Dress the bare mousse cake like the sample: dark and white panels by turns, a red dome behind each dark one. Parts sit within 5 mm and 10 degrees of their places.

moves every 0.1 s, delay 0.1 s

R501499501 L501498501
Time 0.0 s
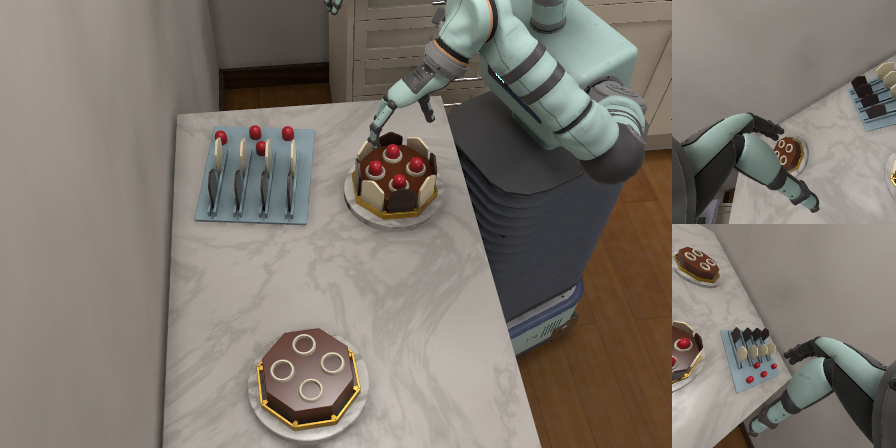C552 R510696538500600500412500452081t513490603i518589604m503590605e517681617 L525692452500600500588500547080t513510603i518411604m503410605e602691439

L501498501 B500502496
B501506487
B501511474
B502517462
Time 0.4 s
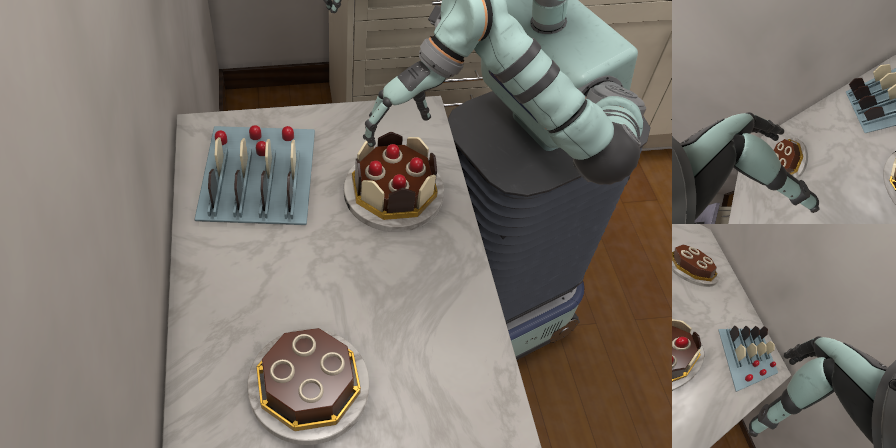C552 R510696540500600500411500455081t513490603i518589604m503590605e518681618 L523692454500600500589500545080t513510603i518411604m503410605e600691438

B503522451
B503527441
B504530433
R502498499 B504532428
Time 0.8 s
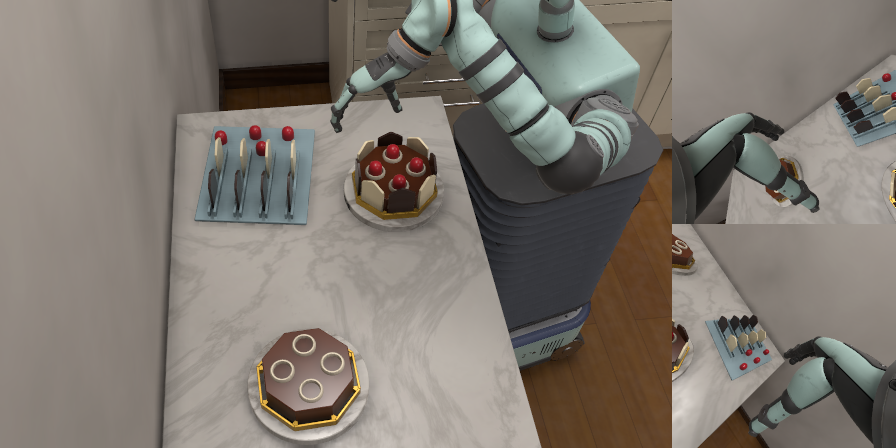C552 R512696548500600500405500470081t513490603i518589604m503590605e530681623 L511692461500600500595500530080t513510603i518411604m503410605e586691434

B505532426
B505533426
B505532428
B504530432
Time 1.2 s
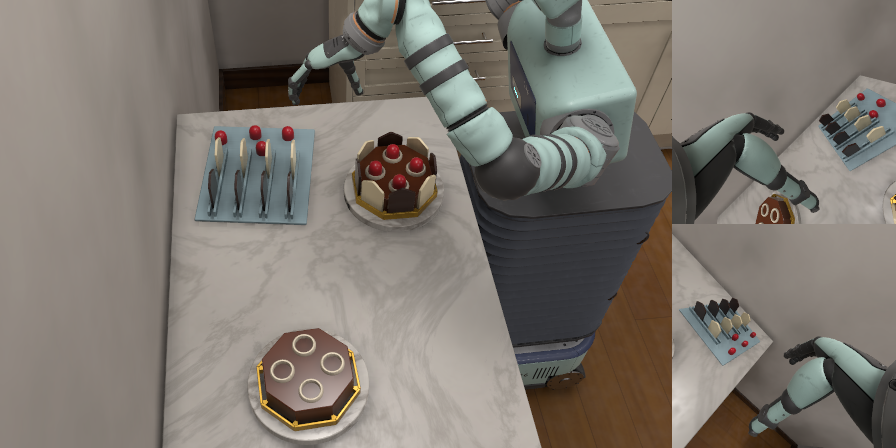C552 R516696559500600500400500492081t513490603i518589604m503590605e551681628 L495692474500600500600500508080t513510603i518411604m503410605e563691431

B504527439
B503523447
B502519458
B501514470
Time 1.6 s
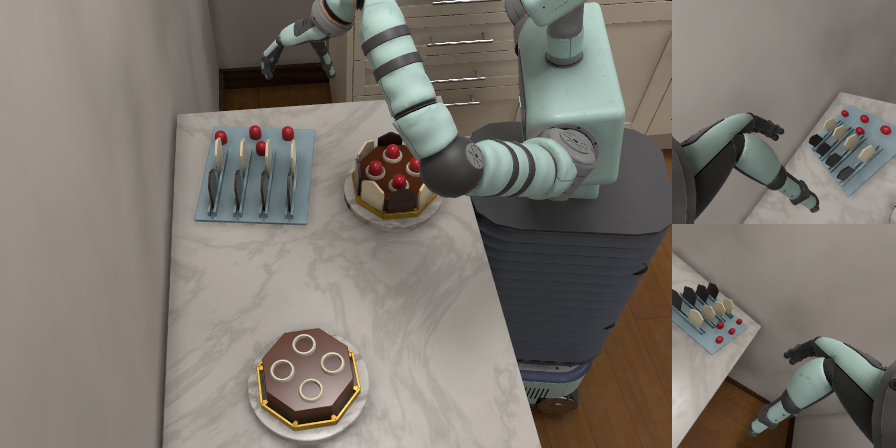C552 R521696566500600500400500510081t513490603i518589604m503590605e569681628 L485692486500600500600500490080t513510603i518411604m503410605e543691433

B501508482
hold
hold
hold
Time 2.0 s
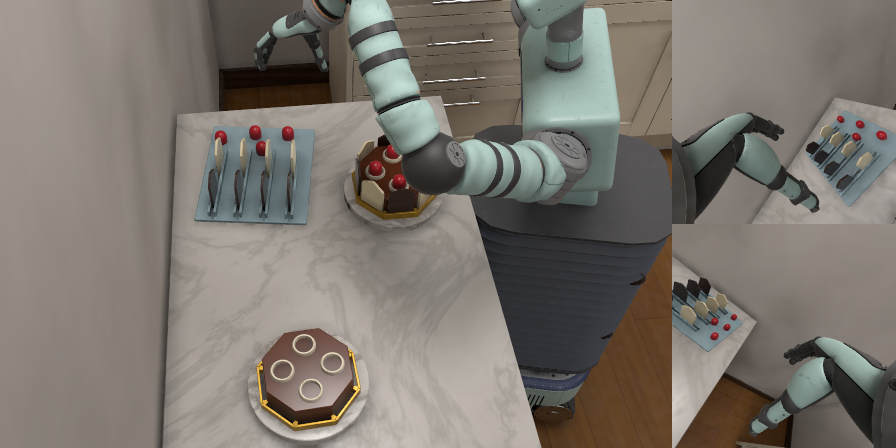C552 R522696568500600500401500514081t513490603i518589604m503590605e575681628 L483692489500600500599500486080t513510603i518411604m503410605e537691434

hold
hold
hold
hold
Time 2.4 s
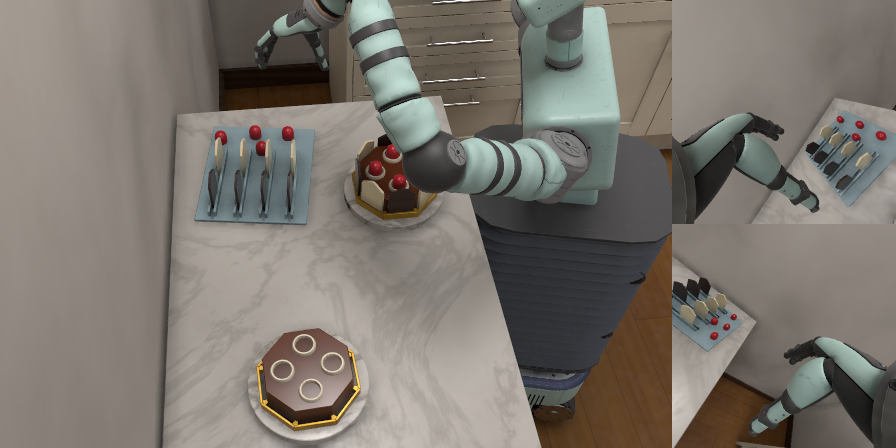C552 R523696568500600500401500514081t513490603i518589604m503590605e574681628 L483692490500600500599500486080t513510603i518411604m503410605e537691434

hold
R499499504500501500500 L501503500t500499500i500501500m500502500
R497499507500503500500 L501509499t500493501i500507501m500507500
R493498511500507500500 L500518498500499500500t500489501i500512501m500512500
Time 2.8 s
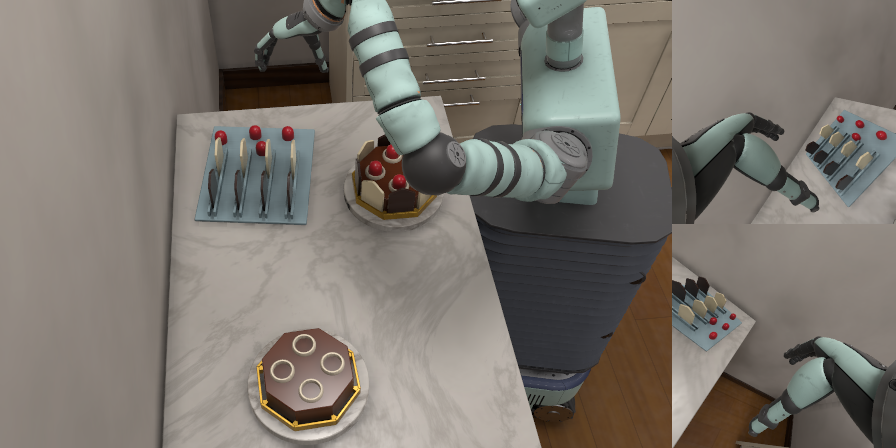C552 R522696569501600500401501515081t513490603i518589604m503590605e574681628 L483693490500600500599500486080t513509604i518412605m503411605e537691434

R490498515500510500500 L498527497t500485501i500514501m500512500
R488499518500512500500 L497537497500498500500t500487500i500512500m500512500
R486499519500513501500 L497544497500498500500t500488500i500511500m500512500
R488499517500511501500 L497546496500498500500t500488500i500511500m500512500
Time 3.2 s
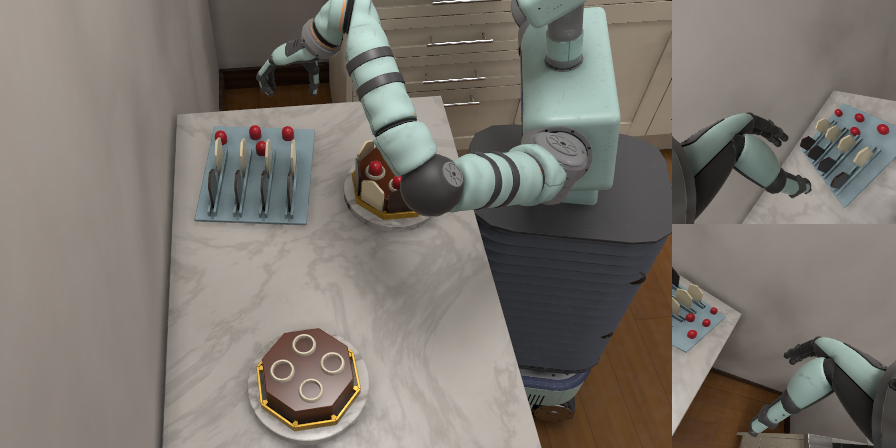C552 R517696576501600499405501530081t513490603i518589604m503590605e575681628 L482707489500600500599500488054t513494605i518428606m504426605e536697429

R491498515501509500500 L497546496500498500500t500487500i500512500m500512500
R494498511501506500500 L497547496500498500500t500489500i500512500m500512500
R496498507500504500500 L497547496500498500500t500492500i500506500m500505500
L497545496500498500500t500497500i500504500m500505500
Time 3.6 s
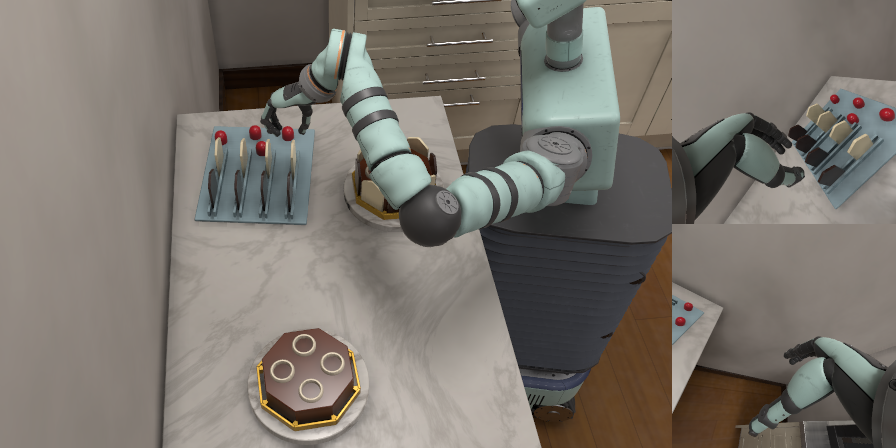C552 R512696582501600500409501542081t513490603i518589604m503590605e575681628 L480729487500600500600500491026t513480605i518442606m504441605e536707422

L497542496500498500500t500498499i500503499m500502499
L498534497t501490497i500509498m500505499
L499526498500499500500t500498499i500502499m500501499
L500517499t501493499i500504499m500502500
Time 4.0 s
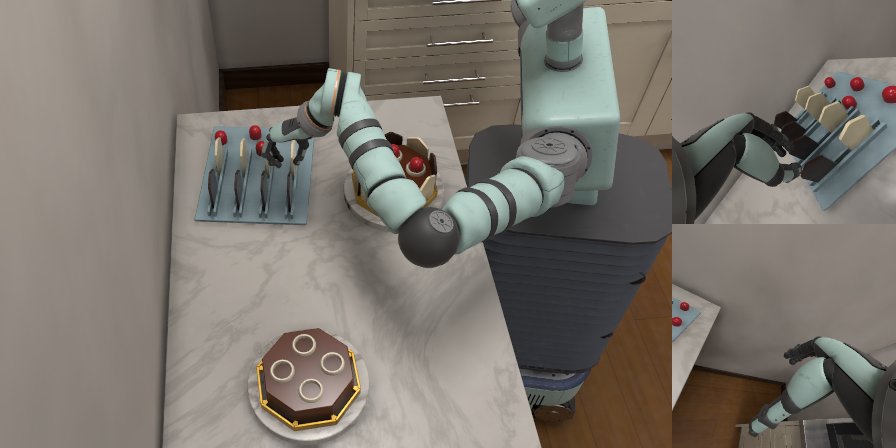C552 R512696582501600500410501543081t513490603i518589604m503590605e575681628 L478748485500600500600500494013t513473603i518449604m504445604e536716418

L500510500500499500500t499504502i500496501m500499501
Li500496501
L501500500
Lt500502500
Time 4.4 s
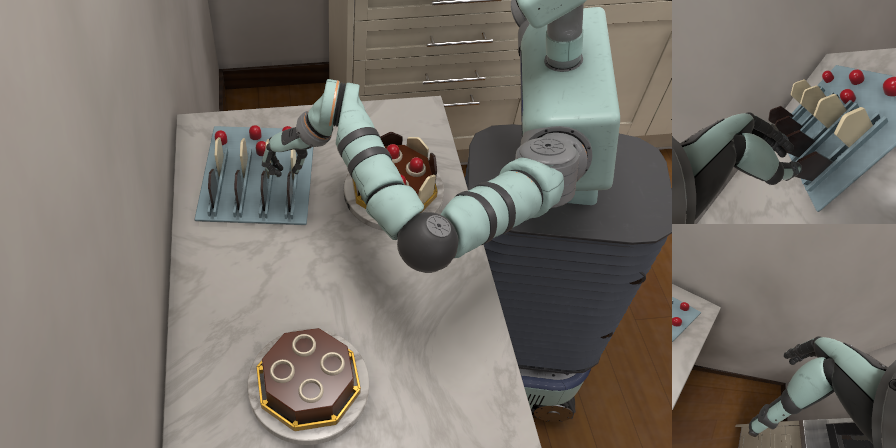C552 R512696582501600500410501543081t513490603i518589604m503590605e575681628 L478751485500600500600500495018t513476605i518445605m504444605e536718418

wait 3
L502497500
R503498501 L502496500
hold
R502498500
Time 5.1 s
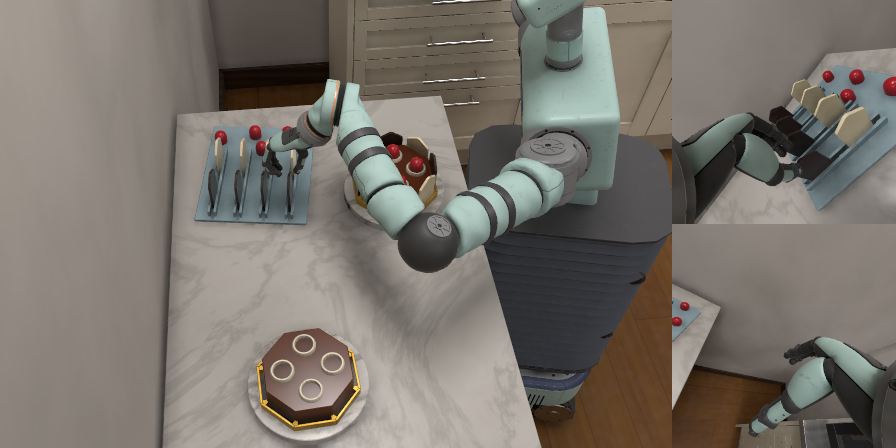C552 R512696582501600500410501543081t513490603i518589604m503590605e575681628 L478750485500600500600500495020t513477604i518444605m504444605e536718418

hold
hold
L501503501
L502508501
L502512500
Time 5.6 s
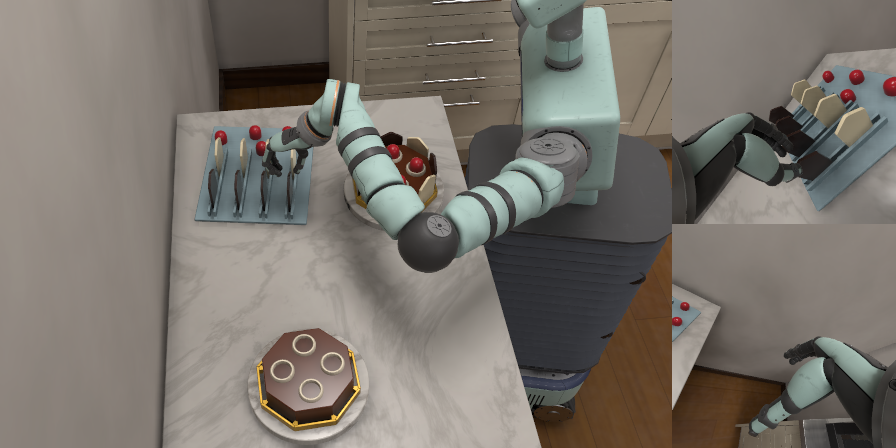C552 R512696582501600500410501543081t513490603i518589604m503590605e575680628 L478752485500600500600500495020t513477604i518444605m504444605e536718418

L501515500
L501513500501500500500
L501508500
L501503500
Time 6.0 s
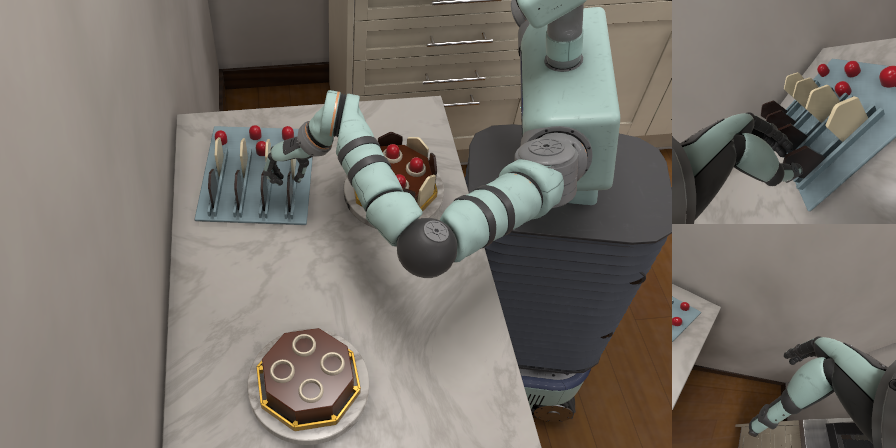C552 R512696582501600500410501543081t513490603i518589604m503590605e575680628 L478757485500600500600500495020t513477604i518444605m504444605e536721417

hold
hold
Lt500497500i500502500m500503500
Lt500495500i500505500m500505500
Lt500495500m500505500
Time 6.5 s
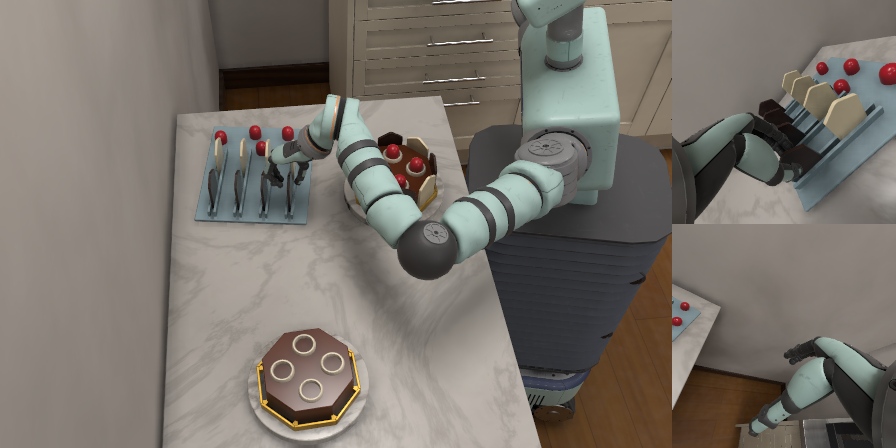C552 R512696582501600500410501543081t513490603i518589604m503590605e575680628 L478759485500600500600500495019t513476604i518445605m504445605e536721417

Lt500495500i500505500m500506500
Lt500496500i500505500m500506500
Lt500496500i500505500m500506500
Lt500496500i500505500m500506500
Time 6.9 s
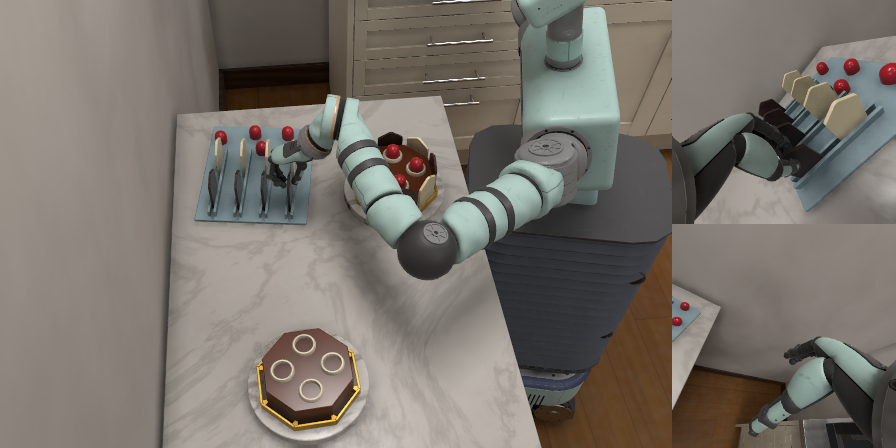C552 R512696582501600500410501543081t513490603i518589604m503590605e575680628 L478759485500600500600500495007t513471605i518451605m504452606e536721417

Li500506500m500503500
Lt500498499i500501499m500502499
Lt500493497i500503498m500502498
Lt501492497
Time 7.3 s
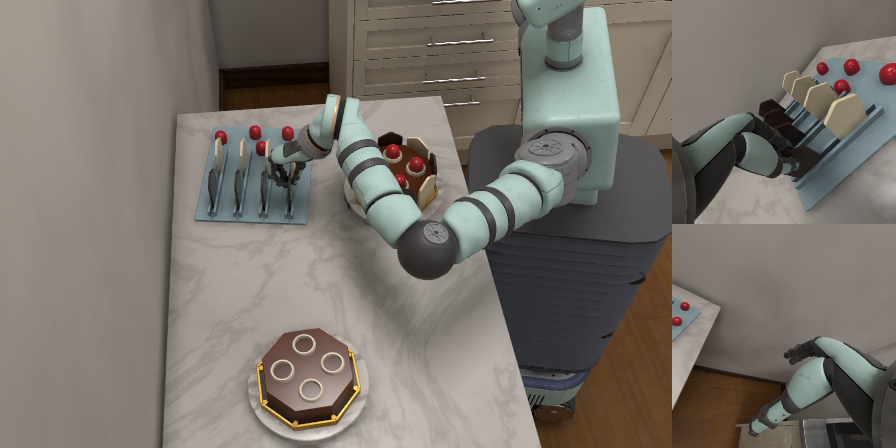C552 R512696582501600500410501543081t513490603i518589604m503590605e575680628 L478758485500600500600500495002t513470605i518455606m503455606e536721417

Lt501491497i499504498m500503498
hold
Lt500493498m500504499
hold
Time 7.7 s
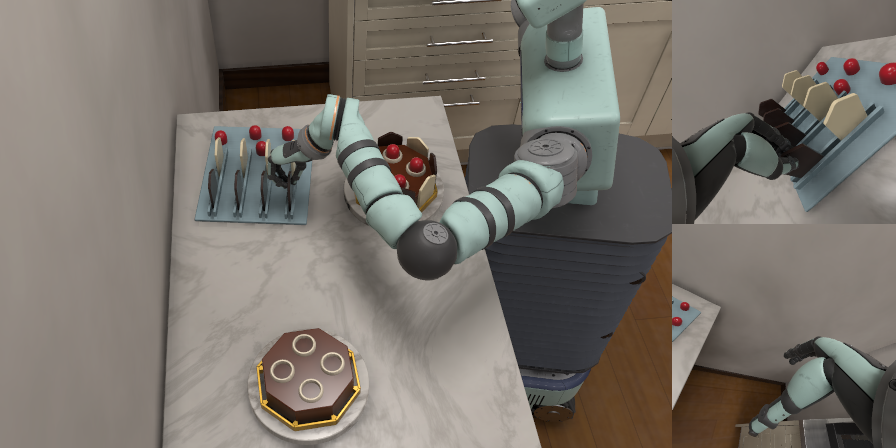C552 R512696582501600500410501543081t513490603i518589604m503590605e575680628 L478759485500600500600500495001t513468604i517455605m503455605e536721417

L501497500
L501493500
L501487500
L502480499500498500500
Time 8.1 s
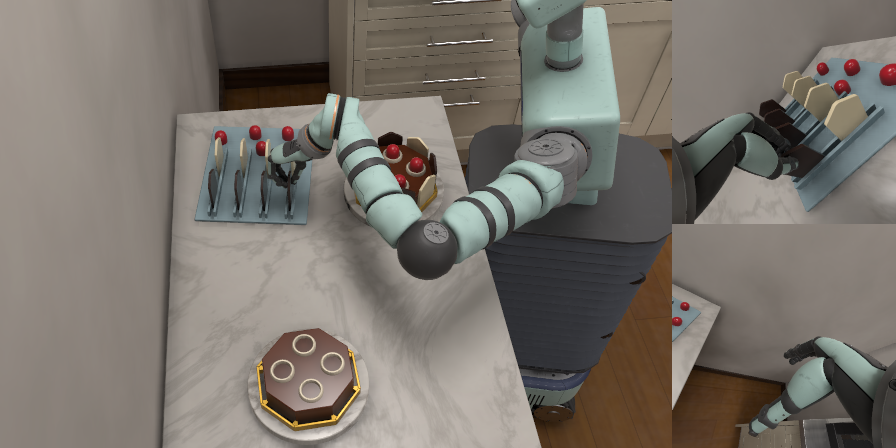C552 R512696582501600500410501543081t513490603i518589604m503590605e575680628 L478758485500600500600500495001t512469604i517455605m503455606e536721417

L502474494500496500500
L503474480500491500500
L505477465500485500500
L507484457500482500500
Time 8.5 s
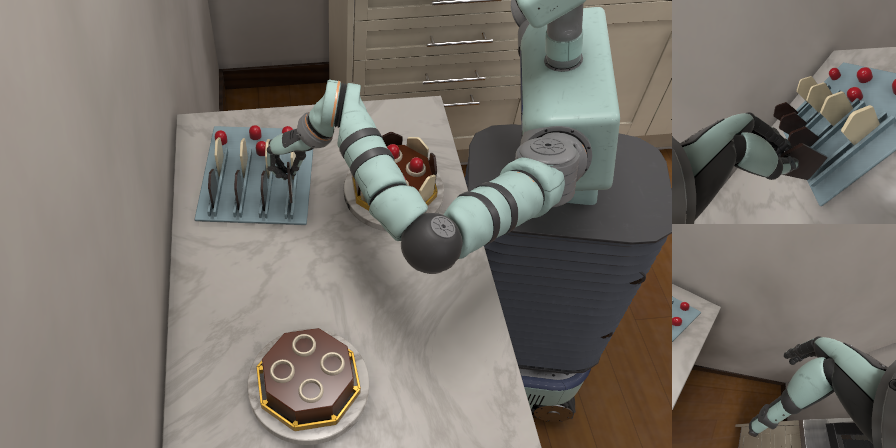C552 R512696582501600500410501543081t513490603i518589604m503590605e575680628 L478748481500600501600500502001t513469604i517455605m503455606e538716416

L507490455500482500500
L506493456499482500500
L505495458499482500500
L505496460499482500500
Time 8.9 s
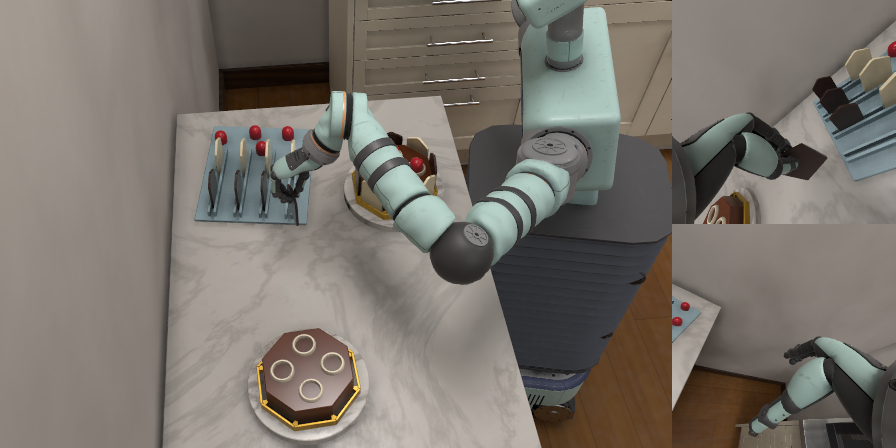C552 R512696582501600500410501543081t513490603i518589604m503590605e575681628 L481744462500600501596500529001t513469604i517455605m503455606e548712409

L506496461500481500500
L506495461500481500500
L506495461499482500500
L506496462499482500500
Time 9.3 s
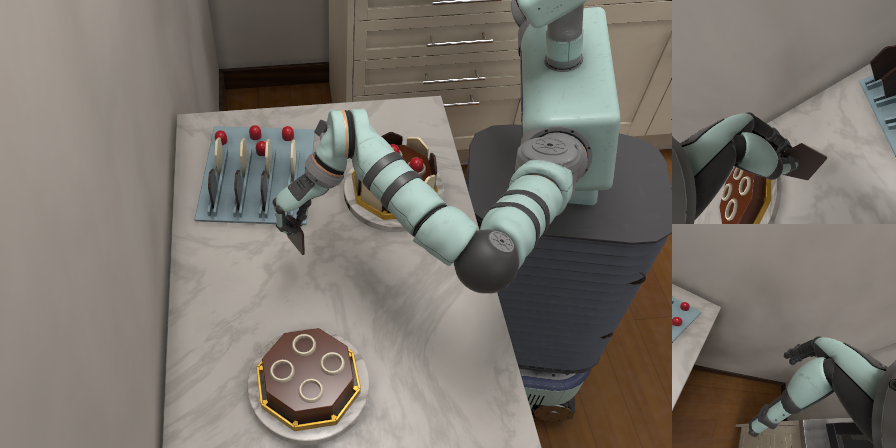C552 R512696582501600500410501543081t513490603i518589604m503590605e575681628 L483743444500600501584500554001t513469604i517455605m503455606e556710404

L505496463499482500500
L505495463499482500500
L505495463500482500500
L506495463500482500500
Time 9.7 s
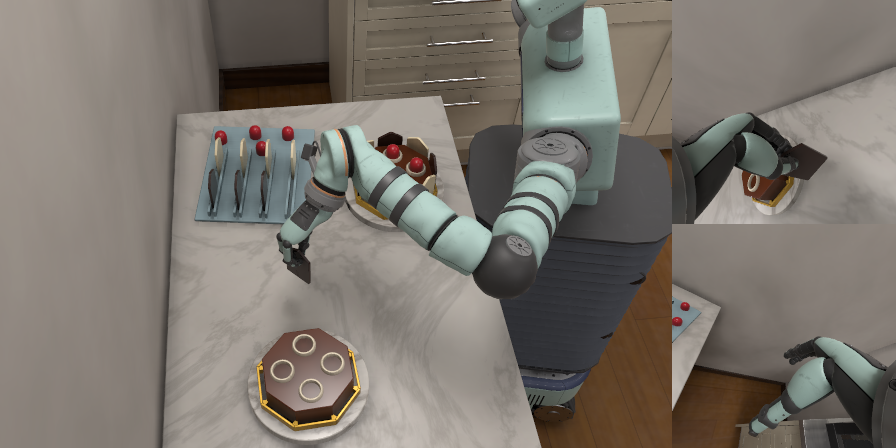C552 R512696582501600500410501543081t513490603i518589604m503590605e575681628 L485741425499600501563500577001t513469604i517455605m503455606e562710401

L506496462499481500500
L506496462499481500500
L505495462500482500500
L505495462500482500500
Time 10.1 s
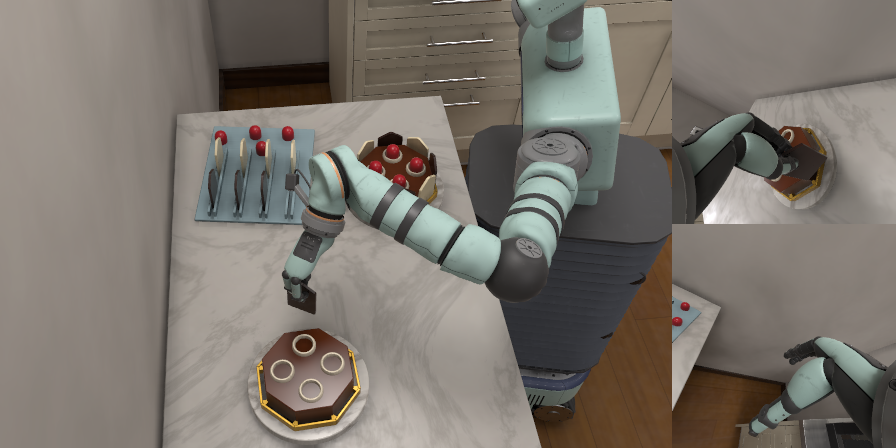C552 R512696582501600500410501543081t513490603i518589604m503590605e575681628 L487740410500600501542500591001t513469604i517455605m503455606e564710400

L506495460499482500500
L506495459499482500500
L506495458499482500500
L506496458499483500500
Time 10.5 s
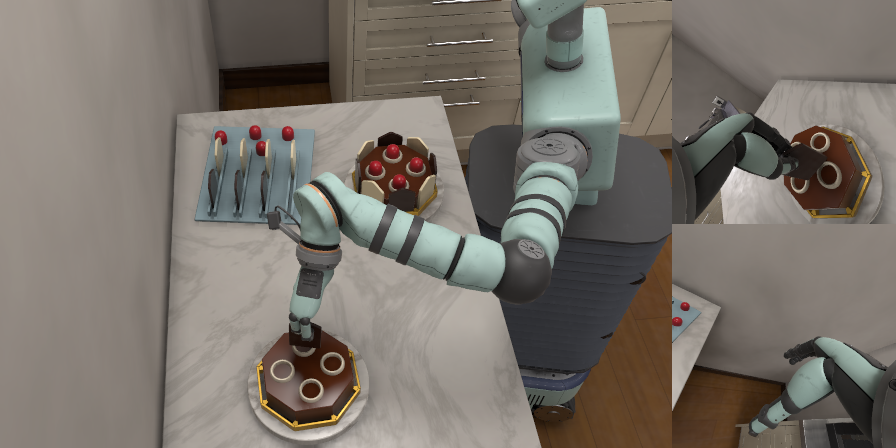C552 R512696582501600500410501543081t513490603i518589604m503590605e575681628 L489739389500600501512499599001t513469604i517455605m503455606e565710400

L506497458499483500500
L506499462499485500500i500503499m501504498
L505501470499489500500
L503504482499494500500
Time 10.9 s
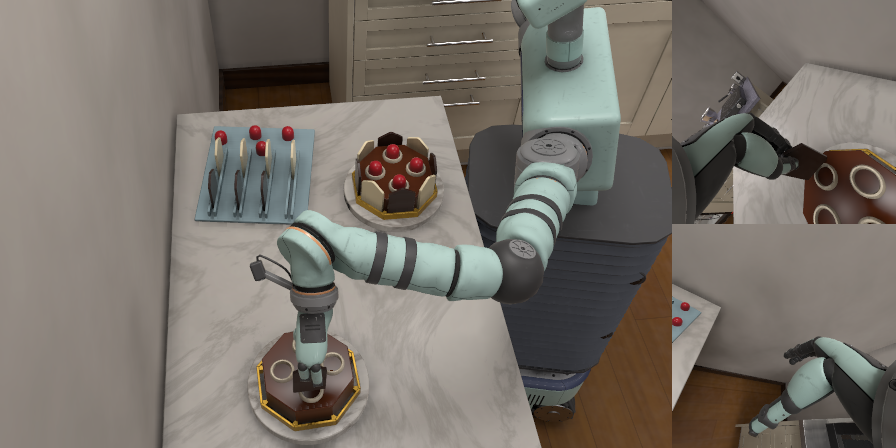C552 R512696582501600500410501543081t513490603i518589604m503590605e575681628 L491738373500600501490499600001t513469604i517455605m503456606e562711400

L502505491499497501500
L502502497
hold
hold
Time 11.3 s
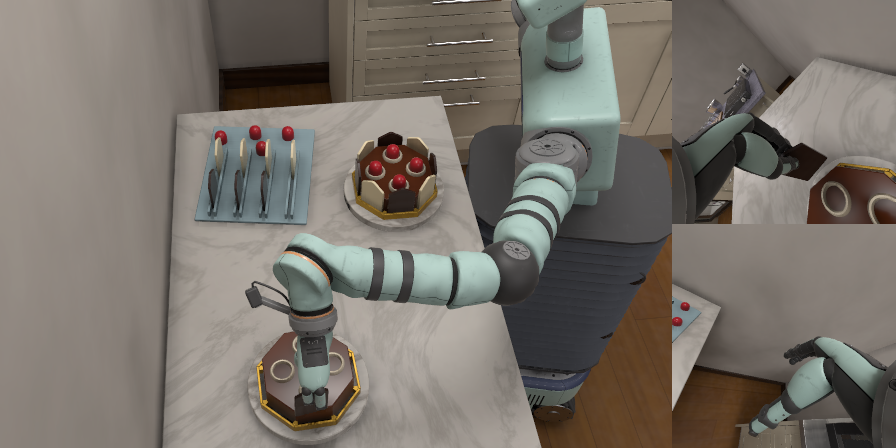C552 R512696582501600500410501543081t513490603i518589604m503590605e575681628 L492741368500600500484500599001t513468604i517454605m504456606e562712400

hold
hold
L501498502
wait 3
L503502501501505498500
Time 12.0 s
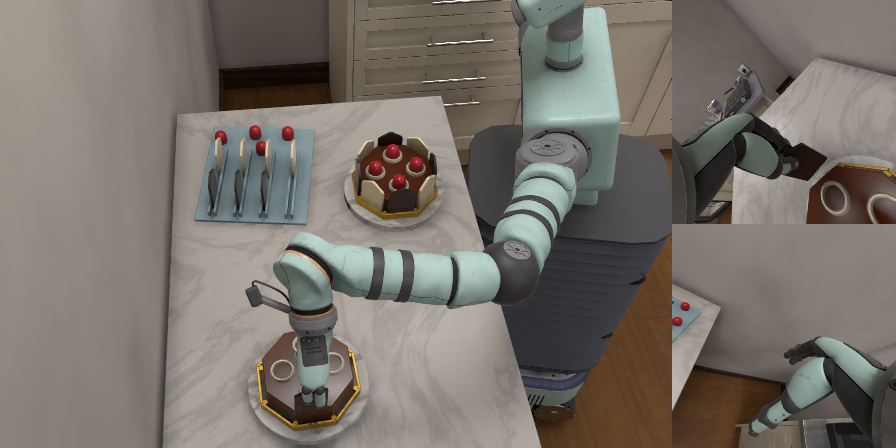C552 R512696582501600500410501543081t513490603i518589604m503590605e575681628 L491741368499600500484500599001t513468604i517454605m504456606e562712400

L503507501502510497500
L503511502502508498500
L502513503
L501513504
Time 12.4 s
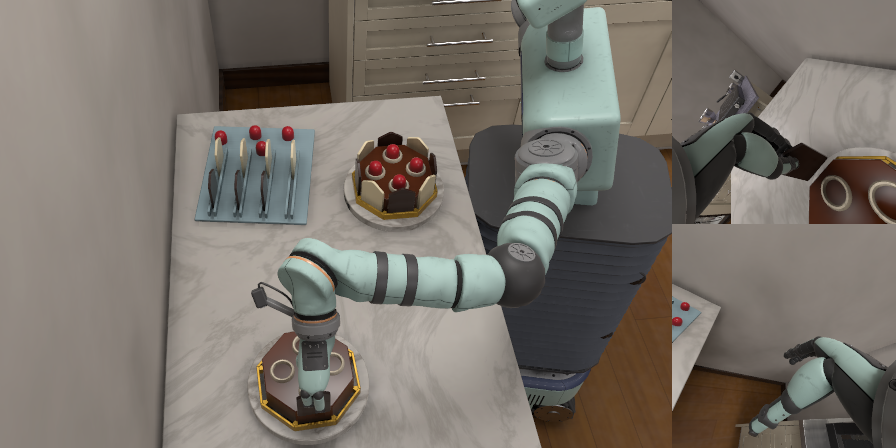C552 R512696582501600500410501543081t513490603i518589604m503590605e575681628 L492745368503600502494498600001t513468604i517454605m504456606e564712399

L500512504
L501509503
L501505502
L501504501
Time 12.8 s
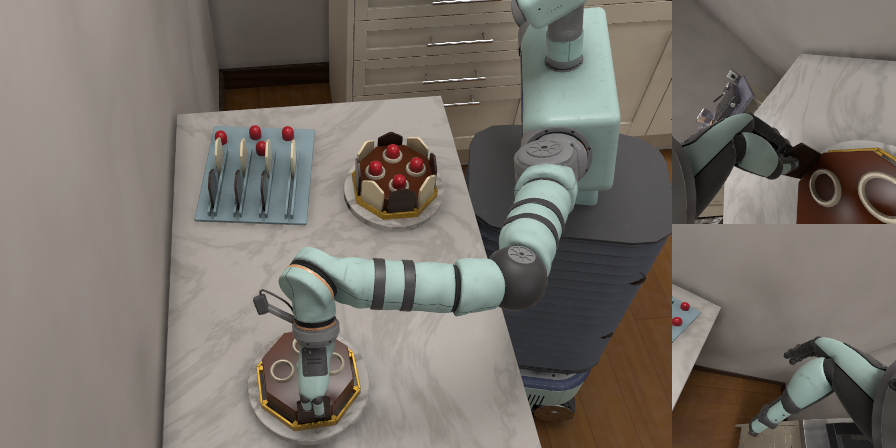C552 R512696582501600500410501543081t513490603i518589604m503590605e575681628 L492750369503600502494498600001t513469604i517454605m504456606e565713399

L502504501
L502504501
L501505502498500500500
L501506502497500500500
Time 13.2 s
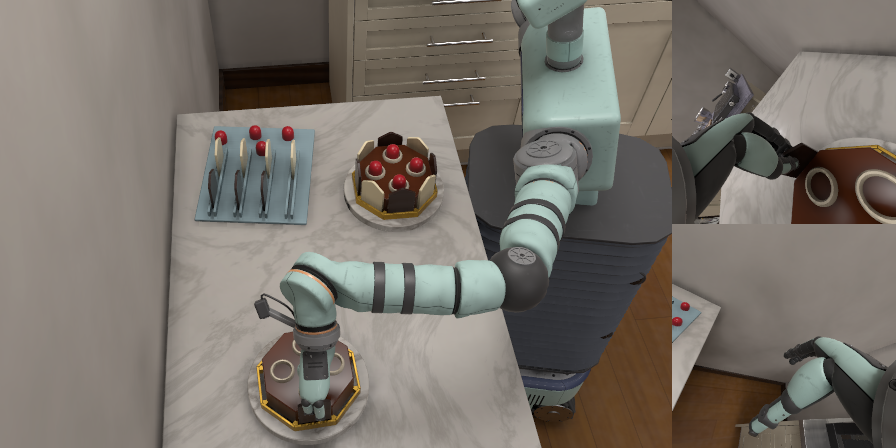C552 R512696582501600500410501543081t513490603i518589604m503590605e575681628 L492753369503600502494498600001t513469604i517454605m504456606e565713398

L501506502
L501503502499500500500
L501499501
hold
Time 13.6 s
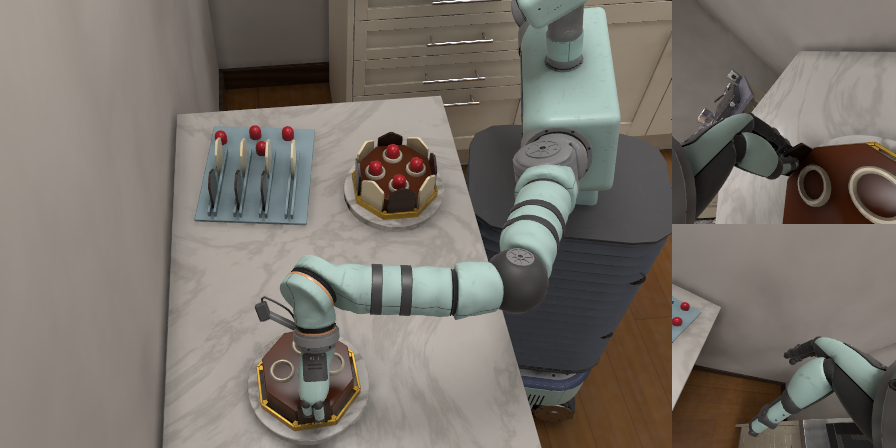C552 R512696582501600500410501543081t513490603i518589604m503590605e575681628 L492756370503600499494501600001t513468604i517454605m504456606e565714398

hold
Lt500495498i500503499m500503498
Lt500498500i500501500m500501500
Lt500501500i500499500m500499500
Lt500501500i500499500m500498500
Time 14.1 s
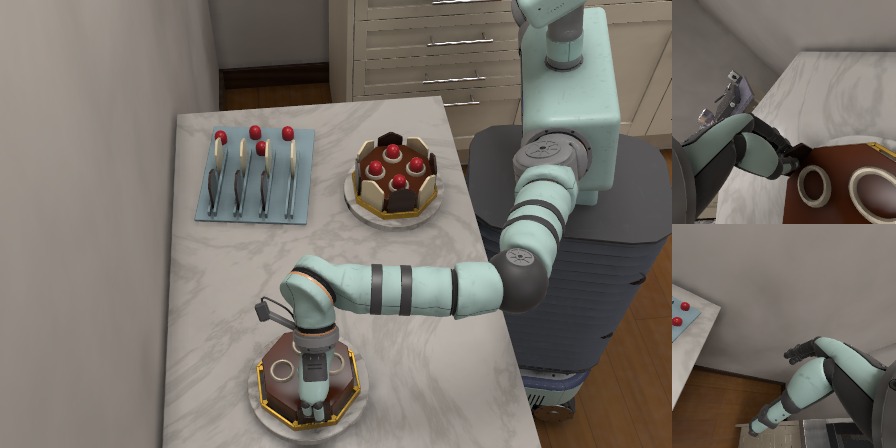C552 R512696582501600500410501543081t513490603i518589604m503590605e575681628 L492756369503600499494501600001t513469604i517454605m504456606e565714398

Lt500502500i500498500m500498500
Lt500502500i500497500m500497500
Lt500505500i500495500m500494500
Lt500503500m500493500
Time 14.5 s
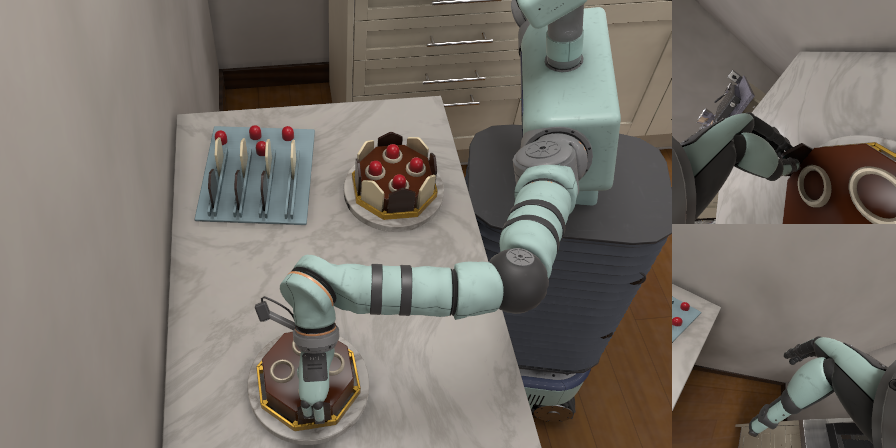C552 R512696582501600500410501543081t513490603i518589604m503590605e575681628 L492756369503600499494501600006t513471605i517452605m504453606e565714398

Li500497500
Lt500501500i500498500m500498500
L501497501
L501492501m500500499
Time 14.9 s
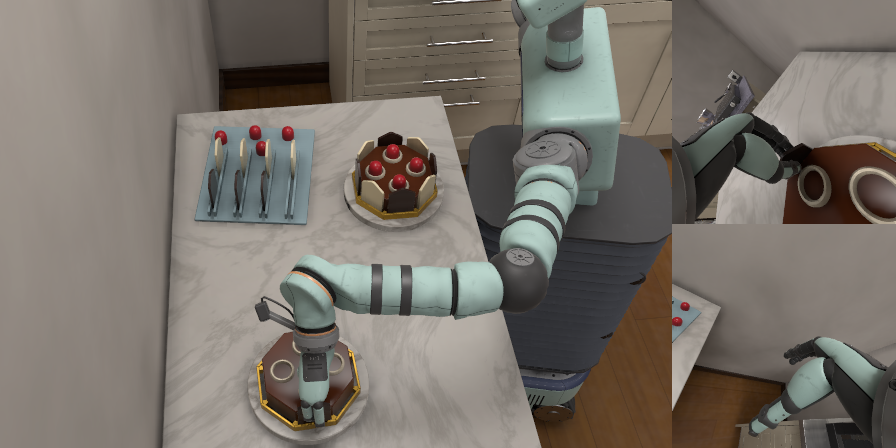C552 R512696582501600500410501543081t513490603i518589604m503590605e575681628 L492756370503600499494501600014t513474605i517448605m504447606e565714398

L502486501t500502500i500498500m500498499
L502479502500501500500t500503500i500497500
L501473505500503500500
L497470518500509500500
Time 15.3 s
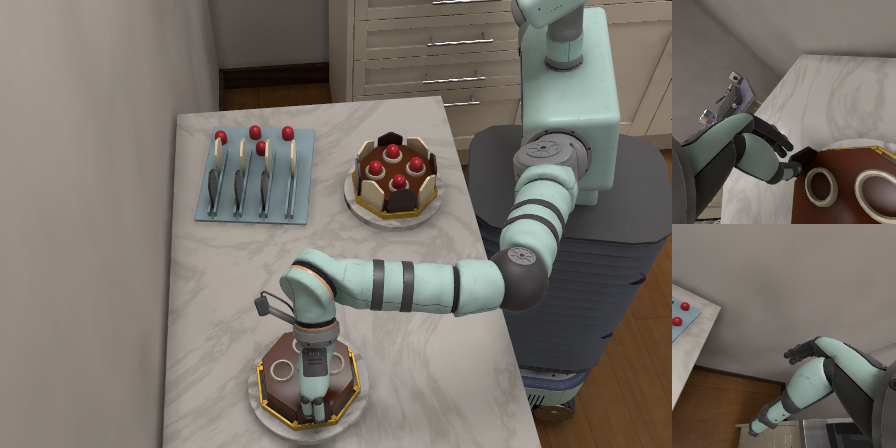C552 R512696582501600500410501543081t513490603i518589604m503590605e575681628 L492751370503600499495501600017t513476605i517446605m504445605e565713398

L494472532500514500500
L492482543500517500500
L491493548500518501500
L491500549501519501500
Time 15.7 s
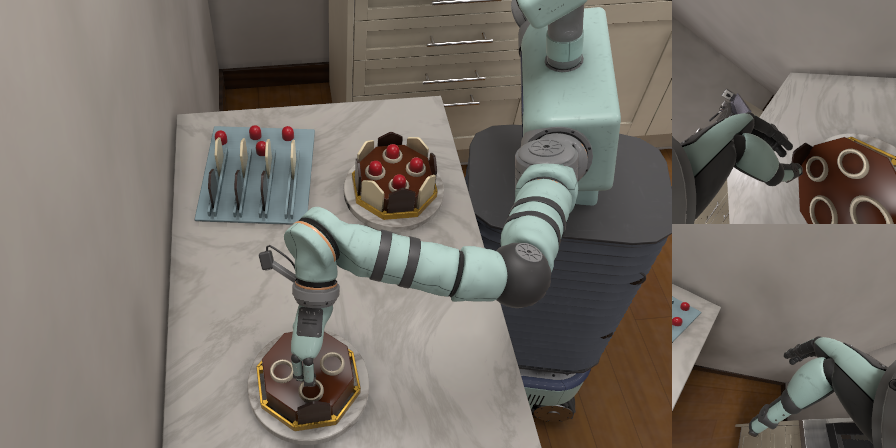C552 R512696582501600500410501543081t513490603i518589604m503590605e575681628 L489741384503600498517501599020t513477605i517444605m504445605e565711399

L491502547501519500500
L491503546501519500500
L491503545501519500500
L492503544501519500500e490499505
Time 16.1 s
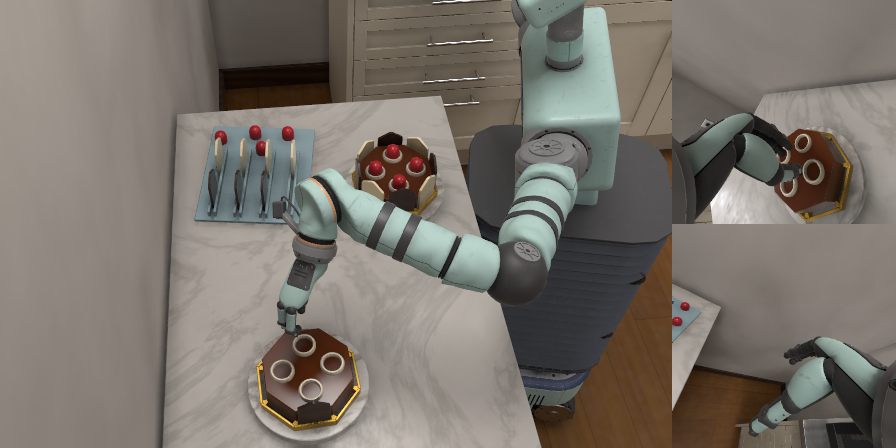C552 R512696582501600500410501543081t513490603i518589604m503590605e575680628 L485742402502600498541501591020t513477605i517444605m504445605e564711400

L492503543501519500500
L492502543501519500500
L492503543501519501500
L492503542501518501500
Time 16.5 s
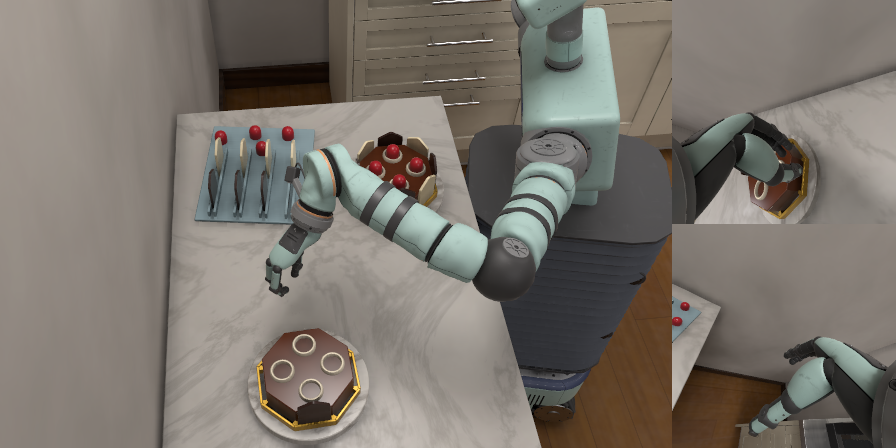C552 R512696582501600500410501543081t513490603i518589604m503590605e575681628 L480744421501600498565501576020t513477605i517444605m504445605e560711402

L492502542501518500500
L492502542501519500500
L492503543501519500500
L492503543501519500500
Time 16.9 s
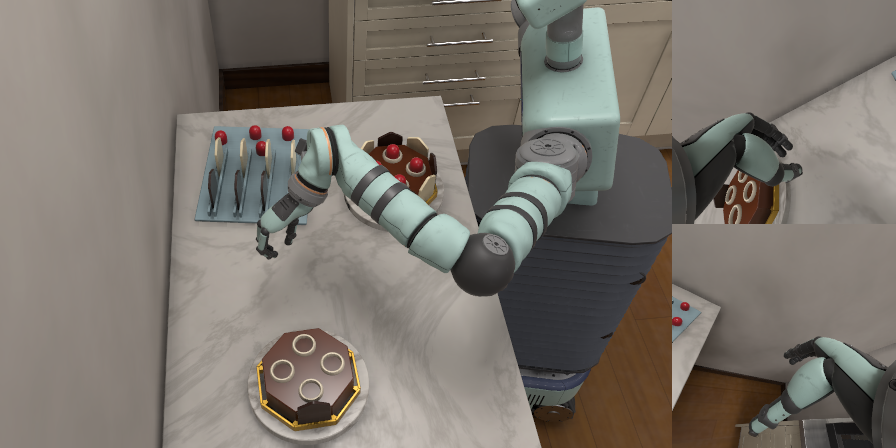C552 R512696582501600500410501543081t513490603i518589604m503590605e575681628 L476746440501600499584500554020t513477605i517444605m504445605e553713405

L492503544501519501500
L491503546501519501500
L491503547501518500500
L491503548500518500500
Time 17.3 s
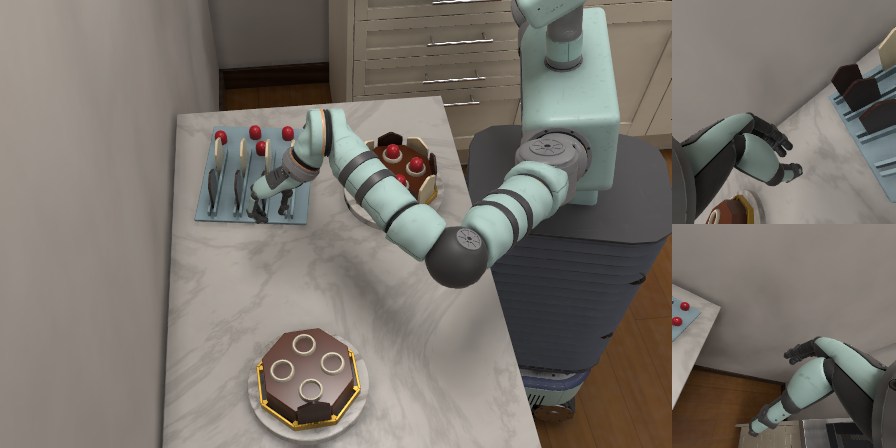C552 R512696582501600500410501543081t513490603i518589604m503590605e575681628 L472748459500600499596500528020t513477605i517444605m504445605e544716410

L491503547500517501500
L492502542501515501500
L494501534501512500500
L497501523501508500500
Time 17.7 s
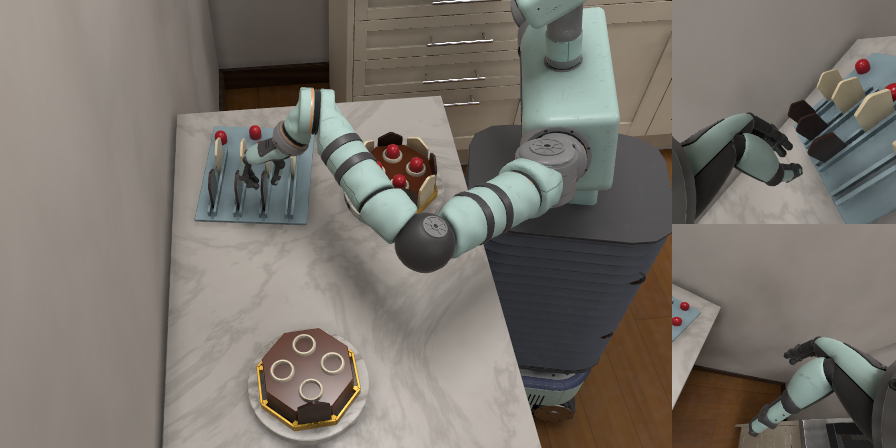C552 R512696582501600500410501543081t513490603i518589604m503590605e575681628 L467750479500600499600500503020t513477605i517444605m504445605e534719420

L499500513
L500499506501501501500
L500498501500501500500
hold
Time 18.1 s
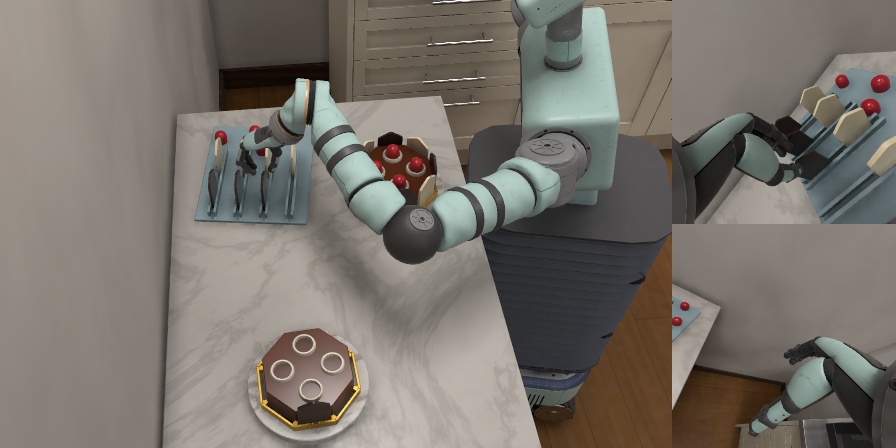C552 R512696582501600500410501543081t513490603i518589604m503590605e575681628 L466751486500600500600500495020t513477605i517444605m504445605e531721424

hold
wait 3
L502499499
hold
hold
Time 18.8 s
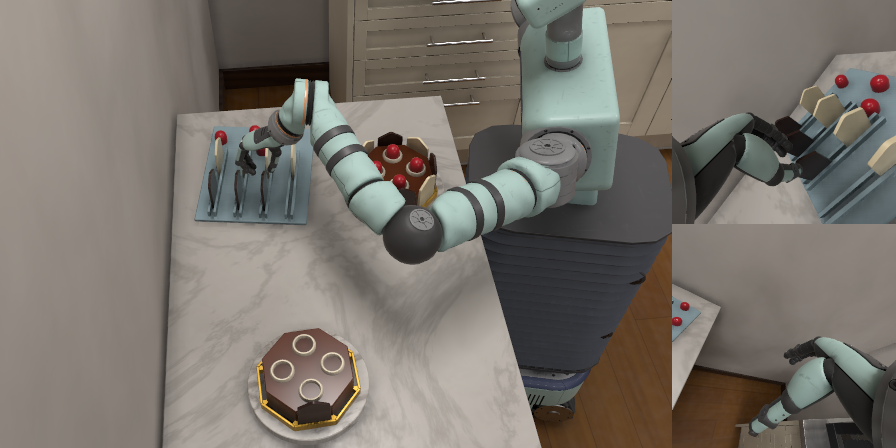C552 R512696582501600500410501543081t513490603i518589604m503590605e575681628 L466751486500600500600500495020t513477605i517444605m504445605e531721424

hold
L501502500
L501507500
L501511500
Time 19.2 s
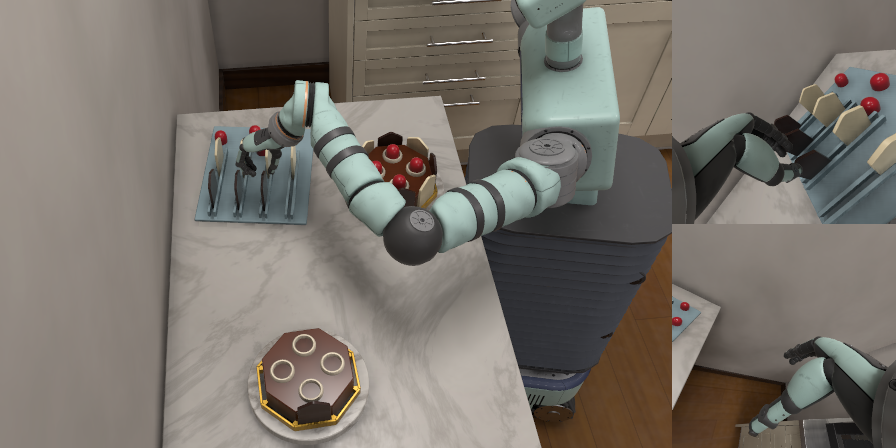C552 R512696582501600500410501543081t513490603i518589604m503590605e575681628 L466753486500600500600500495020t513477605i517444605m504445605e531722423

L501514500
L501512500
L501507500
L501503500
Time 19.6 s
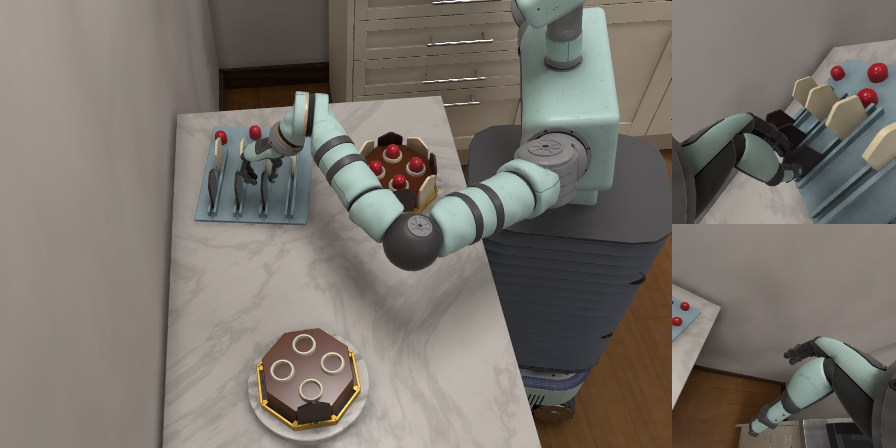C552 R512696582501600500410501543081t513490603i518589604m503590605e575681628 L466758486500600500600500495020t513477605i517444605m504445605e531724423

hold
hold
Lt500496500i500503500m500502500
Lt500494500i500505500m500504500
Lm500504500
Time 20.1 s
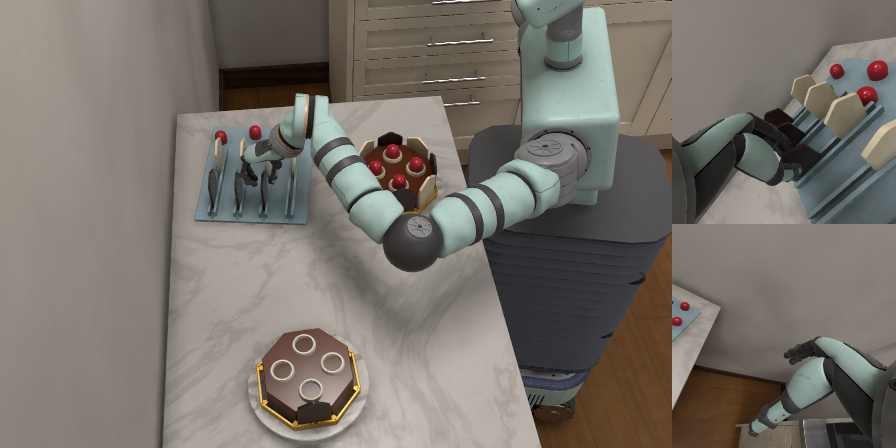C552 R512696582501600500410501543081t513490603i518589604m503590605e575681628 L466758486500600500600500495017t513476605i517445605m504446605e531724423

Lt500495500i500505500m500504500
Lt500495500i500505500m500504500
Lt500495500i500505500m500504500
Lt500495500i500506500m500505500
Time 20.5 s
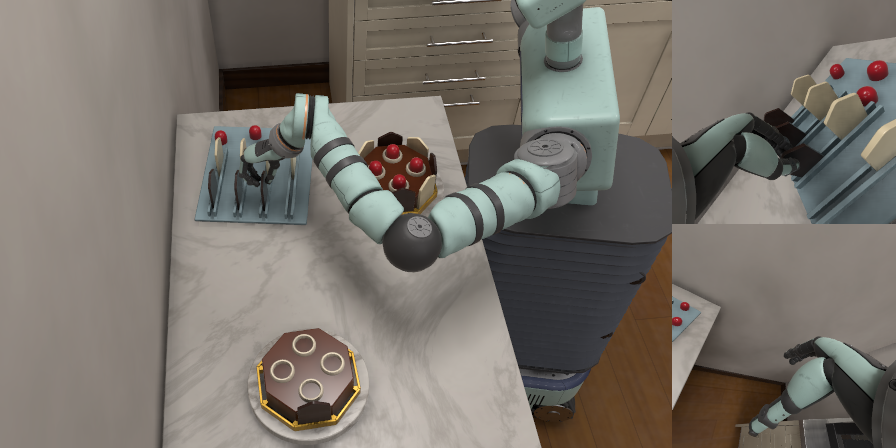C552 R512696582501600500410501543081t513490603i518589604m503590605e575681628 L466758486500600500600500495006t513469605i517451606m504451605e531724423

Lt500495500i500506500m500505500
Lt500498499i500502499m500501500
Lt501494498i500503498m500500499
Lt501491496i500505497m500501498
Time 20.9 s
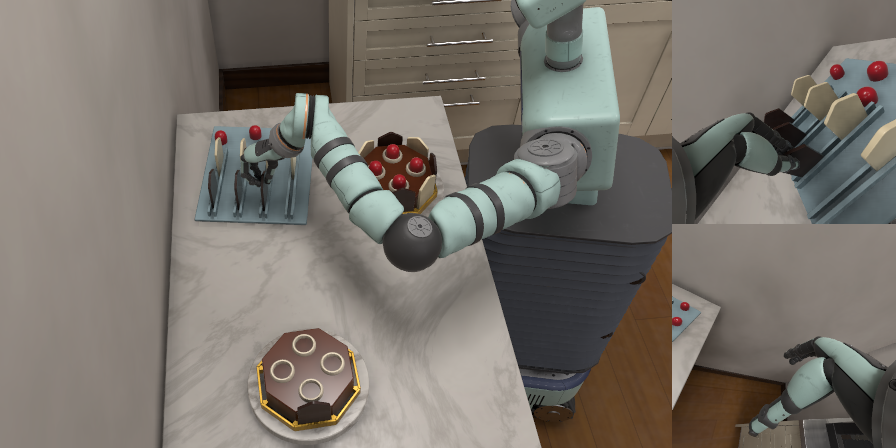C552 R512696582501600500410501543081t513490603i518589604m503590605e575681628 L466758486500600500600500495002t513469605i518455606m504453606e531724423

Li500503498m500501499
Lt501491497i500503498
Li500502498
hold
L501498500
L501493500
L502487500
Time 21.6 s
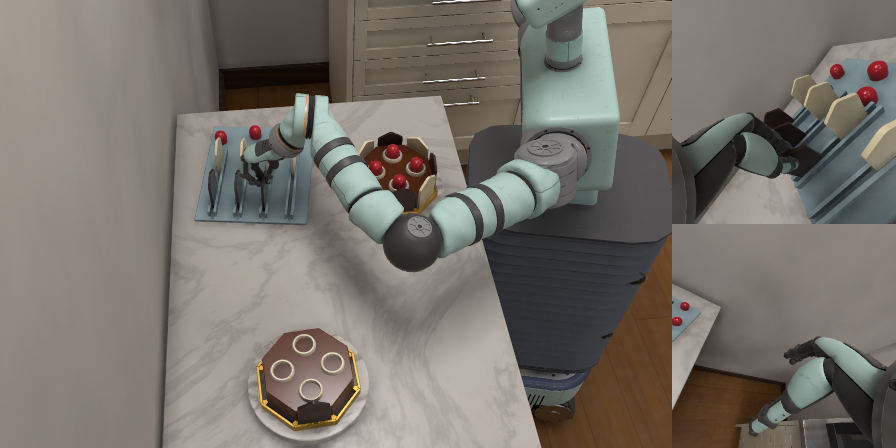C552 R512696582501600500410501543081t513490603i518589604m503590605e575681628 L466758486500600500600500495001t513469605i518456606m504454605e531724423

L503479497
L506474491500499500500
L512477476500498500500
L518482461500498500500
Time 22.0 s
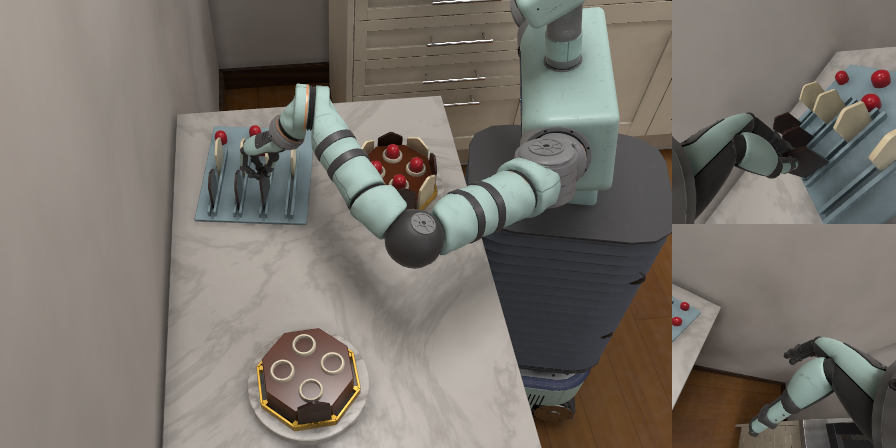C552 R512696582501600500410501543081t513490603i518589604m503590605e575681628 L467750483500600500600500496001t512469605i518456606m504453605e534719419

L522487453500498500500
L523491451500497500500
L523493451500496500500
L523493451500496500500
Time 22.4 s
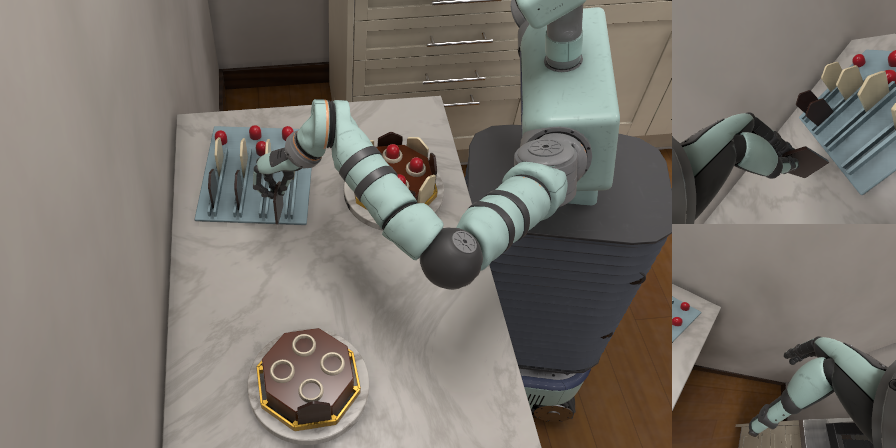C552 R512696582501600500410501543081t513490603i518589604m503590605e575681628 L475745465500600500600500499001t512469605i518456606m504453605e546717409

L524492451499497499500
L524492451499497499500i499502498
L523493451500496500500
L523493451500496500500
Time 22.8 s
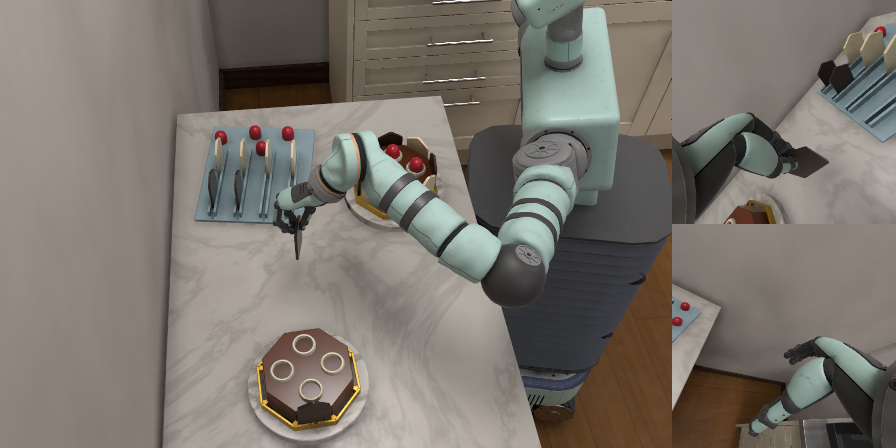C552 R512696582501600500410501543081t513490603i518589604m503590605e575681628 L485743443500600500600500504001t512469605i518456606m504453605e567711398

L523492451500497499500
L523492452500497499500
L523493452499496500500e536492500
L523492452499496500500
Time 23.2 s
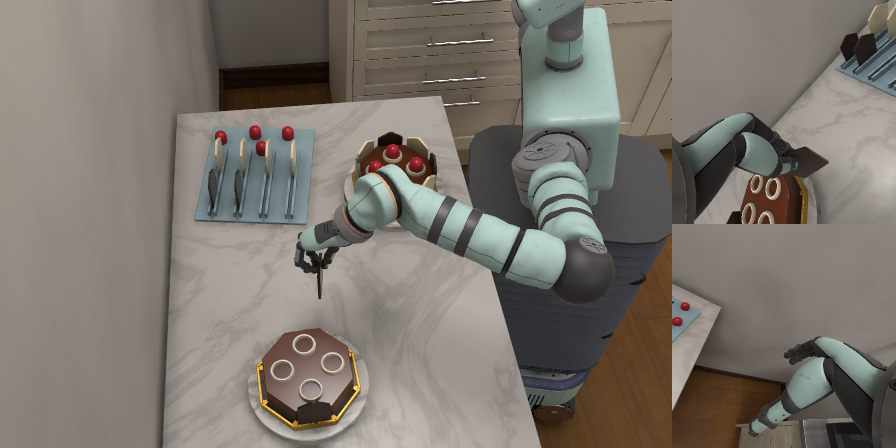C552 R512696582501600500410501543081t513490603i518589604m503590605e575681628 L495740421500600501600500509001t512469605i517456606m504453605e587704396

L523493453500497500500
L522495455500497500500
L519497461
L515500470499498499500
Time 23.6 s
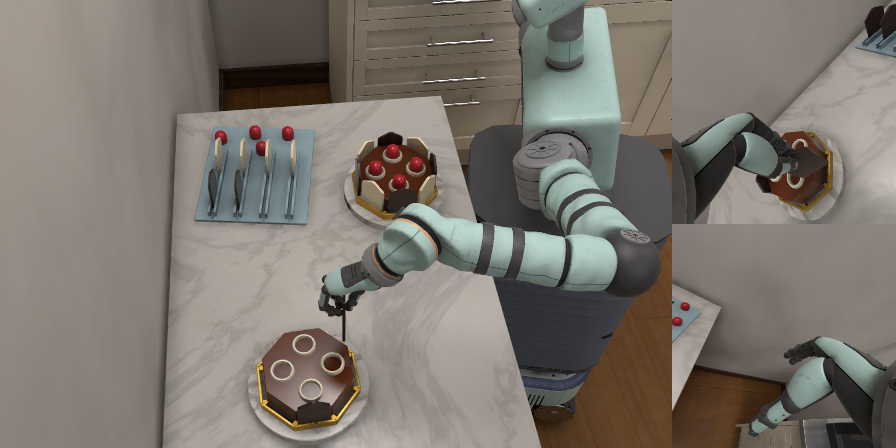C552 R512696582501600500410501543081t513490603i518589604m503590605e575681628 L504738400499600501599501514001t512469605i517456606m504453605e601702398

L509503481
L505505492
L503503498
L502499500
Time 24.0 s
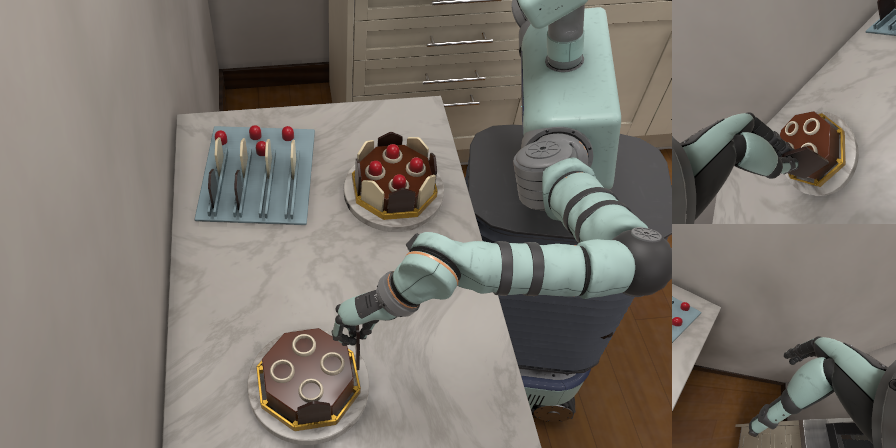C552 R512696582501600500410501543081t513490603i518589604m503590605e575681628 L508740391500600500599500516001t512469605i517456606m504453605e605702398

hold
Lt503491498i500502498m500502499
hold
hold
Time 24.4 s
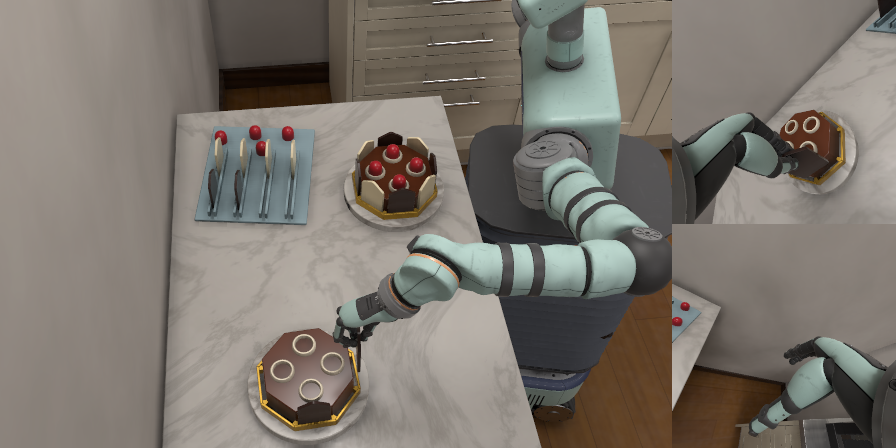C552 R512696582501600500410501543081t513490603i518589604m503590605e575681628 L509740391500600500599500516001t512469605i517456606m504453605e605702398

L501498502
hold
hold
L501498501
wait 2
L502502501501493502500
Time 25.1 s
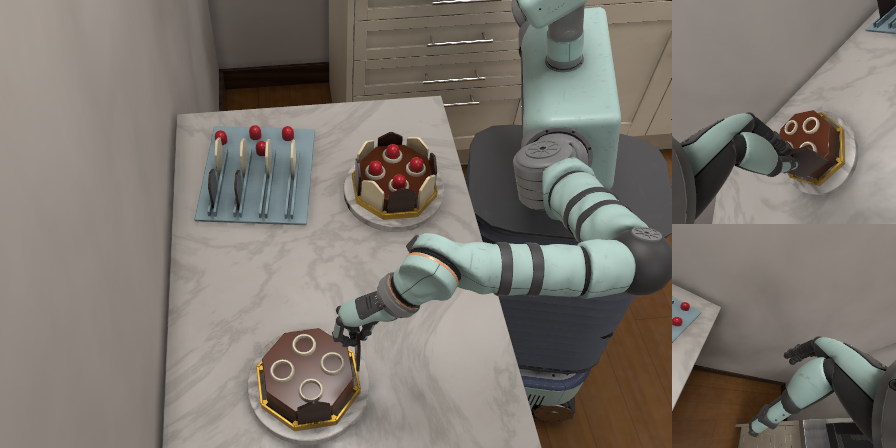C552 R512696582501600500410501543081t513490603i518589604m503590605e575681628 L508741391500600500599500516001t513469605i517456606m504453605e605702398

L502506501502487503500e503499501
L501510501502491502500
L499513501
L498514500500500501500
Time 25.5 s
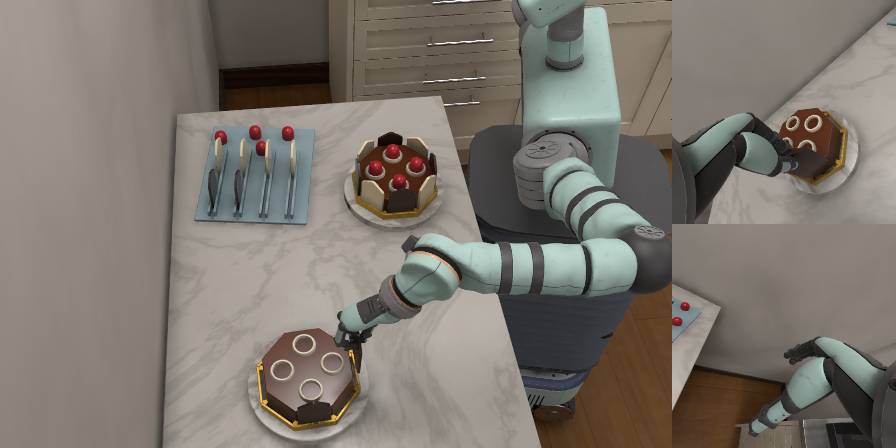C552 R512696582501600500410501543081t513490603i518589604m503590605e575681628 L508744391497600502596502528001t513469605i517456606m504453605e606702399

L498513500
L499510501
L500506501
L501504501
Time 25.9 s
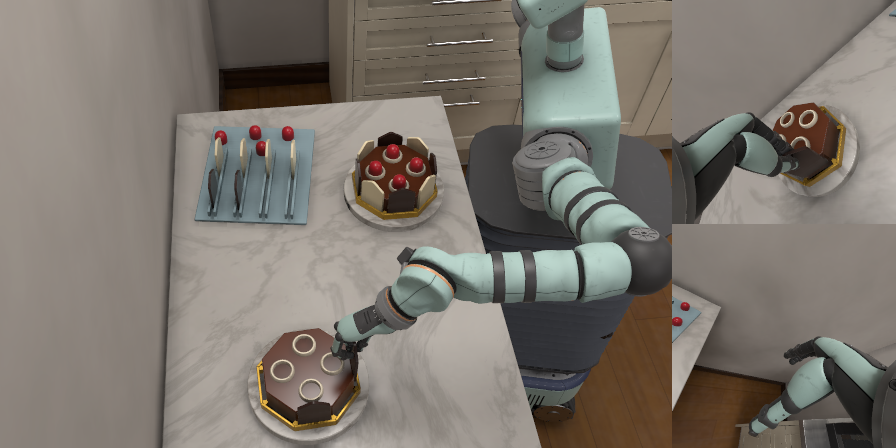C552 R512696582501600500410501543081t513490603i518589604m503590605e575681628 L507750391497600502596503528001t513469605i517456606m504453605e605702398

L502504501
L501505501500499499500
L500505500500499498500
L500506500500500498500
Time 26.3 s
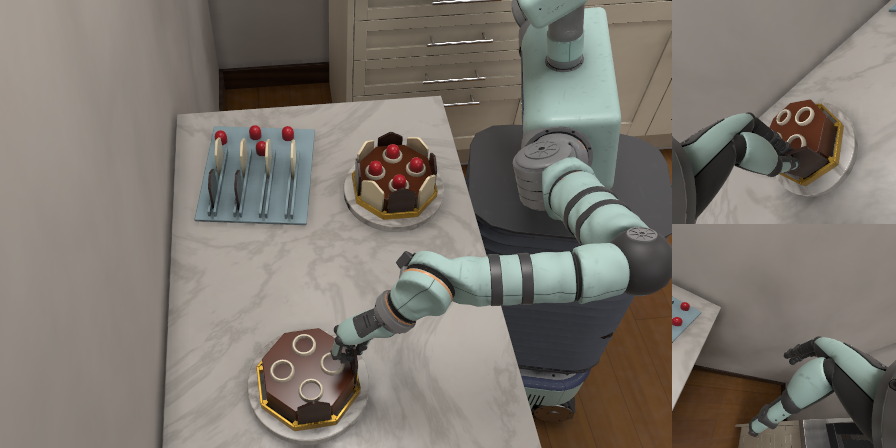C552 R512696582501600500410501543081t513490603i518589604m503590605e575681628 L507753391497600502596502528001t513469605i517456606m504453605e604702398

L501505501500501498500
L501502501
hold
hold
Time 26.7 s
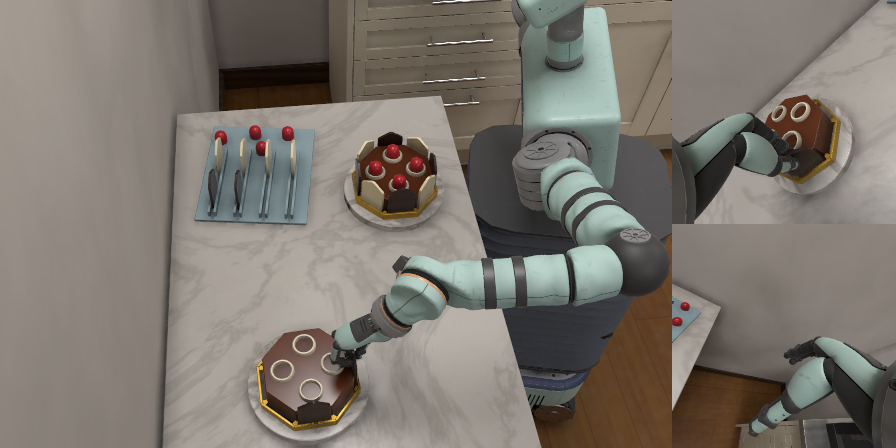C552 R512696582501600500410501543081t513490603i518589604m503590605e575681628 L507756391500600502596499528001t513469605i517456606m504453605e603702398

Lt502493498i500501500m500501500
Lt501498499
Lt500501500i500499500m500499500
Lt500502500m500499500
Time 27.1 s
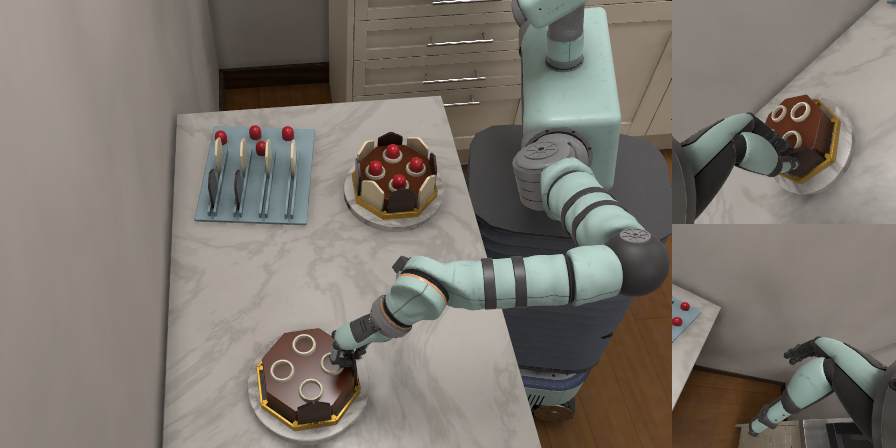C552 R512696582501600500410501543081t513490603i518589604m503590605e575681628 L507756391500600502596499528002t513469605i517455606m504453605e603702398

Lt500502500i500498501m500498500
Lt500502500i500496501m500497500
Lt501504500i500491500m500494500
Lt500504499i500490499m500494500
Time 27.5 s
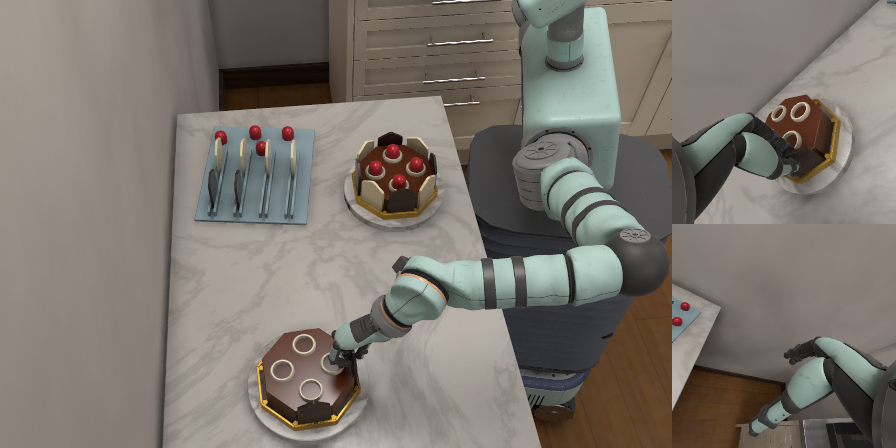C552 R512696582501600500410501543081t513490603i518589604m503590605e575681628 L507756391500600502596499528007t512472605i517453607m504450605e603702398

Li500493499m500496500
Lt500501499i500497499m500500501
Lm500501500
L501493501i500501500
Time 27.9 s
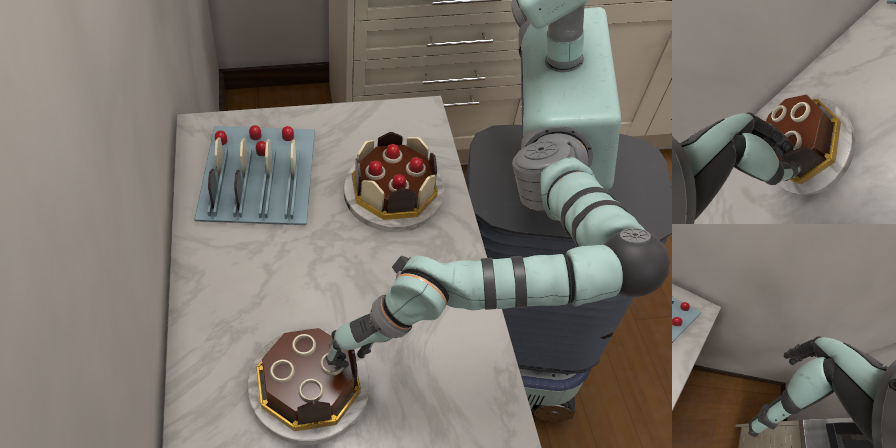C552 R512696582501600500410501543081t513490603i518589604m503590605e575681628 L507756391500600502596499528016t513475604i517446605m504446606e603702398

L501488501t500502500i500498500m500498500
L500481502
L499477506
L491480519500502500500
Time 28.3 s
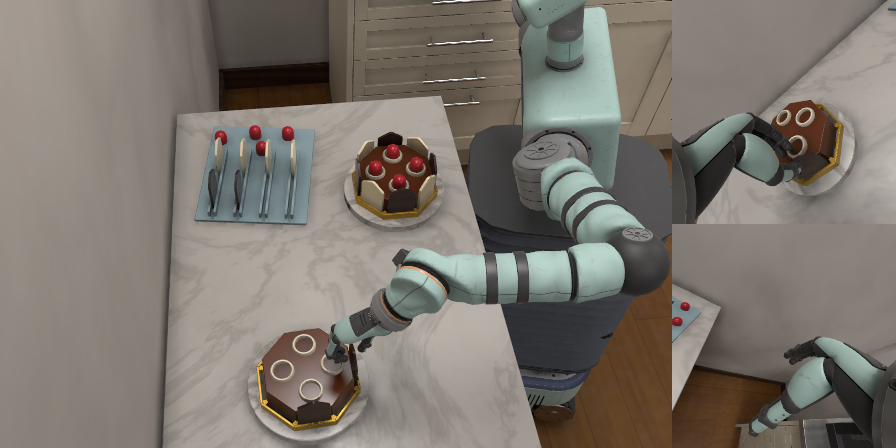C552 R512696582501600500410501543081t513490603i518589604m503590605e575681628 L506750391500600502596499528019t513476604i517445605m504445605e603702398

L483486533500503500500
L478493542500503500500
L476498545500504500500
L476500546500505501500
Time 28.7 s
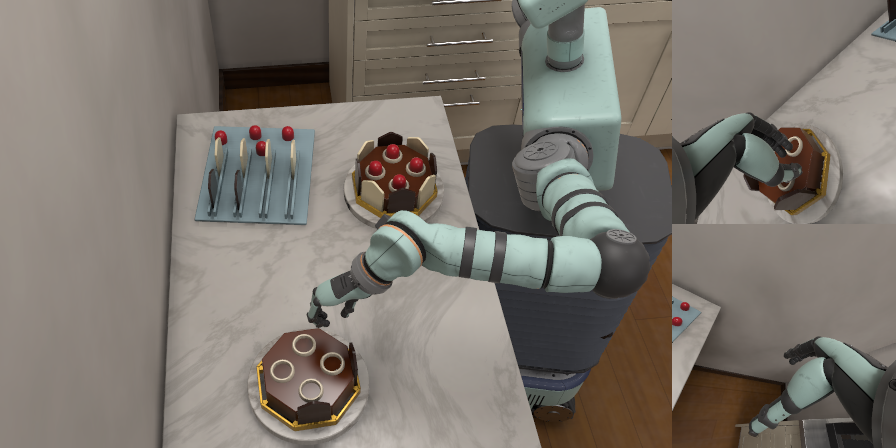C552 R512696582501600500410501543081t513490603i518589604m503590605e575681628 L498746406501600502597499524020t512477604i517444605m504445605e596702397

L476500546500505501500
R502498501 L477501546500505501500
L476501546499505501500
L476501546499505501500
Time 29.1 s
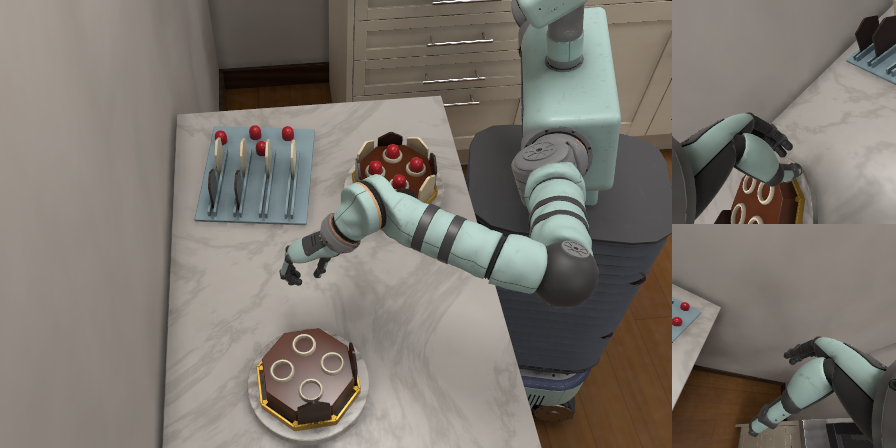C552 R512696582501600500410501543081t513490603i518589604m503590605e575680628 L487747426500600501599499516020t512477604i517444605m504445605e580707396

L476501546500505500500e453516511
L476501546500505500500e454514515
L476500546500505501500e456512519
L477501546500505501500
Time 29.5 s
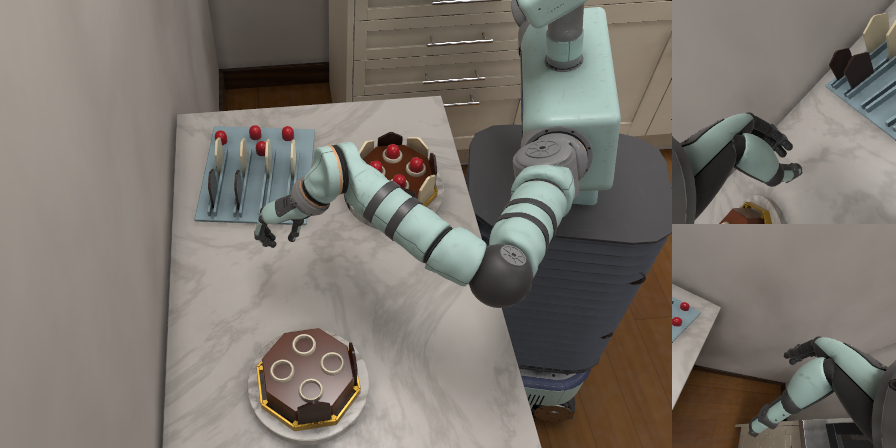C552 R512696582501600500410501543081t513490603i518589604m503590605e575680628 L476748445501600501600499509020t512477604i517444605m504445605e560714400

L477501546500505501500
L476500546500505501500
L476501546500505501500
L477502544500504501500
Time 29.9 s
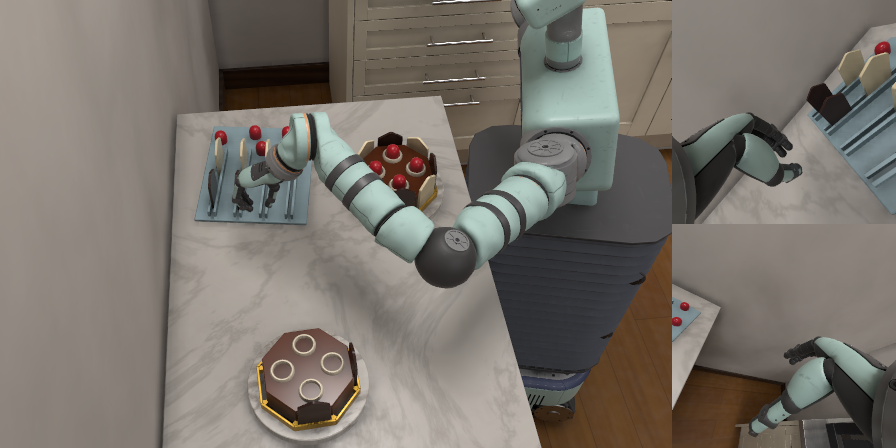C552 R512696582501600500410501543081t513490603i518589604m503590605e575681628 L465749466501600500600499502020t512477604i517444605m504445605e542718412

L479501541500503501500
L483500535500503501500
L486500527500503501500
L491500518
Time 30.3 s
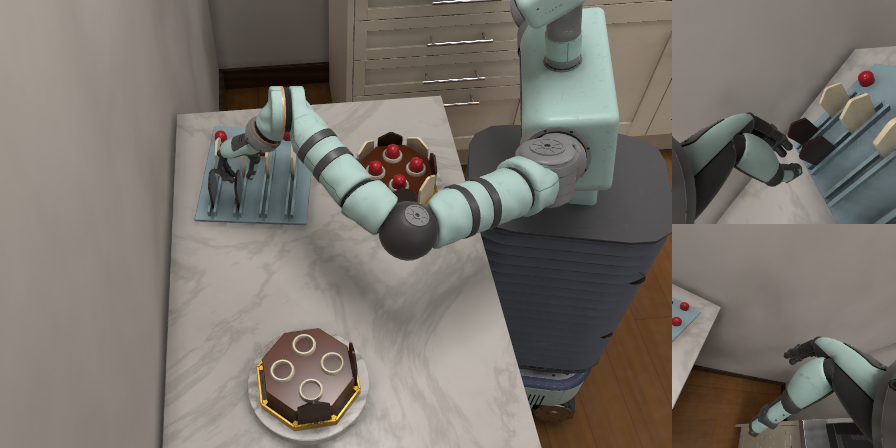C552 R512696582501600500410501543081t513490603i518589604m503590605e575681628 L455750482500600500600500497020t512477604i517444605m504445605e529721426

L495499510
L499499504
L501499501
hold
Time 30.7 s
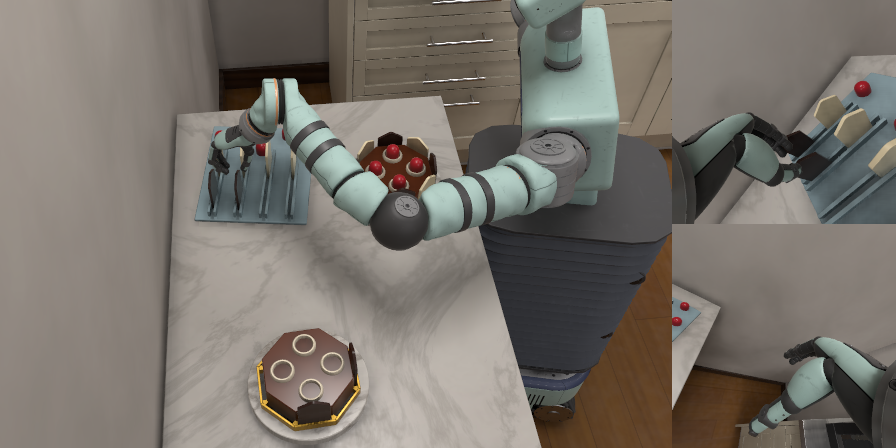C552 R512696582501600500410501543081t513490603i518589604m503590605e575681628 L453750487500600500600500496020t512477604i517444605m504445605e526722431

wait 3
L502498499
hold
hold
L501499500
hold
L501499500
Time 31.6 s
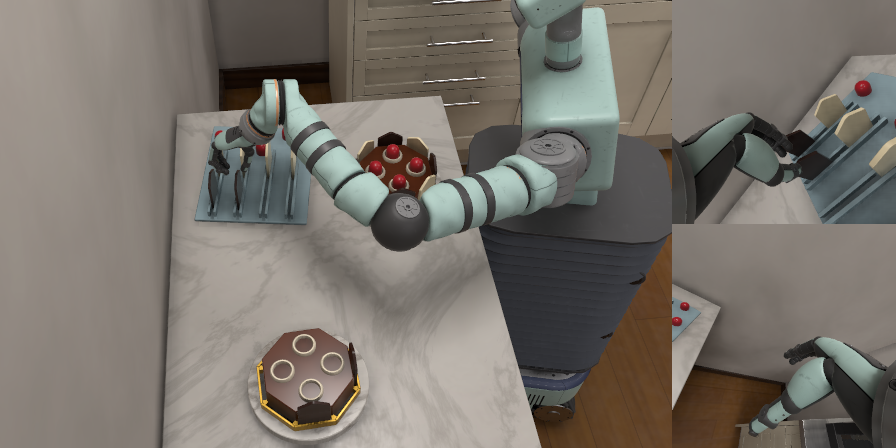C552 R512696582501600500410501543081t513490603i518589604m503590605e575681628 L453751486500600500600500496020t512477604i517444605m504445605e526722431

L501502500
L501506500
L502511500
L501514500500501500500
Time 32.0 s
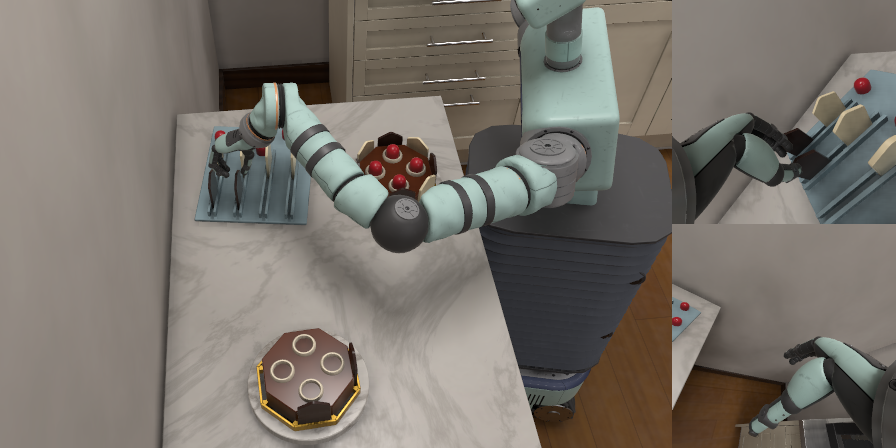C552 R512696582501600500410501543081t513490603i518589604m503590605e575681628 L453754486500600500600500496020t512477604i517444605m504445605e526723430

L501512500
L501508500
hold
hold
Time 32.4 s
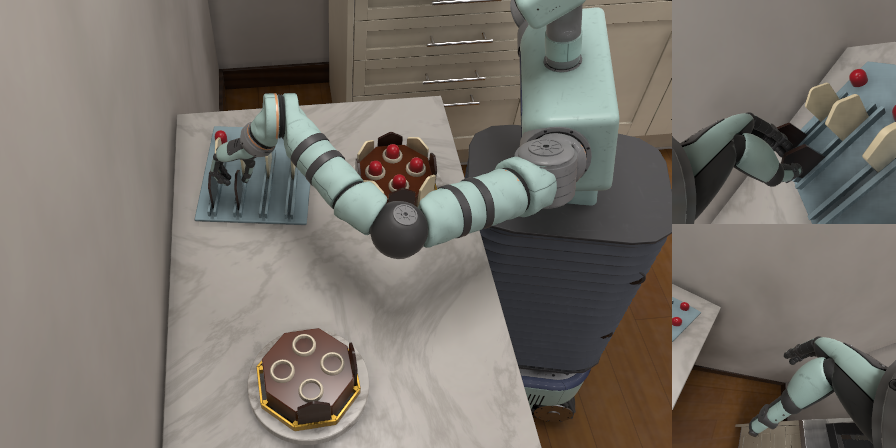C552 R512696582501600500410501543081t513490603i518589604m503590605e575681628 L453758486500600500600500495020t512477604i517444605m504445605e526725430

Lt500497500i500503500m500503500
Lt500495500i500505500m500505500
Lm500506500
Lt500496500i500505500m500506500
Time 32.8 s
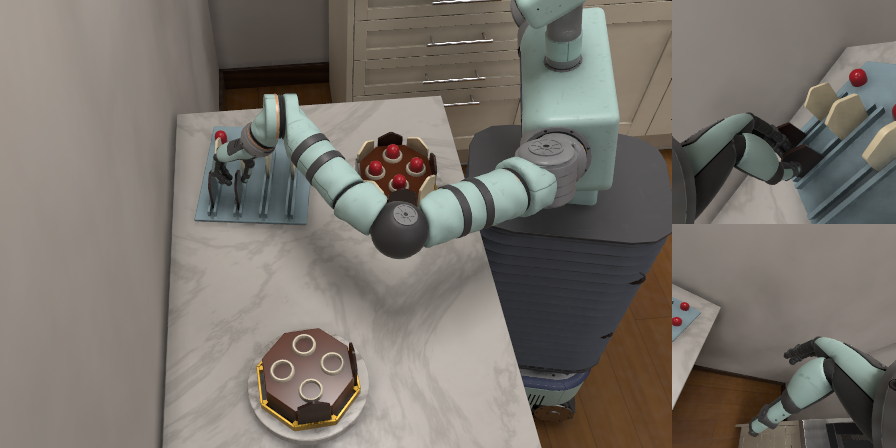C552 R512696582501600500410501543081t513490603i518589604m503590605e575681628 L453758486500600500600500495012t513473604i517448605m504449606e526725430

Lt500496500i500505500m500506500
Lt500496500i500505500m500506500
Lt500496500i500506500m500506500
Li500506500m500501499
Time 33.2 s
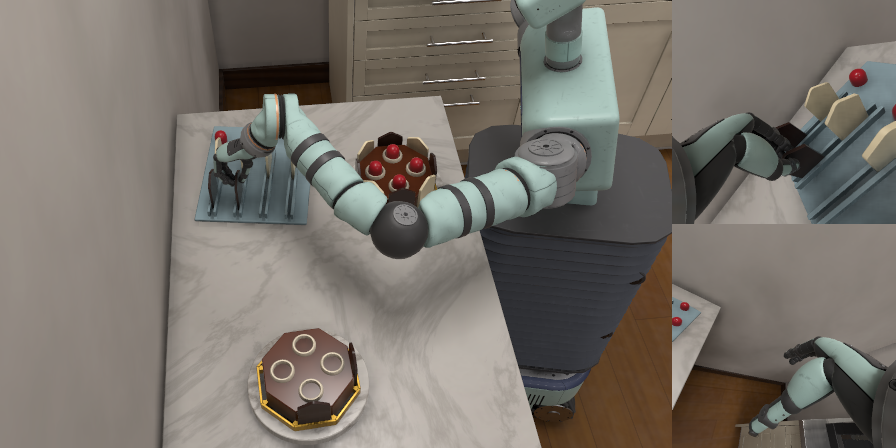C552 R512696582501600500410501543081t513490603i518589604m503590605e575681628 L453758486500600500600500495003t513470605i517453606m504454606e526725430

Lt500497499i500502499m500502499
Lt501493497i500503498m500503498
Li500503497
Lt501490497i500504498m500505498
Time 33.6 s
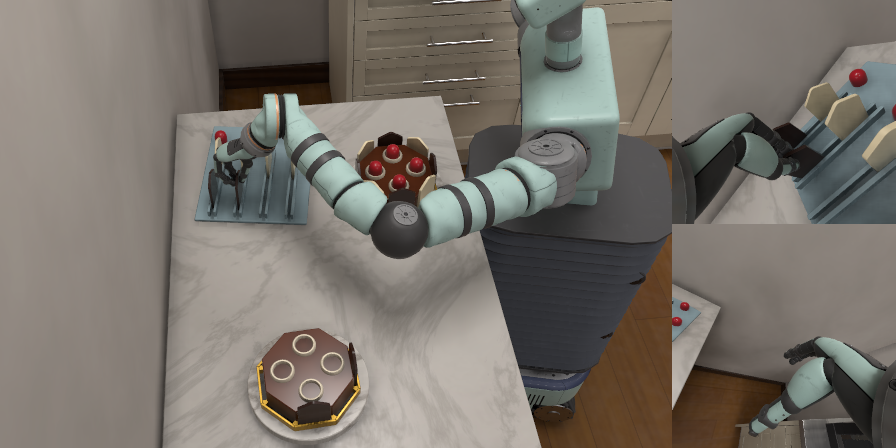C552 R512696582501600500410501543081t513490603i518589604m503590605e575681628 L453758486500600500600500495001t513470604i517456606m504456606e526725430

L502499500m500504499
hold
hold
L501493500
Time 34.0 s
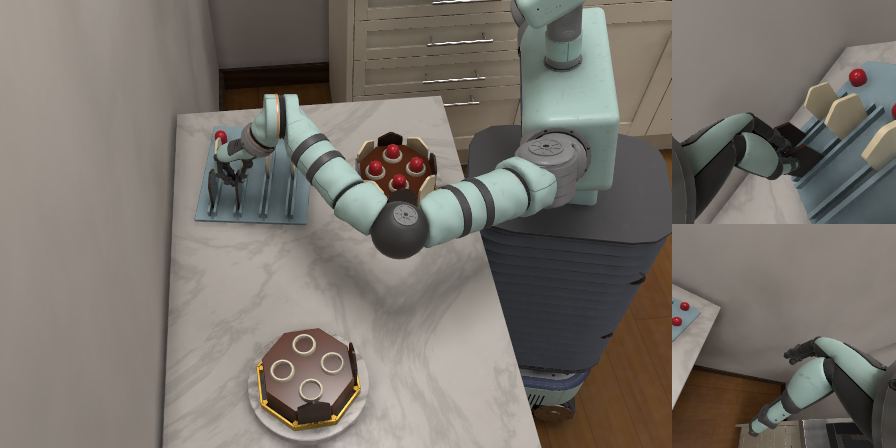C552 R512696582501600500410501543081t513490603i518589604m503590605e575681628 L453758486500600500600500495001t513469604i518455606m503456606e526725430

L501487500
L502480497
L503475491500499500500
L505478475500498500500
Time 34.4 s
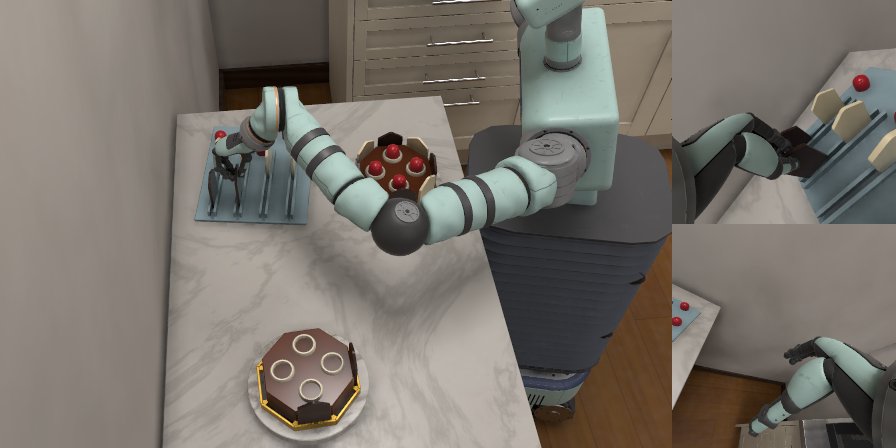C552 R512696582501600500410501543081t513490603i518589604m503590605e575681628 L453752485500600500600500495001t513469604i518455606m503456606e527723430

L508483459500498500500
L509488450500497500500
L509492447500497500500
L509494448500497500500
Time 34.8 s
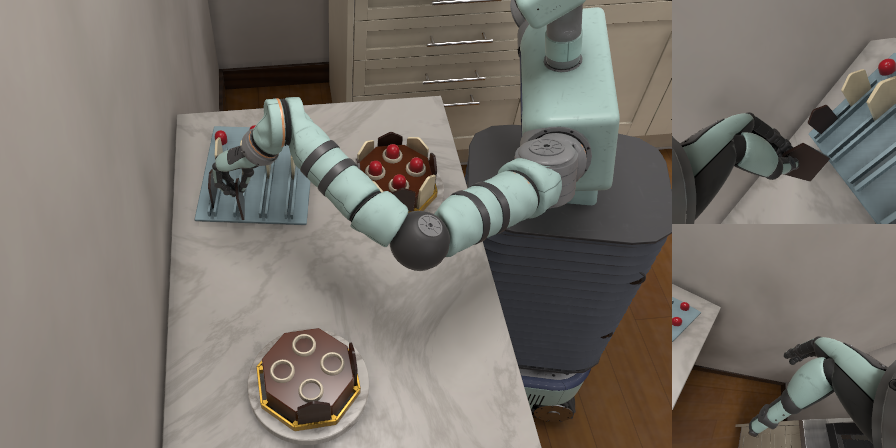C552 R512696582501600500410501543081t513490603i518589604m503590605e575681628 L457746464500600501600500499001t513469604i518455606m503456606e536720417

L509495448499497500500
L510495448499496500500
L510494448500496500500
L509494449500497500500t500492498m500505498
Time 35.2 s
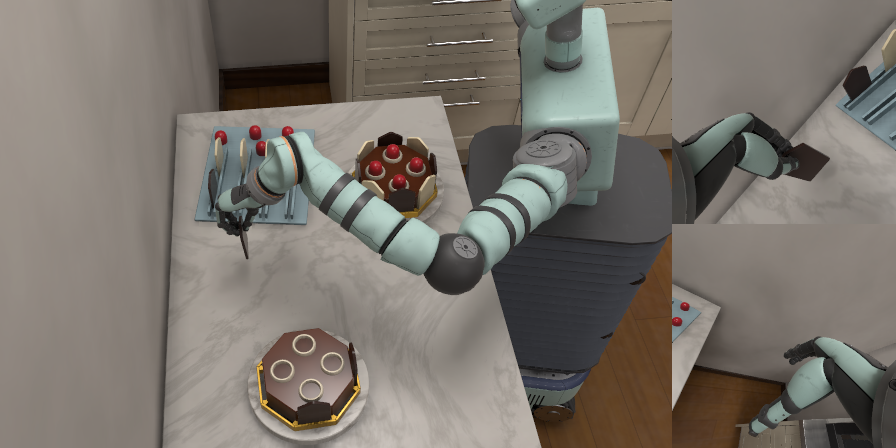C552 R512696582501600500410501543081t513490603i518589604m503590605e575681628 L460745444500600500600500504001t513469604i518455606m503456606e545719409

L509494448500497500500
L510495448500496500500
L510494448499496500500
L509494448499496500500
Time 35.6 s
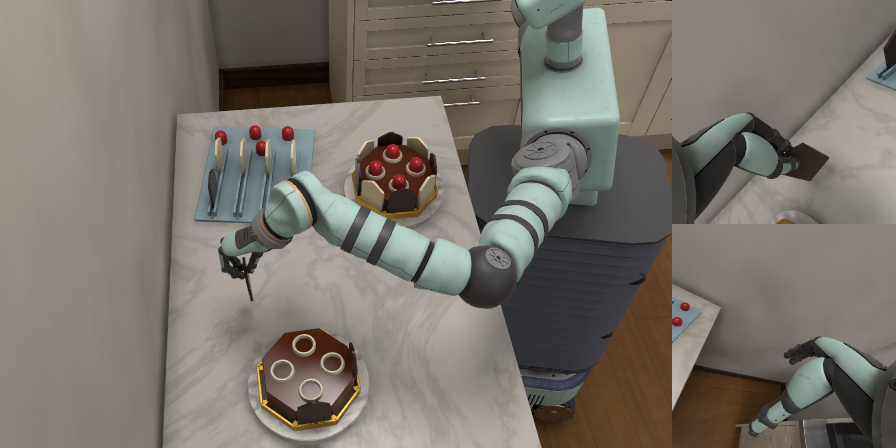C552 R512696582501600500410501543081t513490603i518589604m503590605e575681628 L463743421499600501600501509001t513469605i518455606m503456606e555717402

L509494449500497500500e512494495
L509494451500497500500
L509494453499497500500
L508496460499498500500
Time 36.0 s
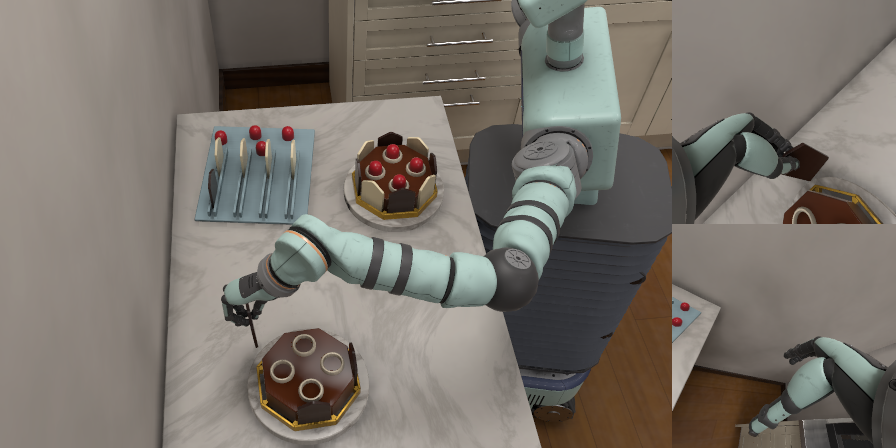C552 R512696582501600500410501543081t513490603i518589604m503590605e575680628 L467741398500600501599500514001t513469605i518455606m503457606e562715399

L506496468499498500500
L505496479
L504497488
hold
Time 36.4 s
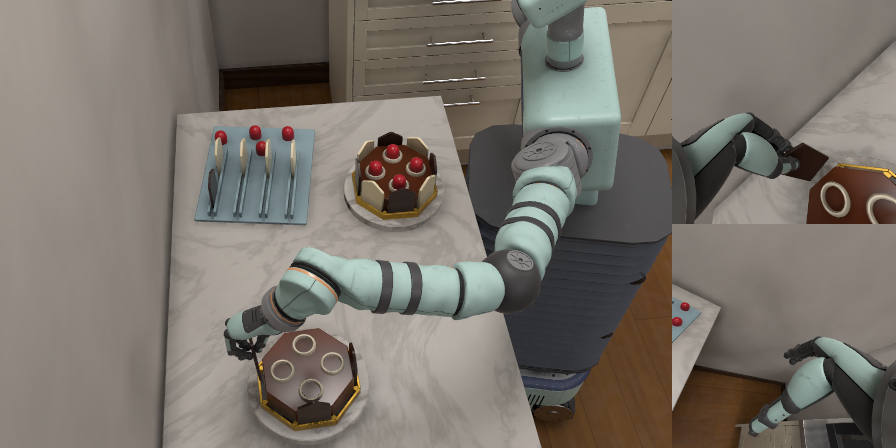C552 R512696582501600500410501543081t513490603i518589604m503590605e575680628 L469740385500600500599500516001t513469605i518455606m503457606e563715399

hold
L501498501
hold
hold
L501502501498506499500
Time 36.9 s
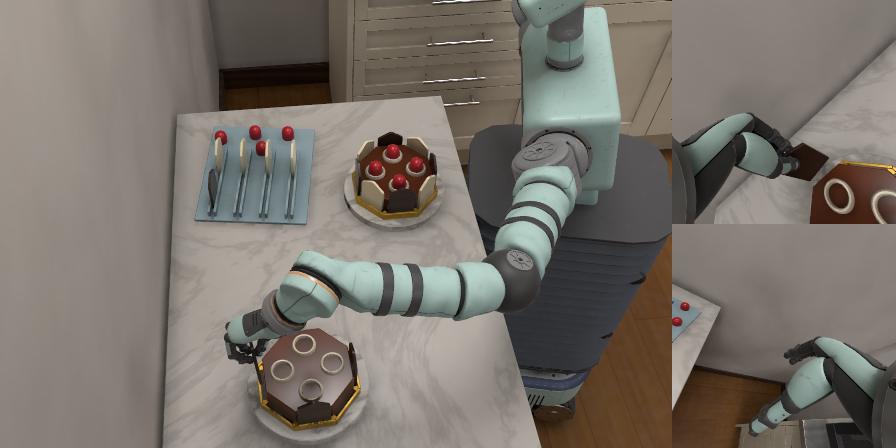C552 R512696582501600500410501543081t513490603i518589604m503590605e575680628 L469740384500600500599500516001t513469605i518455606m503457606e563715399

L500506502496511499500
L501511502497508499500
L503514501499503499500
L505514501
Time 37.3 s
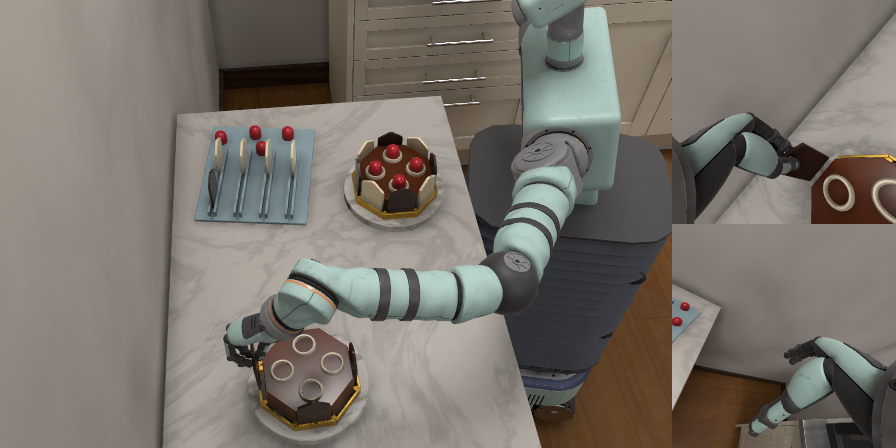C552 R512696582501600500410501543081t513490603i518589604m503590605e575680628 L469745384501600496600499505001t513469605i518455606m503457606e562716399

L505511502
L504508501
L502506501
L501505501
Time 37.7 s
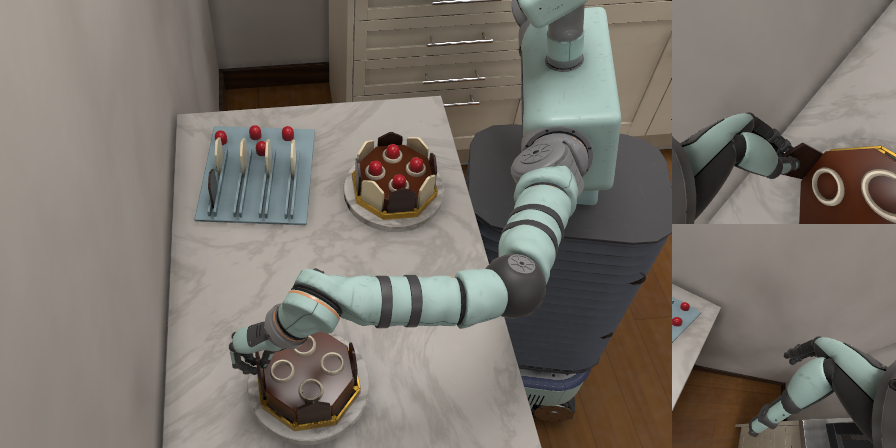C552 R512696582501600500410501543081t513490603i518589604m503590605e575680628 L470750384502600496600499505001t513469605i518455606m503457606e564716398

L501504501t499492498
L502505501500500501500
L503505502500500502500
L503505501500500503500
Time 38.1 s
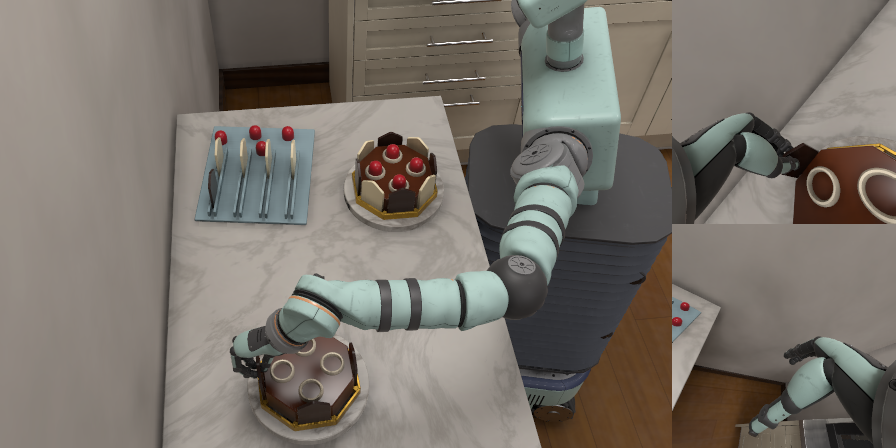C552 R512696582501600500410501543081t513490603i518589604m503590605e575680628 L470753385501600496600499505001t513469605i518455606m503456606e565717397

L502505501
L502503501
hold
hold
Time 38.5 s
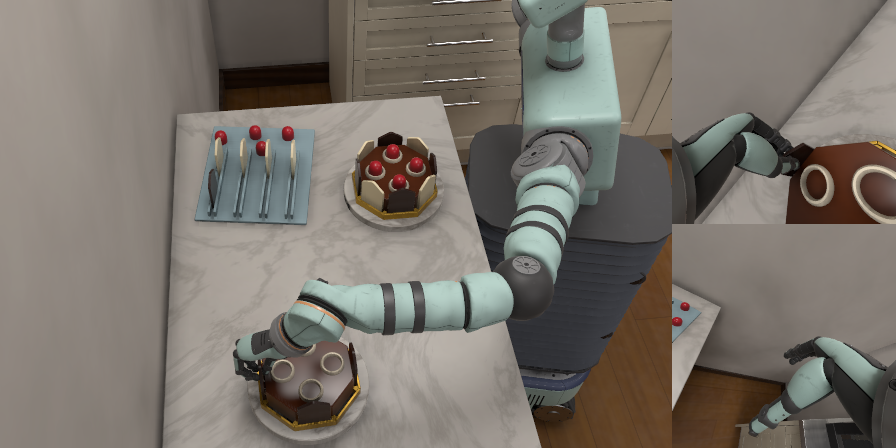C552 R512696582501600500410501543081t513490603i518589604m503590605e575680628 L471756385498600496600502505001t513469605i518455606m503456606e567716397

hold
L501498501499500501500t499494498i500504498m501503498
Lt500498499i500501499m500501499
L501498501500500500500t500501500i500499500m500499500
Lt500501500i500499500m500499500
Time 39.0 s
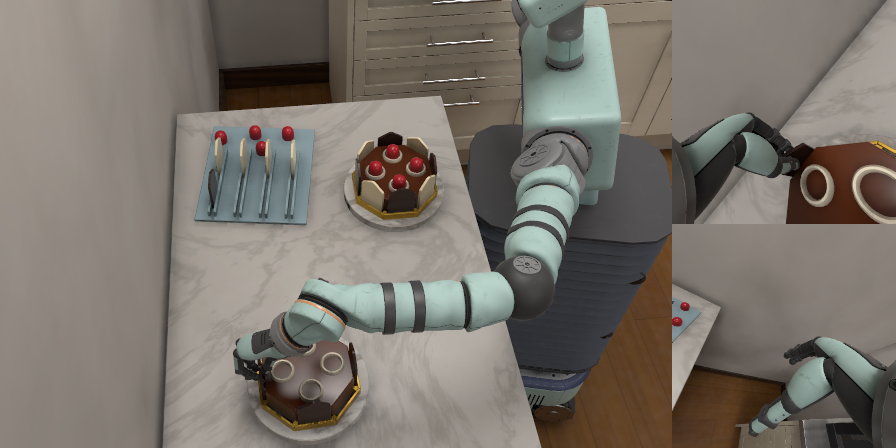C552 R512696582501600500410501543081t513490603i518589604m503590605e575680628 L470756385498600495600502505001t513469605i518455605m503456606e567716397

Lt500502500i500498500m500498500
Lt500503500i500497500m500497500
Lt500505500i500494500m500493500
Li500494500m500492500
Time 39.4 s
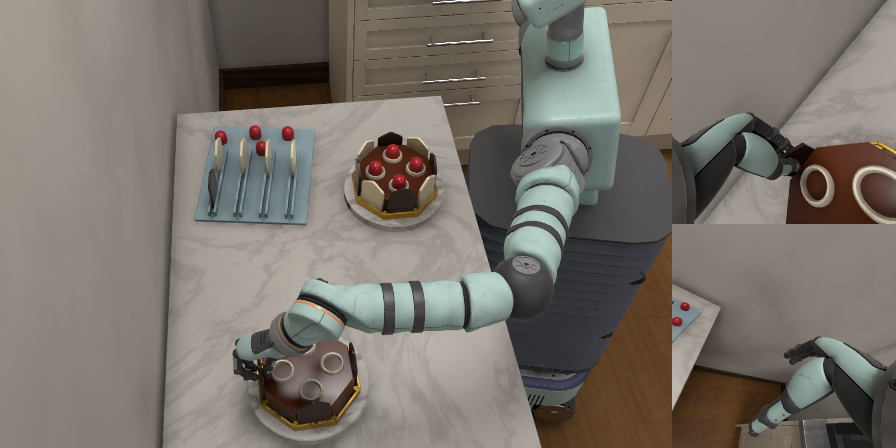C552 R512696582501600500410501543081t513490603i518589604m503590605e575680628 L470756385498600496600502505006t513472605i518452606m503454606e567716397

Lt500502500m500494500
Lm501497499
hold
hold
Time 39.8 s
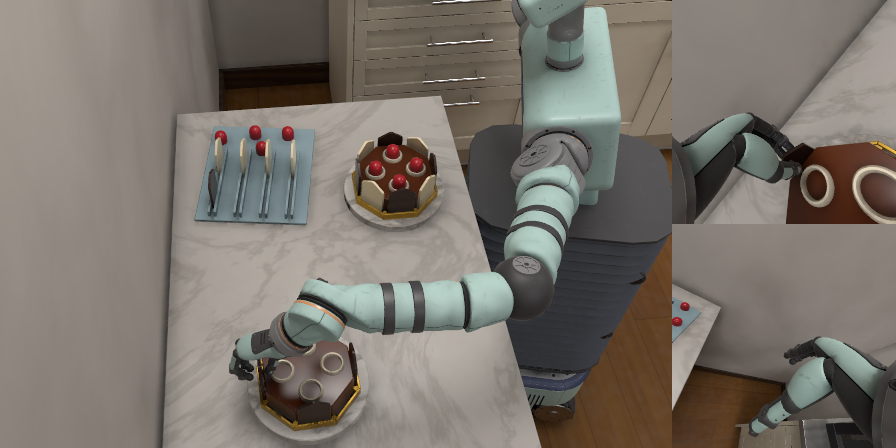C552 R512696582501600500410501543081t513490603i518589604m503590605e575680628 L470756385498600496600502505016t513475605i518447606m503446605e567716397

L502497501
L502493500
L501487501t500501499i500499500m500499500
L500480504t500502499i500498500m500498500
L499476509
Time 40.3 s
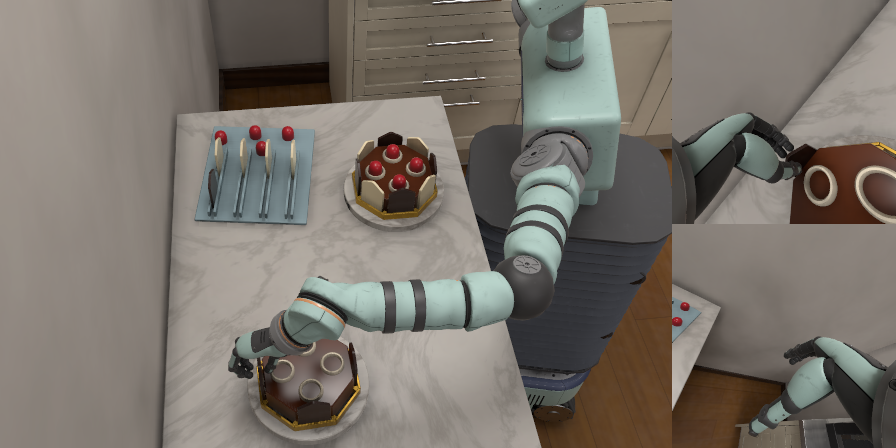C552 R512696582501600500410501543081t513490603i518589604m503590605e575680628 L470753385498600496600502505016t513475605i518446606m504446605e567716397

L495480525
L490487542501501500500
L487494550501502500500
L486499553
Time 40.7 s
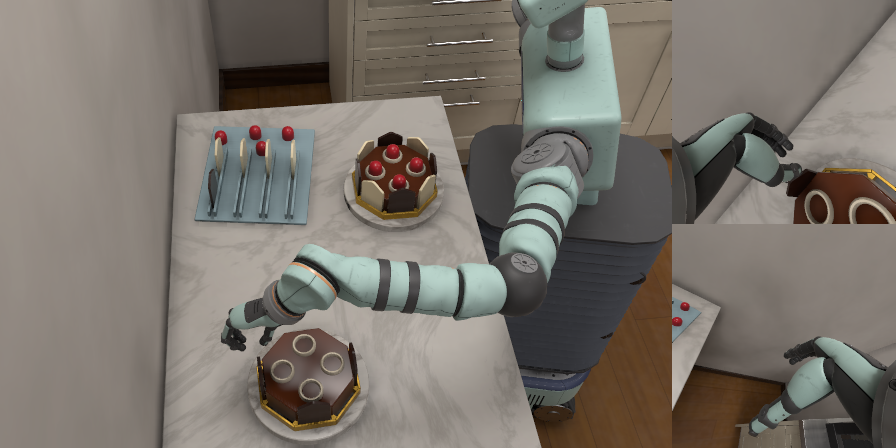C552 R512696582501600500410501543081t513490603i518589604m503590605e575680628 L468746395498600496600502505020t512477604i518445606m504444605e564716398

L486501554501501499500e476505511
L486501554501502500500e476505512
L486501553501502500500e475507514
L486501553501502500500e471506516
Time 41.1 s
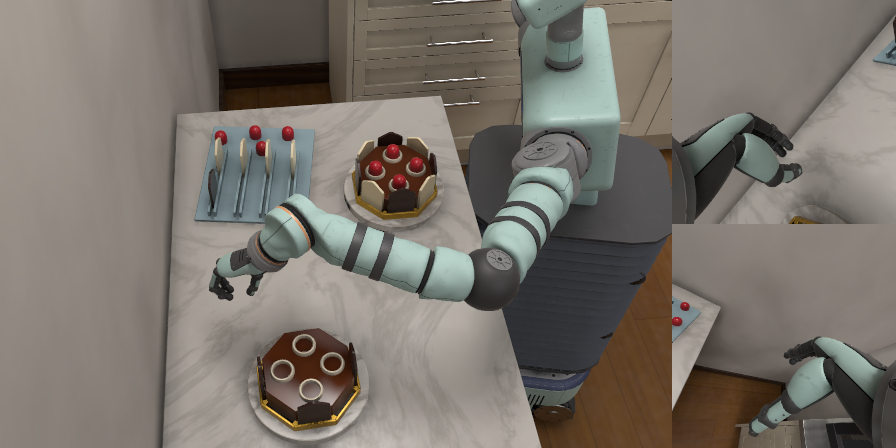C552 R512696582501600500410501543081t513490603i518589604m503590605e575680628 L461747418499600497600501502020t512477604i518445606m504444605e555718402

L486501554
L486501554501502500500
L486502553
L486501553501502500500
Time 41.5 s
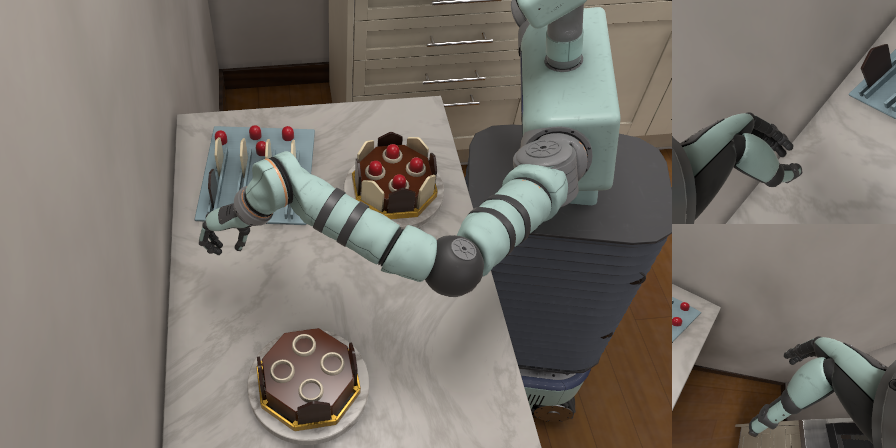C552 R512696582501600500410501543081t513490603i518589604m503590605e575680628 L454748441499600498600501500020t512477604i518445606m504444605e543720410

L486501553
L487501553
L487501552500502500500
L487501550
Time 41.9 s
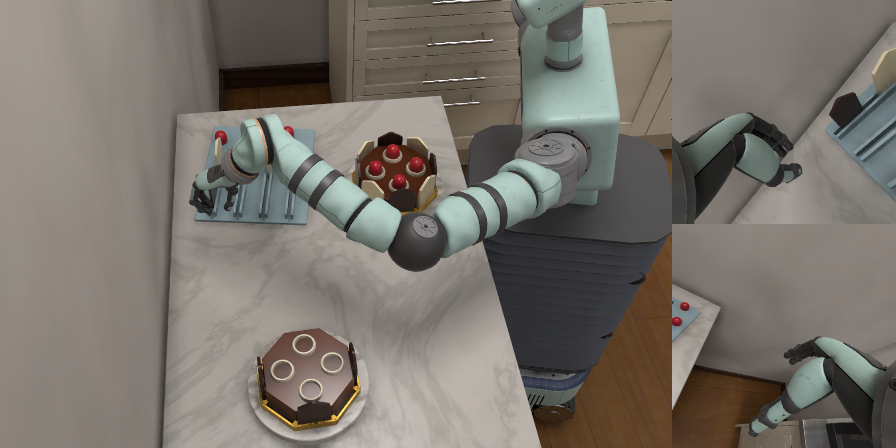C552 R512696582501600500410501543081t513490603i518589604m503590605e575680628 L447749464500600499600500498020t512477604i518445606m504444605e531722423

L489501542501501501500
L492501534501501501500
L495499523
L498499513
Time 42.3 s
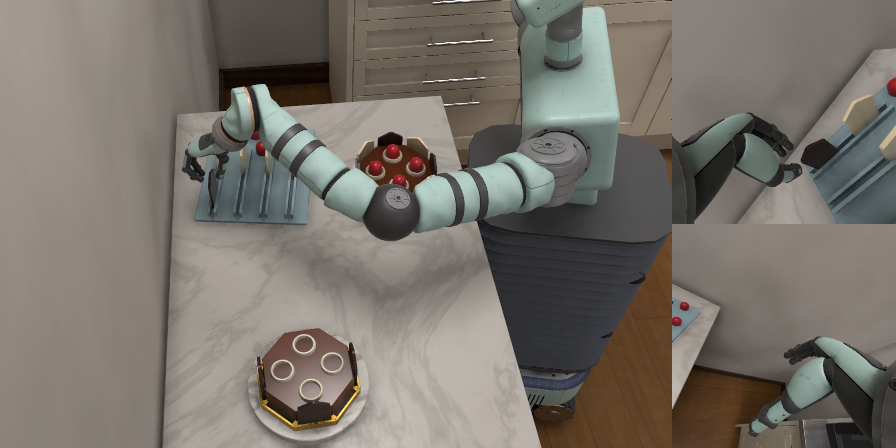C552 R512696583501600500410501543081t513490603i518589604m503590605e575680628 L441750483500600500600500496020t512477604i518445606m504444605e523723438

L500499505
L501498501
hold
hold
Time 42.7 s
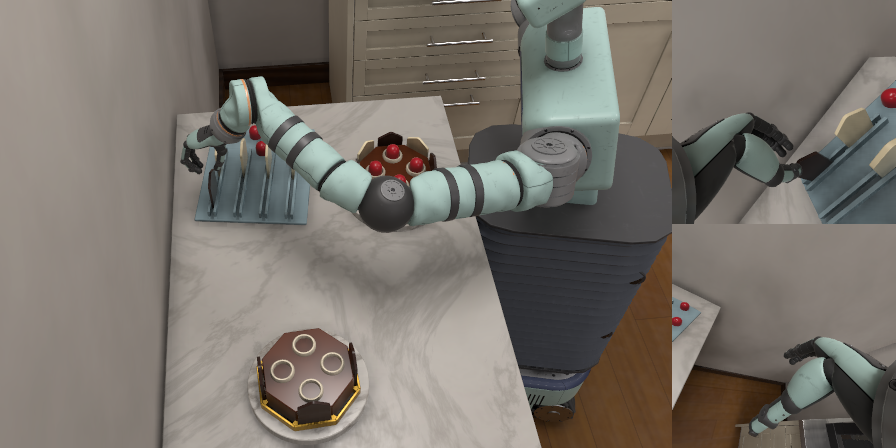C552 R512696582501600500410501543081t513490603i518589604m503590605e575680628 L440751487500600500600500496020t512477604i518445606m504444605e522723441

L502503500
L502508500
L501511500
L501514500
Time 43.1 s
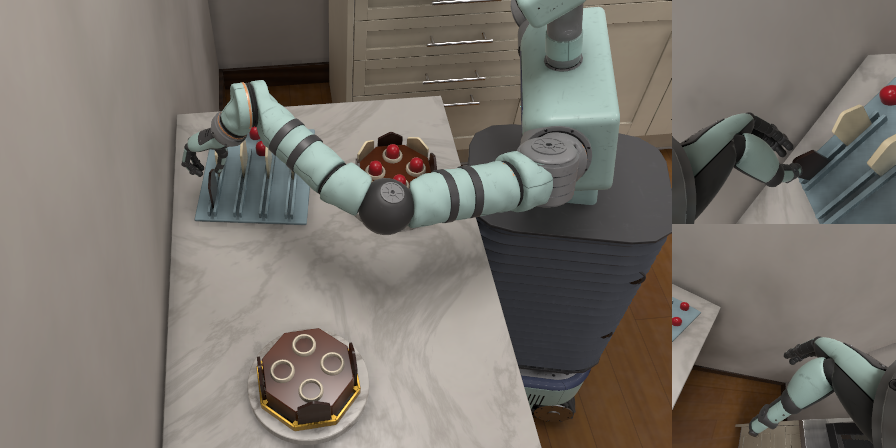C552 R512696582501600500410501543081t513490603i518589604m503590605e575680628 L440753487500600500600500496020t512477604i518445606m504444605e522724440

L502512500
L502507500
L502503500
hold
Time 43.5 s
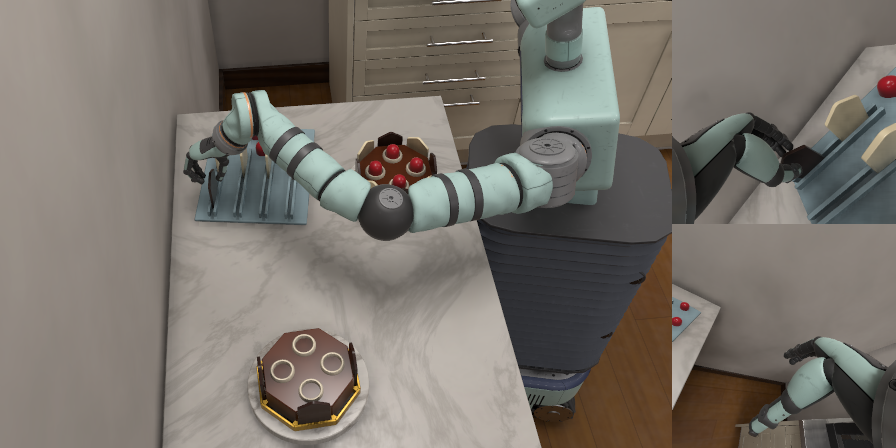C552 R512696582501600500410501543081t513490603i518589604m503590605e575680628 L441758487500600500600500496020t512477604i518445606m504444605e522727440

hold
Lt500498500i500504500m500503500
Lt500496500i500506500m500505500
Lt500496500i500506500
Lt500496501i500506500m500505500
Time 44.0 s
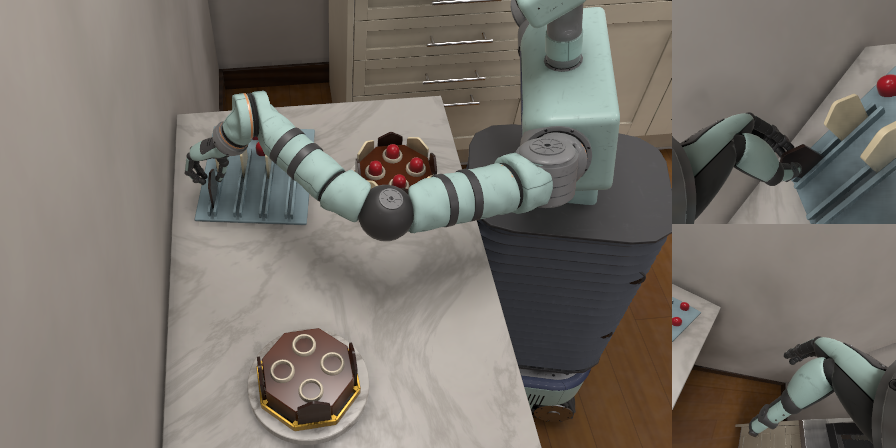C552 R512696582501600500410501543081t513490603i518589604m503590605e575680628 L441758487500600500600500496014t513475604i518449606m504448605e522727440

Lt500497501i500506500m500505500
Lt500496500i500506500m500505500
Lt500494500i500506500m500505500
Lt500494499m500505500
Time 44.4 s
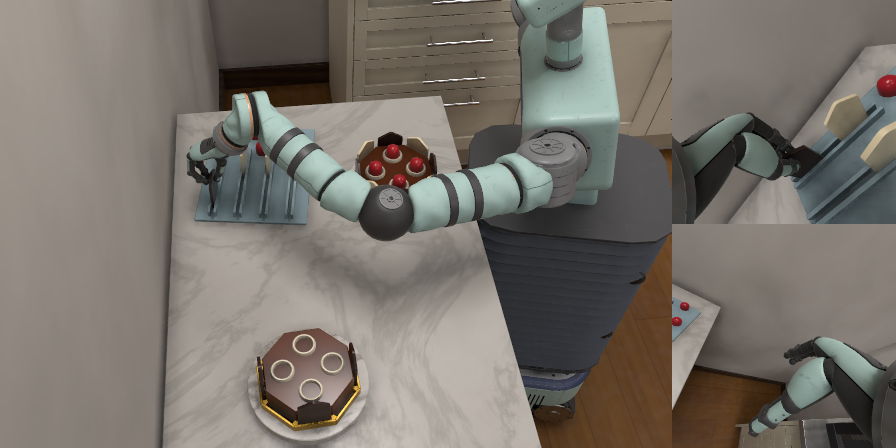C552 R512696582501600500410501543081t513490603i518589604m503590605e575680628 L441758487500600500600500496004t513471605i518455606m504453605e522727440

Lt500497499m500500499
Lt501493497i499505498m500501499
L501499500t501491497i499505498
Lt501490497i499506498m500503499
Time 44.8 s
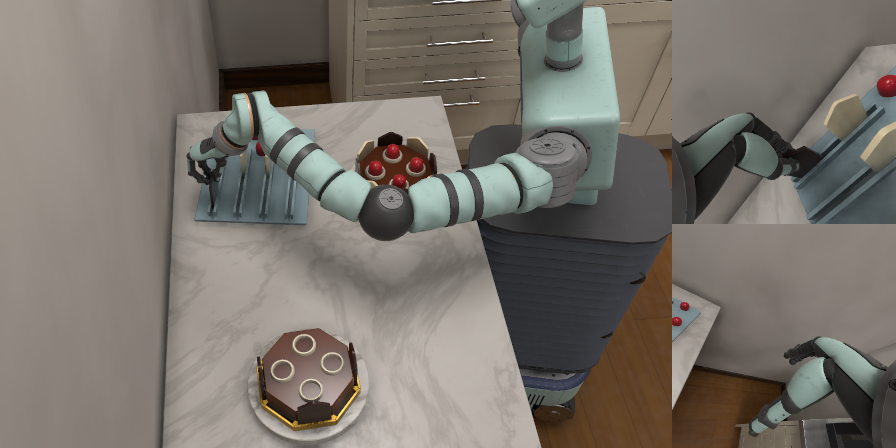C552 R512696582501600500410501543081t513490603i518589604m503590605e575680628 L440758487500600500600500496001t513471605i518458605m504455605e522727440

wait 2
L501493500
L502487500
L503481498500498500500
L505477494500496500500
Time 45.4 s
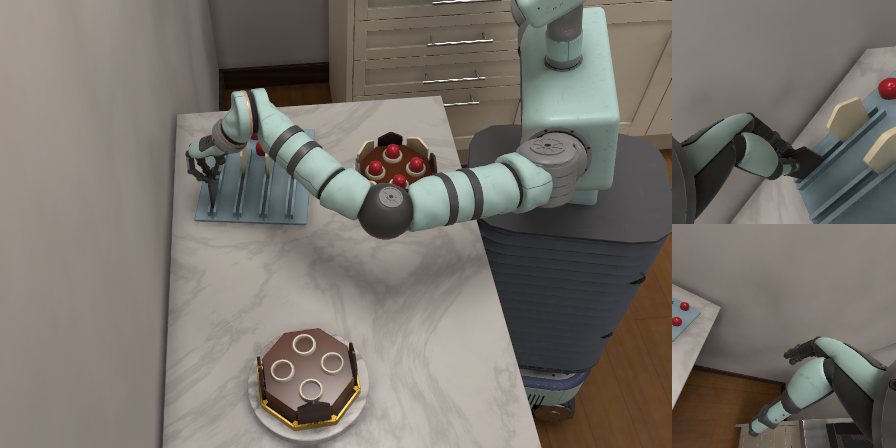C552 R512696582501600500410501543081t513490603i518589604m503590605e575680628 L441755487500600500600500496001t512470605i518457606m504456605e522725440

L510479485500491500500e505487492
L516484475500486500500e508487484
L518488470500483500500e511488481
L518491469500482500500e511491482
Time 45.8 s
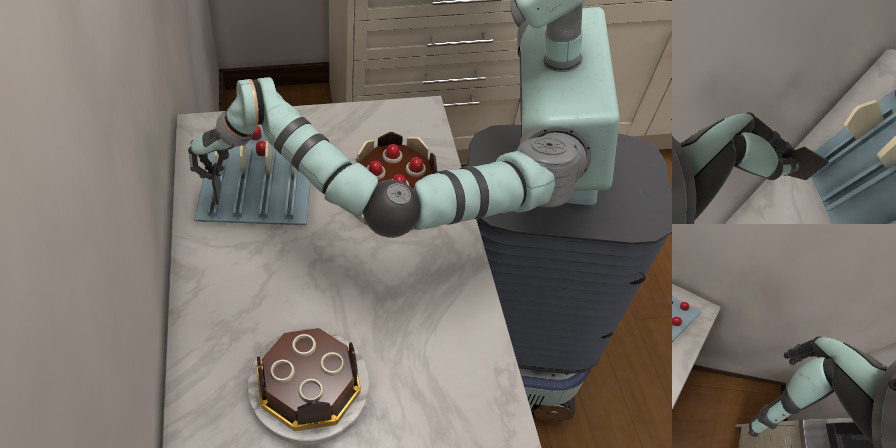C552 R512696583501600500410501543081t513490603i518589604m503590605e575680628 L445748479500600500599500512001t512470605i518458606m504456605e526719433

L518494470500482500500
L517496472500482499500
L516496473500481499500
L516496473500481499500
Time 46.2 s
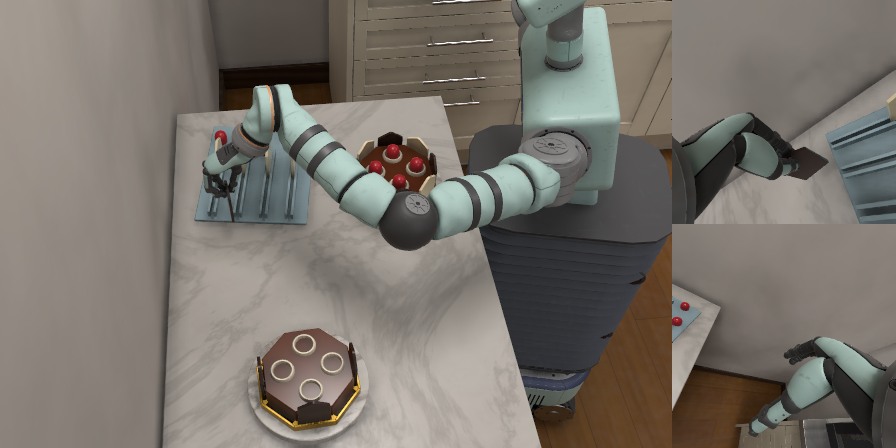C552 R512696582501600500410501543081t513490603i518589604m503590605e575680628 L451746468499600500593501536001t512470605i518458606m504456605e530716427

L516495474499482500500
L516495474499482500500
L516496474500482500500
L516496475500482499500
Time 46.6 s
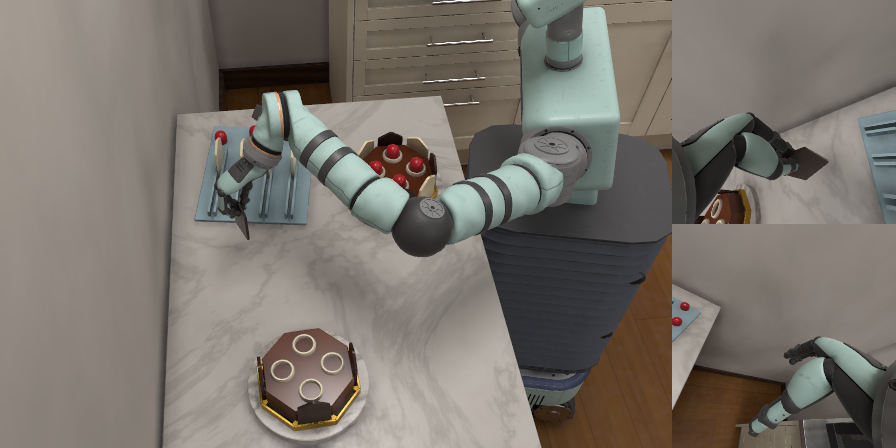C552 R512696582501600500410501543081t513490603i518589604m503590605e575680628 L458745456499600500580501560001t512470605i518458606m504456605e534713422

L516496476500482499500
L515496475500482500500
L515496475500482500500
L516496475499482499500
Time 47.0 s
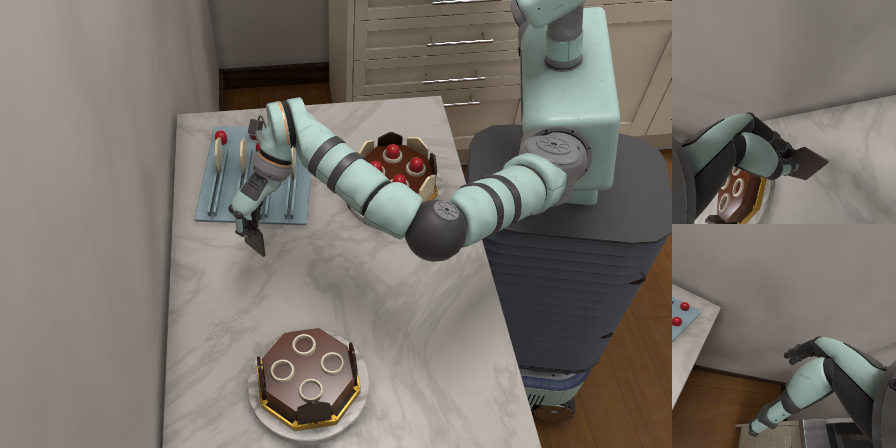C552 R512696582501600500410501543081t513490603i518589604m503590605e575680628 L464744445499600500560500580001t512470605i518458606m504456605e539710418

L516495474499482499500
L516495474500482500500
L516496474500482500500
L516496473500482500500
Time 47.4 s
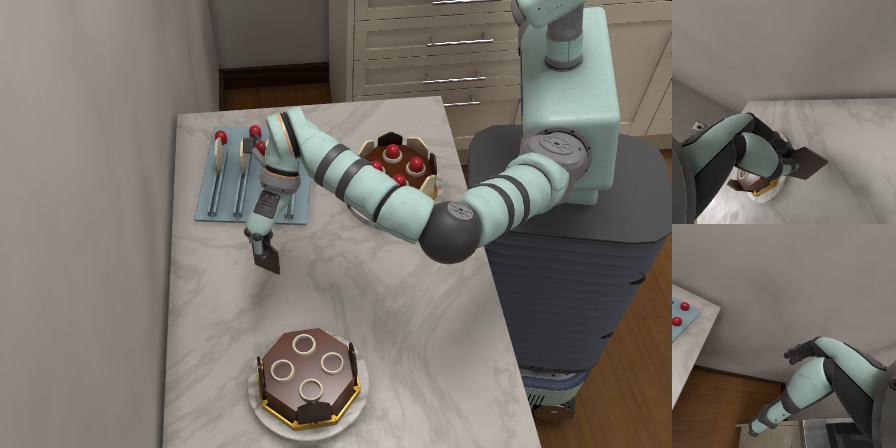C552 R512696582501600500410501543081t513490603i518589604m503590605e575680628 L471743433500600500536500593001t512470605i518458606m504456605e543707414

L517495473500482500500
L518495472499482500500e510491496
L518495471499483500500e511488497
L517495472500484499500e510488498
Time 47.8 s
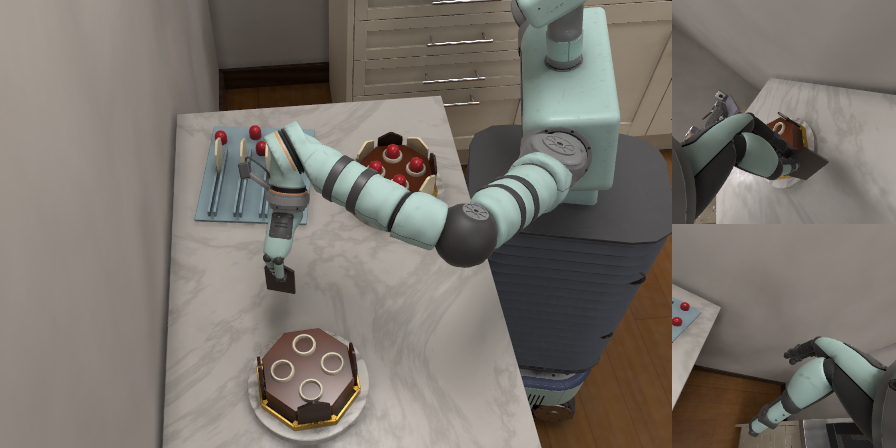C552 R512696582501600500410501543081t513490603i518589604m503590605e575680628 L478742421499600500509500600001t512470605i518458606m504456605e548704411

L515496476500486499500t502490497i500504498e508491499
L513496480500489500500e506493499
L510497486500492500500e504497499
L506497492499495500500e501497501
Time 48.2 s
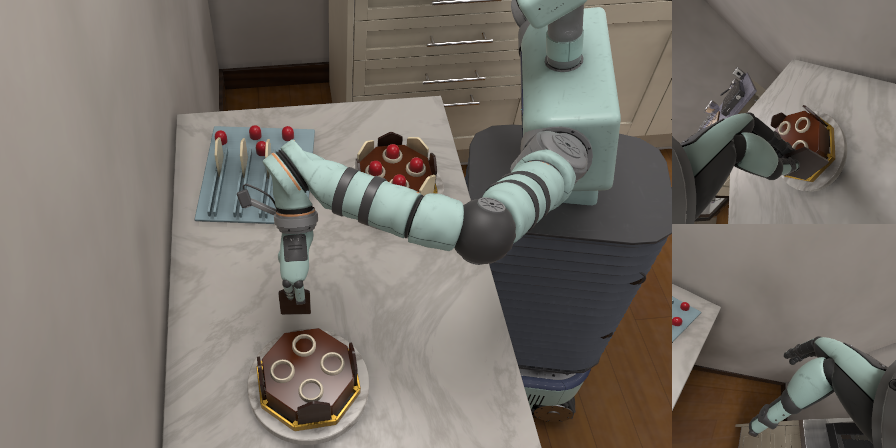C552 R512696582501600500410501543081t513490603i518589604m503590605e575680628 L485741409500600501487499599001t512470605i518458605m504456605e554700410

L504498497
L502497500
hold
hold
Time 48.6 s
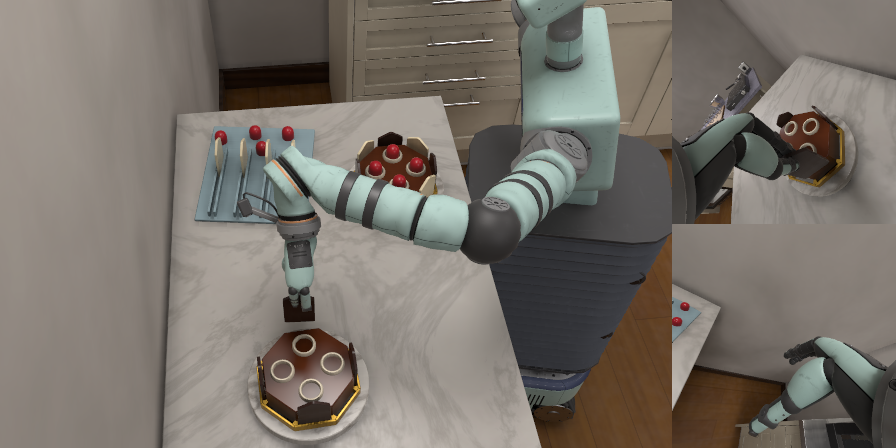C552 R512696582501600500410501543081t513490603i518589604m503590605e575680628 L486741407500600500484500599001t512470605i518458605m504456605e554699409

hold
hold
L501498502
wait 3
L502503502499494499500e494492509
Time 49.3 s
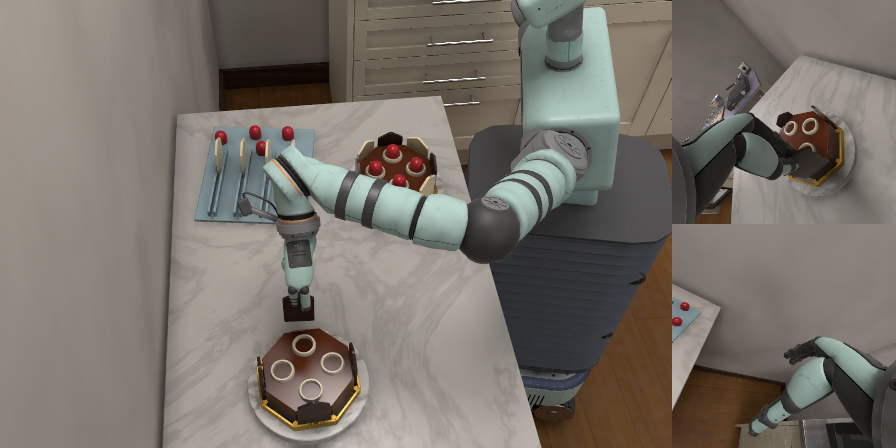C552 R512696582501600500410501543081t513490603i518589604m503590605e575680628 L485741407500600500484500599001t512470605i518458605m504456605e554699410

L502507501498488499500e490482518
L502509499497491500500e492488513
L502511498e496499504
L502513497
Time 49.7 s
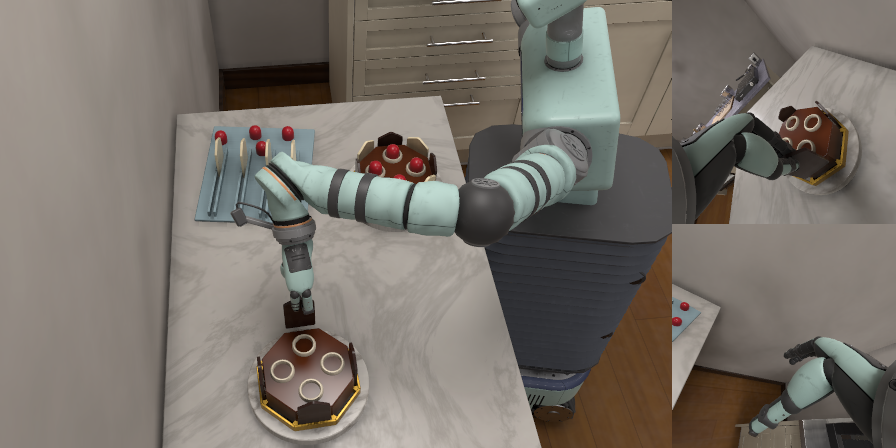C552 R512696582501600500410501543081t513490603i518589604m503590605e575680628 L486745407501600497473503596001t512470605i518458605m504456605e552695414

L502513496
L502509498
L502506500
L502504501
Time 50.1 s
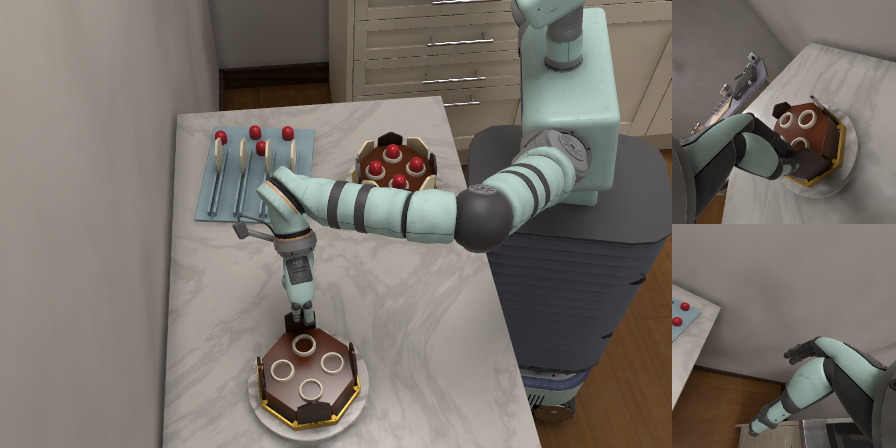C552 R512696582501600500410501543081t513490603i518589604m503590605e575681628 L486750406501600497473503596001t512470605i518458605m504456605e552697413

L501504501
L501505501501500500500
L502506500502500500500
L502506499502500501500
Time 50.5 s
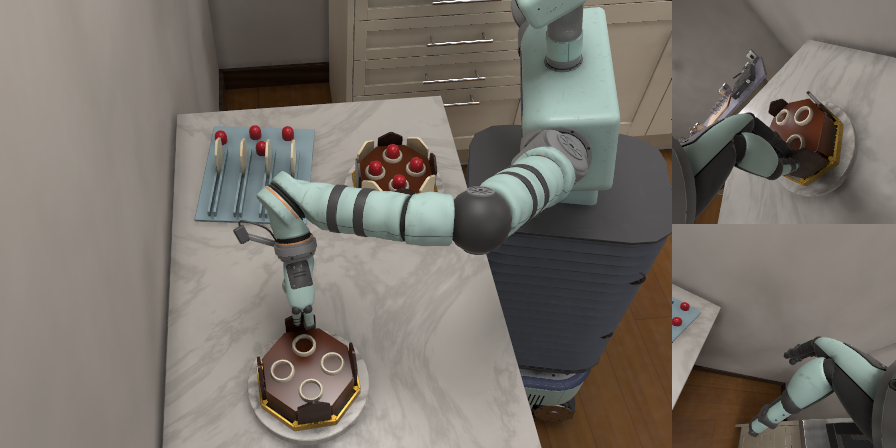C552 R512696582501600500410501543081t513490603i518589604m503590605e575681628 L486753406501600498473502596001t512470605i518458605m504456605e551698413

L501505500502500501500
hold
L502499501
Lt503490497m500503498
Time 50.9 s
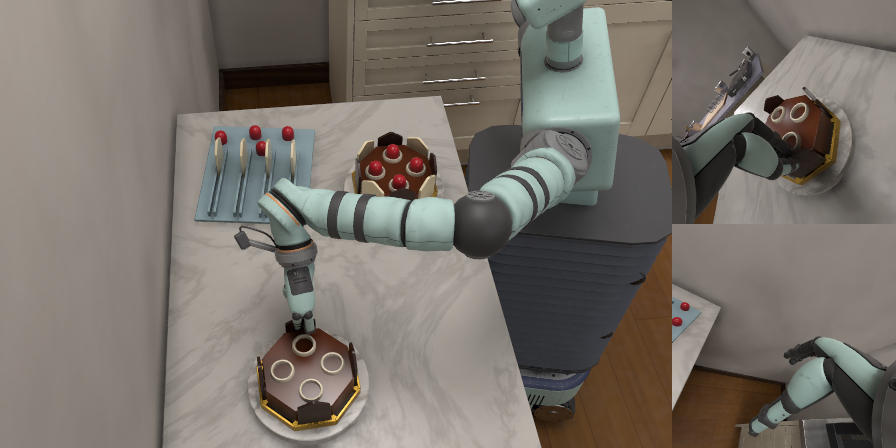C552 R512696582501600500410501543081t513490603i518589604m503590605e575681628 L486756405501600500473500596001t512470605i518458605m504456605e552699412

hold
L501498500t502492498i499502499m500502499
Lt500497499i500501500m500501500
Lt500501500i500499500m500499500
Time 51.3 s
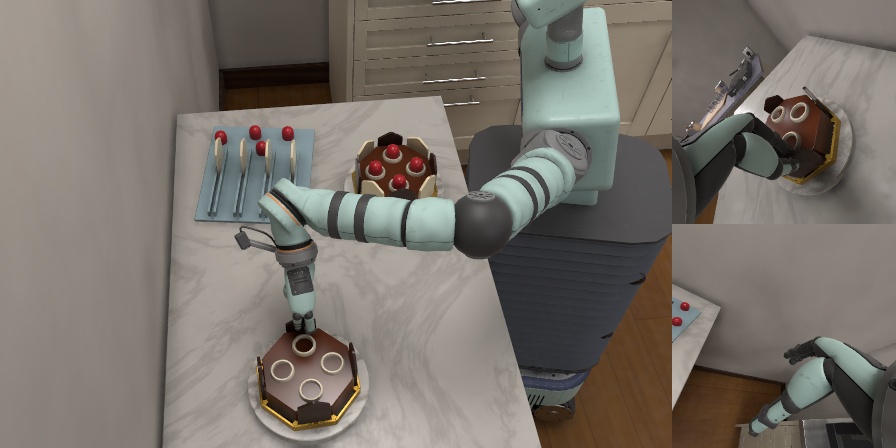C552 R512696582501600500410501543081t513490603i518589604m503590605e575681628 L486756405501600500473500596001t513471605i518458605m503456605e552699412

Lt500501500m500498500
Lt500501500i500498501m500497500
Lt500502500i500496501m500497500
Lt500505499i500491500m500494500
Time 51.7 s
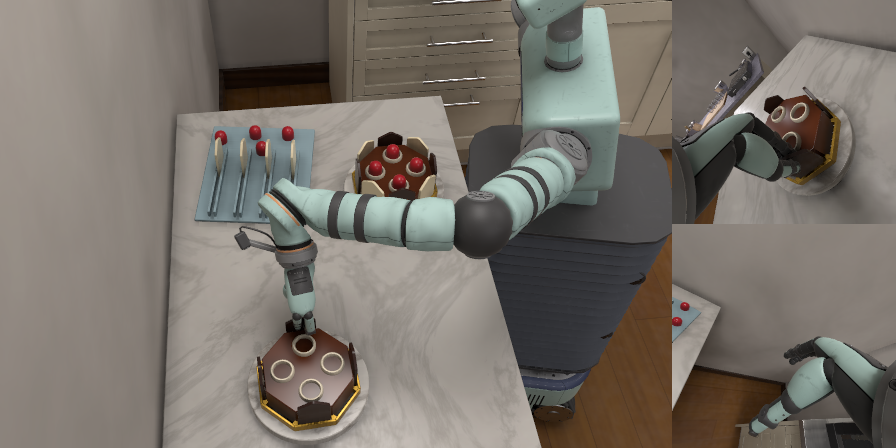C552 R512696582501600500410501543081t513490603i518589604m503590605e575681628 L486756405501600500473500596005t512473605i518458605m503454605e552699412

Lt501505499i500484500m500494500
Lt501502499i500488500
Lt501499500i500495500
Lt500497500
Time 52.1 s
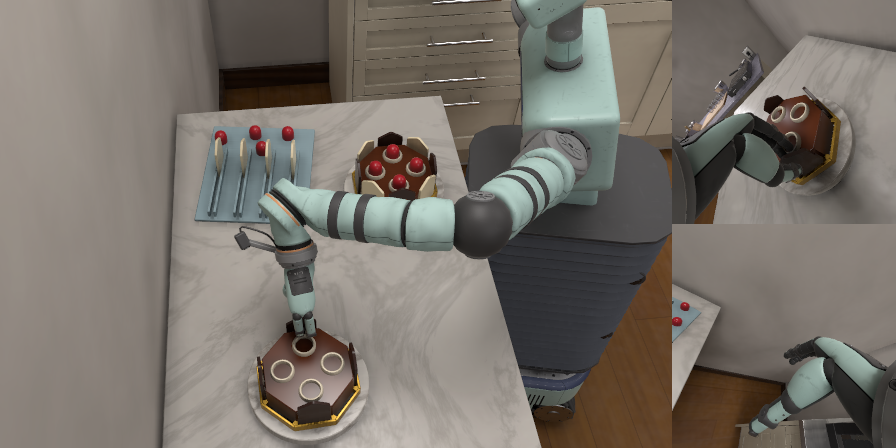C552 R512696582501600500410501543081t513490603i518589604m503590605e575681628 L486756405501600500473500596018t513477604i518445606m503448605e552699412

L502493501
L502487501t500501500i500499499m500497500
L501481503500501500500
L501477506500503500500
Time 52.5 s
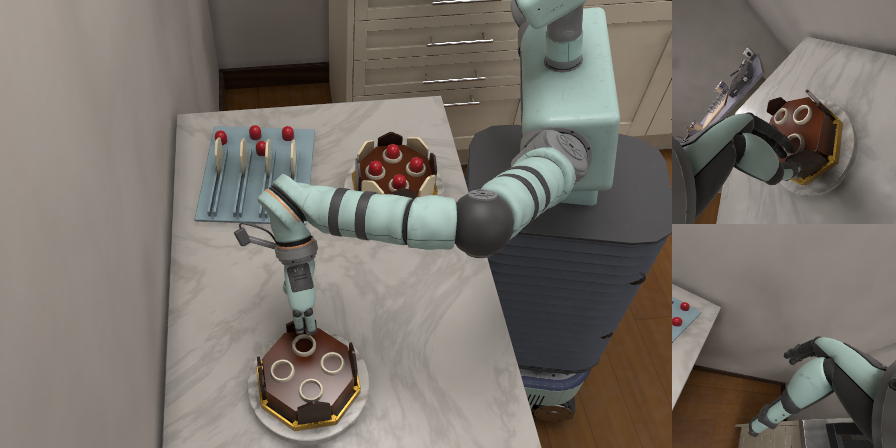C552 R512696582501600500410501543081t513490603i518589604m503590605e575681628 L486753405501600500473500596017t513475604i518446605m503446605e552698412

L500480518500508500500i500499500
L500487530500514500500
L499492536500517500500
L499496537500518500500
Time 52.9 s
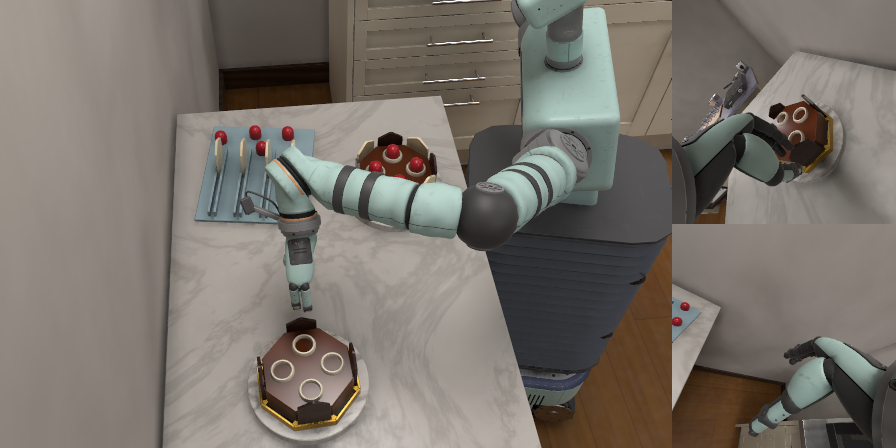C552 R512696582501600500410501543081t513490603i518589604m503590605e575681628 L485746417501600500491500600019t513477604i518445605m503444605e553695413

L499499536500518500500
L499500535500518500500
L499500533500518500500
L499500532501517500500
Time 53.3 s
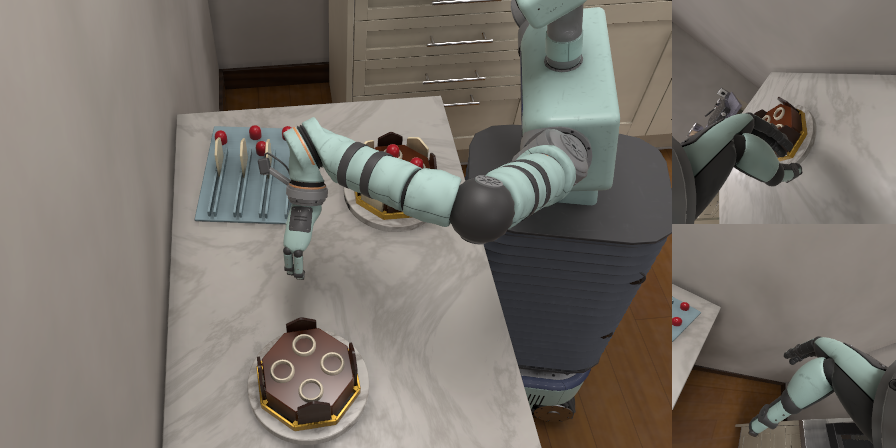C552 R512696582501600500410501543081t513490603i518589604m503590605e575681628 L484746430501600499516501599020t513477604i518445605m503444605e552694414

L500500532501517500500
L500500531501518500500
L499500530501518500500
L499500530500518501500
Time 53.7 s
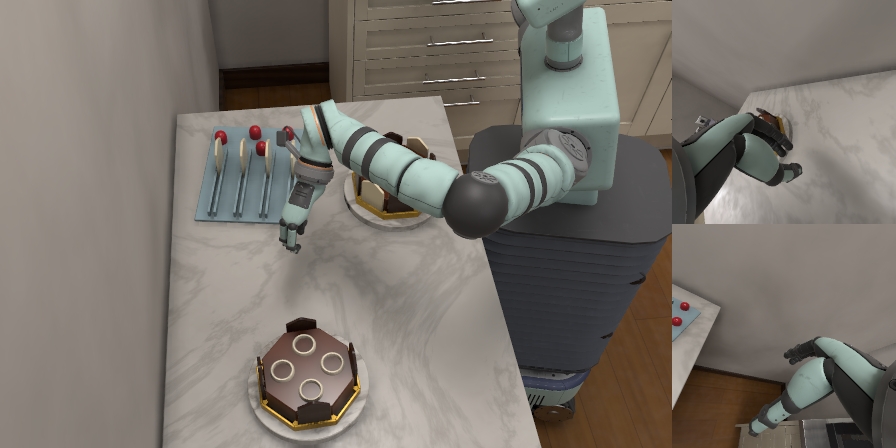C552 R512696582501600500410501543081t513490603i518589604m503590605e575681628 L483747444501600500542500591020t513477604i518445605m503444605e550694416

L500500531500518501500
L500500530501518500500
L499500530501518500500
L499500530500518500500
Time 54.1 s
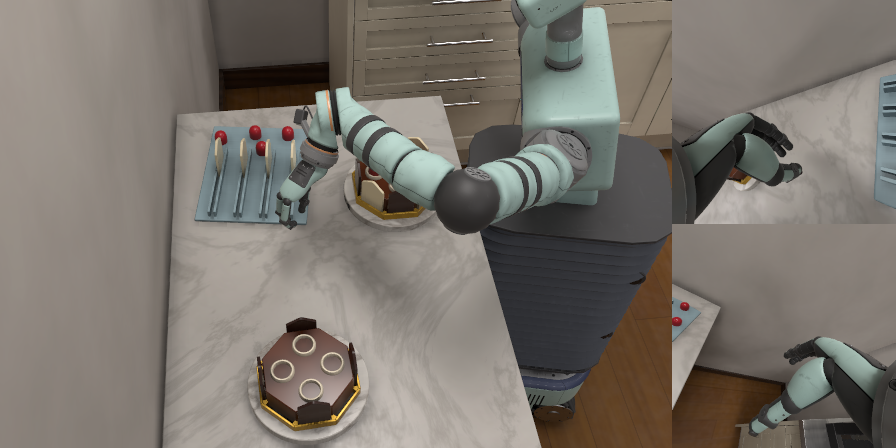C552 R512696582501600500410501543081t513490603i518589604m503590605e575681628 L483748457500600499565500576020t513477604i518445605m503444605e547694418

L499500530500518500500
L499500530501518500500
L500500530501518500500
L500500531500518500500
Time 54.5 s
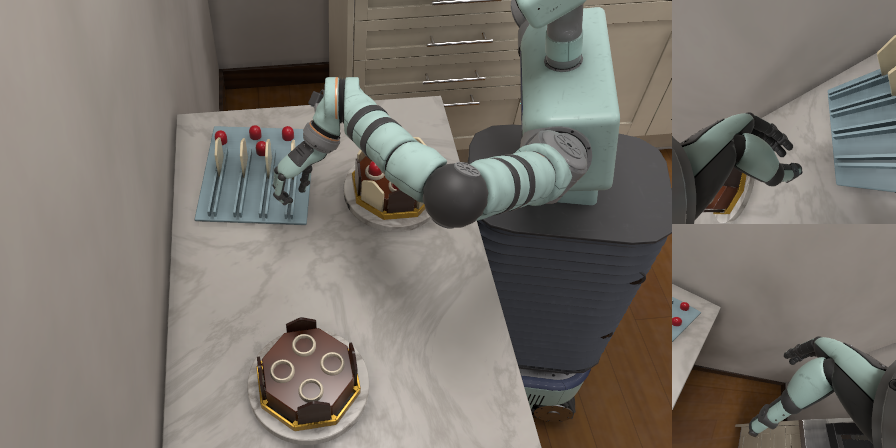C552 R512696582501600500410501543081t513490603i518589604m503590605e575681628 L482749471500600500583500556020t513477604i518445605m503444605e544695421

L499500532500518500500
L499501532501518500500
L499500533501518501500
L499500534501518501500
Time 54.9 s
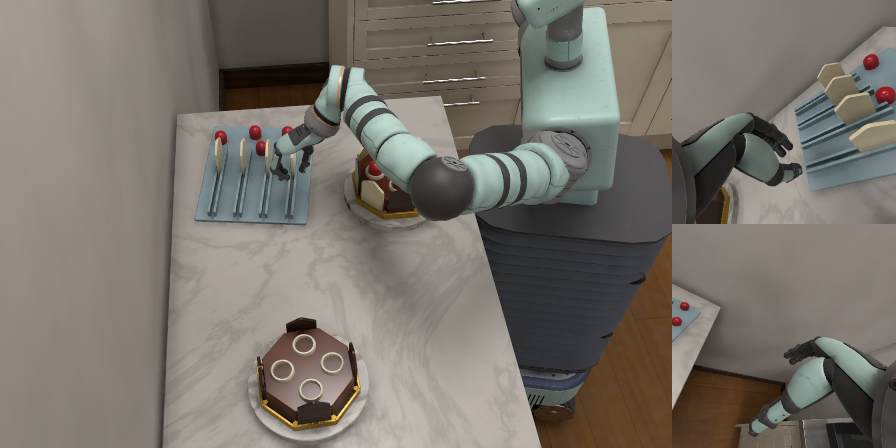C552 R512696582501600500410501543081t513490603i518589604m503590605e575681628 L481749485500600499595500531020t513477604i518445605m503444605e539696426

L499500534501517500500
L499501534500516500500
L499500530500514500500
L500500525501512500500
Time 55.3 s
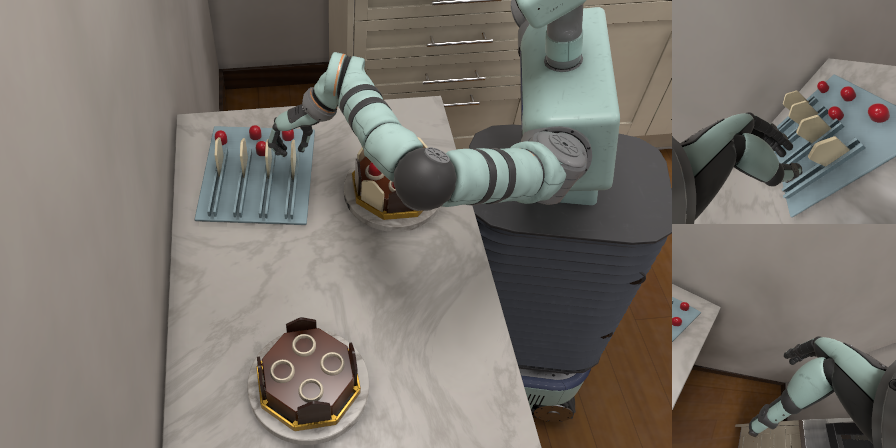C552 R512696582501600500410501543081t513490603i518589604m503590605e575681628 L480750500500600499600500506020t513477604i518445605m503444605e534698432

L501500517501508500500
L501499510501504500500
hold
L501499500500501501500
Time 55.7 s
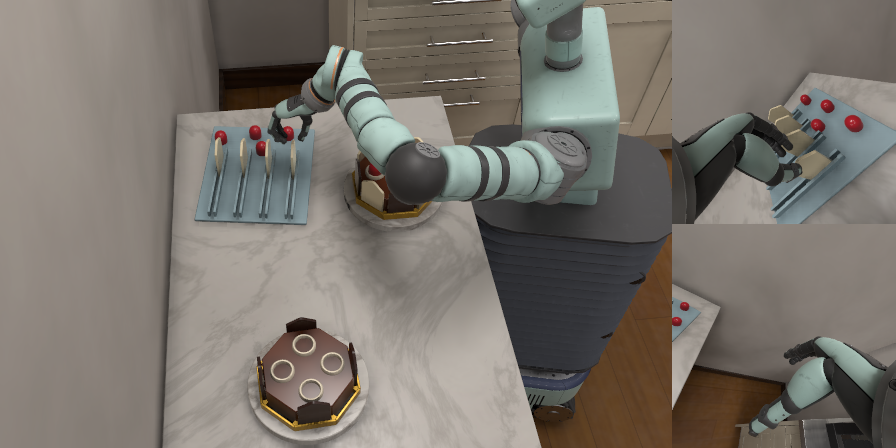C552 R512696582501600500410501543081t513490603i518589604m503590605e575681628 L479751507500600500600500495020t513477604i518445605m503444605e531699436

hold
L501498500500500500500
L501498500
L501499500
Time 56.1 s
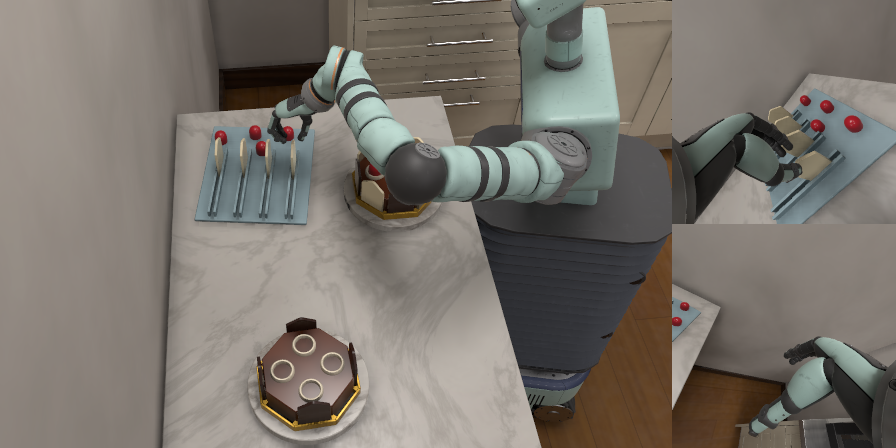C552 R512696582501600500410501543081t513490603i518589604m503590605e575681628 L479751507500600500600500495020t513477604i518445605m503444605e531699436

L501503499
L501507499
L501511500
L501514500
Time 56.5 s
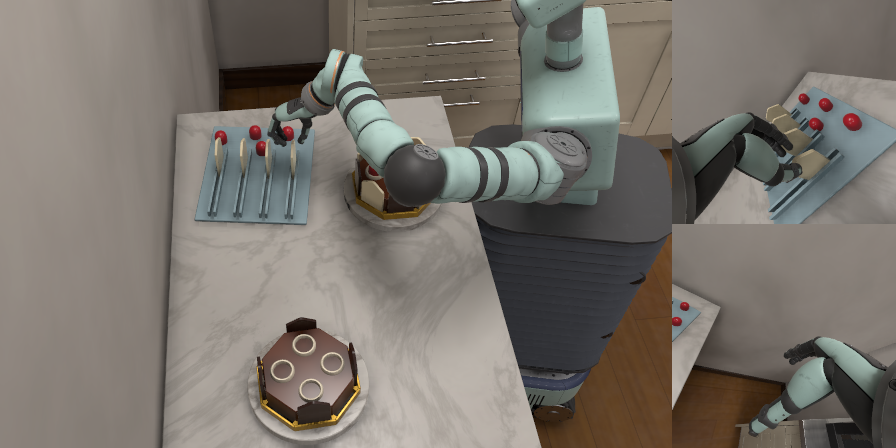C552 R512696582501600500410501543081t513490603i518589604m503590605e575681628 L479753507500600500600500495020t513477604i518445605m503444605e531700436

L501512500
L501507500
L501503499
hold
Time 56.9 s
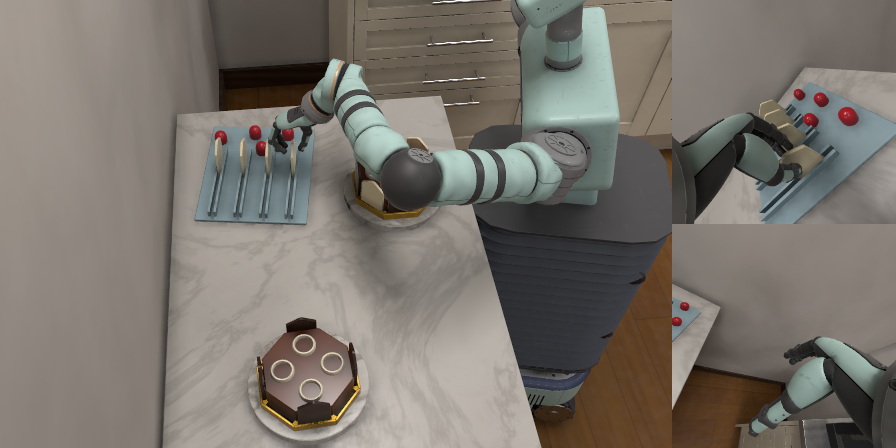C552 R512696582501600500410501543081t513490603i518589604m503590605e575681628 L479758507500600500600500495020t513477604i518445605m503444605e530702436

hold
Lt500497500i500502500m500502500
Lt500495500i500504500m500504500
hold
Lt500496500i500504500m500504500
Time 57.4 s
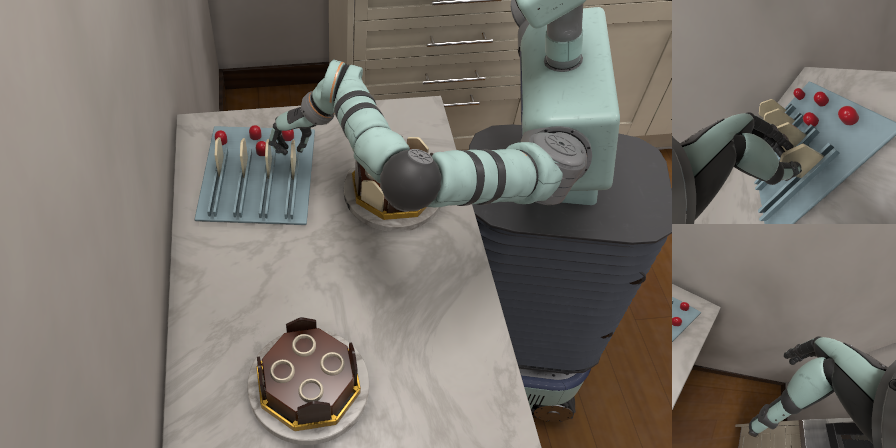C552 R512696582501600500410501543081t513490603i518589604m503590605e575681628 L479758506500600500600500495014t513474604i518447605m503447605e529703436

Lt500496500i500504500m500504500
Lt500496500i500504500m500504500
Lt500496500i500504500m500504500
Lt500496500i500505500m500504500
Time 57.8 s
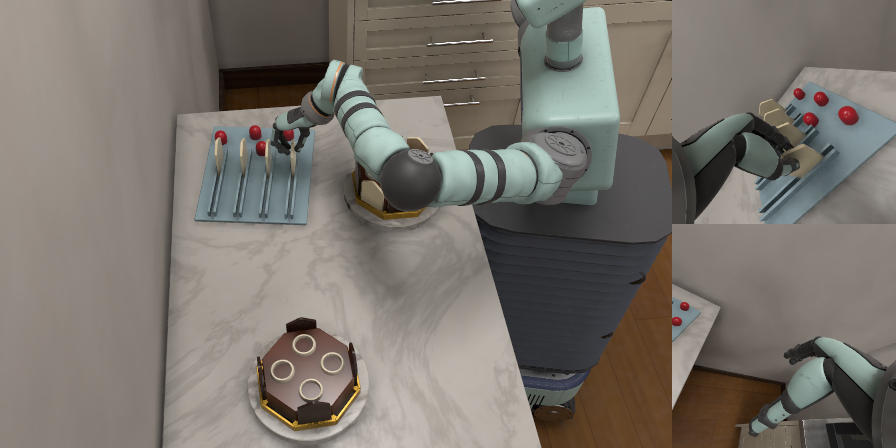C552 R512696582501600500410501543081t513490603i518589604m503590605e575681628 L479758506500600500600500495005t513469604i518452605m503451605e529703436

Lt500496500i500505500m500504500
Lt500499500i500501500m500499500
Lt500495498i499502498m500500499
Lt501492497i499503498m500501499
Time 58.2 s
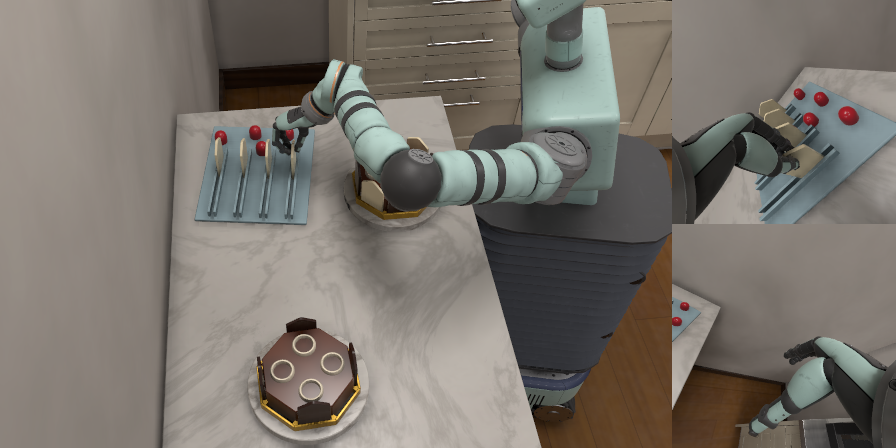C552 R512696582501600500410501543081t513490603i518589604m503590605e575681628 L479758506500600500600500495003t513469605i518454606m503453605e530703436

hold
Li500505499m500503499
hold
Li500506498
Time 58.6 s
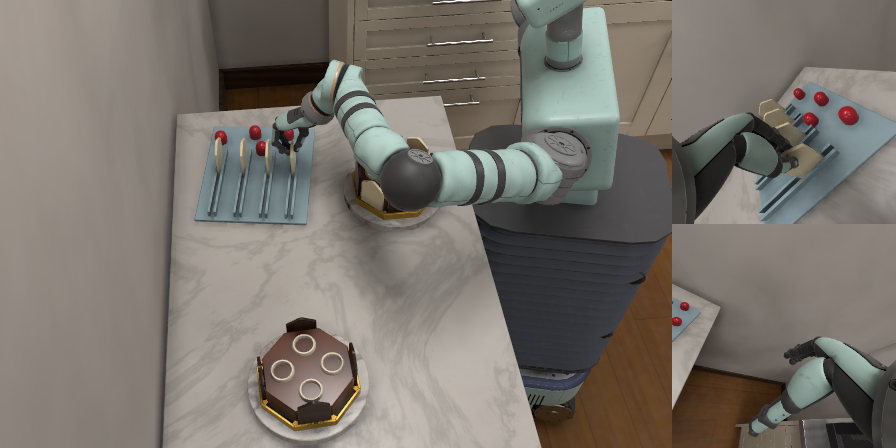C552 R512696582501600500410501543081t513490603i518589604m503590605e575681628 L479758506500600500600500495001t513467604i518453605m503453605e529703436

hold
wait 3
L501499499
hold
hold
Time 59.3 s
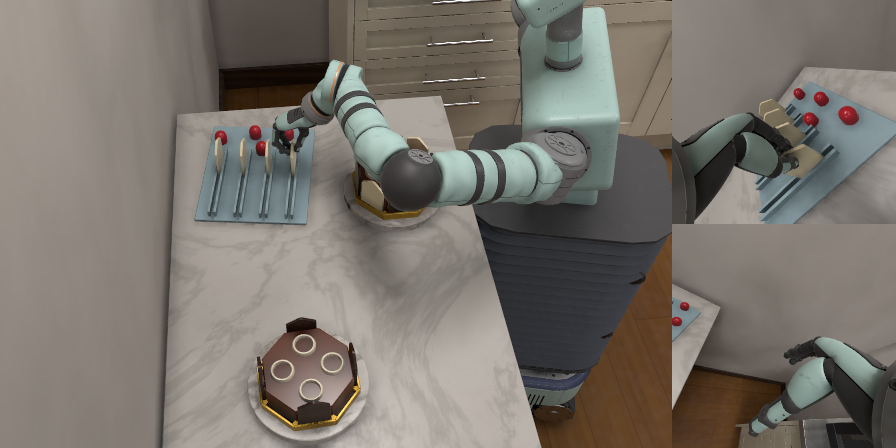C552 R512696582501600500410501543081t513490603i518589604m503590605e575681628 L479758506500600500600500495001t513468604i518454605m503453605e529703436

L501493500
L501487499
L502480496
L504475490500501500500
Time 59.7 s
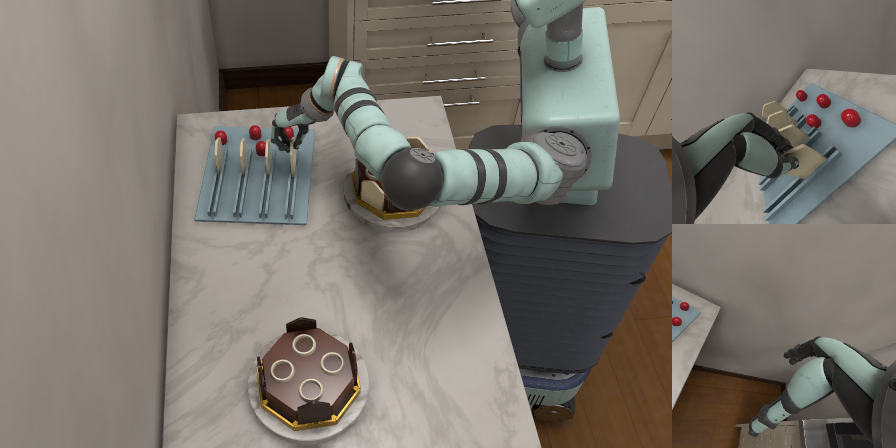C552 R512696582501600500410501543081t513490603i518589604m503590605e575681628 L479755506500600500600500495001t513468604i518454605m503453605e530702435

L506476476500503500500
L509481460500505500500
L511486451500506500500
L511489448500506500500e533505460
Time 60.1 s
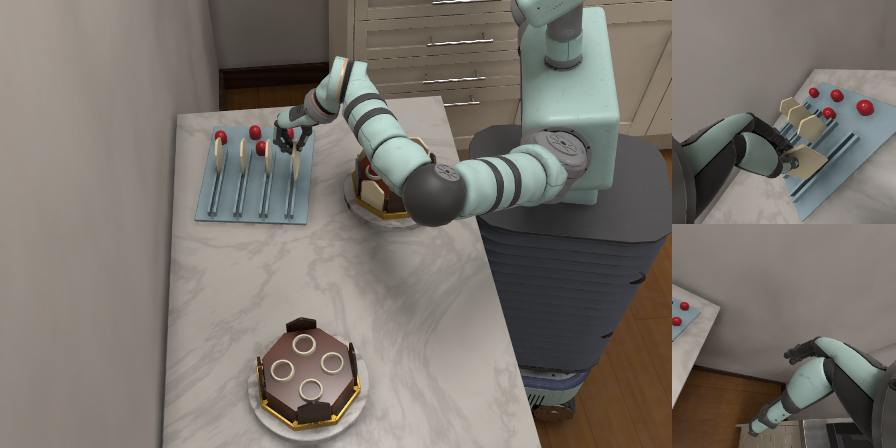C552 R512696583501600500410501543081t513490603i518589604m503590605e575681628 L482746493499600500599501489001t513468604i518454605m503453605e537700425

L511491447500506500500e536506463
L512491448499506499500
L512491448499506499500
L511491449500507500500
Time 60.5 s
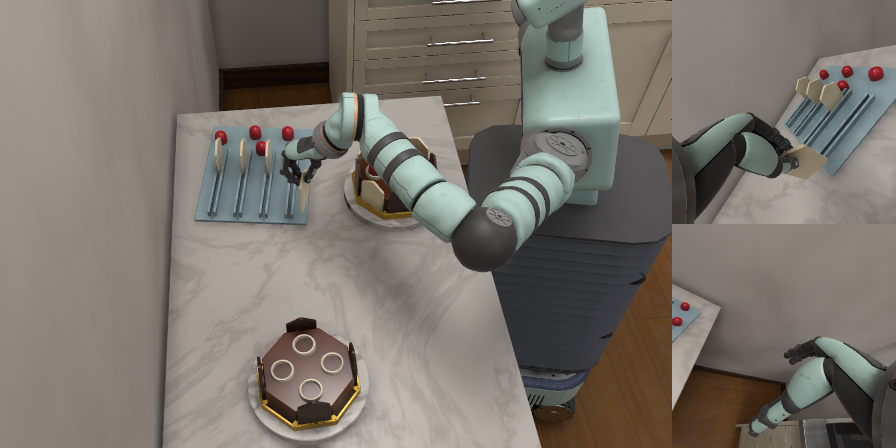C552 R512696582501600500410501543081t513490603i518589604m503590605e575681628 L486743470500600500598500480001t513468604i518454605m503453605e553703408

L511491449500507500500
L511491448499507500500
L511491448499507499500
L511491449499507499500
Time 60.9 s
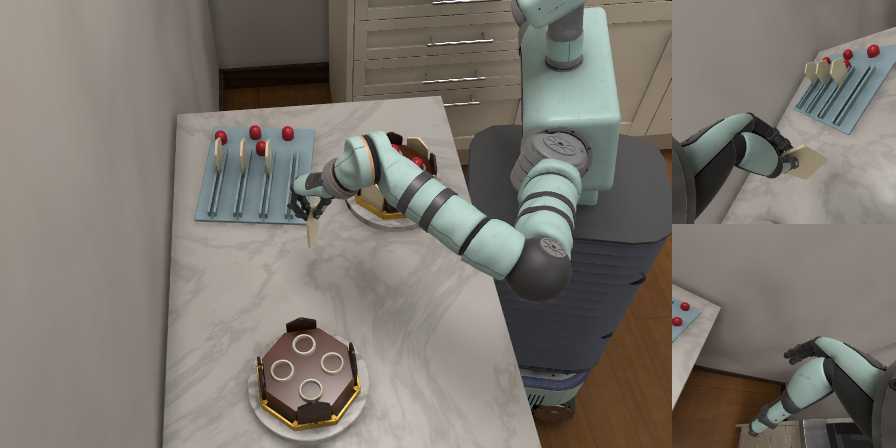C552 R512696582501600500410501543081t513490603i518589604m503590605e575681628 L491739447499600500595501470001t513468604i518454605m503453605e571707398

L511491449499507500500
L511490449499507500500
L511491449499507500500
L511491449499507500500
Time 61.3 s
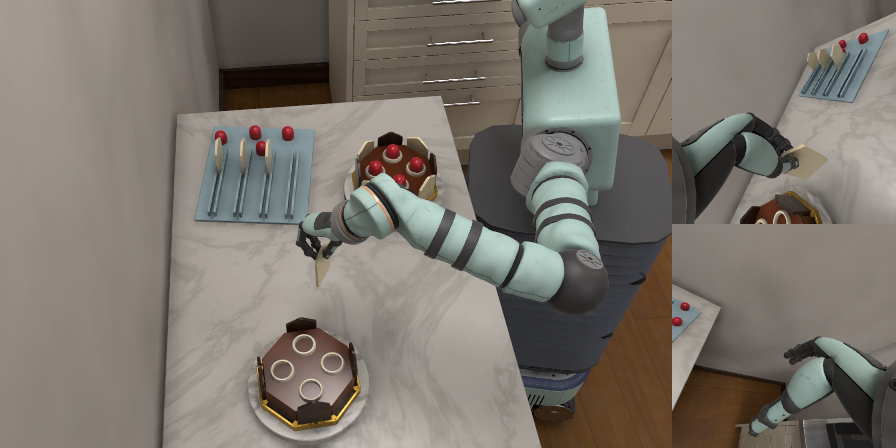C552 R512696582501600500410501543081t513490603i518589604m503590605e575681628 L495736424500600500592500460001t513468604i518454605m503453605e584709395

L511491449500507500500e506506498
L512491449500507500500
L511491450499507500500
L511491450499506500500
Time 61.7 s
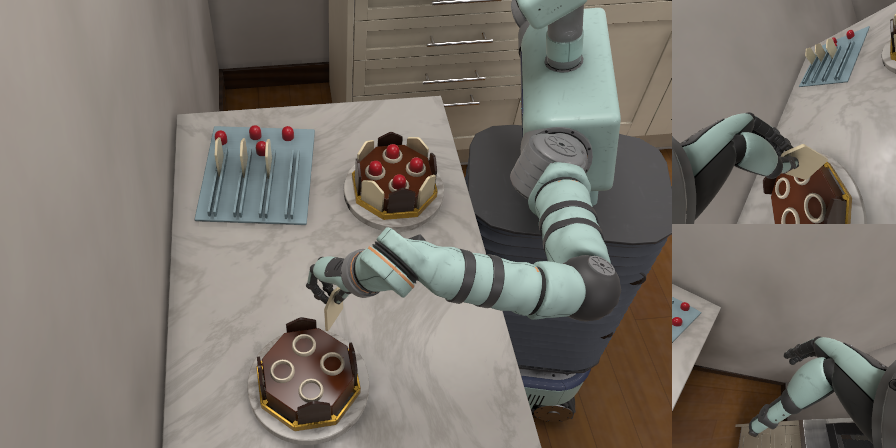C552 R512696582501600500410501543081t513490603i518589604m503590605e575681628 L500733401499600501587501450001t513468604i518454605m503453605e588712394

L511496451499505499500
L510503454498505499500
L508512466498504500500
L505518479499503500500
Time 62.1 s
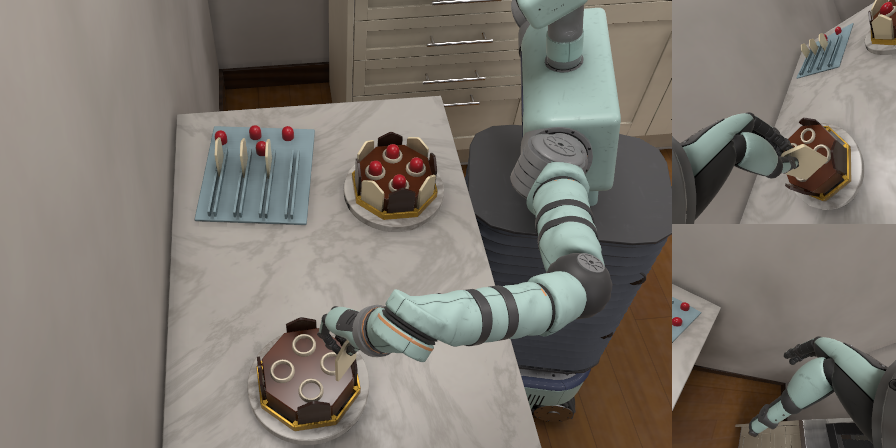C552 R512696582501600500410501543081t513490603i518589604m503590605e575681628 L504735379499600501582501443001t513468604i518454605m503453605e585711394

L503516490
L502511498
L502505501
hold
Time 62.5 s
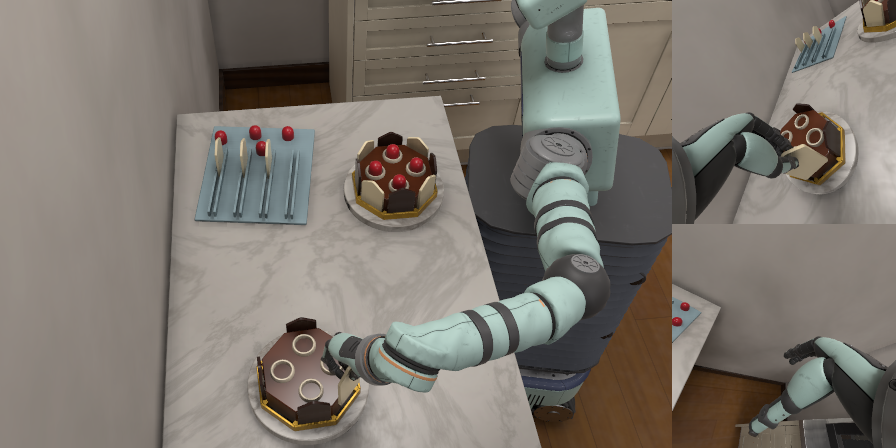C552 R512696582501600500410501543081t513490603i518589604m503590605e575681628 L505741376500600500581500442001t513468604i518454605m503453605e585711394

hold
Lt500493498i500504499
hold
L501497502
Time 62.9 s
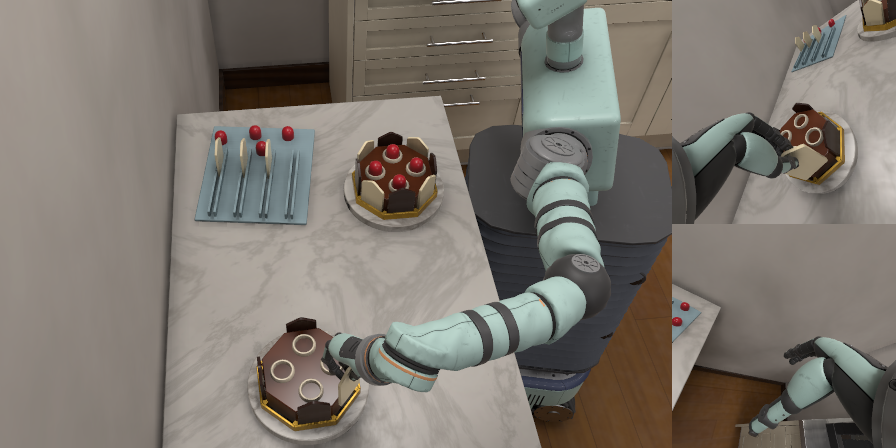C552 R512696582501600500410501543081t513490603i518589604m503590605e575681628 L505741376500600500581500442001t513468604i518454605m503453605e585711394

hold
L501497502
hold
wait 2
L502502500503499502500
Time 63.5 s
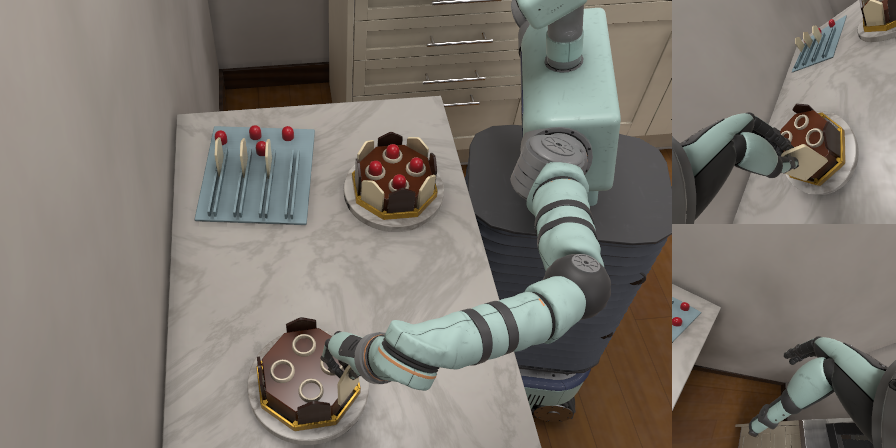C552 R512696582501600500410501543081t513490603i518589604m503590605e575681628 L505740376500600500581500442001t513467604i518454606m503453605e585711394

L503507500505499504500
L502512501504499504500
L500514502
L499513502501500501500
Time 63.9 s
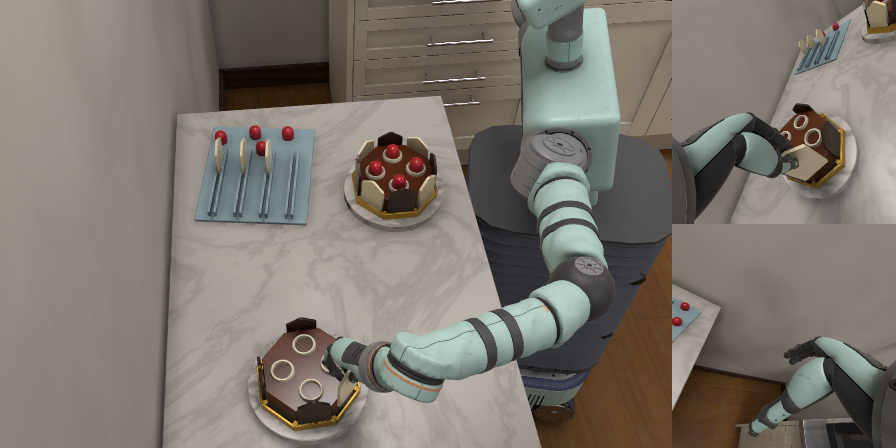C552 R512696582501600500410501543081t513490603i518589604m503590605e575681628 L505744376496600505582507443001t513467604i518454606m503453605e587713394

L499512503
L500509503
L501506502
L501504501
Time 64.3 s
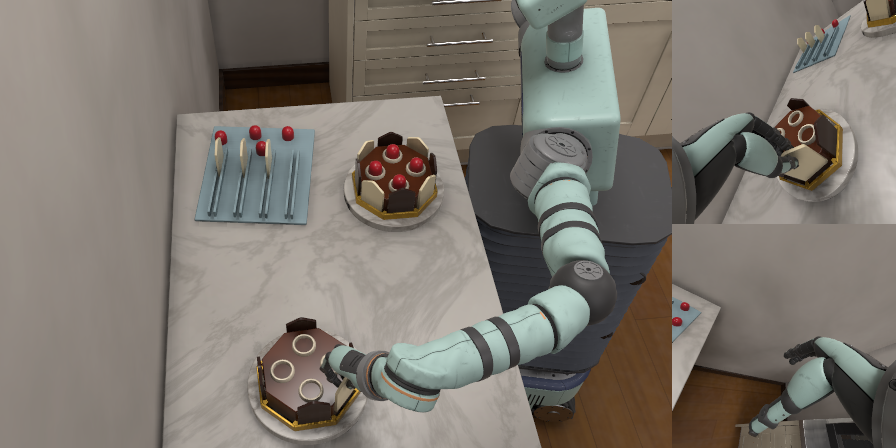C552 R512696582501600500410501543081t513490603i518589604m503590605e575681628 L504750377495600506582508443001t513467604i518454606m503453605e588714393

L501504501
L501505501499500499500
L501505501498500498500
L501506501
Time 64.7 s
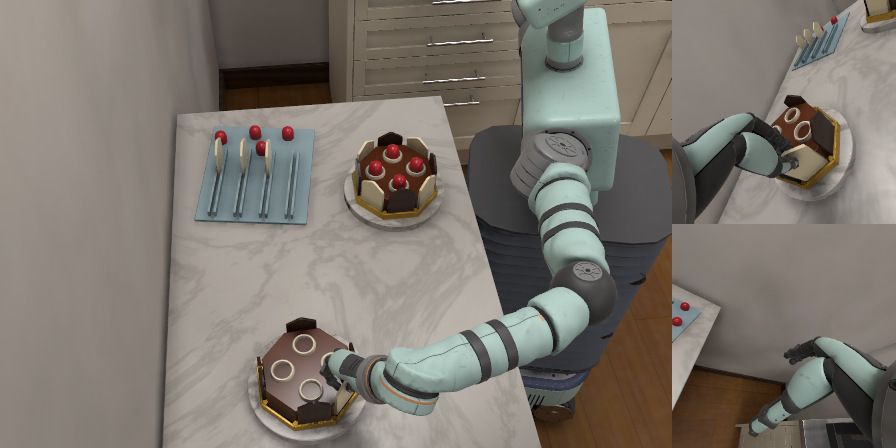C552 R512696582501600500410501543081t513490603i518589604m503590605e575681628 L504753377495600506582507443001t513467604i518454606m503453605e588714393

L501505502499500499500i499505498m500502500
L501502502
L501499501
hold
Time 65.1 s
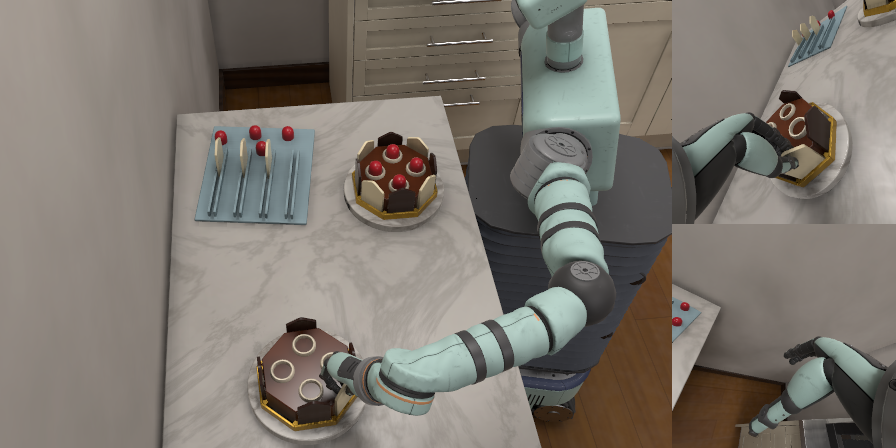C552 R512696582501600500410501543081t513490603i518589604m503590605e575681628 L504756377497600504582504443001t513467604i518454605m503453605e587714393

hold
hold
hold
Lt500496499i500502499m500501499
Lt500499500i500501500m500501500
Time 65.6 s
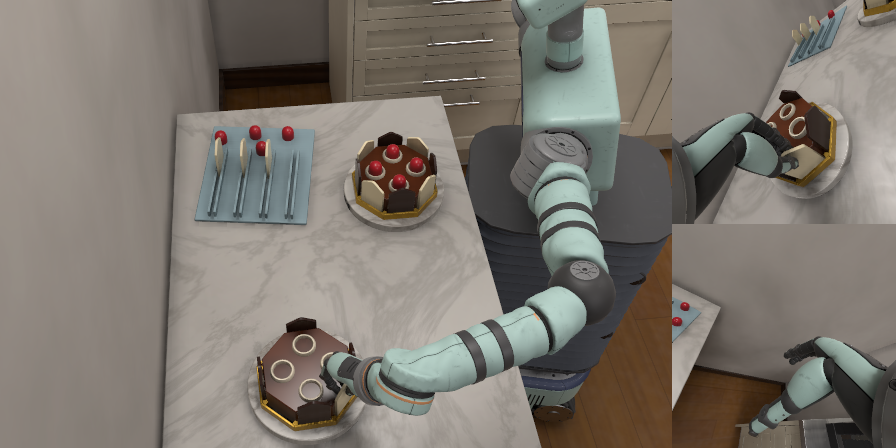C552 R512696582501600500410501543081t513490603i518589604m503590605e575681628 L504756377497600504582504443001t513468605i518454605m503453605e587714393

Lt500501500i500499500m500499500
Lt500502500i500498500m500498500
Lt500502500i500498500m500497500
Lt500503500i500497500m500496500
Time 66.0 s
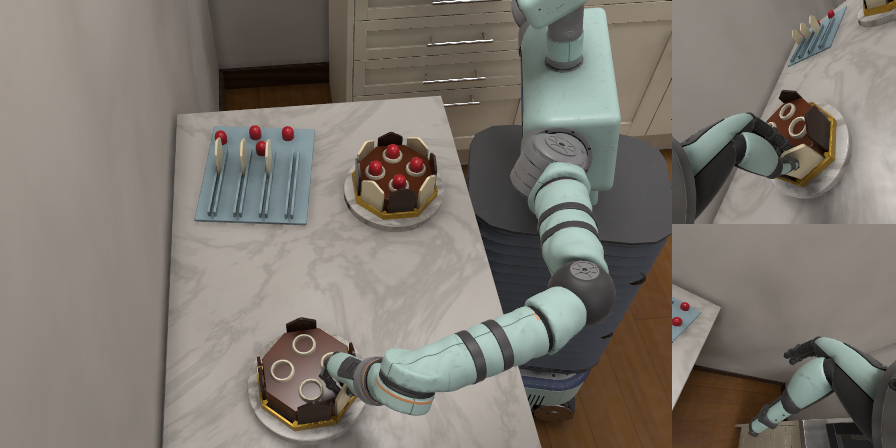C552 R512696582501600500410501543081t513490603i518589604m503590605e575681628 L504756377497600504582504443005t513469605i518452605m503452605e587714393

Lt500505500i500495500m500495500
hold
hold
hold
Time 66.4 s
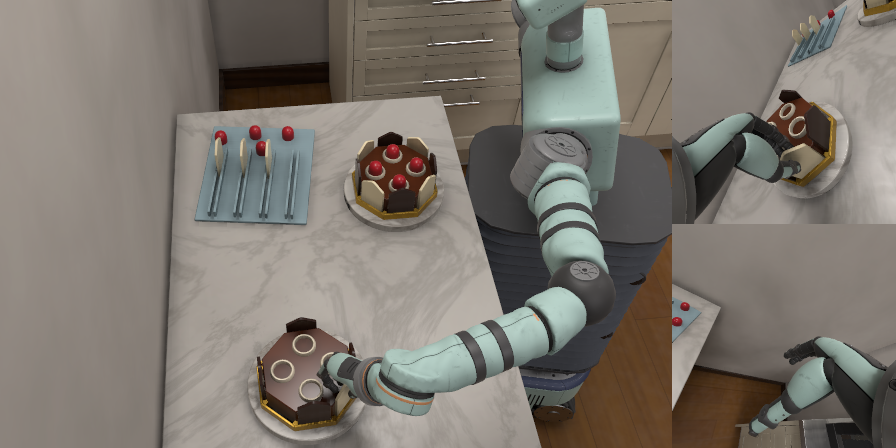C552 R512696582501600500410501543081t513490603i518589604m503590605e575681628 L504756377497600504582504443014t512474605i518447605m503447605e587714393

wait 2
L501495501
L501490501
L501484502t500502500i500497500m501498500
L501478504
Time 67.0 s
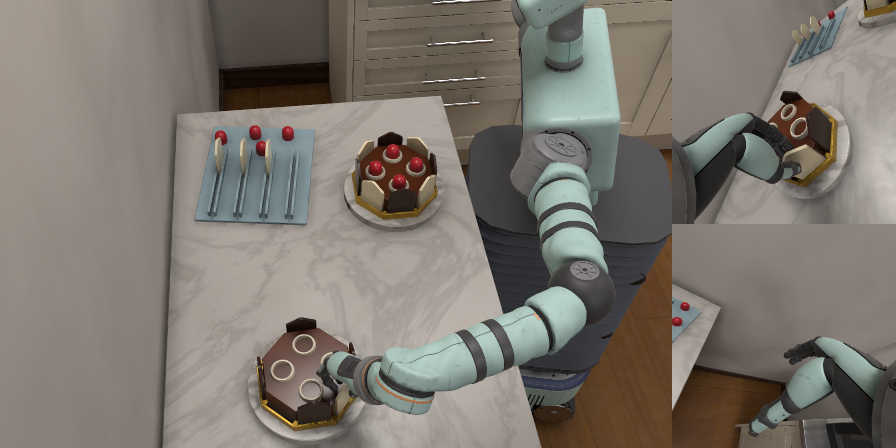C552 R512696582501600500410501543081t513490603i518589604m503590605e575681628 L504754377497600504582504443015t512475605i518447606m503447605e587714393

L498478514500498500500t500502500m500498500
L493483531500496500500
L489489543499496500500
L487495549500495500500e501503499
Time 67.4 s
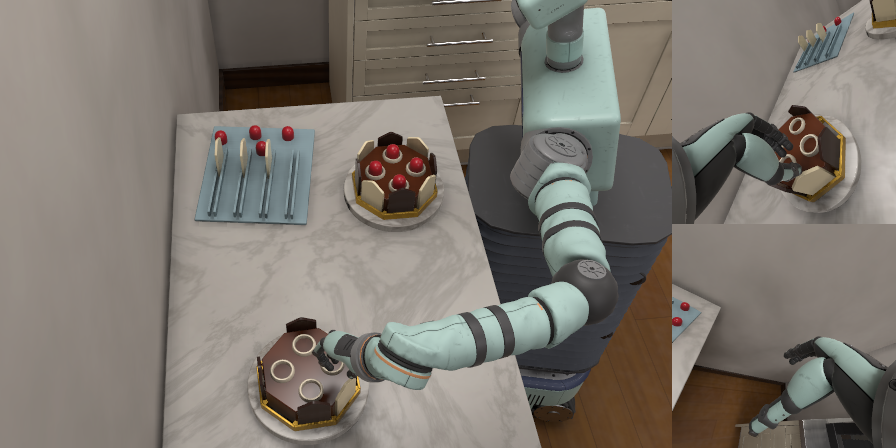C552 R512696582501600500410501543081t513490603i518589604m503590605e575681628 L502747384498600504584504445019t512476605i518444606m503445605e588713393

L487499551500494500500
L487500552500494500500
L487501552500494500500
L487500552500494500500
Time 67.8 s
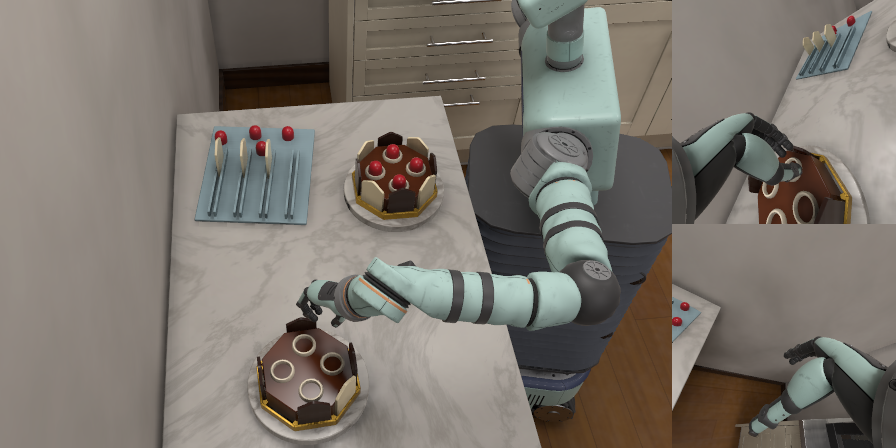C552 R512696582501600500410501543081t513490603i518589604m503590605e575681628 L496746405498600502588503452020t512477605i518444606m503444605e588713393

L487500552500494500500
L487500551501493500500
L487501551501493500500
L487501551500493500500
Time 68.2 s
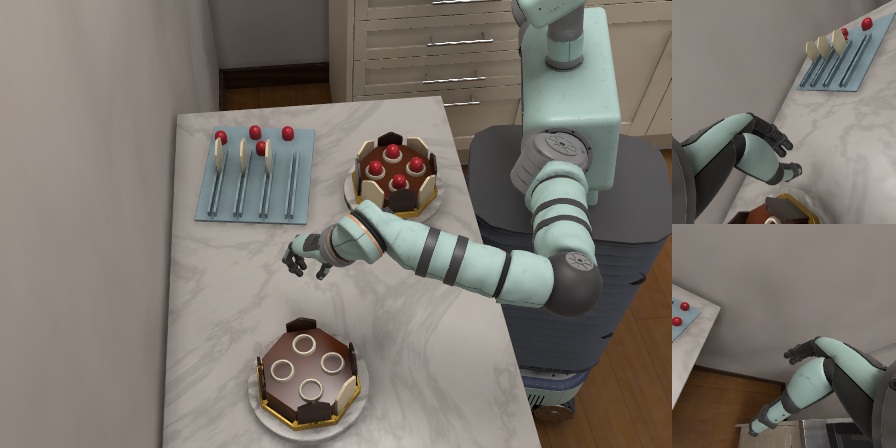C552 R512696582501600500410501543081t513490603i518589604m503590605e575681628 L489747428498600502592502461020t512477605i518444606m503444605e581710395

L487500552500493500500
L487500551500493500500
L487500551500493500500e462488520
L487500552500493500500
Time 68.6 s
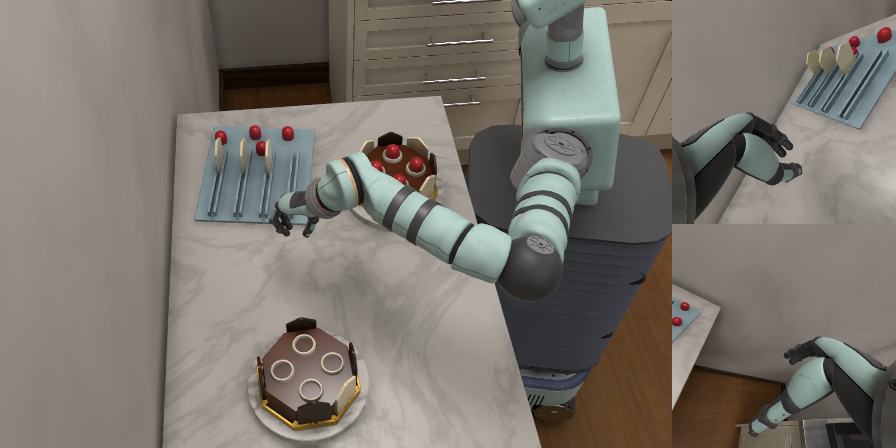C552 R512696582501600500410501543081t513490603i518589604m503590605e575680628 L483748450499600501596501471020t512477605i518444606m503444605e566707400

L487500551500493500500
L487500551500493500500
L487500551500493500500
L487501551500494500500
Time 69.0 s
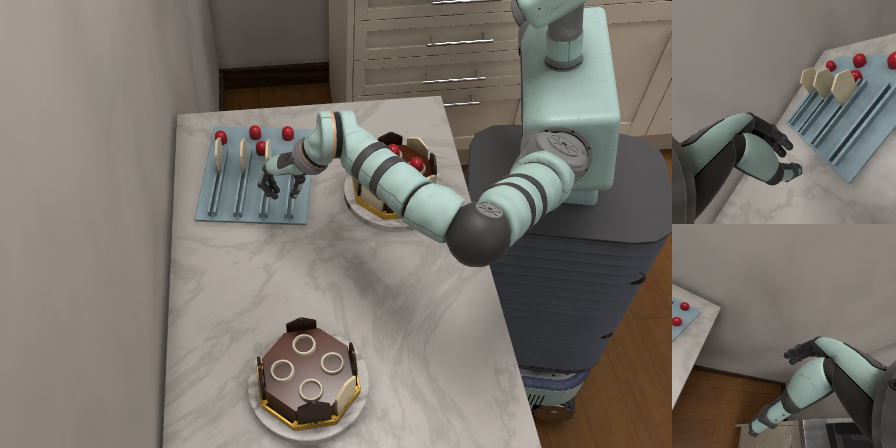C552 R512696582501600500410501543081t513490603i518589604m503590605e575680628 L476749472500600500598500482020t512477605i518444606m503444605e549702412

L487501550500494501500
L488500548500495501500e472492544
L489500543501495500500e478492542
L491500535501496500500e482497536
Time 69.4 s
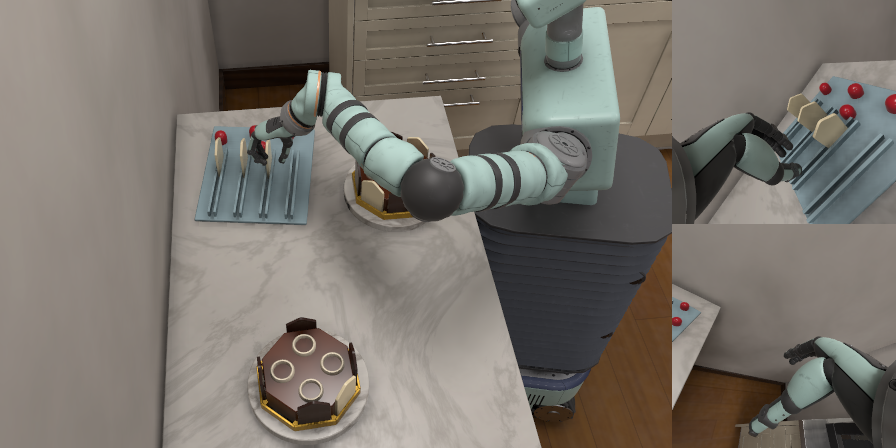C552 R512696582501600500410501543081t513490603i518589604m503590605e575681628 L470750494500600499600500491020t512477605i518444606m503444605e535698430

L494499526500498501500
L497499516500499501500
L499499508
hold
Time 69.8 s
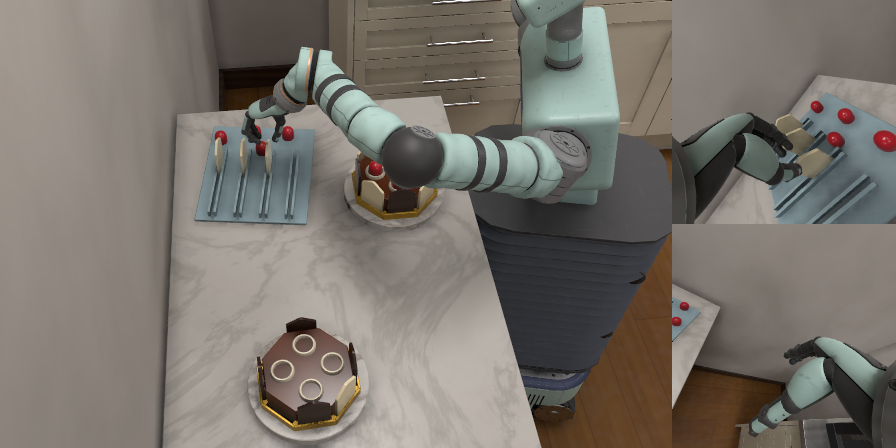C552 R512696583501600500410501543081t513490603i518589604m503590605e575680628 L467751507500600500600500495020t512477605i518444606m503444605e530696442

hold
hold
hold
hold
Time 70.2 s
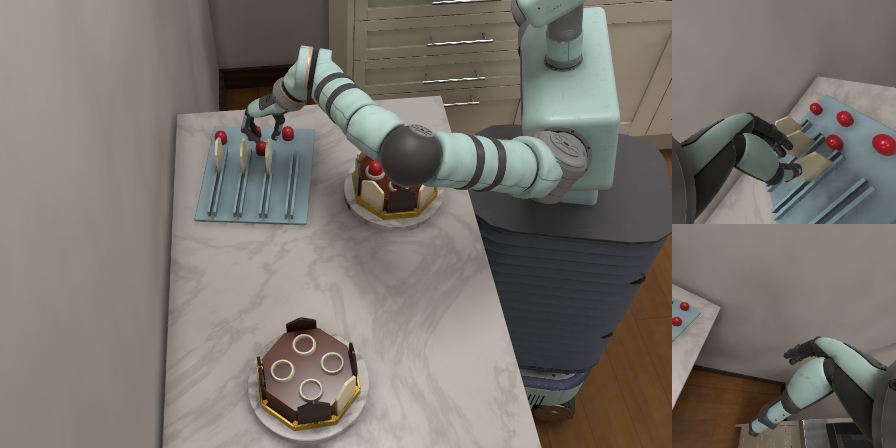C552 R512696582501600500410501543081t513490603i518589604m503590605e575680628 L466751507500600500600500495020t512477605i518444606m503444605e529697442

L501498499
L501499498
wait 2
L502498500
hold
L501502500
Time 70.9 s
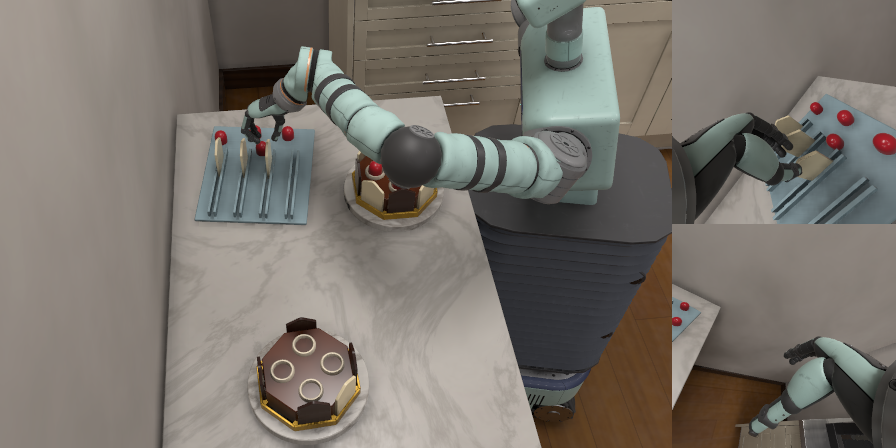C552 R512696582501600500410501543081t513490603i518589604m503590605e575680628 L467751507500600500600500495020t512477605i518444606m503444605e530697442

L501507500
L501512500
L501514500
L501512499
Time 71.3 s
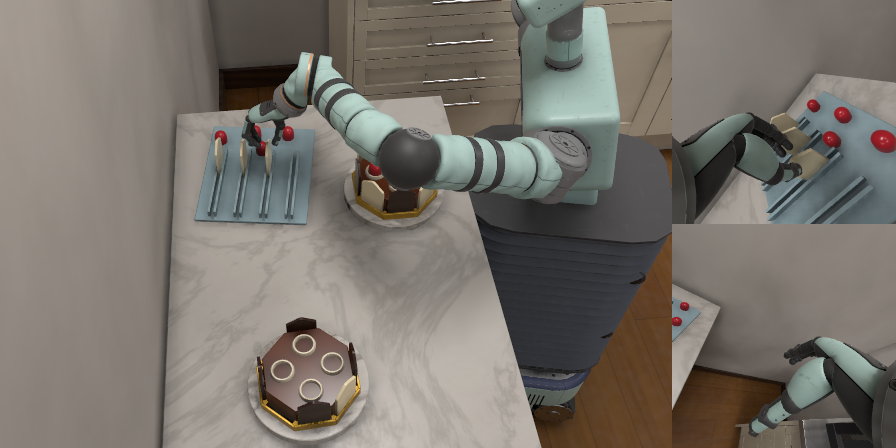C552 R512696582501600500410501543081t513490603i518589604m503590605e575680628 L466756507500600500600500495020t512477605i518444606m503444605e528699442

L502507499
L502503500
hold
hold
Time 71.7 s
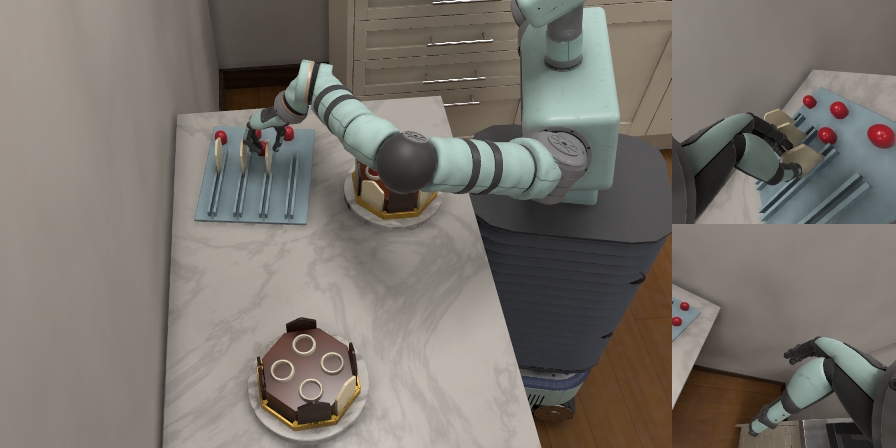C552 R512696582501600500410501543081t513490603i518589604m503590605e575680628 L467758507500600500600500495020t512477605i518444606m503444605e528700442

L501498499t500496500i500504500m500503500
Lt500494500i500506500m500506500
Lt500494500i500506500
Lt500494500i500506500m500506500
Lt500495500i500506500m500506500
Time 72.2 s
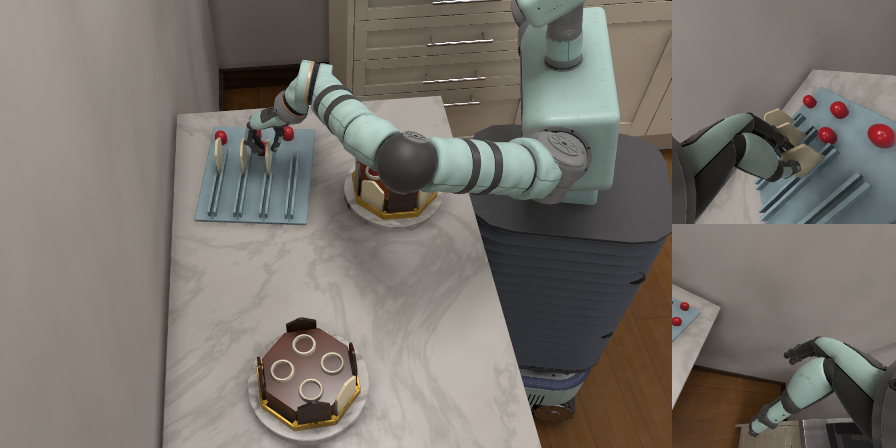C552 R512696582501600500410501543081t513490603i518589604m503590605e575680628 L467758507500600500600500495010t512472605i518449606m503449606e528700442

Lt500495500i500506500m500506500
Lt500494500i500506500m500506500
Lt501495498i500503498m500501499
Lt501491496i499505497m501501498
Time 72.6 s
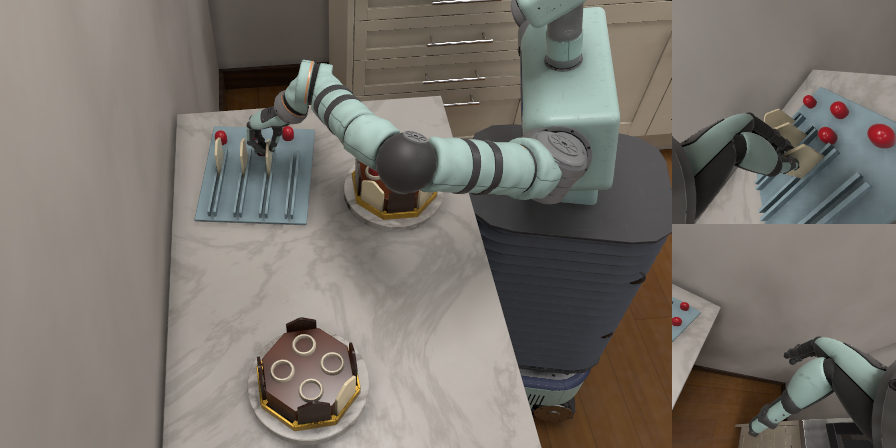C552 R512696582501600500410501543081t513490603i518589604m503590605e575680628 L467758507500600500600500495002t512469606i518454607m503455607e528700442

hold
Lt501492497
L501497500t501493498m500503499
L501493500
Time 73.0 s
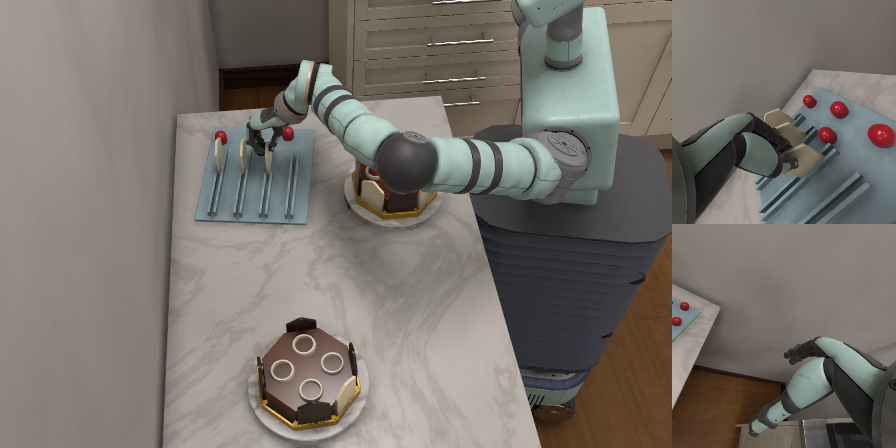C552 R512696582501600500410501543081t513490603i518589604m503590605e575680628 L467758507500600500600500495001t512467604i517454605m504453605e528700442

L502487499
L502480495500499500500
L502474489500498500500
L503476474500495500500
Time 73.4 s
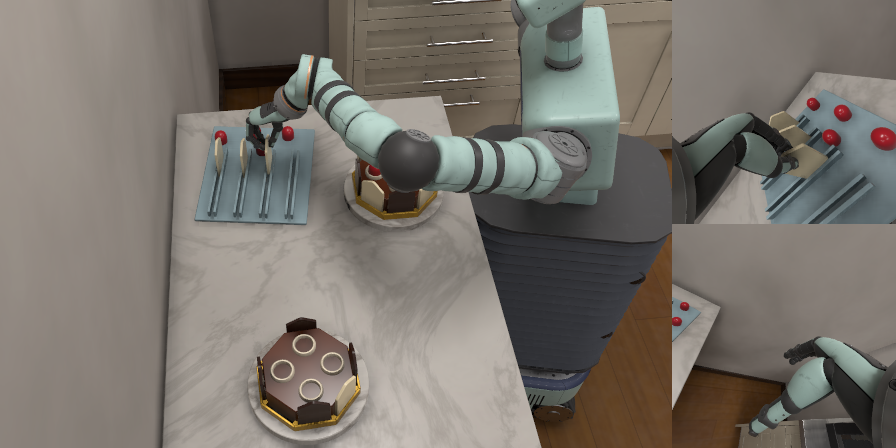C552 R512696582501600500410501543081t513490603i518589604m503590605e575680628 L467754506500600500600500495001t512468605i517454605m504454606e529698441

L504481458500492500500
L505486449500490500500
L505489446500490500500
L505491446500489500500
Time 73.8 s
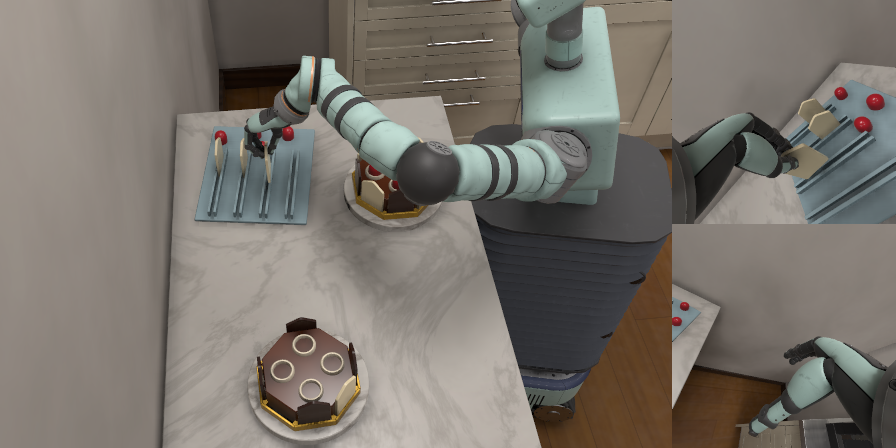C552 R512696583501600500410501543081t513490603i518589604m503590605e575680628 L468745490500600500600500506001t512468605i517454605m504454606e536695431

L505491446499488500500
L506491446499488499500e521501477
L506491447500488499500e521502479
L505491447499488500500e519504481
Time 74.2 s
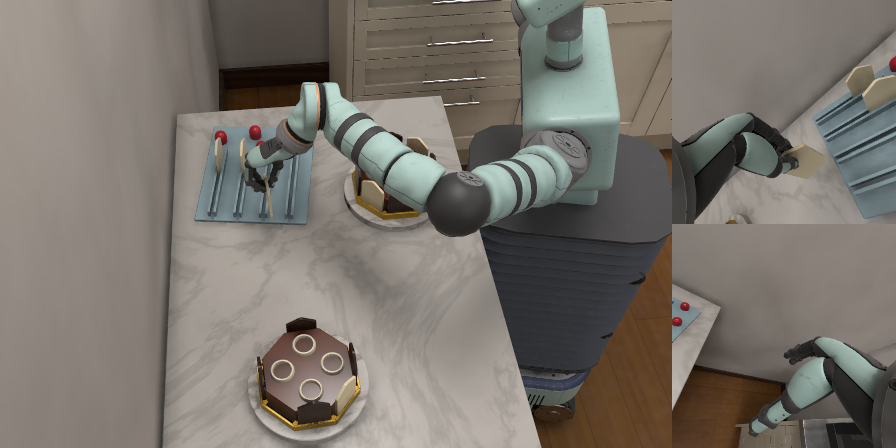C552 R512696582501600500410501543081t513490603i518589604m503590605e575681628 L470742466500600500597500523001t512468605i517454605m504454606e546696418

L505491446499488500500
L505490447500487500500
L505491447499487500500
L505491447499488500500
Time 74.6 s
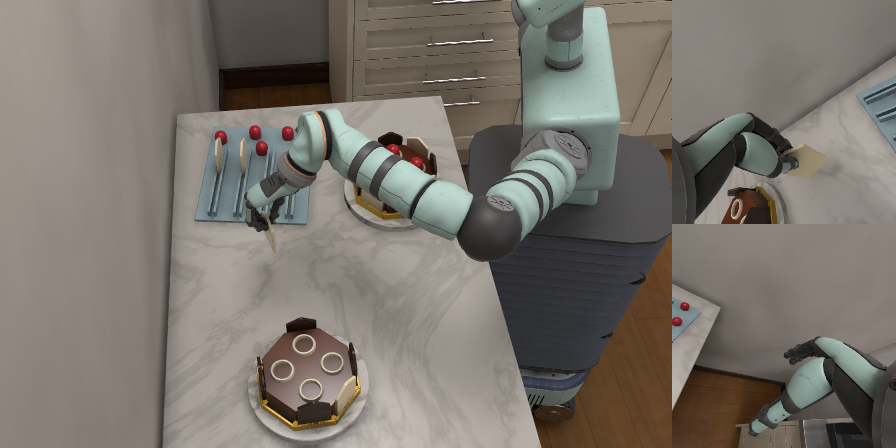C552 R512696582501600500410501543081t513490603i518589604m503590605e575680628 L472739442500600501591500541001t512468605i517454605m504454606e555699409

L505491447499488500500
L506490447499487500500
L506490447499487500500
L505491447499488500500
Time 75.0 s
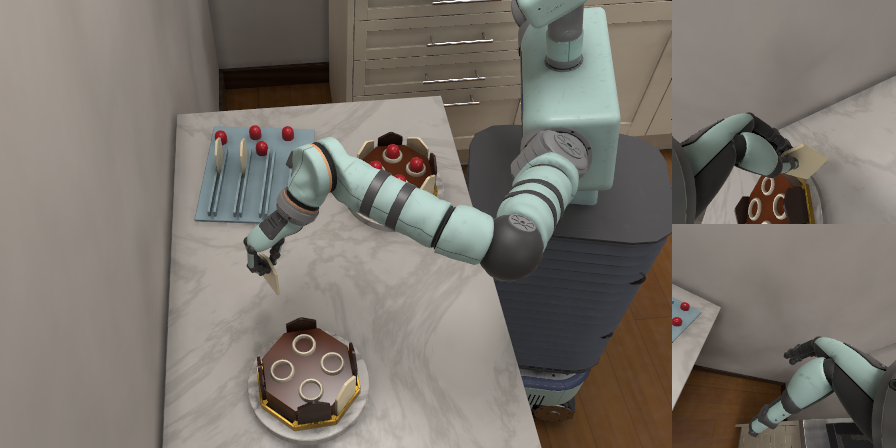C552 R512696582501600500410501543081t513490603i518589604m503590605e575681628 L474736419500600500582500557001t512468605i517454605m504454606e562702404

L505491447500489500500
L505491447500489500500
L505491448499489501500
L505496449499490501500
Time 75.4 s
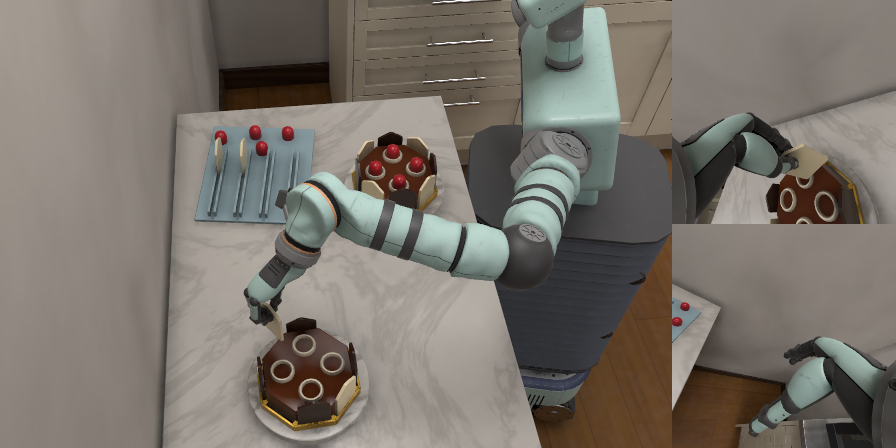C552 R512696582501600500410501543081t513490603i518589604m503590605e575681628 L475732395500600501571499571001t512468605i517454605m504454606e565704401

L505502452499491500500e496499502
L504511464499492500500i500504499
L503518478499494501500
L501517490
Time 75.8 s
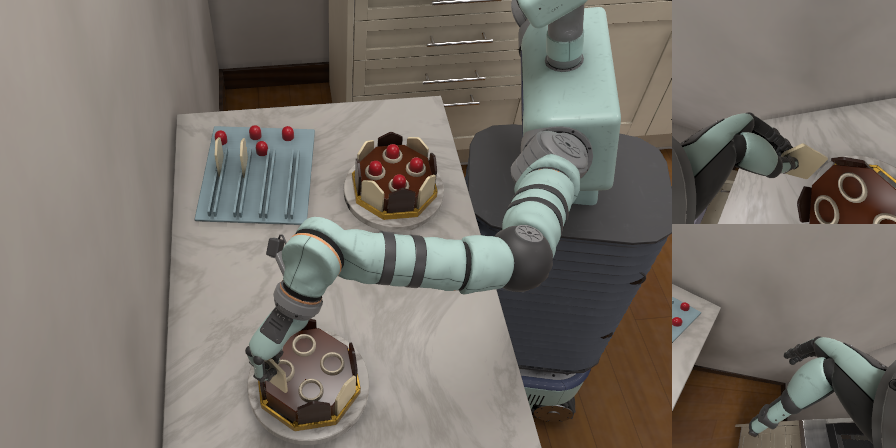C552 R512696582501600500410501543081t513490603i518589604m503590605e575680628 L477734374500600501560499580001t512468605i517454605m504454606e565705401

L501510498
L501504501499500500500
hold
hold
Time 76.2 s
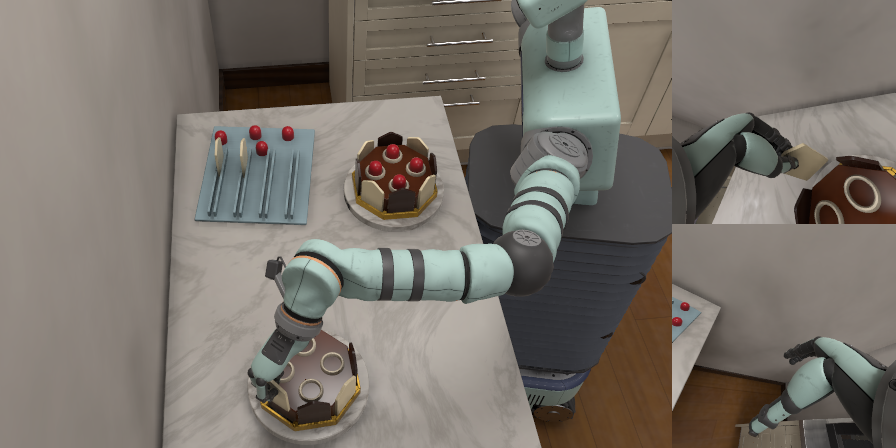C552 R512696582501600500410501543081t513490603i518589604m503590605e575680628 L477740371500600500558500581001t513468605i518454606m504454606e565706401

L502498501
hold
L501500501500501500500
L501504502499502500500
L502509503499502500500
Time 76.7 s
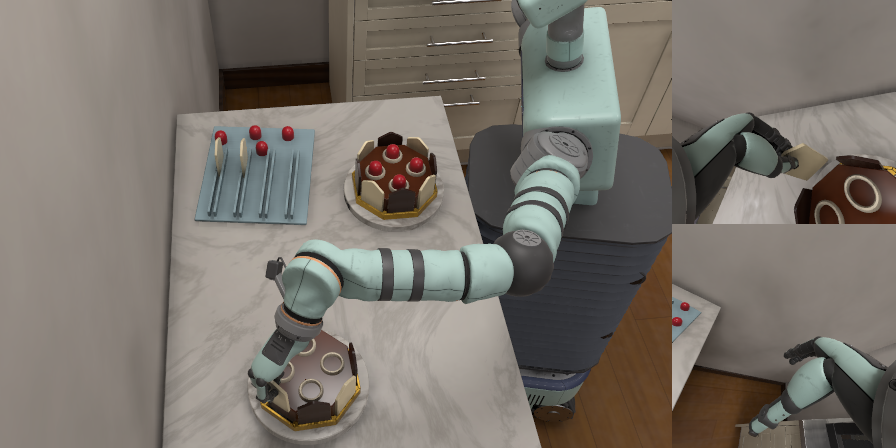C552 R512696582501600500410501543081t513490603i518589604m503590605e575680628 L477741371500600500559500581001t513468605i518454606m504454606e565706400

L503513503
L503513503501501500500
L503512503
L503511503
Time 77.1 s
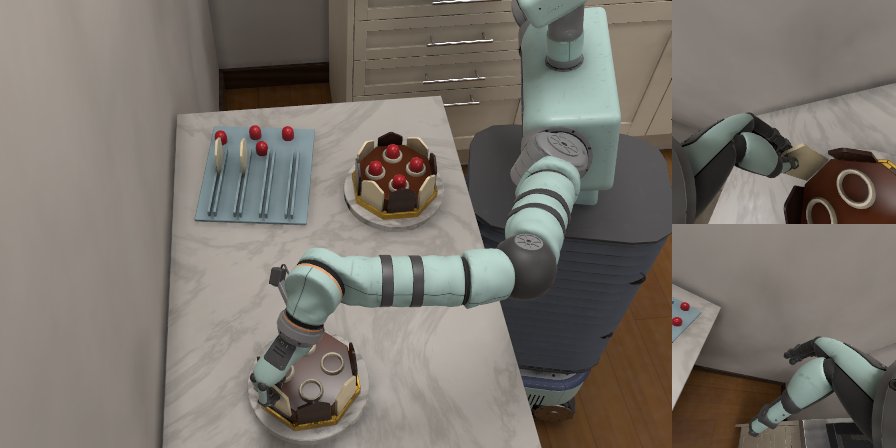C552 R512696582501600500410501543081t513490603i518589604m503590605e575680628 L478747372500600500560500580001t513468605i518454606m504454606e567707399

L503507502
L502504502
L501504501
L501504501
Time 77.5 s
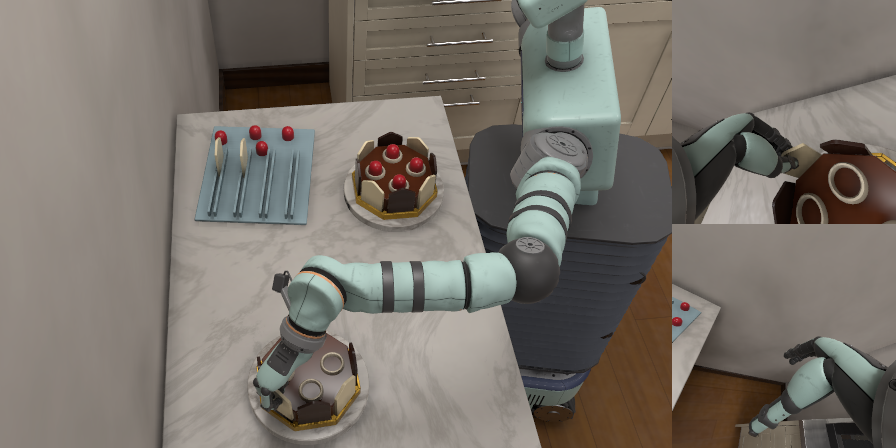C552 R512696582501600500410501543081t513490603i518589604m503590605e575680628 L478751373500600500561500580001t513468605i518454606m504454606e568708399

L502505502499500501500
L502506502498500502500
L502506502498500502500
L502504501
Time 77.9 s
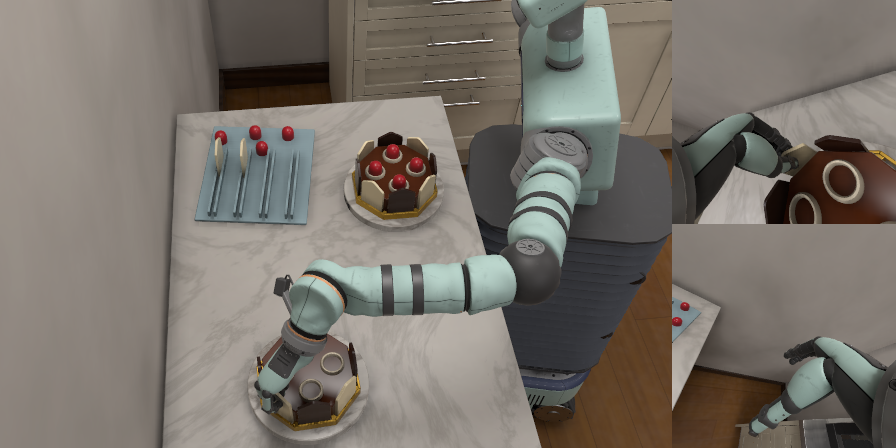C552 R512696582501600500410501543081t513490603i518589604m503590605e575680628 L478754373499600498561502579001t513468605i518454606m504454606e568709398

hold
hold
hold
L501498501499500500500t500496499i500503499m500502499
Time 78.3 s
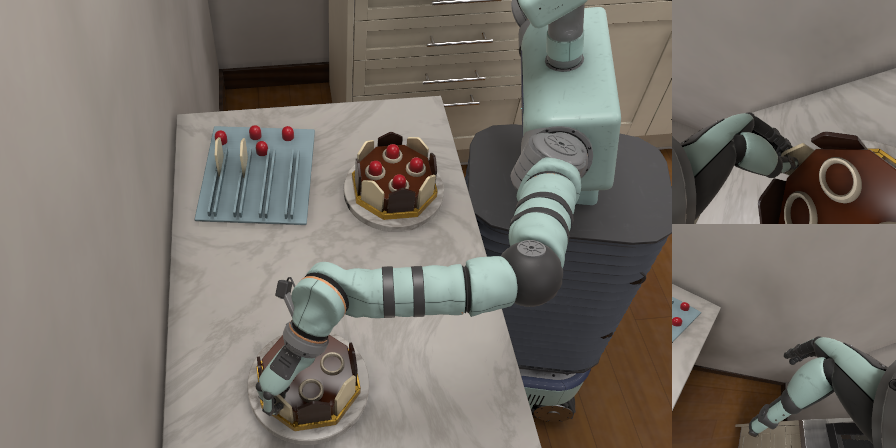C552 R512696582501600500410501543081t513490603i518589604m503590605e575680628 L478756373498600498561503580001t513467605i518454606m504454606e569709398

Lt500499500i500501500m500501500
Lt500501500i500499500m500499500
Lt500501500i500498500m500498500
Lt500502500i500498500m500497500
Lt500503500i500497500m500497500
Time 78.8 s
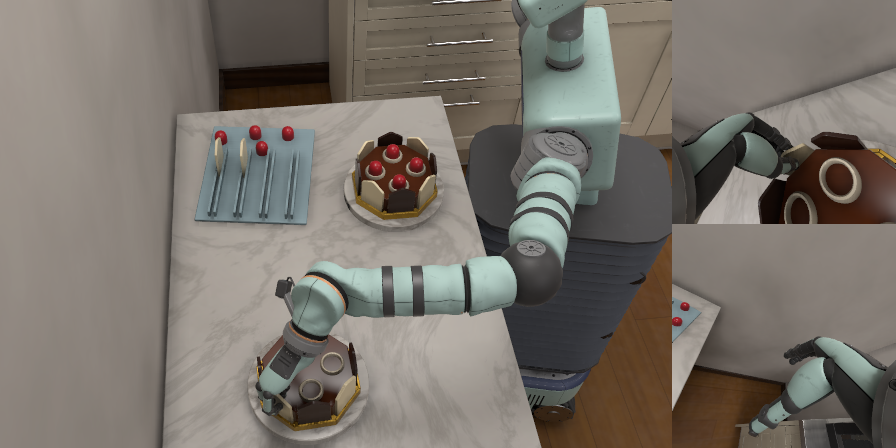C552 R512696582501600500410501543081t513490603i518589604m503590605e575680628 L478756373498600497561504580004t512469605i518452606m503452606e569709398

Lt500505500i500494500m500494500
Lm500496500
Li500497500
hold
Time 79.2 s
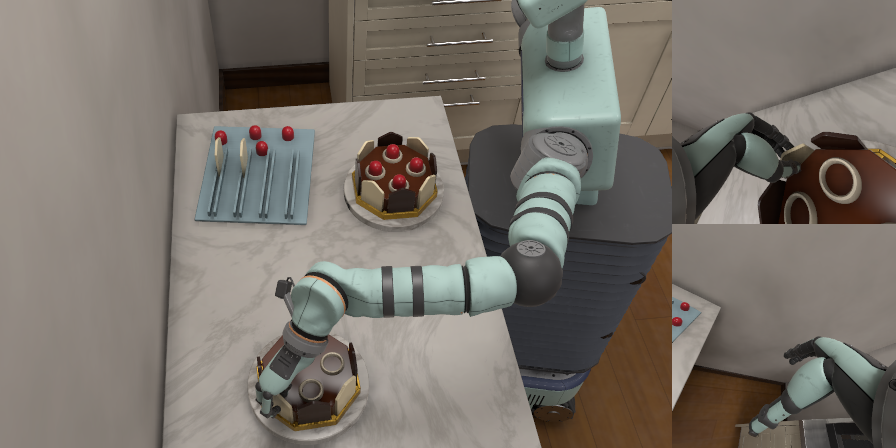C552 R512696582501600500410501543081t513490603i518589604m503590605e575680628 L478756373498600497561504580014t512474605i518447606m503447606e569709398

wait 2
L502496501
L502492501501500500500
L501486501t500502500i500498500m500498500
L501478502t500503500m500497500
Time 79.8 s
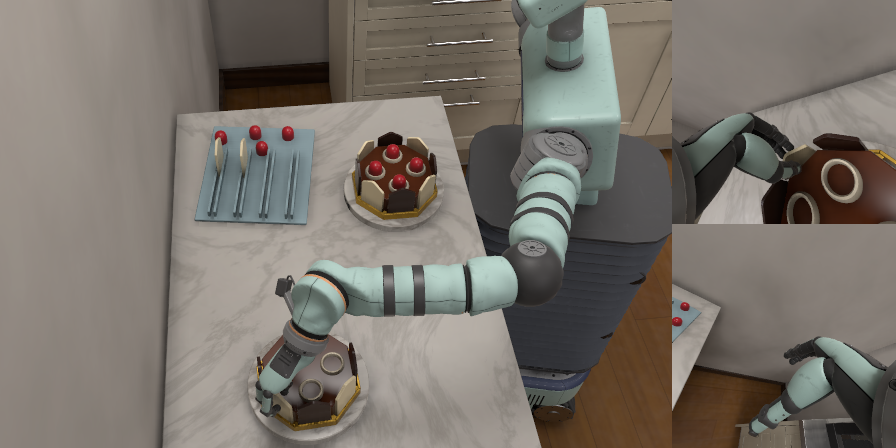C552 R512696582501600500410501543081t513490603i518589604m503590605e575680628 L478754373498600498561503580015t512474605i518447606m503447606e569709398

L500474508500502500500
L497476524500505500500
L494481540500507500500
L493490549500509500500
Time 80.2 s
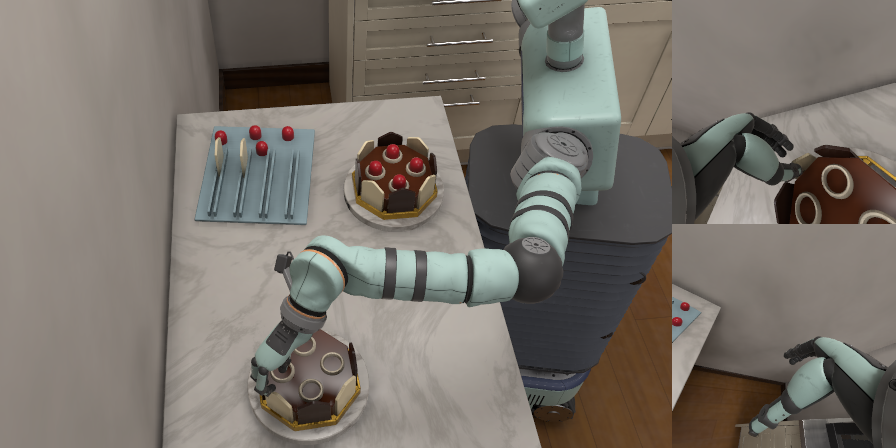C552 R512696582501600500410501543081t513490603i518589604m503590605e575680628 L477745380498600498564503576020t512477605i518445606m503444606e569708399

L492497552500510500500
L492500553500510500500e489493507
L492502554501511499500e487492509
L492501554501512499500e484493510
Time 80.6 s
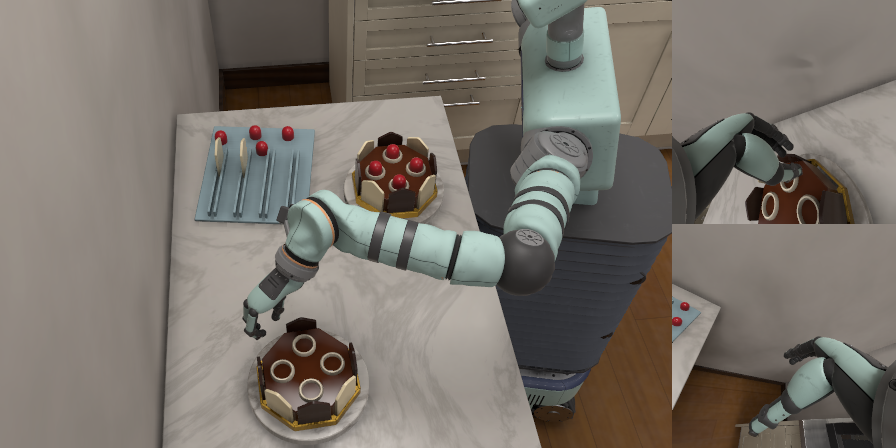C552 R512696582501600500410501543081t513490603i518589604m503590605e575680628 L473744402498600498575503566020t512477605i518445606m503444606e566706401

L492501553501511500500e483493511
L492501553501511500500
L492501553501512500500
L492502553500512500500
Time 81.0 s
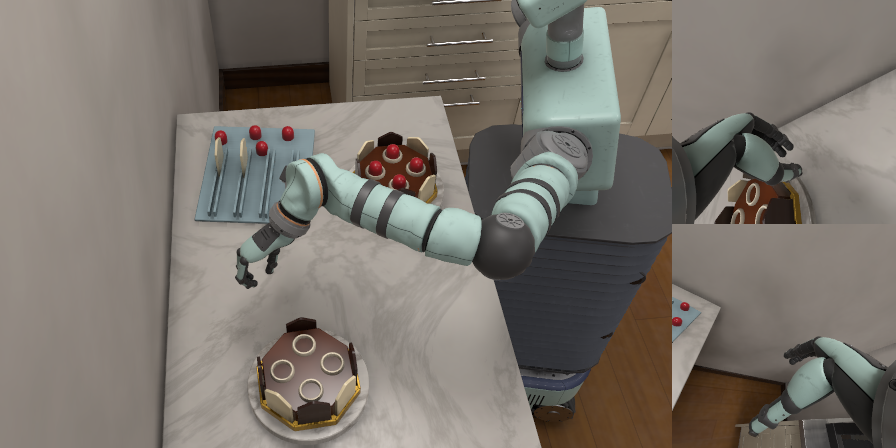C552 R512696582501600500410501543081t513490603i518589604m503590605e575680628 L469746426498600499585502552020t512477605i518445606m503444606e559703405

L492502553500512500500
L492501554501512500500
L492501553501512500500e477493523
L492501553501512500500
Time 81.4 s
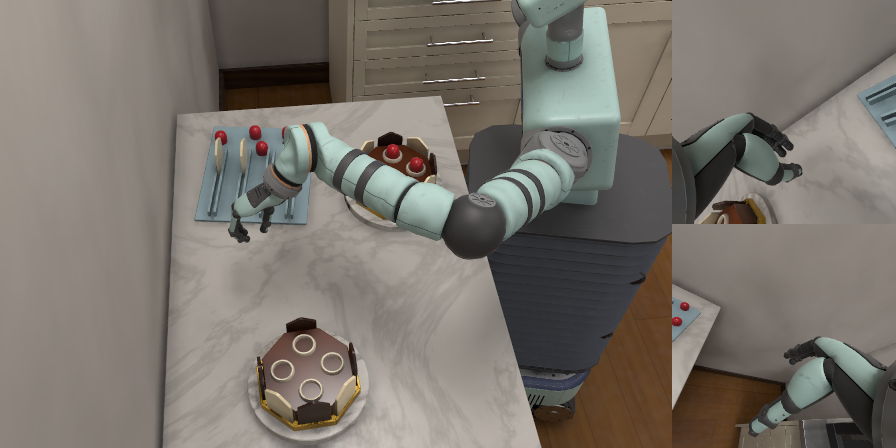C552 R512696582501600500410501543081t513490603i518589604m503590605e575680628 L465747449499600499593502536020t512477605i518445606m503444606e550700412

L492501553500512500500
L492501552500512500500
L492502552501511500500
L492502552501511500500
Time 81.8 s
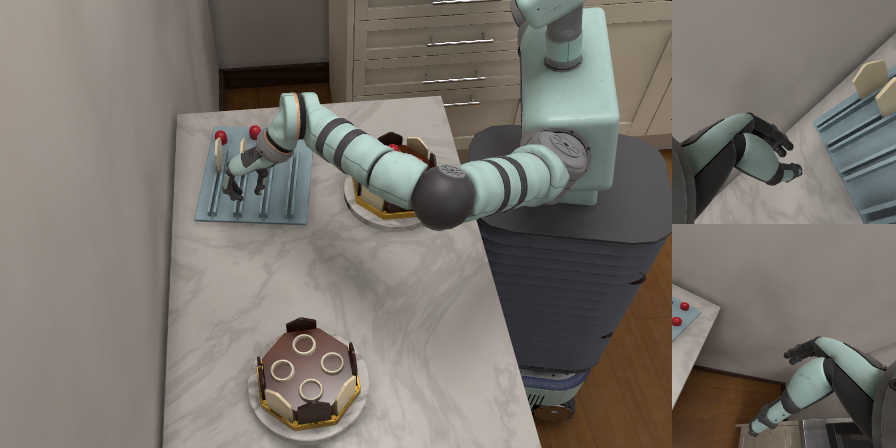C552 R512696582501600500410501543081t513490603i518589604m503590605e575681628 L460748472499600499598501518020t512477605i518445606m503444606e540698423

L492501552501511500500
L493501551500510500500e479501537
L493501548500509500500
L494501540501507500500
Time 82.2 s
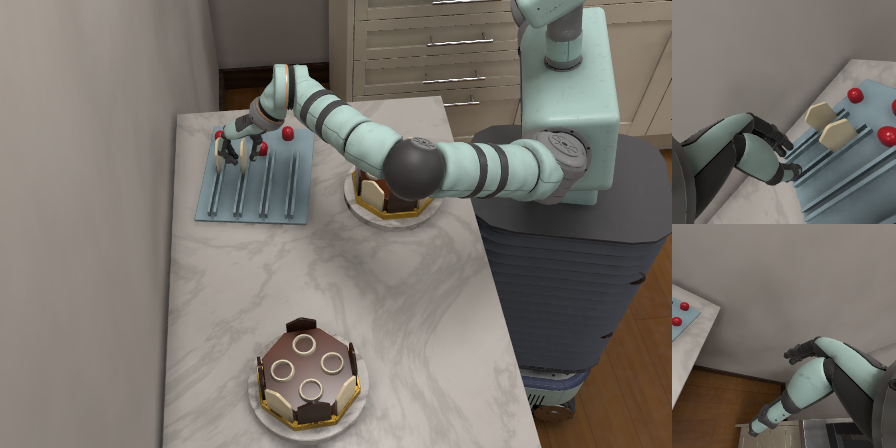C552 R512696582501600500410501543081t513490603i518589604m503590605e575680628 L456750495500600499600500503020t512477605i518445606m503444606e531698438

L496501530501505501500
L498499520500503501500
L499499511500502500500
L501499504
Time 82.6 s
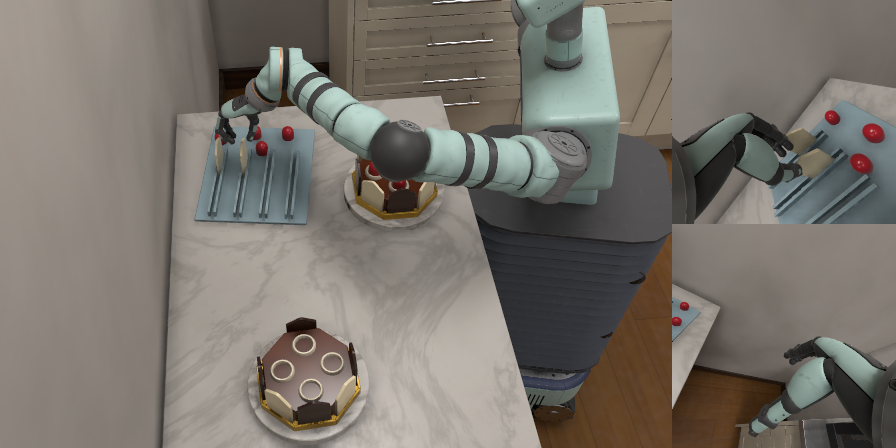C552 R512696583501600500410501543081t513490603i518589604m503590605e575680628 L454750507500600499600500496020t512477605i518445606m503444606e526700448

hold
hold
hold
L501502499
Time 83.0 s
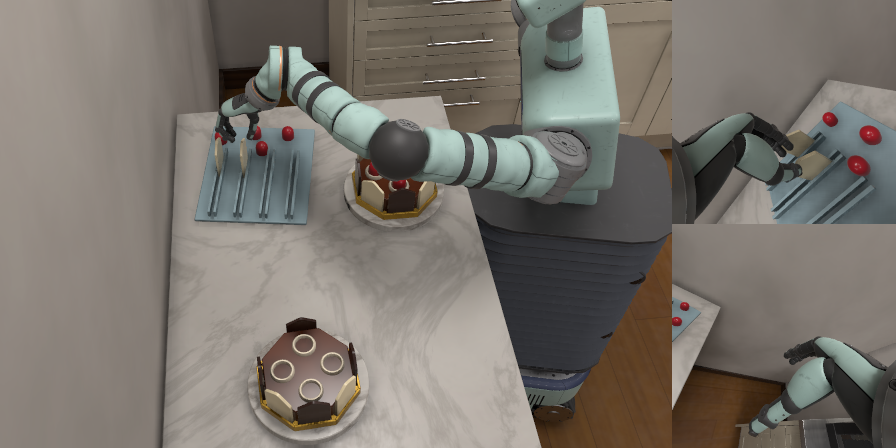C552 R512696582501600500410501543081t513490603i518589604m503590605e575680628 L454751508500600500600500495020t512477605i518445606m503444606e526700449

L501507500
L501512500
L501514499
L501511499
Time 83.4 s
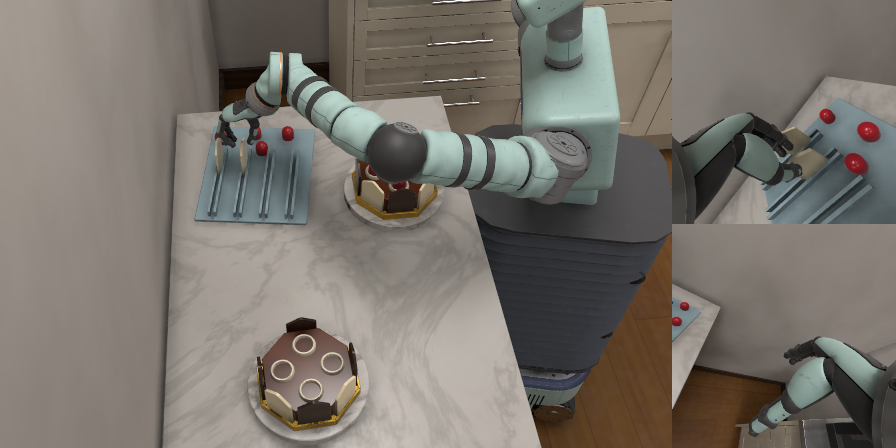C552 R512696583501600500410501543081t513490603i518589604m503590605e575680628 L454755508500600500600500495020t512477605i518445606m503444606e525702449

L501508499
hold
hold
hold
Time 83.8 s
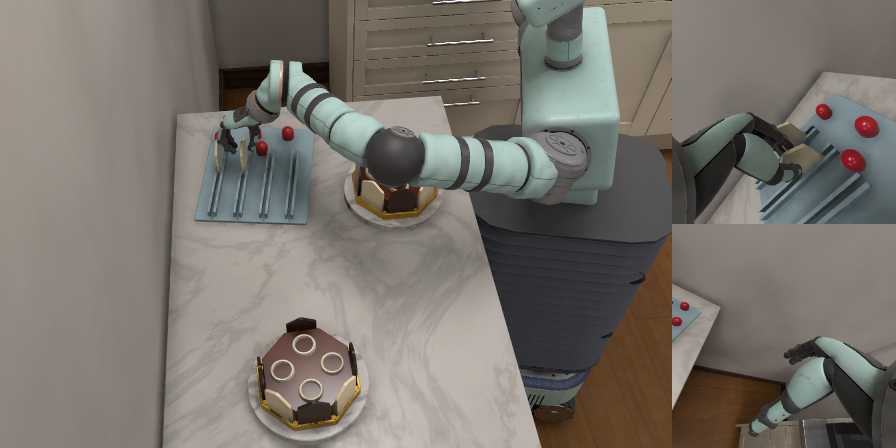C552 R512696582501600500410501543081t513490603i518589604m503590605e575680628 L454758508500600500600500495020t512477605i518445606m503444606e524703448

Lt501493500i500507500m500506500
hold
Lt500493499i500508499m500506499
Lt500494499i500508499m500506499
Lt500495500i500507500m500506500
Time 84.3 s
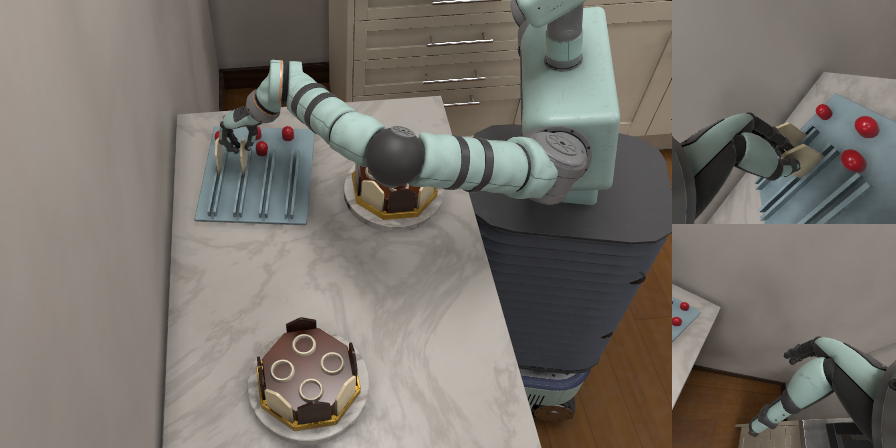C552 R512696582501600500410501543081t513490603i518589604m503590605e575680628 L454758508500600500600500495005t513470604i518453606m503451605e524703448

Lm500505500
Lt500501500i500500499m500505500
Lt500495498i499504498m500501499
Lt501491497i499506498
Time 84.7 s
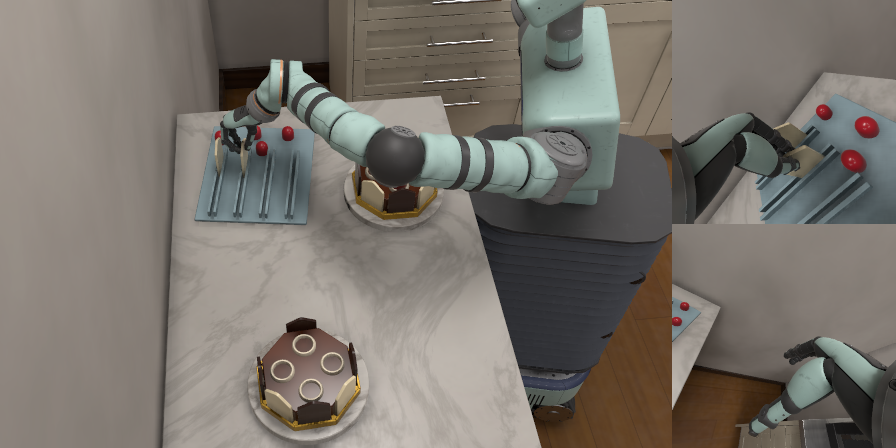C552 R512696582501600500410501543081t513490603i518589604m503590605e575680628 L454758508500600500600500495002t513471605i518455606m503455606e524703448

Lt501490497
Lm500502499
hold
Lt501492498
hold
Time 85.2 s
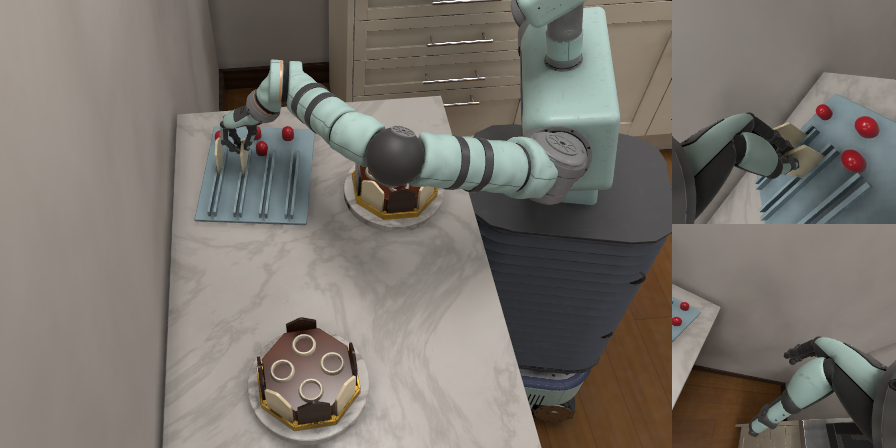C552 R512696582501600500410501543081t513490603i518589604m503590605e575680628 L454758508500600500600500495001t513469605i518456606m503454605e524703448

hold
L501494500
L502488499
L503480497500499500500
L505476491500497500500
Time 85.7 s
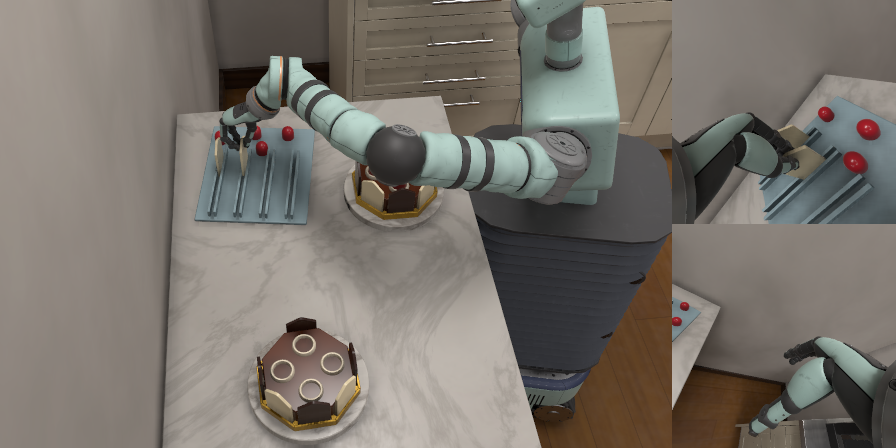C552 R512696582501600500410501543081t513490603i518589604m503590605e575680628 L454755507500600500600500496001t513469605i518455606m503454605e525703448

L512478477500494500500
L518483463500491500500e516486474
L521489455500489500500e520487469
L523493451500488500500
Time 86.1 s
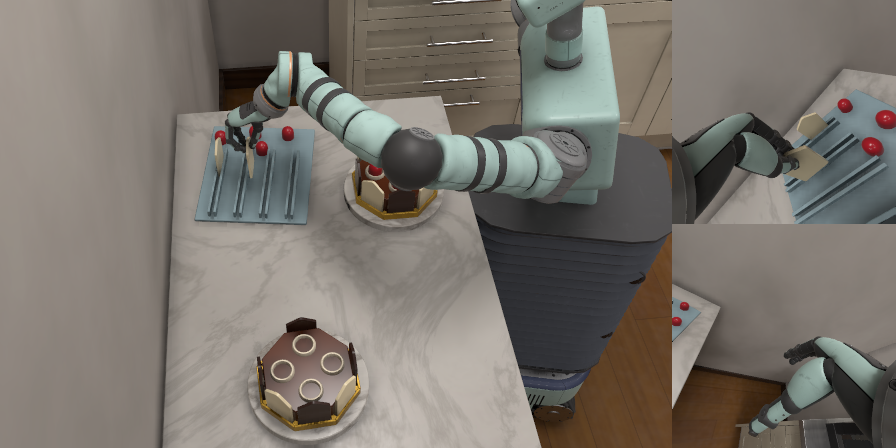C552 R512696582501600500410501543081t513490603i518589604m503590605e575680628 L461747493500600500600500508001t513469605i518455606m503454605e532695437

L523495451500487499500
L522495451499486499500
L522495451499485499500
L523495451500485499500
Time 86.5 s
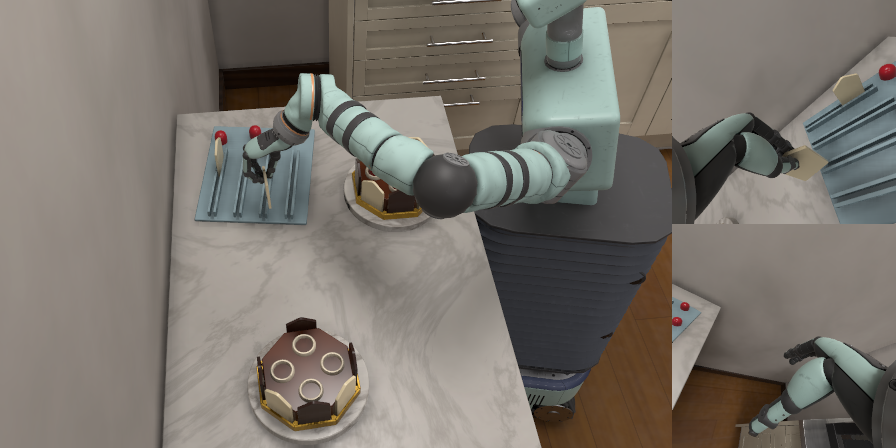C552 R512696582501600500410501543081t513490603i518589604m503590605e575680628 L469745474500600500597500526001t513469605i518456606m503454605e540694426

L523495451500485500500
L523495451499485500500
L523496451499485499500
L522495452499485499500
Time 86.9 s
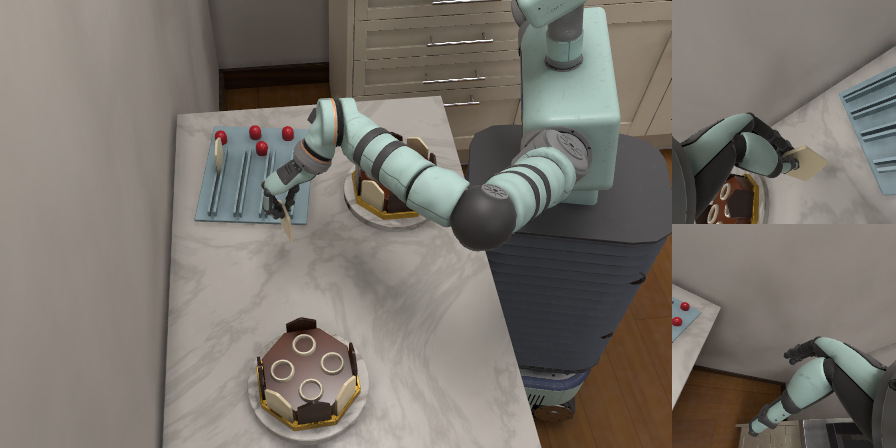C552 R512696582501600500410501543081t513490603i518589604m503590605e575680628 L478744453499600501589500546001t513469605i518456606m503454605e552696413

L522495451499485499500
L523495451500485500500
L523495452500486500500
L523495452499487499500t500492497
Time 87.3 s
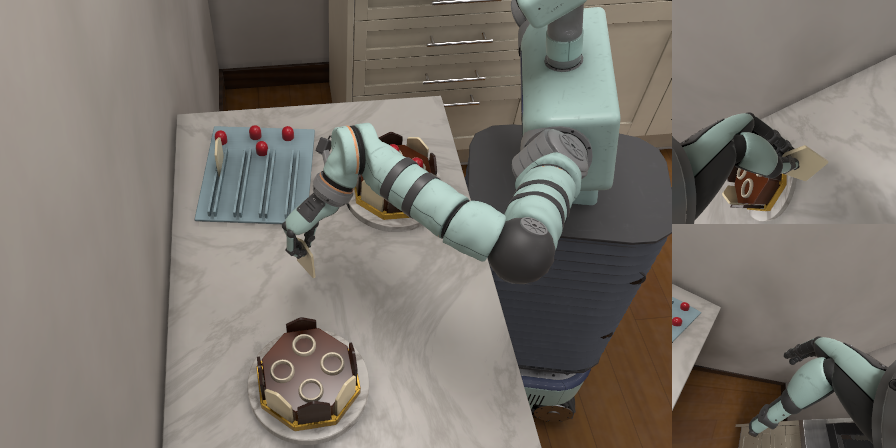C552 R512696582501600500410501543081t513490603i518589604m503590605e575681628 L488742432499600501576500565001t513469605i518456606m503454605e565702402

L522495453499487499500
L521495455499488500500
L518496462499490500500
L515496470499493500500
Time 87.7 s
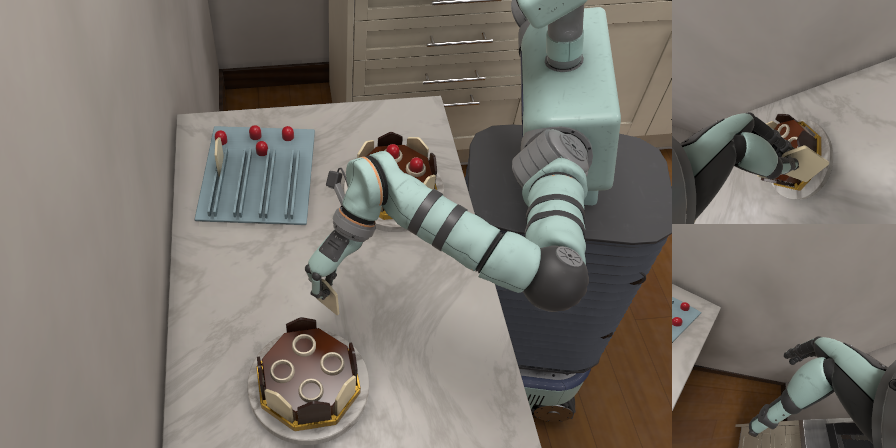C552 R512696582501600500410501543081t513490603i518589604m503590605e575681628 L497741412499600501564500577001t512469605i518456606m503454605e577709396

L511497480499495499500
L507498488
L503498495500499500500
hold
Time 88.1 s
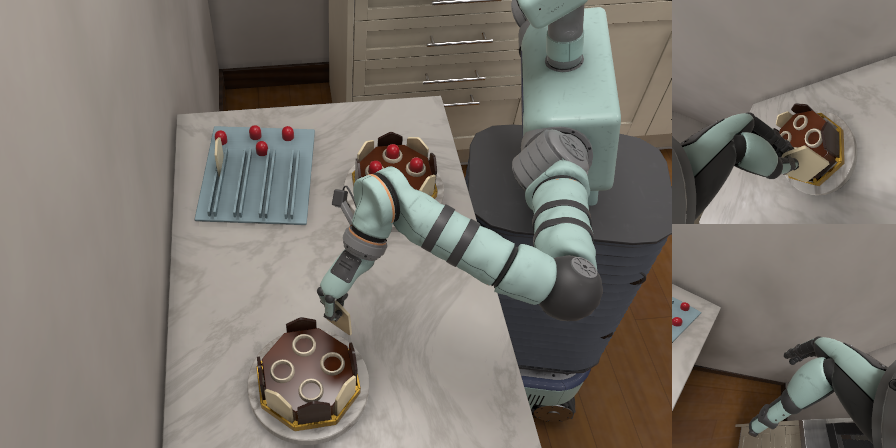C552 R512696582501600500410501543081t513490603i518589604m503590605e575681628 L500741404500600501559500581001t512469605i518456606m503454605e582713394

L501497501499499500500
hold
hold
hold
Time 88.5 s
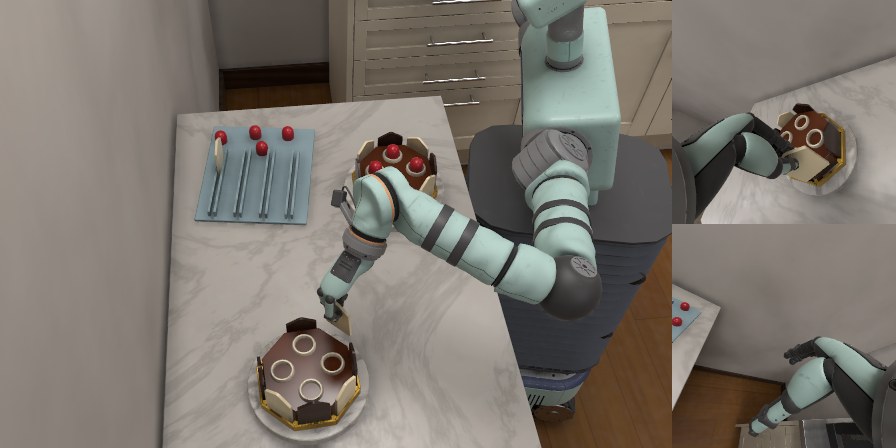C552 R512696582501600500410501543081t513490603i518589604m503590605e575681628 L500740404500600500558500581001t512469605i518456606m503454605e582712394

hold
L502498502
hold
L501498502
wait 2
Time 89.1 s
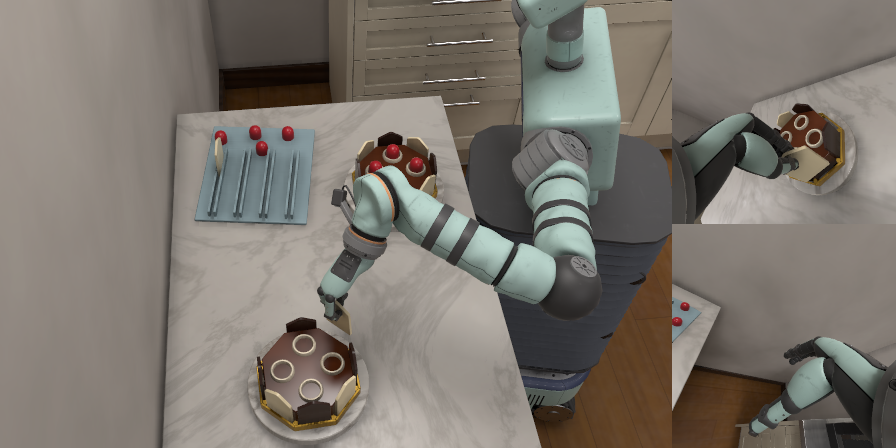C552 R512696582501600500410501543081t513490603i518589604m503590605e575681628 L500740404500600500558500581001t512469605i518456606m503454605e582712394

hold
L503502502497498505500
L503507502493495508500e502507498
L502511501495496506500
L500513500498499503500
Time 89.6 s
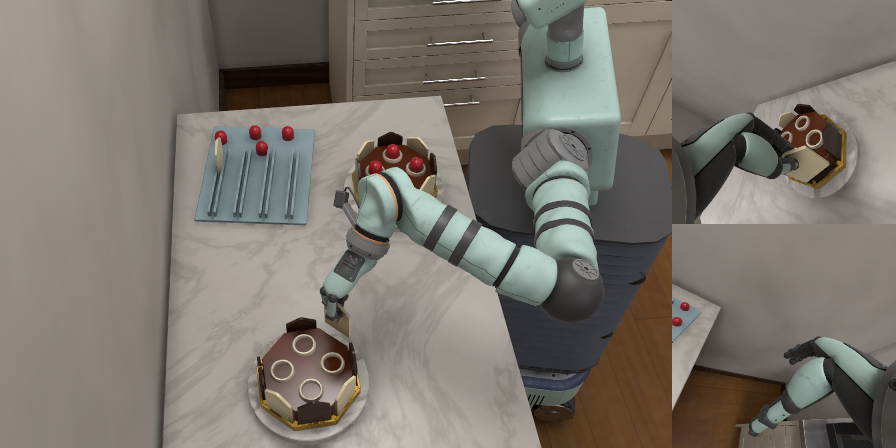C552 R512696582501600500410501543081t513490603i518589604m503590605e575681628 L501742404494600494555508583001t512469605i518456606m503454605e583714394

L499514498
L500512498
L501509499
L501506500
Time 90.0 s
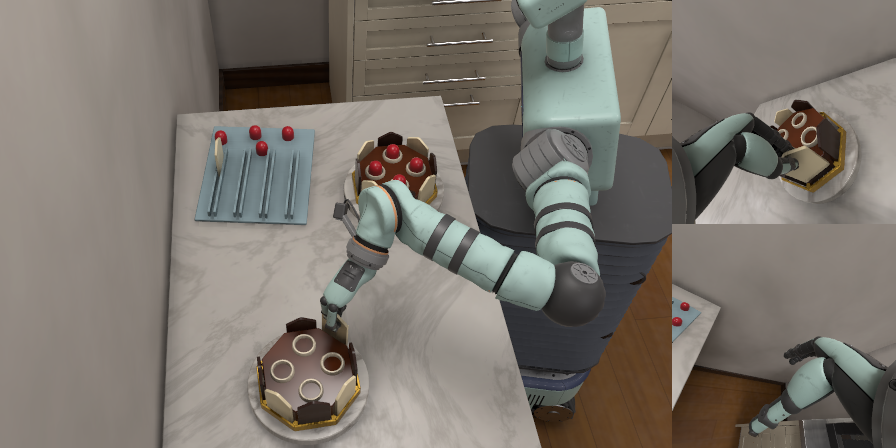C552 R512696582501600500410501543081t513490603i518589604m503590605e575681628 L500749403492599493554511584001t512469605i518456606m503454605e584715393

L501504501
L501504501
L501505501501500500500
L501506500501500499500
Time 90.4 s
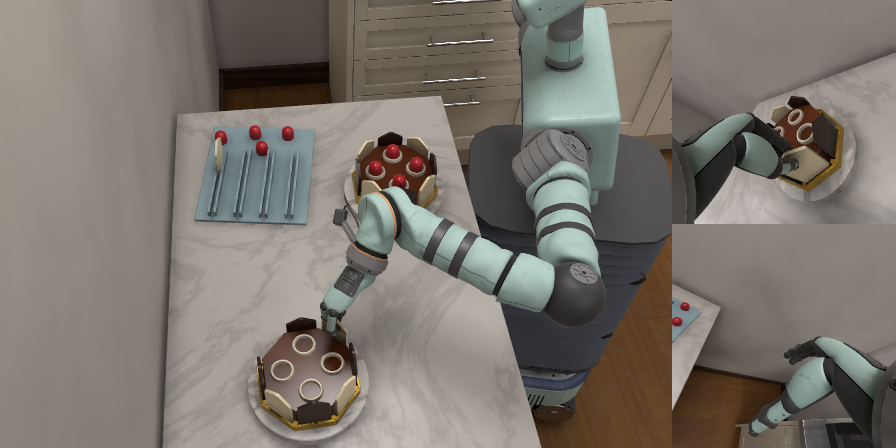C552 R512696582501600500410501543081t513490603i518589604m503590605e575681628 L500752403492599493554511584001t512469605i518456606m503454605e584715393

L501506500502500499500
L501505500502500499500
L501502500
L501499501
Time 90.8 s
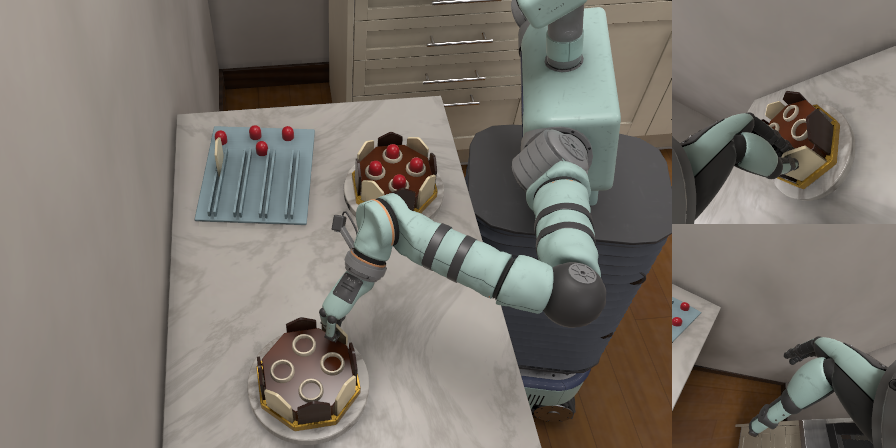C552 R512696582501600500410501543081t513490603i518589604m503590605e575681628 L500755403493600495554508584001t512469605i518456606m503454605e584715393

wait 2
Lt501493498
Lt501497499i500502499m500501499
Lt500501500i500499500m500499500
Lt500501500
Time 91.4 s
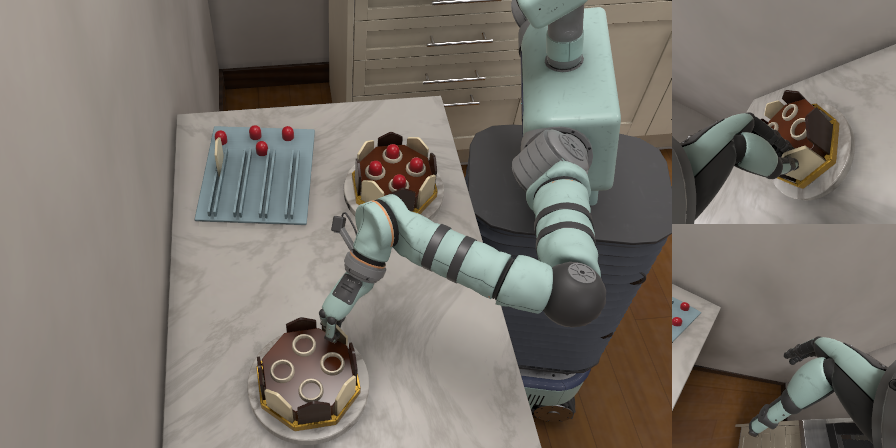C552 R512696582501600500410501543081t513490603i518589604m503590605e575681628 L500756403493600495554507584002t512469605i518455606m503454605e584715393

Lt500502500i500498500m500498500
Lt500502500i500498500m500497500
Lt500504500i500496500m500496500
Lt500504500i500492500m500495500
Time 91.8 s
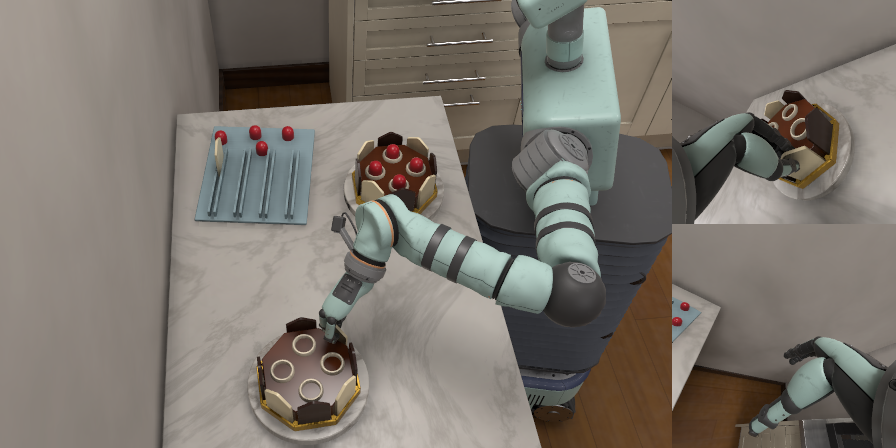C552 R512696582501600500410501543081t513490603i518589604m503590605e575681628 L500756403493600495554507584006t512471605i518453606m503451605e584715393

Li500494500
Lt501501500
hold
Li500500499
hold
L501495501
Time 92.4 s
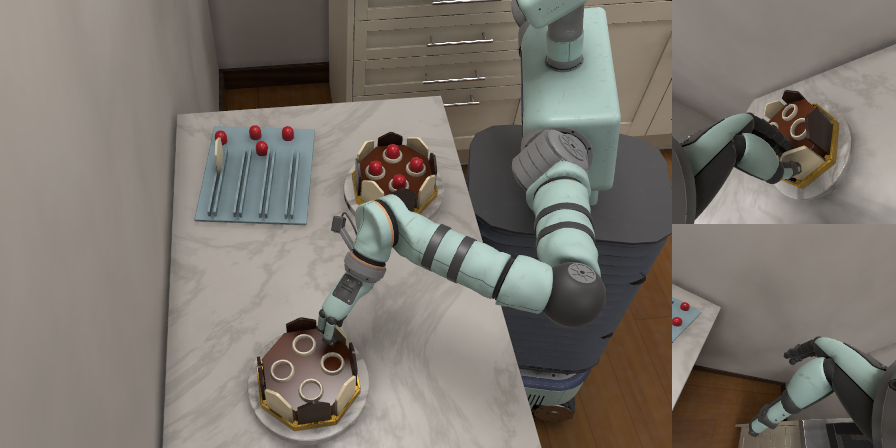C552 R512696582501600500410501543081t513490603i518589604m503590605e575681628 L500756403493600495554507584015t513475605i518447605m503447605e584715393

L501490501i500499500m500499500
L501483501t500502500i500497500m500497500
L501476503500501500500
L495475513500504500500t500502500
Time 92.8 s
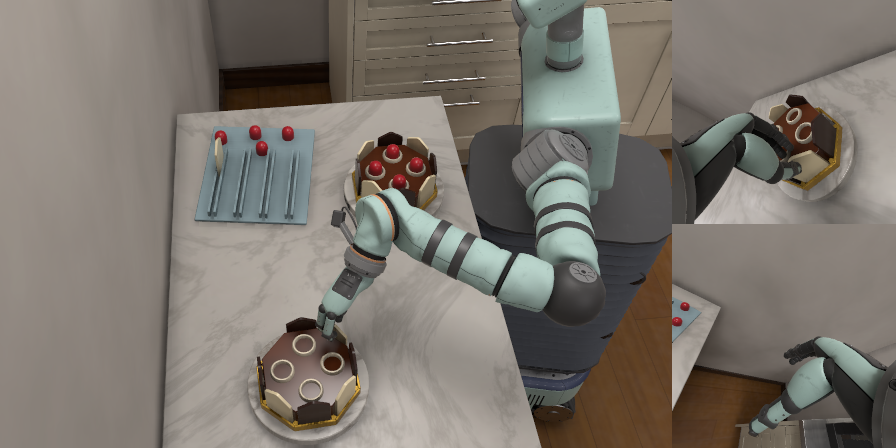C552 R512696582501600500410501543081t513490603i518589604m503590605e575681628 L499751403493600496554507584017t513475605i518446605m503445605e584715393

L487478527500507500500
L481485537500509499500
L477493544500511499500
L476499546501512500500
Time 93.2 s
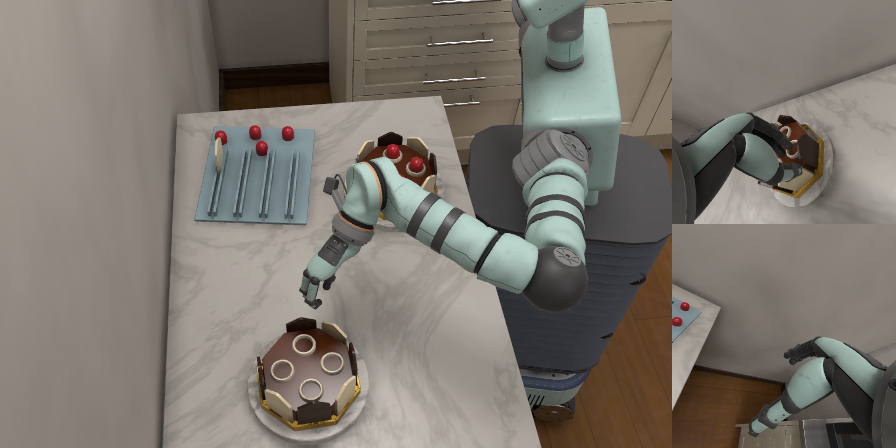C552 R512696582501600500410501543081t513490603i518589604m503590605e575681628 L493743415494600496563507577020t513477605i518444605m503444605e577709396

L477502546501513500500e470480518
L477502546501514499500
L477501546501514499500
L477502546501514500500
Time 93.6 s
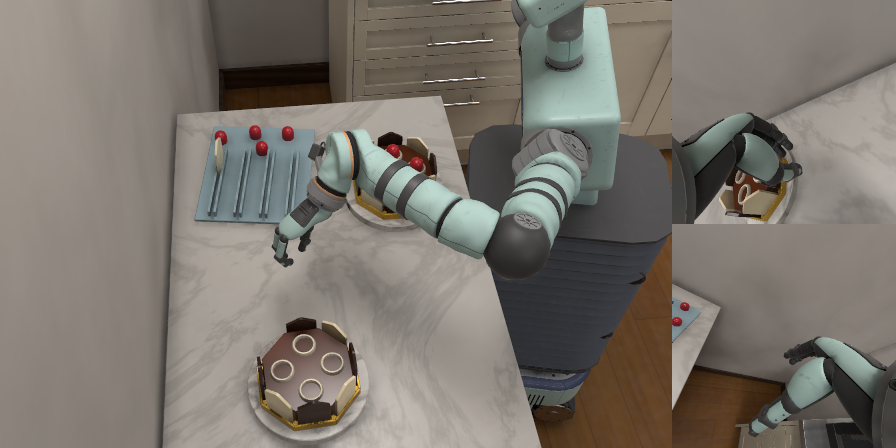C552 R512696582501600500410501543081t513490603i518589604m503590605e575680628 L480745438496600498579505561020t513477605i518444605m503444605e560699406

L476502546501514500500
L476502546500515500500
L476502546500515500500
L476502545501515499500e472495530
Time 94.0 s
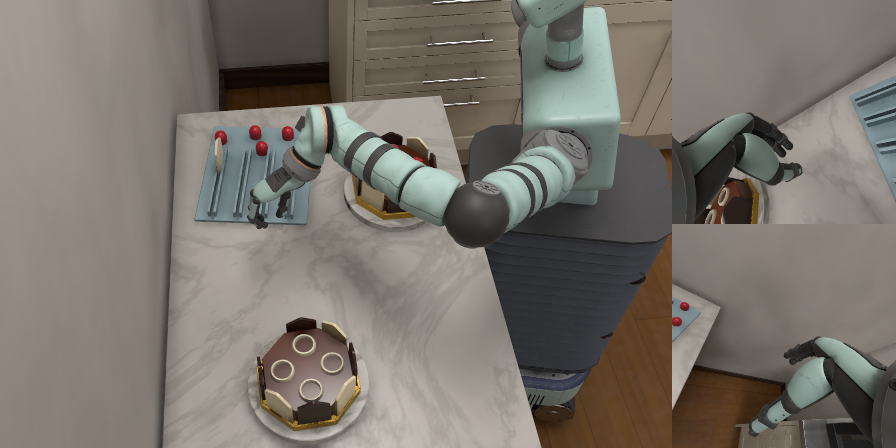C552 R512696582501600500410501543081t513490603i518589604m503590605e575680628 L471746456497600499589504545020t513477605i518444605m503444605e550696414

L476502545501514499500
L476502545500514500500
L476502546500514500500
L476502545501514500500
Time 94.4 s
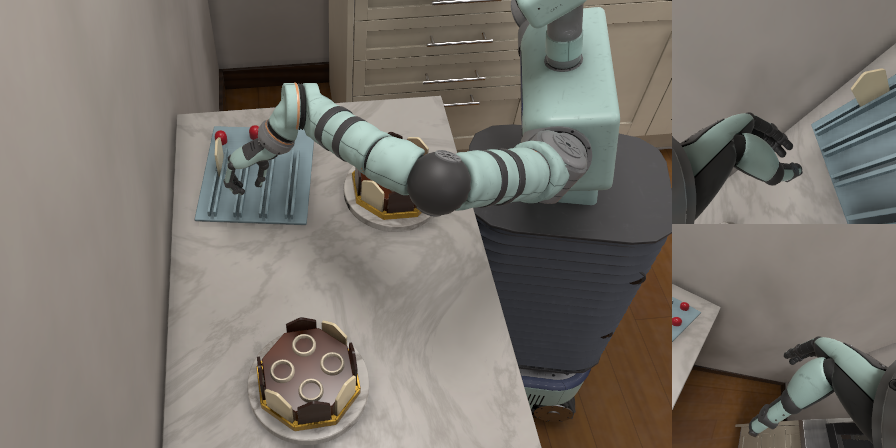C552 R512696582501600500410501543081t513490603i518589604m503590605e575680628 L460748476499600499597501525020t513477605i518444605m503444605e538695428

L476502545501513500500
L477502544500512501500
L477502542500511501500
L480501537500510500500
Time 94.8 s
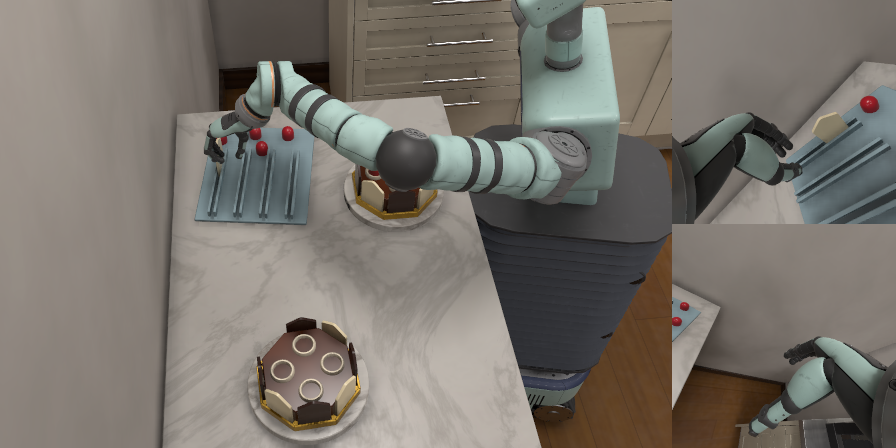C552 R512696582501600500410501543081t513490603i518589604m503590605e575680628 L449750496500600500600500506020t513477605i518444605m503444605e528699443

L484501530500508500500
L489500520500505501500
L494500511501503501500
L498498506
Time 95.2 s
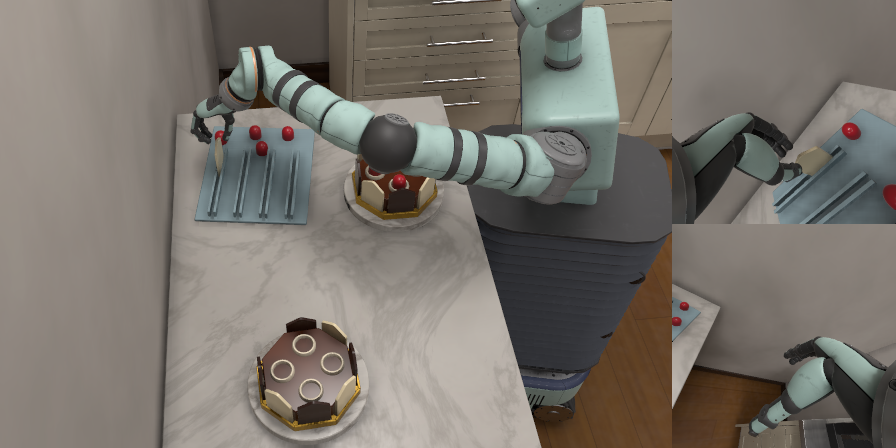C552 R512696583501600500410501543081t513490603i518589604m503590605e575680628 L442751507501600499600499496020t513477605i518444605m503444605e522704456

L500498501
hold
hold
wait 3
L502498498
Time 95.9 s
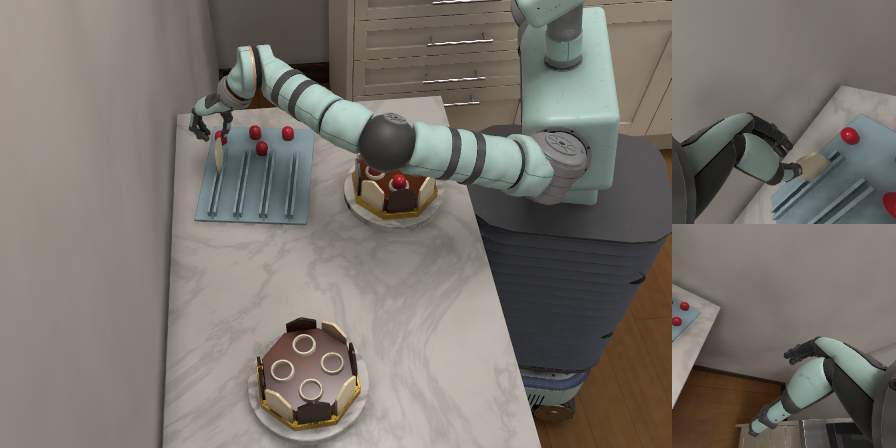C552 R512696583501600500410501543081t513490603i518589604m503590605e575680628 L442751509500600500600500495020t513477605i518444605m503444605e522705458

hold
L501499498
hold
hold
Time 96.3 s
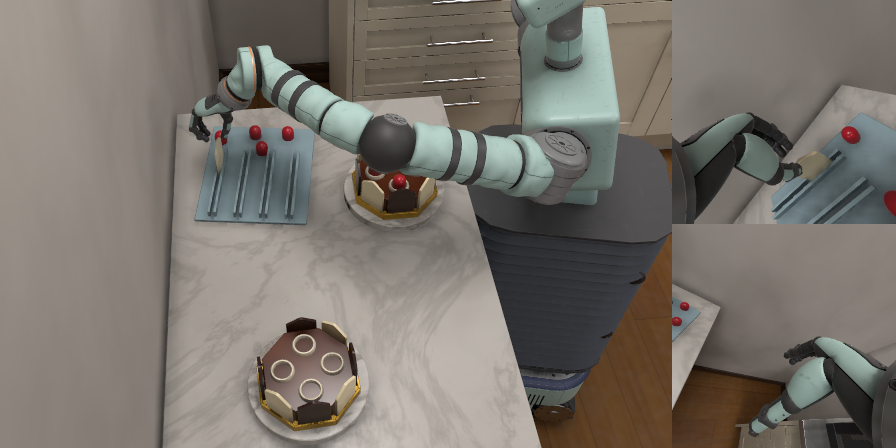C552 R512696582501600500410501543081t513490603i518589604m503590605e575680628 L442751508500600500600500495020t513477605i518444605m503444605e522705457

L502502500
L502507500
L501512499
L501514499e497506503
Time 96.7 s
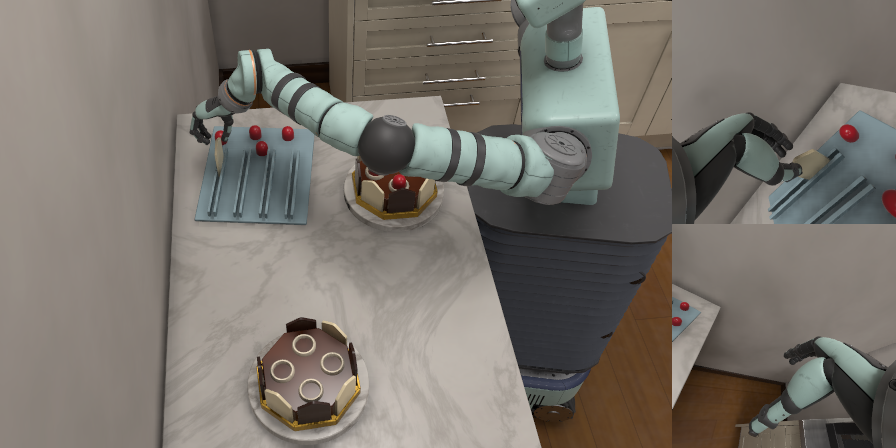C552 R512696583501600500410501543081t513490603i518589604m503590605e575680628 L442753508500600500600500495020t513477605i518444605m503444605e522706457

L501511500
L502507500
L502503500
hold
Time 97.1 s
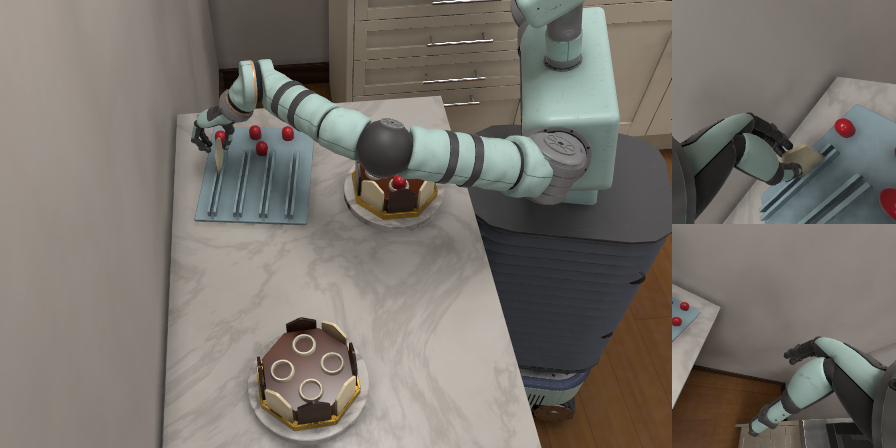C552 R512696582501600500410501543081t513490603i518589604m503590605e575680628 L442758508500600500600500495020t513477605i518444605m503444605e521708457

hold
Lt500496500i500502500m500503500
Lt500494500i500504500m500505500
Lt500494500m500505500
Lt500494500i500504500m500506500
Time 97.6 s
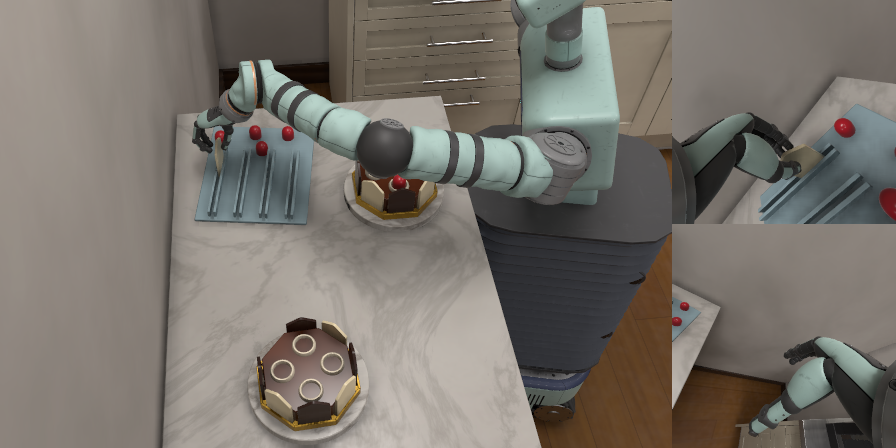C552 R512696583501600500410501543081t513490603i518589604m503590605e575680628 L442758508500600500600500495013t513473605i518447605m503447606e521708457

Lt500495500i500504500m500506500
Lt500495500i500504500m500506500
Lt500494499i500504500m500506499
Lt500499499i500505500m500501499
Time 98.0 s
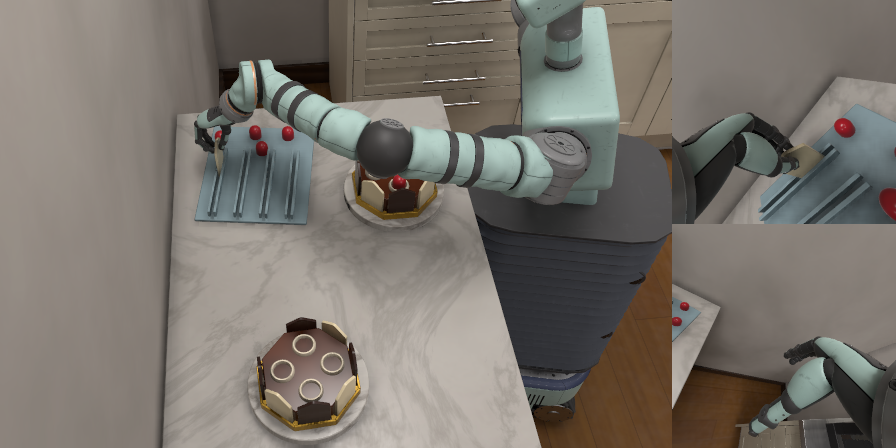C552 R512696582501600500410501543081t513490603i518589604m503590605e575680628 L442758508500600500600500495003t513468605i518451605m503453606e521708457

Li500505500
Lt500497499i500502500m501502499
Lt501492498i499501499m501504499
Lt501489497i499502498
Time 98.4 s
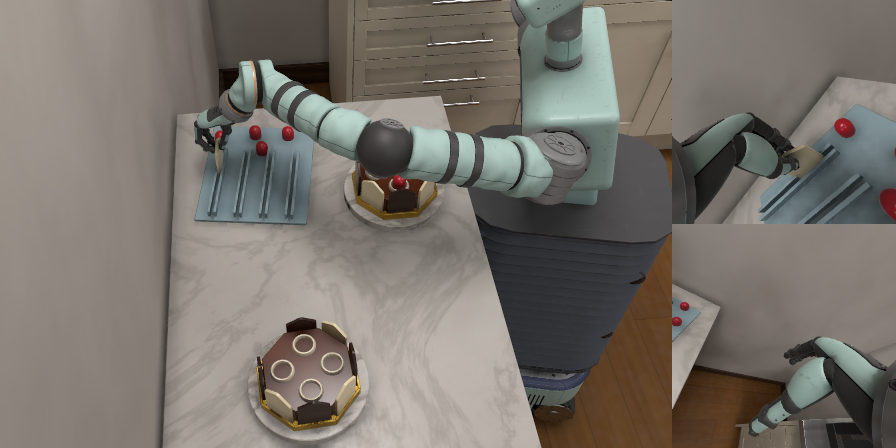C552 R512696583501600500410501543081t513490603i518589604m503590605e575680628 L442758508500600500600500495002t513469605i518454606m503454605e521708457

Lt501490497
Li500504498m500504498
Lt501492498
Li500504499
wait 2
L501493499
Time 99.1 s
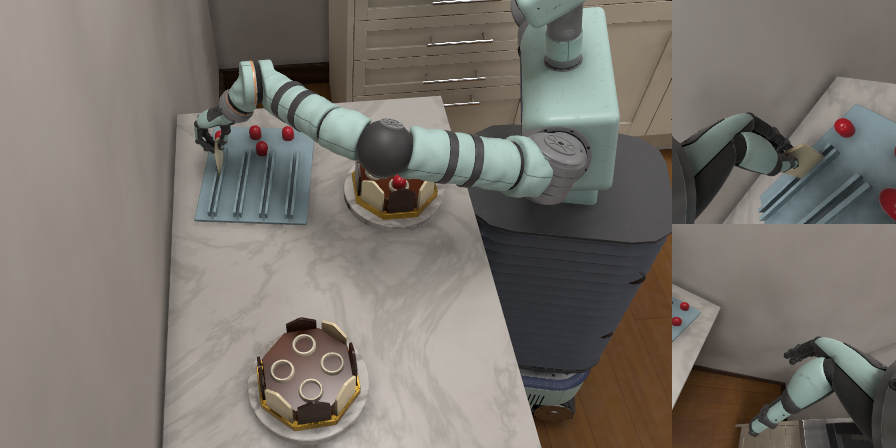C552 R512696582501600500410501543081t513490603i518589604m503590605e575680628 L442758508500600500600500495001t513467605i518453605m503454606e521708457

L502487499
L503480497
L504476491500501500500
L508479476500504500500
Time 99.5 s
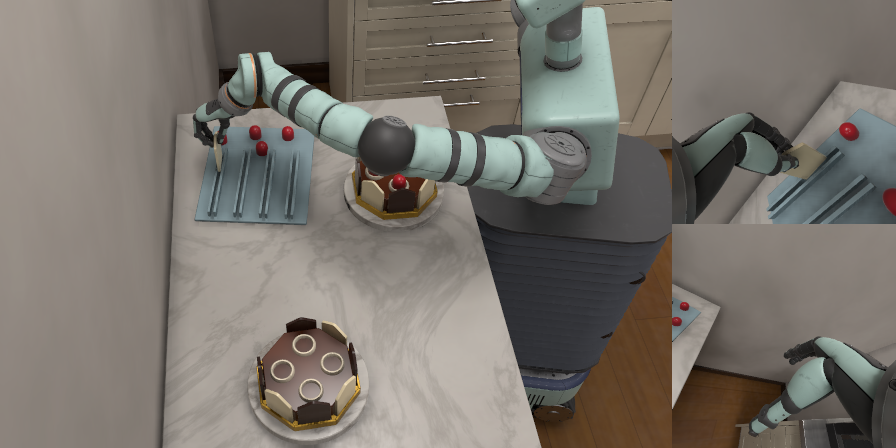C552 R512696583501600500410501543081t513490603i518589604m503590605e575680628 L442752507500600500600500495001t513467605i518453605m503454606e522706456

L512484461500506500500
L515489452500506500500
L516492449500507500500e518498456
L516494448500508500500e519500459
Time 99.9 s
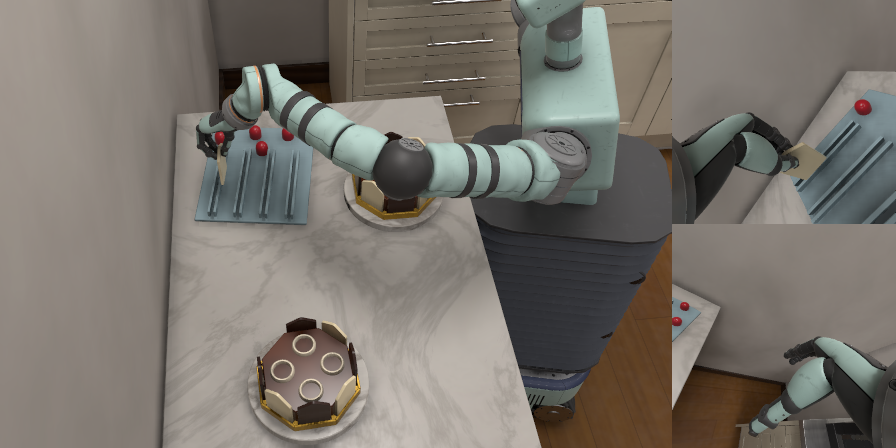C552 R512696582501600500410501543081t513490603i518589604m503590605e575680628 L447747490499600500599501487001t513467605i518453605m503454606e527703441

L516495449500508499500
L516496449500508499500
L515495449500508500500
L515495449500508500500
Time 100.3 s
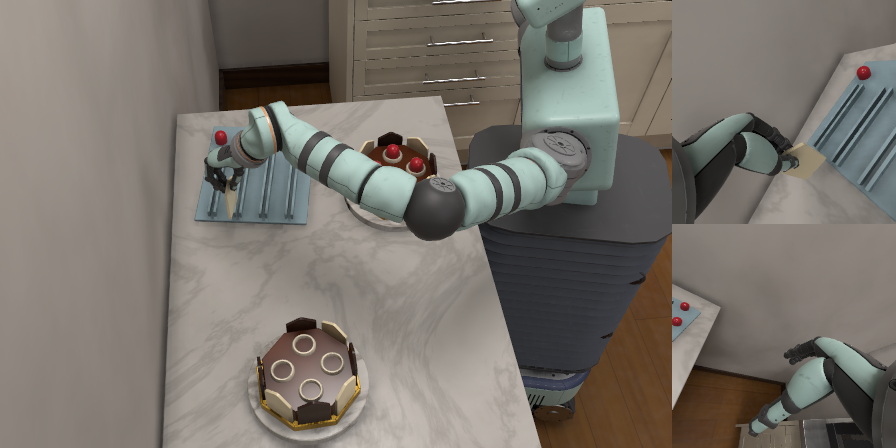C552 R512696582501600500410501543081t513490603i518589604m503590605e575681628 L453745468499600501597501474001t513467605i518453605m503454606e537704423

L516495450499509499500
L516495450499509499500
L515495450500508500500
L515495450500508500500
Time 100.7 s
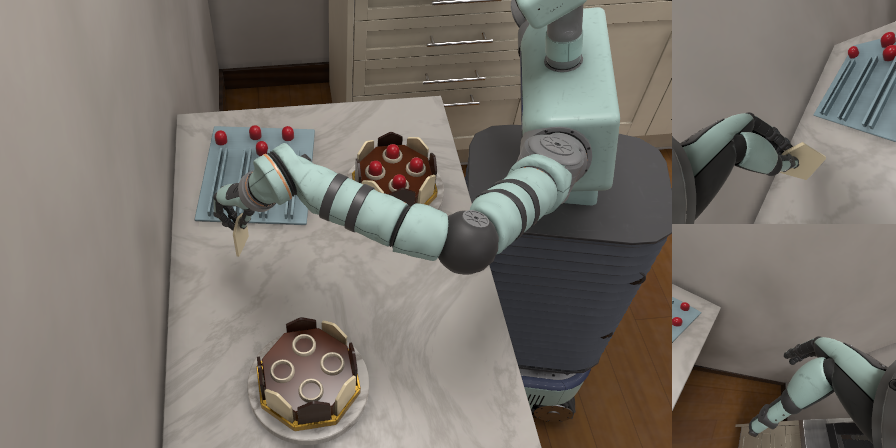C552 R512696582501600500410501543081t513490603i518589604m503590605e575681628 L460743445499600500592501462001t513467605i518453605m503454606e548707410

L516495450500508499500
L516495451499508499500
L515494451499508500500e511500494
L515494452500507500500
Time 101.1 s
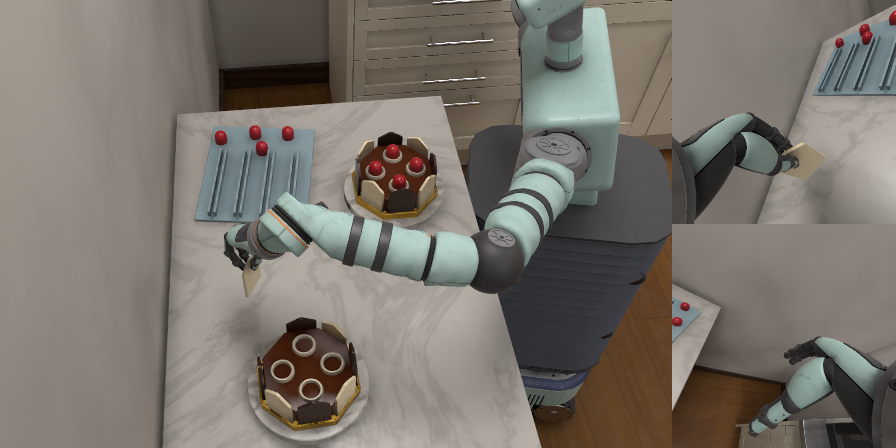C552 R512696582501600500410501543081t513490603i518589604m503590605e575681628 L466742423500600500587500451001t513467605i518453605m503454606e557709404

L514495454500506500500
L512496462499505500500
L510496470499504500500
L508496480499503500500
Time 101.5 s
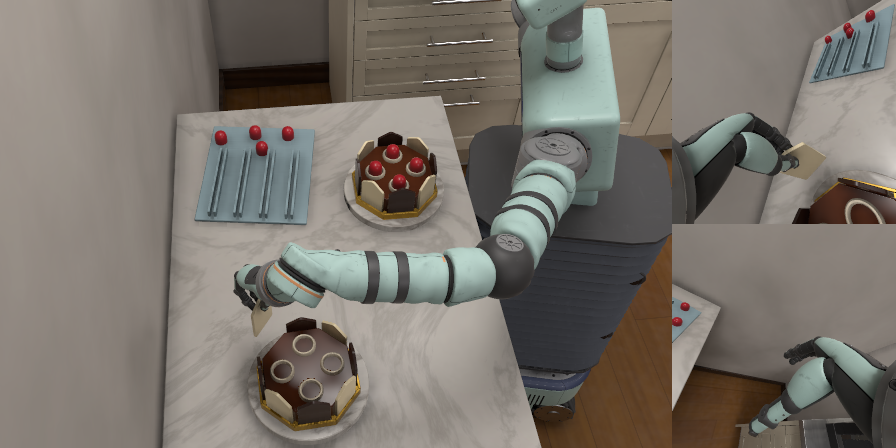C552 R512696582501600500410501543081t513490603i518589604m503590605e575681628 L471741404500600501582501443001t513467605i518453605m503454606e560710402

L505497489
L503498496
L502498500
hold
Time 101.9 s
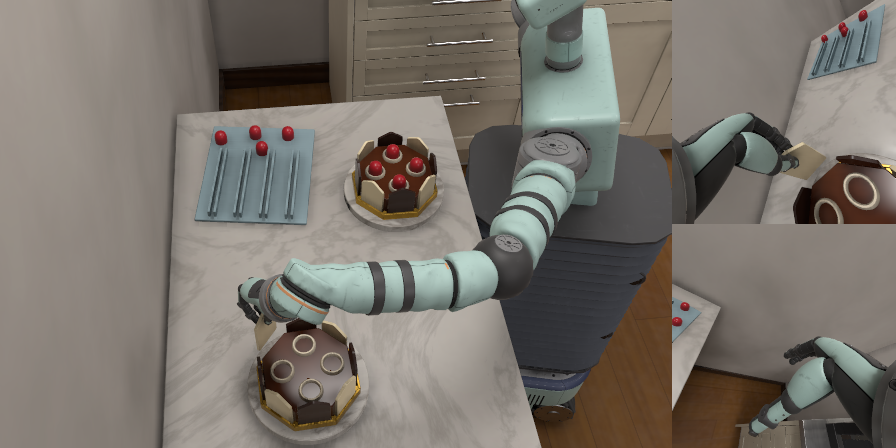C552 R512696582501600500410501543081t513490603i518589604m503590605e575681628 L473740399500600500581500442001t513467605i518453605m503454606e559710402

hold
Lt499492497m500503499
hold
L501498503
hold
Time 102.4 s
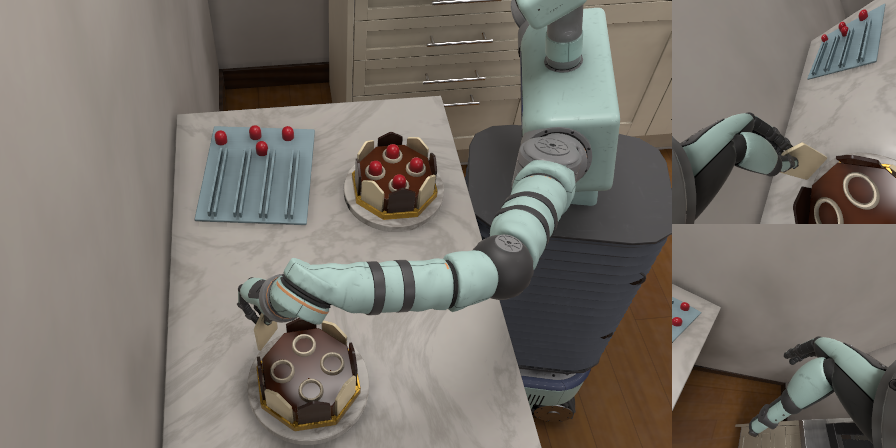C552 R512696582501600500410501543081t513490603i518589604m503590605e575681628 L473740399500600500581500442001t513467605i518453605m503454606e560710402

hold
hold
L502502501500503500500
L502507501499506500500
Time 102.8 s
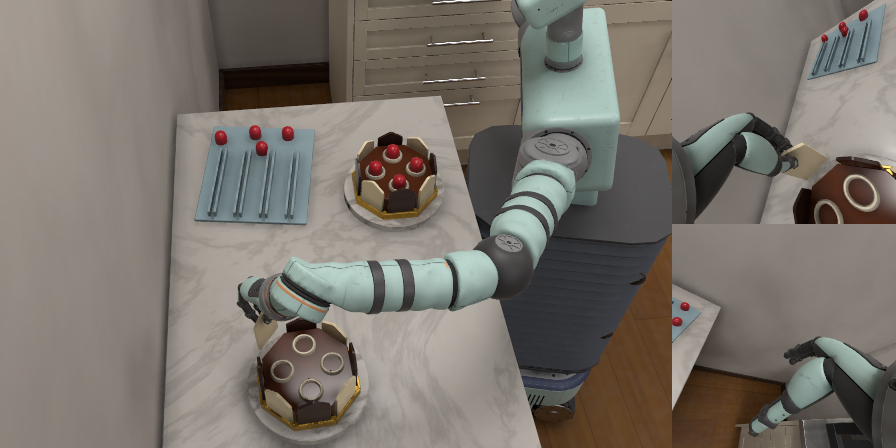C552 R512696582501600500410501543081t513490603i518589604m503590605e575681628 L473741400500600500581500441001t512467605i518453605m503454606e560710402

L503511500
L503513500499501500500
L504513499
L504512499
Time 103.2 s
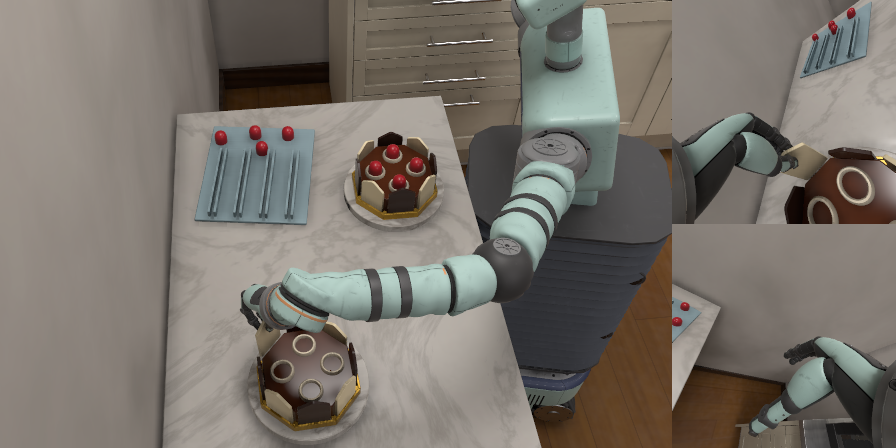C552 R512696582501600500410501543081t513490603i518589604m503590605e575681628 L473747399500600498578499438001t512467605i518453605m503454606e560712401

L503509500
L502506501
L502505501
L502504501
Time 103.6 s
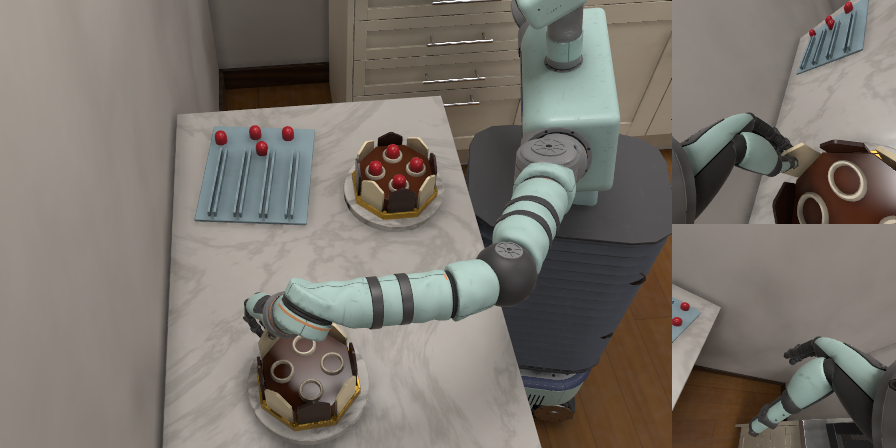C552 R512696582501600500410501543081t513490603i518589604m503590605e575681628 L474751399500600498578499438001t512467605i518453605m503454606e561713400

L502504501
L502505500501500502500
L502506500
L502506500501500502500
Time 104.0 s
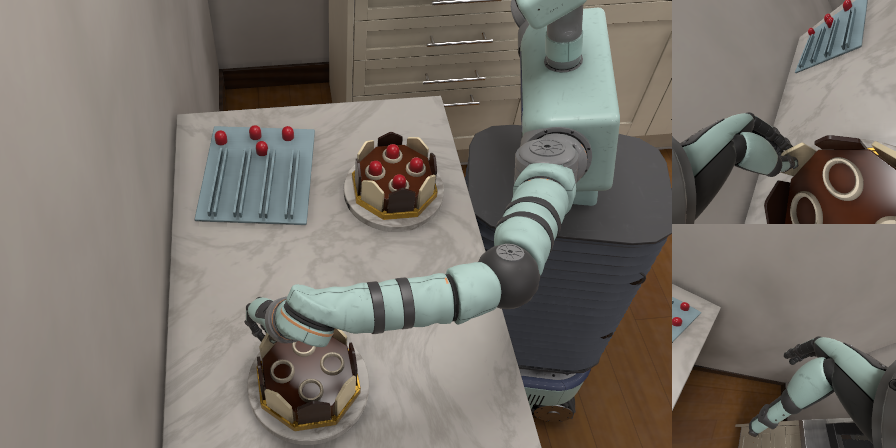C552 R512696582501600500410501543081t513490603i518589604m503590605e575681628 L474754398498600499578501438001t512467605i518453605m503454606e562713400

Lt501492497
hold
L501498502
hold
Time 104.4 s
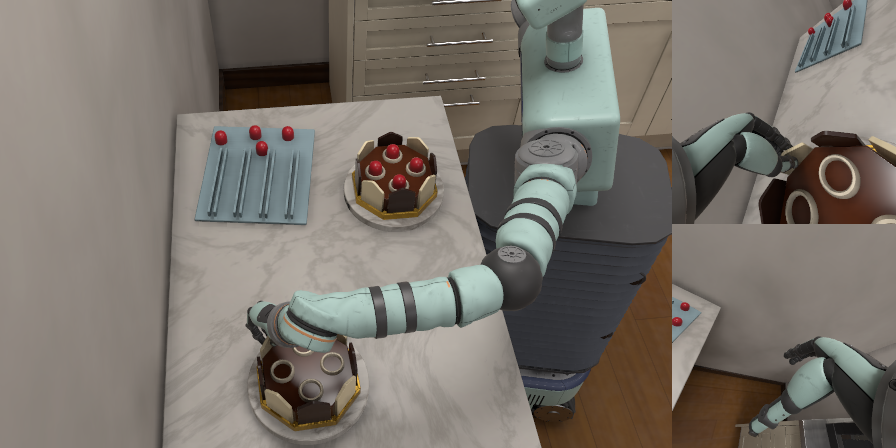C552 R512696582501600500410501543081t513490603i518589604m503590605e575681628 L474756398497600500578502438001t513467604i518453605m503454606e563714399

Lt501494499i500503499m500503499
Lt500498500i500501500m500501500
Lt500501500i500499500m500499500
Li500499500m500498500
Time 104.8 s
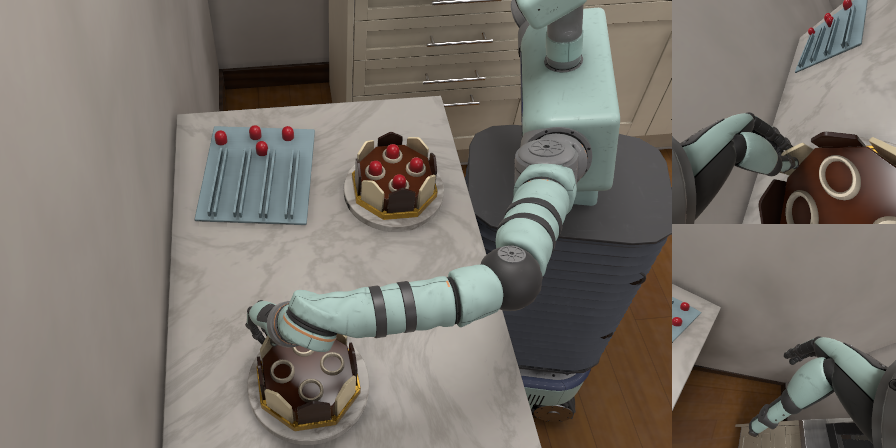C552 R512696582501600500410501543081t513490603i518589604m503590605e575681628 L474756399497600500578502438002t513468605i518453606m503453606e563714399

Lt500502500i500498500m500498500
Lt500502500i500497500m500497500
Lt500506500i500494500m500494500
Li500496500
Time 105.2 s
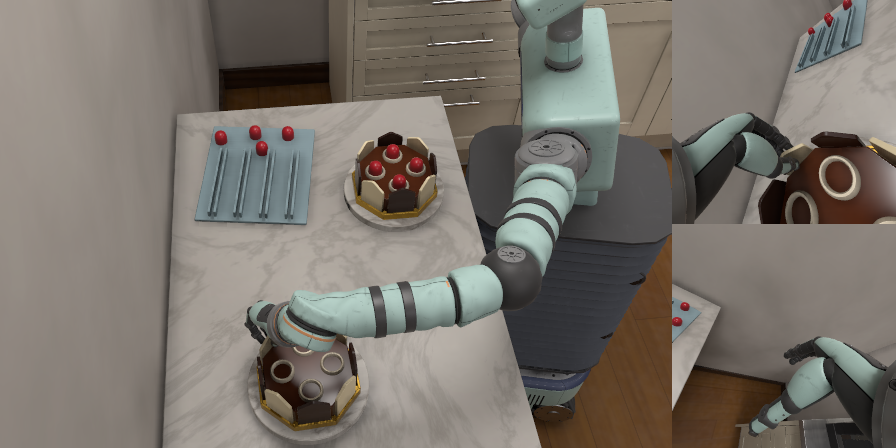C552 R512696582501600500410501543081t513490603i518589604m503590605e575681628 L474756399497600500578502437007t513470605i518450605m503451606e563714399

Lm500497499
hold
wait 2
L501497501
L502493501
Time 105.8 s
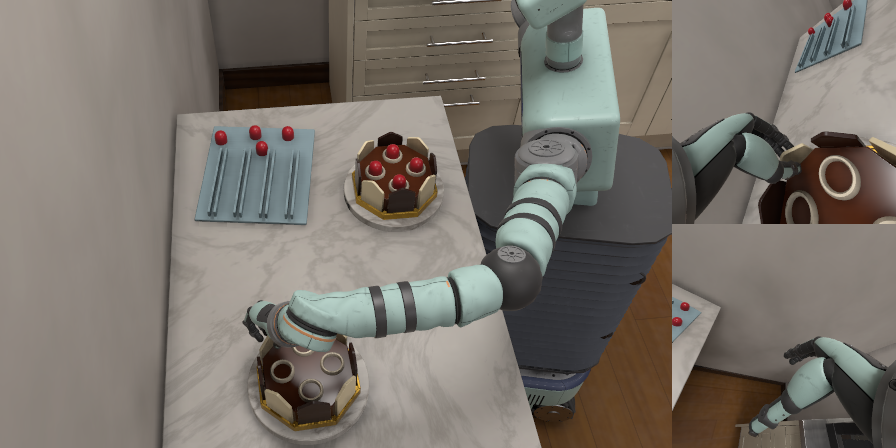C552 R512696582501600500410501543081t513490603i518589604m503590605e575681628 L474756399497600500578502438015t512475605i518447606m503447605e563714399

L502487501t500502500i500498500m500499500
L501481503t500507500i500493500m500493500
L501478508500502500500t500512500i500488500m500488500
L499482523500505500500
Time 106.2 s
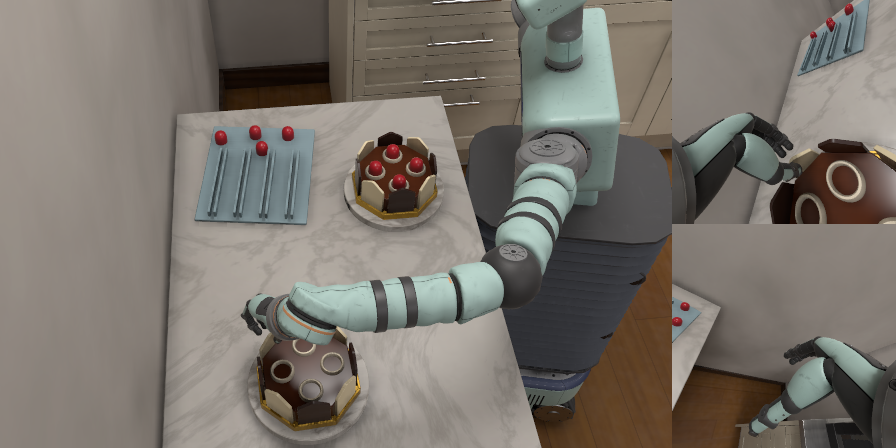C552 R512696582501600500410501543081t513490603i518589604m503590605e575681628 L474749400497600500577502436027t512480605i518441606m503441605e562712400

L497490539500508500500
L497497548500511500500e491496505
L497502551500513500500
L496505553500514500500
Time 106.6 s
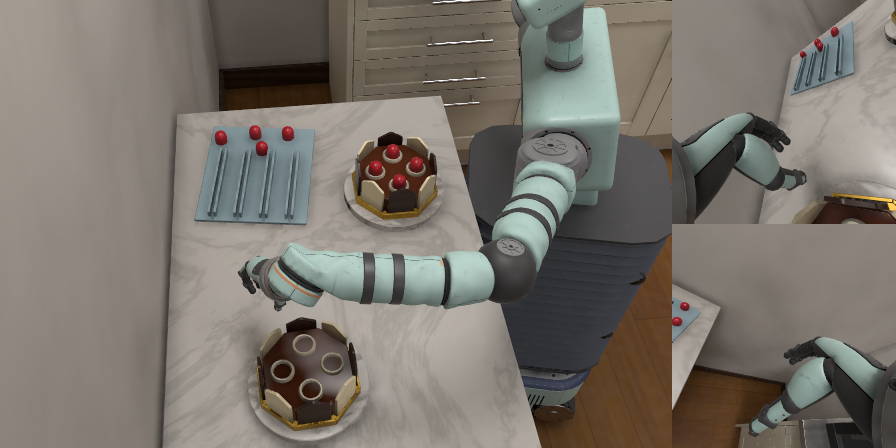C552 R512696582501600500410501543081t513490603i518589604m503590605e575681628 L472747416497600500568502427039t512486605i518435606m503435605e561711401

L496506553500514499500
L496506552500514500500
L497506552500514500500
L497505553501515500500e475501517
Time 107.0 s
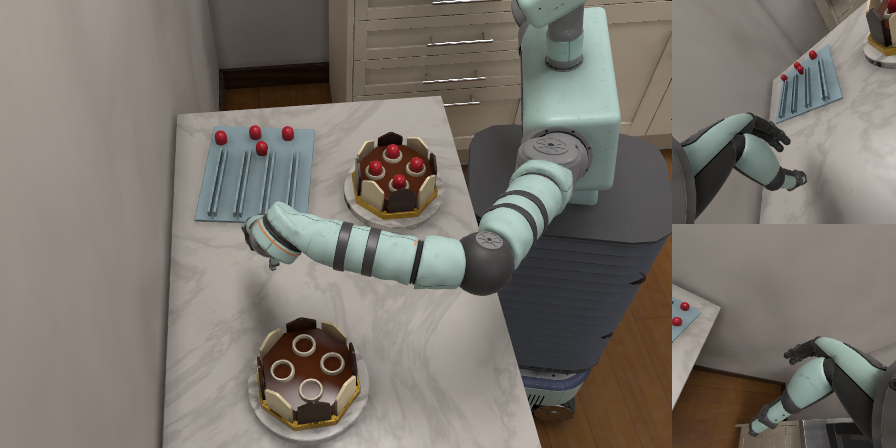C552 R512696582501600500410501543081t513490603i518589604m503590605e575680628 L470751439498600500551501414039t512487605i518434606m503435605e554712404

L497505552501515500500
L496506552500515500500
L496506553500515500500
L496506552500515500500
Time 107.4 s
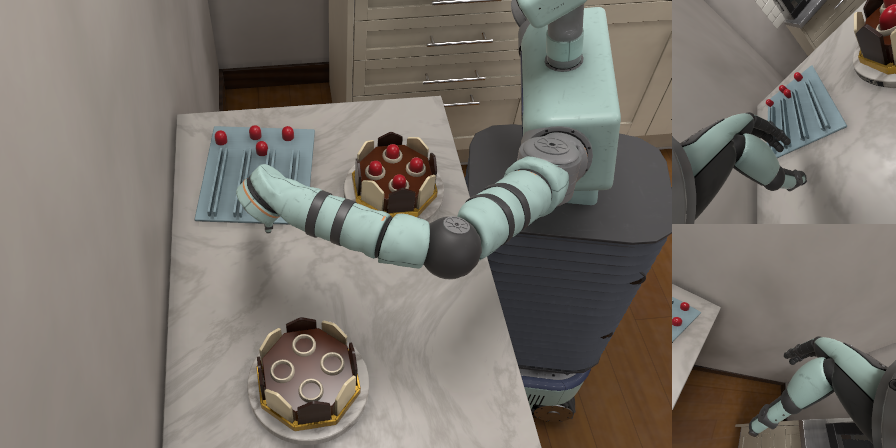C552 R512696582501600500410501543081t513490603i518589604m503590605e575680628 L468754462499600500530501405039t512487605i518434606m503435605e543713412

L497505552500515500500e470515530
L497506552500515500500e469520534
L497507552500514500500e470521538
L497506552500514500500e473520542
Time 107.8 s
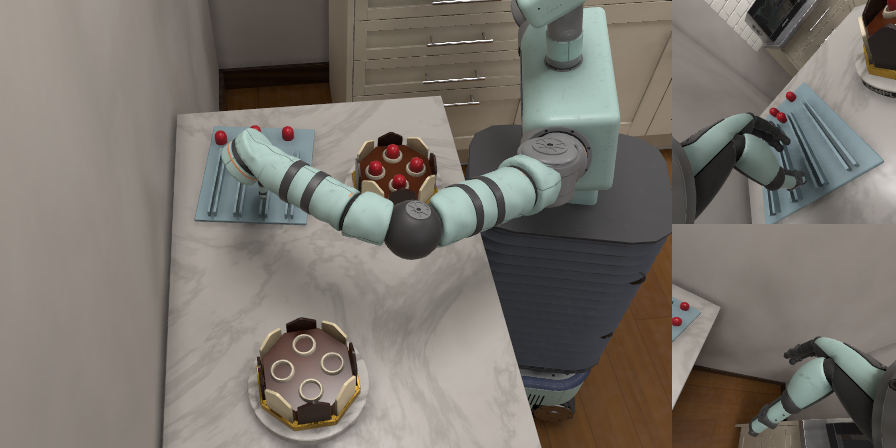C552 R512696582501600500410501543081t513490603i518589604m503590605e575680628 L466757485499600500508500400039t512487605i518434606m503435605e531719425

L496506551500513500500e476518547
L496506550500512500500e480517550
L497505548500511501500e483515552
L499505540500509501500e488512547
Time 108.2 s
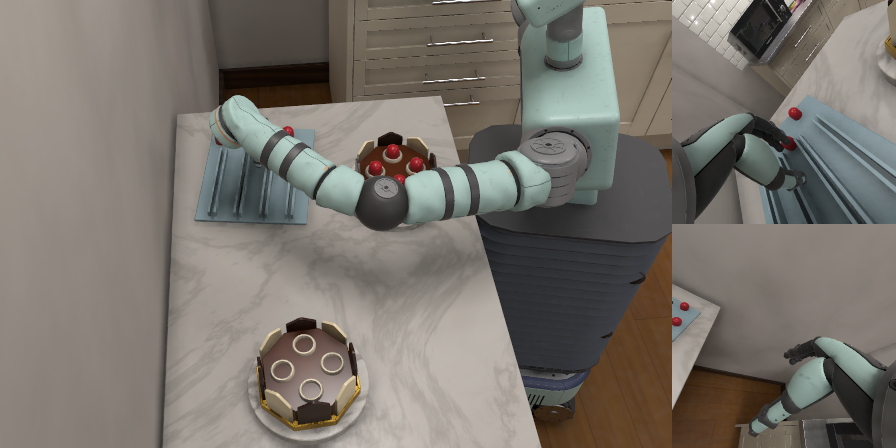C552 R512696582501600500410501543081t513490603i518589604m503590605e575680628 L463761507500600500488500401039t512487605i518434606m503435605e520726444

L499503531500507501500e493506541
L500501521500505501500e496503531
L501500512e497503520
L501499505500501500500
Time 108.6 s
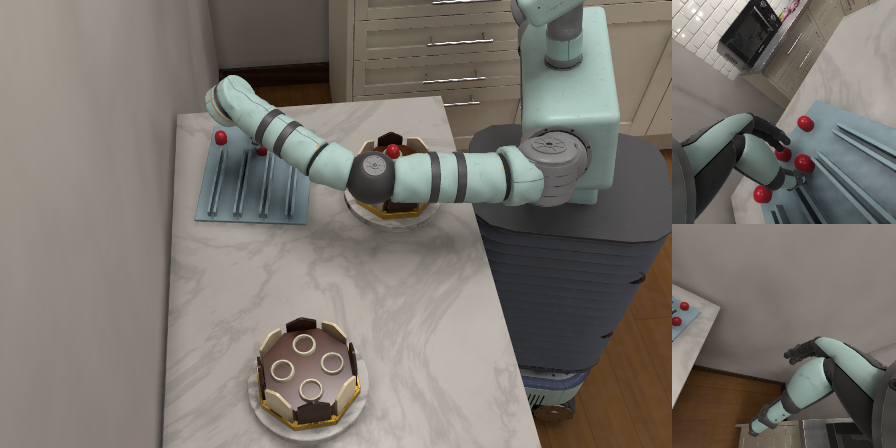C552 R512696583501600500410501543081t513490603i518589604m503590605e575680628 L462763520500600500478500402039t512487605i518434606m503435605e517729461

hold
hold
hold
hold
L502498498
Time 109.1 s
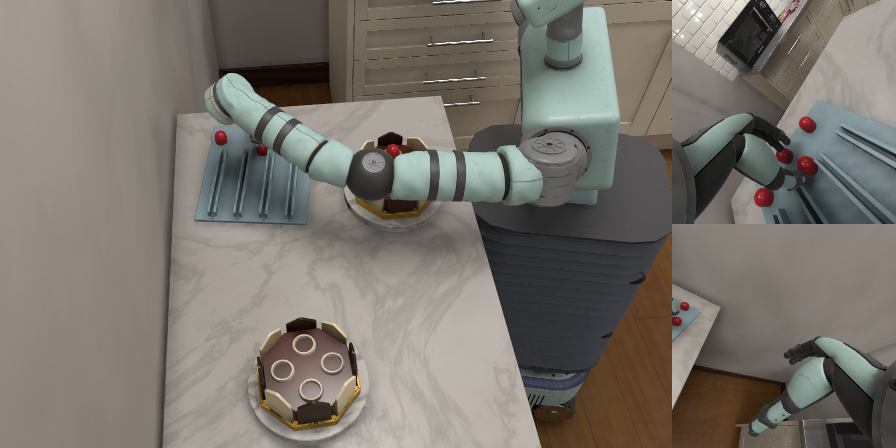C552 R512696582501600500410501543081t513490603i518589604m503590605e575680628 L462763520500600500478500403039t512487605i518434606m503435605e517730463

hold
L502499498
hold
hold
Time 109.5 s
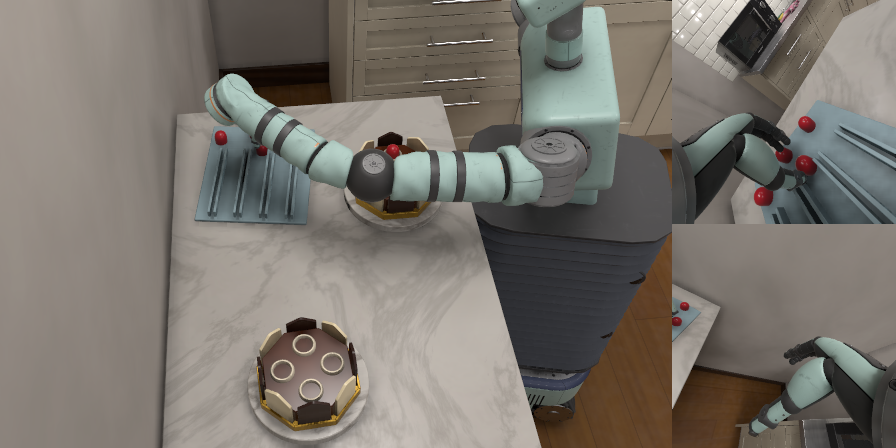C552 R512696583501600500410501543081t513490603i518589604m503590605e575680628 L462763520500600500478500403039t512487605i518434606m503435605e517730462

L502502500
L502507500
L502512499
L502515499
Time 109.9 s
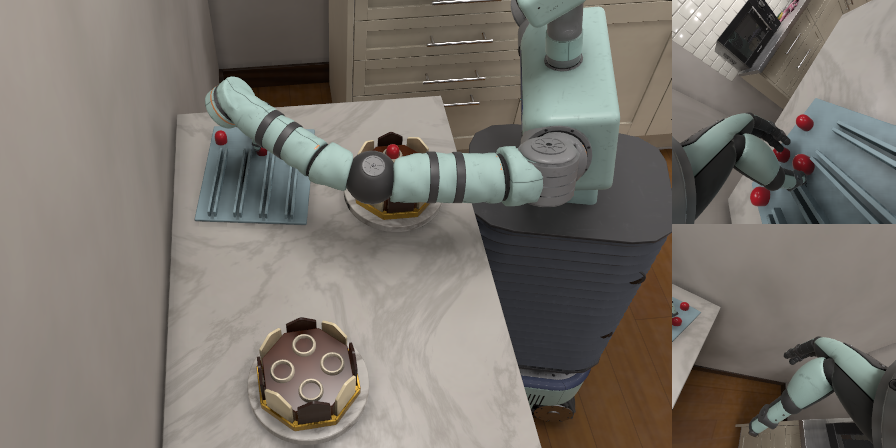C552 R512696583501600500410501543081t513490603i518589604m503590605e575680628 L462765520500600500478500403039t512487605i518434606m503435605e517731462

L502512500
L501508500
hold
L502500499
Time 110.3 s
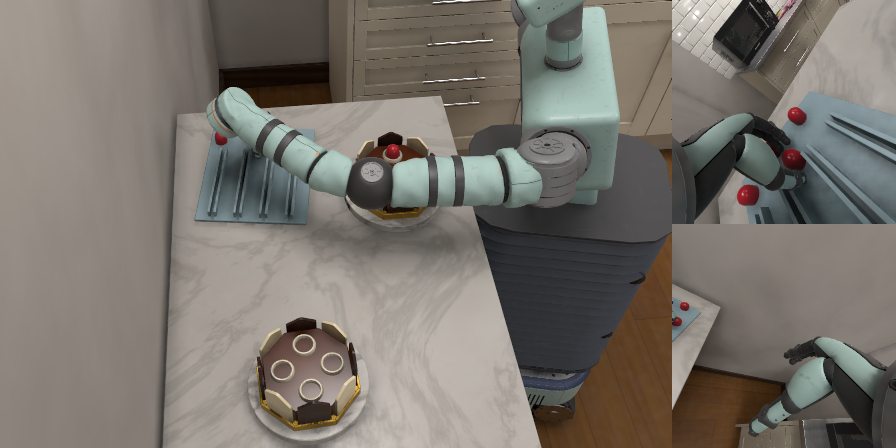C552 R512696582501600500410501543081t513490603i518589604m503590605e575680628 L462771520500600500478500403039t512487605i518434606m503435605e517734462

Lt500495500i500503500m501503500
Lt500493500i500506500m501505500
L502498500m500505500
Lt500494500i500506500m500505500
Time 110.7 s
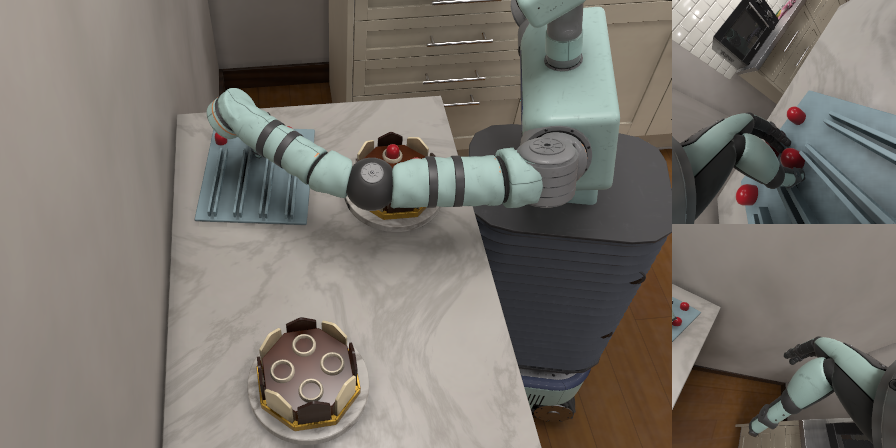C552 R512696582501600500410501543081t513490603i518589604m503590605e575680628 L462771520500600500478500403031t512482605i518438606m504438605e517734462

Lt500494500i500506500m500505500
Lt500495500i500506500m500505500
Lt500495500i500506500m500505500
Lt500499500i500501500m500505500
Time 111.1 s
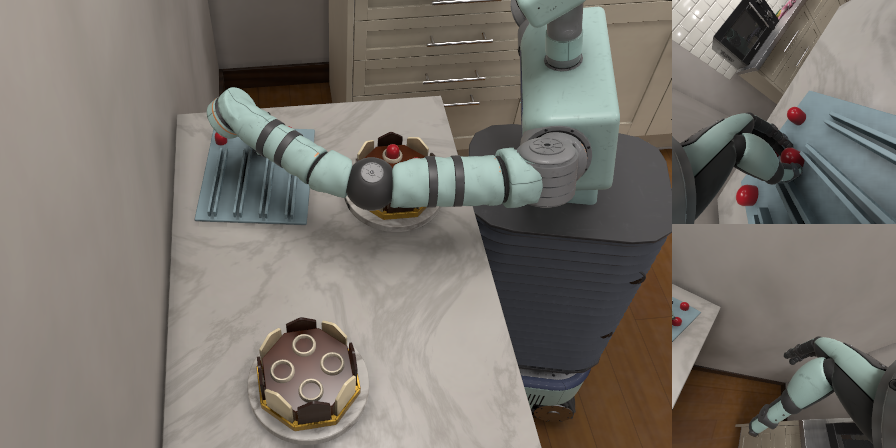C552 R512696583501600500410501543081t513490603i518589604m503590605e575680628 L462771520500600500478500403020t512477605i518444606m504444605e517734462

Lm500505500
Lt501494498i499505498m500501499
Lt501490497i499507498
Lt501492498i500505499
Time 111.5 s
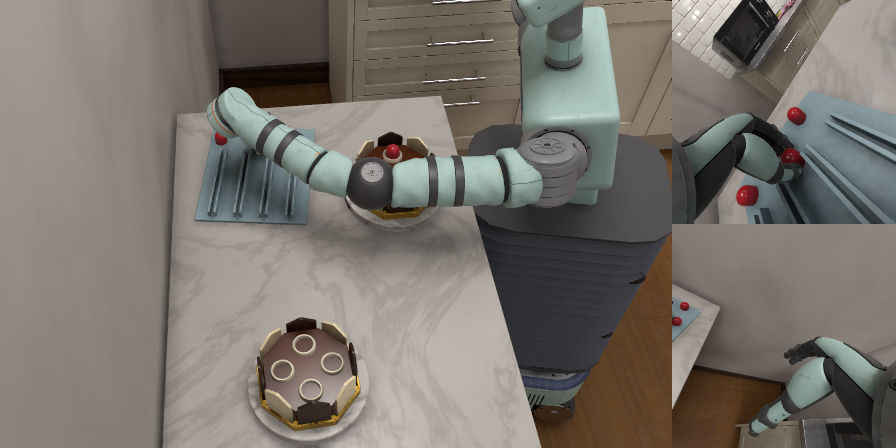C552 R512696583501600500410501543081t513490603i518589604m503590605e575680628 L462771520500600500478500403018t513477605i518446605m503446606e517734462

hold
hold
L502493499m500502500
L502487497500499500500
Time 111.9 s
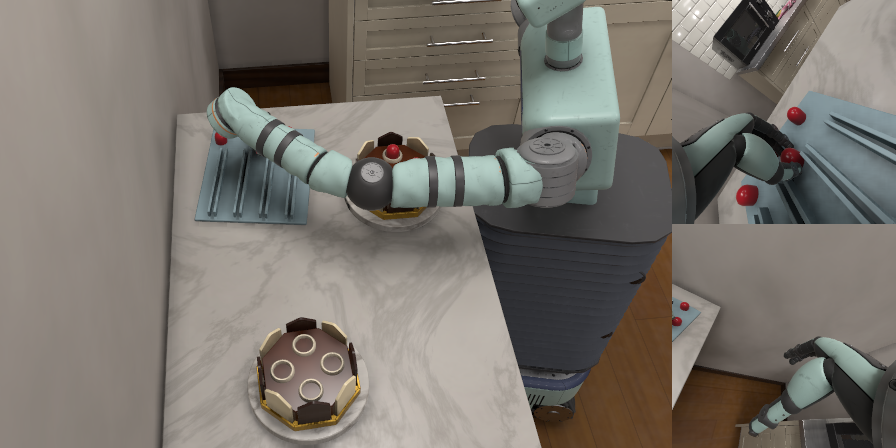C552 R512696582501600500410501543081t513490603i518589604m503590605e575680628 L462770520500600500478500403018t513476605i518445606m503445605e517734462

L504481488500496500500m500502499
L507478475500492500500i499506499
L509481461500488500500t500492498m500502499
L511485452500486500500i499506498
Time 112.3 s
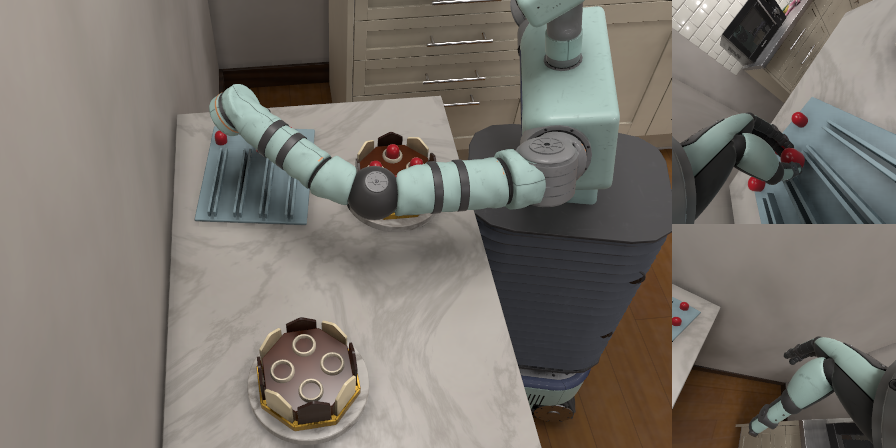C552 R512696583501600499410501543081t513490603i518589604m503590605e575680628 L464763513500600499486499401018t513476605i518446606m503445605e518732454

L512488448500484500500e519494446
L512490447500483500500e524492448
L511490448501482499500
L511490448501482499500
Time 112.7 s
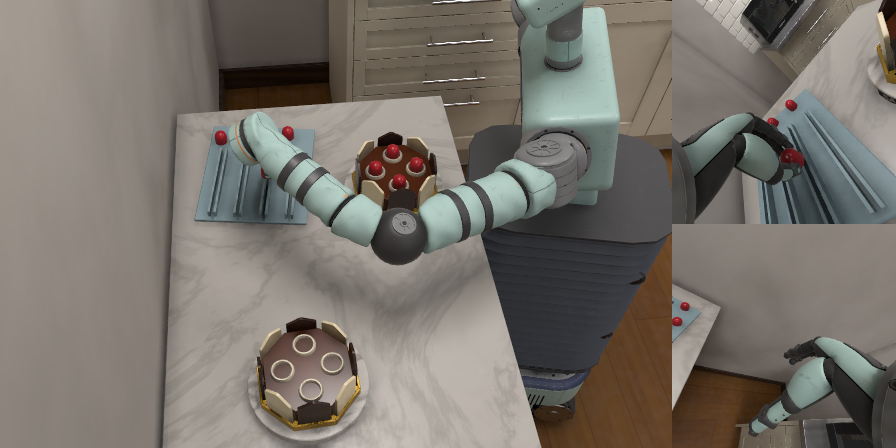C552 R512696582501600500410501543081t513490603i518589604m503590605e575680628 L468758490499600500511500401017t512476605i518446606m503445605e526729429

L511491449500482499500
L511491451499482499500
L511490452500482500500
L511490453500481500500
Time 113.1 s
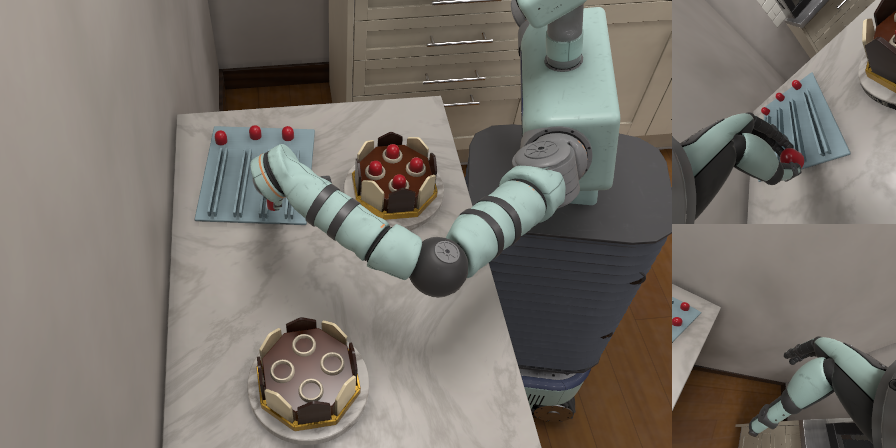C552 R512696582501600500410501543081t513490603i518589604m503590605e575680628 L473755468500600500538500408017t512476605i518446605m503445605e540725412

L511491453500481500500
L510491453500482500500
L510491454499482499500
L510491454499482499500
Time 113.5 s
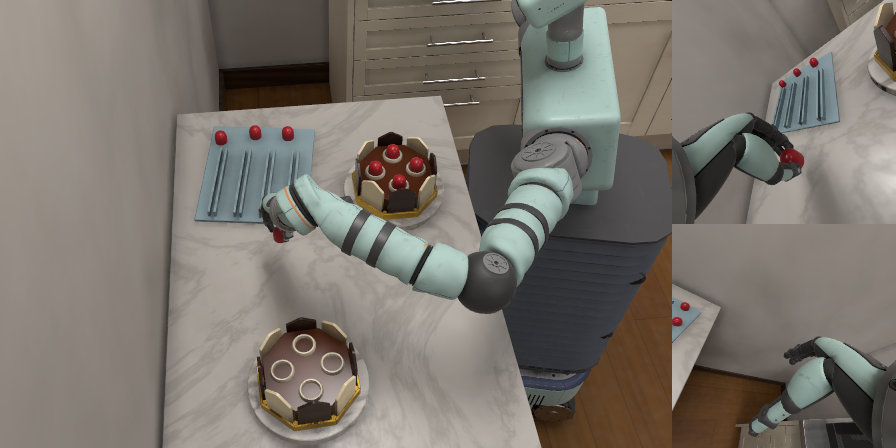C552 R512696582501600500410501543081t513490603i518589604m503590605e575680628 L477751447499600500563501422017t512476605i518446605m503445605e555720401

L511490454500482500500
L511490453500482500500
L511490452499482500500
L511490452499482500500
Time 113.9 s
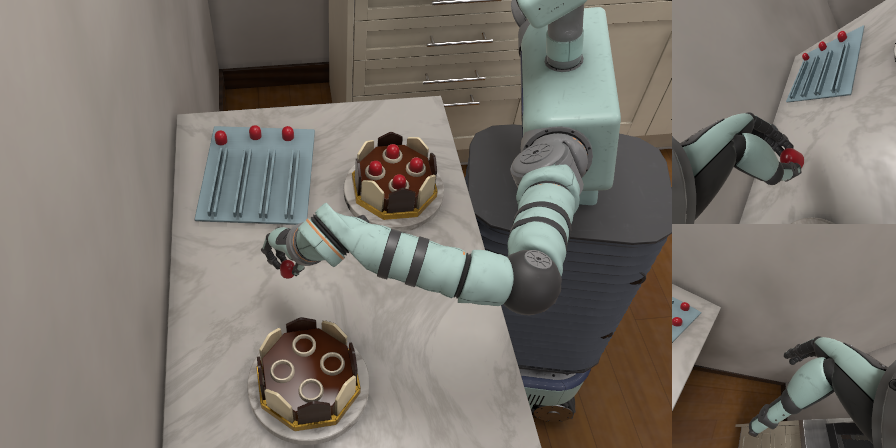C552 R512696582501600500410501543081t513490603i518589604m503590605e575680628 L482747423500600500584500445017t512476605i518446605m503445605e572711397

L511490451500482500500
L511490450500482500500
L511490449499482500500
L512491449499483500500
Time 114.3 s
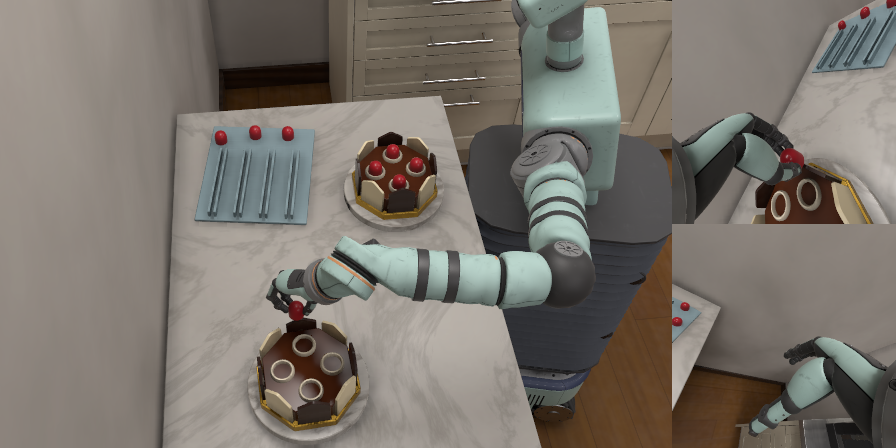C552 R512696582501600500410501543081t513490603i518589604m503590605e575680628 L486744403500600501594501467017t512476605i518446605m503445605e579707396

L512496451500484500500
L511502455499485500500
L508511466499489500500
L505518478499492500500
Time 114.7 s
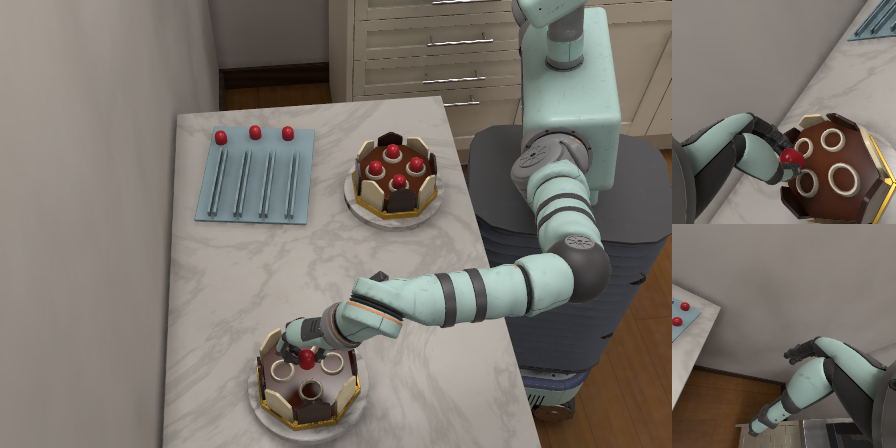C552 R512696582501600500410501543081t513490603i518589604m503590605e575681628 L490744383500600500599500490017t512476605i518446605m503445605e584704397

L503516490
L502511498
L502504501500500500500
Lt502492498m500503499
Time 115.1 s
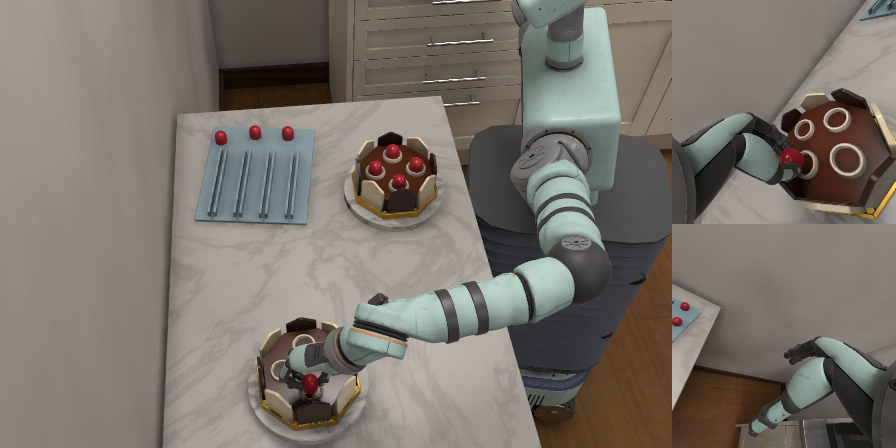C552 R512696582501600500410501543081t513490603i518589604m503590605e575681628 L491751378500600500600500495017t512476605i518446605m503445605e584705397

hold
L501498501
hold
hold
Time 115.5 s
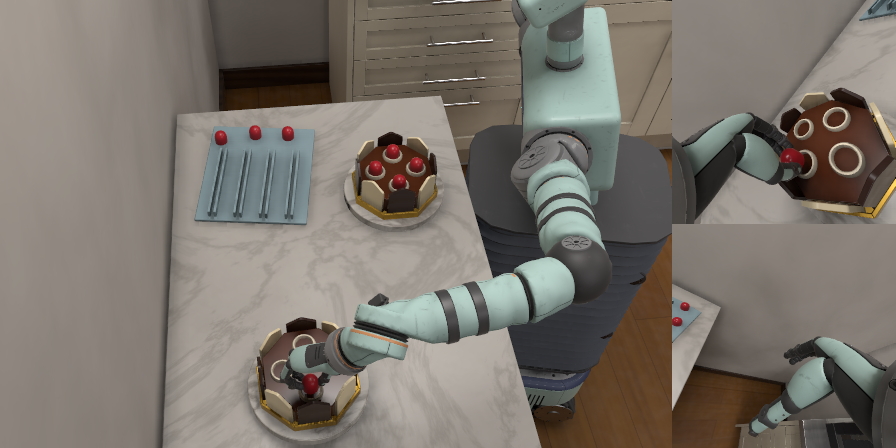C552 R512696582501600500410501543081t513490603i518589604m503590605e575681628 L491751378500600500600500495017t513476605i518446605m503445605e584705397

L501498502
L501498503
hold
hold
hold
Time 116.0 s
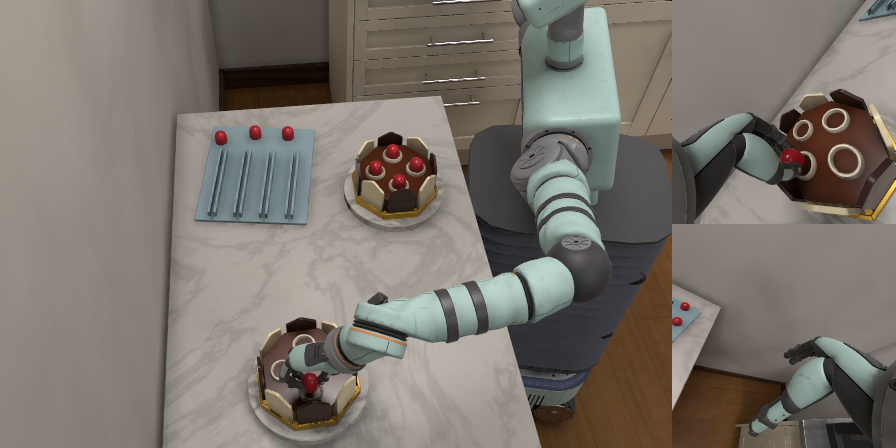C552 R512696582501600500410501543081t513490603i518589604m503590605e575681628 L491751379500600500600500495017t513476605i518446605m503445605e584705397

L502499501
L502502501
L502504500
L501505501
L501505501
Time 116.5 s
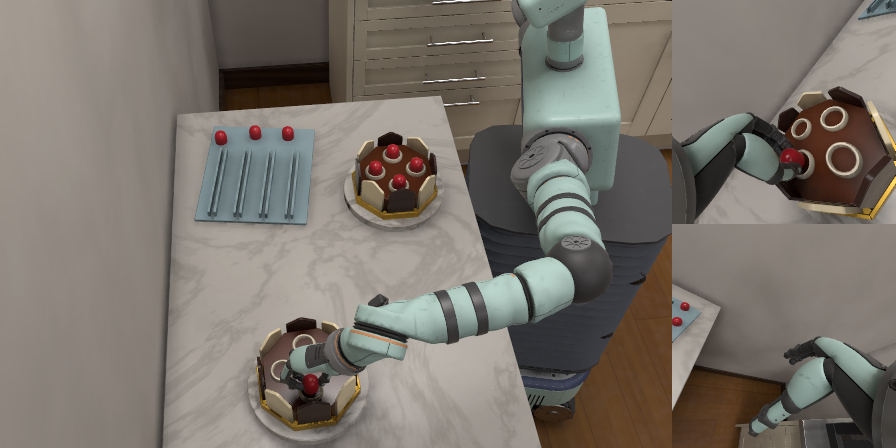C552 R512696582501600500410501543081t513490603i518589604m503590605e575681628 L491753379500600500600500495017t513476605i518446605m503445605e584705397

L501505501
L502503501
L502502501
hold
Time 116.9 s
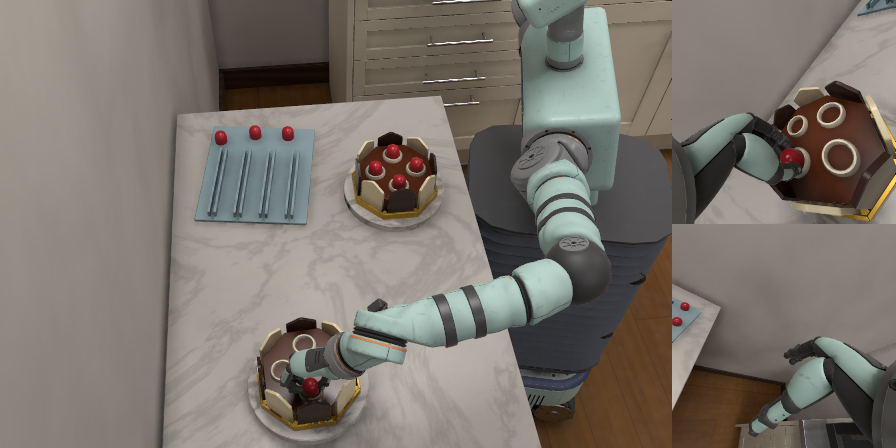C552 R512696582501600500410501543081t513490603i518589604m503590605e575681628 L491756379500600500600500495017t513476605i518446605m503445605e584705396

hold
Lt500492498
hold
Lt500494499i500505499m500502500
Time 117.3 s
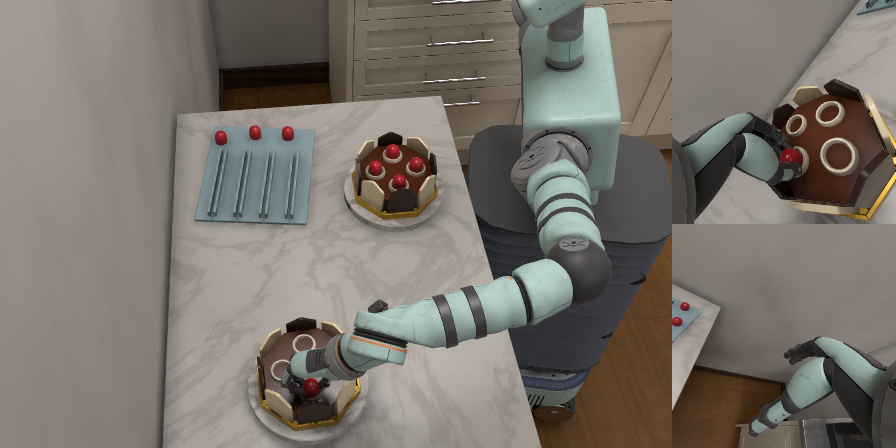C552 R512696582501600500410501543081t513490603i518589604m503590605e575681628 L491756379500600500600500495017t512476605i518446605m503445605e584705396

Lt500498500i500502500m500501500
Lt501500500i500499500m500499500
Lt501501500i500498500
Lt501502500i500498500m500498500
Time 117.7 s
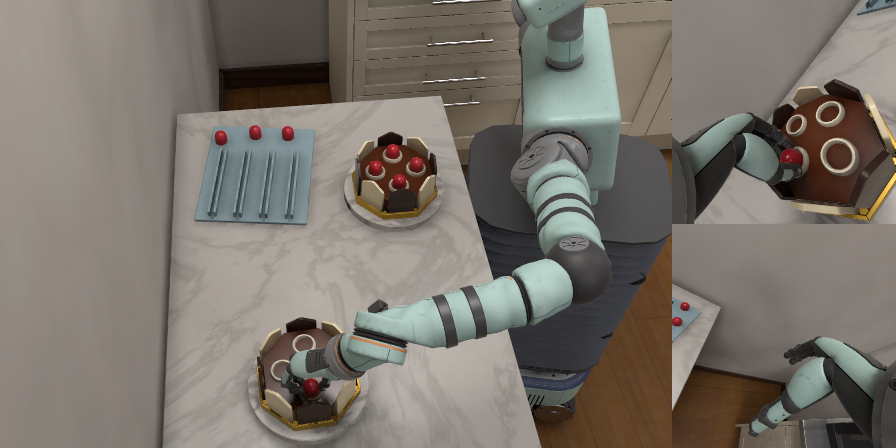C552 R512696582501600500410501543081t513490603i518589604m503590605e575681628 L491756379500600500600500495019t512477605i518445606m503445605e584705396

Lt500502500i500497500m500497500
Lt500506500i500495500m500494500
Lt500507500i500494500m500494500
hold
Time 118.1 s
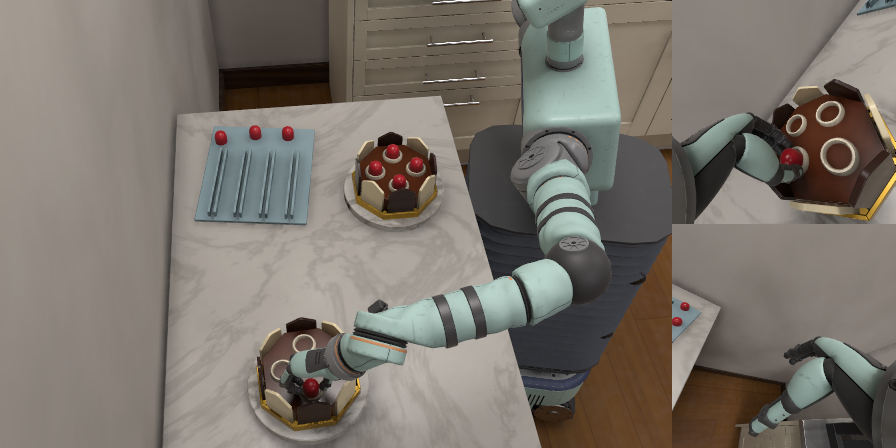C552 R512696582501600500410501543081t513490603i518589604m503590605e575681628 L491756379500600500600500495025t512479605i518442606m503441605e584705396

hold
hold
hold
L501497501
L501493501
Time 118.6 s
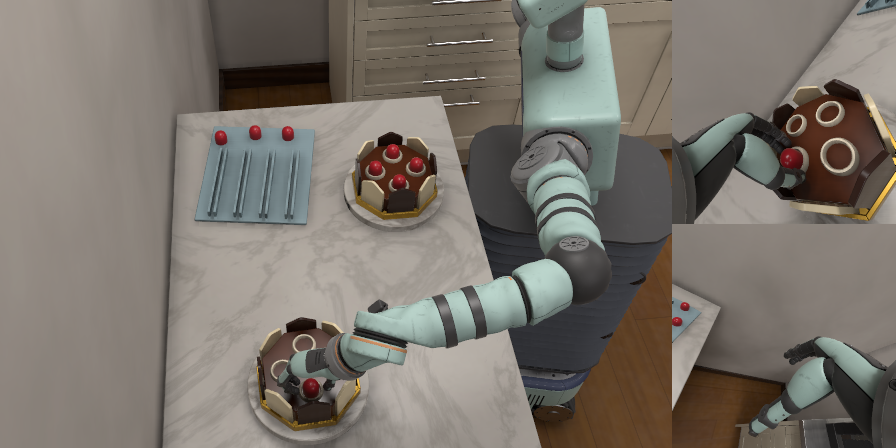C552 R512696582501600500410501543081t513490603i518589604m503590605e575681628 L491756379500600500600500495035t512485605i518437606m503437605e584705396

L501487501i500499500m501499500
L502480504t500502500i500497500m501497500e500503499
L501476510500499500500m500497500
L499481526m500498500
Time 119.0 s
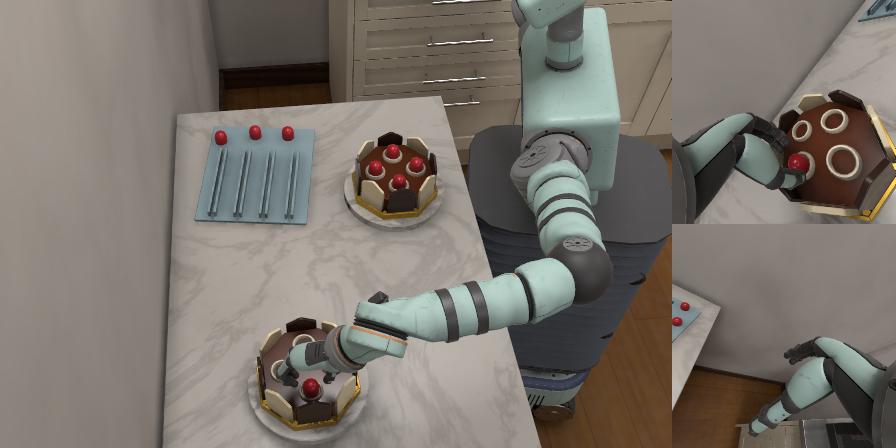C552 R512696582501600500410501543081t513490603i518589604m503590605e575681628 L491750380500600500600500495037t512486605i518436606m504436605e584705396

L497490542500498500500
L496497552500497500500
L496502555500497500500
L495504555501497500500
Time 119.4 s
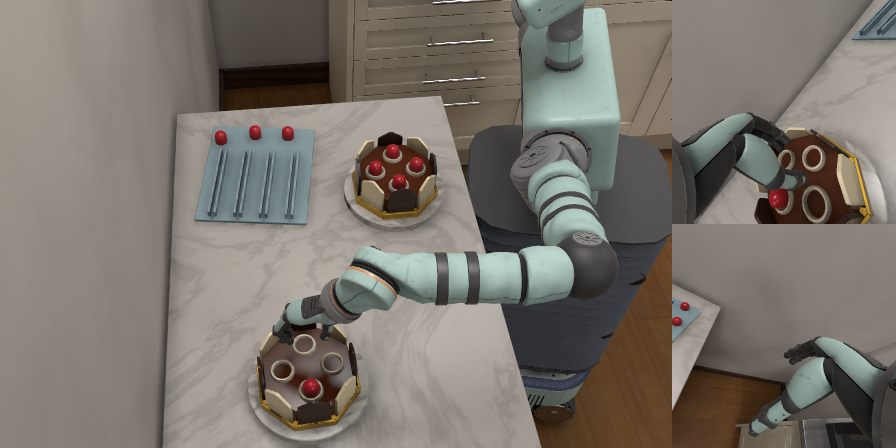C552 R512696582501600500410501543081t513490603i518589604m503590605e575681628 L489747398500600500600500499039t512487605i518434606m504434605e586703397

L495505555501496500500
L496505555501496500500
L496504555501497501500
L496504554500496501500
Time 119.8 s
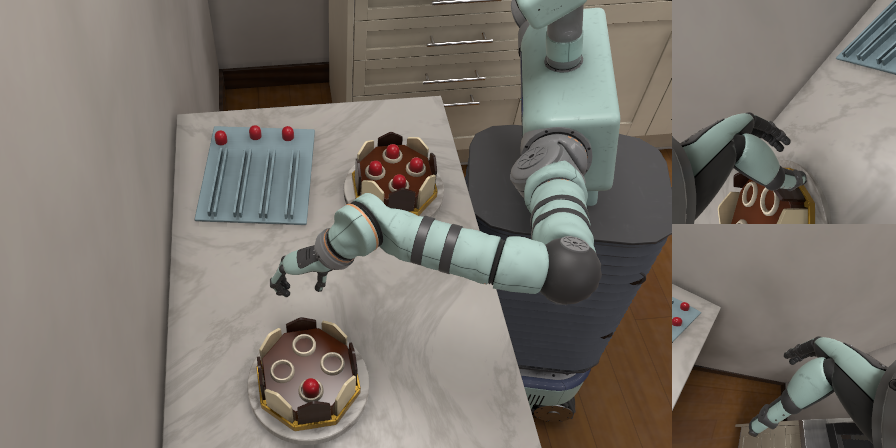C552 R512696582501600500410501543081t513490603i518589604m503590605e575681628 L486751425500600500600500505040t512487605i518434606m504434605e578707397

L496504555500496500500
L495504555501496500500e457525507
L495505555501496500500
L496504555501496500500
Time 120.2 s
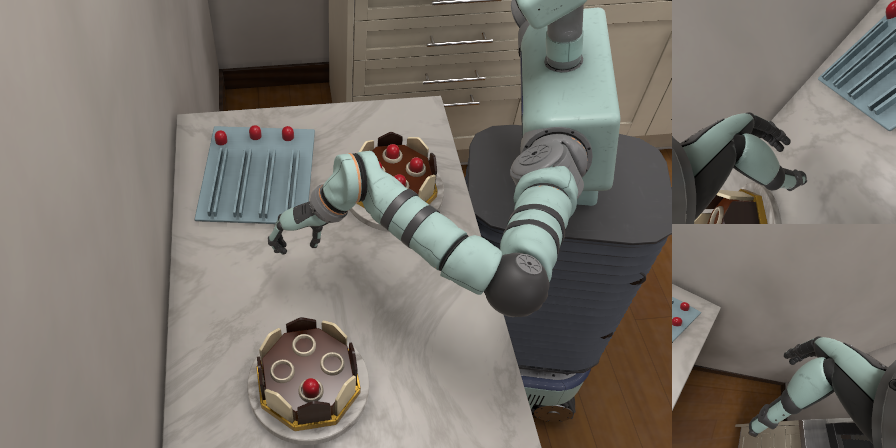C552 R512696582501600500410501543081t513490603i518589604m503590605e575681628 L484753446500600500599500510040t512487605i518434606m504434605e565716398

L496504555501496500500
L496505555500496500500
L496505554500496500500
L496504554500496500500
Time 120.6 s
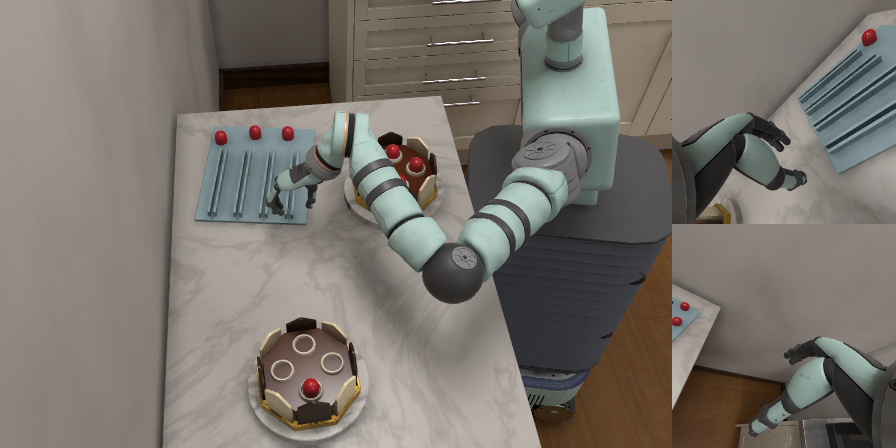C552 R512696582501600500410501543081t513490603i518589604m503590605e575681628 L481756470500600500599500516040t512487605i518434606m504434605e545723408

L496504555500496500500
L496505555500496501500
L496505554501496501500
L496504553501497500500
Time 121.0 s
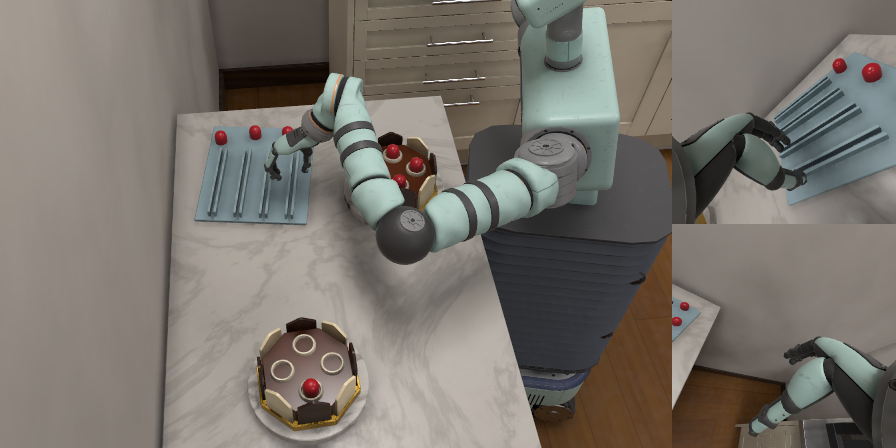C552 R512696582501600500410501543081t513490603i518589604m503590605e575681628 L479758494500600499597500523040t512487605i518434606m504434605e528725426

L496504553500497500500
L496505553500497501500
L497505550501497501500e488506550
L497503543
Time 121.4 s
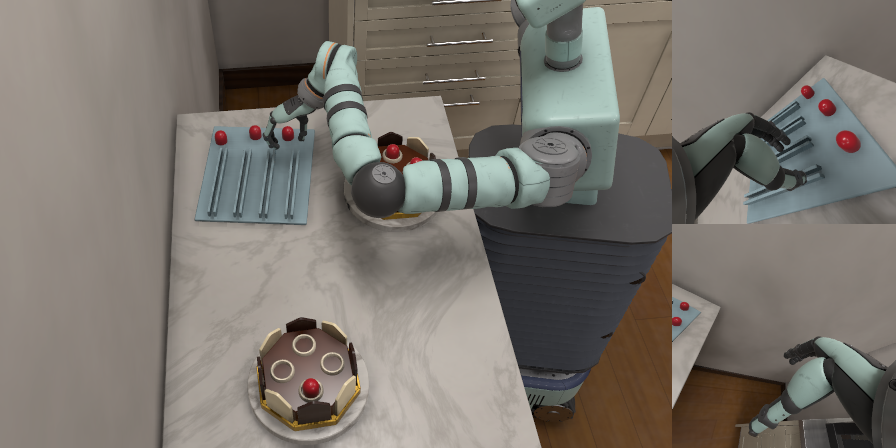C552 R512696583501600500410501543081t513490603i518589604m503590605e575680628 L476761517500600499596500527040t512487605i518434606m504434605e519724449

L498502534501498500500
L499501522
L499501512
L500500505
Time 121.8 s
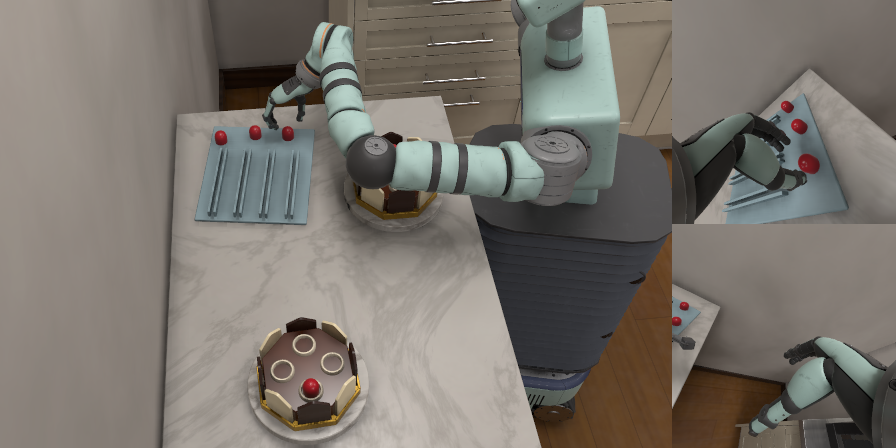C552 R512696583501600500410501543081t513490603i518589604m503590605e575680628 L475762531500600499595500530040t512487605i518434606m504434605e517725465

hold
hold
hold
hold
L501498498
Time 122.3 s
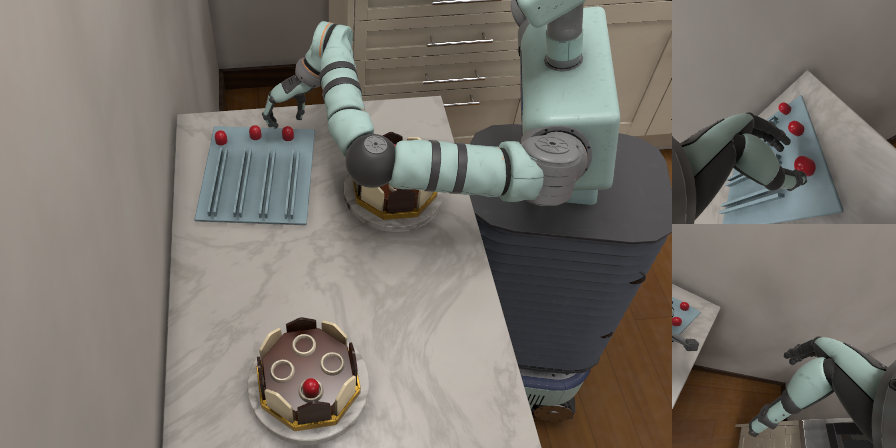C552 R512696583501600500410501543081t513490603i518589604m503590605e575680628 L475763532500600500596500530040t512487605i518434606m504434605e517725466

L501498497
hold
hold
hold
L501499499500501500500
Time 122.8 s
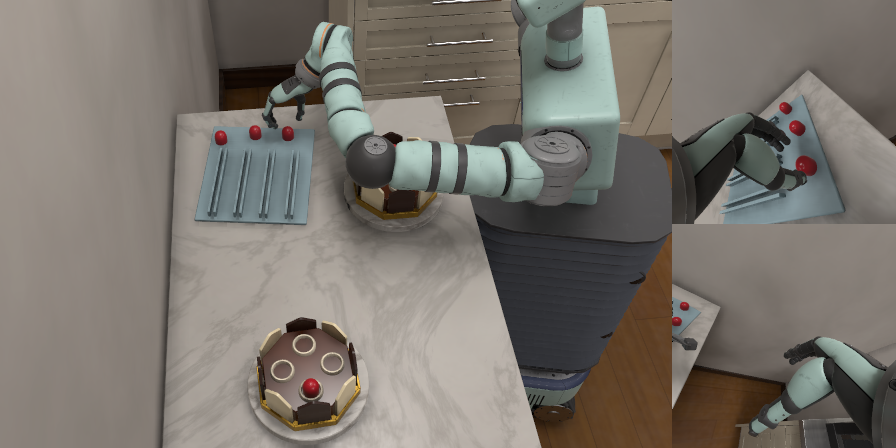C552 R512696583501600500410501543081t513490603i518589604m503590605e575680628 L475763531500600500596500530040t512487605i518434606m504434605e517725466

L501500499500503500500
L501502499500506500500
L502504499500508501500
L502504499500509501500
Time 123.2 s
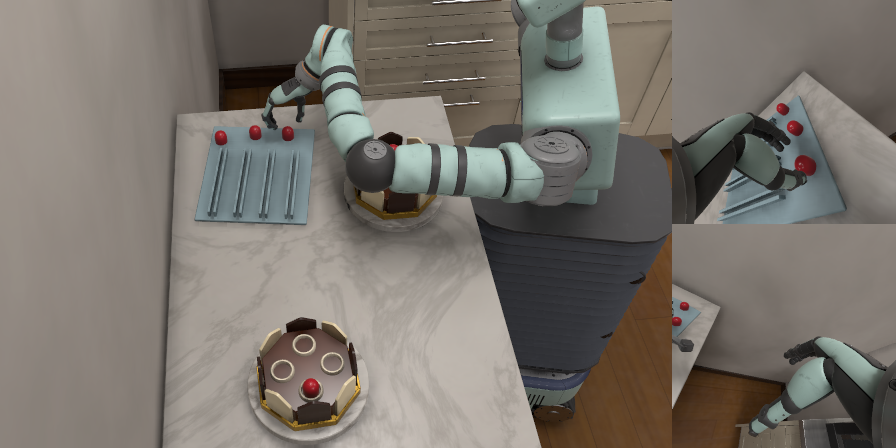C552 R512696583501600500410501543081t513490603i518589604m503590605e575680628 L475764531500600500597500523040t512487605i518434606m504434605e517726465

L501505499500509500500
L501509499500506500500
L501512499
L501510500
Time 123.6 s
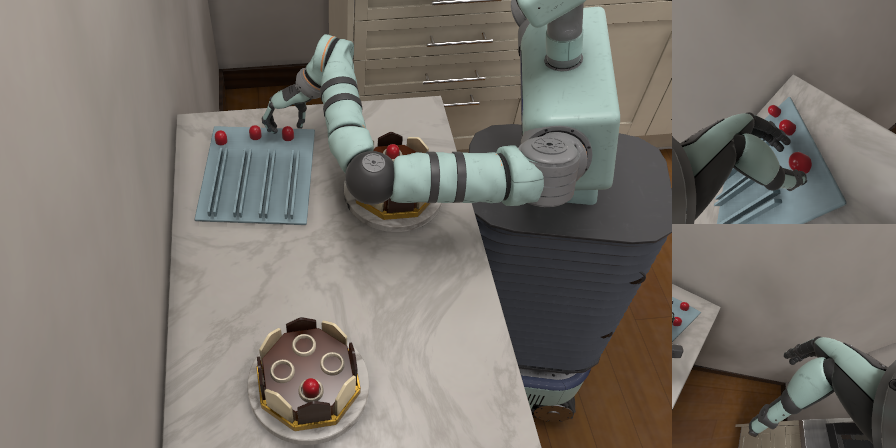C552 R512696583501600500410501543081t513490603i518589604m503590605e575680628 L475768531499600500599501513040t512487605i518434606m504434605e517730462

L502507500
L502503499
hold
hold
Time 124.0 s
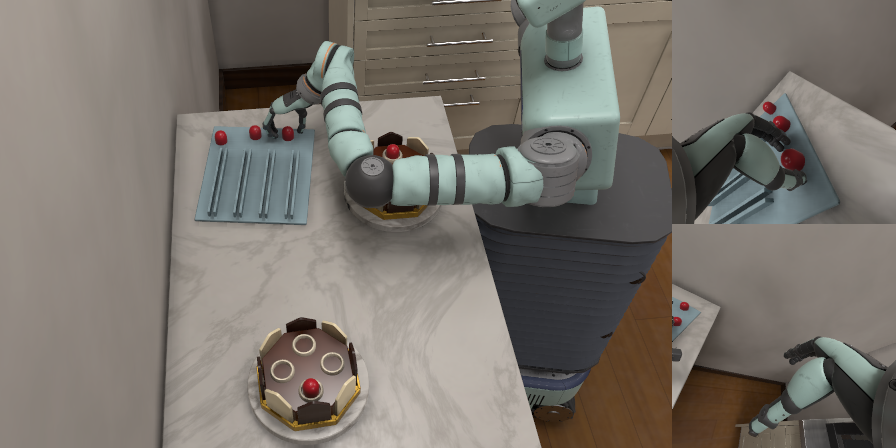C552 R512696583501600500410501543081t513490603i518589604m503590605e575680628 L475771531499600500599501513040t512487605i518434606m504434605e517733461

Lt500495500i500504500m500503500
Lt500493500i500506500m500505500
Li500507500m500505500
Lt500494500i500507500m500505500
Lt500494500i500507500m500505500
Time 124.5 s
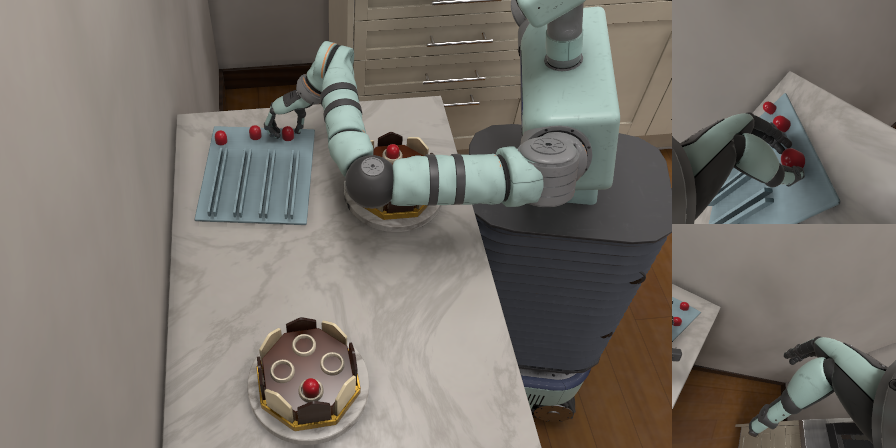C552 R512696583501600500410501543081t513490603i518589604m503590605e575680628 L475771531500600500599501513027t513480605i518442606m504440605e517733461

Lt500494500i500507500m500505500
Lt500494500i500507500m500505500
Lt500499499i500502499m500505500
Lm500505500
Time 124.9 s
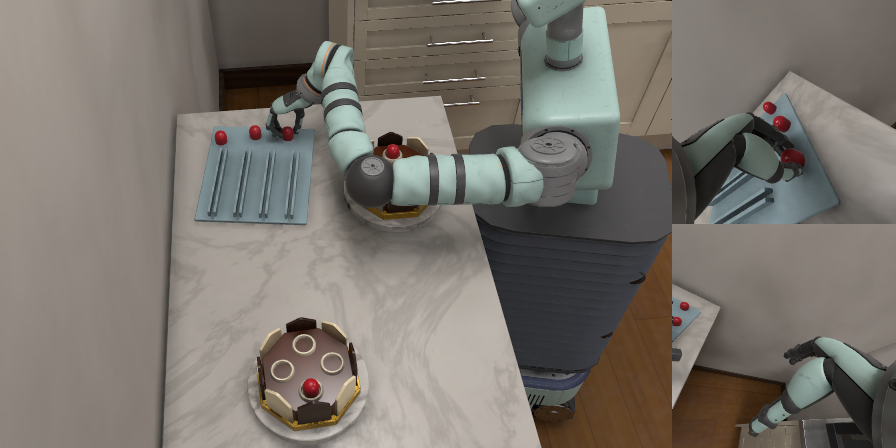C552 R512696583501600500410501543081t513490603i518589604m503590605e575680628 L475771531499600500599501513019t512477606i518446607m504445606e517733461

Lt500493498i499506498m500501499
Lt501488498i499509499
Lt501489498i500507499
Lt501491498m500501499
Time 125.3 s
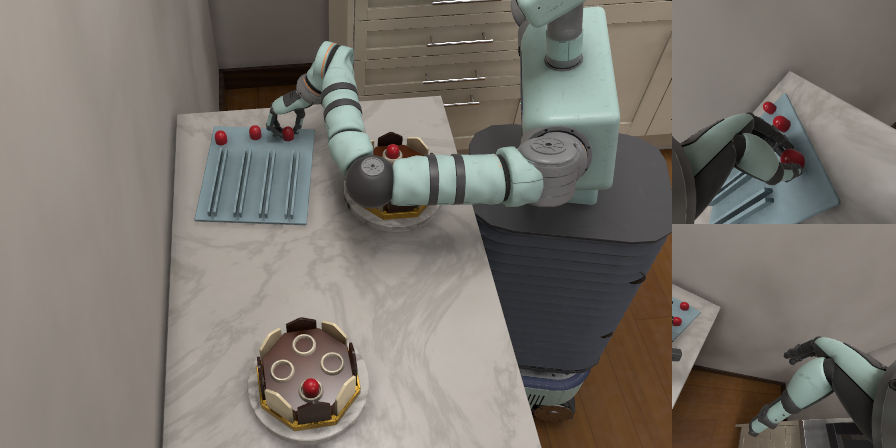C552 R512696583501600500410501543081t513490603i518589604m503590605e575680628 L475771531500600500599501513018t512476605i518447606m504445605e517733461

Lm500502499
Li499507498
hold
Lt502491498
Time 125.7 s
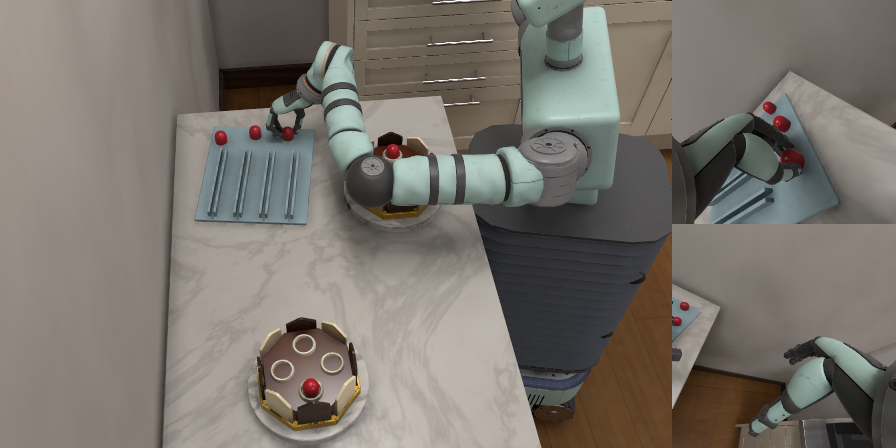C552 R512696583501600500410501543081t513490603i518589604m503590605e575680628 L475771531500600500599501513017t512476605i518447606m504445605e517733461

L501498499
L501493499t502490498i499508498
L501486498
L503478489500496500500
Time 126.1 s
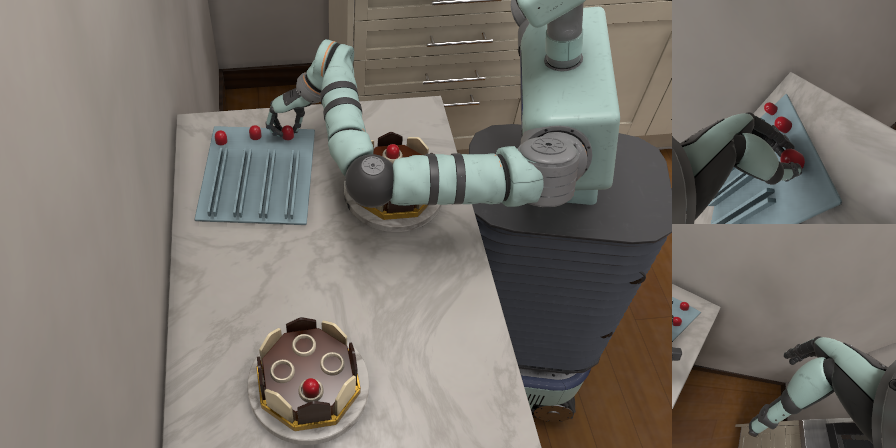C552 R512696583501600500410501543081t513490603i518589604m503590605e575680628 L475769531500600500599500513017t512476605i518447606m503445605e517732461

L505474477500493500500
L507477463500490500500
L509483452500488500500t502489497
L510488446500486500500
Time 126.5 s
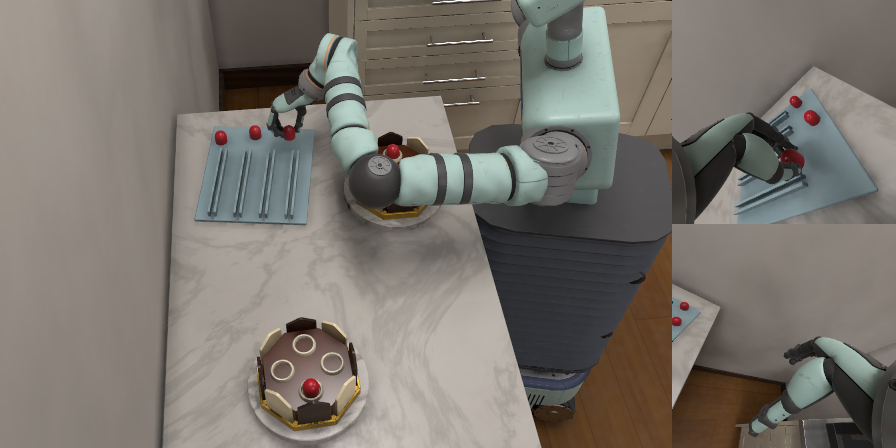C552 R512696583501600499410501543081t513490603i518589604m503590605e575680628 L477760519499600500597501525017t512476605i518447607m503445605e518725454

L510491445500485499500e513489461
L510492445500485499500
L509492445499485499500
L510491445499484499500
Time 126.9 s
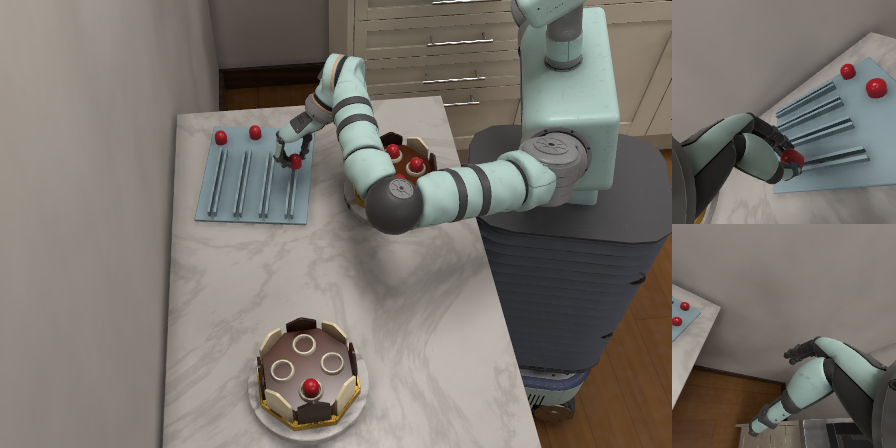C552 R512696582501600500410501543081t513490603i518589604m503590605e575681628 L481756492499600500588500548017t512476605i518447607m503445605e526717432

L510492445499483500500
L510492445499483500500
L510492446500483499500
L510493446500483499500e525497473
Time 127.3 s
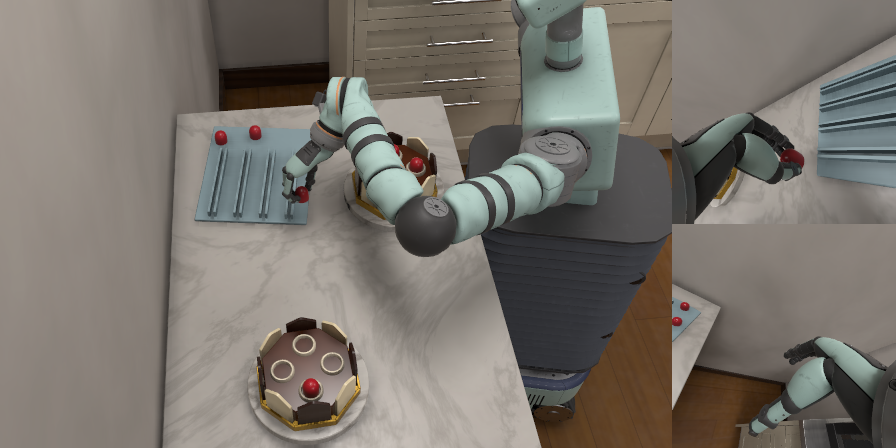C552 R512696582501600500410501543081t513490603i518589604m503590605e575681628 L485753472499600500576501566017t512476605i518447607m503445605e535712421

L510493445499483499500
L509492445499483500500
L509492445499483500500
L510492446500483500500
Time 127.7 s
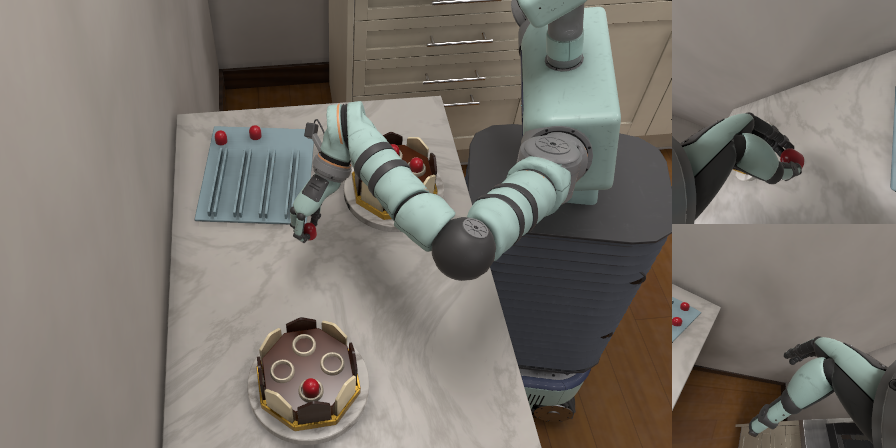C552 R512696582501600500410501543081t513490603i518589604m503590605e575680628 L489751448499600500557500582017t512476605i518447607m503445605e547710410

L510492447500484500500
L510492446499484500500
L510492446499484500500
L510492447499485500500
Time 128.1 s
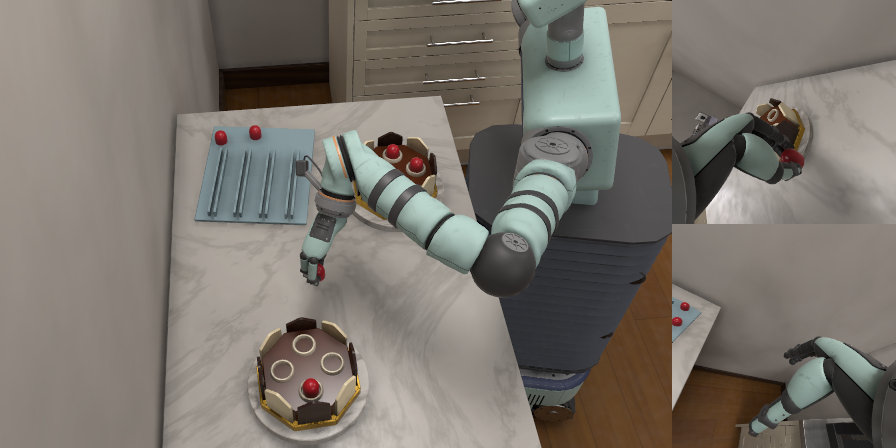C552 R512696582501600500410501543081t513490603i518589604m503590605e575680628 L493748424499600501534500594017t512476605i518447607m503445605e560709402

L510492447499486500500
L510494448500487500500t502490498i499509497
L509497451500488500500
L507504459499490500500
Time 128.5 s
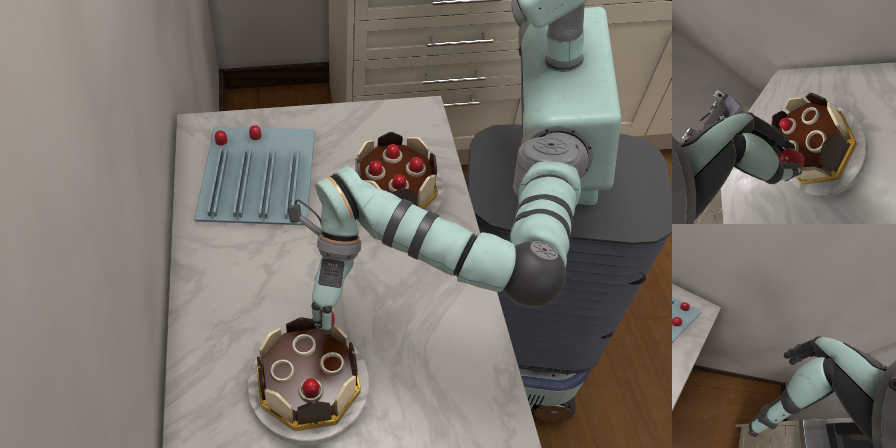C552 R512696582501600500410501543081t513490603i518589604m503590605e575680628 L497746401500600501514499599017t512476605i518447606m503445605e570709398

L506510470499492500500
L504511484
L502508495
L501504500
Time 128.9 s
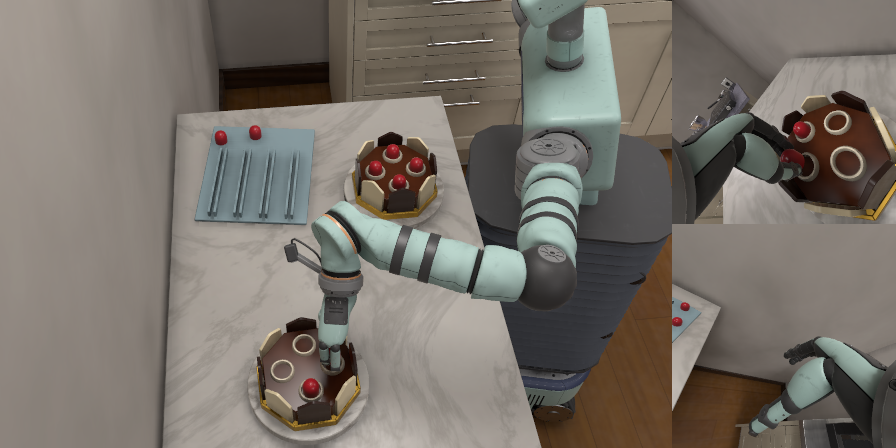C552 R512696582501600500410501543081t513490603i518589604m503590605e575680628 L498750389500600501505499600017t512476605i517447606m503445605e573709397

hold
hold
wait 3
L502498503
hold
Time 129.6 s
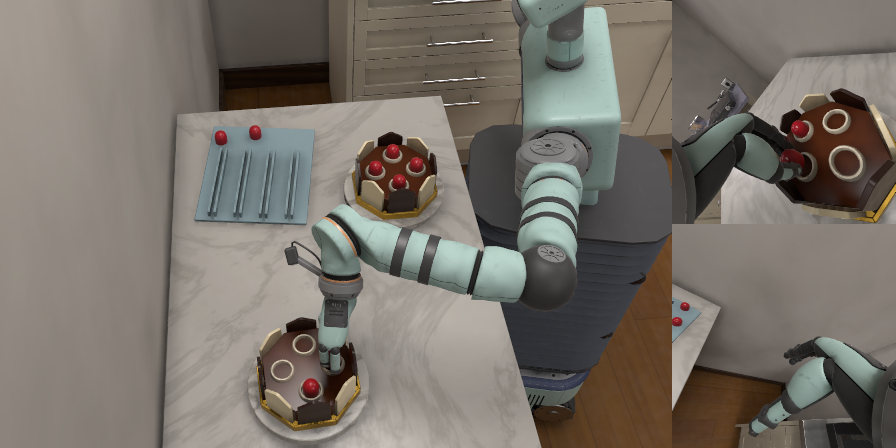C552 R512696582501600500410501543081t513490603i518589604m503590605e575680628 L498751389500600500505500600017t512476605i517447606m503445605e573710397

hold
hold
L501500501
L500502501
L501504501
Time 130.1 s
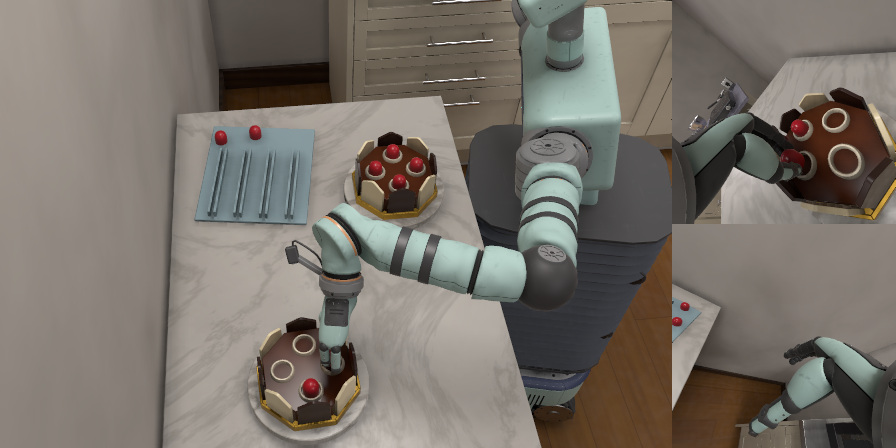C552 R512696582501600500410501543081t513490603i518589604m503590605e575680628 L498752389500600500505500600017t512476605i517447606m503445605e574710397

L501505501
L501505501
L501504501
L502503501
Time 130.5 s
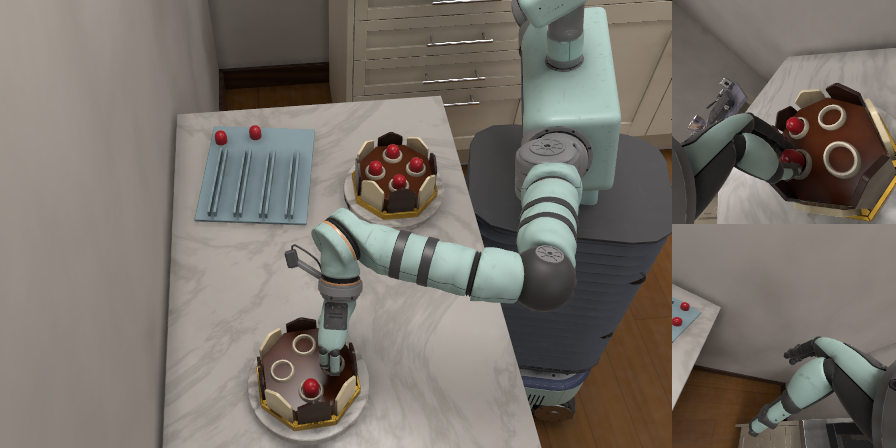C552 R512696582501600500410501543081t513490603i518589604m503590605e575680628 L498755390500600500505500600017t512476605i517447606m503445605e573710397

L502501501
hold
L501499500
hold
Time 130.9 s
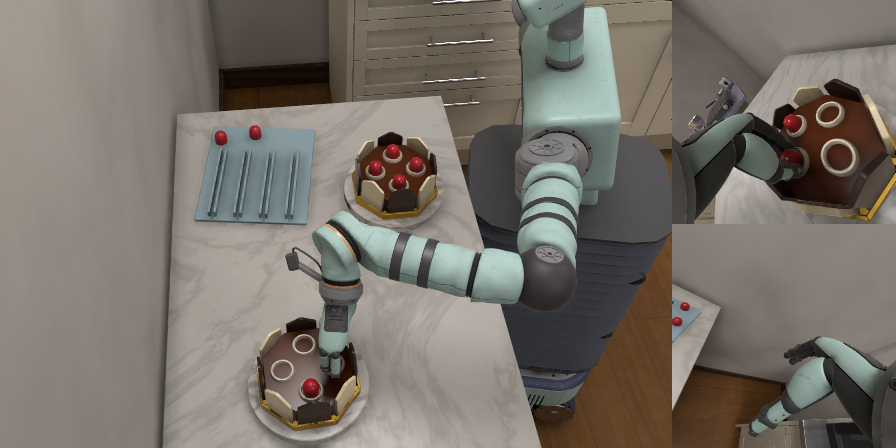C552 R512696582501600500410501543081t513490603i518589604m503590605e575680628 L498756390500600500505500600017t512476605i517447606m503445605e573710396

L501498501
Lt502492498i500507498m500501500
Lt501497499i500502499
Lt500501500i500499500m500499500
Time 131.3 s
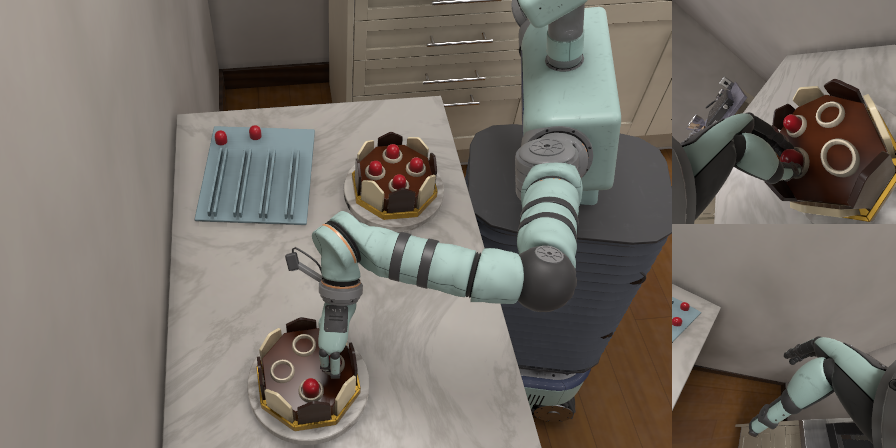C552 R512696582501600500410501543081t513490603i518589604m503590605e575680628 L498756389500600500505500600017t512476605i518447606m503445605e573710396

Lt500501500i500499500m500498500
Lt500502500i500498500m500497500
Lt500502500i500498500m500497500
Lt500506500i499493500m500494500
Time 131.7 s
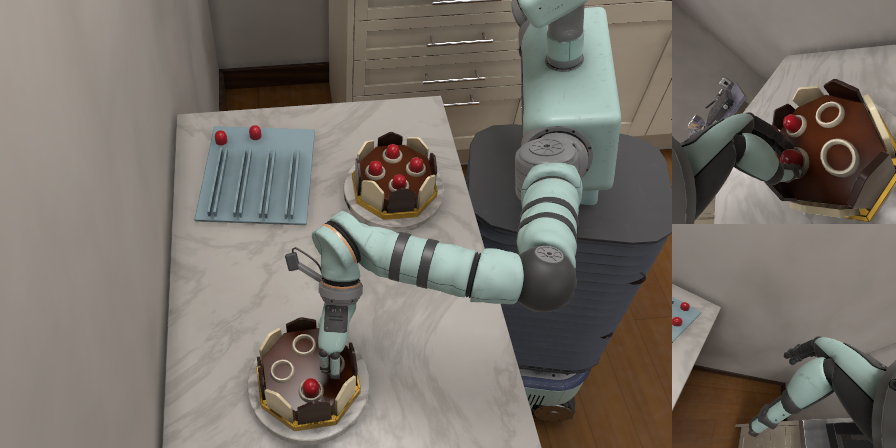C552 R512696582501600500410501543081t513490603i518589604m503590605e575680628 L498756390500600500505500600022t512479605i518445606m503443605e573710396

Lt501507499i500491499m500492500
Li500493499m500494500
Lt501502499i500497499m500498500
hold
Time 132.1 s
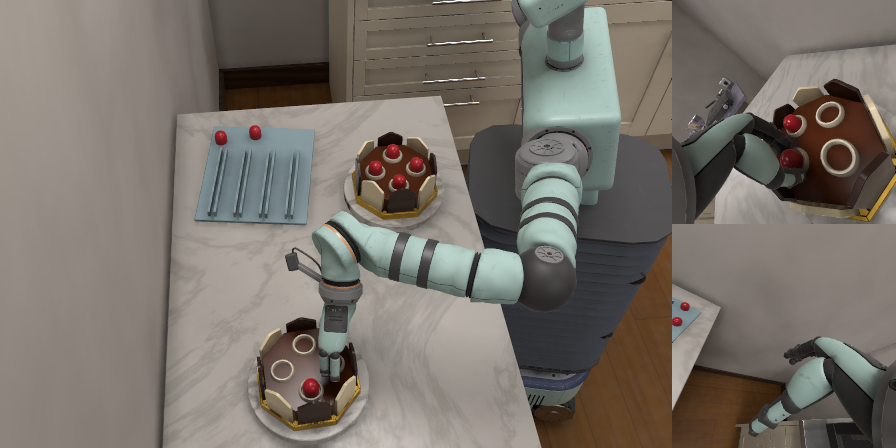C552 R512696582501600500410501543081t513490603i518589604m503590605e575680628 L498756390500600500505500600035t512484605i517437605m503436605e573710396

Lm500501500
hold
L501493501
L501487501t500502500i500498500m500498500
L500480504500501500500
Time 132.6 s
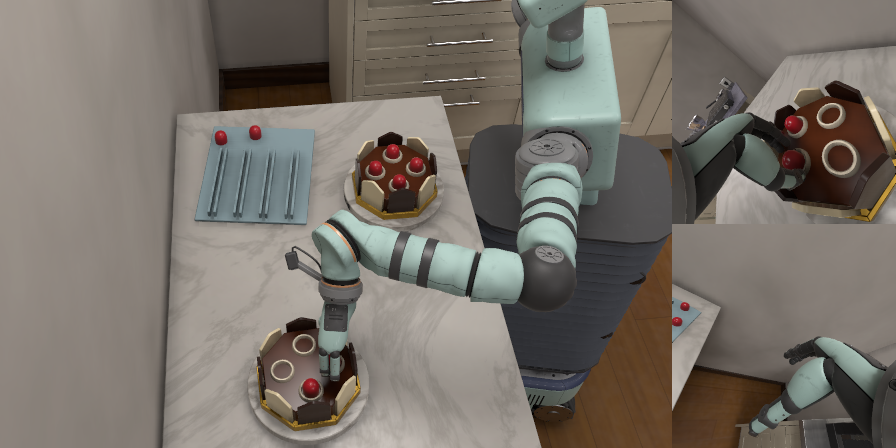C552 R512696582501600500410501543081t513490603i518589604m503590605e575680628 L498755389500600500505500600035t513485604i517437605m503437605e573710396

L499476510500503500500t500502500
L495482525500507500500
L490490541500512500500
L487498550500515500500
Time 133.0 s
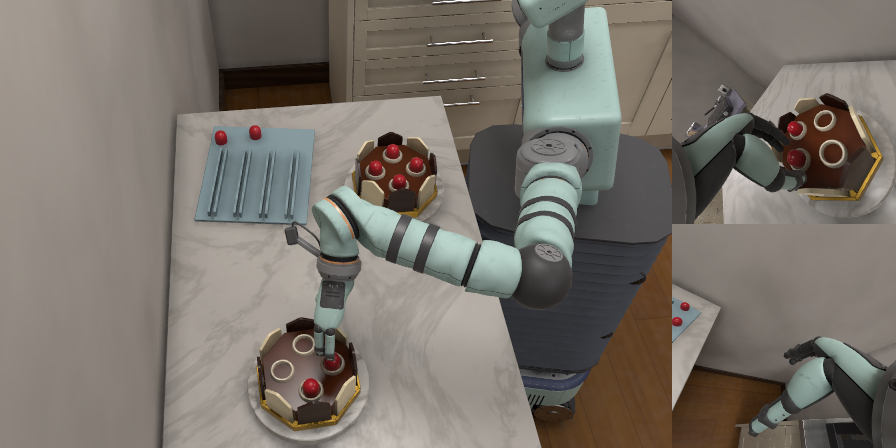C552 R512696582501600500410501543081t513490603i518589604m503590605e575680628 L496747397500600500513500599039t513486604i517435605m503435605e572709397

L486502553500516500500
L486504553500517500500
L487504553500518500500
L488505552501519500500
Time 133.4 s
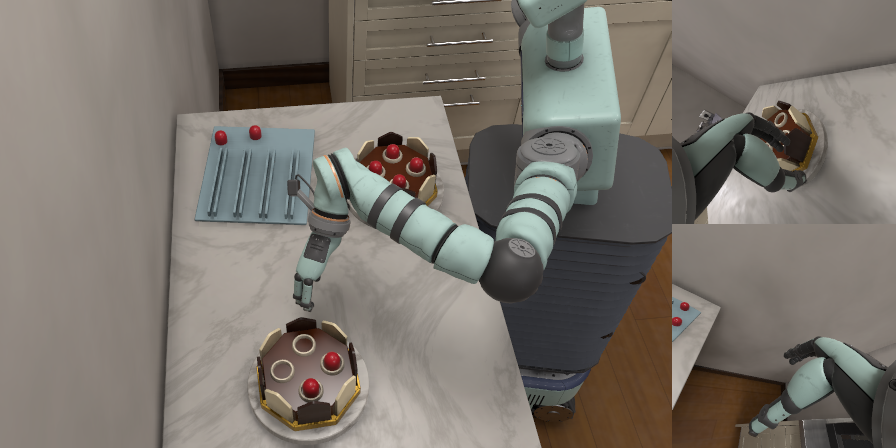C552 R512696582501600500410501543081t513490603i518589604m503590605e575680628 L489749420500600500537500593039t513487604i517435605m503435605e563710400

L487505551501519500500e475501514
L487504550501519500500
L487503550500519501500
L488504549500519501500
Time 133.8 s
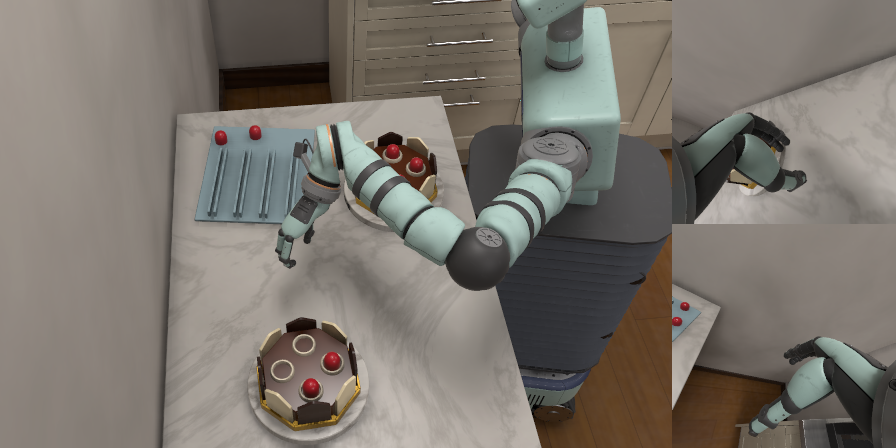C552 R512696582501600500410501543081t513490603i518589604m503590605e575680628 L483751442500600500563500578039t513487604i517435605m503435605e552711406

L488505548501518500500
L488504548501518500500
L488504548500519501500
L488504548500519501500
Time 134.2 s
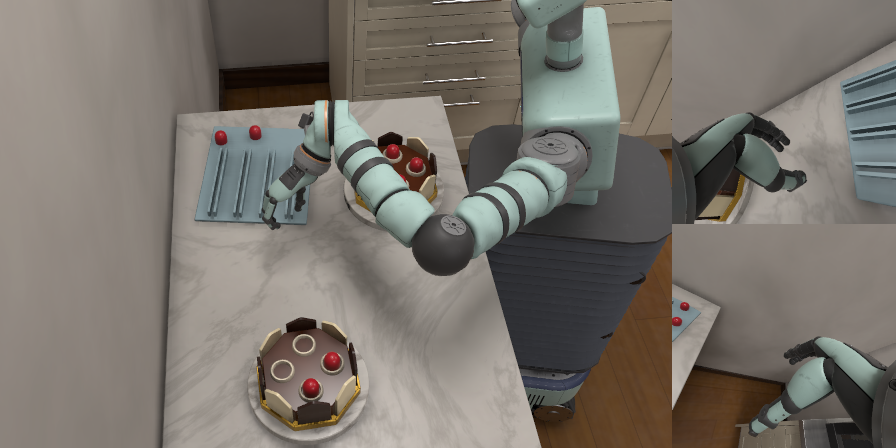C552 R512696582501600500410501543081t513490603i518589604m503590605e575680628 L477754463500600500582500558039t513487604i517435605m503435605e541714414

L488504548501519500500
L488504548501519500500
L487505549501519501500
L487505550501519501500
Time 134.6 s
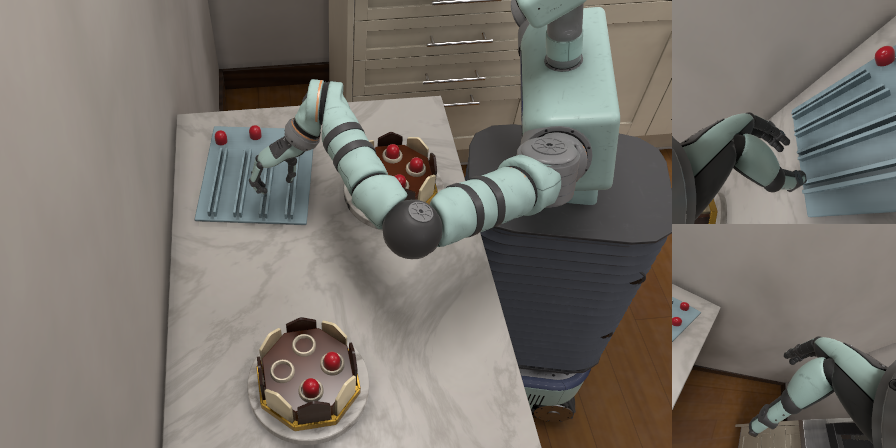C552 R512696582501600500410501543081t513490603i518589604m503590605e575680628 L471757485501600500595500532039t513487604i517435605m503435605e531718425

L487505551500518501500
L486505551500518501500
L486505551501518500500
L487505550501517500500
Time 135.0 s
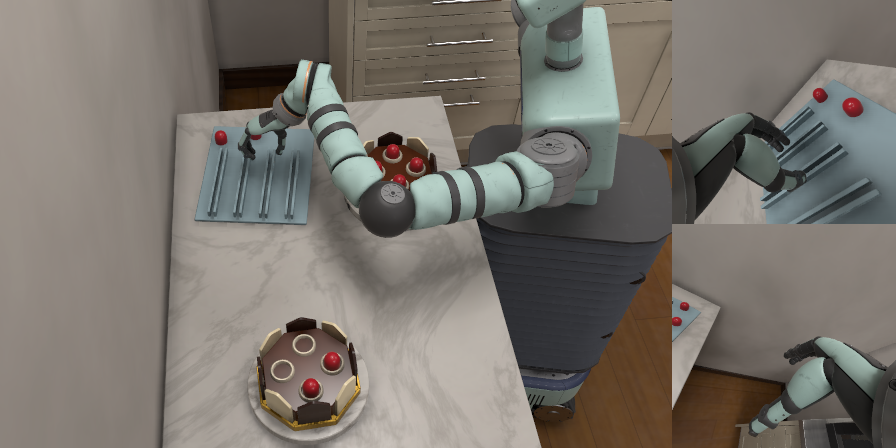C552 R512696582501600500410501543081t513490603i518589604m503590605e575680628 L465759507500600499600500504039t513487604i517435605m503435605e522724439

L487504548501515501500
L489504541500512501500
L492503532500510501500
L494501521501507501500
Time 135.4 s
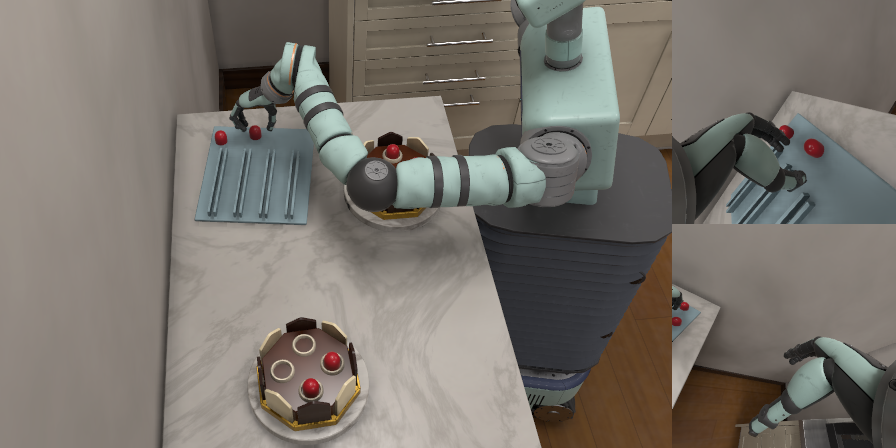C552 R512696583501600500410501543081t513490603i518589604m503590605e575680628 L460762527501600499599499483039t513487604i517435605m503435605e517729456

L496500512501503501500
L499499505501501501500
hold
hold
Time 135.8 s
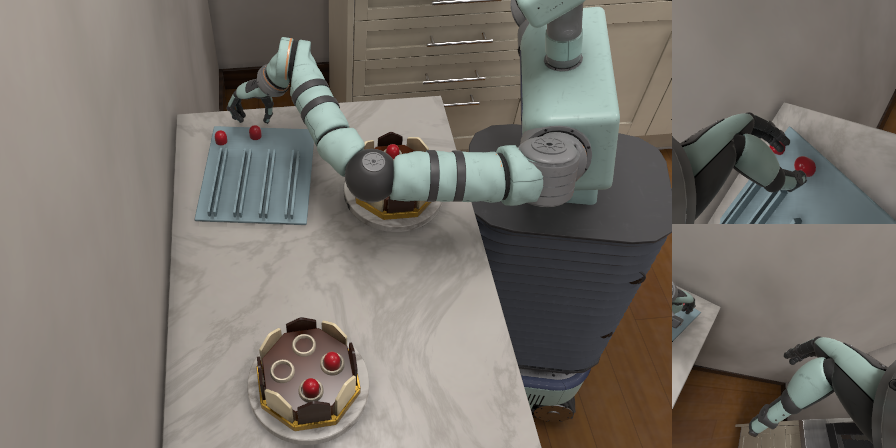C552 R512696583501600500410501543081t513490603i518589604m503590605e575680628 L458763533500600500598500478039t513487604i517435605m503435605e517730462

hold
hold
L501498498
L501499497
hold
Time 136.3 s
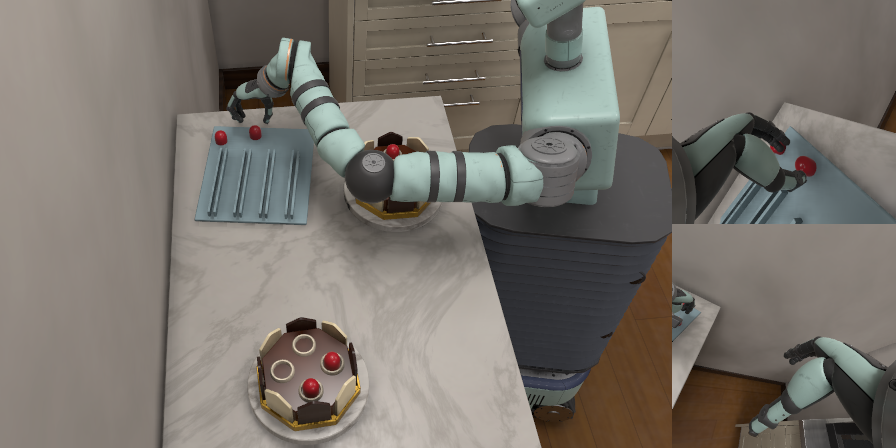C552 R512696583501600500410501543081t513490603i518589604m503590605e575680628 L458763532500600500598500478039t513487604i517435605m503435605e517730462

hold
hold
L501499499500498500500
L501501499500496500500
L501503500500492500500
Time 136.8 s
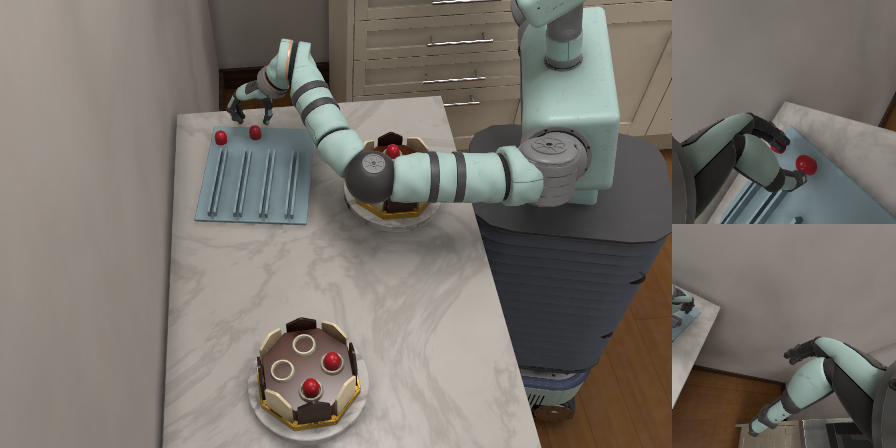C552 R512696583501600500410501543081t513490603i518589604m503590605e575680628 L458763532500600500598500480039t513487604i517435605m503435605e517730462

L501505500500489500500
L502509500500491500500
L502512500500494500500
L501512499
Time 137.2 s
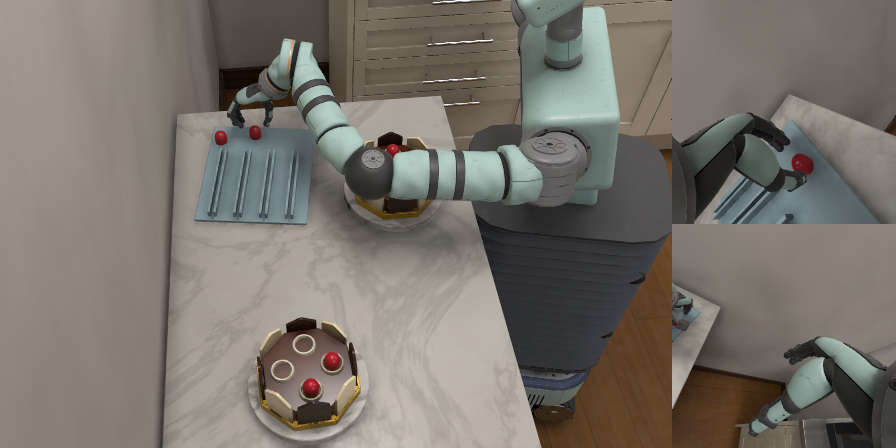C552 R512696583501600500410501543081t513490603i518589604m503590605e575680628 L458766532500600500600500492039t513487604i517435605m503435605e517731464

L501509498
L501504499
hold
hold
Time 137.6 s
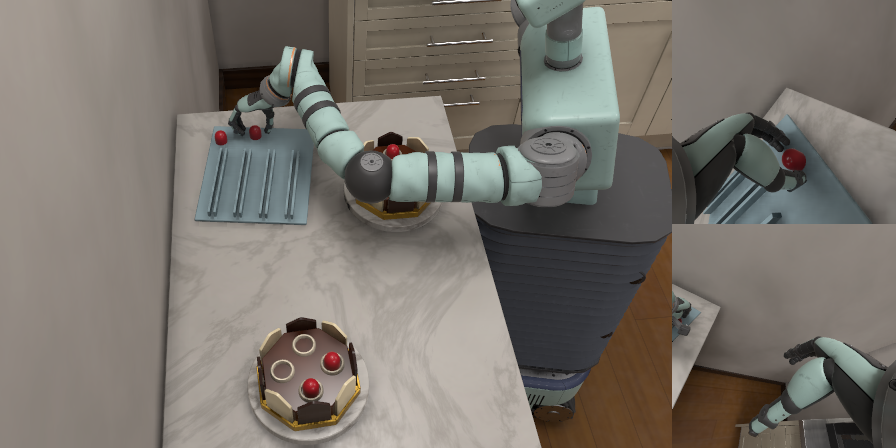C552 R512696583501600500410501543081t513490603i518589604m503590605e575680628 L458771532500600500600500495039t513487604i517435605m503435605e517733464

Lt500497500i500502500m500503500
L502499499t500495500i500505500m500505500
hold
Lt500496500i500504500m500505500
Lt500496500i500504500m500505500
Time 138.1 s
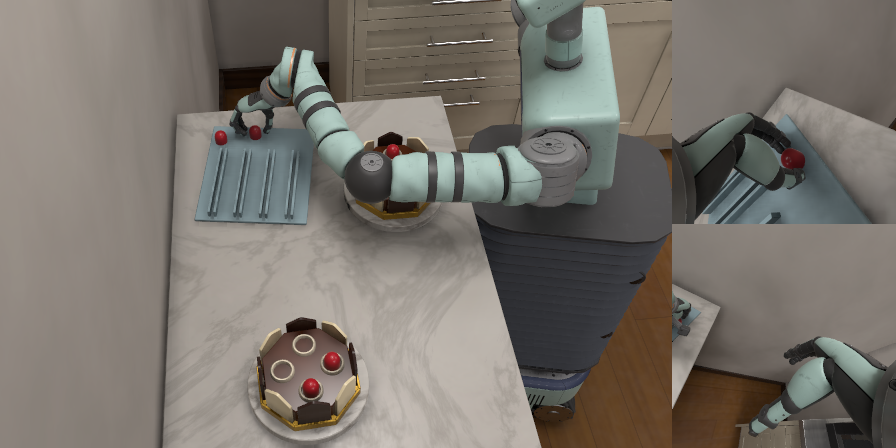C552 R512696583501600500410501543081t513490603i518589604m503590605e575680628 L458771532500600500600500495031t513483604i517439605m503439605e517733464

Li500504500m500505500
Lt500497500i500504500m500505500
Lt500497500i500504500m500505500
Lt500496500i500504500m500505500
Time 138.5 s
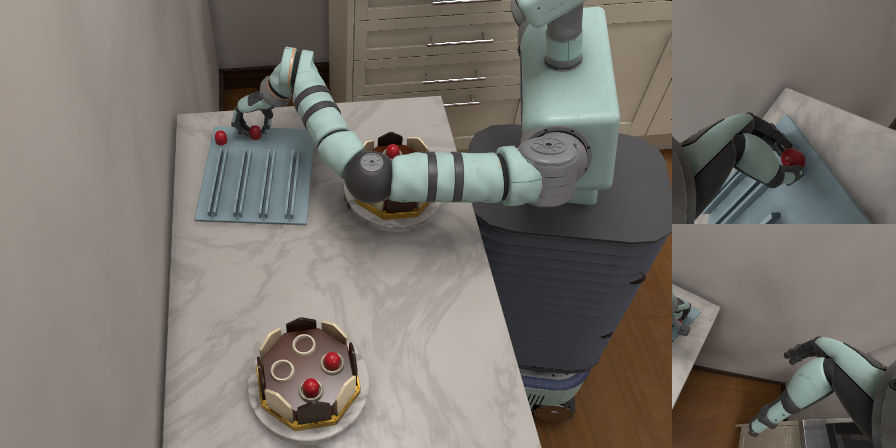C552 R512696583501600500410501543081t513490603i518589604m503590605e575680628 L458771532500600500600500495023t513479604i517443605m503444605e517733464

Li500504500m500505500
Lt499500500i501500500m500501500
Lt500496499i500502499m500501499
Lt500493498i500503499m500502499
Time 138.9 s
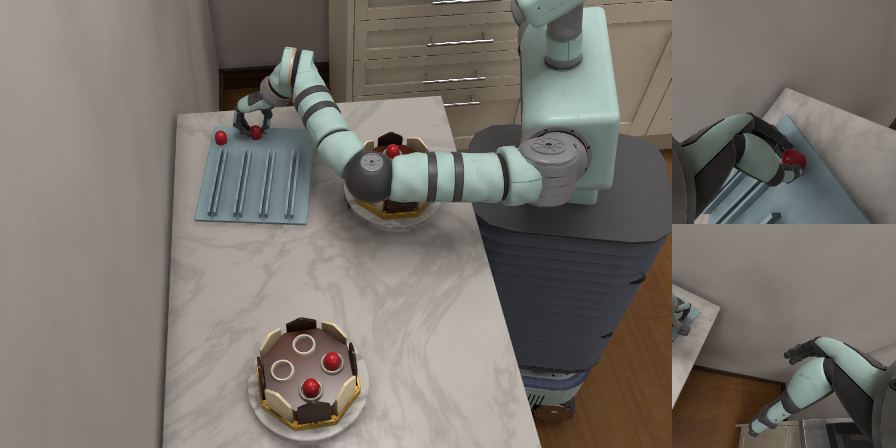C552 R512696583501600500410501543081t513490603i518589604m503590605e575680628 L458771532500600500600500495019t513478605i517446605m503448606e517733464

hold
Lt500493499i500504499m500503499
hold
hold
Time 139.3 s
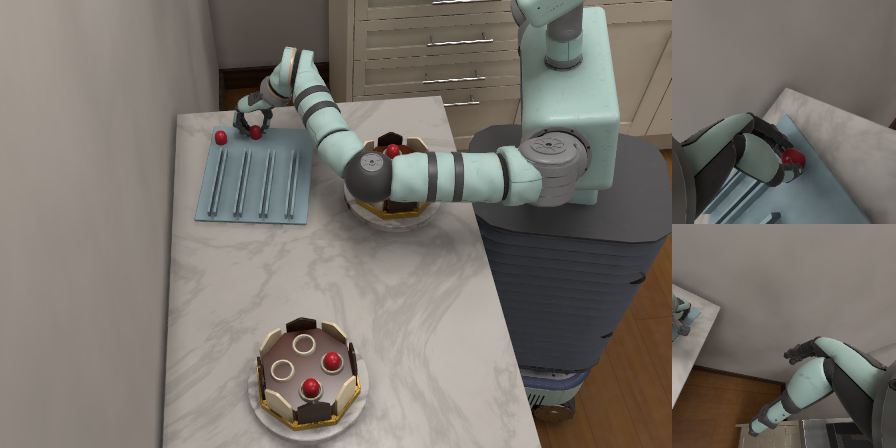C552 R512696583501600500410501543081t513490603i518589604m503590605e575680628 L458771532500600500600500495018t513477604i518446605m503447606e517733464

L501493499
L501486498500499500500
L503479490500496500500
L504474480500492500500
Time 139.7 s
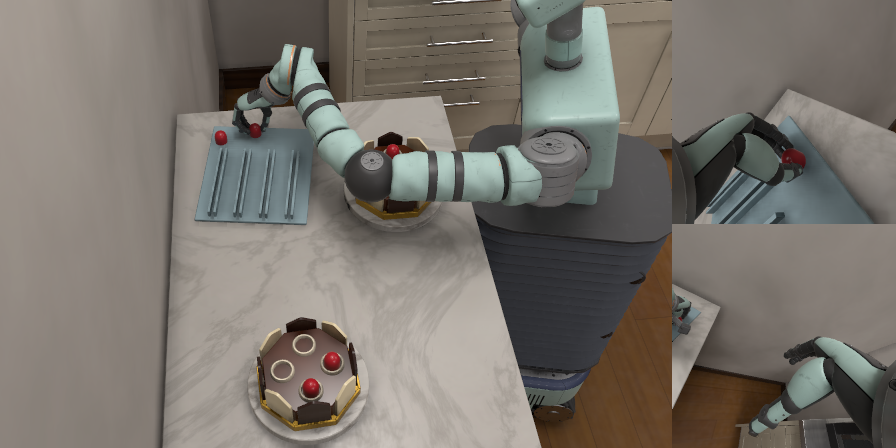C552 R512696583501600500410501543081t513490603i518589604m503590605e575680628 L458768532500600500600500495018t513477605i518446605m503447605e517732464

L506477466500487500500
L508482454500484500500
L508487448500483500500
L508491447500482500500
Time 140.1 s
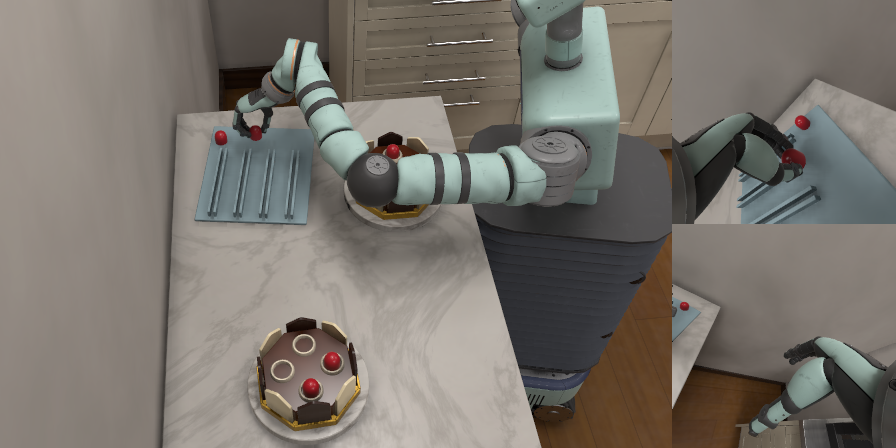C552 R512696583501600500410501543081t513490603i518589604m503590605e575680628 L460759518500600500599500513018t513477605i518446605m503447605e518726454

L508493449499481499500
L508493451499481499500
L508493452499482500500
L508493453500482500500
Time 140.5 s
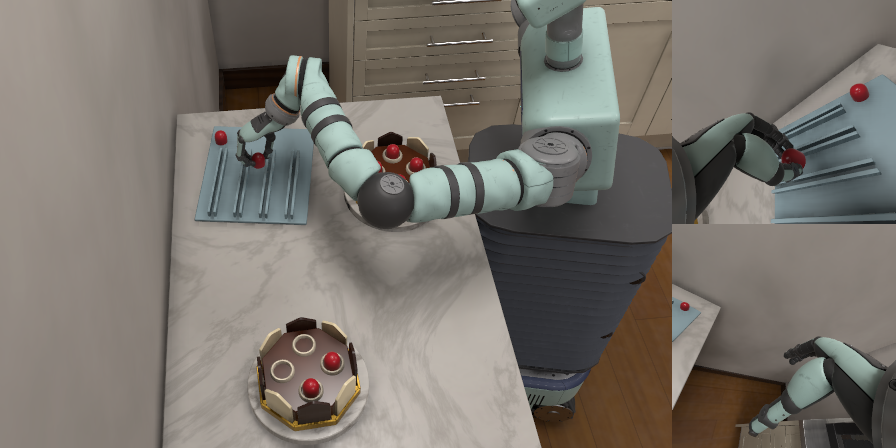C552 R512696582501600500410501543081t513490603i518589604m503590605e575680628 L463756496500600500592500539018t513477605i518446605m503447605e522721440

L508493453500481499500
L508493454500481499500
L507494455499481499500
L507494456499481500500
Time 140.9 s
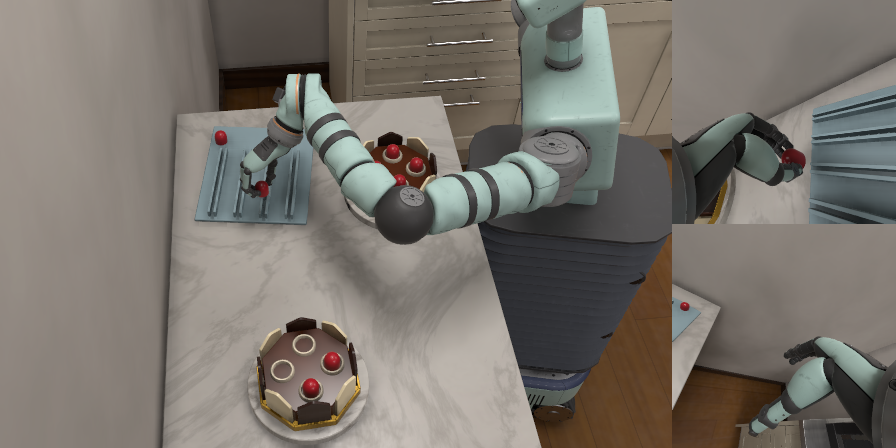C552 R512696582501600500410501543081t513490603i518589604m503590605e575680628 L466754476500600501578500563018t513477605i518446605m503447605e528716429

L507493456500482500500
L507493456500482500500
L507493456499482500500
L508493457499482500500
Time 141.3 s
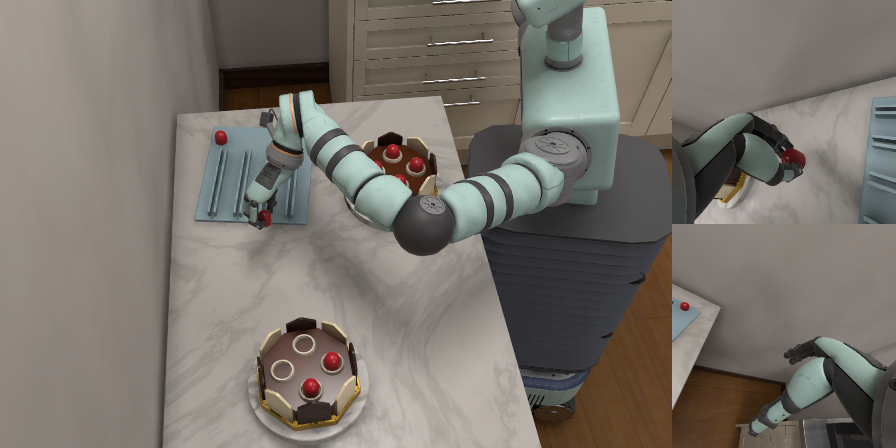C552 R512696582501600500410501543081t513490603i518589604m503590605e575680628 L468752456500600501557500582018t513477605i518446605m503447605e535712421

L508493457500481500500
L507493456500481499500
L507493455499482499500
L508493454499482500500
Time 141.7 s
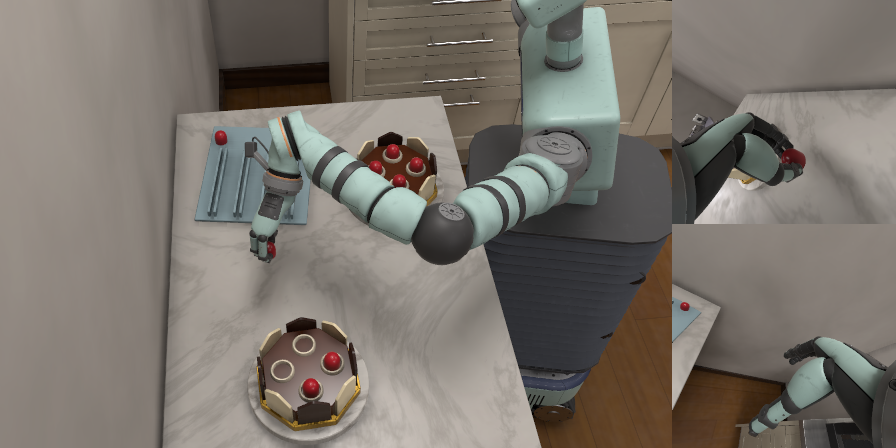C552 R512696582501600500410501543081t513490603i518589604m503590605e575680628 L471750437500600501532499595018t513477605i518446605m503447605e541710416

L508493453499482500500
L508492453499482500500
L508492452500482500500
L509493450500482500500
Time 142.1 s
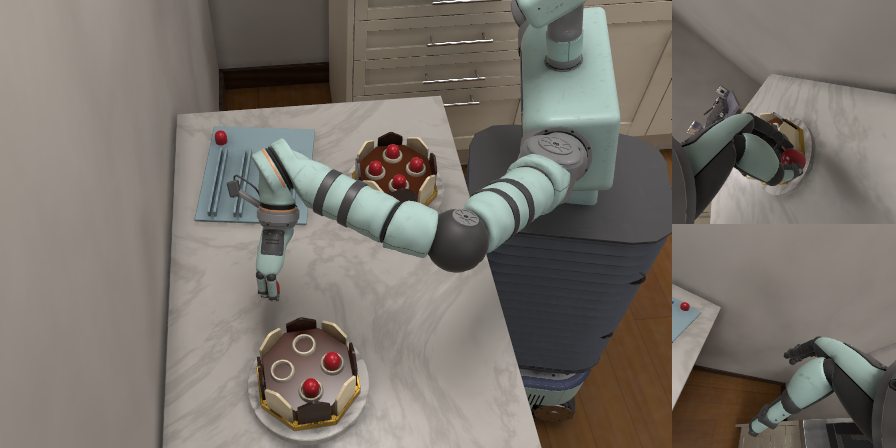C552 R512696582501600500410501543081t513490603i518589604m503590605e575680628 L474747416500600500505500600018t513477605i518446605m503447605e545709412

L509495450499483501500
L508498454499485501500
L507504462499488500500
L505510473499491500500
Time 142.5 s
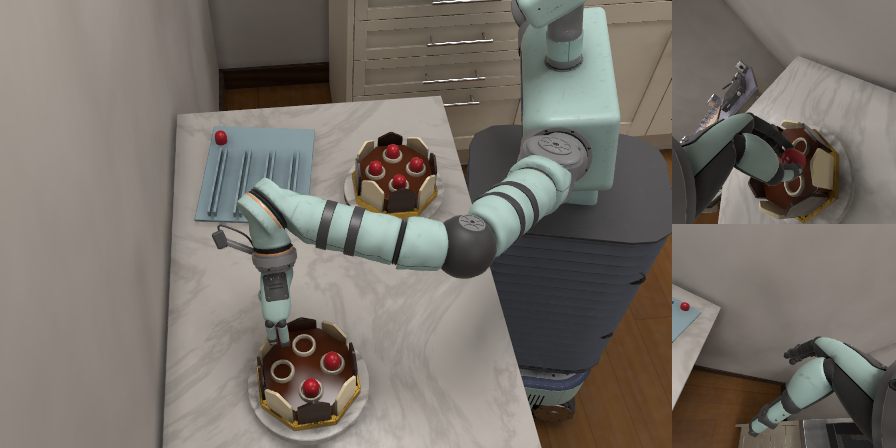C552 R512696582501600500410501543081t513490603i518589604m503590605e575680628 L477746394500600501479499598018t513477605i518446605m503447605e548709410

L503511485499495500500
L502509495
hold
hold
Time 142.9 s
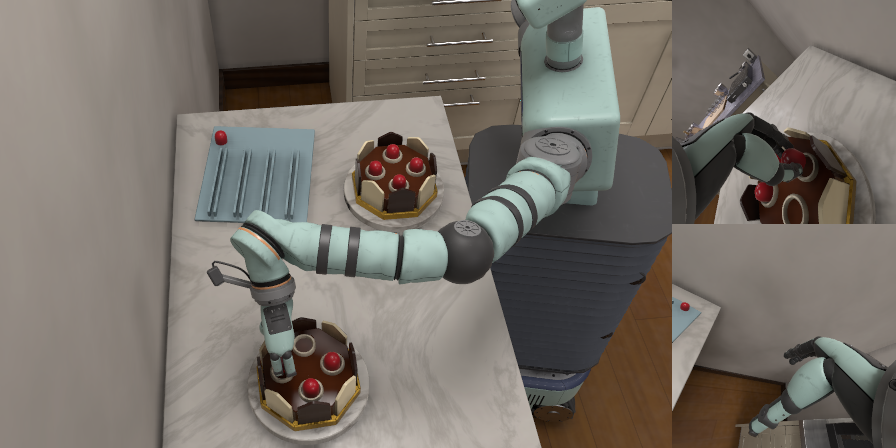C552 R512696582501600500410501543081t513490603i518589604m503590605e575681628 L479751386500600500470500595018t513477605i518446605m503447605e547712409

hold
hold
hold
L501498503
hold
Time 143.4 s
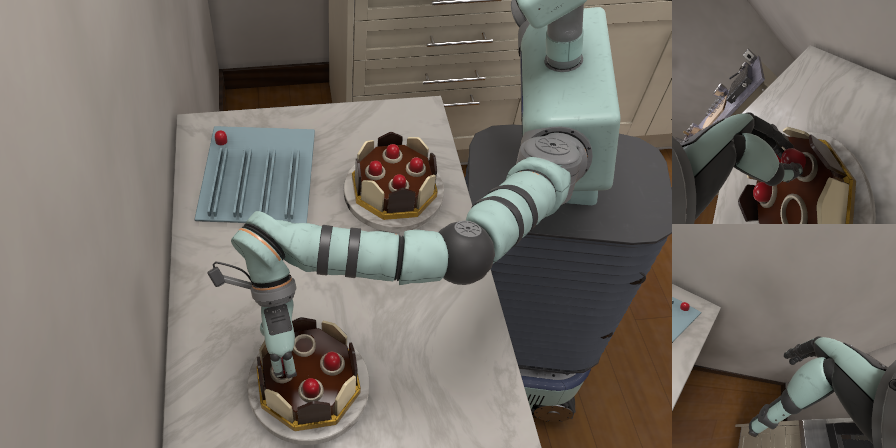C552 R512696582501600500410501543081t513490603i518589604m503590605e575680628 L479751386500600500470500596018t513477605i518446605m503447605e547712409

L502498502
hold
hold
L502500501t501493498m501504498
L503502501
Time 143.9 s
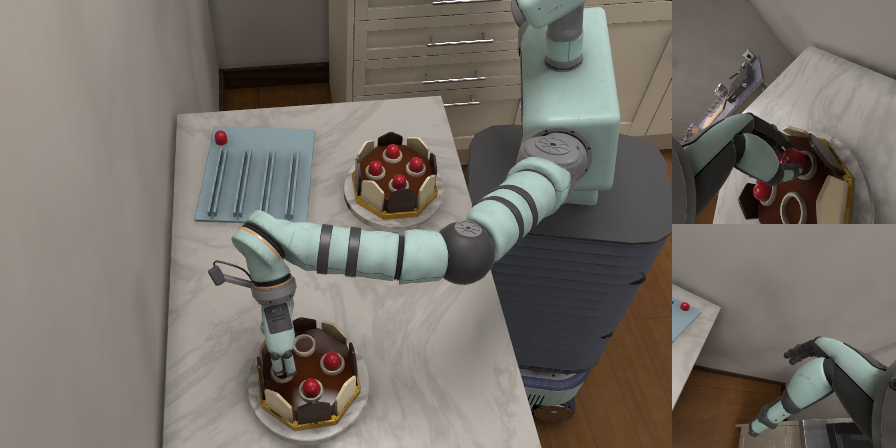C552 R512696582501600500410501543081t513490603i518589604m503590605e575680628 L479751386500600500471500596018t513477605i518446605m503447605e547712409

L503504501
L502505501
L501505501
L501505501
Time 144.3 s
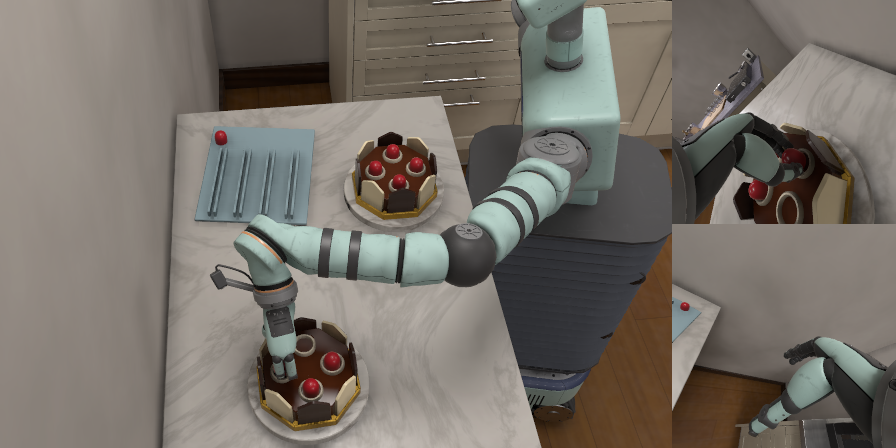C552 R512696582501600500410501543081t513490603i518589604m503590605e575680628 L479754386500600500471500596017t514477604i518446605m504448605e548713408

L502503501
L502501501
hold
hold
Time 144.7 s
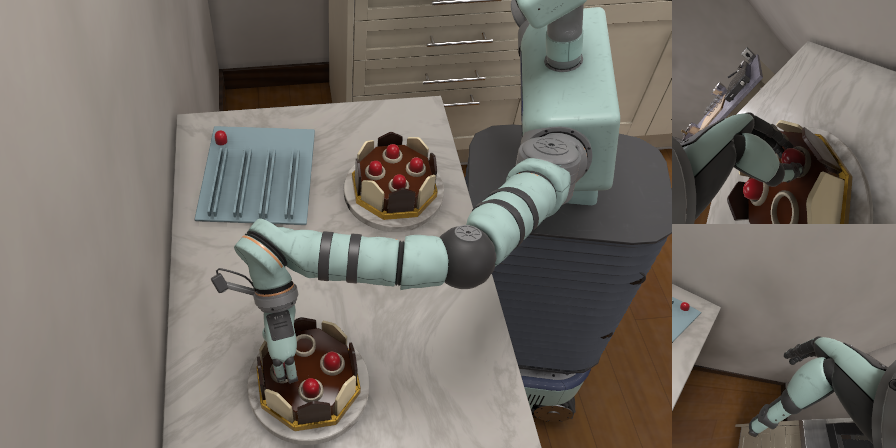C552 R512696582501600500410501543081t513490603i518589604m503590605e575680628 L479756386500600500471500596017t514477604i518446605m504448605e548713408

L501498501
hold
Lt500495499i499503500m500502500
Lt500498500i500501500m500501500
Lt500501500i500499500m500499500
Lt500501500
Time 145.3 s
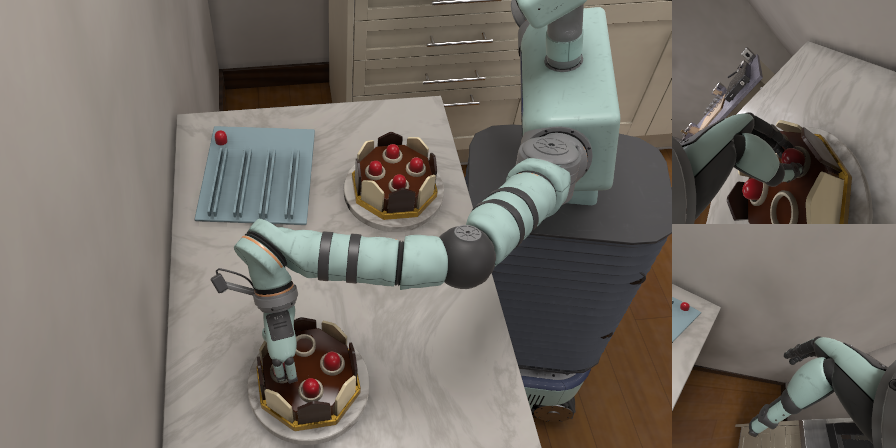C552 R512696582501600500410501543081t513490603i518589604m503590605e575680628 L479756386500600500471500596019t514478605i518446605m504447606e548713408

Lt500502500i500498500m500498500
Lt500502500i500497500m500497500
Lt500506500i500494500m500493500
Li500494500m500492500
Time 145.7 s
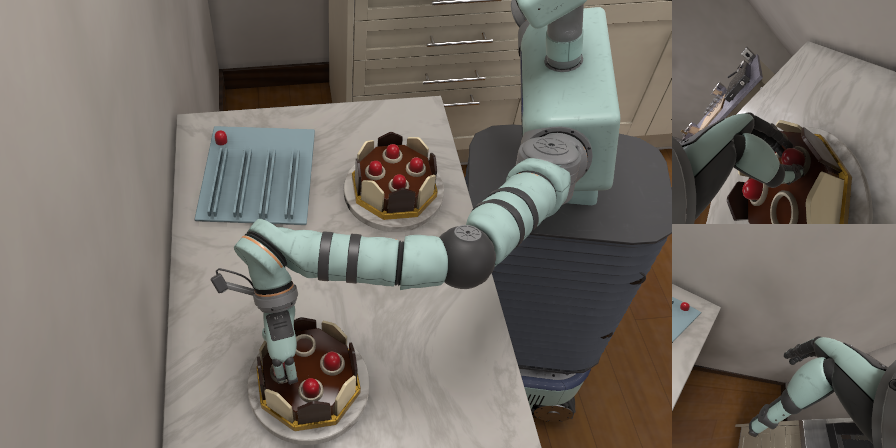C552 R512696582501600500410501543081t513490603i518589604m503590605e575680628 L479756386500600500471500596023t514480605i518443605m504445605e548713408

Lt499504500i500495500
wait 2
Lm500499500
L501497501
L501492501
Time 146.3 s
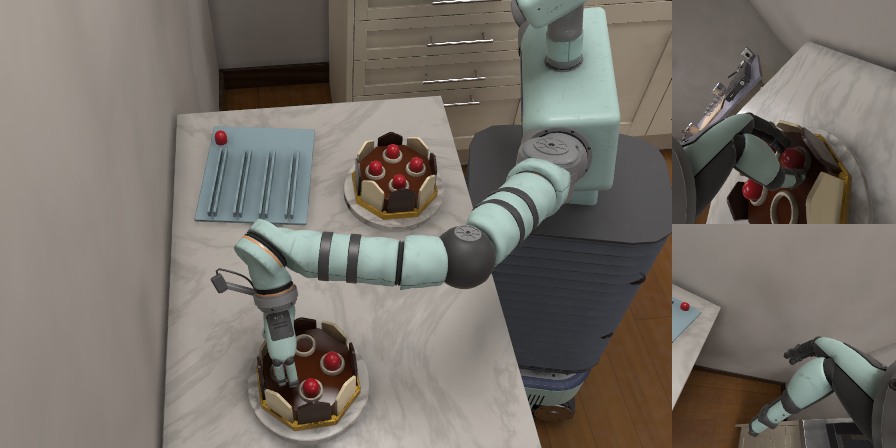C552 R512696582501600500410501543081t513490603i518589604m503590605e575680628 L479756386500600500471500596035t513485605i518437605m504437605e548713408

L502487502t500502500i500498500m500498500
L501480504500501500500i500497500m500497500
L499477509500503500500t500502500m500498500
L495482525500508500500
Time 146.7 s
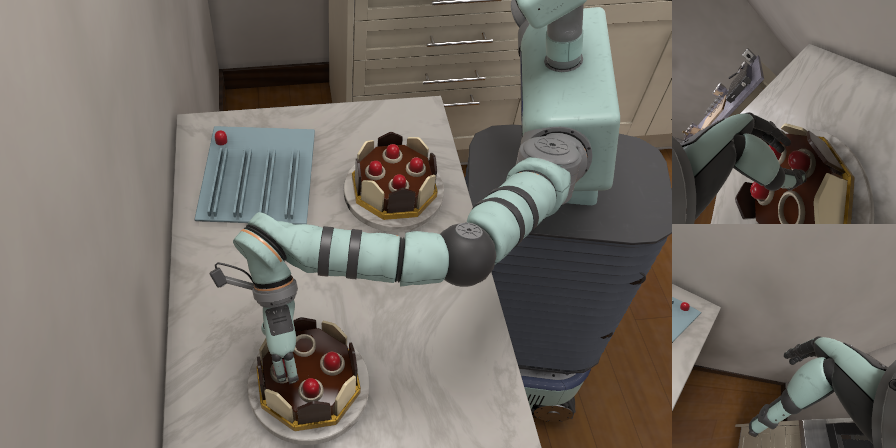C552 R512696582501600500410501543081t513490603i518589604m503590605e575680628 L479750387500600500472500596038t513486605i518435605m504435606e547711409

L491490540500513500500
L488497549500516500500
L487501552500517500500
L488503551500518500500
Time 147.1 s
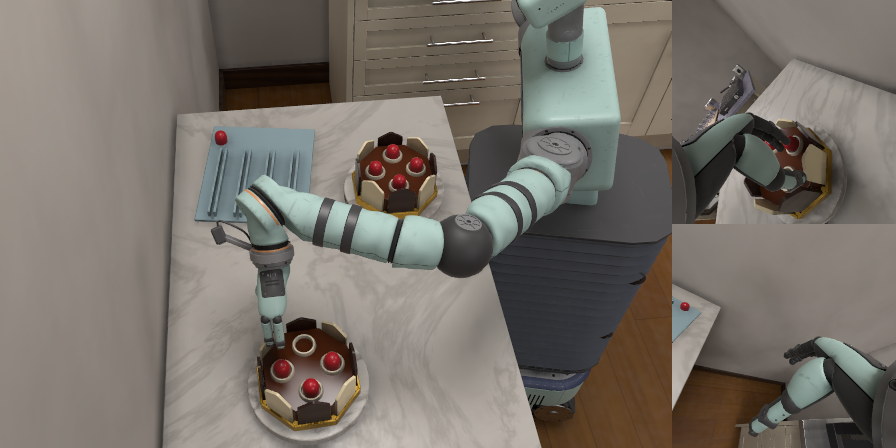C552 R512696582501600500410501543081t513490603i518589604m503590605e575680628 L475747402500600500488500599039t513487605i518434605m504434606e546710411

L489504549500519500500
L489505548501519500500
L489504547501518500500
L489503545500518500500e484509513
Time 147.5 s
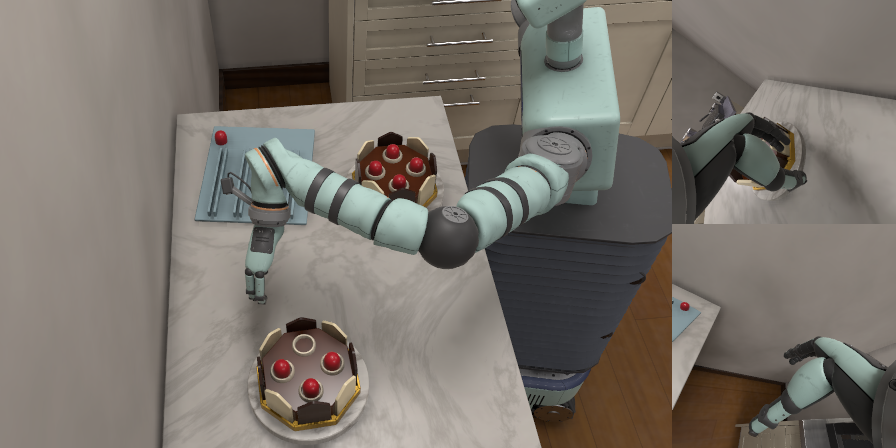C552 R512696582501600500410501543081t513490603i518589604m503590605e575680628 L469750423500600500517500599040t513487605i518434605m504434606e541710415

L489504545500519500500
L489504544501518500500
L490503543501518501500
L490503543501519501500
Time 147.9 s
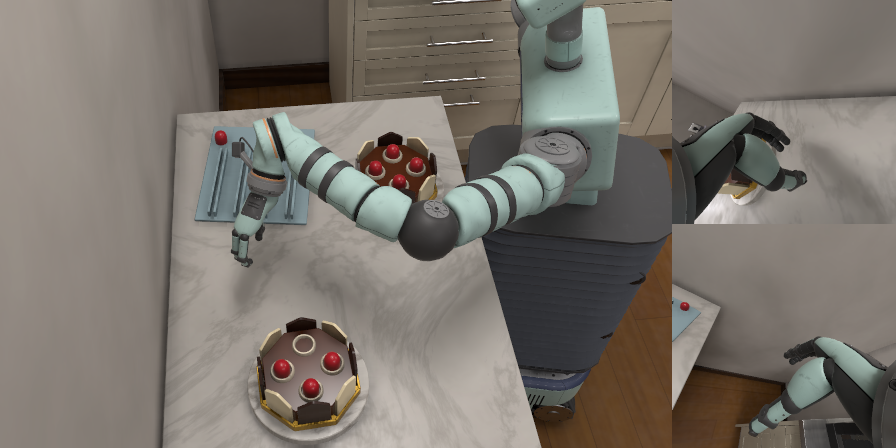C552 R512696582501600500410501543081t513490603i518589604m503590605e575681628 L463752443501600500543500590040t513487605i518434605m504434606e535713421

L490503543500519500500
L490504542500518500500
L490504542501518500500
L489504543501518501500
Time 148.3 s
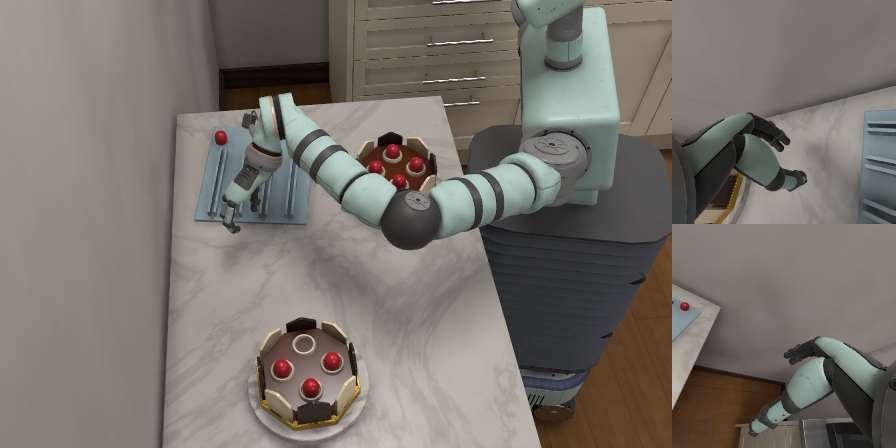C552 R512696582501600500410501543081t513490603i518589604m503590605e575681628 L458754462500600499567500575040t513487605i518434605m504434606e529716428

L489504544500519501500
L490504543500519500500
L490503544501518500500
L489504545501518501500
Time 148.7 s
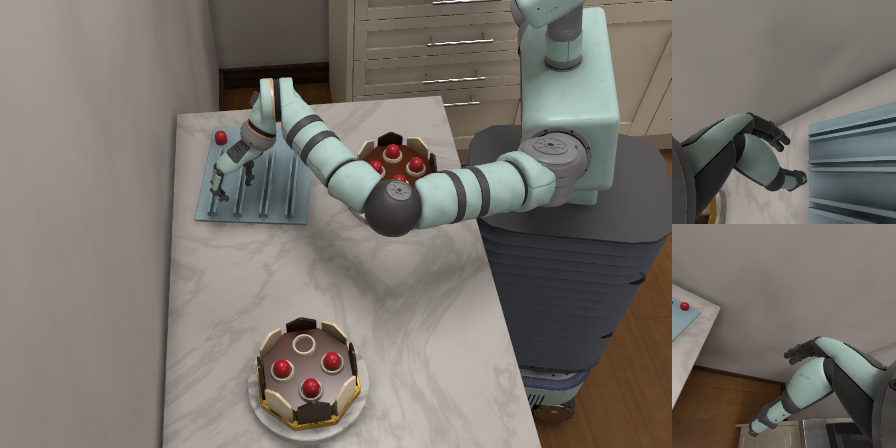C552 R512696582501600500410501543081t513490603i518589604m503590605e575681628 L453757481501600499585500553040t513487605i518434605m504434606e523721438

L489504546500519501500
L488504547500519501500
L488504549501518501500
L488505549501518501500
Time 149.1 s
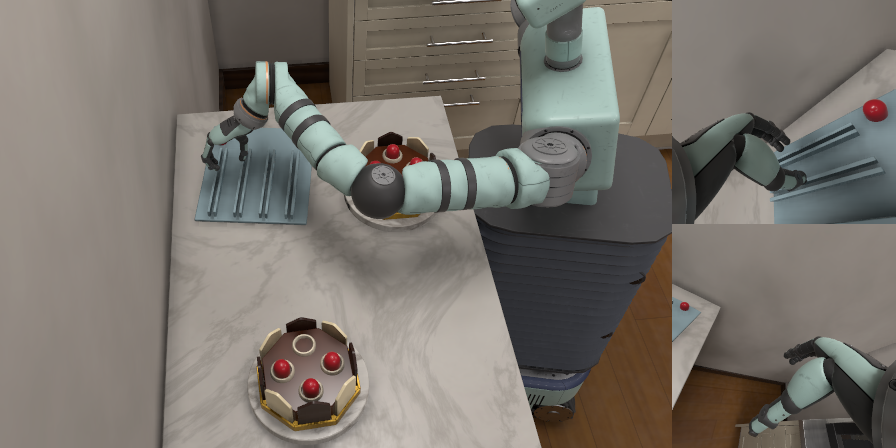C552 R512696582501600500410501543081t513490603i518589604m503590605e575680628 L447759501501600499596500527040t513487605i518434605m504434606e519725451

L488504547500517501500
L490503540500514501500
L493502532501510501500
L495501521501506501500
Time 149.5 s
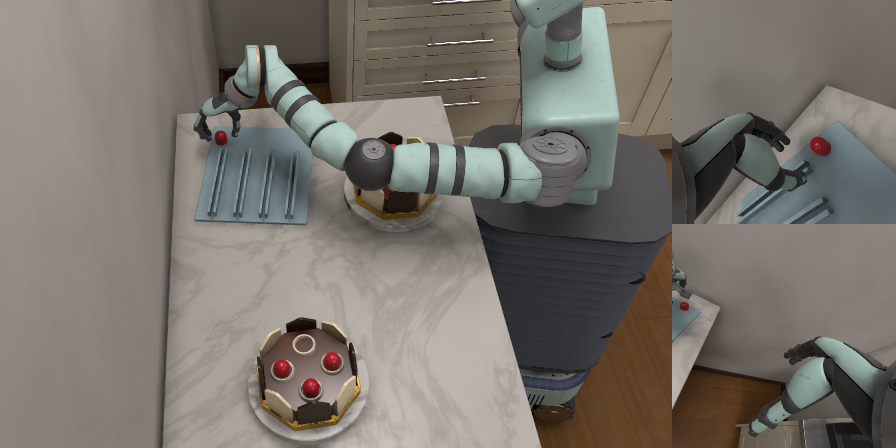C552 R512696583501600500410501543081t513490603i518589604m503590605e575680628 L442762522501600499600499502040t513487605i518434605m504434606e517728469

L498500512500504501500
L500499505
hold
hold
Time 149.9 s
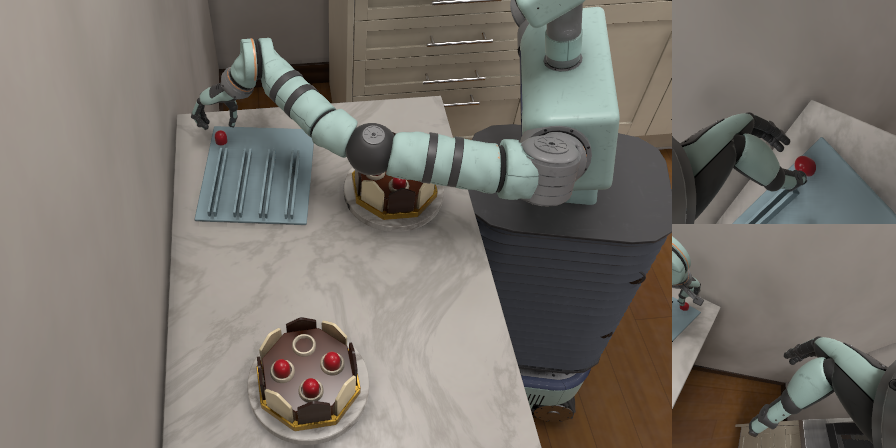C552 R512696583501600500410501543081t513490603i518589604m503590605e575680628 L440763529500600499600500495040t513487605i518434605m504434606e517728476

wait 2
L502499498
L502499497
L502498497
L502498498
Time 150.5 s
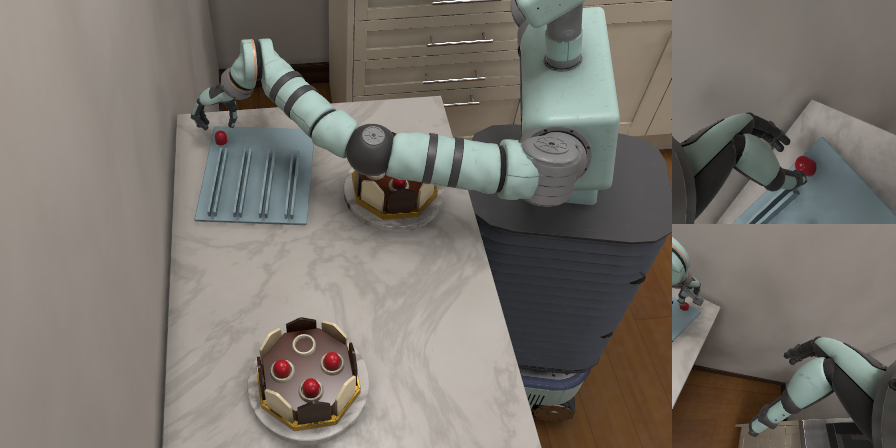C552 R512696583501600500410501543081t513490603i518589604m503590605e575681628 L440763528500600500600500495040t513487605i518434605m504434606e517728476

hold
hold
L502503499
L502507499
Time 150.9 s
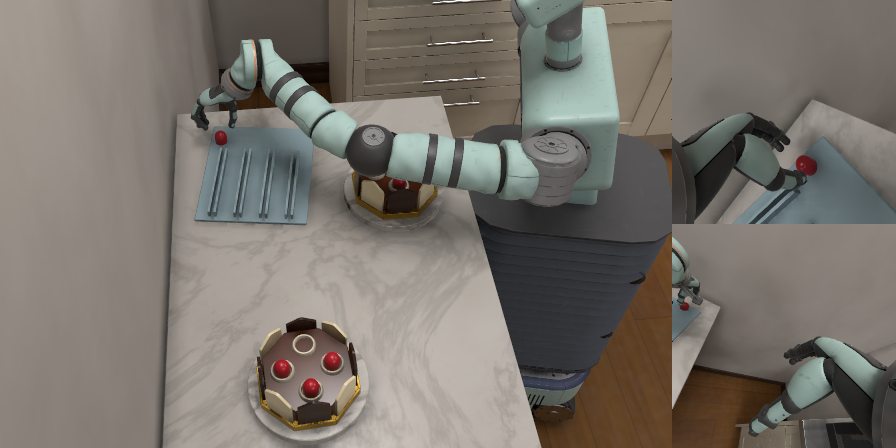C552 R512696583501600500410501543081t513490603i518589604m503590605e575681628 L440763528500600500600500496040t513487605i518434605m504434606e517728475

L502512499
L501514499
L501512499
L502508499
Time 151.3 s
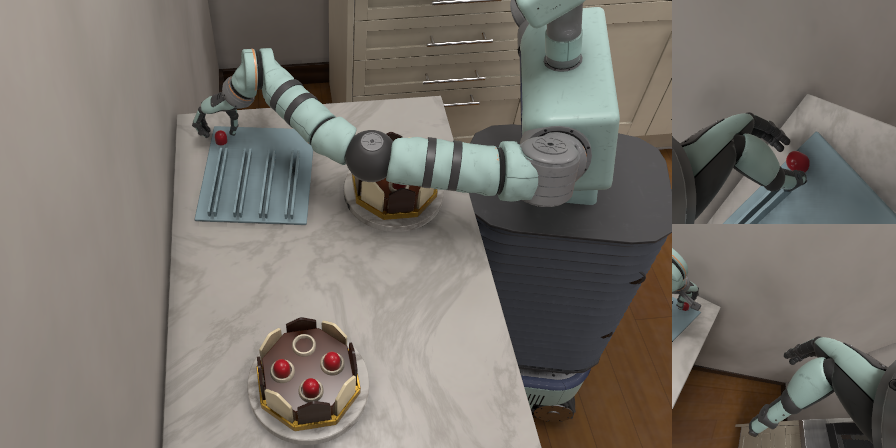C552 R512696583501600500410501543081t513490603i518589604m503590605e575681628 L440769528500600499600500496040t513487605i518434605m504434606e517731475

L502503499
hold
hold
Lt500496500i500503500m500503500
Lt500494500i500505500m500506500
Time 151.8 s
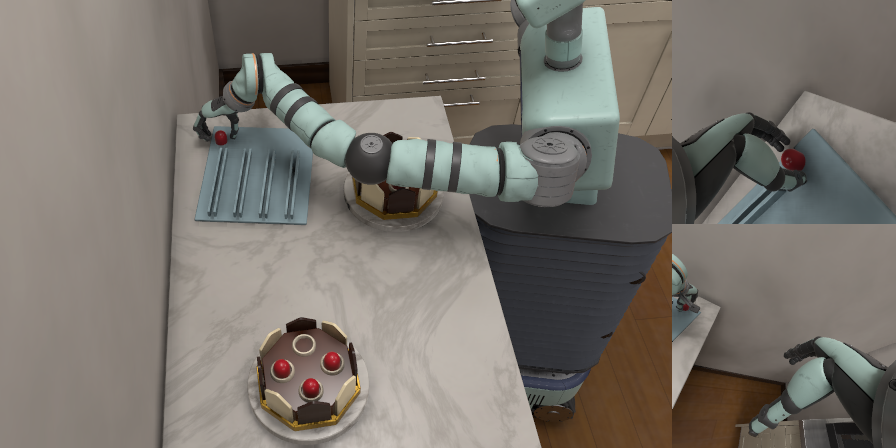C552 R512696583501600500410501543081t513490603i518589604m503590605e575680628 L440771528500600500600500496039t513487605i518434605m504435606e517732475

Li500505500
Lt500495500i500505500m500506500
Lt500495500i500505500m500506500
Li500505500m500506500
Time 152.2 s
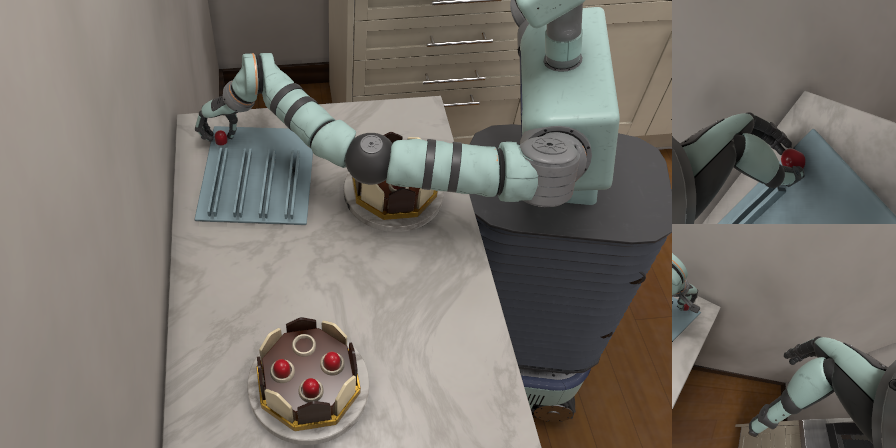C552 R512696583501600500410501543081t513490603i518589604m503590605e575681628 L440771528500600500600500496027t513481605i518440605m504441606e517732475

Lt500495500i500505500m500506500
Lt500495500i500505500m500506500
Lt500500499i500505500m500501500
Lt500497499i500502500m500502499
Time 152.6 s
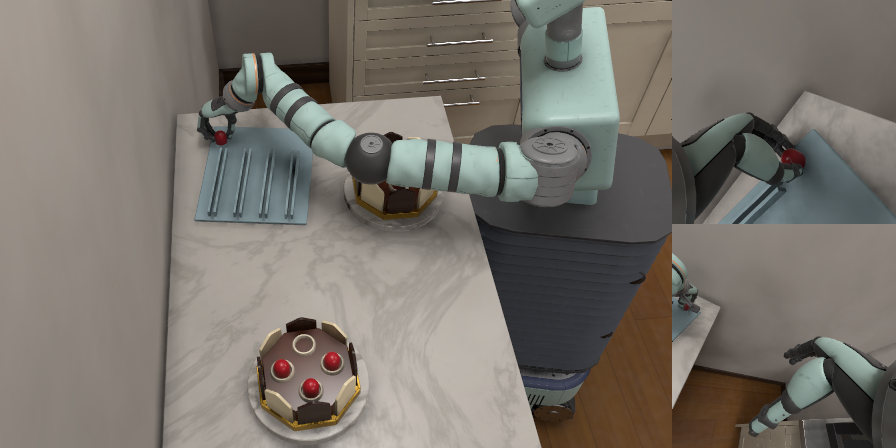C552 R512696583501600500410501543081t513490603i518589604m503590605e575680628 L440771528500600500600500496019t513477605i518446606m504447606e517732475

Lt500492498i500503499m500503498
hold
Lt500493499i500502499m500502499
L502499499
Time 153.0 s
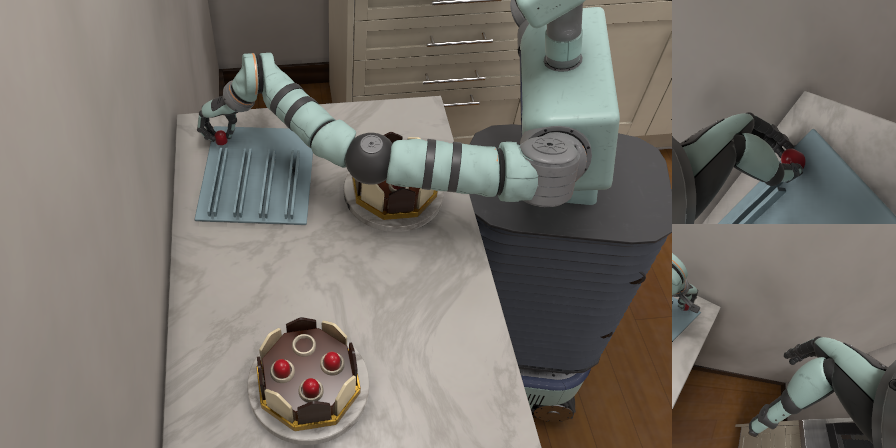C552 R512696583501600500410501543081t513490603i518589604m503590605e575681628 L440771528500600500600500496018t513477605i518446606m503447606e517732475

hold
Lm500503499
hold
L502498499
L502493499
L502487497
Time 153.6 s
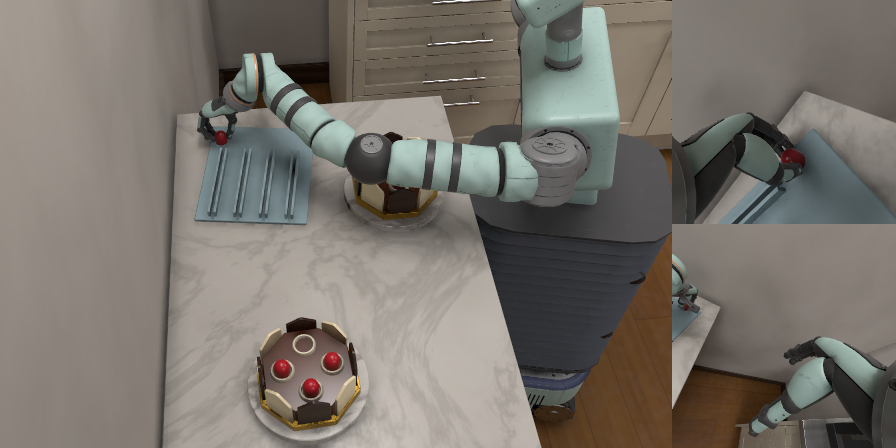C552 R512696583501600500410501543081t513490603i518589604m503590605e575681628 L440770528500600500600500496018t513477605i518446605m503446606e517732475

L506481488500499500500
L511478476500498500500e499489473
L515480462500497500500
L518484453500497500500i499504499
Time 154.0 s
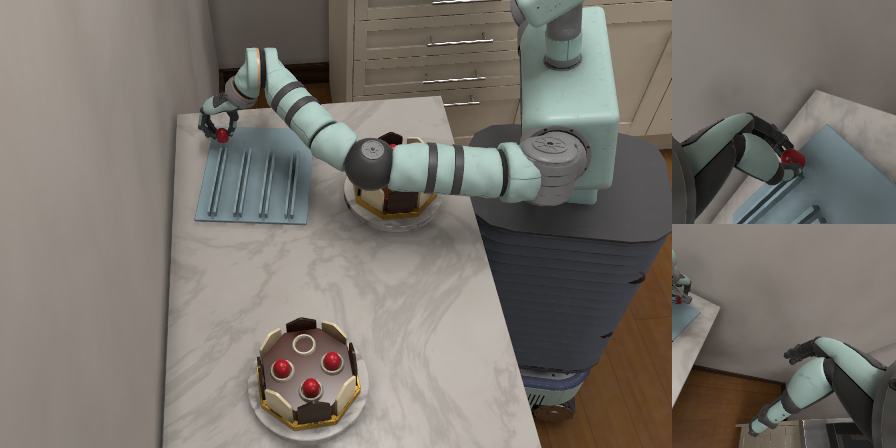C552 R512696583501600499410501543081t513490603i518589604m503590605e575680628 L442763521499600499600501497018t513477605i518446605m503446606e517729468

L519488449500497499500t501493498
L519489448500496499500
L519490449500496499500
L519490450500496499500t500493498
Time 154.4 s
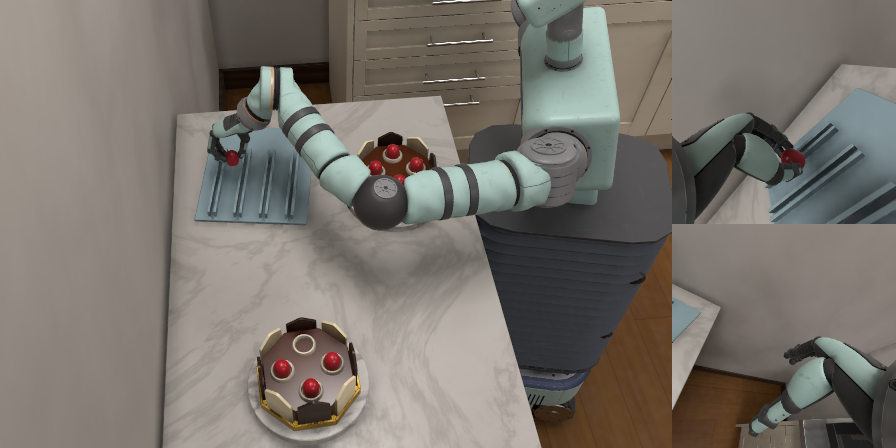C552 R512696582501600500410501543081t513490603i518589604m503590605e575680628 L450758499499600499600501503018t513476605i517446605m503447606e520727445

L520489449500496499500
L520489449500496499500
L519490449500496499500
L519490449500496499500
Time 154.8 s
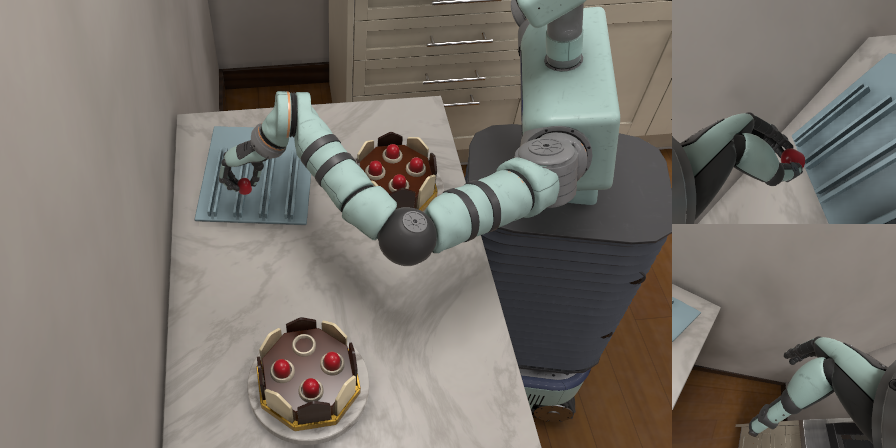C552 R512696582501600500410501543081t513490603i518589604m503590605e575680628 L458754478499600500600501508018t513476604i517446605m503447606e529724425

L519490450500496499500
L519490450500495499500
L519489449500495500500
L520489450500496500500
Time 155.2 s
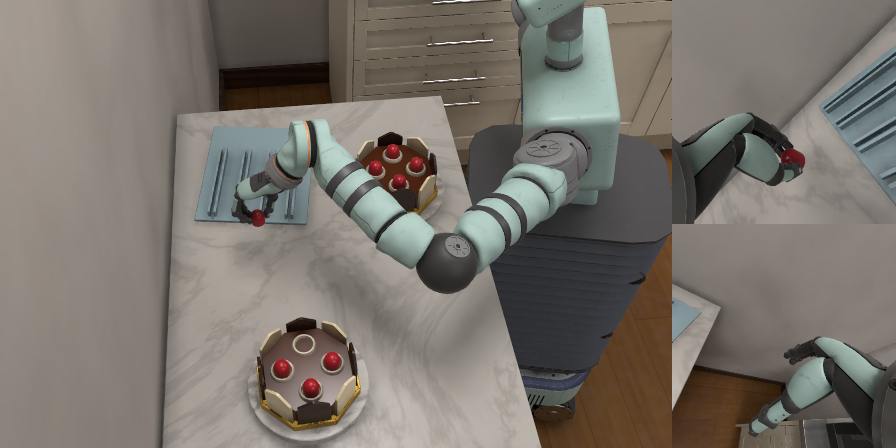C552 R512696582501600500410501543081t513490603i518589604m503590605e575680628 L466750455500600500599500515018t513476604i517446605m503447606e543720411

L520489451500496499500
L519489450500496499500
L519489450499496500500
L519490451499496500500
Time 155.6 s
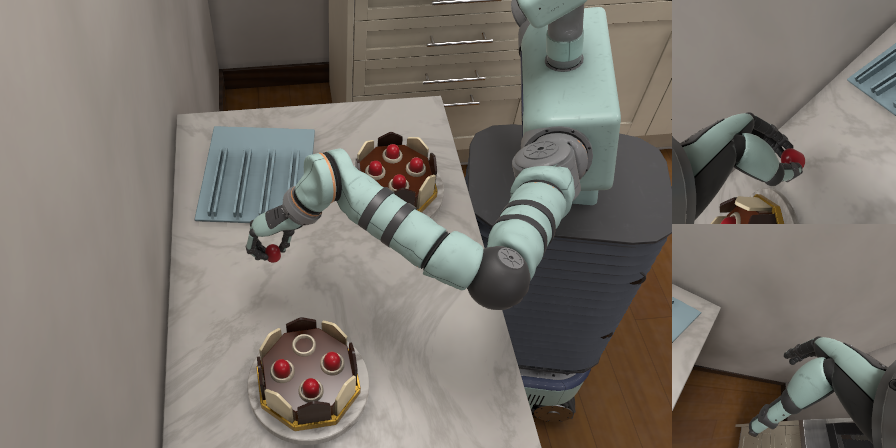C552 R512696582501600500410501543081t513490603i518589604m503590605e575680628 L475746433500600501598500521017t513476604i517446605m503447606e559715400

L519490451500496500500
L519490451500496500500
L519495452500496499500
L518501456500497499500t499493499
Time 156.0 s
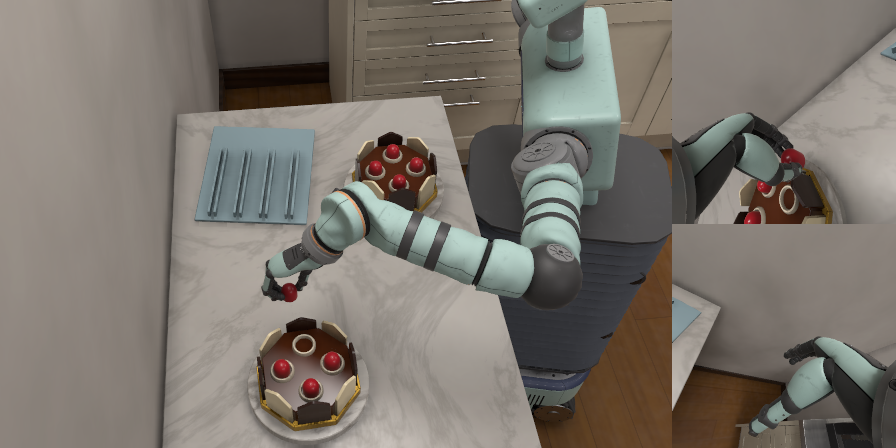C552 R512696582501600500410501543081t513490603i518589604m503590605e575680628 L483743411500600500596500526017t513476604i517446605m503447606e575709397

L513510467499498500500
L509518479499498500500
L505517490t499494499
L502511497t499495499i500503499
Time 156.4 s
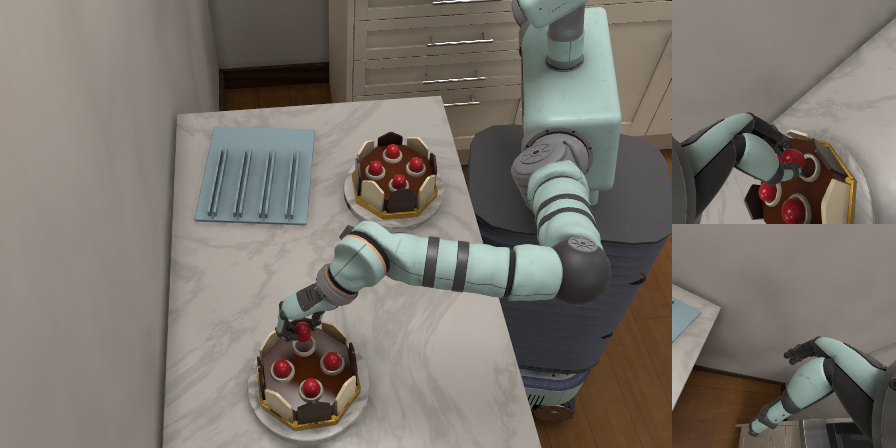C552 R512696582501600500410501543081t513490603i518589604m503590605e575680628 L487749398500600500596500530018t512477605i517446605m503446606e584705396

hold
Lt500495498
L502498502
hold
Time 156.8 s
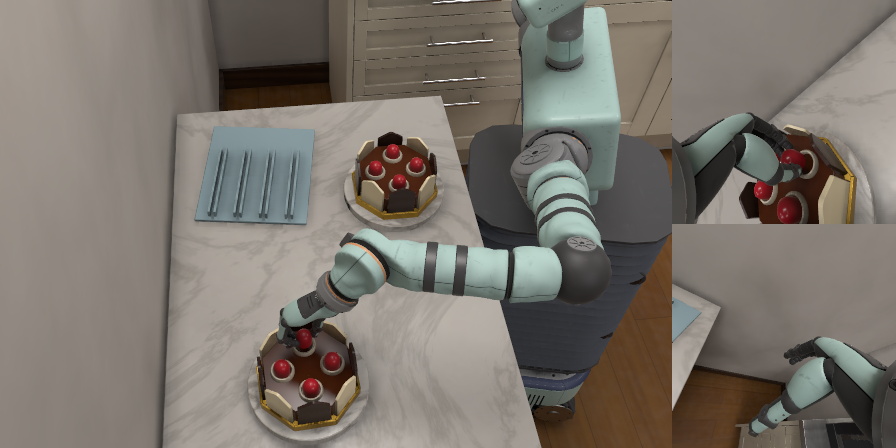C552 R512696582501600500410501543081t513490603i518589604m503590605e575680628 L487751398500600500595500530018t512477605i518446605m503447606e584705396

hold
L501500501
L500502501
L500503502
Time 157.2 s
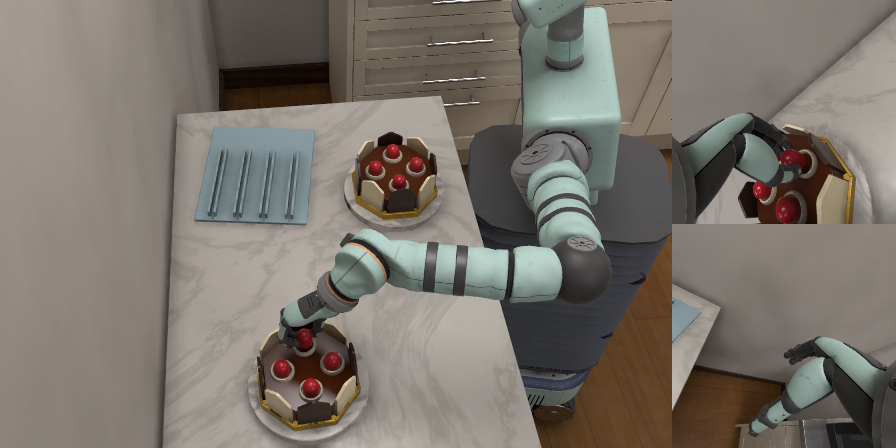C552 R512696582501600500410501543081t513490603i518589604m503590605e575680628 L487752398500600500595500530018t512477604i518446605m503447606e584705396

L501505501
L502505501
L502504501t501494499
L501503501
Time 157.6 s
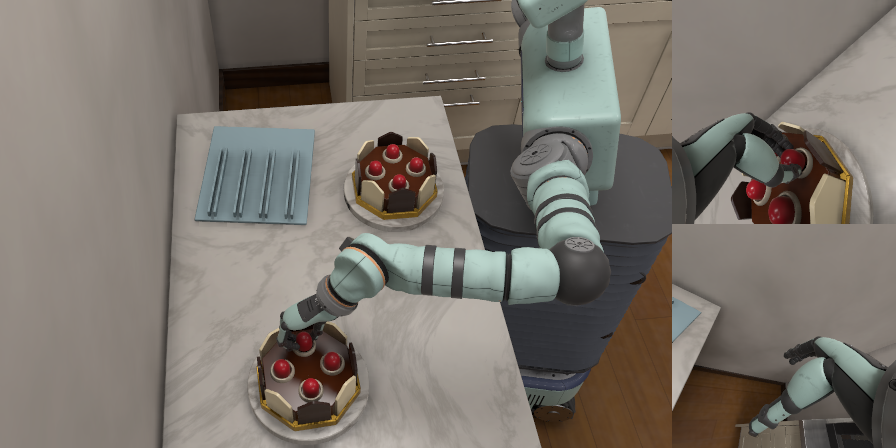C552 R512696582501600500410501543081t513490603i518589604m503590605e575680628 L487755398500600500595500530018t512477604i518446605m503447606e584705396

L501502501
hold
hold
hold
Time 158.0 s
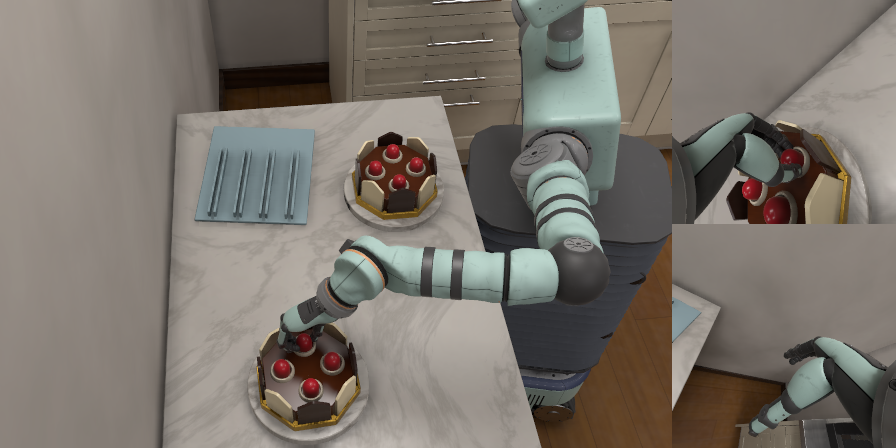C552 R512696582501600500410501543081t513490603i518589604m503590605e575680628 L487756398500600500595500530018t512477604i518446605m503447606e583705396

hold
hold
L501498502
hold
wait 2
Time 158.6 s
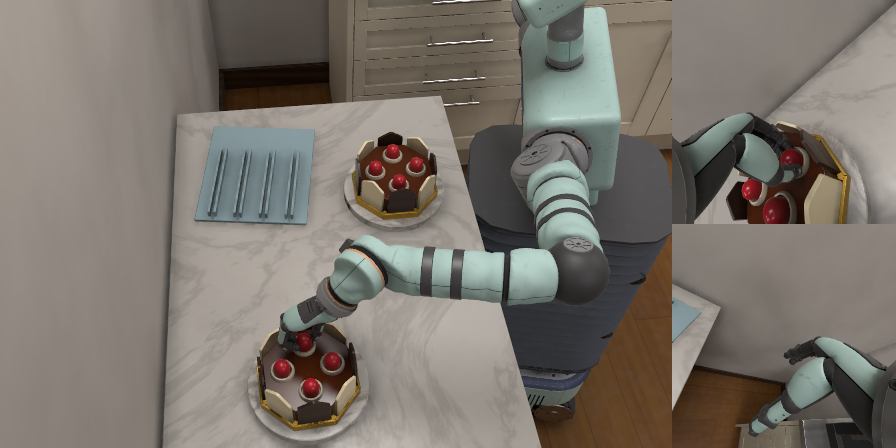C552 R512696582501600500410501543081t513490603i518589604m503590605e575680628 L487756398500600500595500530018t512477604i518446605m503447606e583705396

Lt501497500i500501500m500501500
Lt500501500i500501500m500501500
Li500499500m500499500
Lt500502500i500498500m500498500
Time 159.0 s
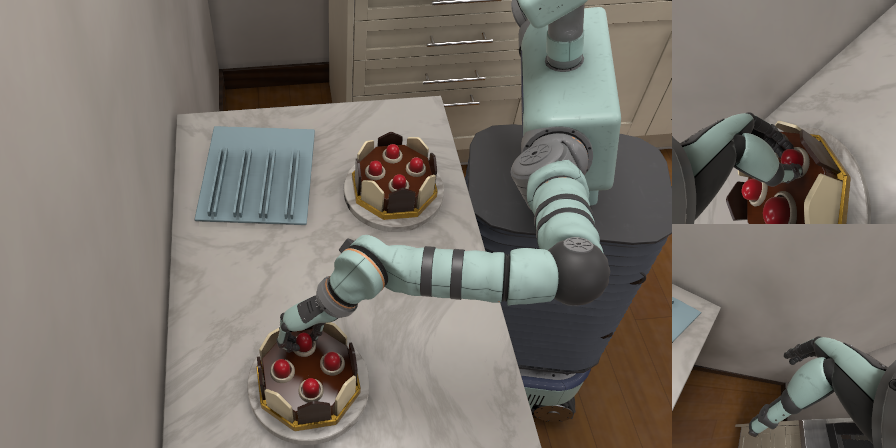C552 R512696582501600500410501543081t513490603i518589604m503590605e575680628 L487756398500600500595500530020t512479605i518446605m503446606e583705396

Lt500502500i500497500m500497500
Lt500503500i500497500m500497500
Lt500506500i500493500m500492500
Lt500504500
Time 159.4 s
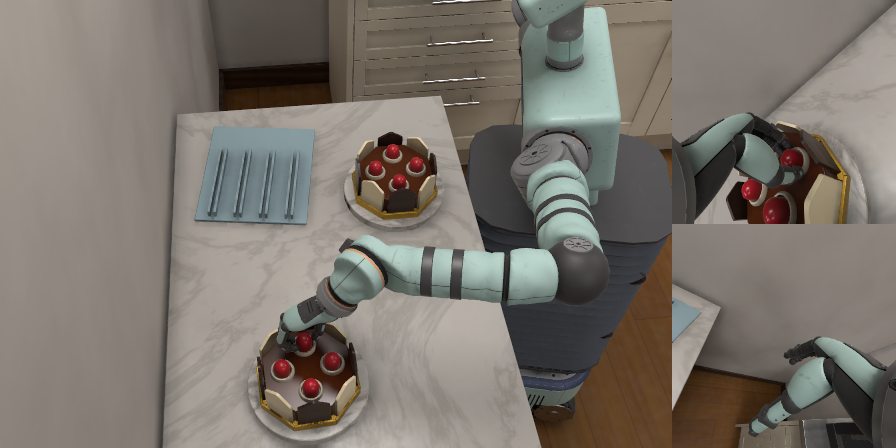C552 R512696582501600500410501543081t513490603i518589604m503590605e575680628 L487756398500600500595500530025t512481605i518443605m503443606e583705396

hold
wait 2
Lm500500499
L501495501
L501490501
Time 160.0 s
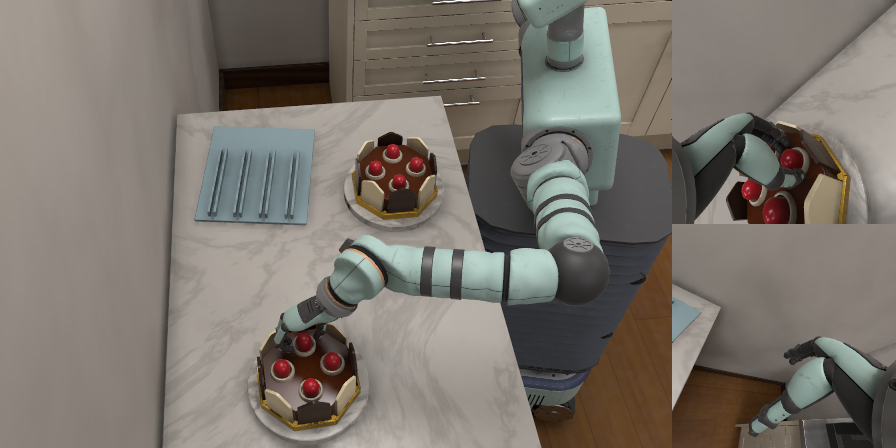C552 R512696582501600500410501543081t513490603i518589604m503590605e575680628 L487756398500600500595500530034t512484605i518437605m503437606e583705396

L502483501t500505500i500495500m500495500
L502475501t500510500i500490500m500490500
L504468497t500512500i500488500m500488500e500503499
L509460491
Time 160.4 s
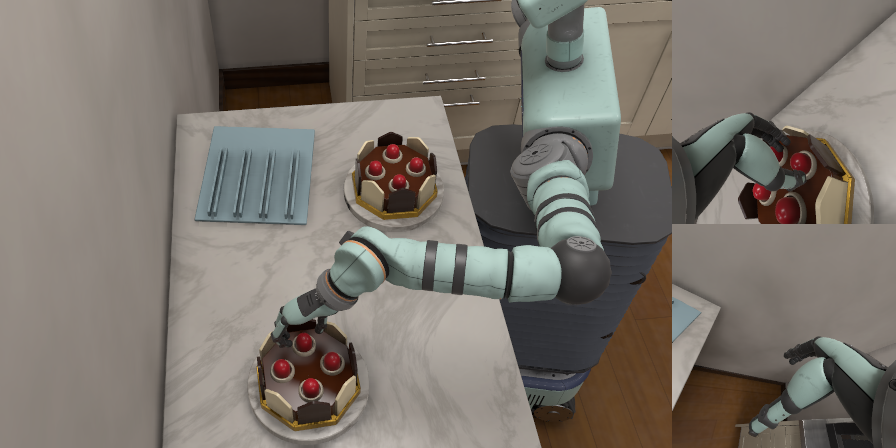C552 R512696582501600500410501543081t513490603i518589604m503590605e575680628 L487750398500600500595500530042t512488605i518433605m503433605e584705396

L516460481
L524466469
L529472463
L530476462
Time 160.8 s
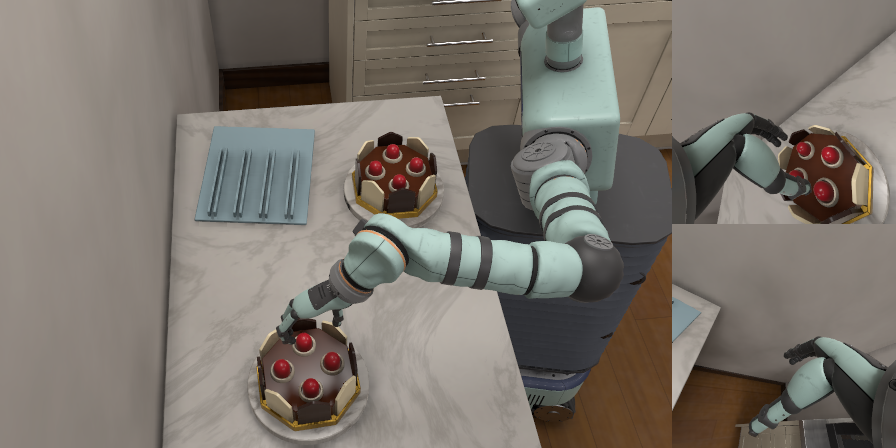C552 R512696582501600500410501543081t513490603i518589604m503590605e575681628 L493734390500600500595500530059t512496605i518425605m503424605e589703397

L528480466
L523483472
L517487479
L511491487
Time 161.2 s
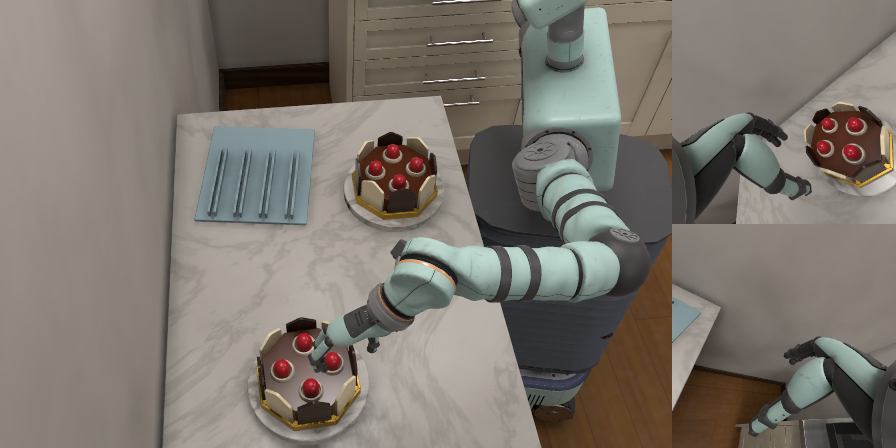C552 R512696582501600500410501543081t513490603i518589604m503590605e575681628 L505726375500600500596500530060t512497605i518424605m503424605e596702397

L506494493
L503496498
hold
hold
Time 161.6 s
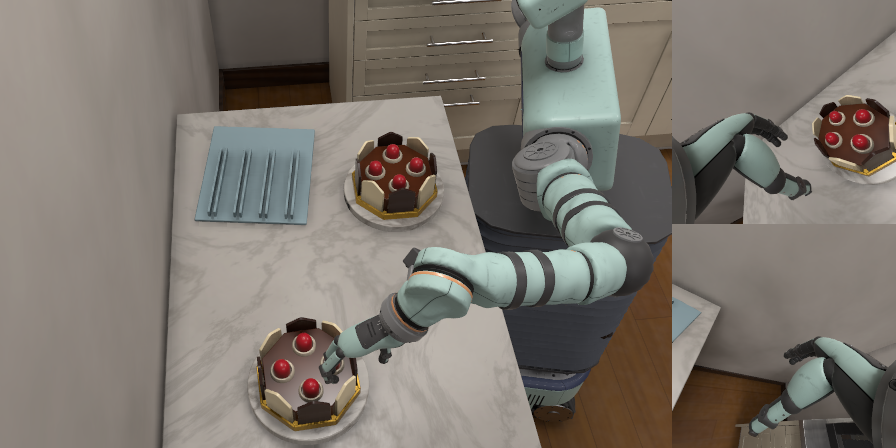C552 R512696582501600500410501543081t513490603i518589604m503590605e575681628 L508724370500600500596500530060t512497605i518424605m503424605e597701398

hold
hold
hold
hold
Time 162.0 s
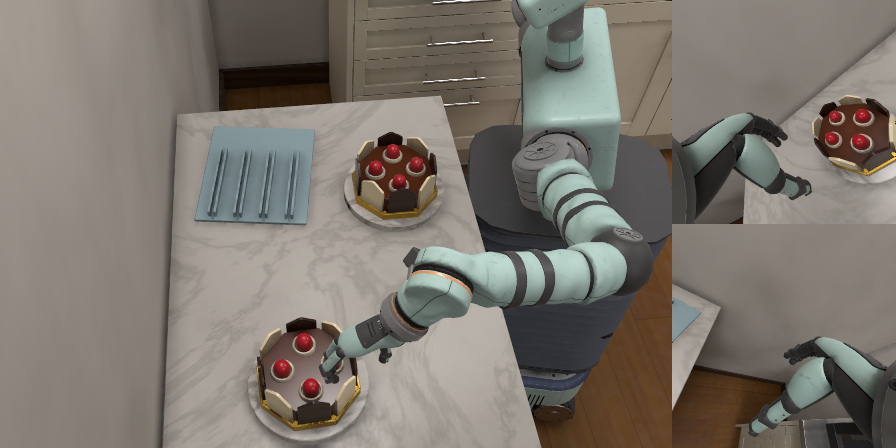C552 R512696582501600500410501543081t513490603i518589604m503590605e575681628 L508724370500600500595500530060t512497605i518424605m503424605e597701398

hold
hold
hold
hold
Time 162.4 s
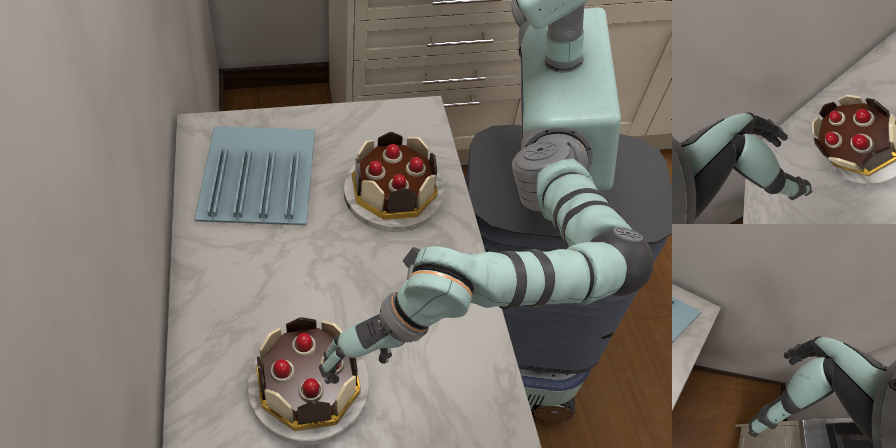C552 R512696582501600500410501543081t513490603i518589604m503590605e575681628 L508724370500600500595500530060t512497605i518424605m503424605e597701398

done
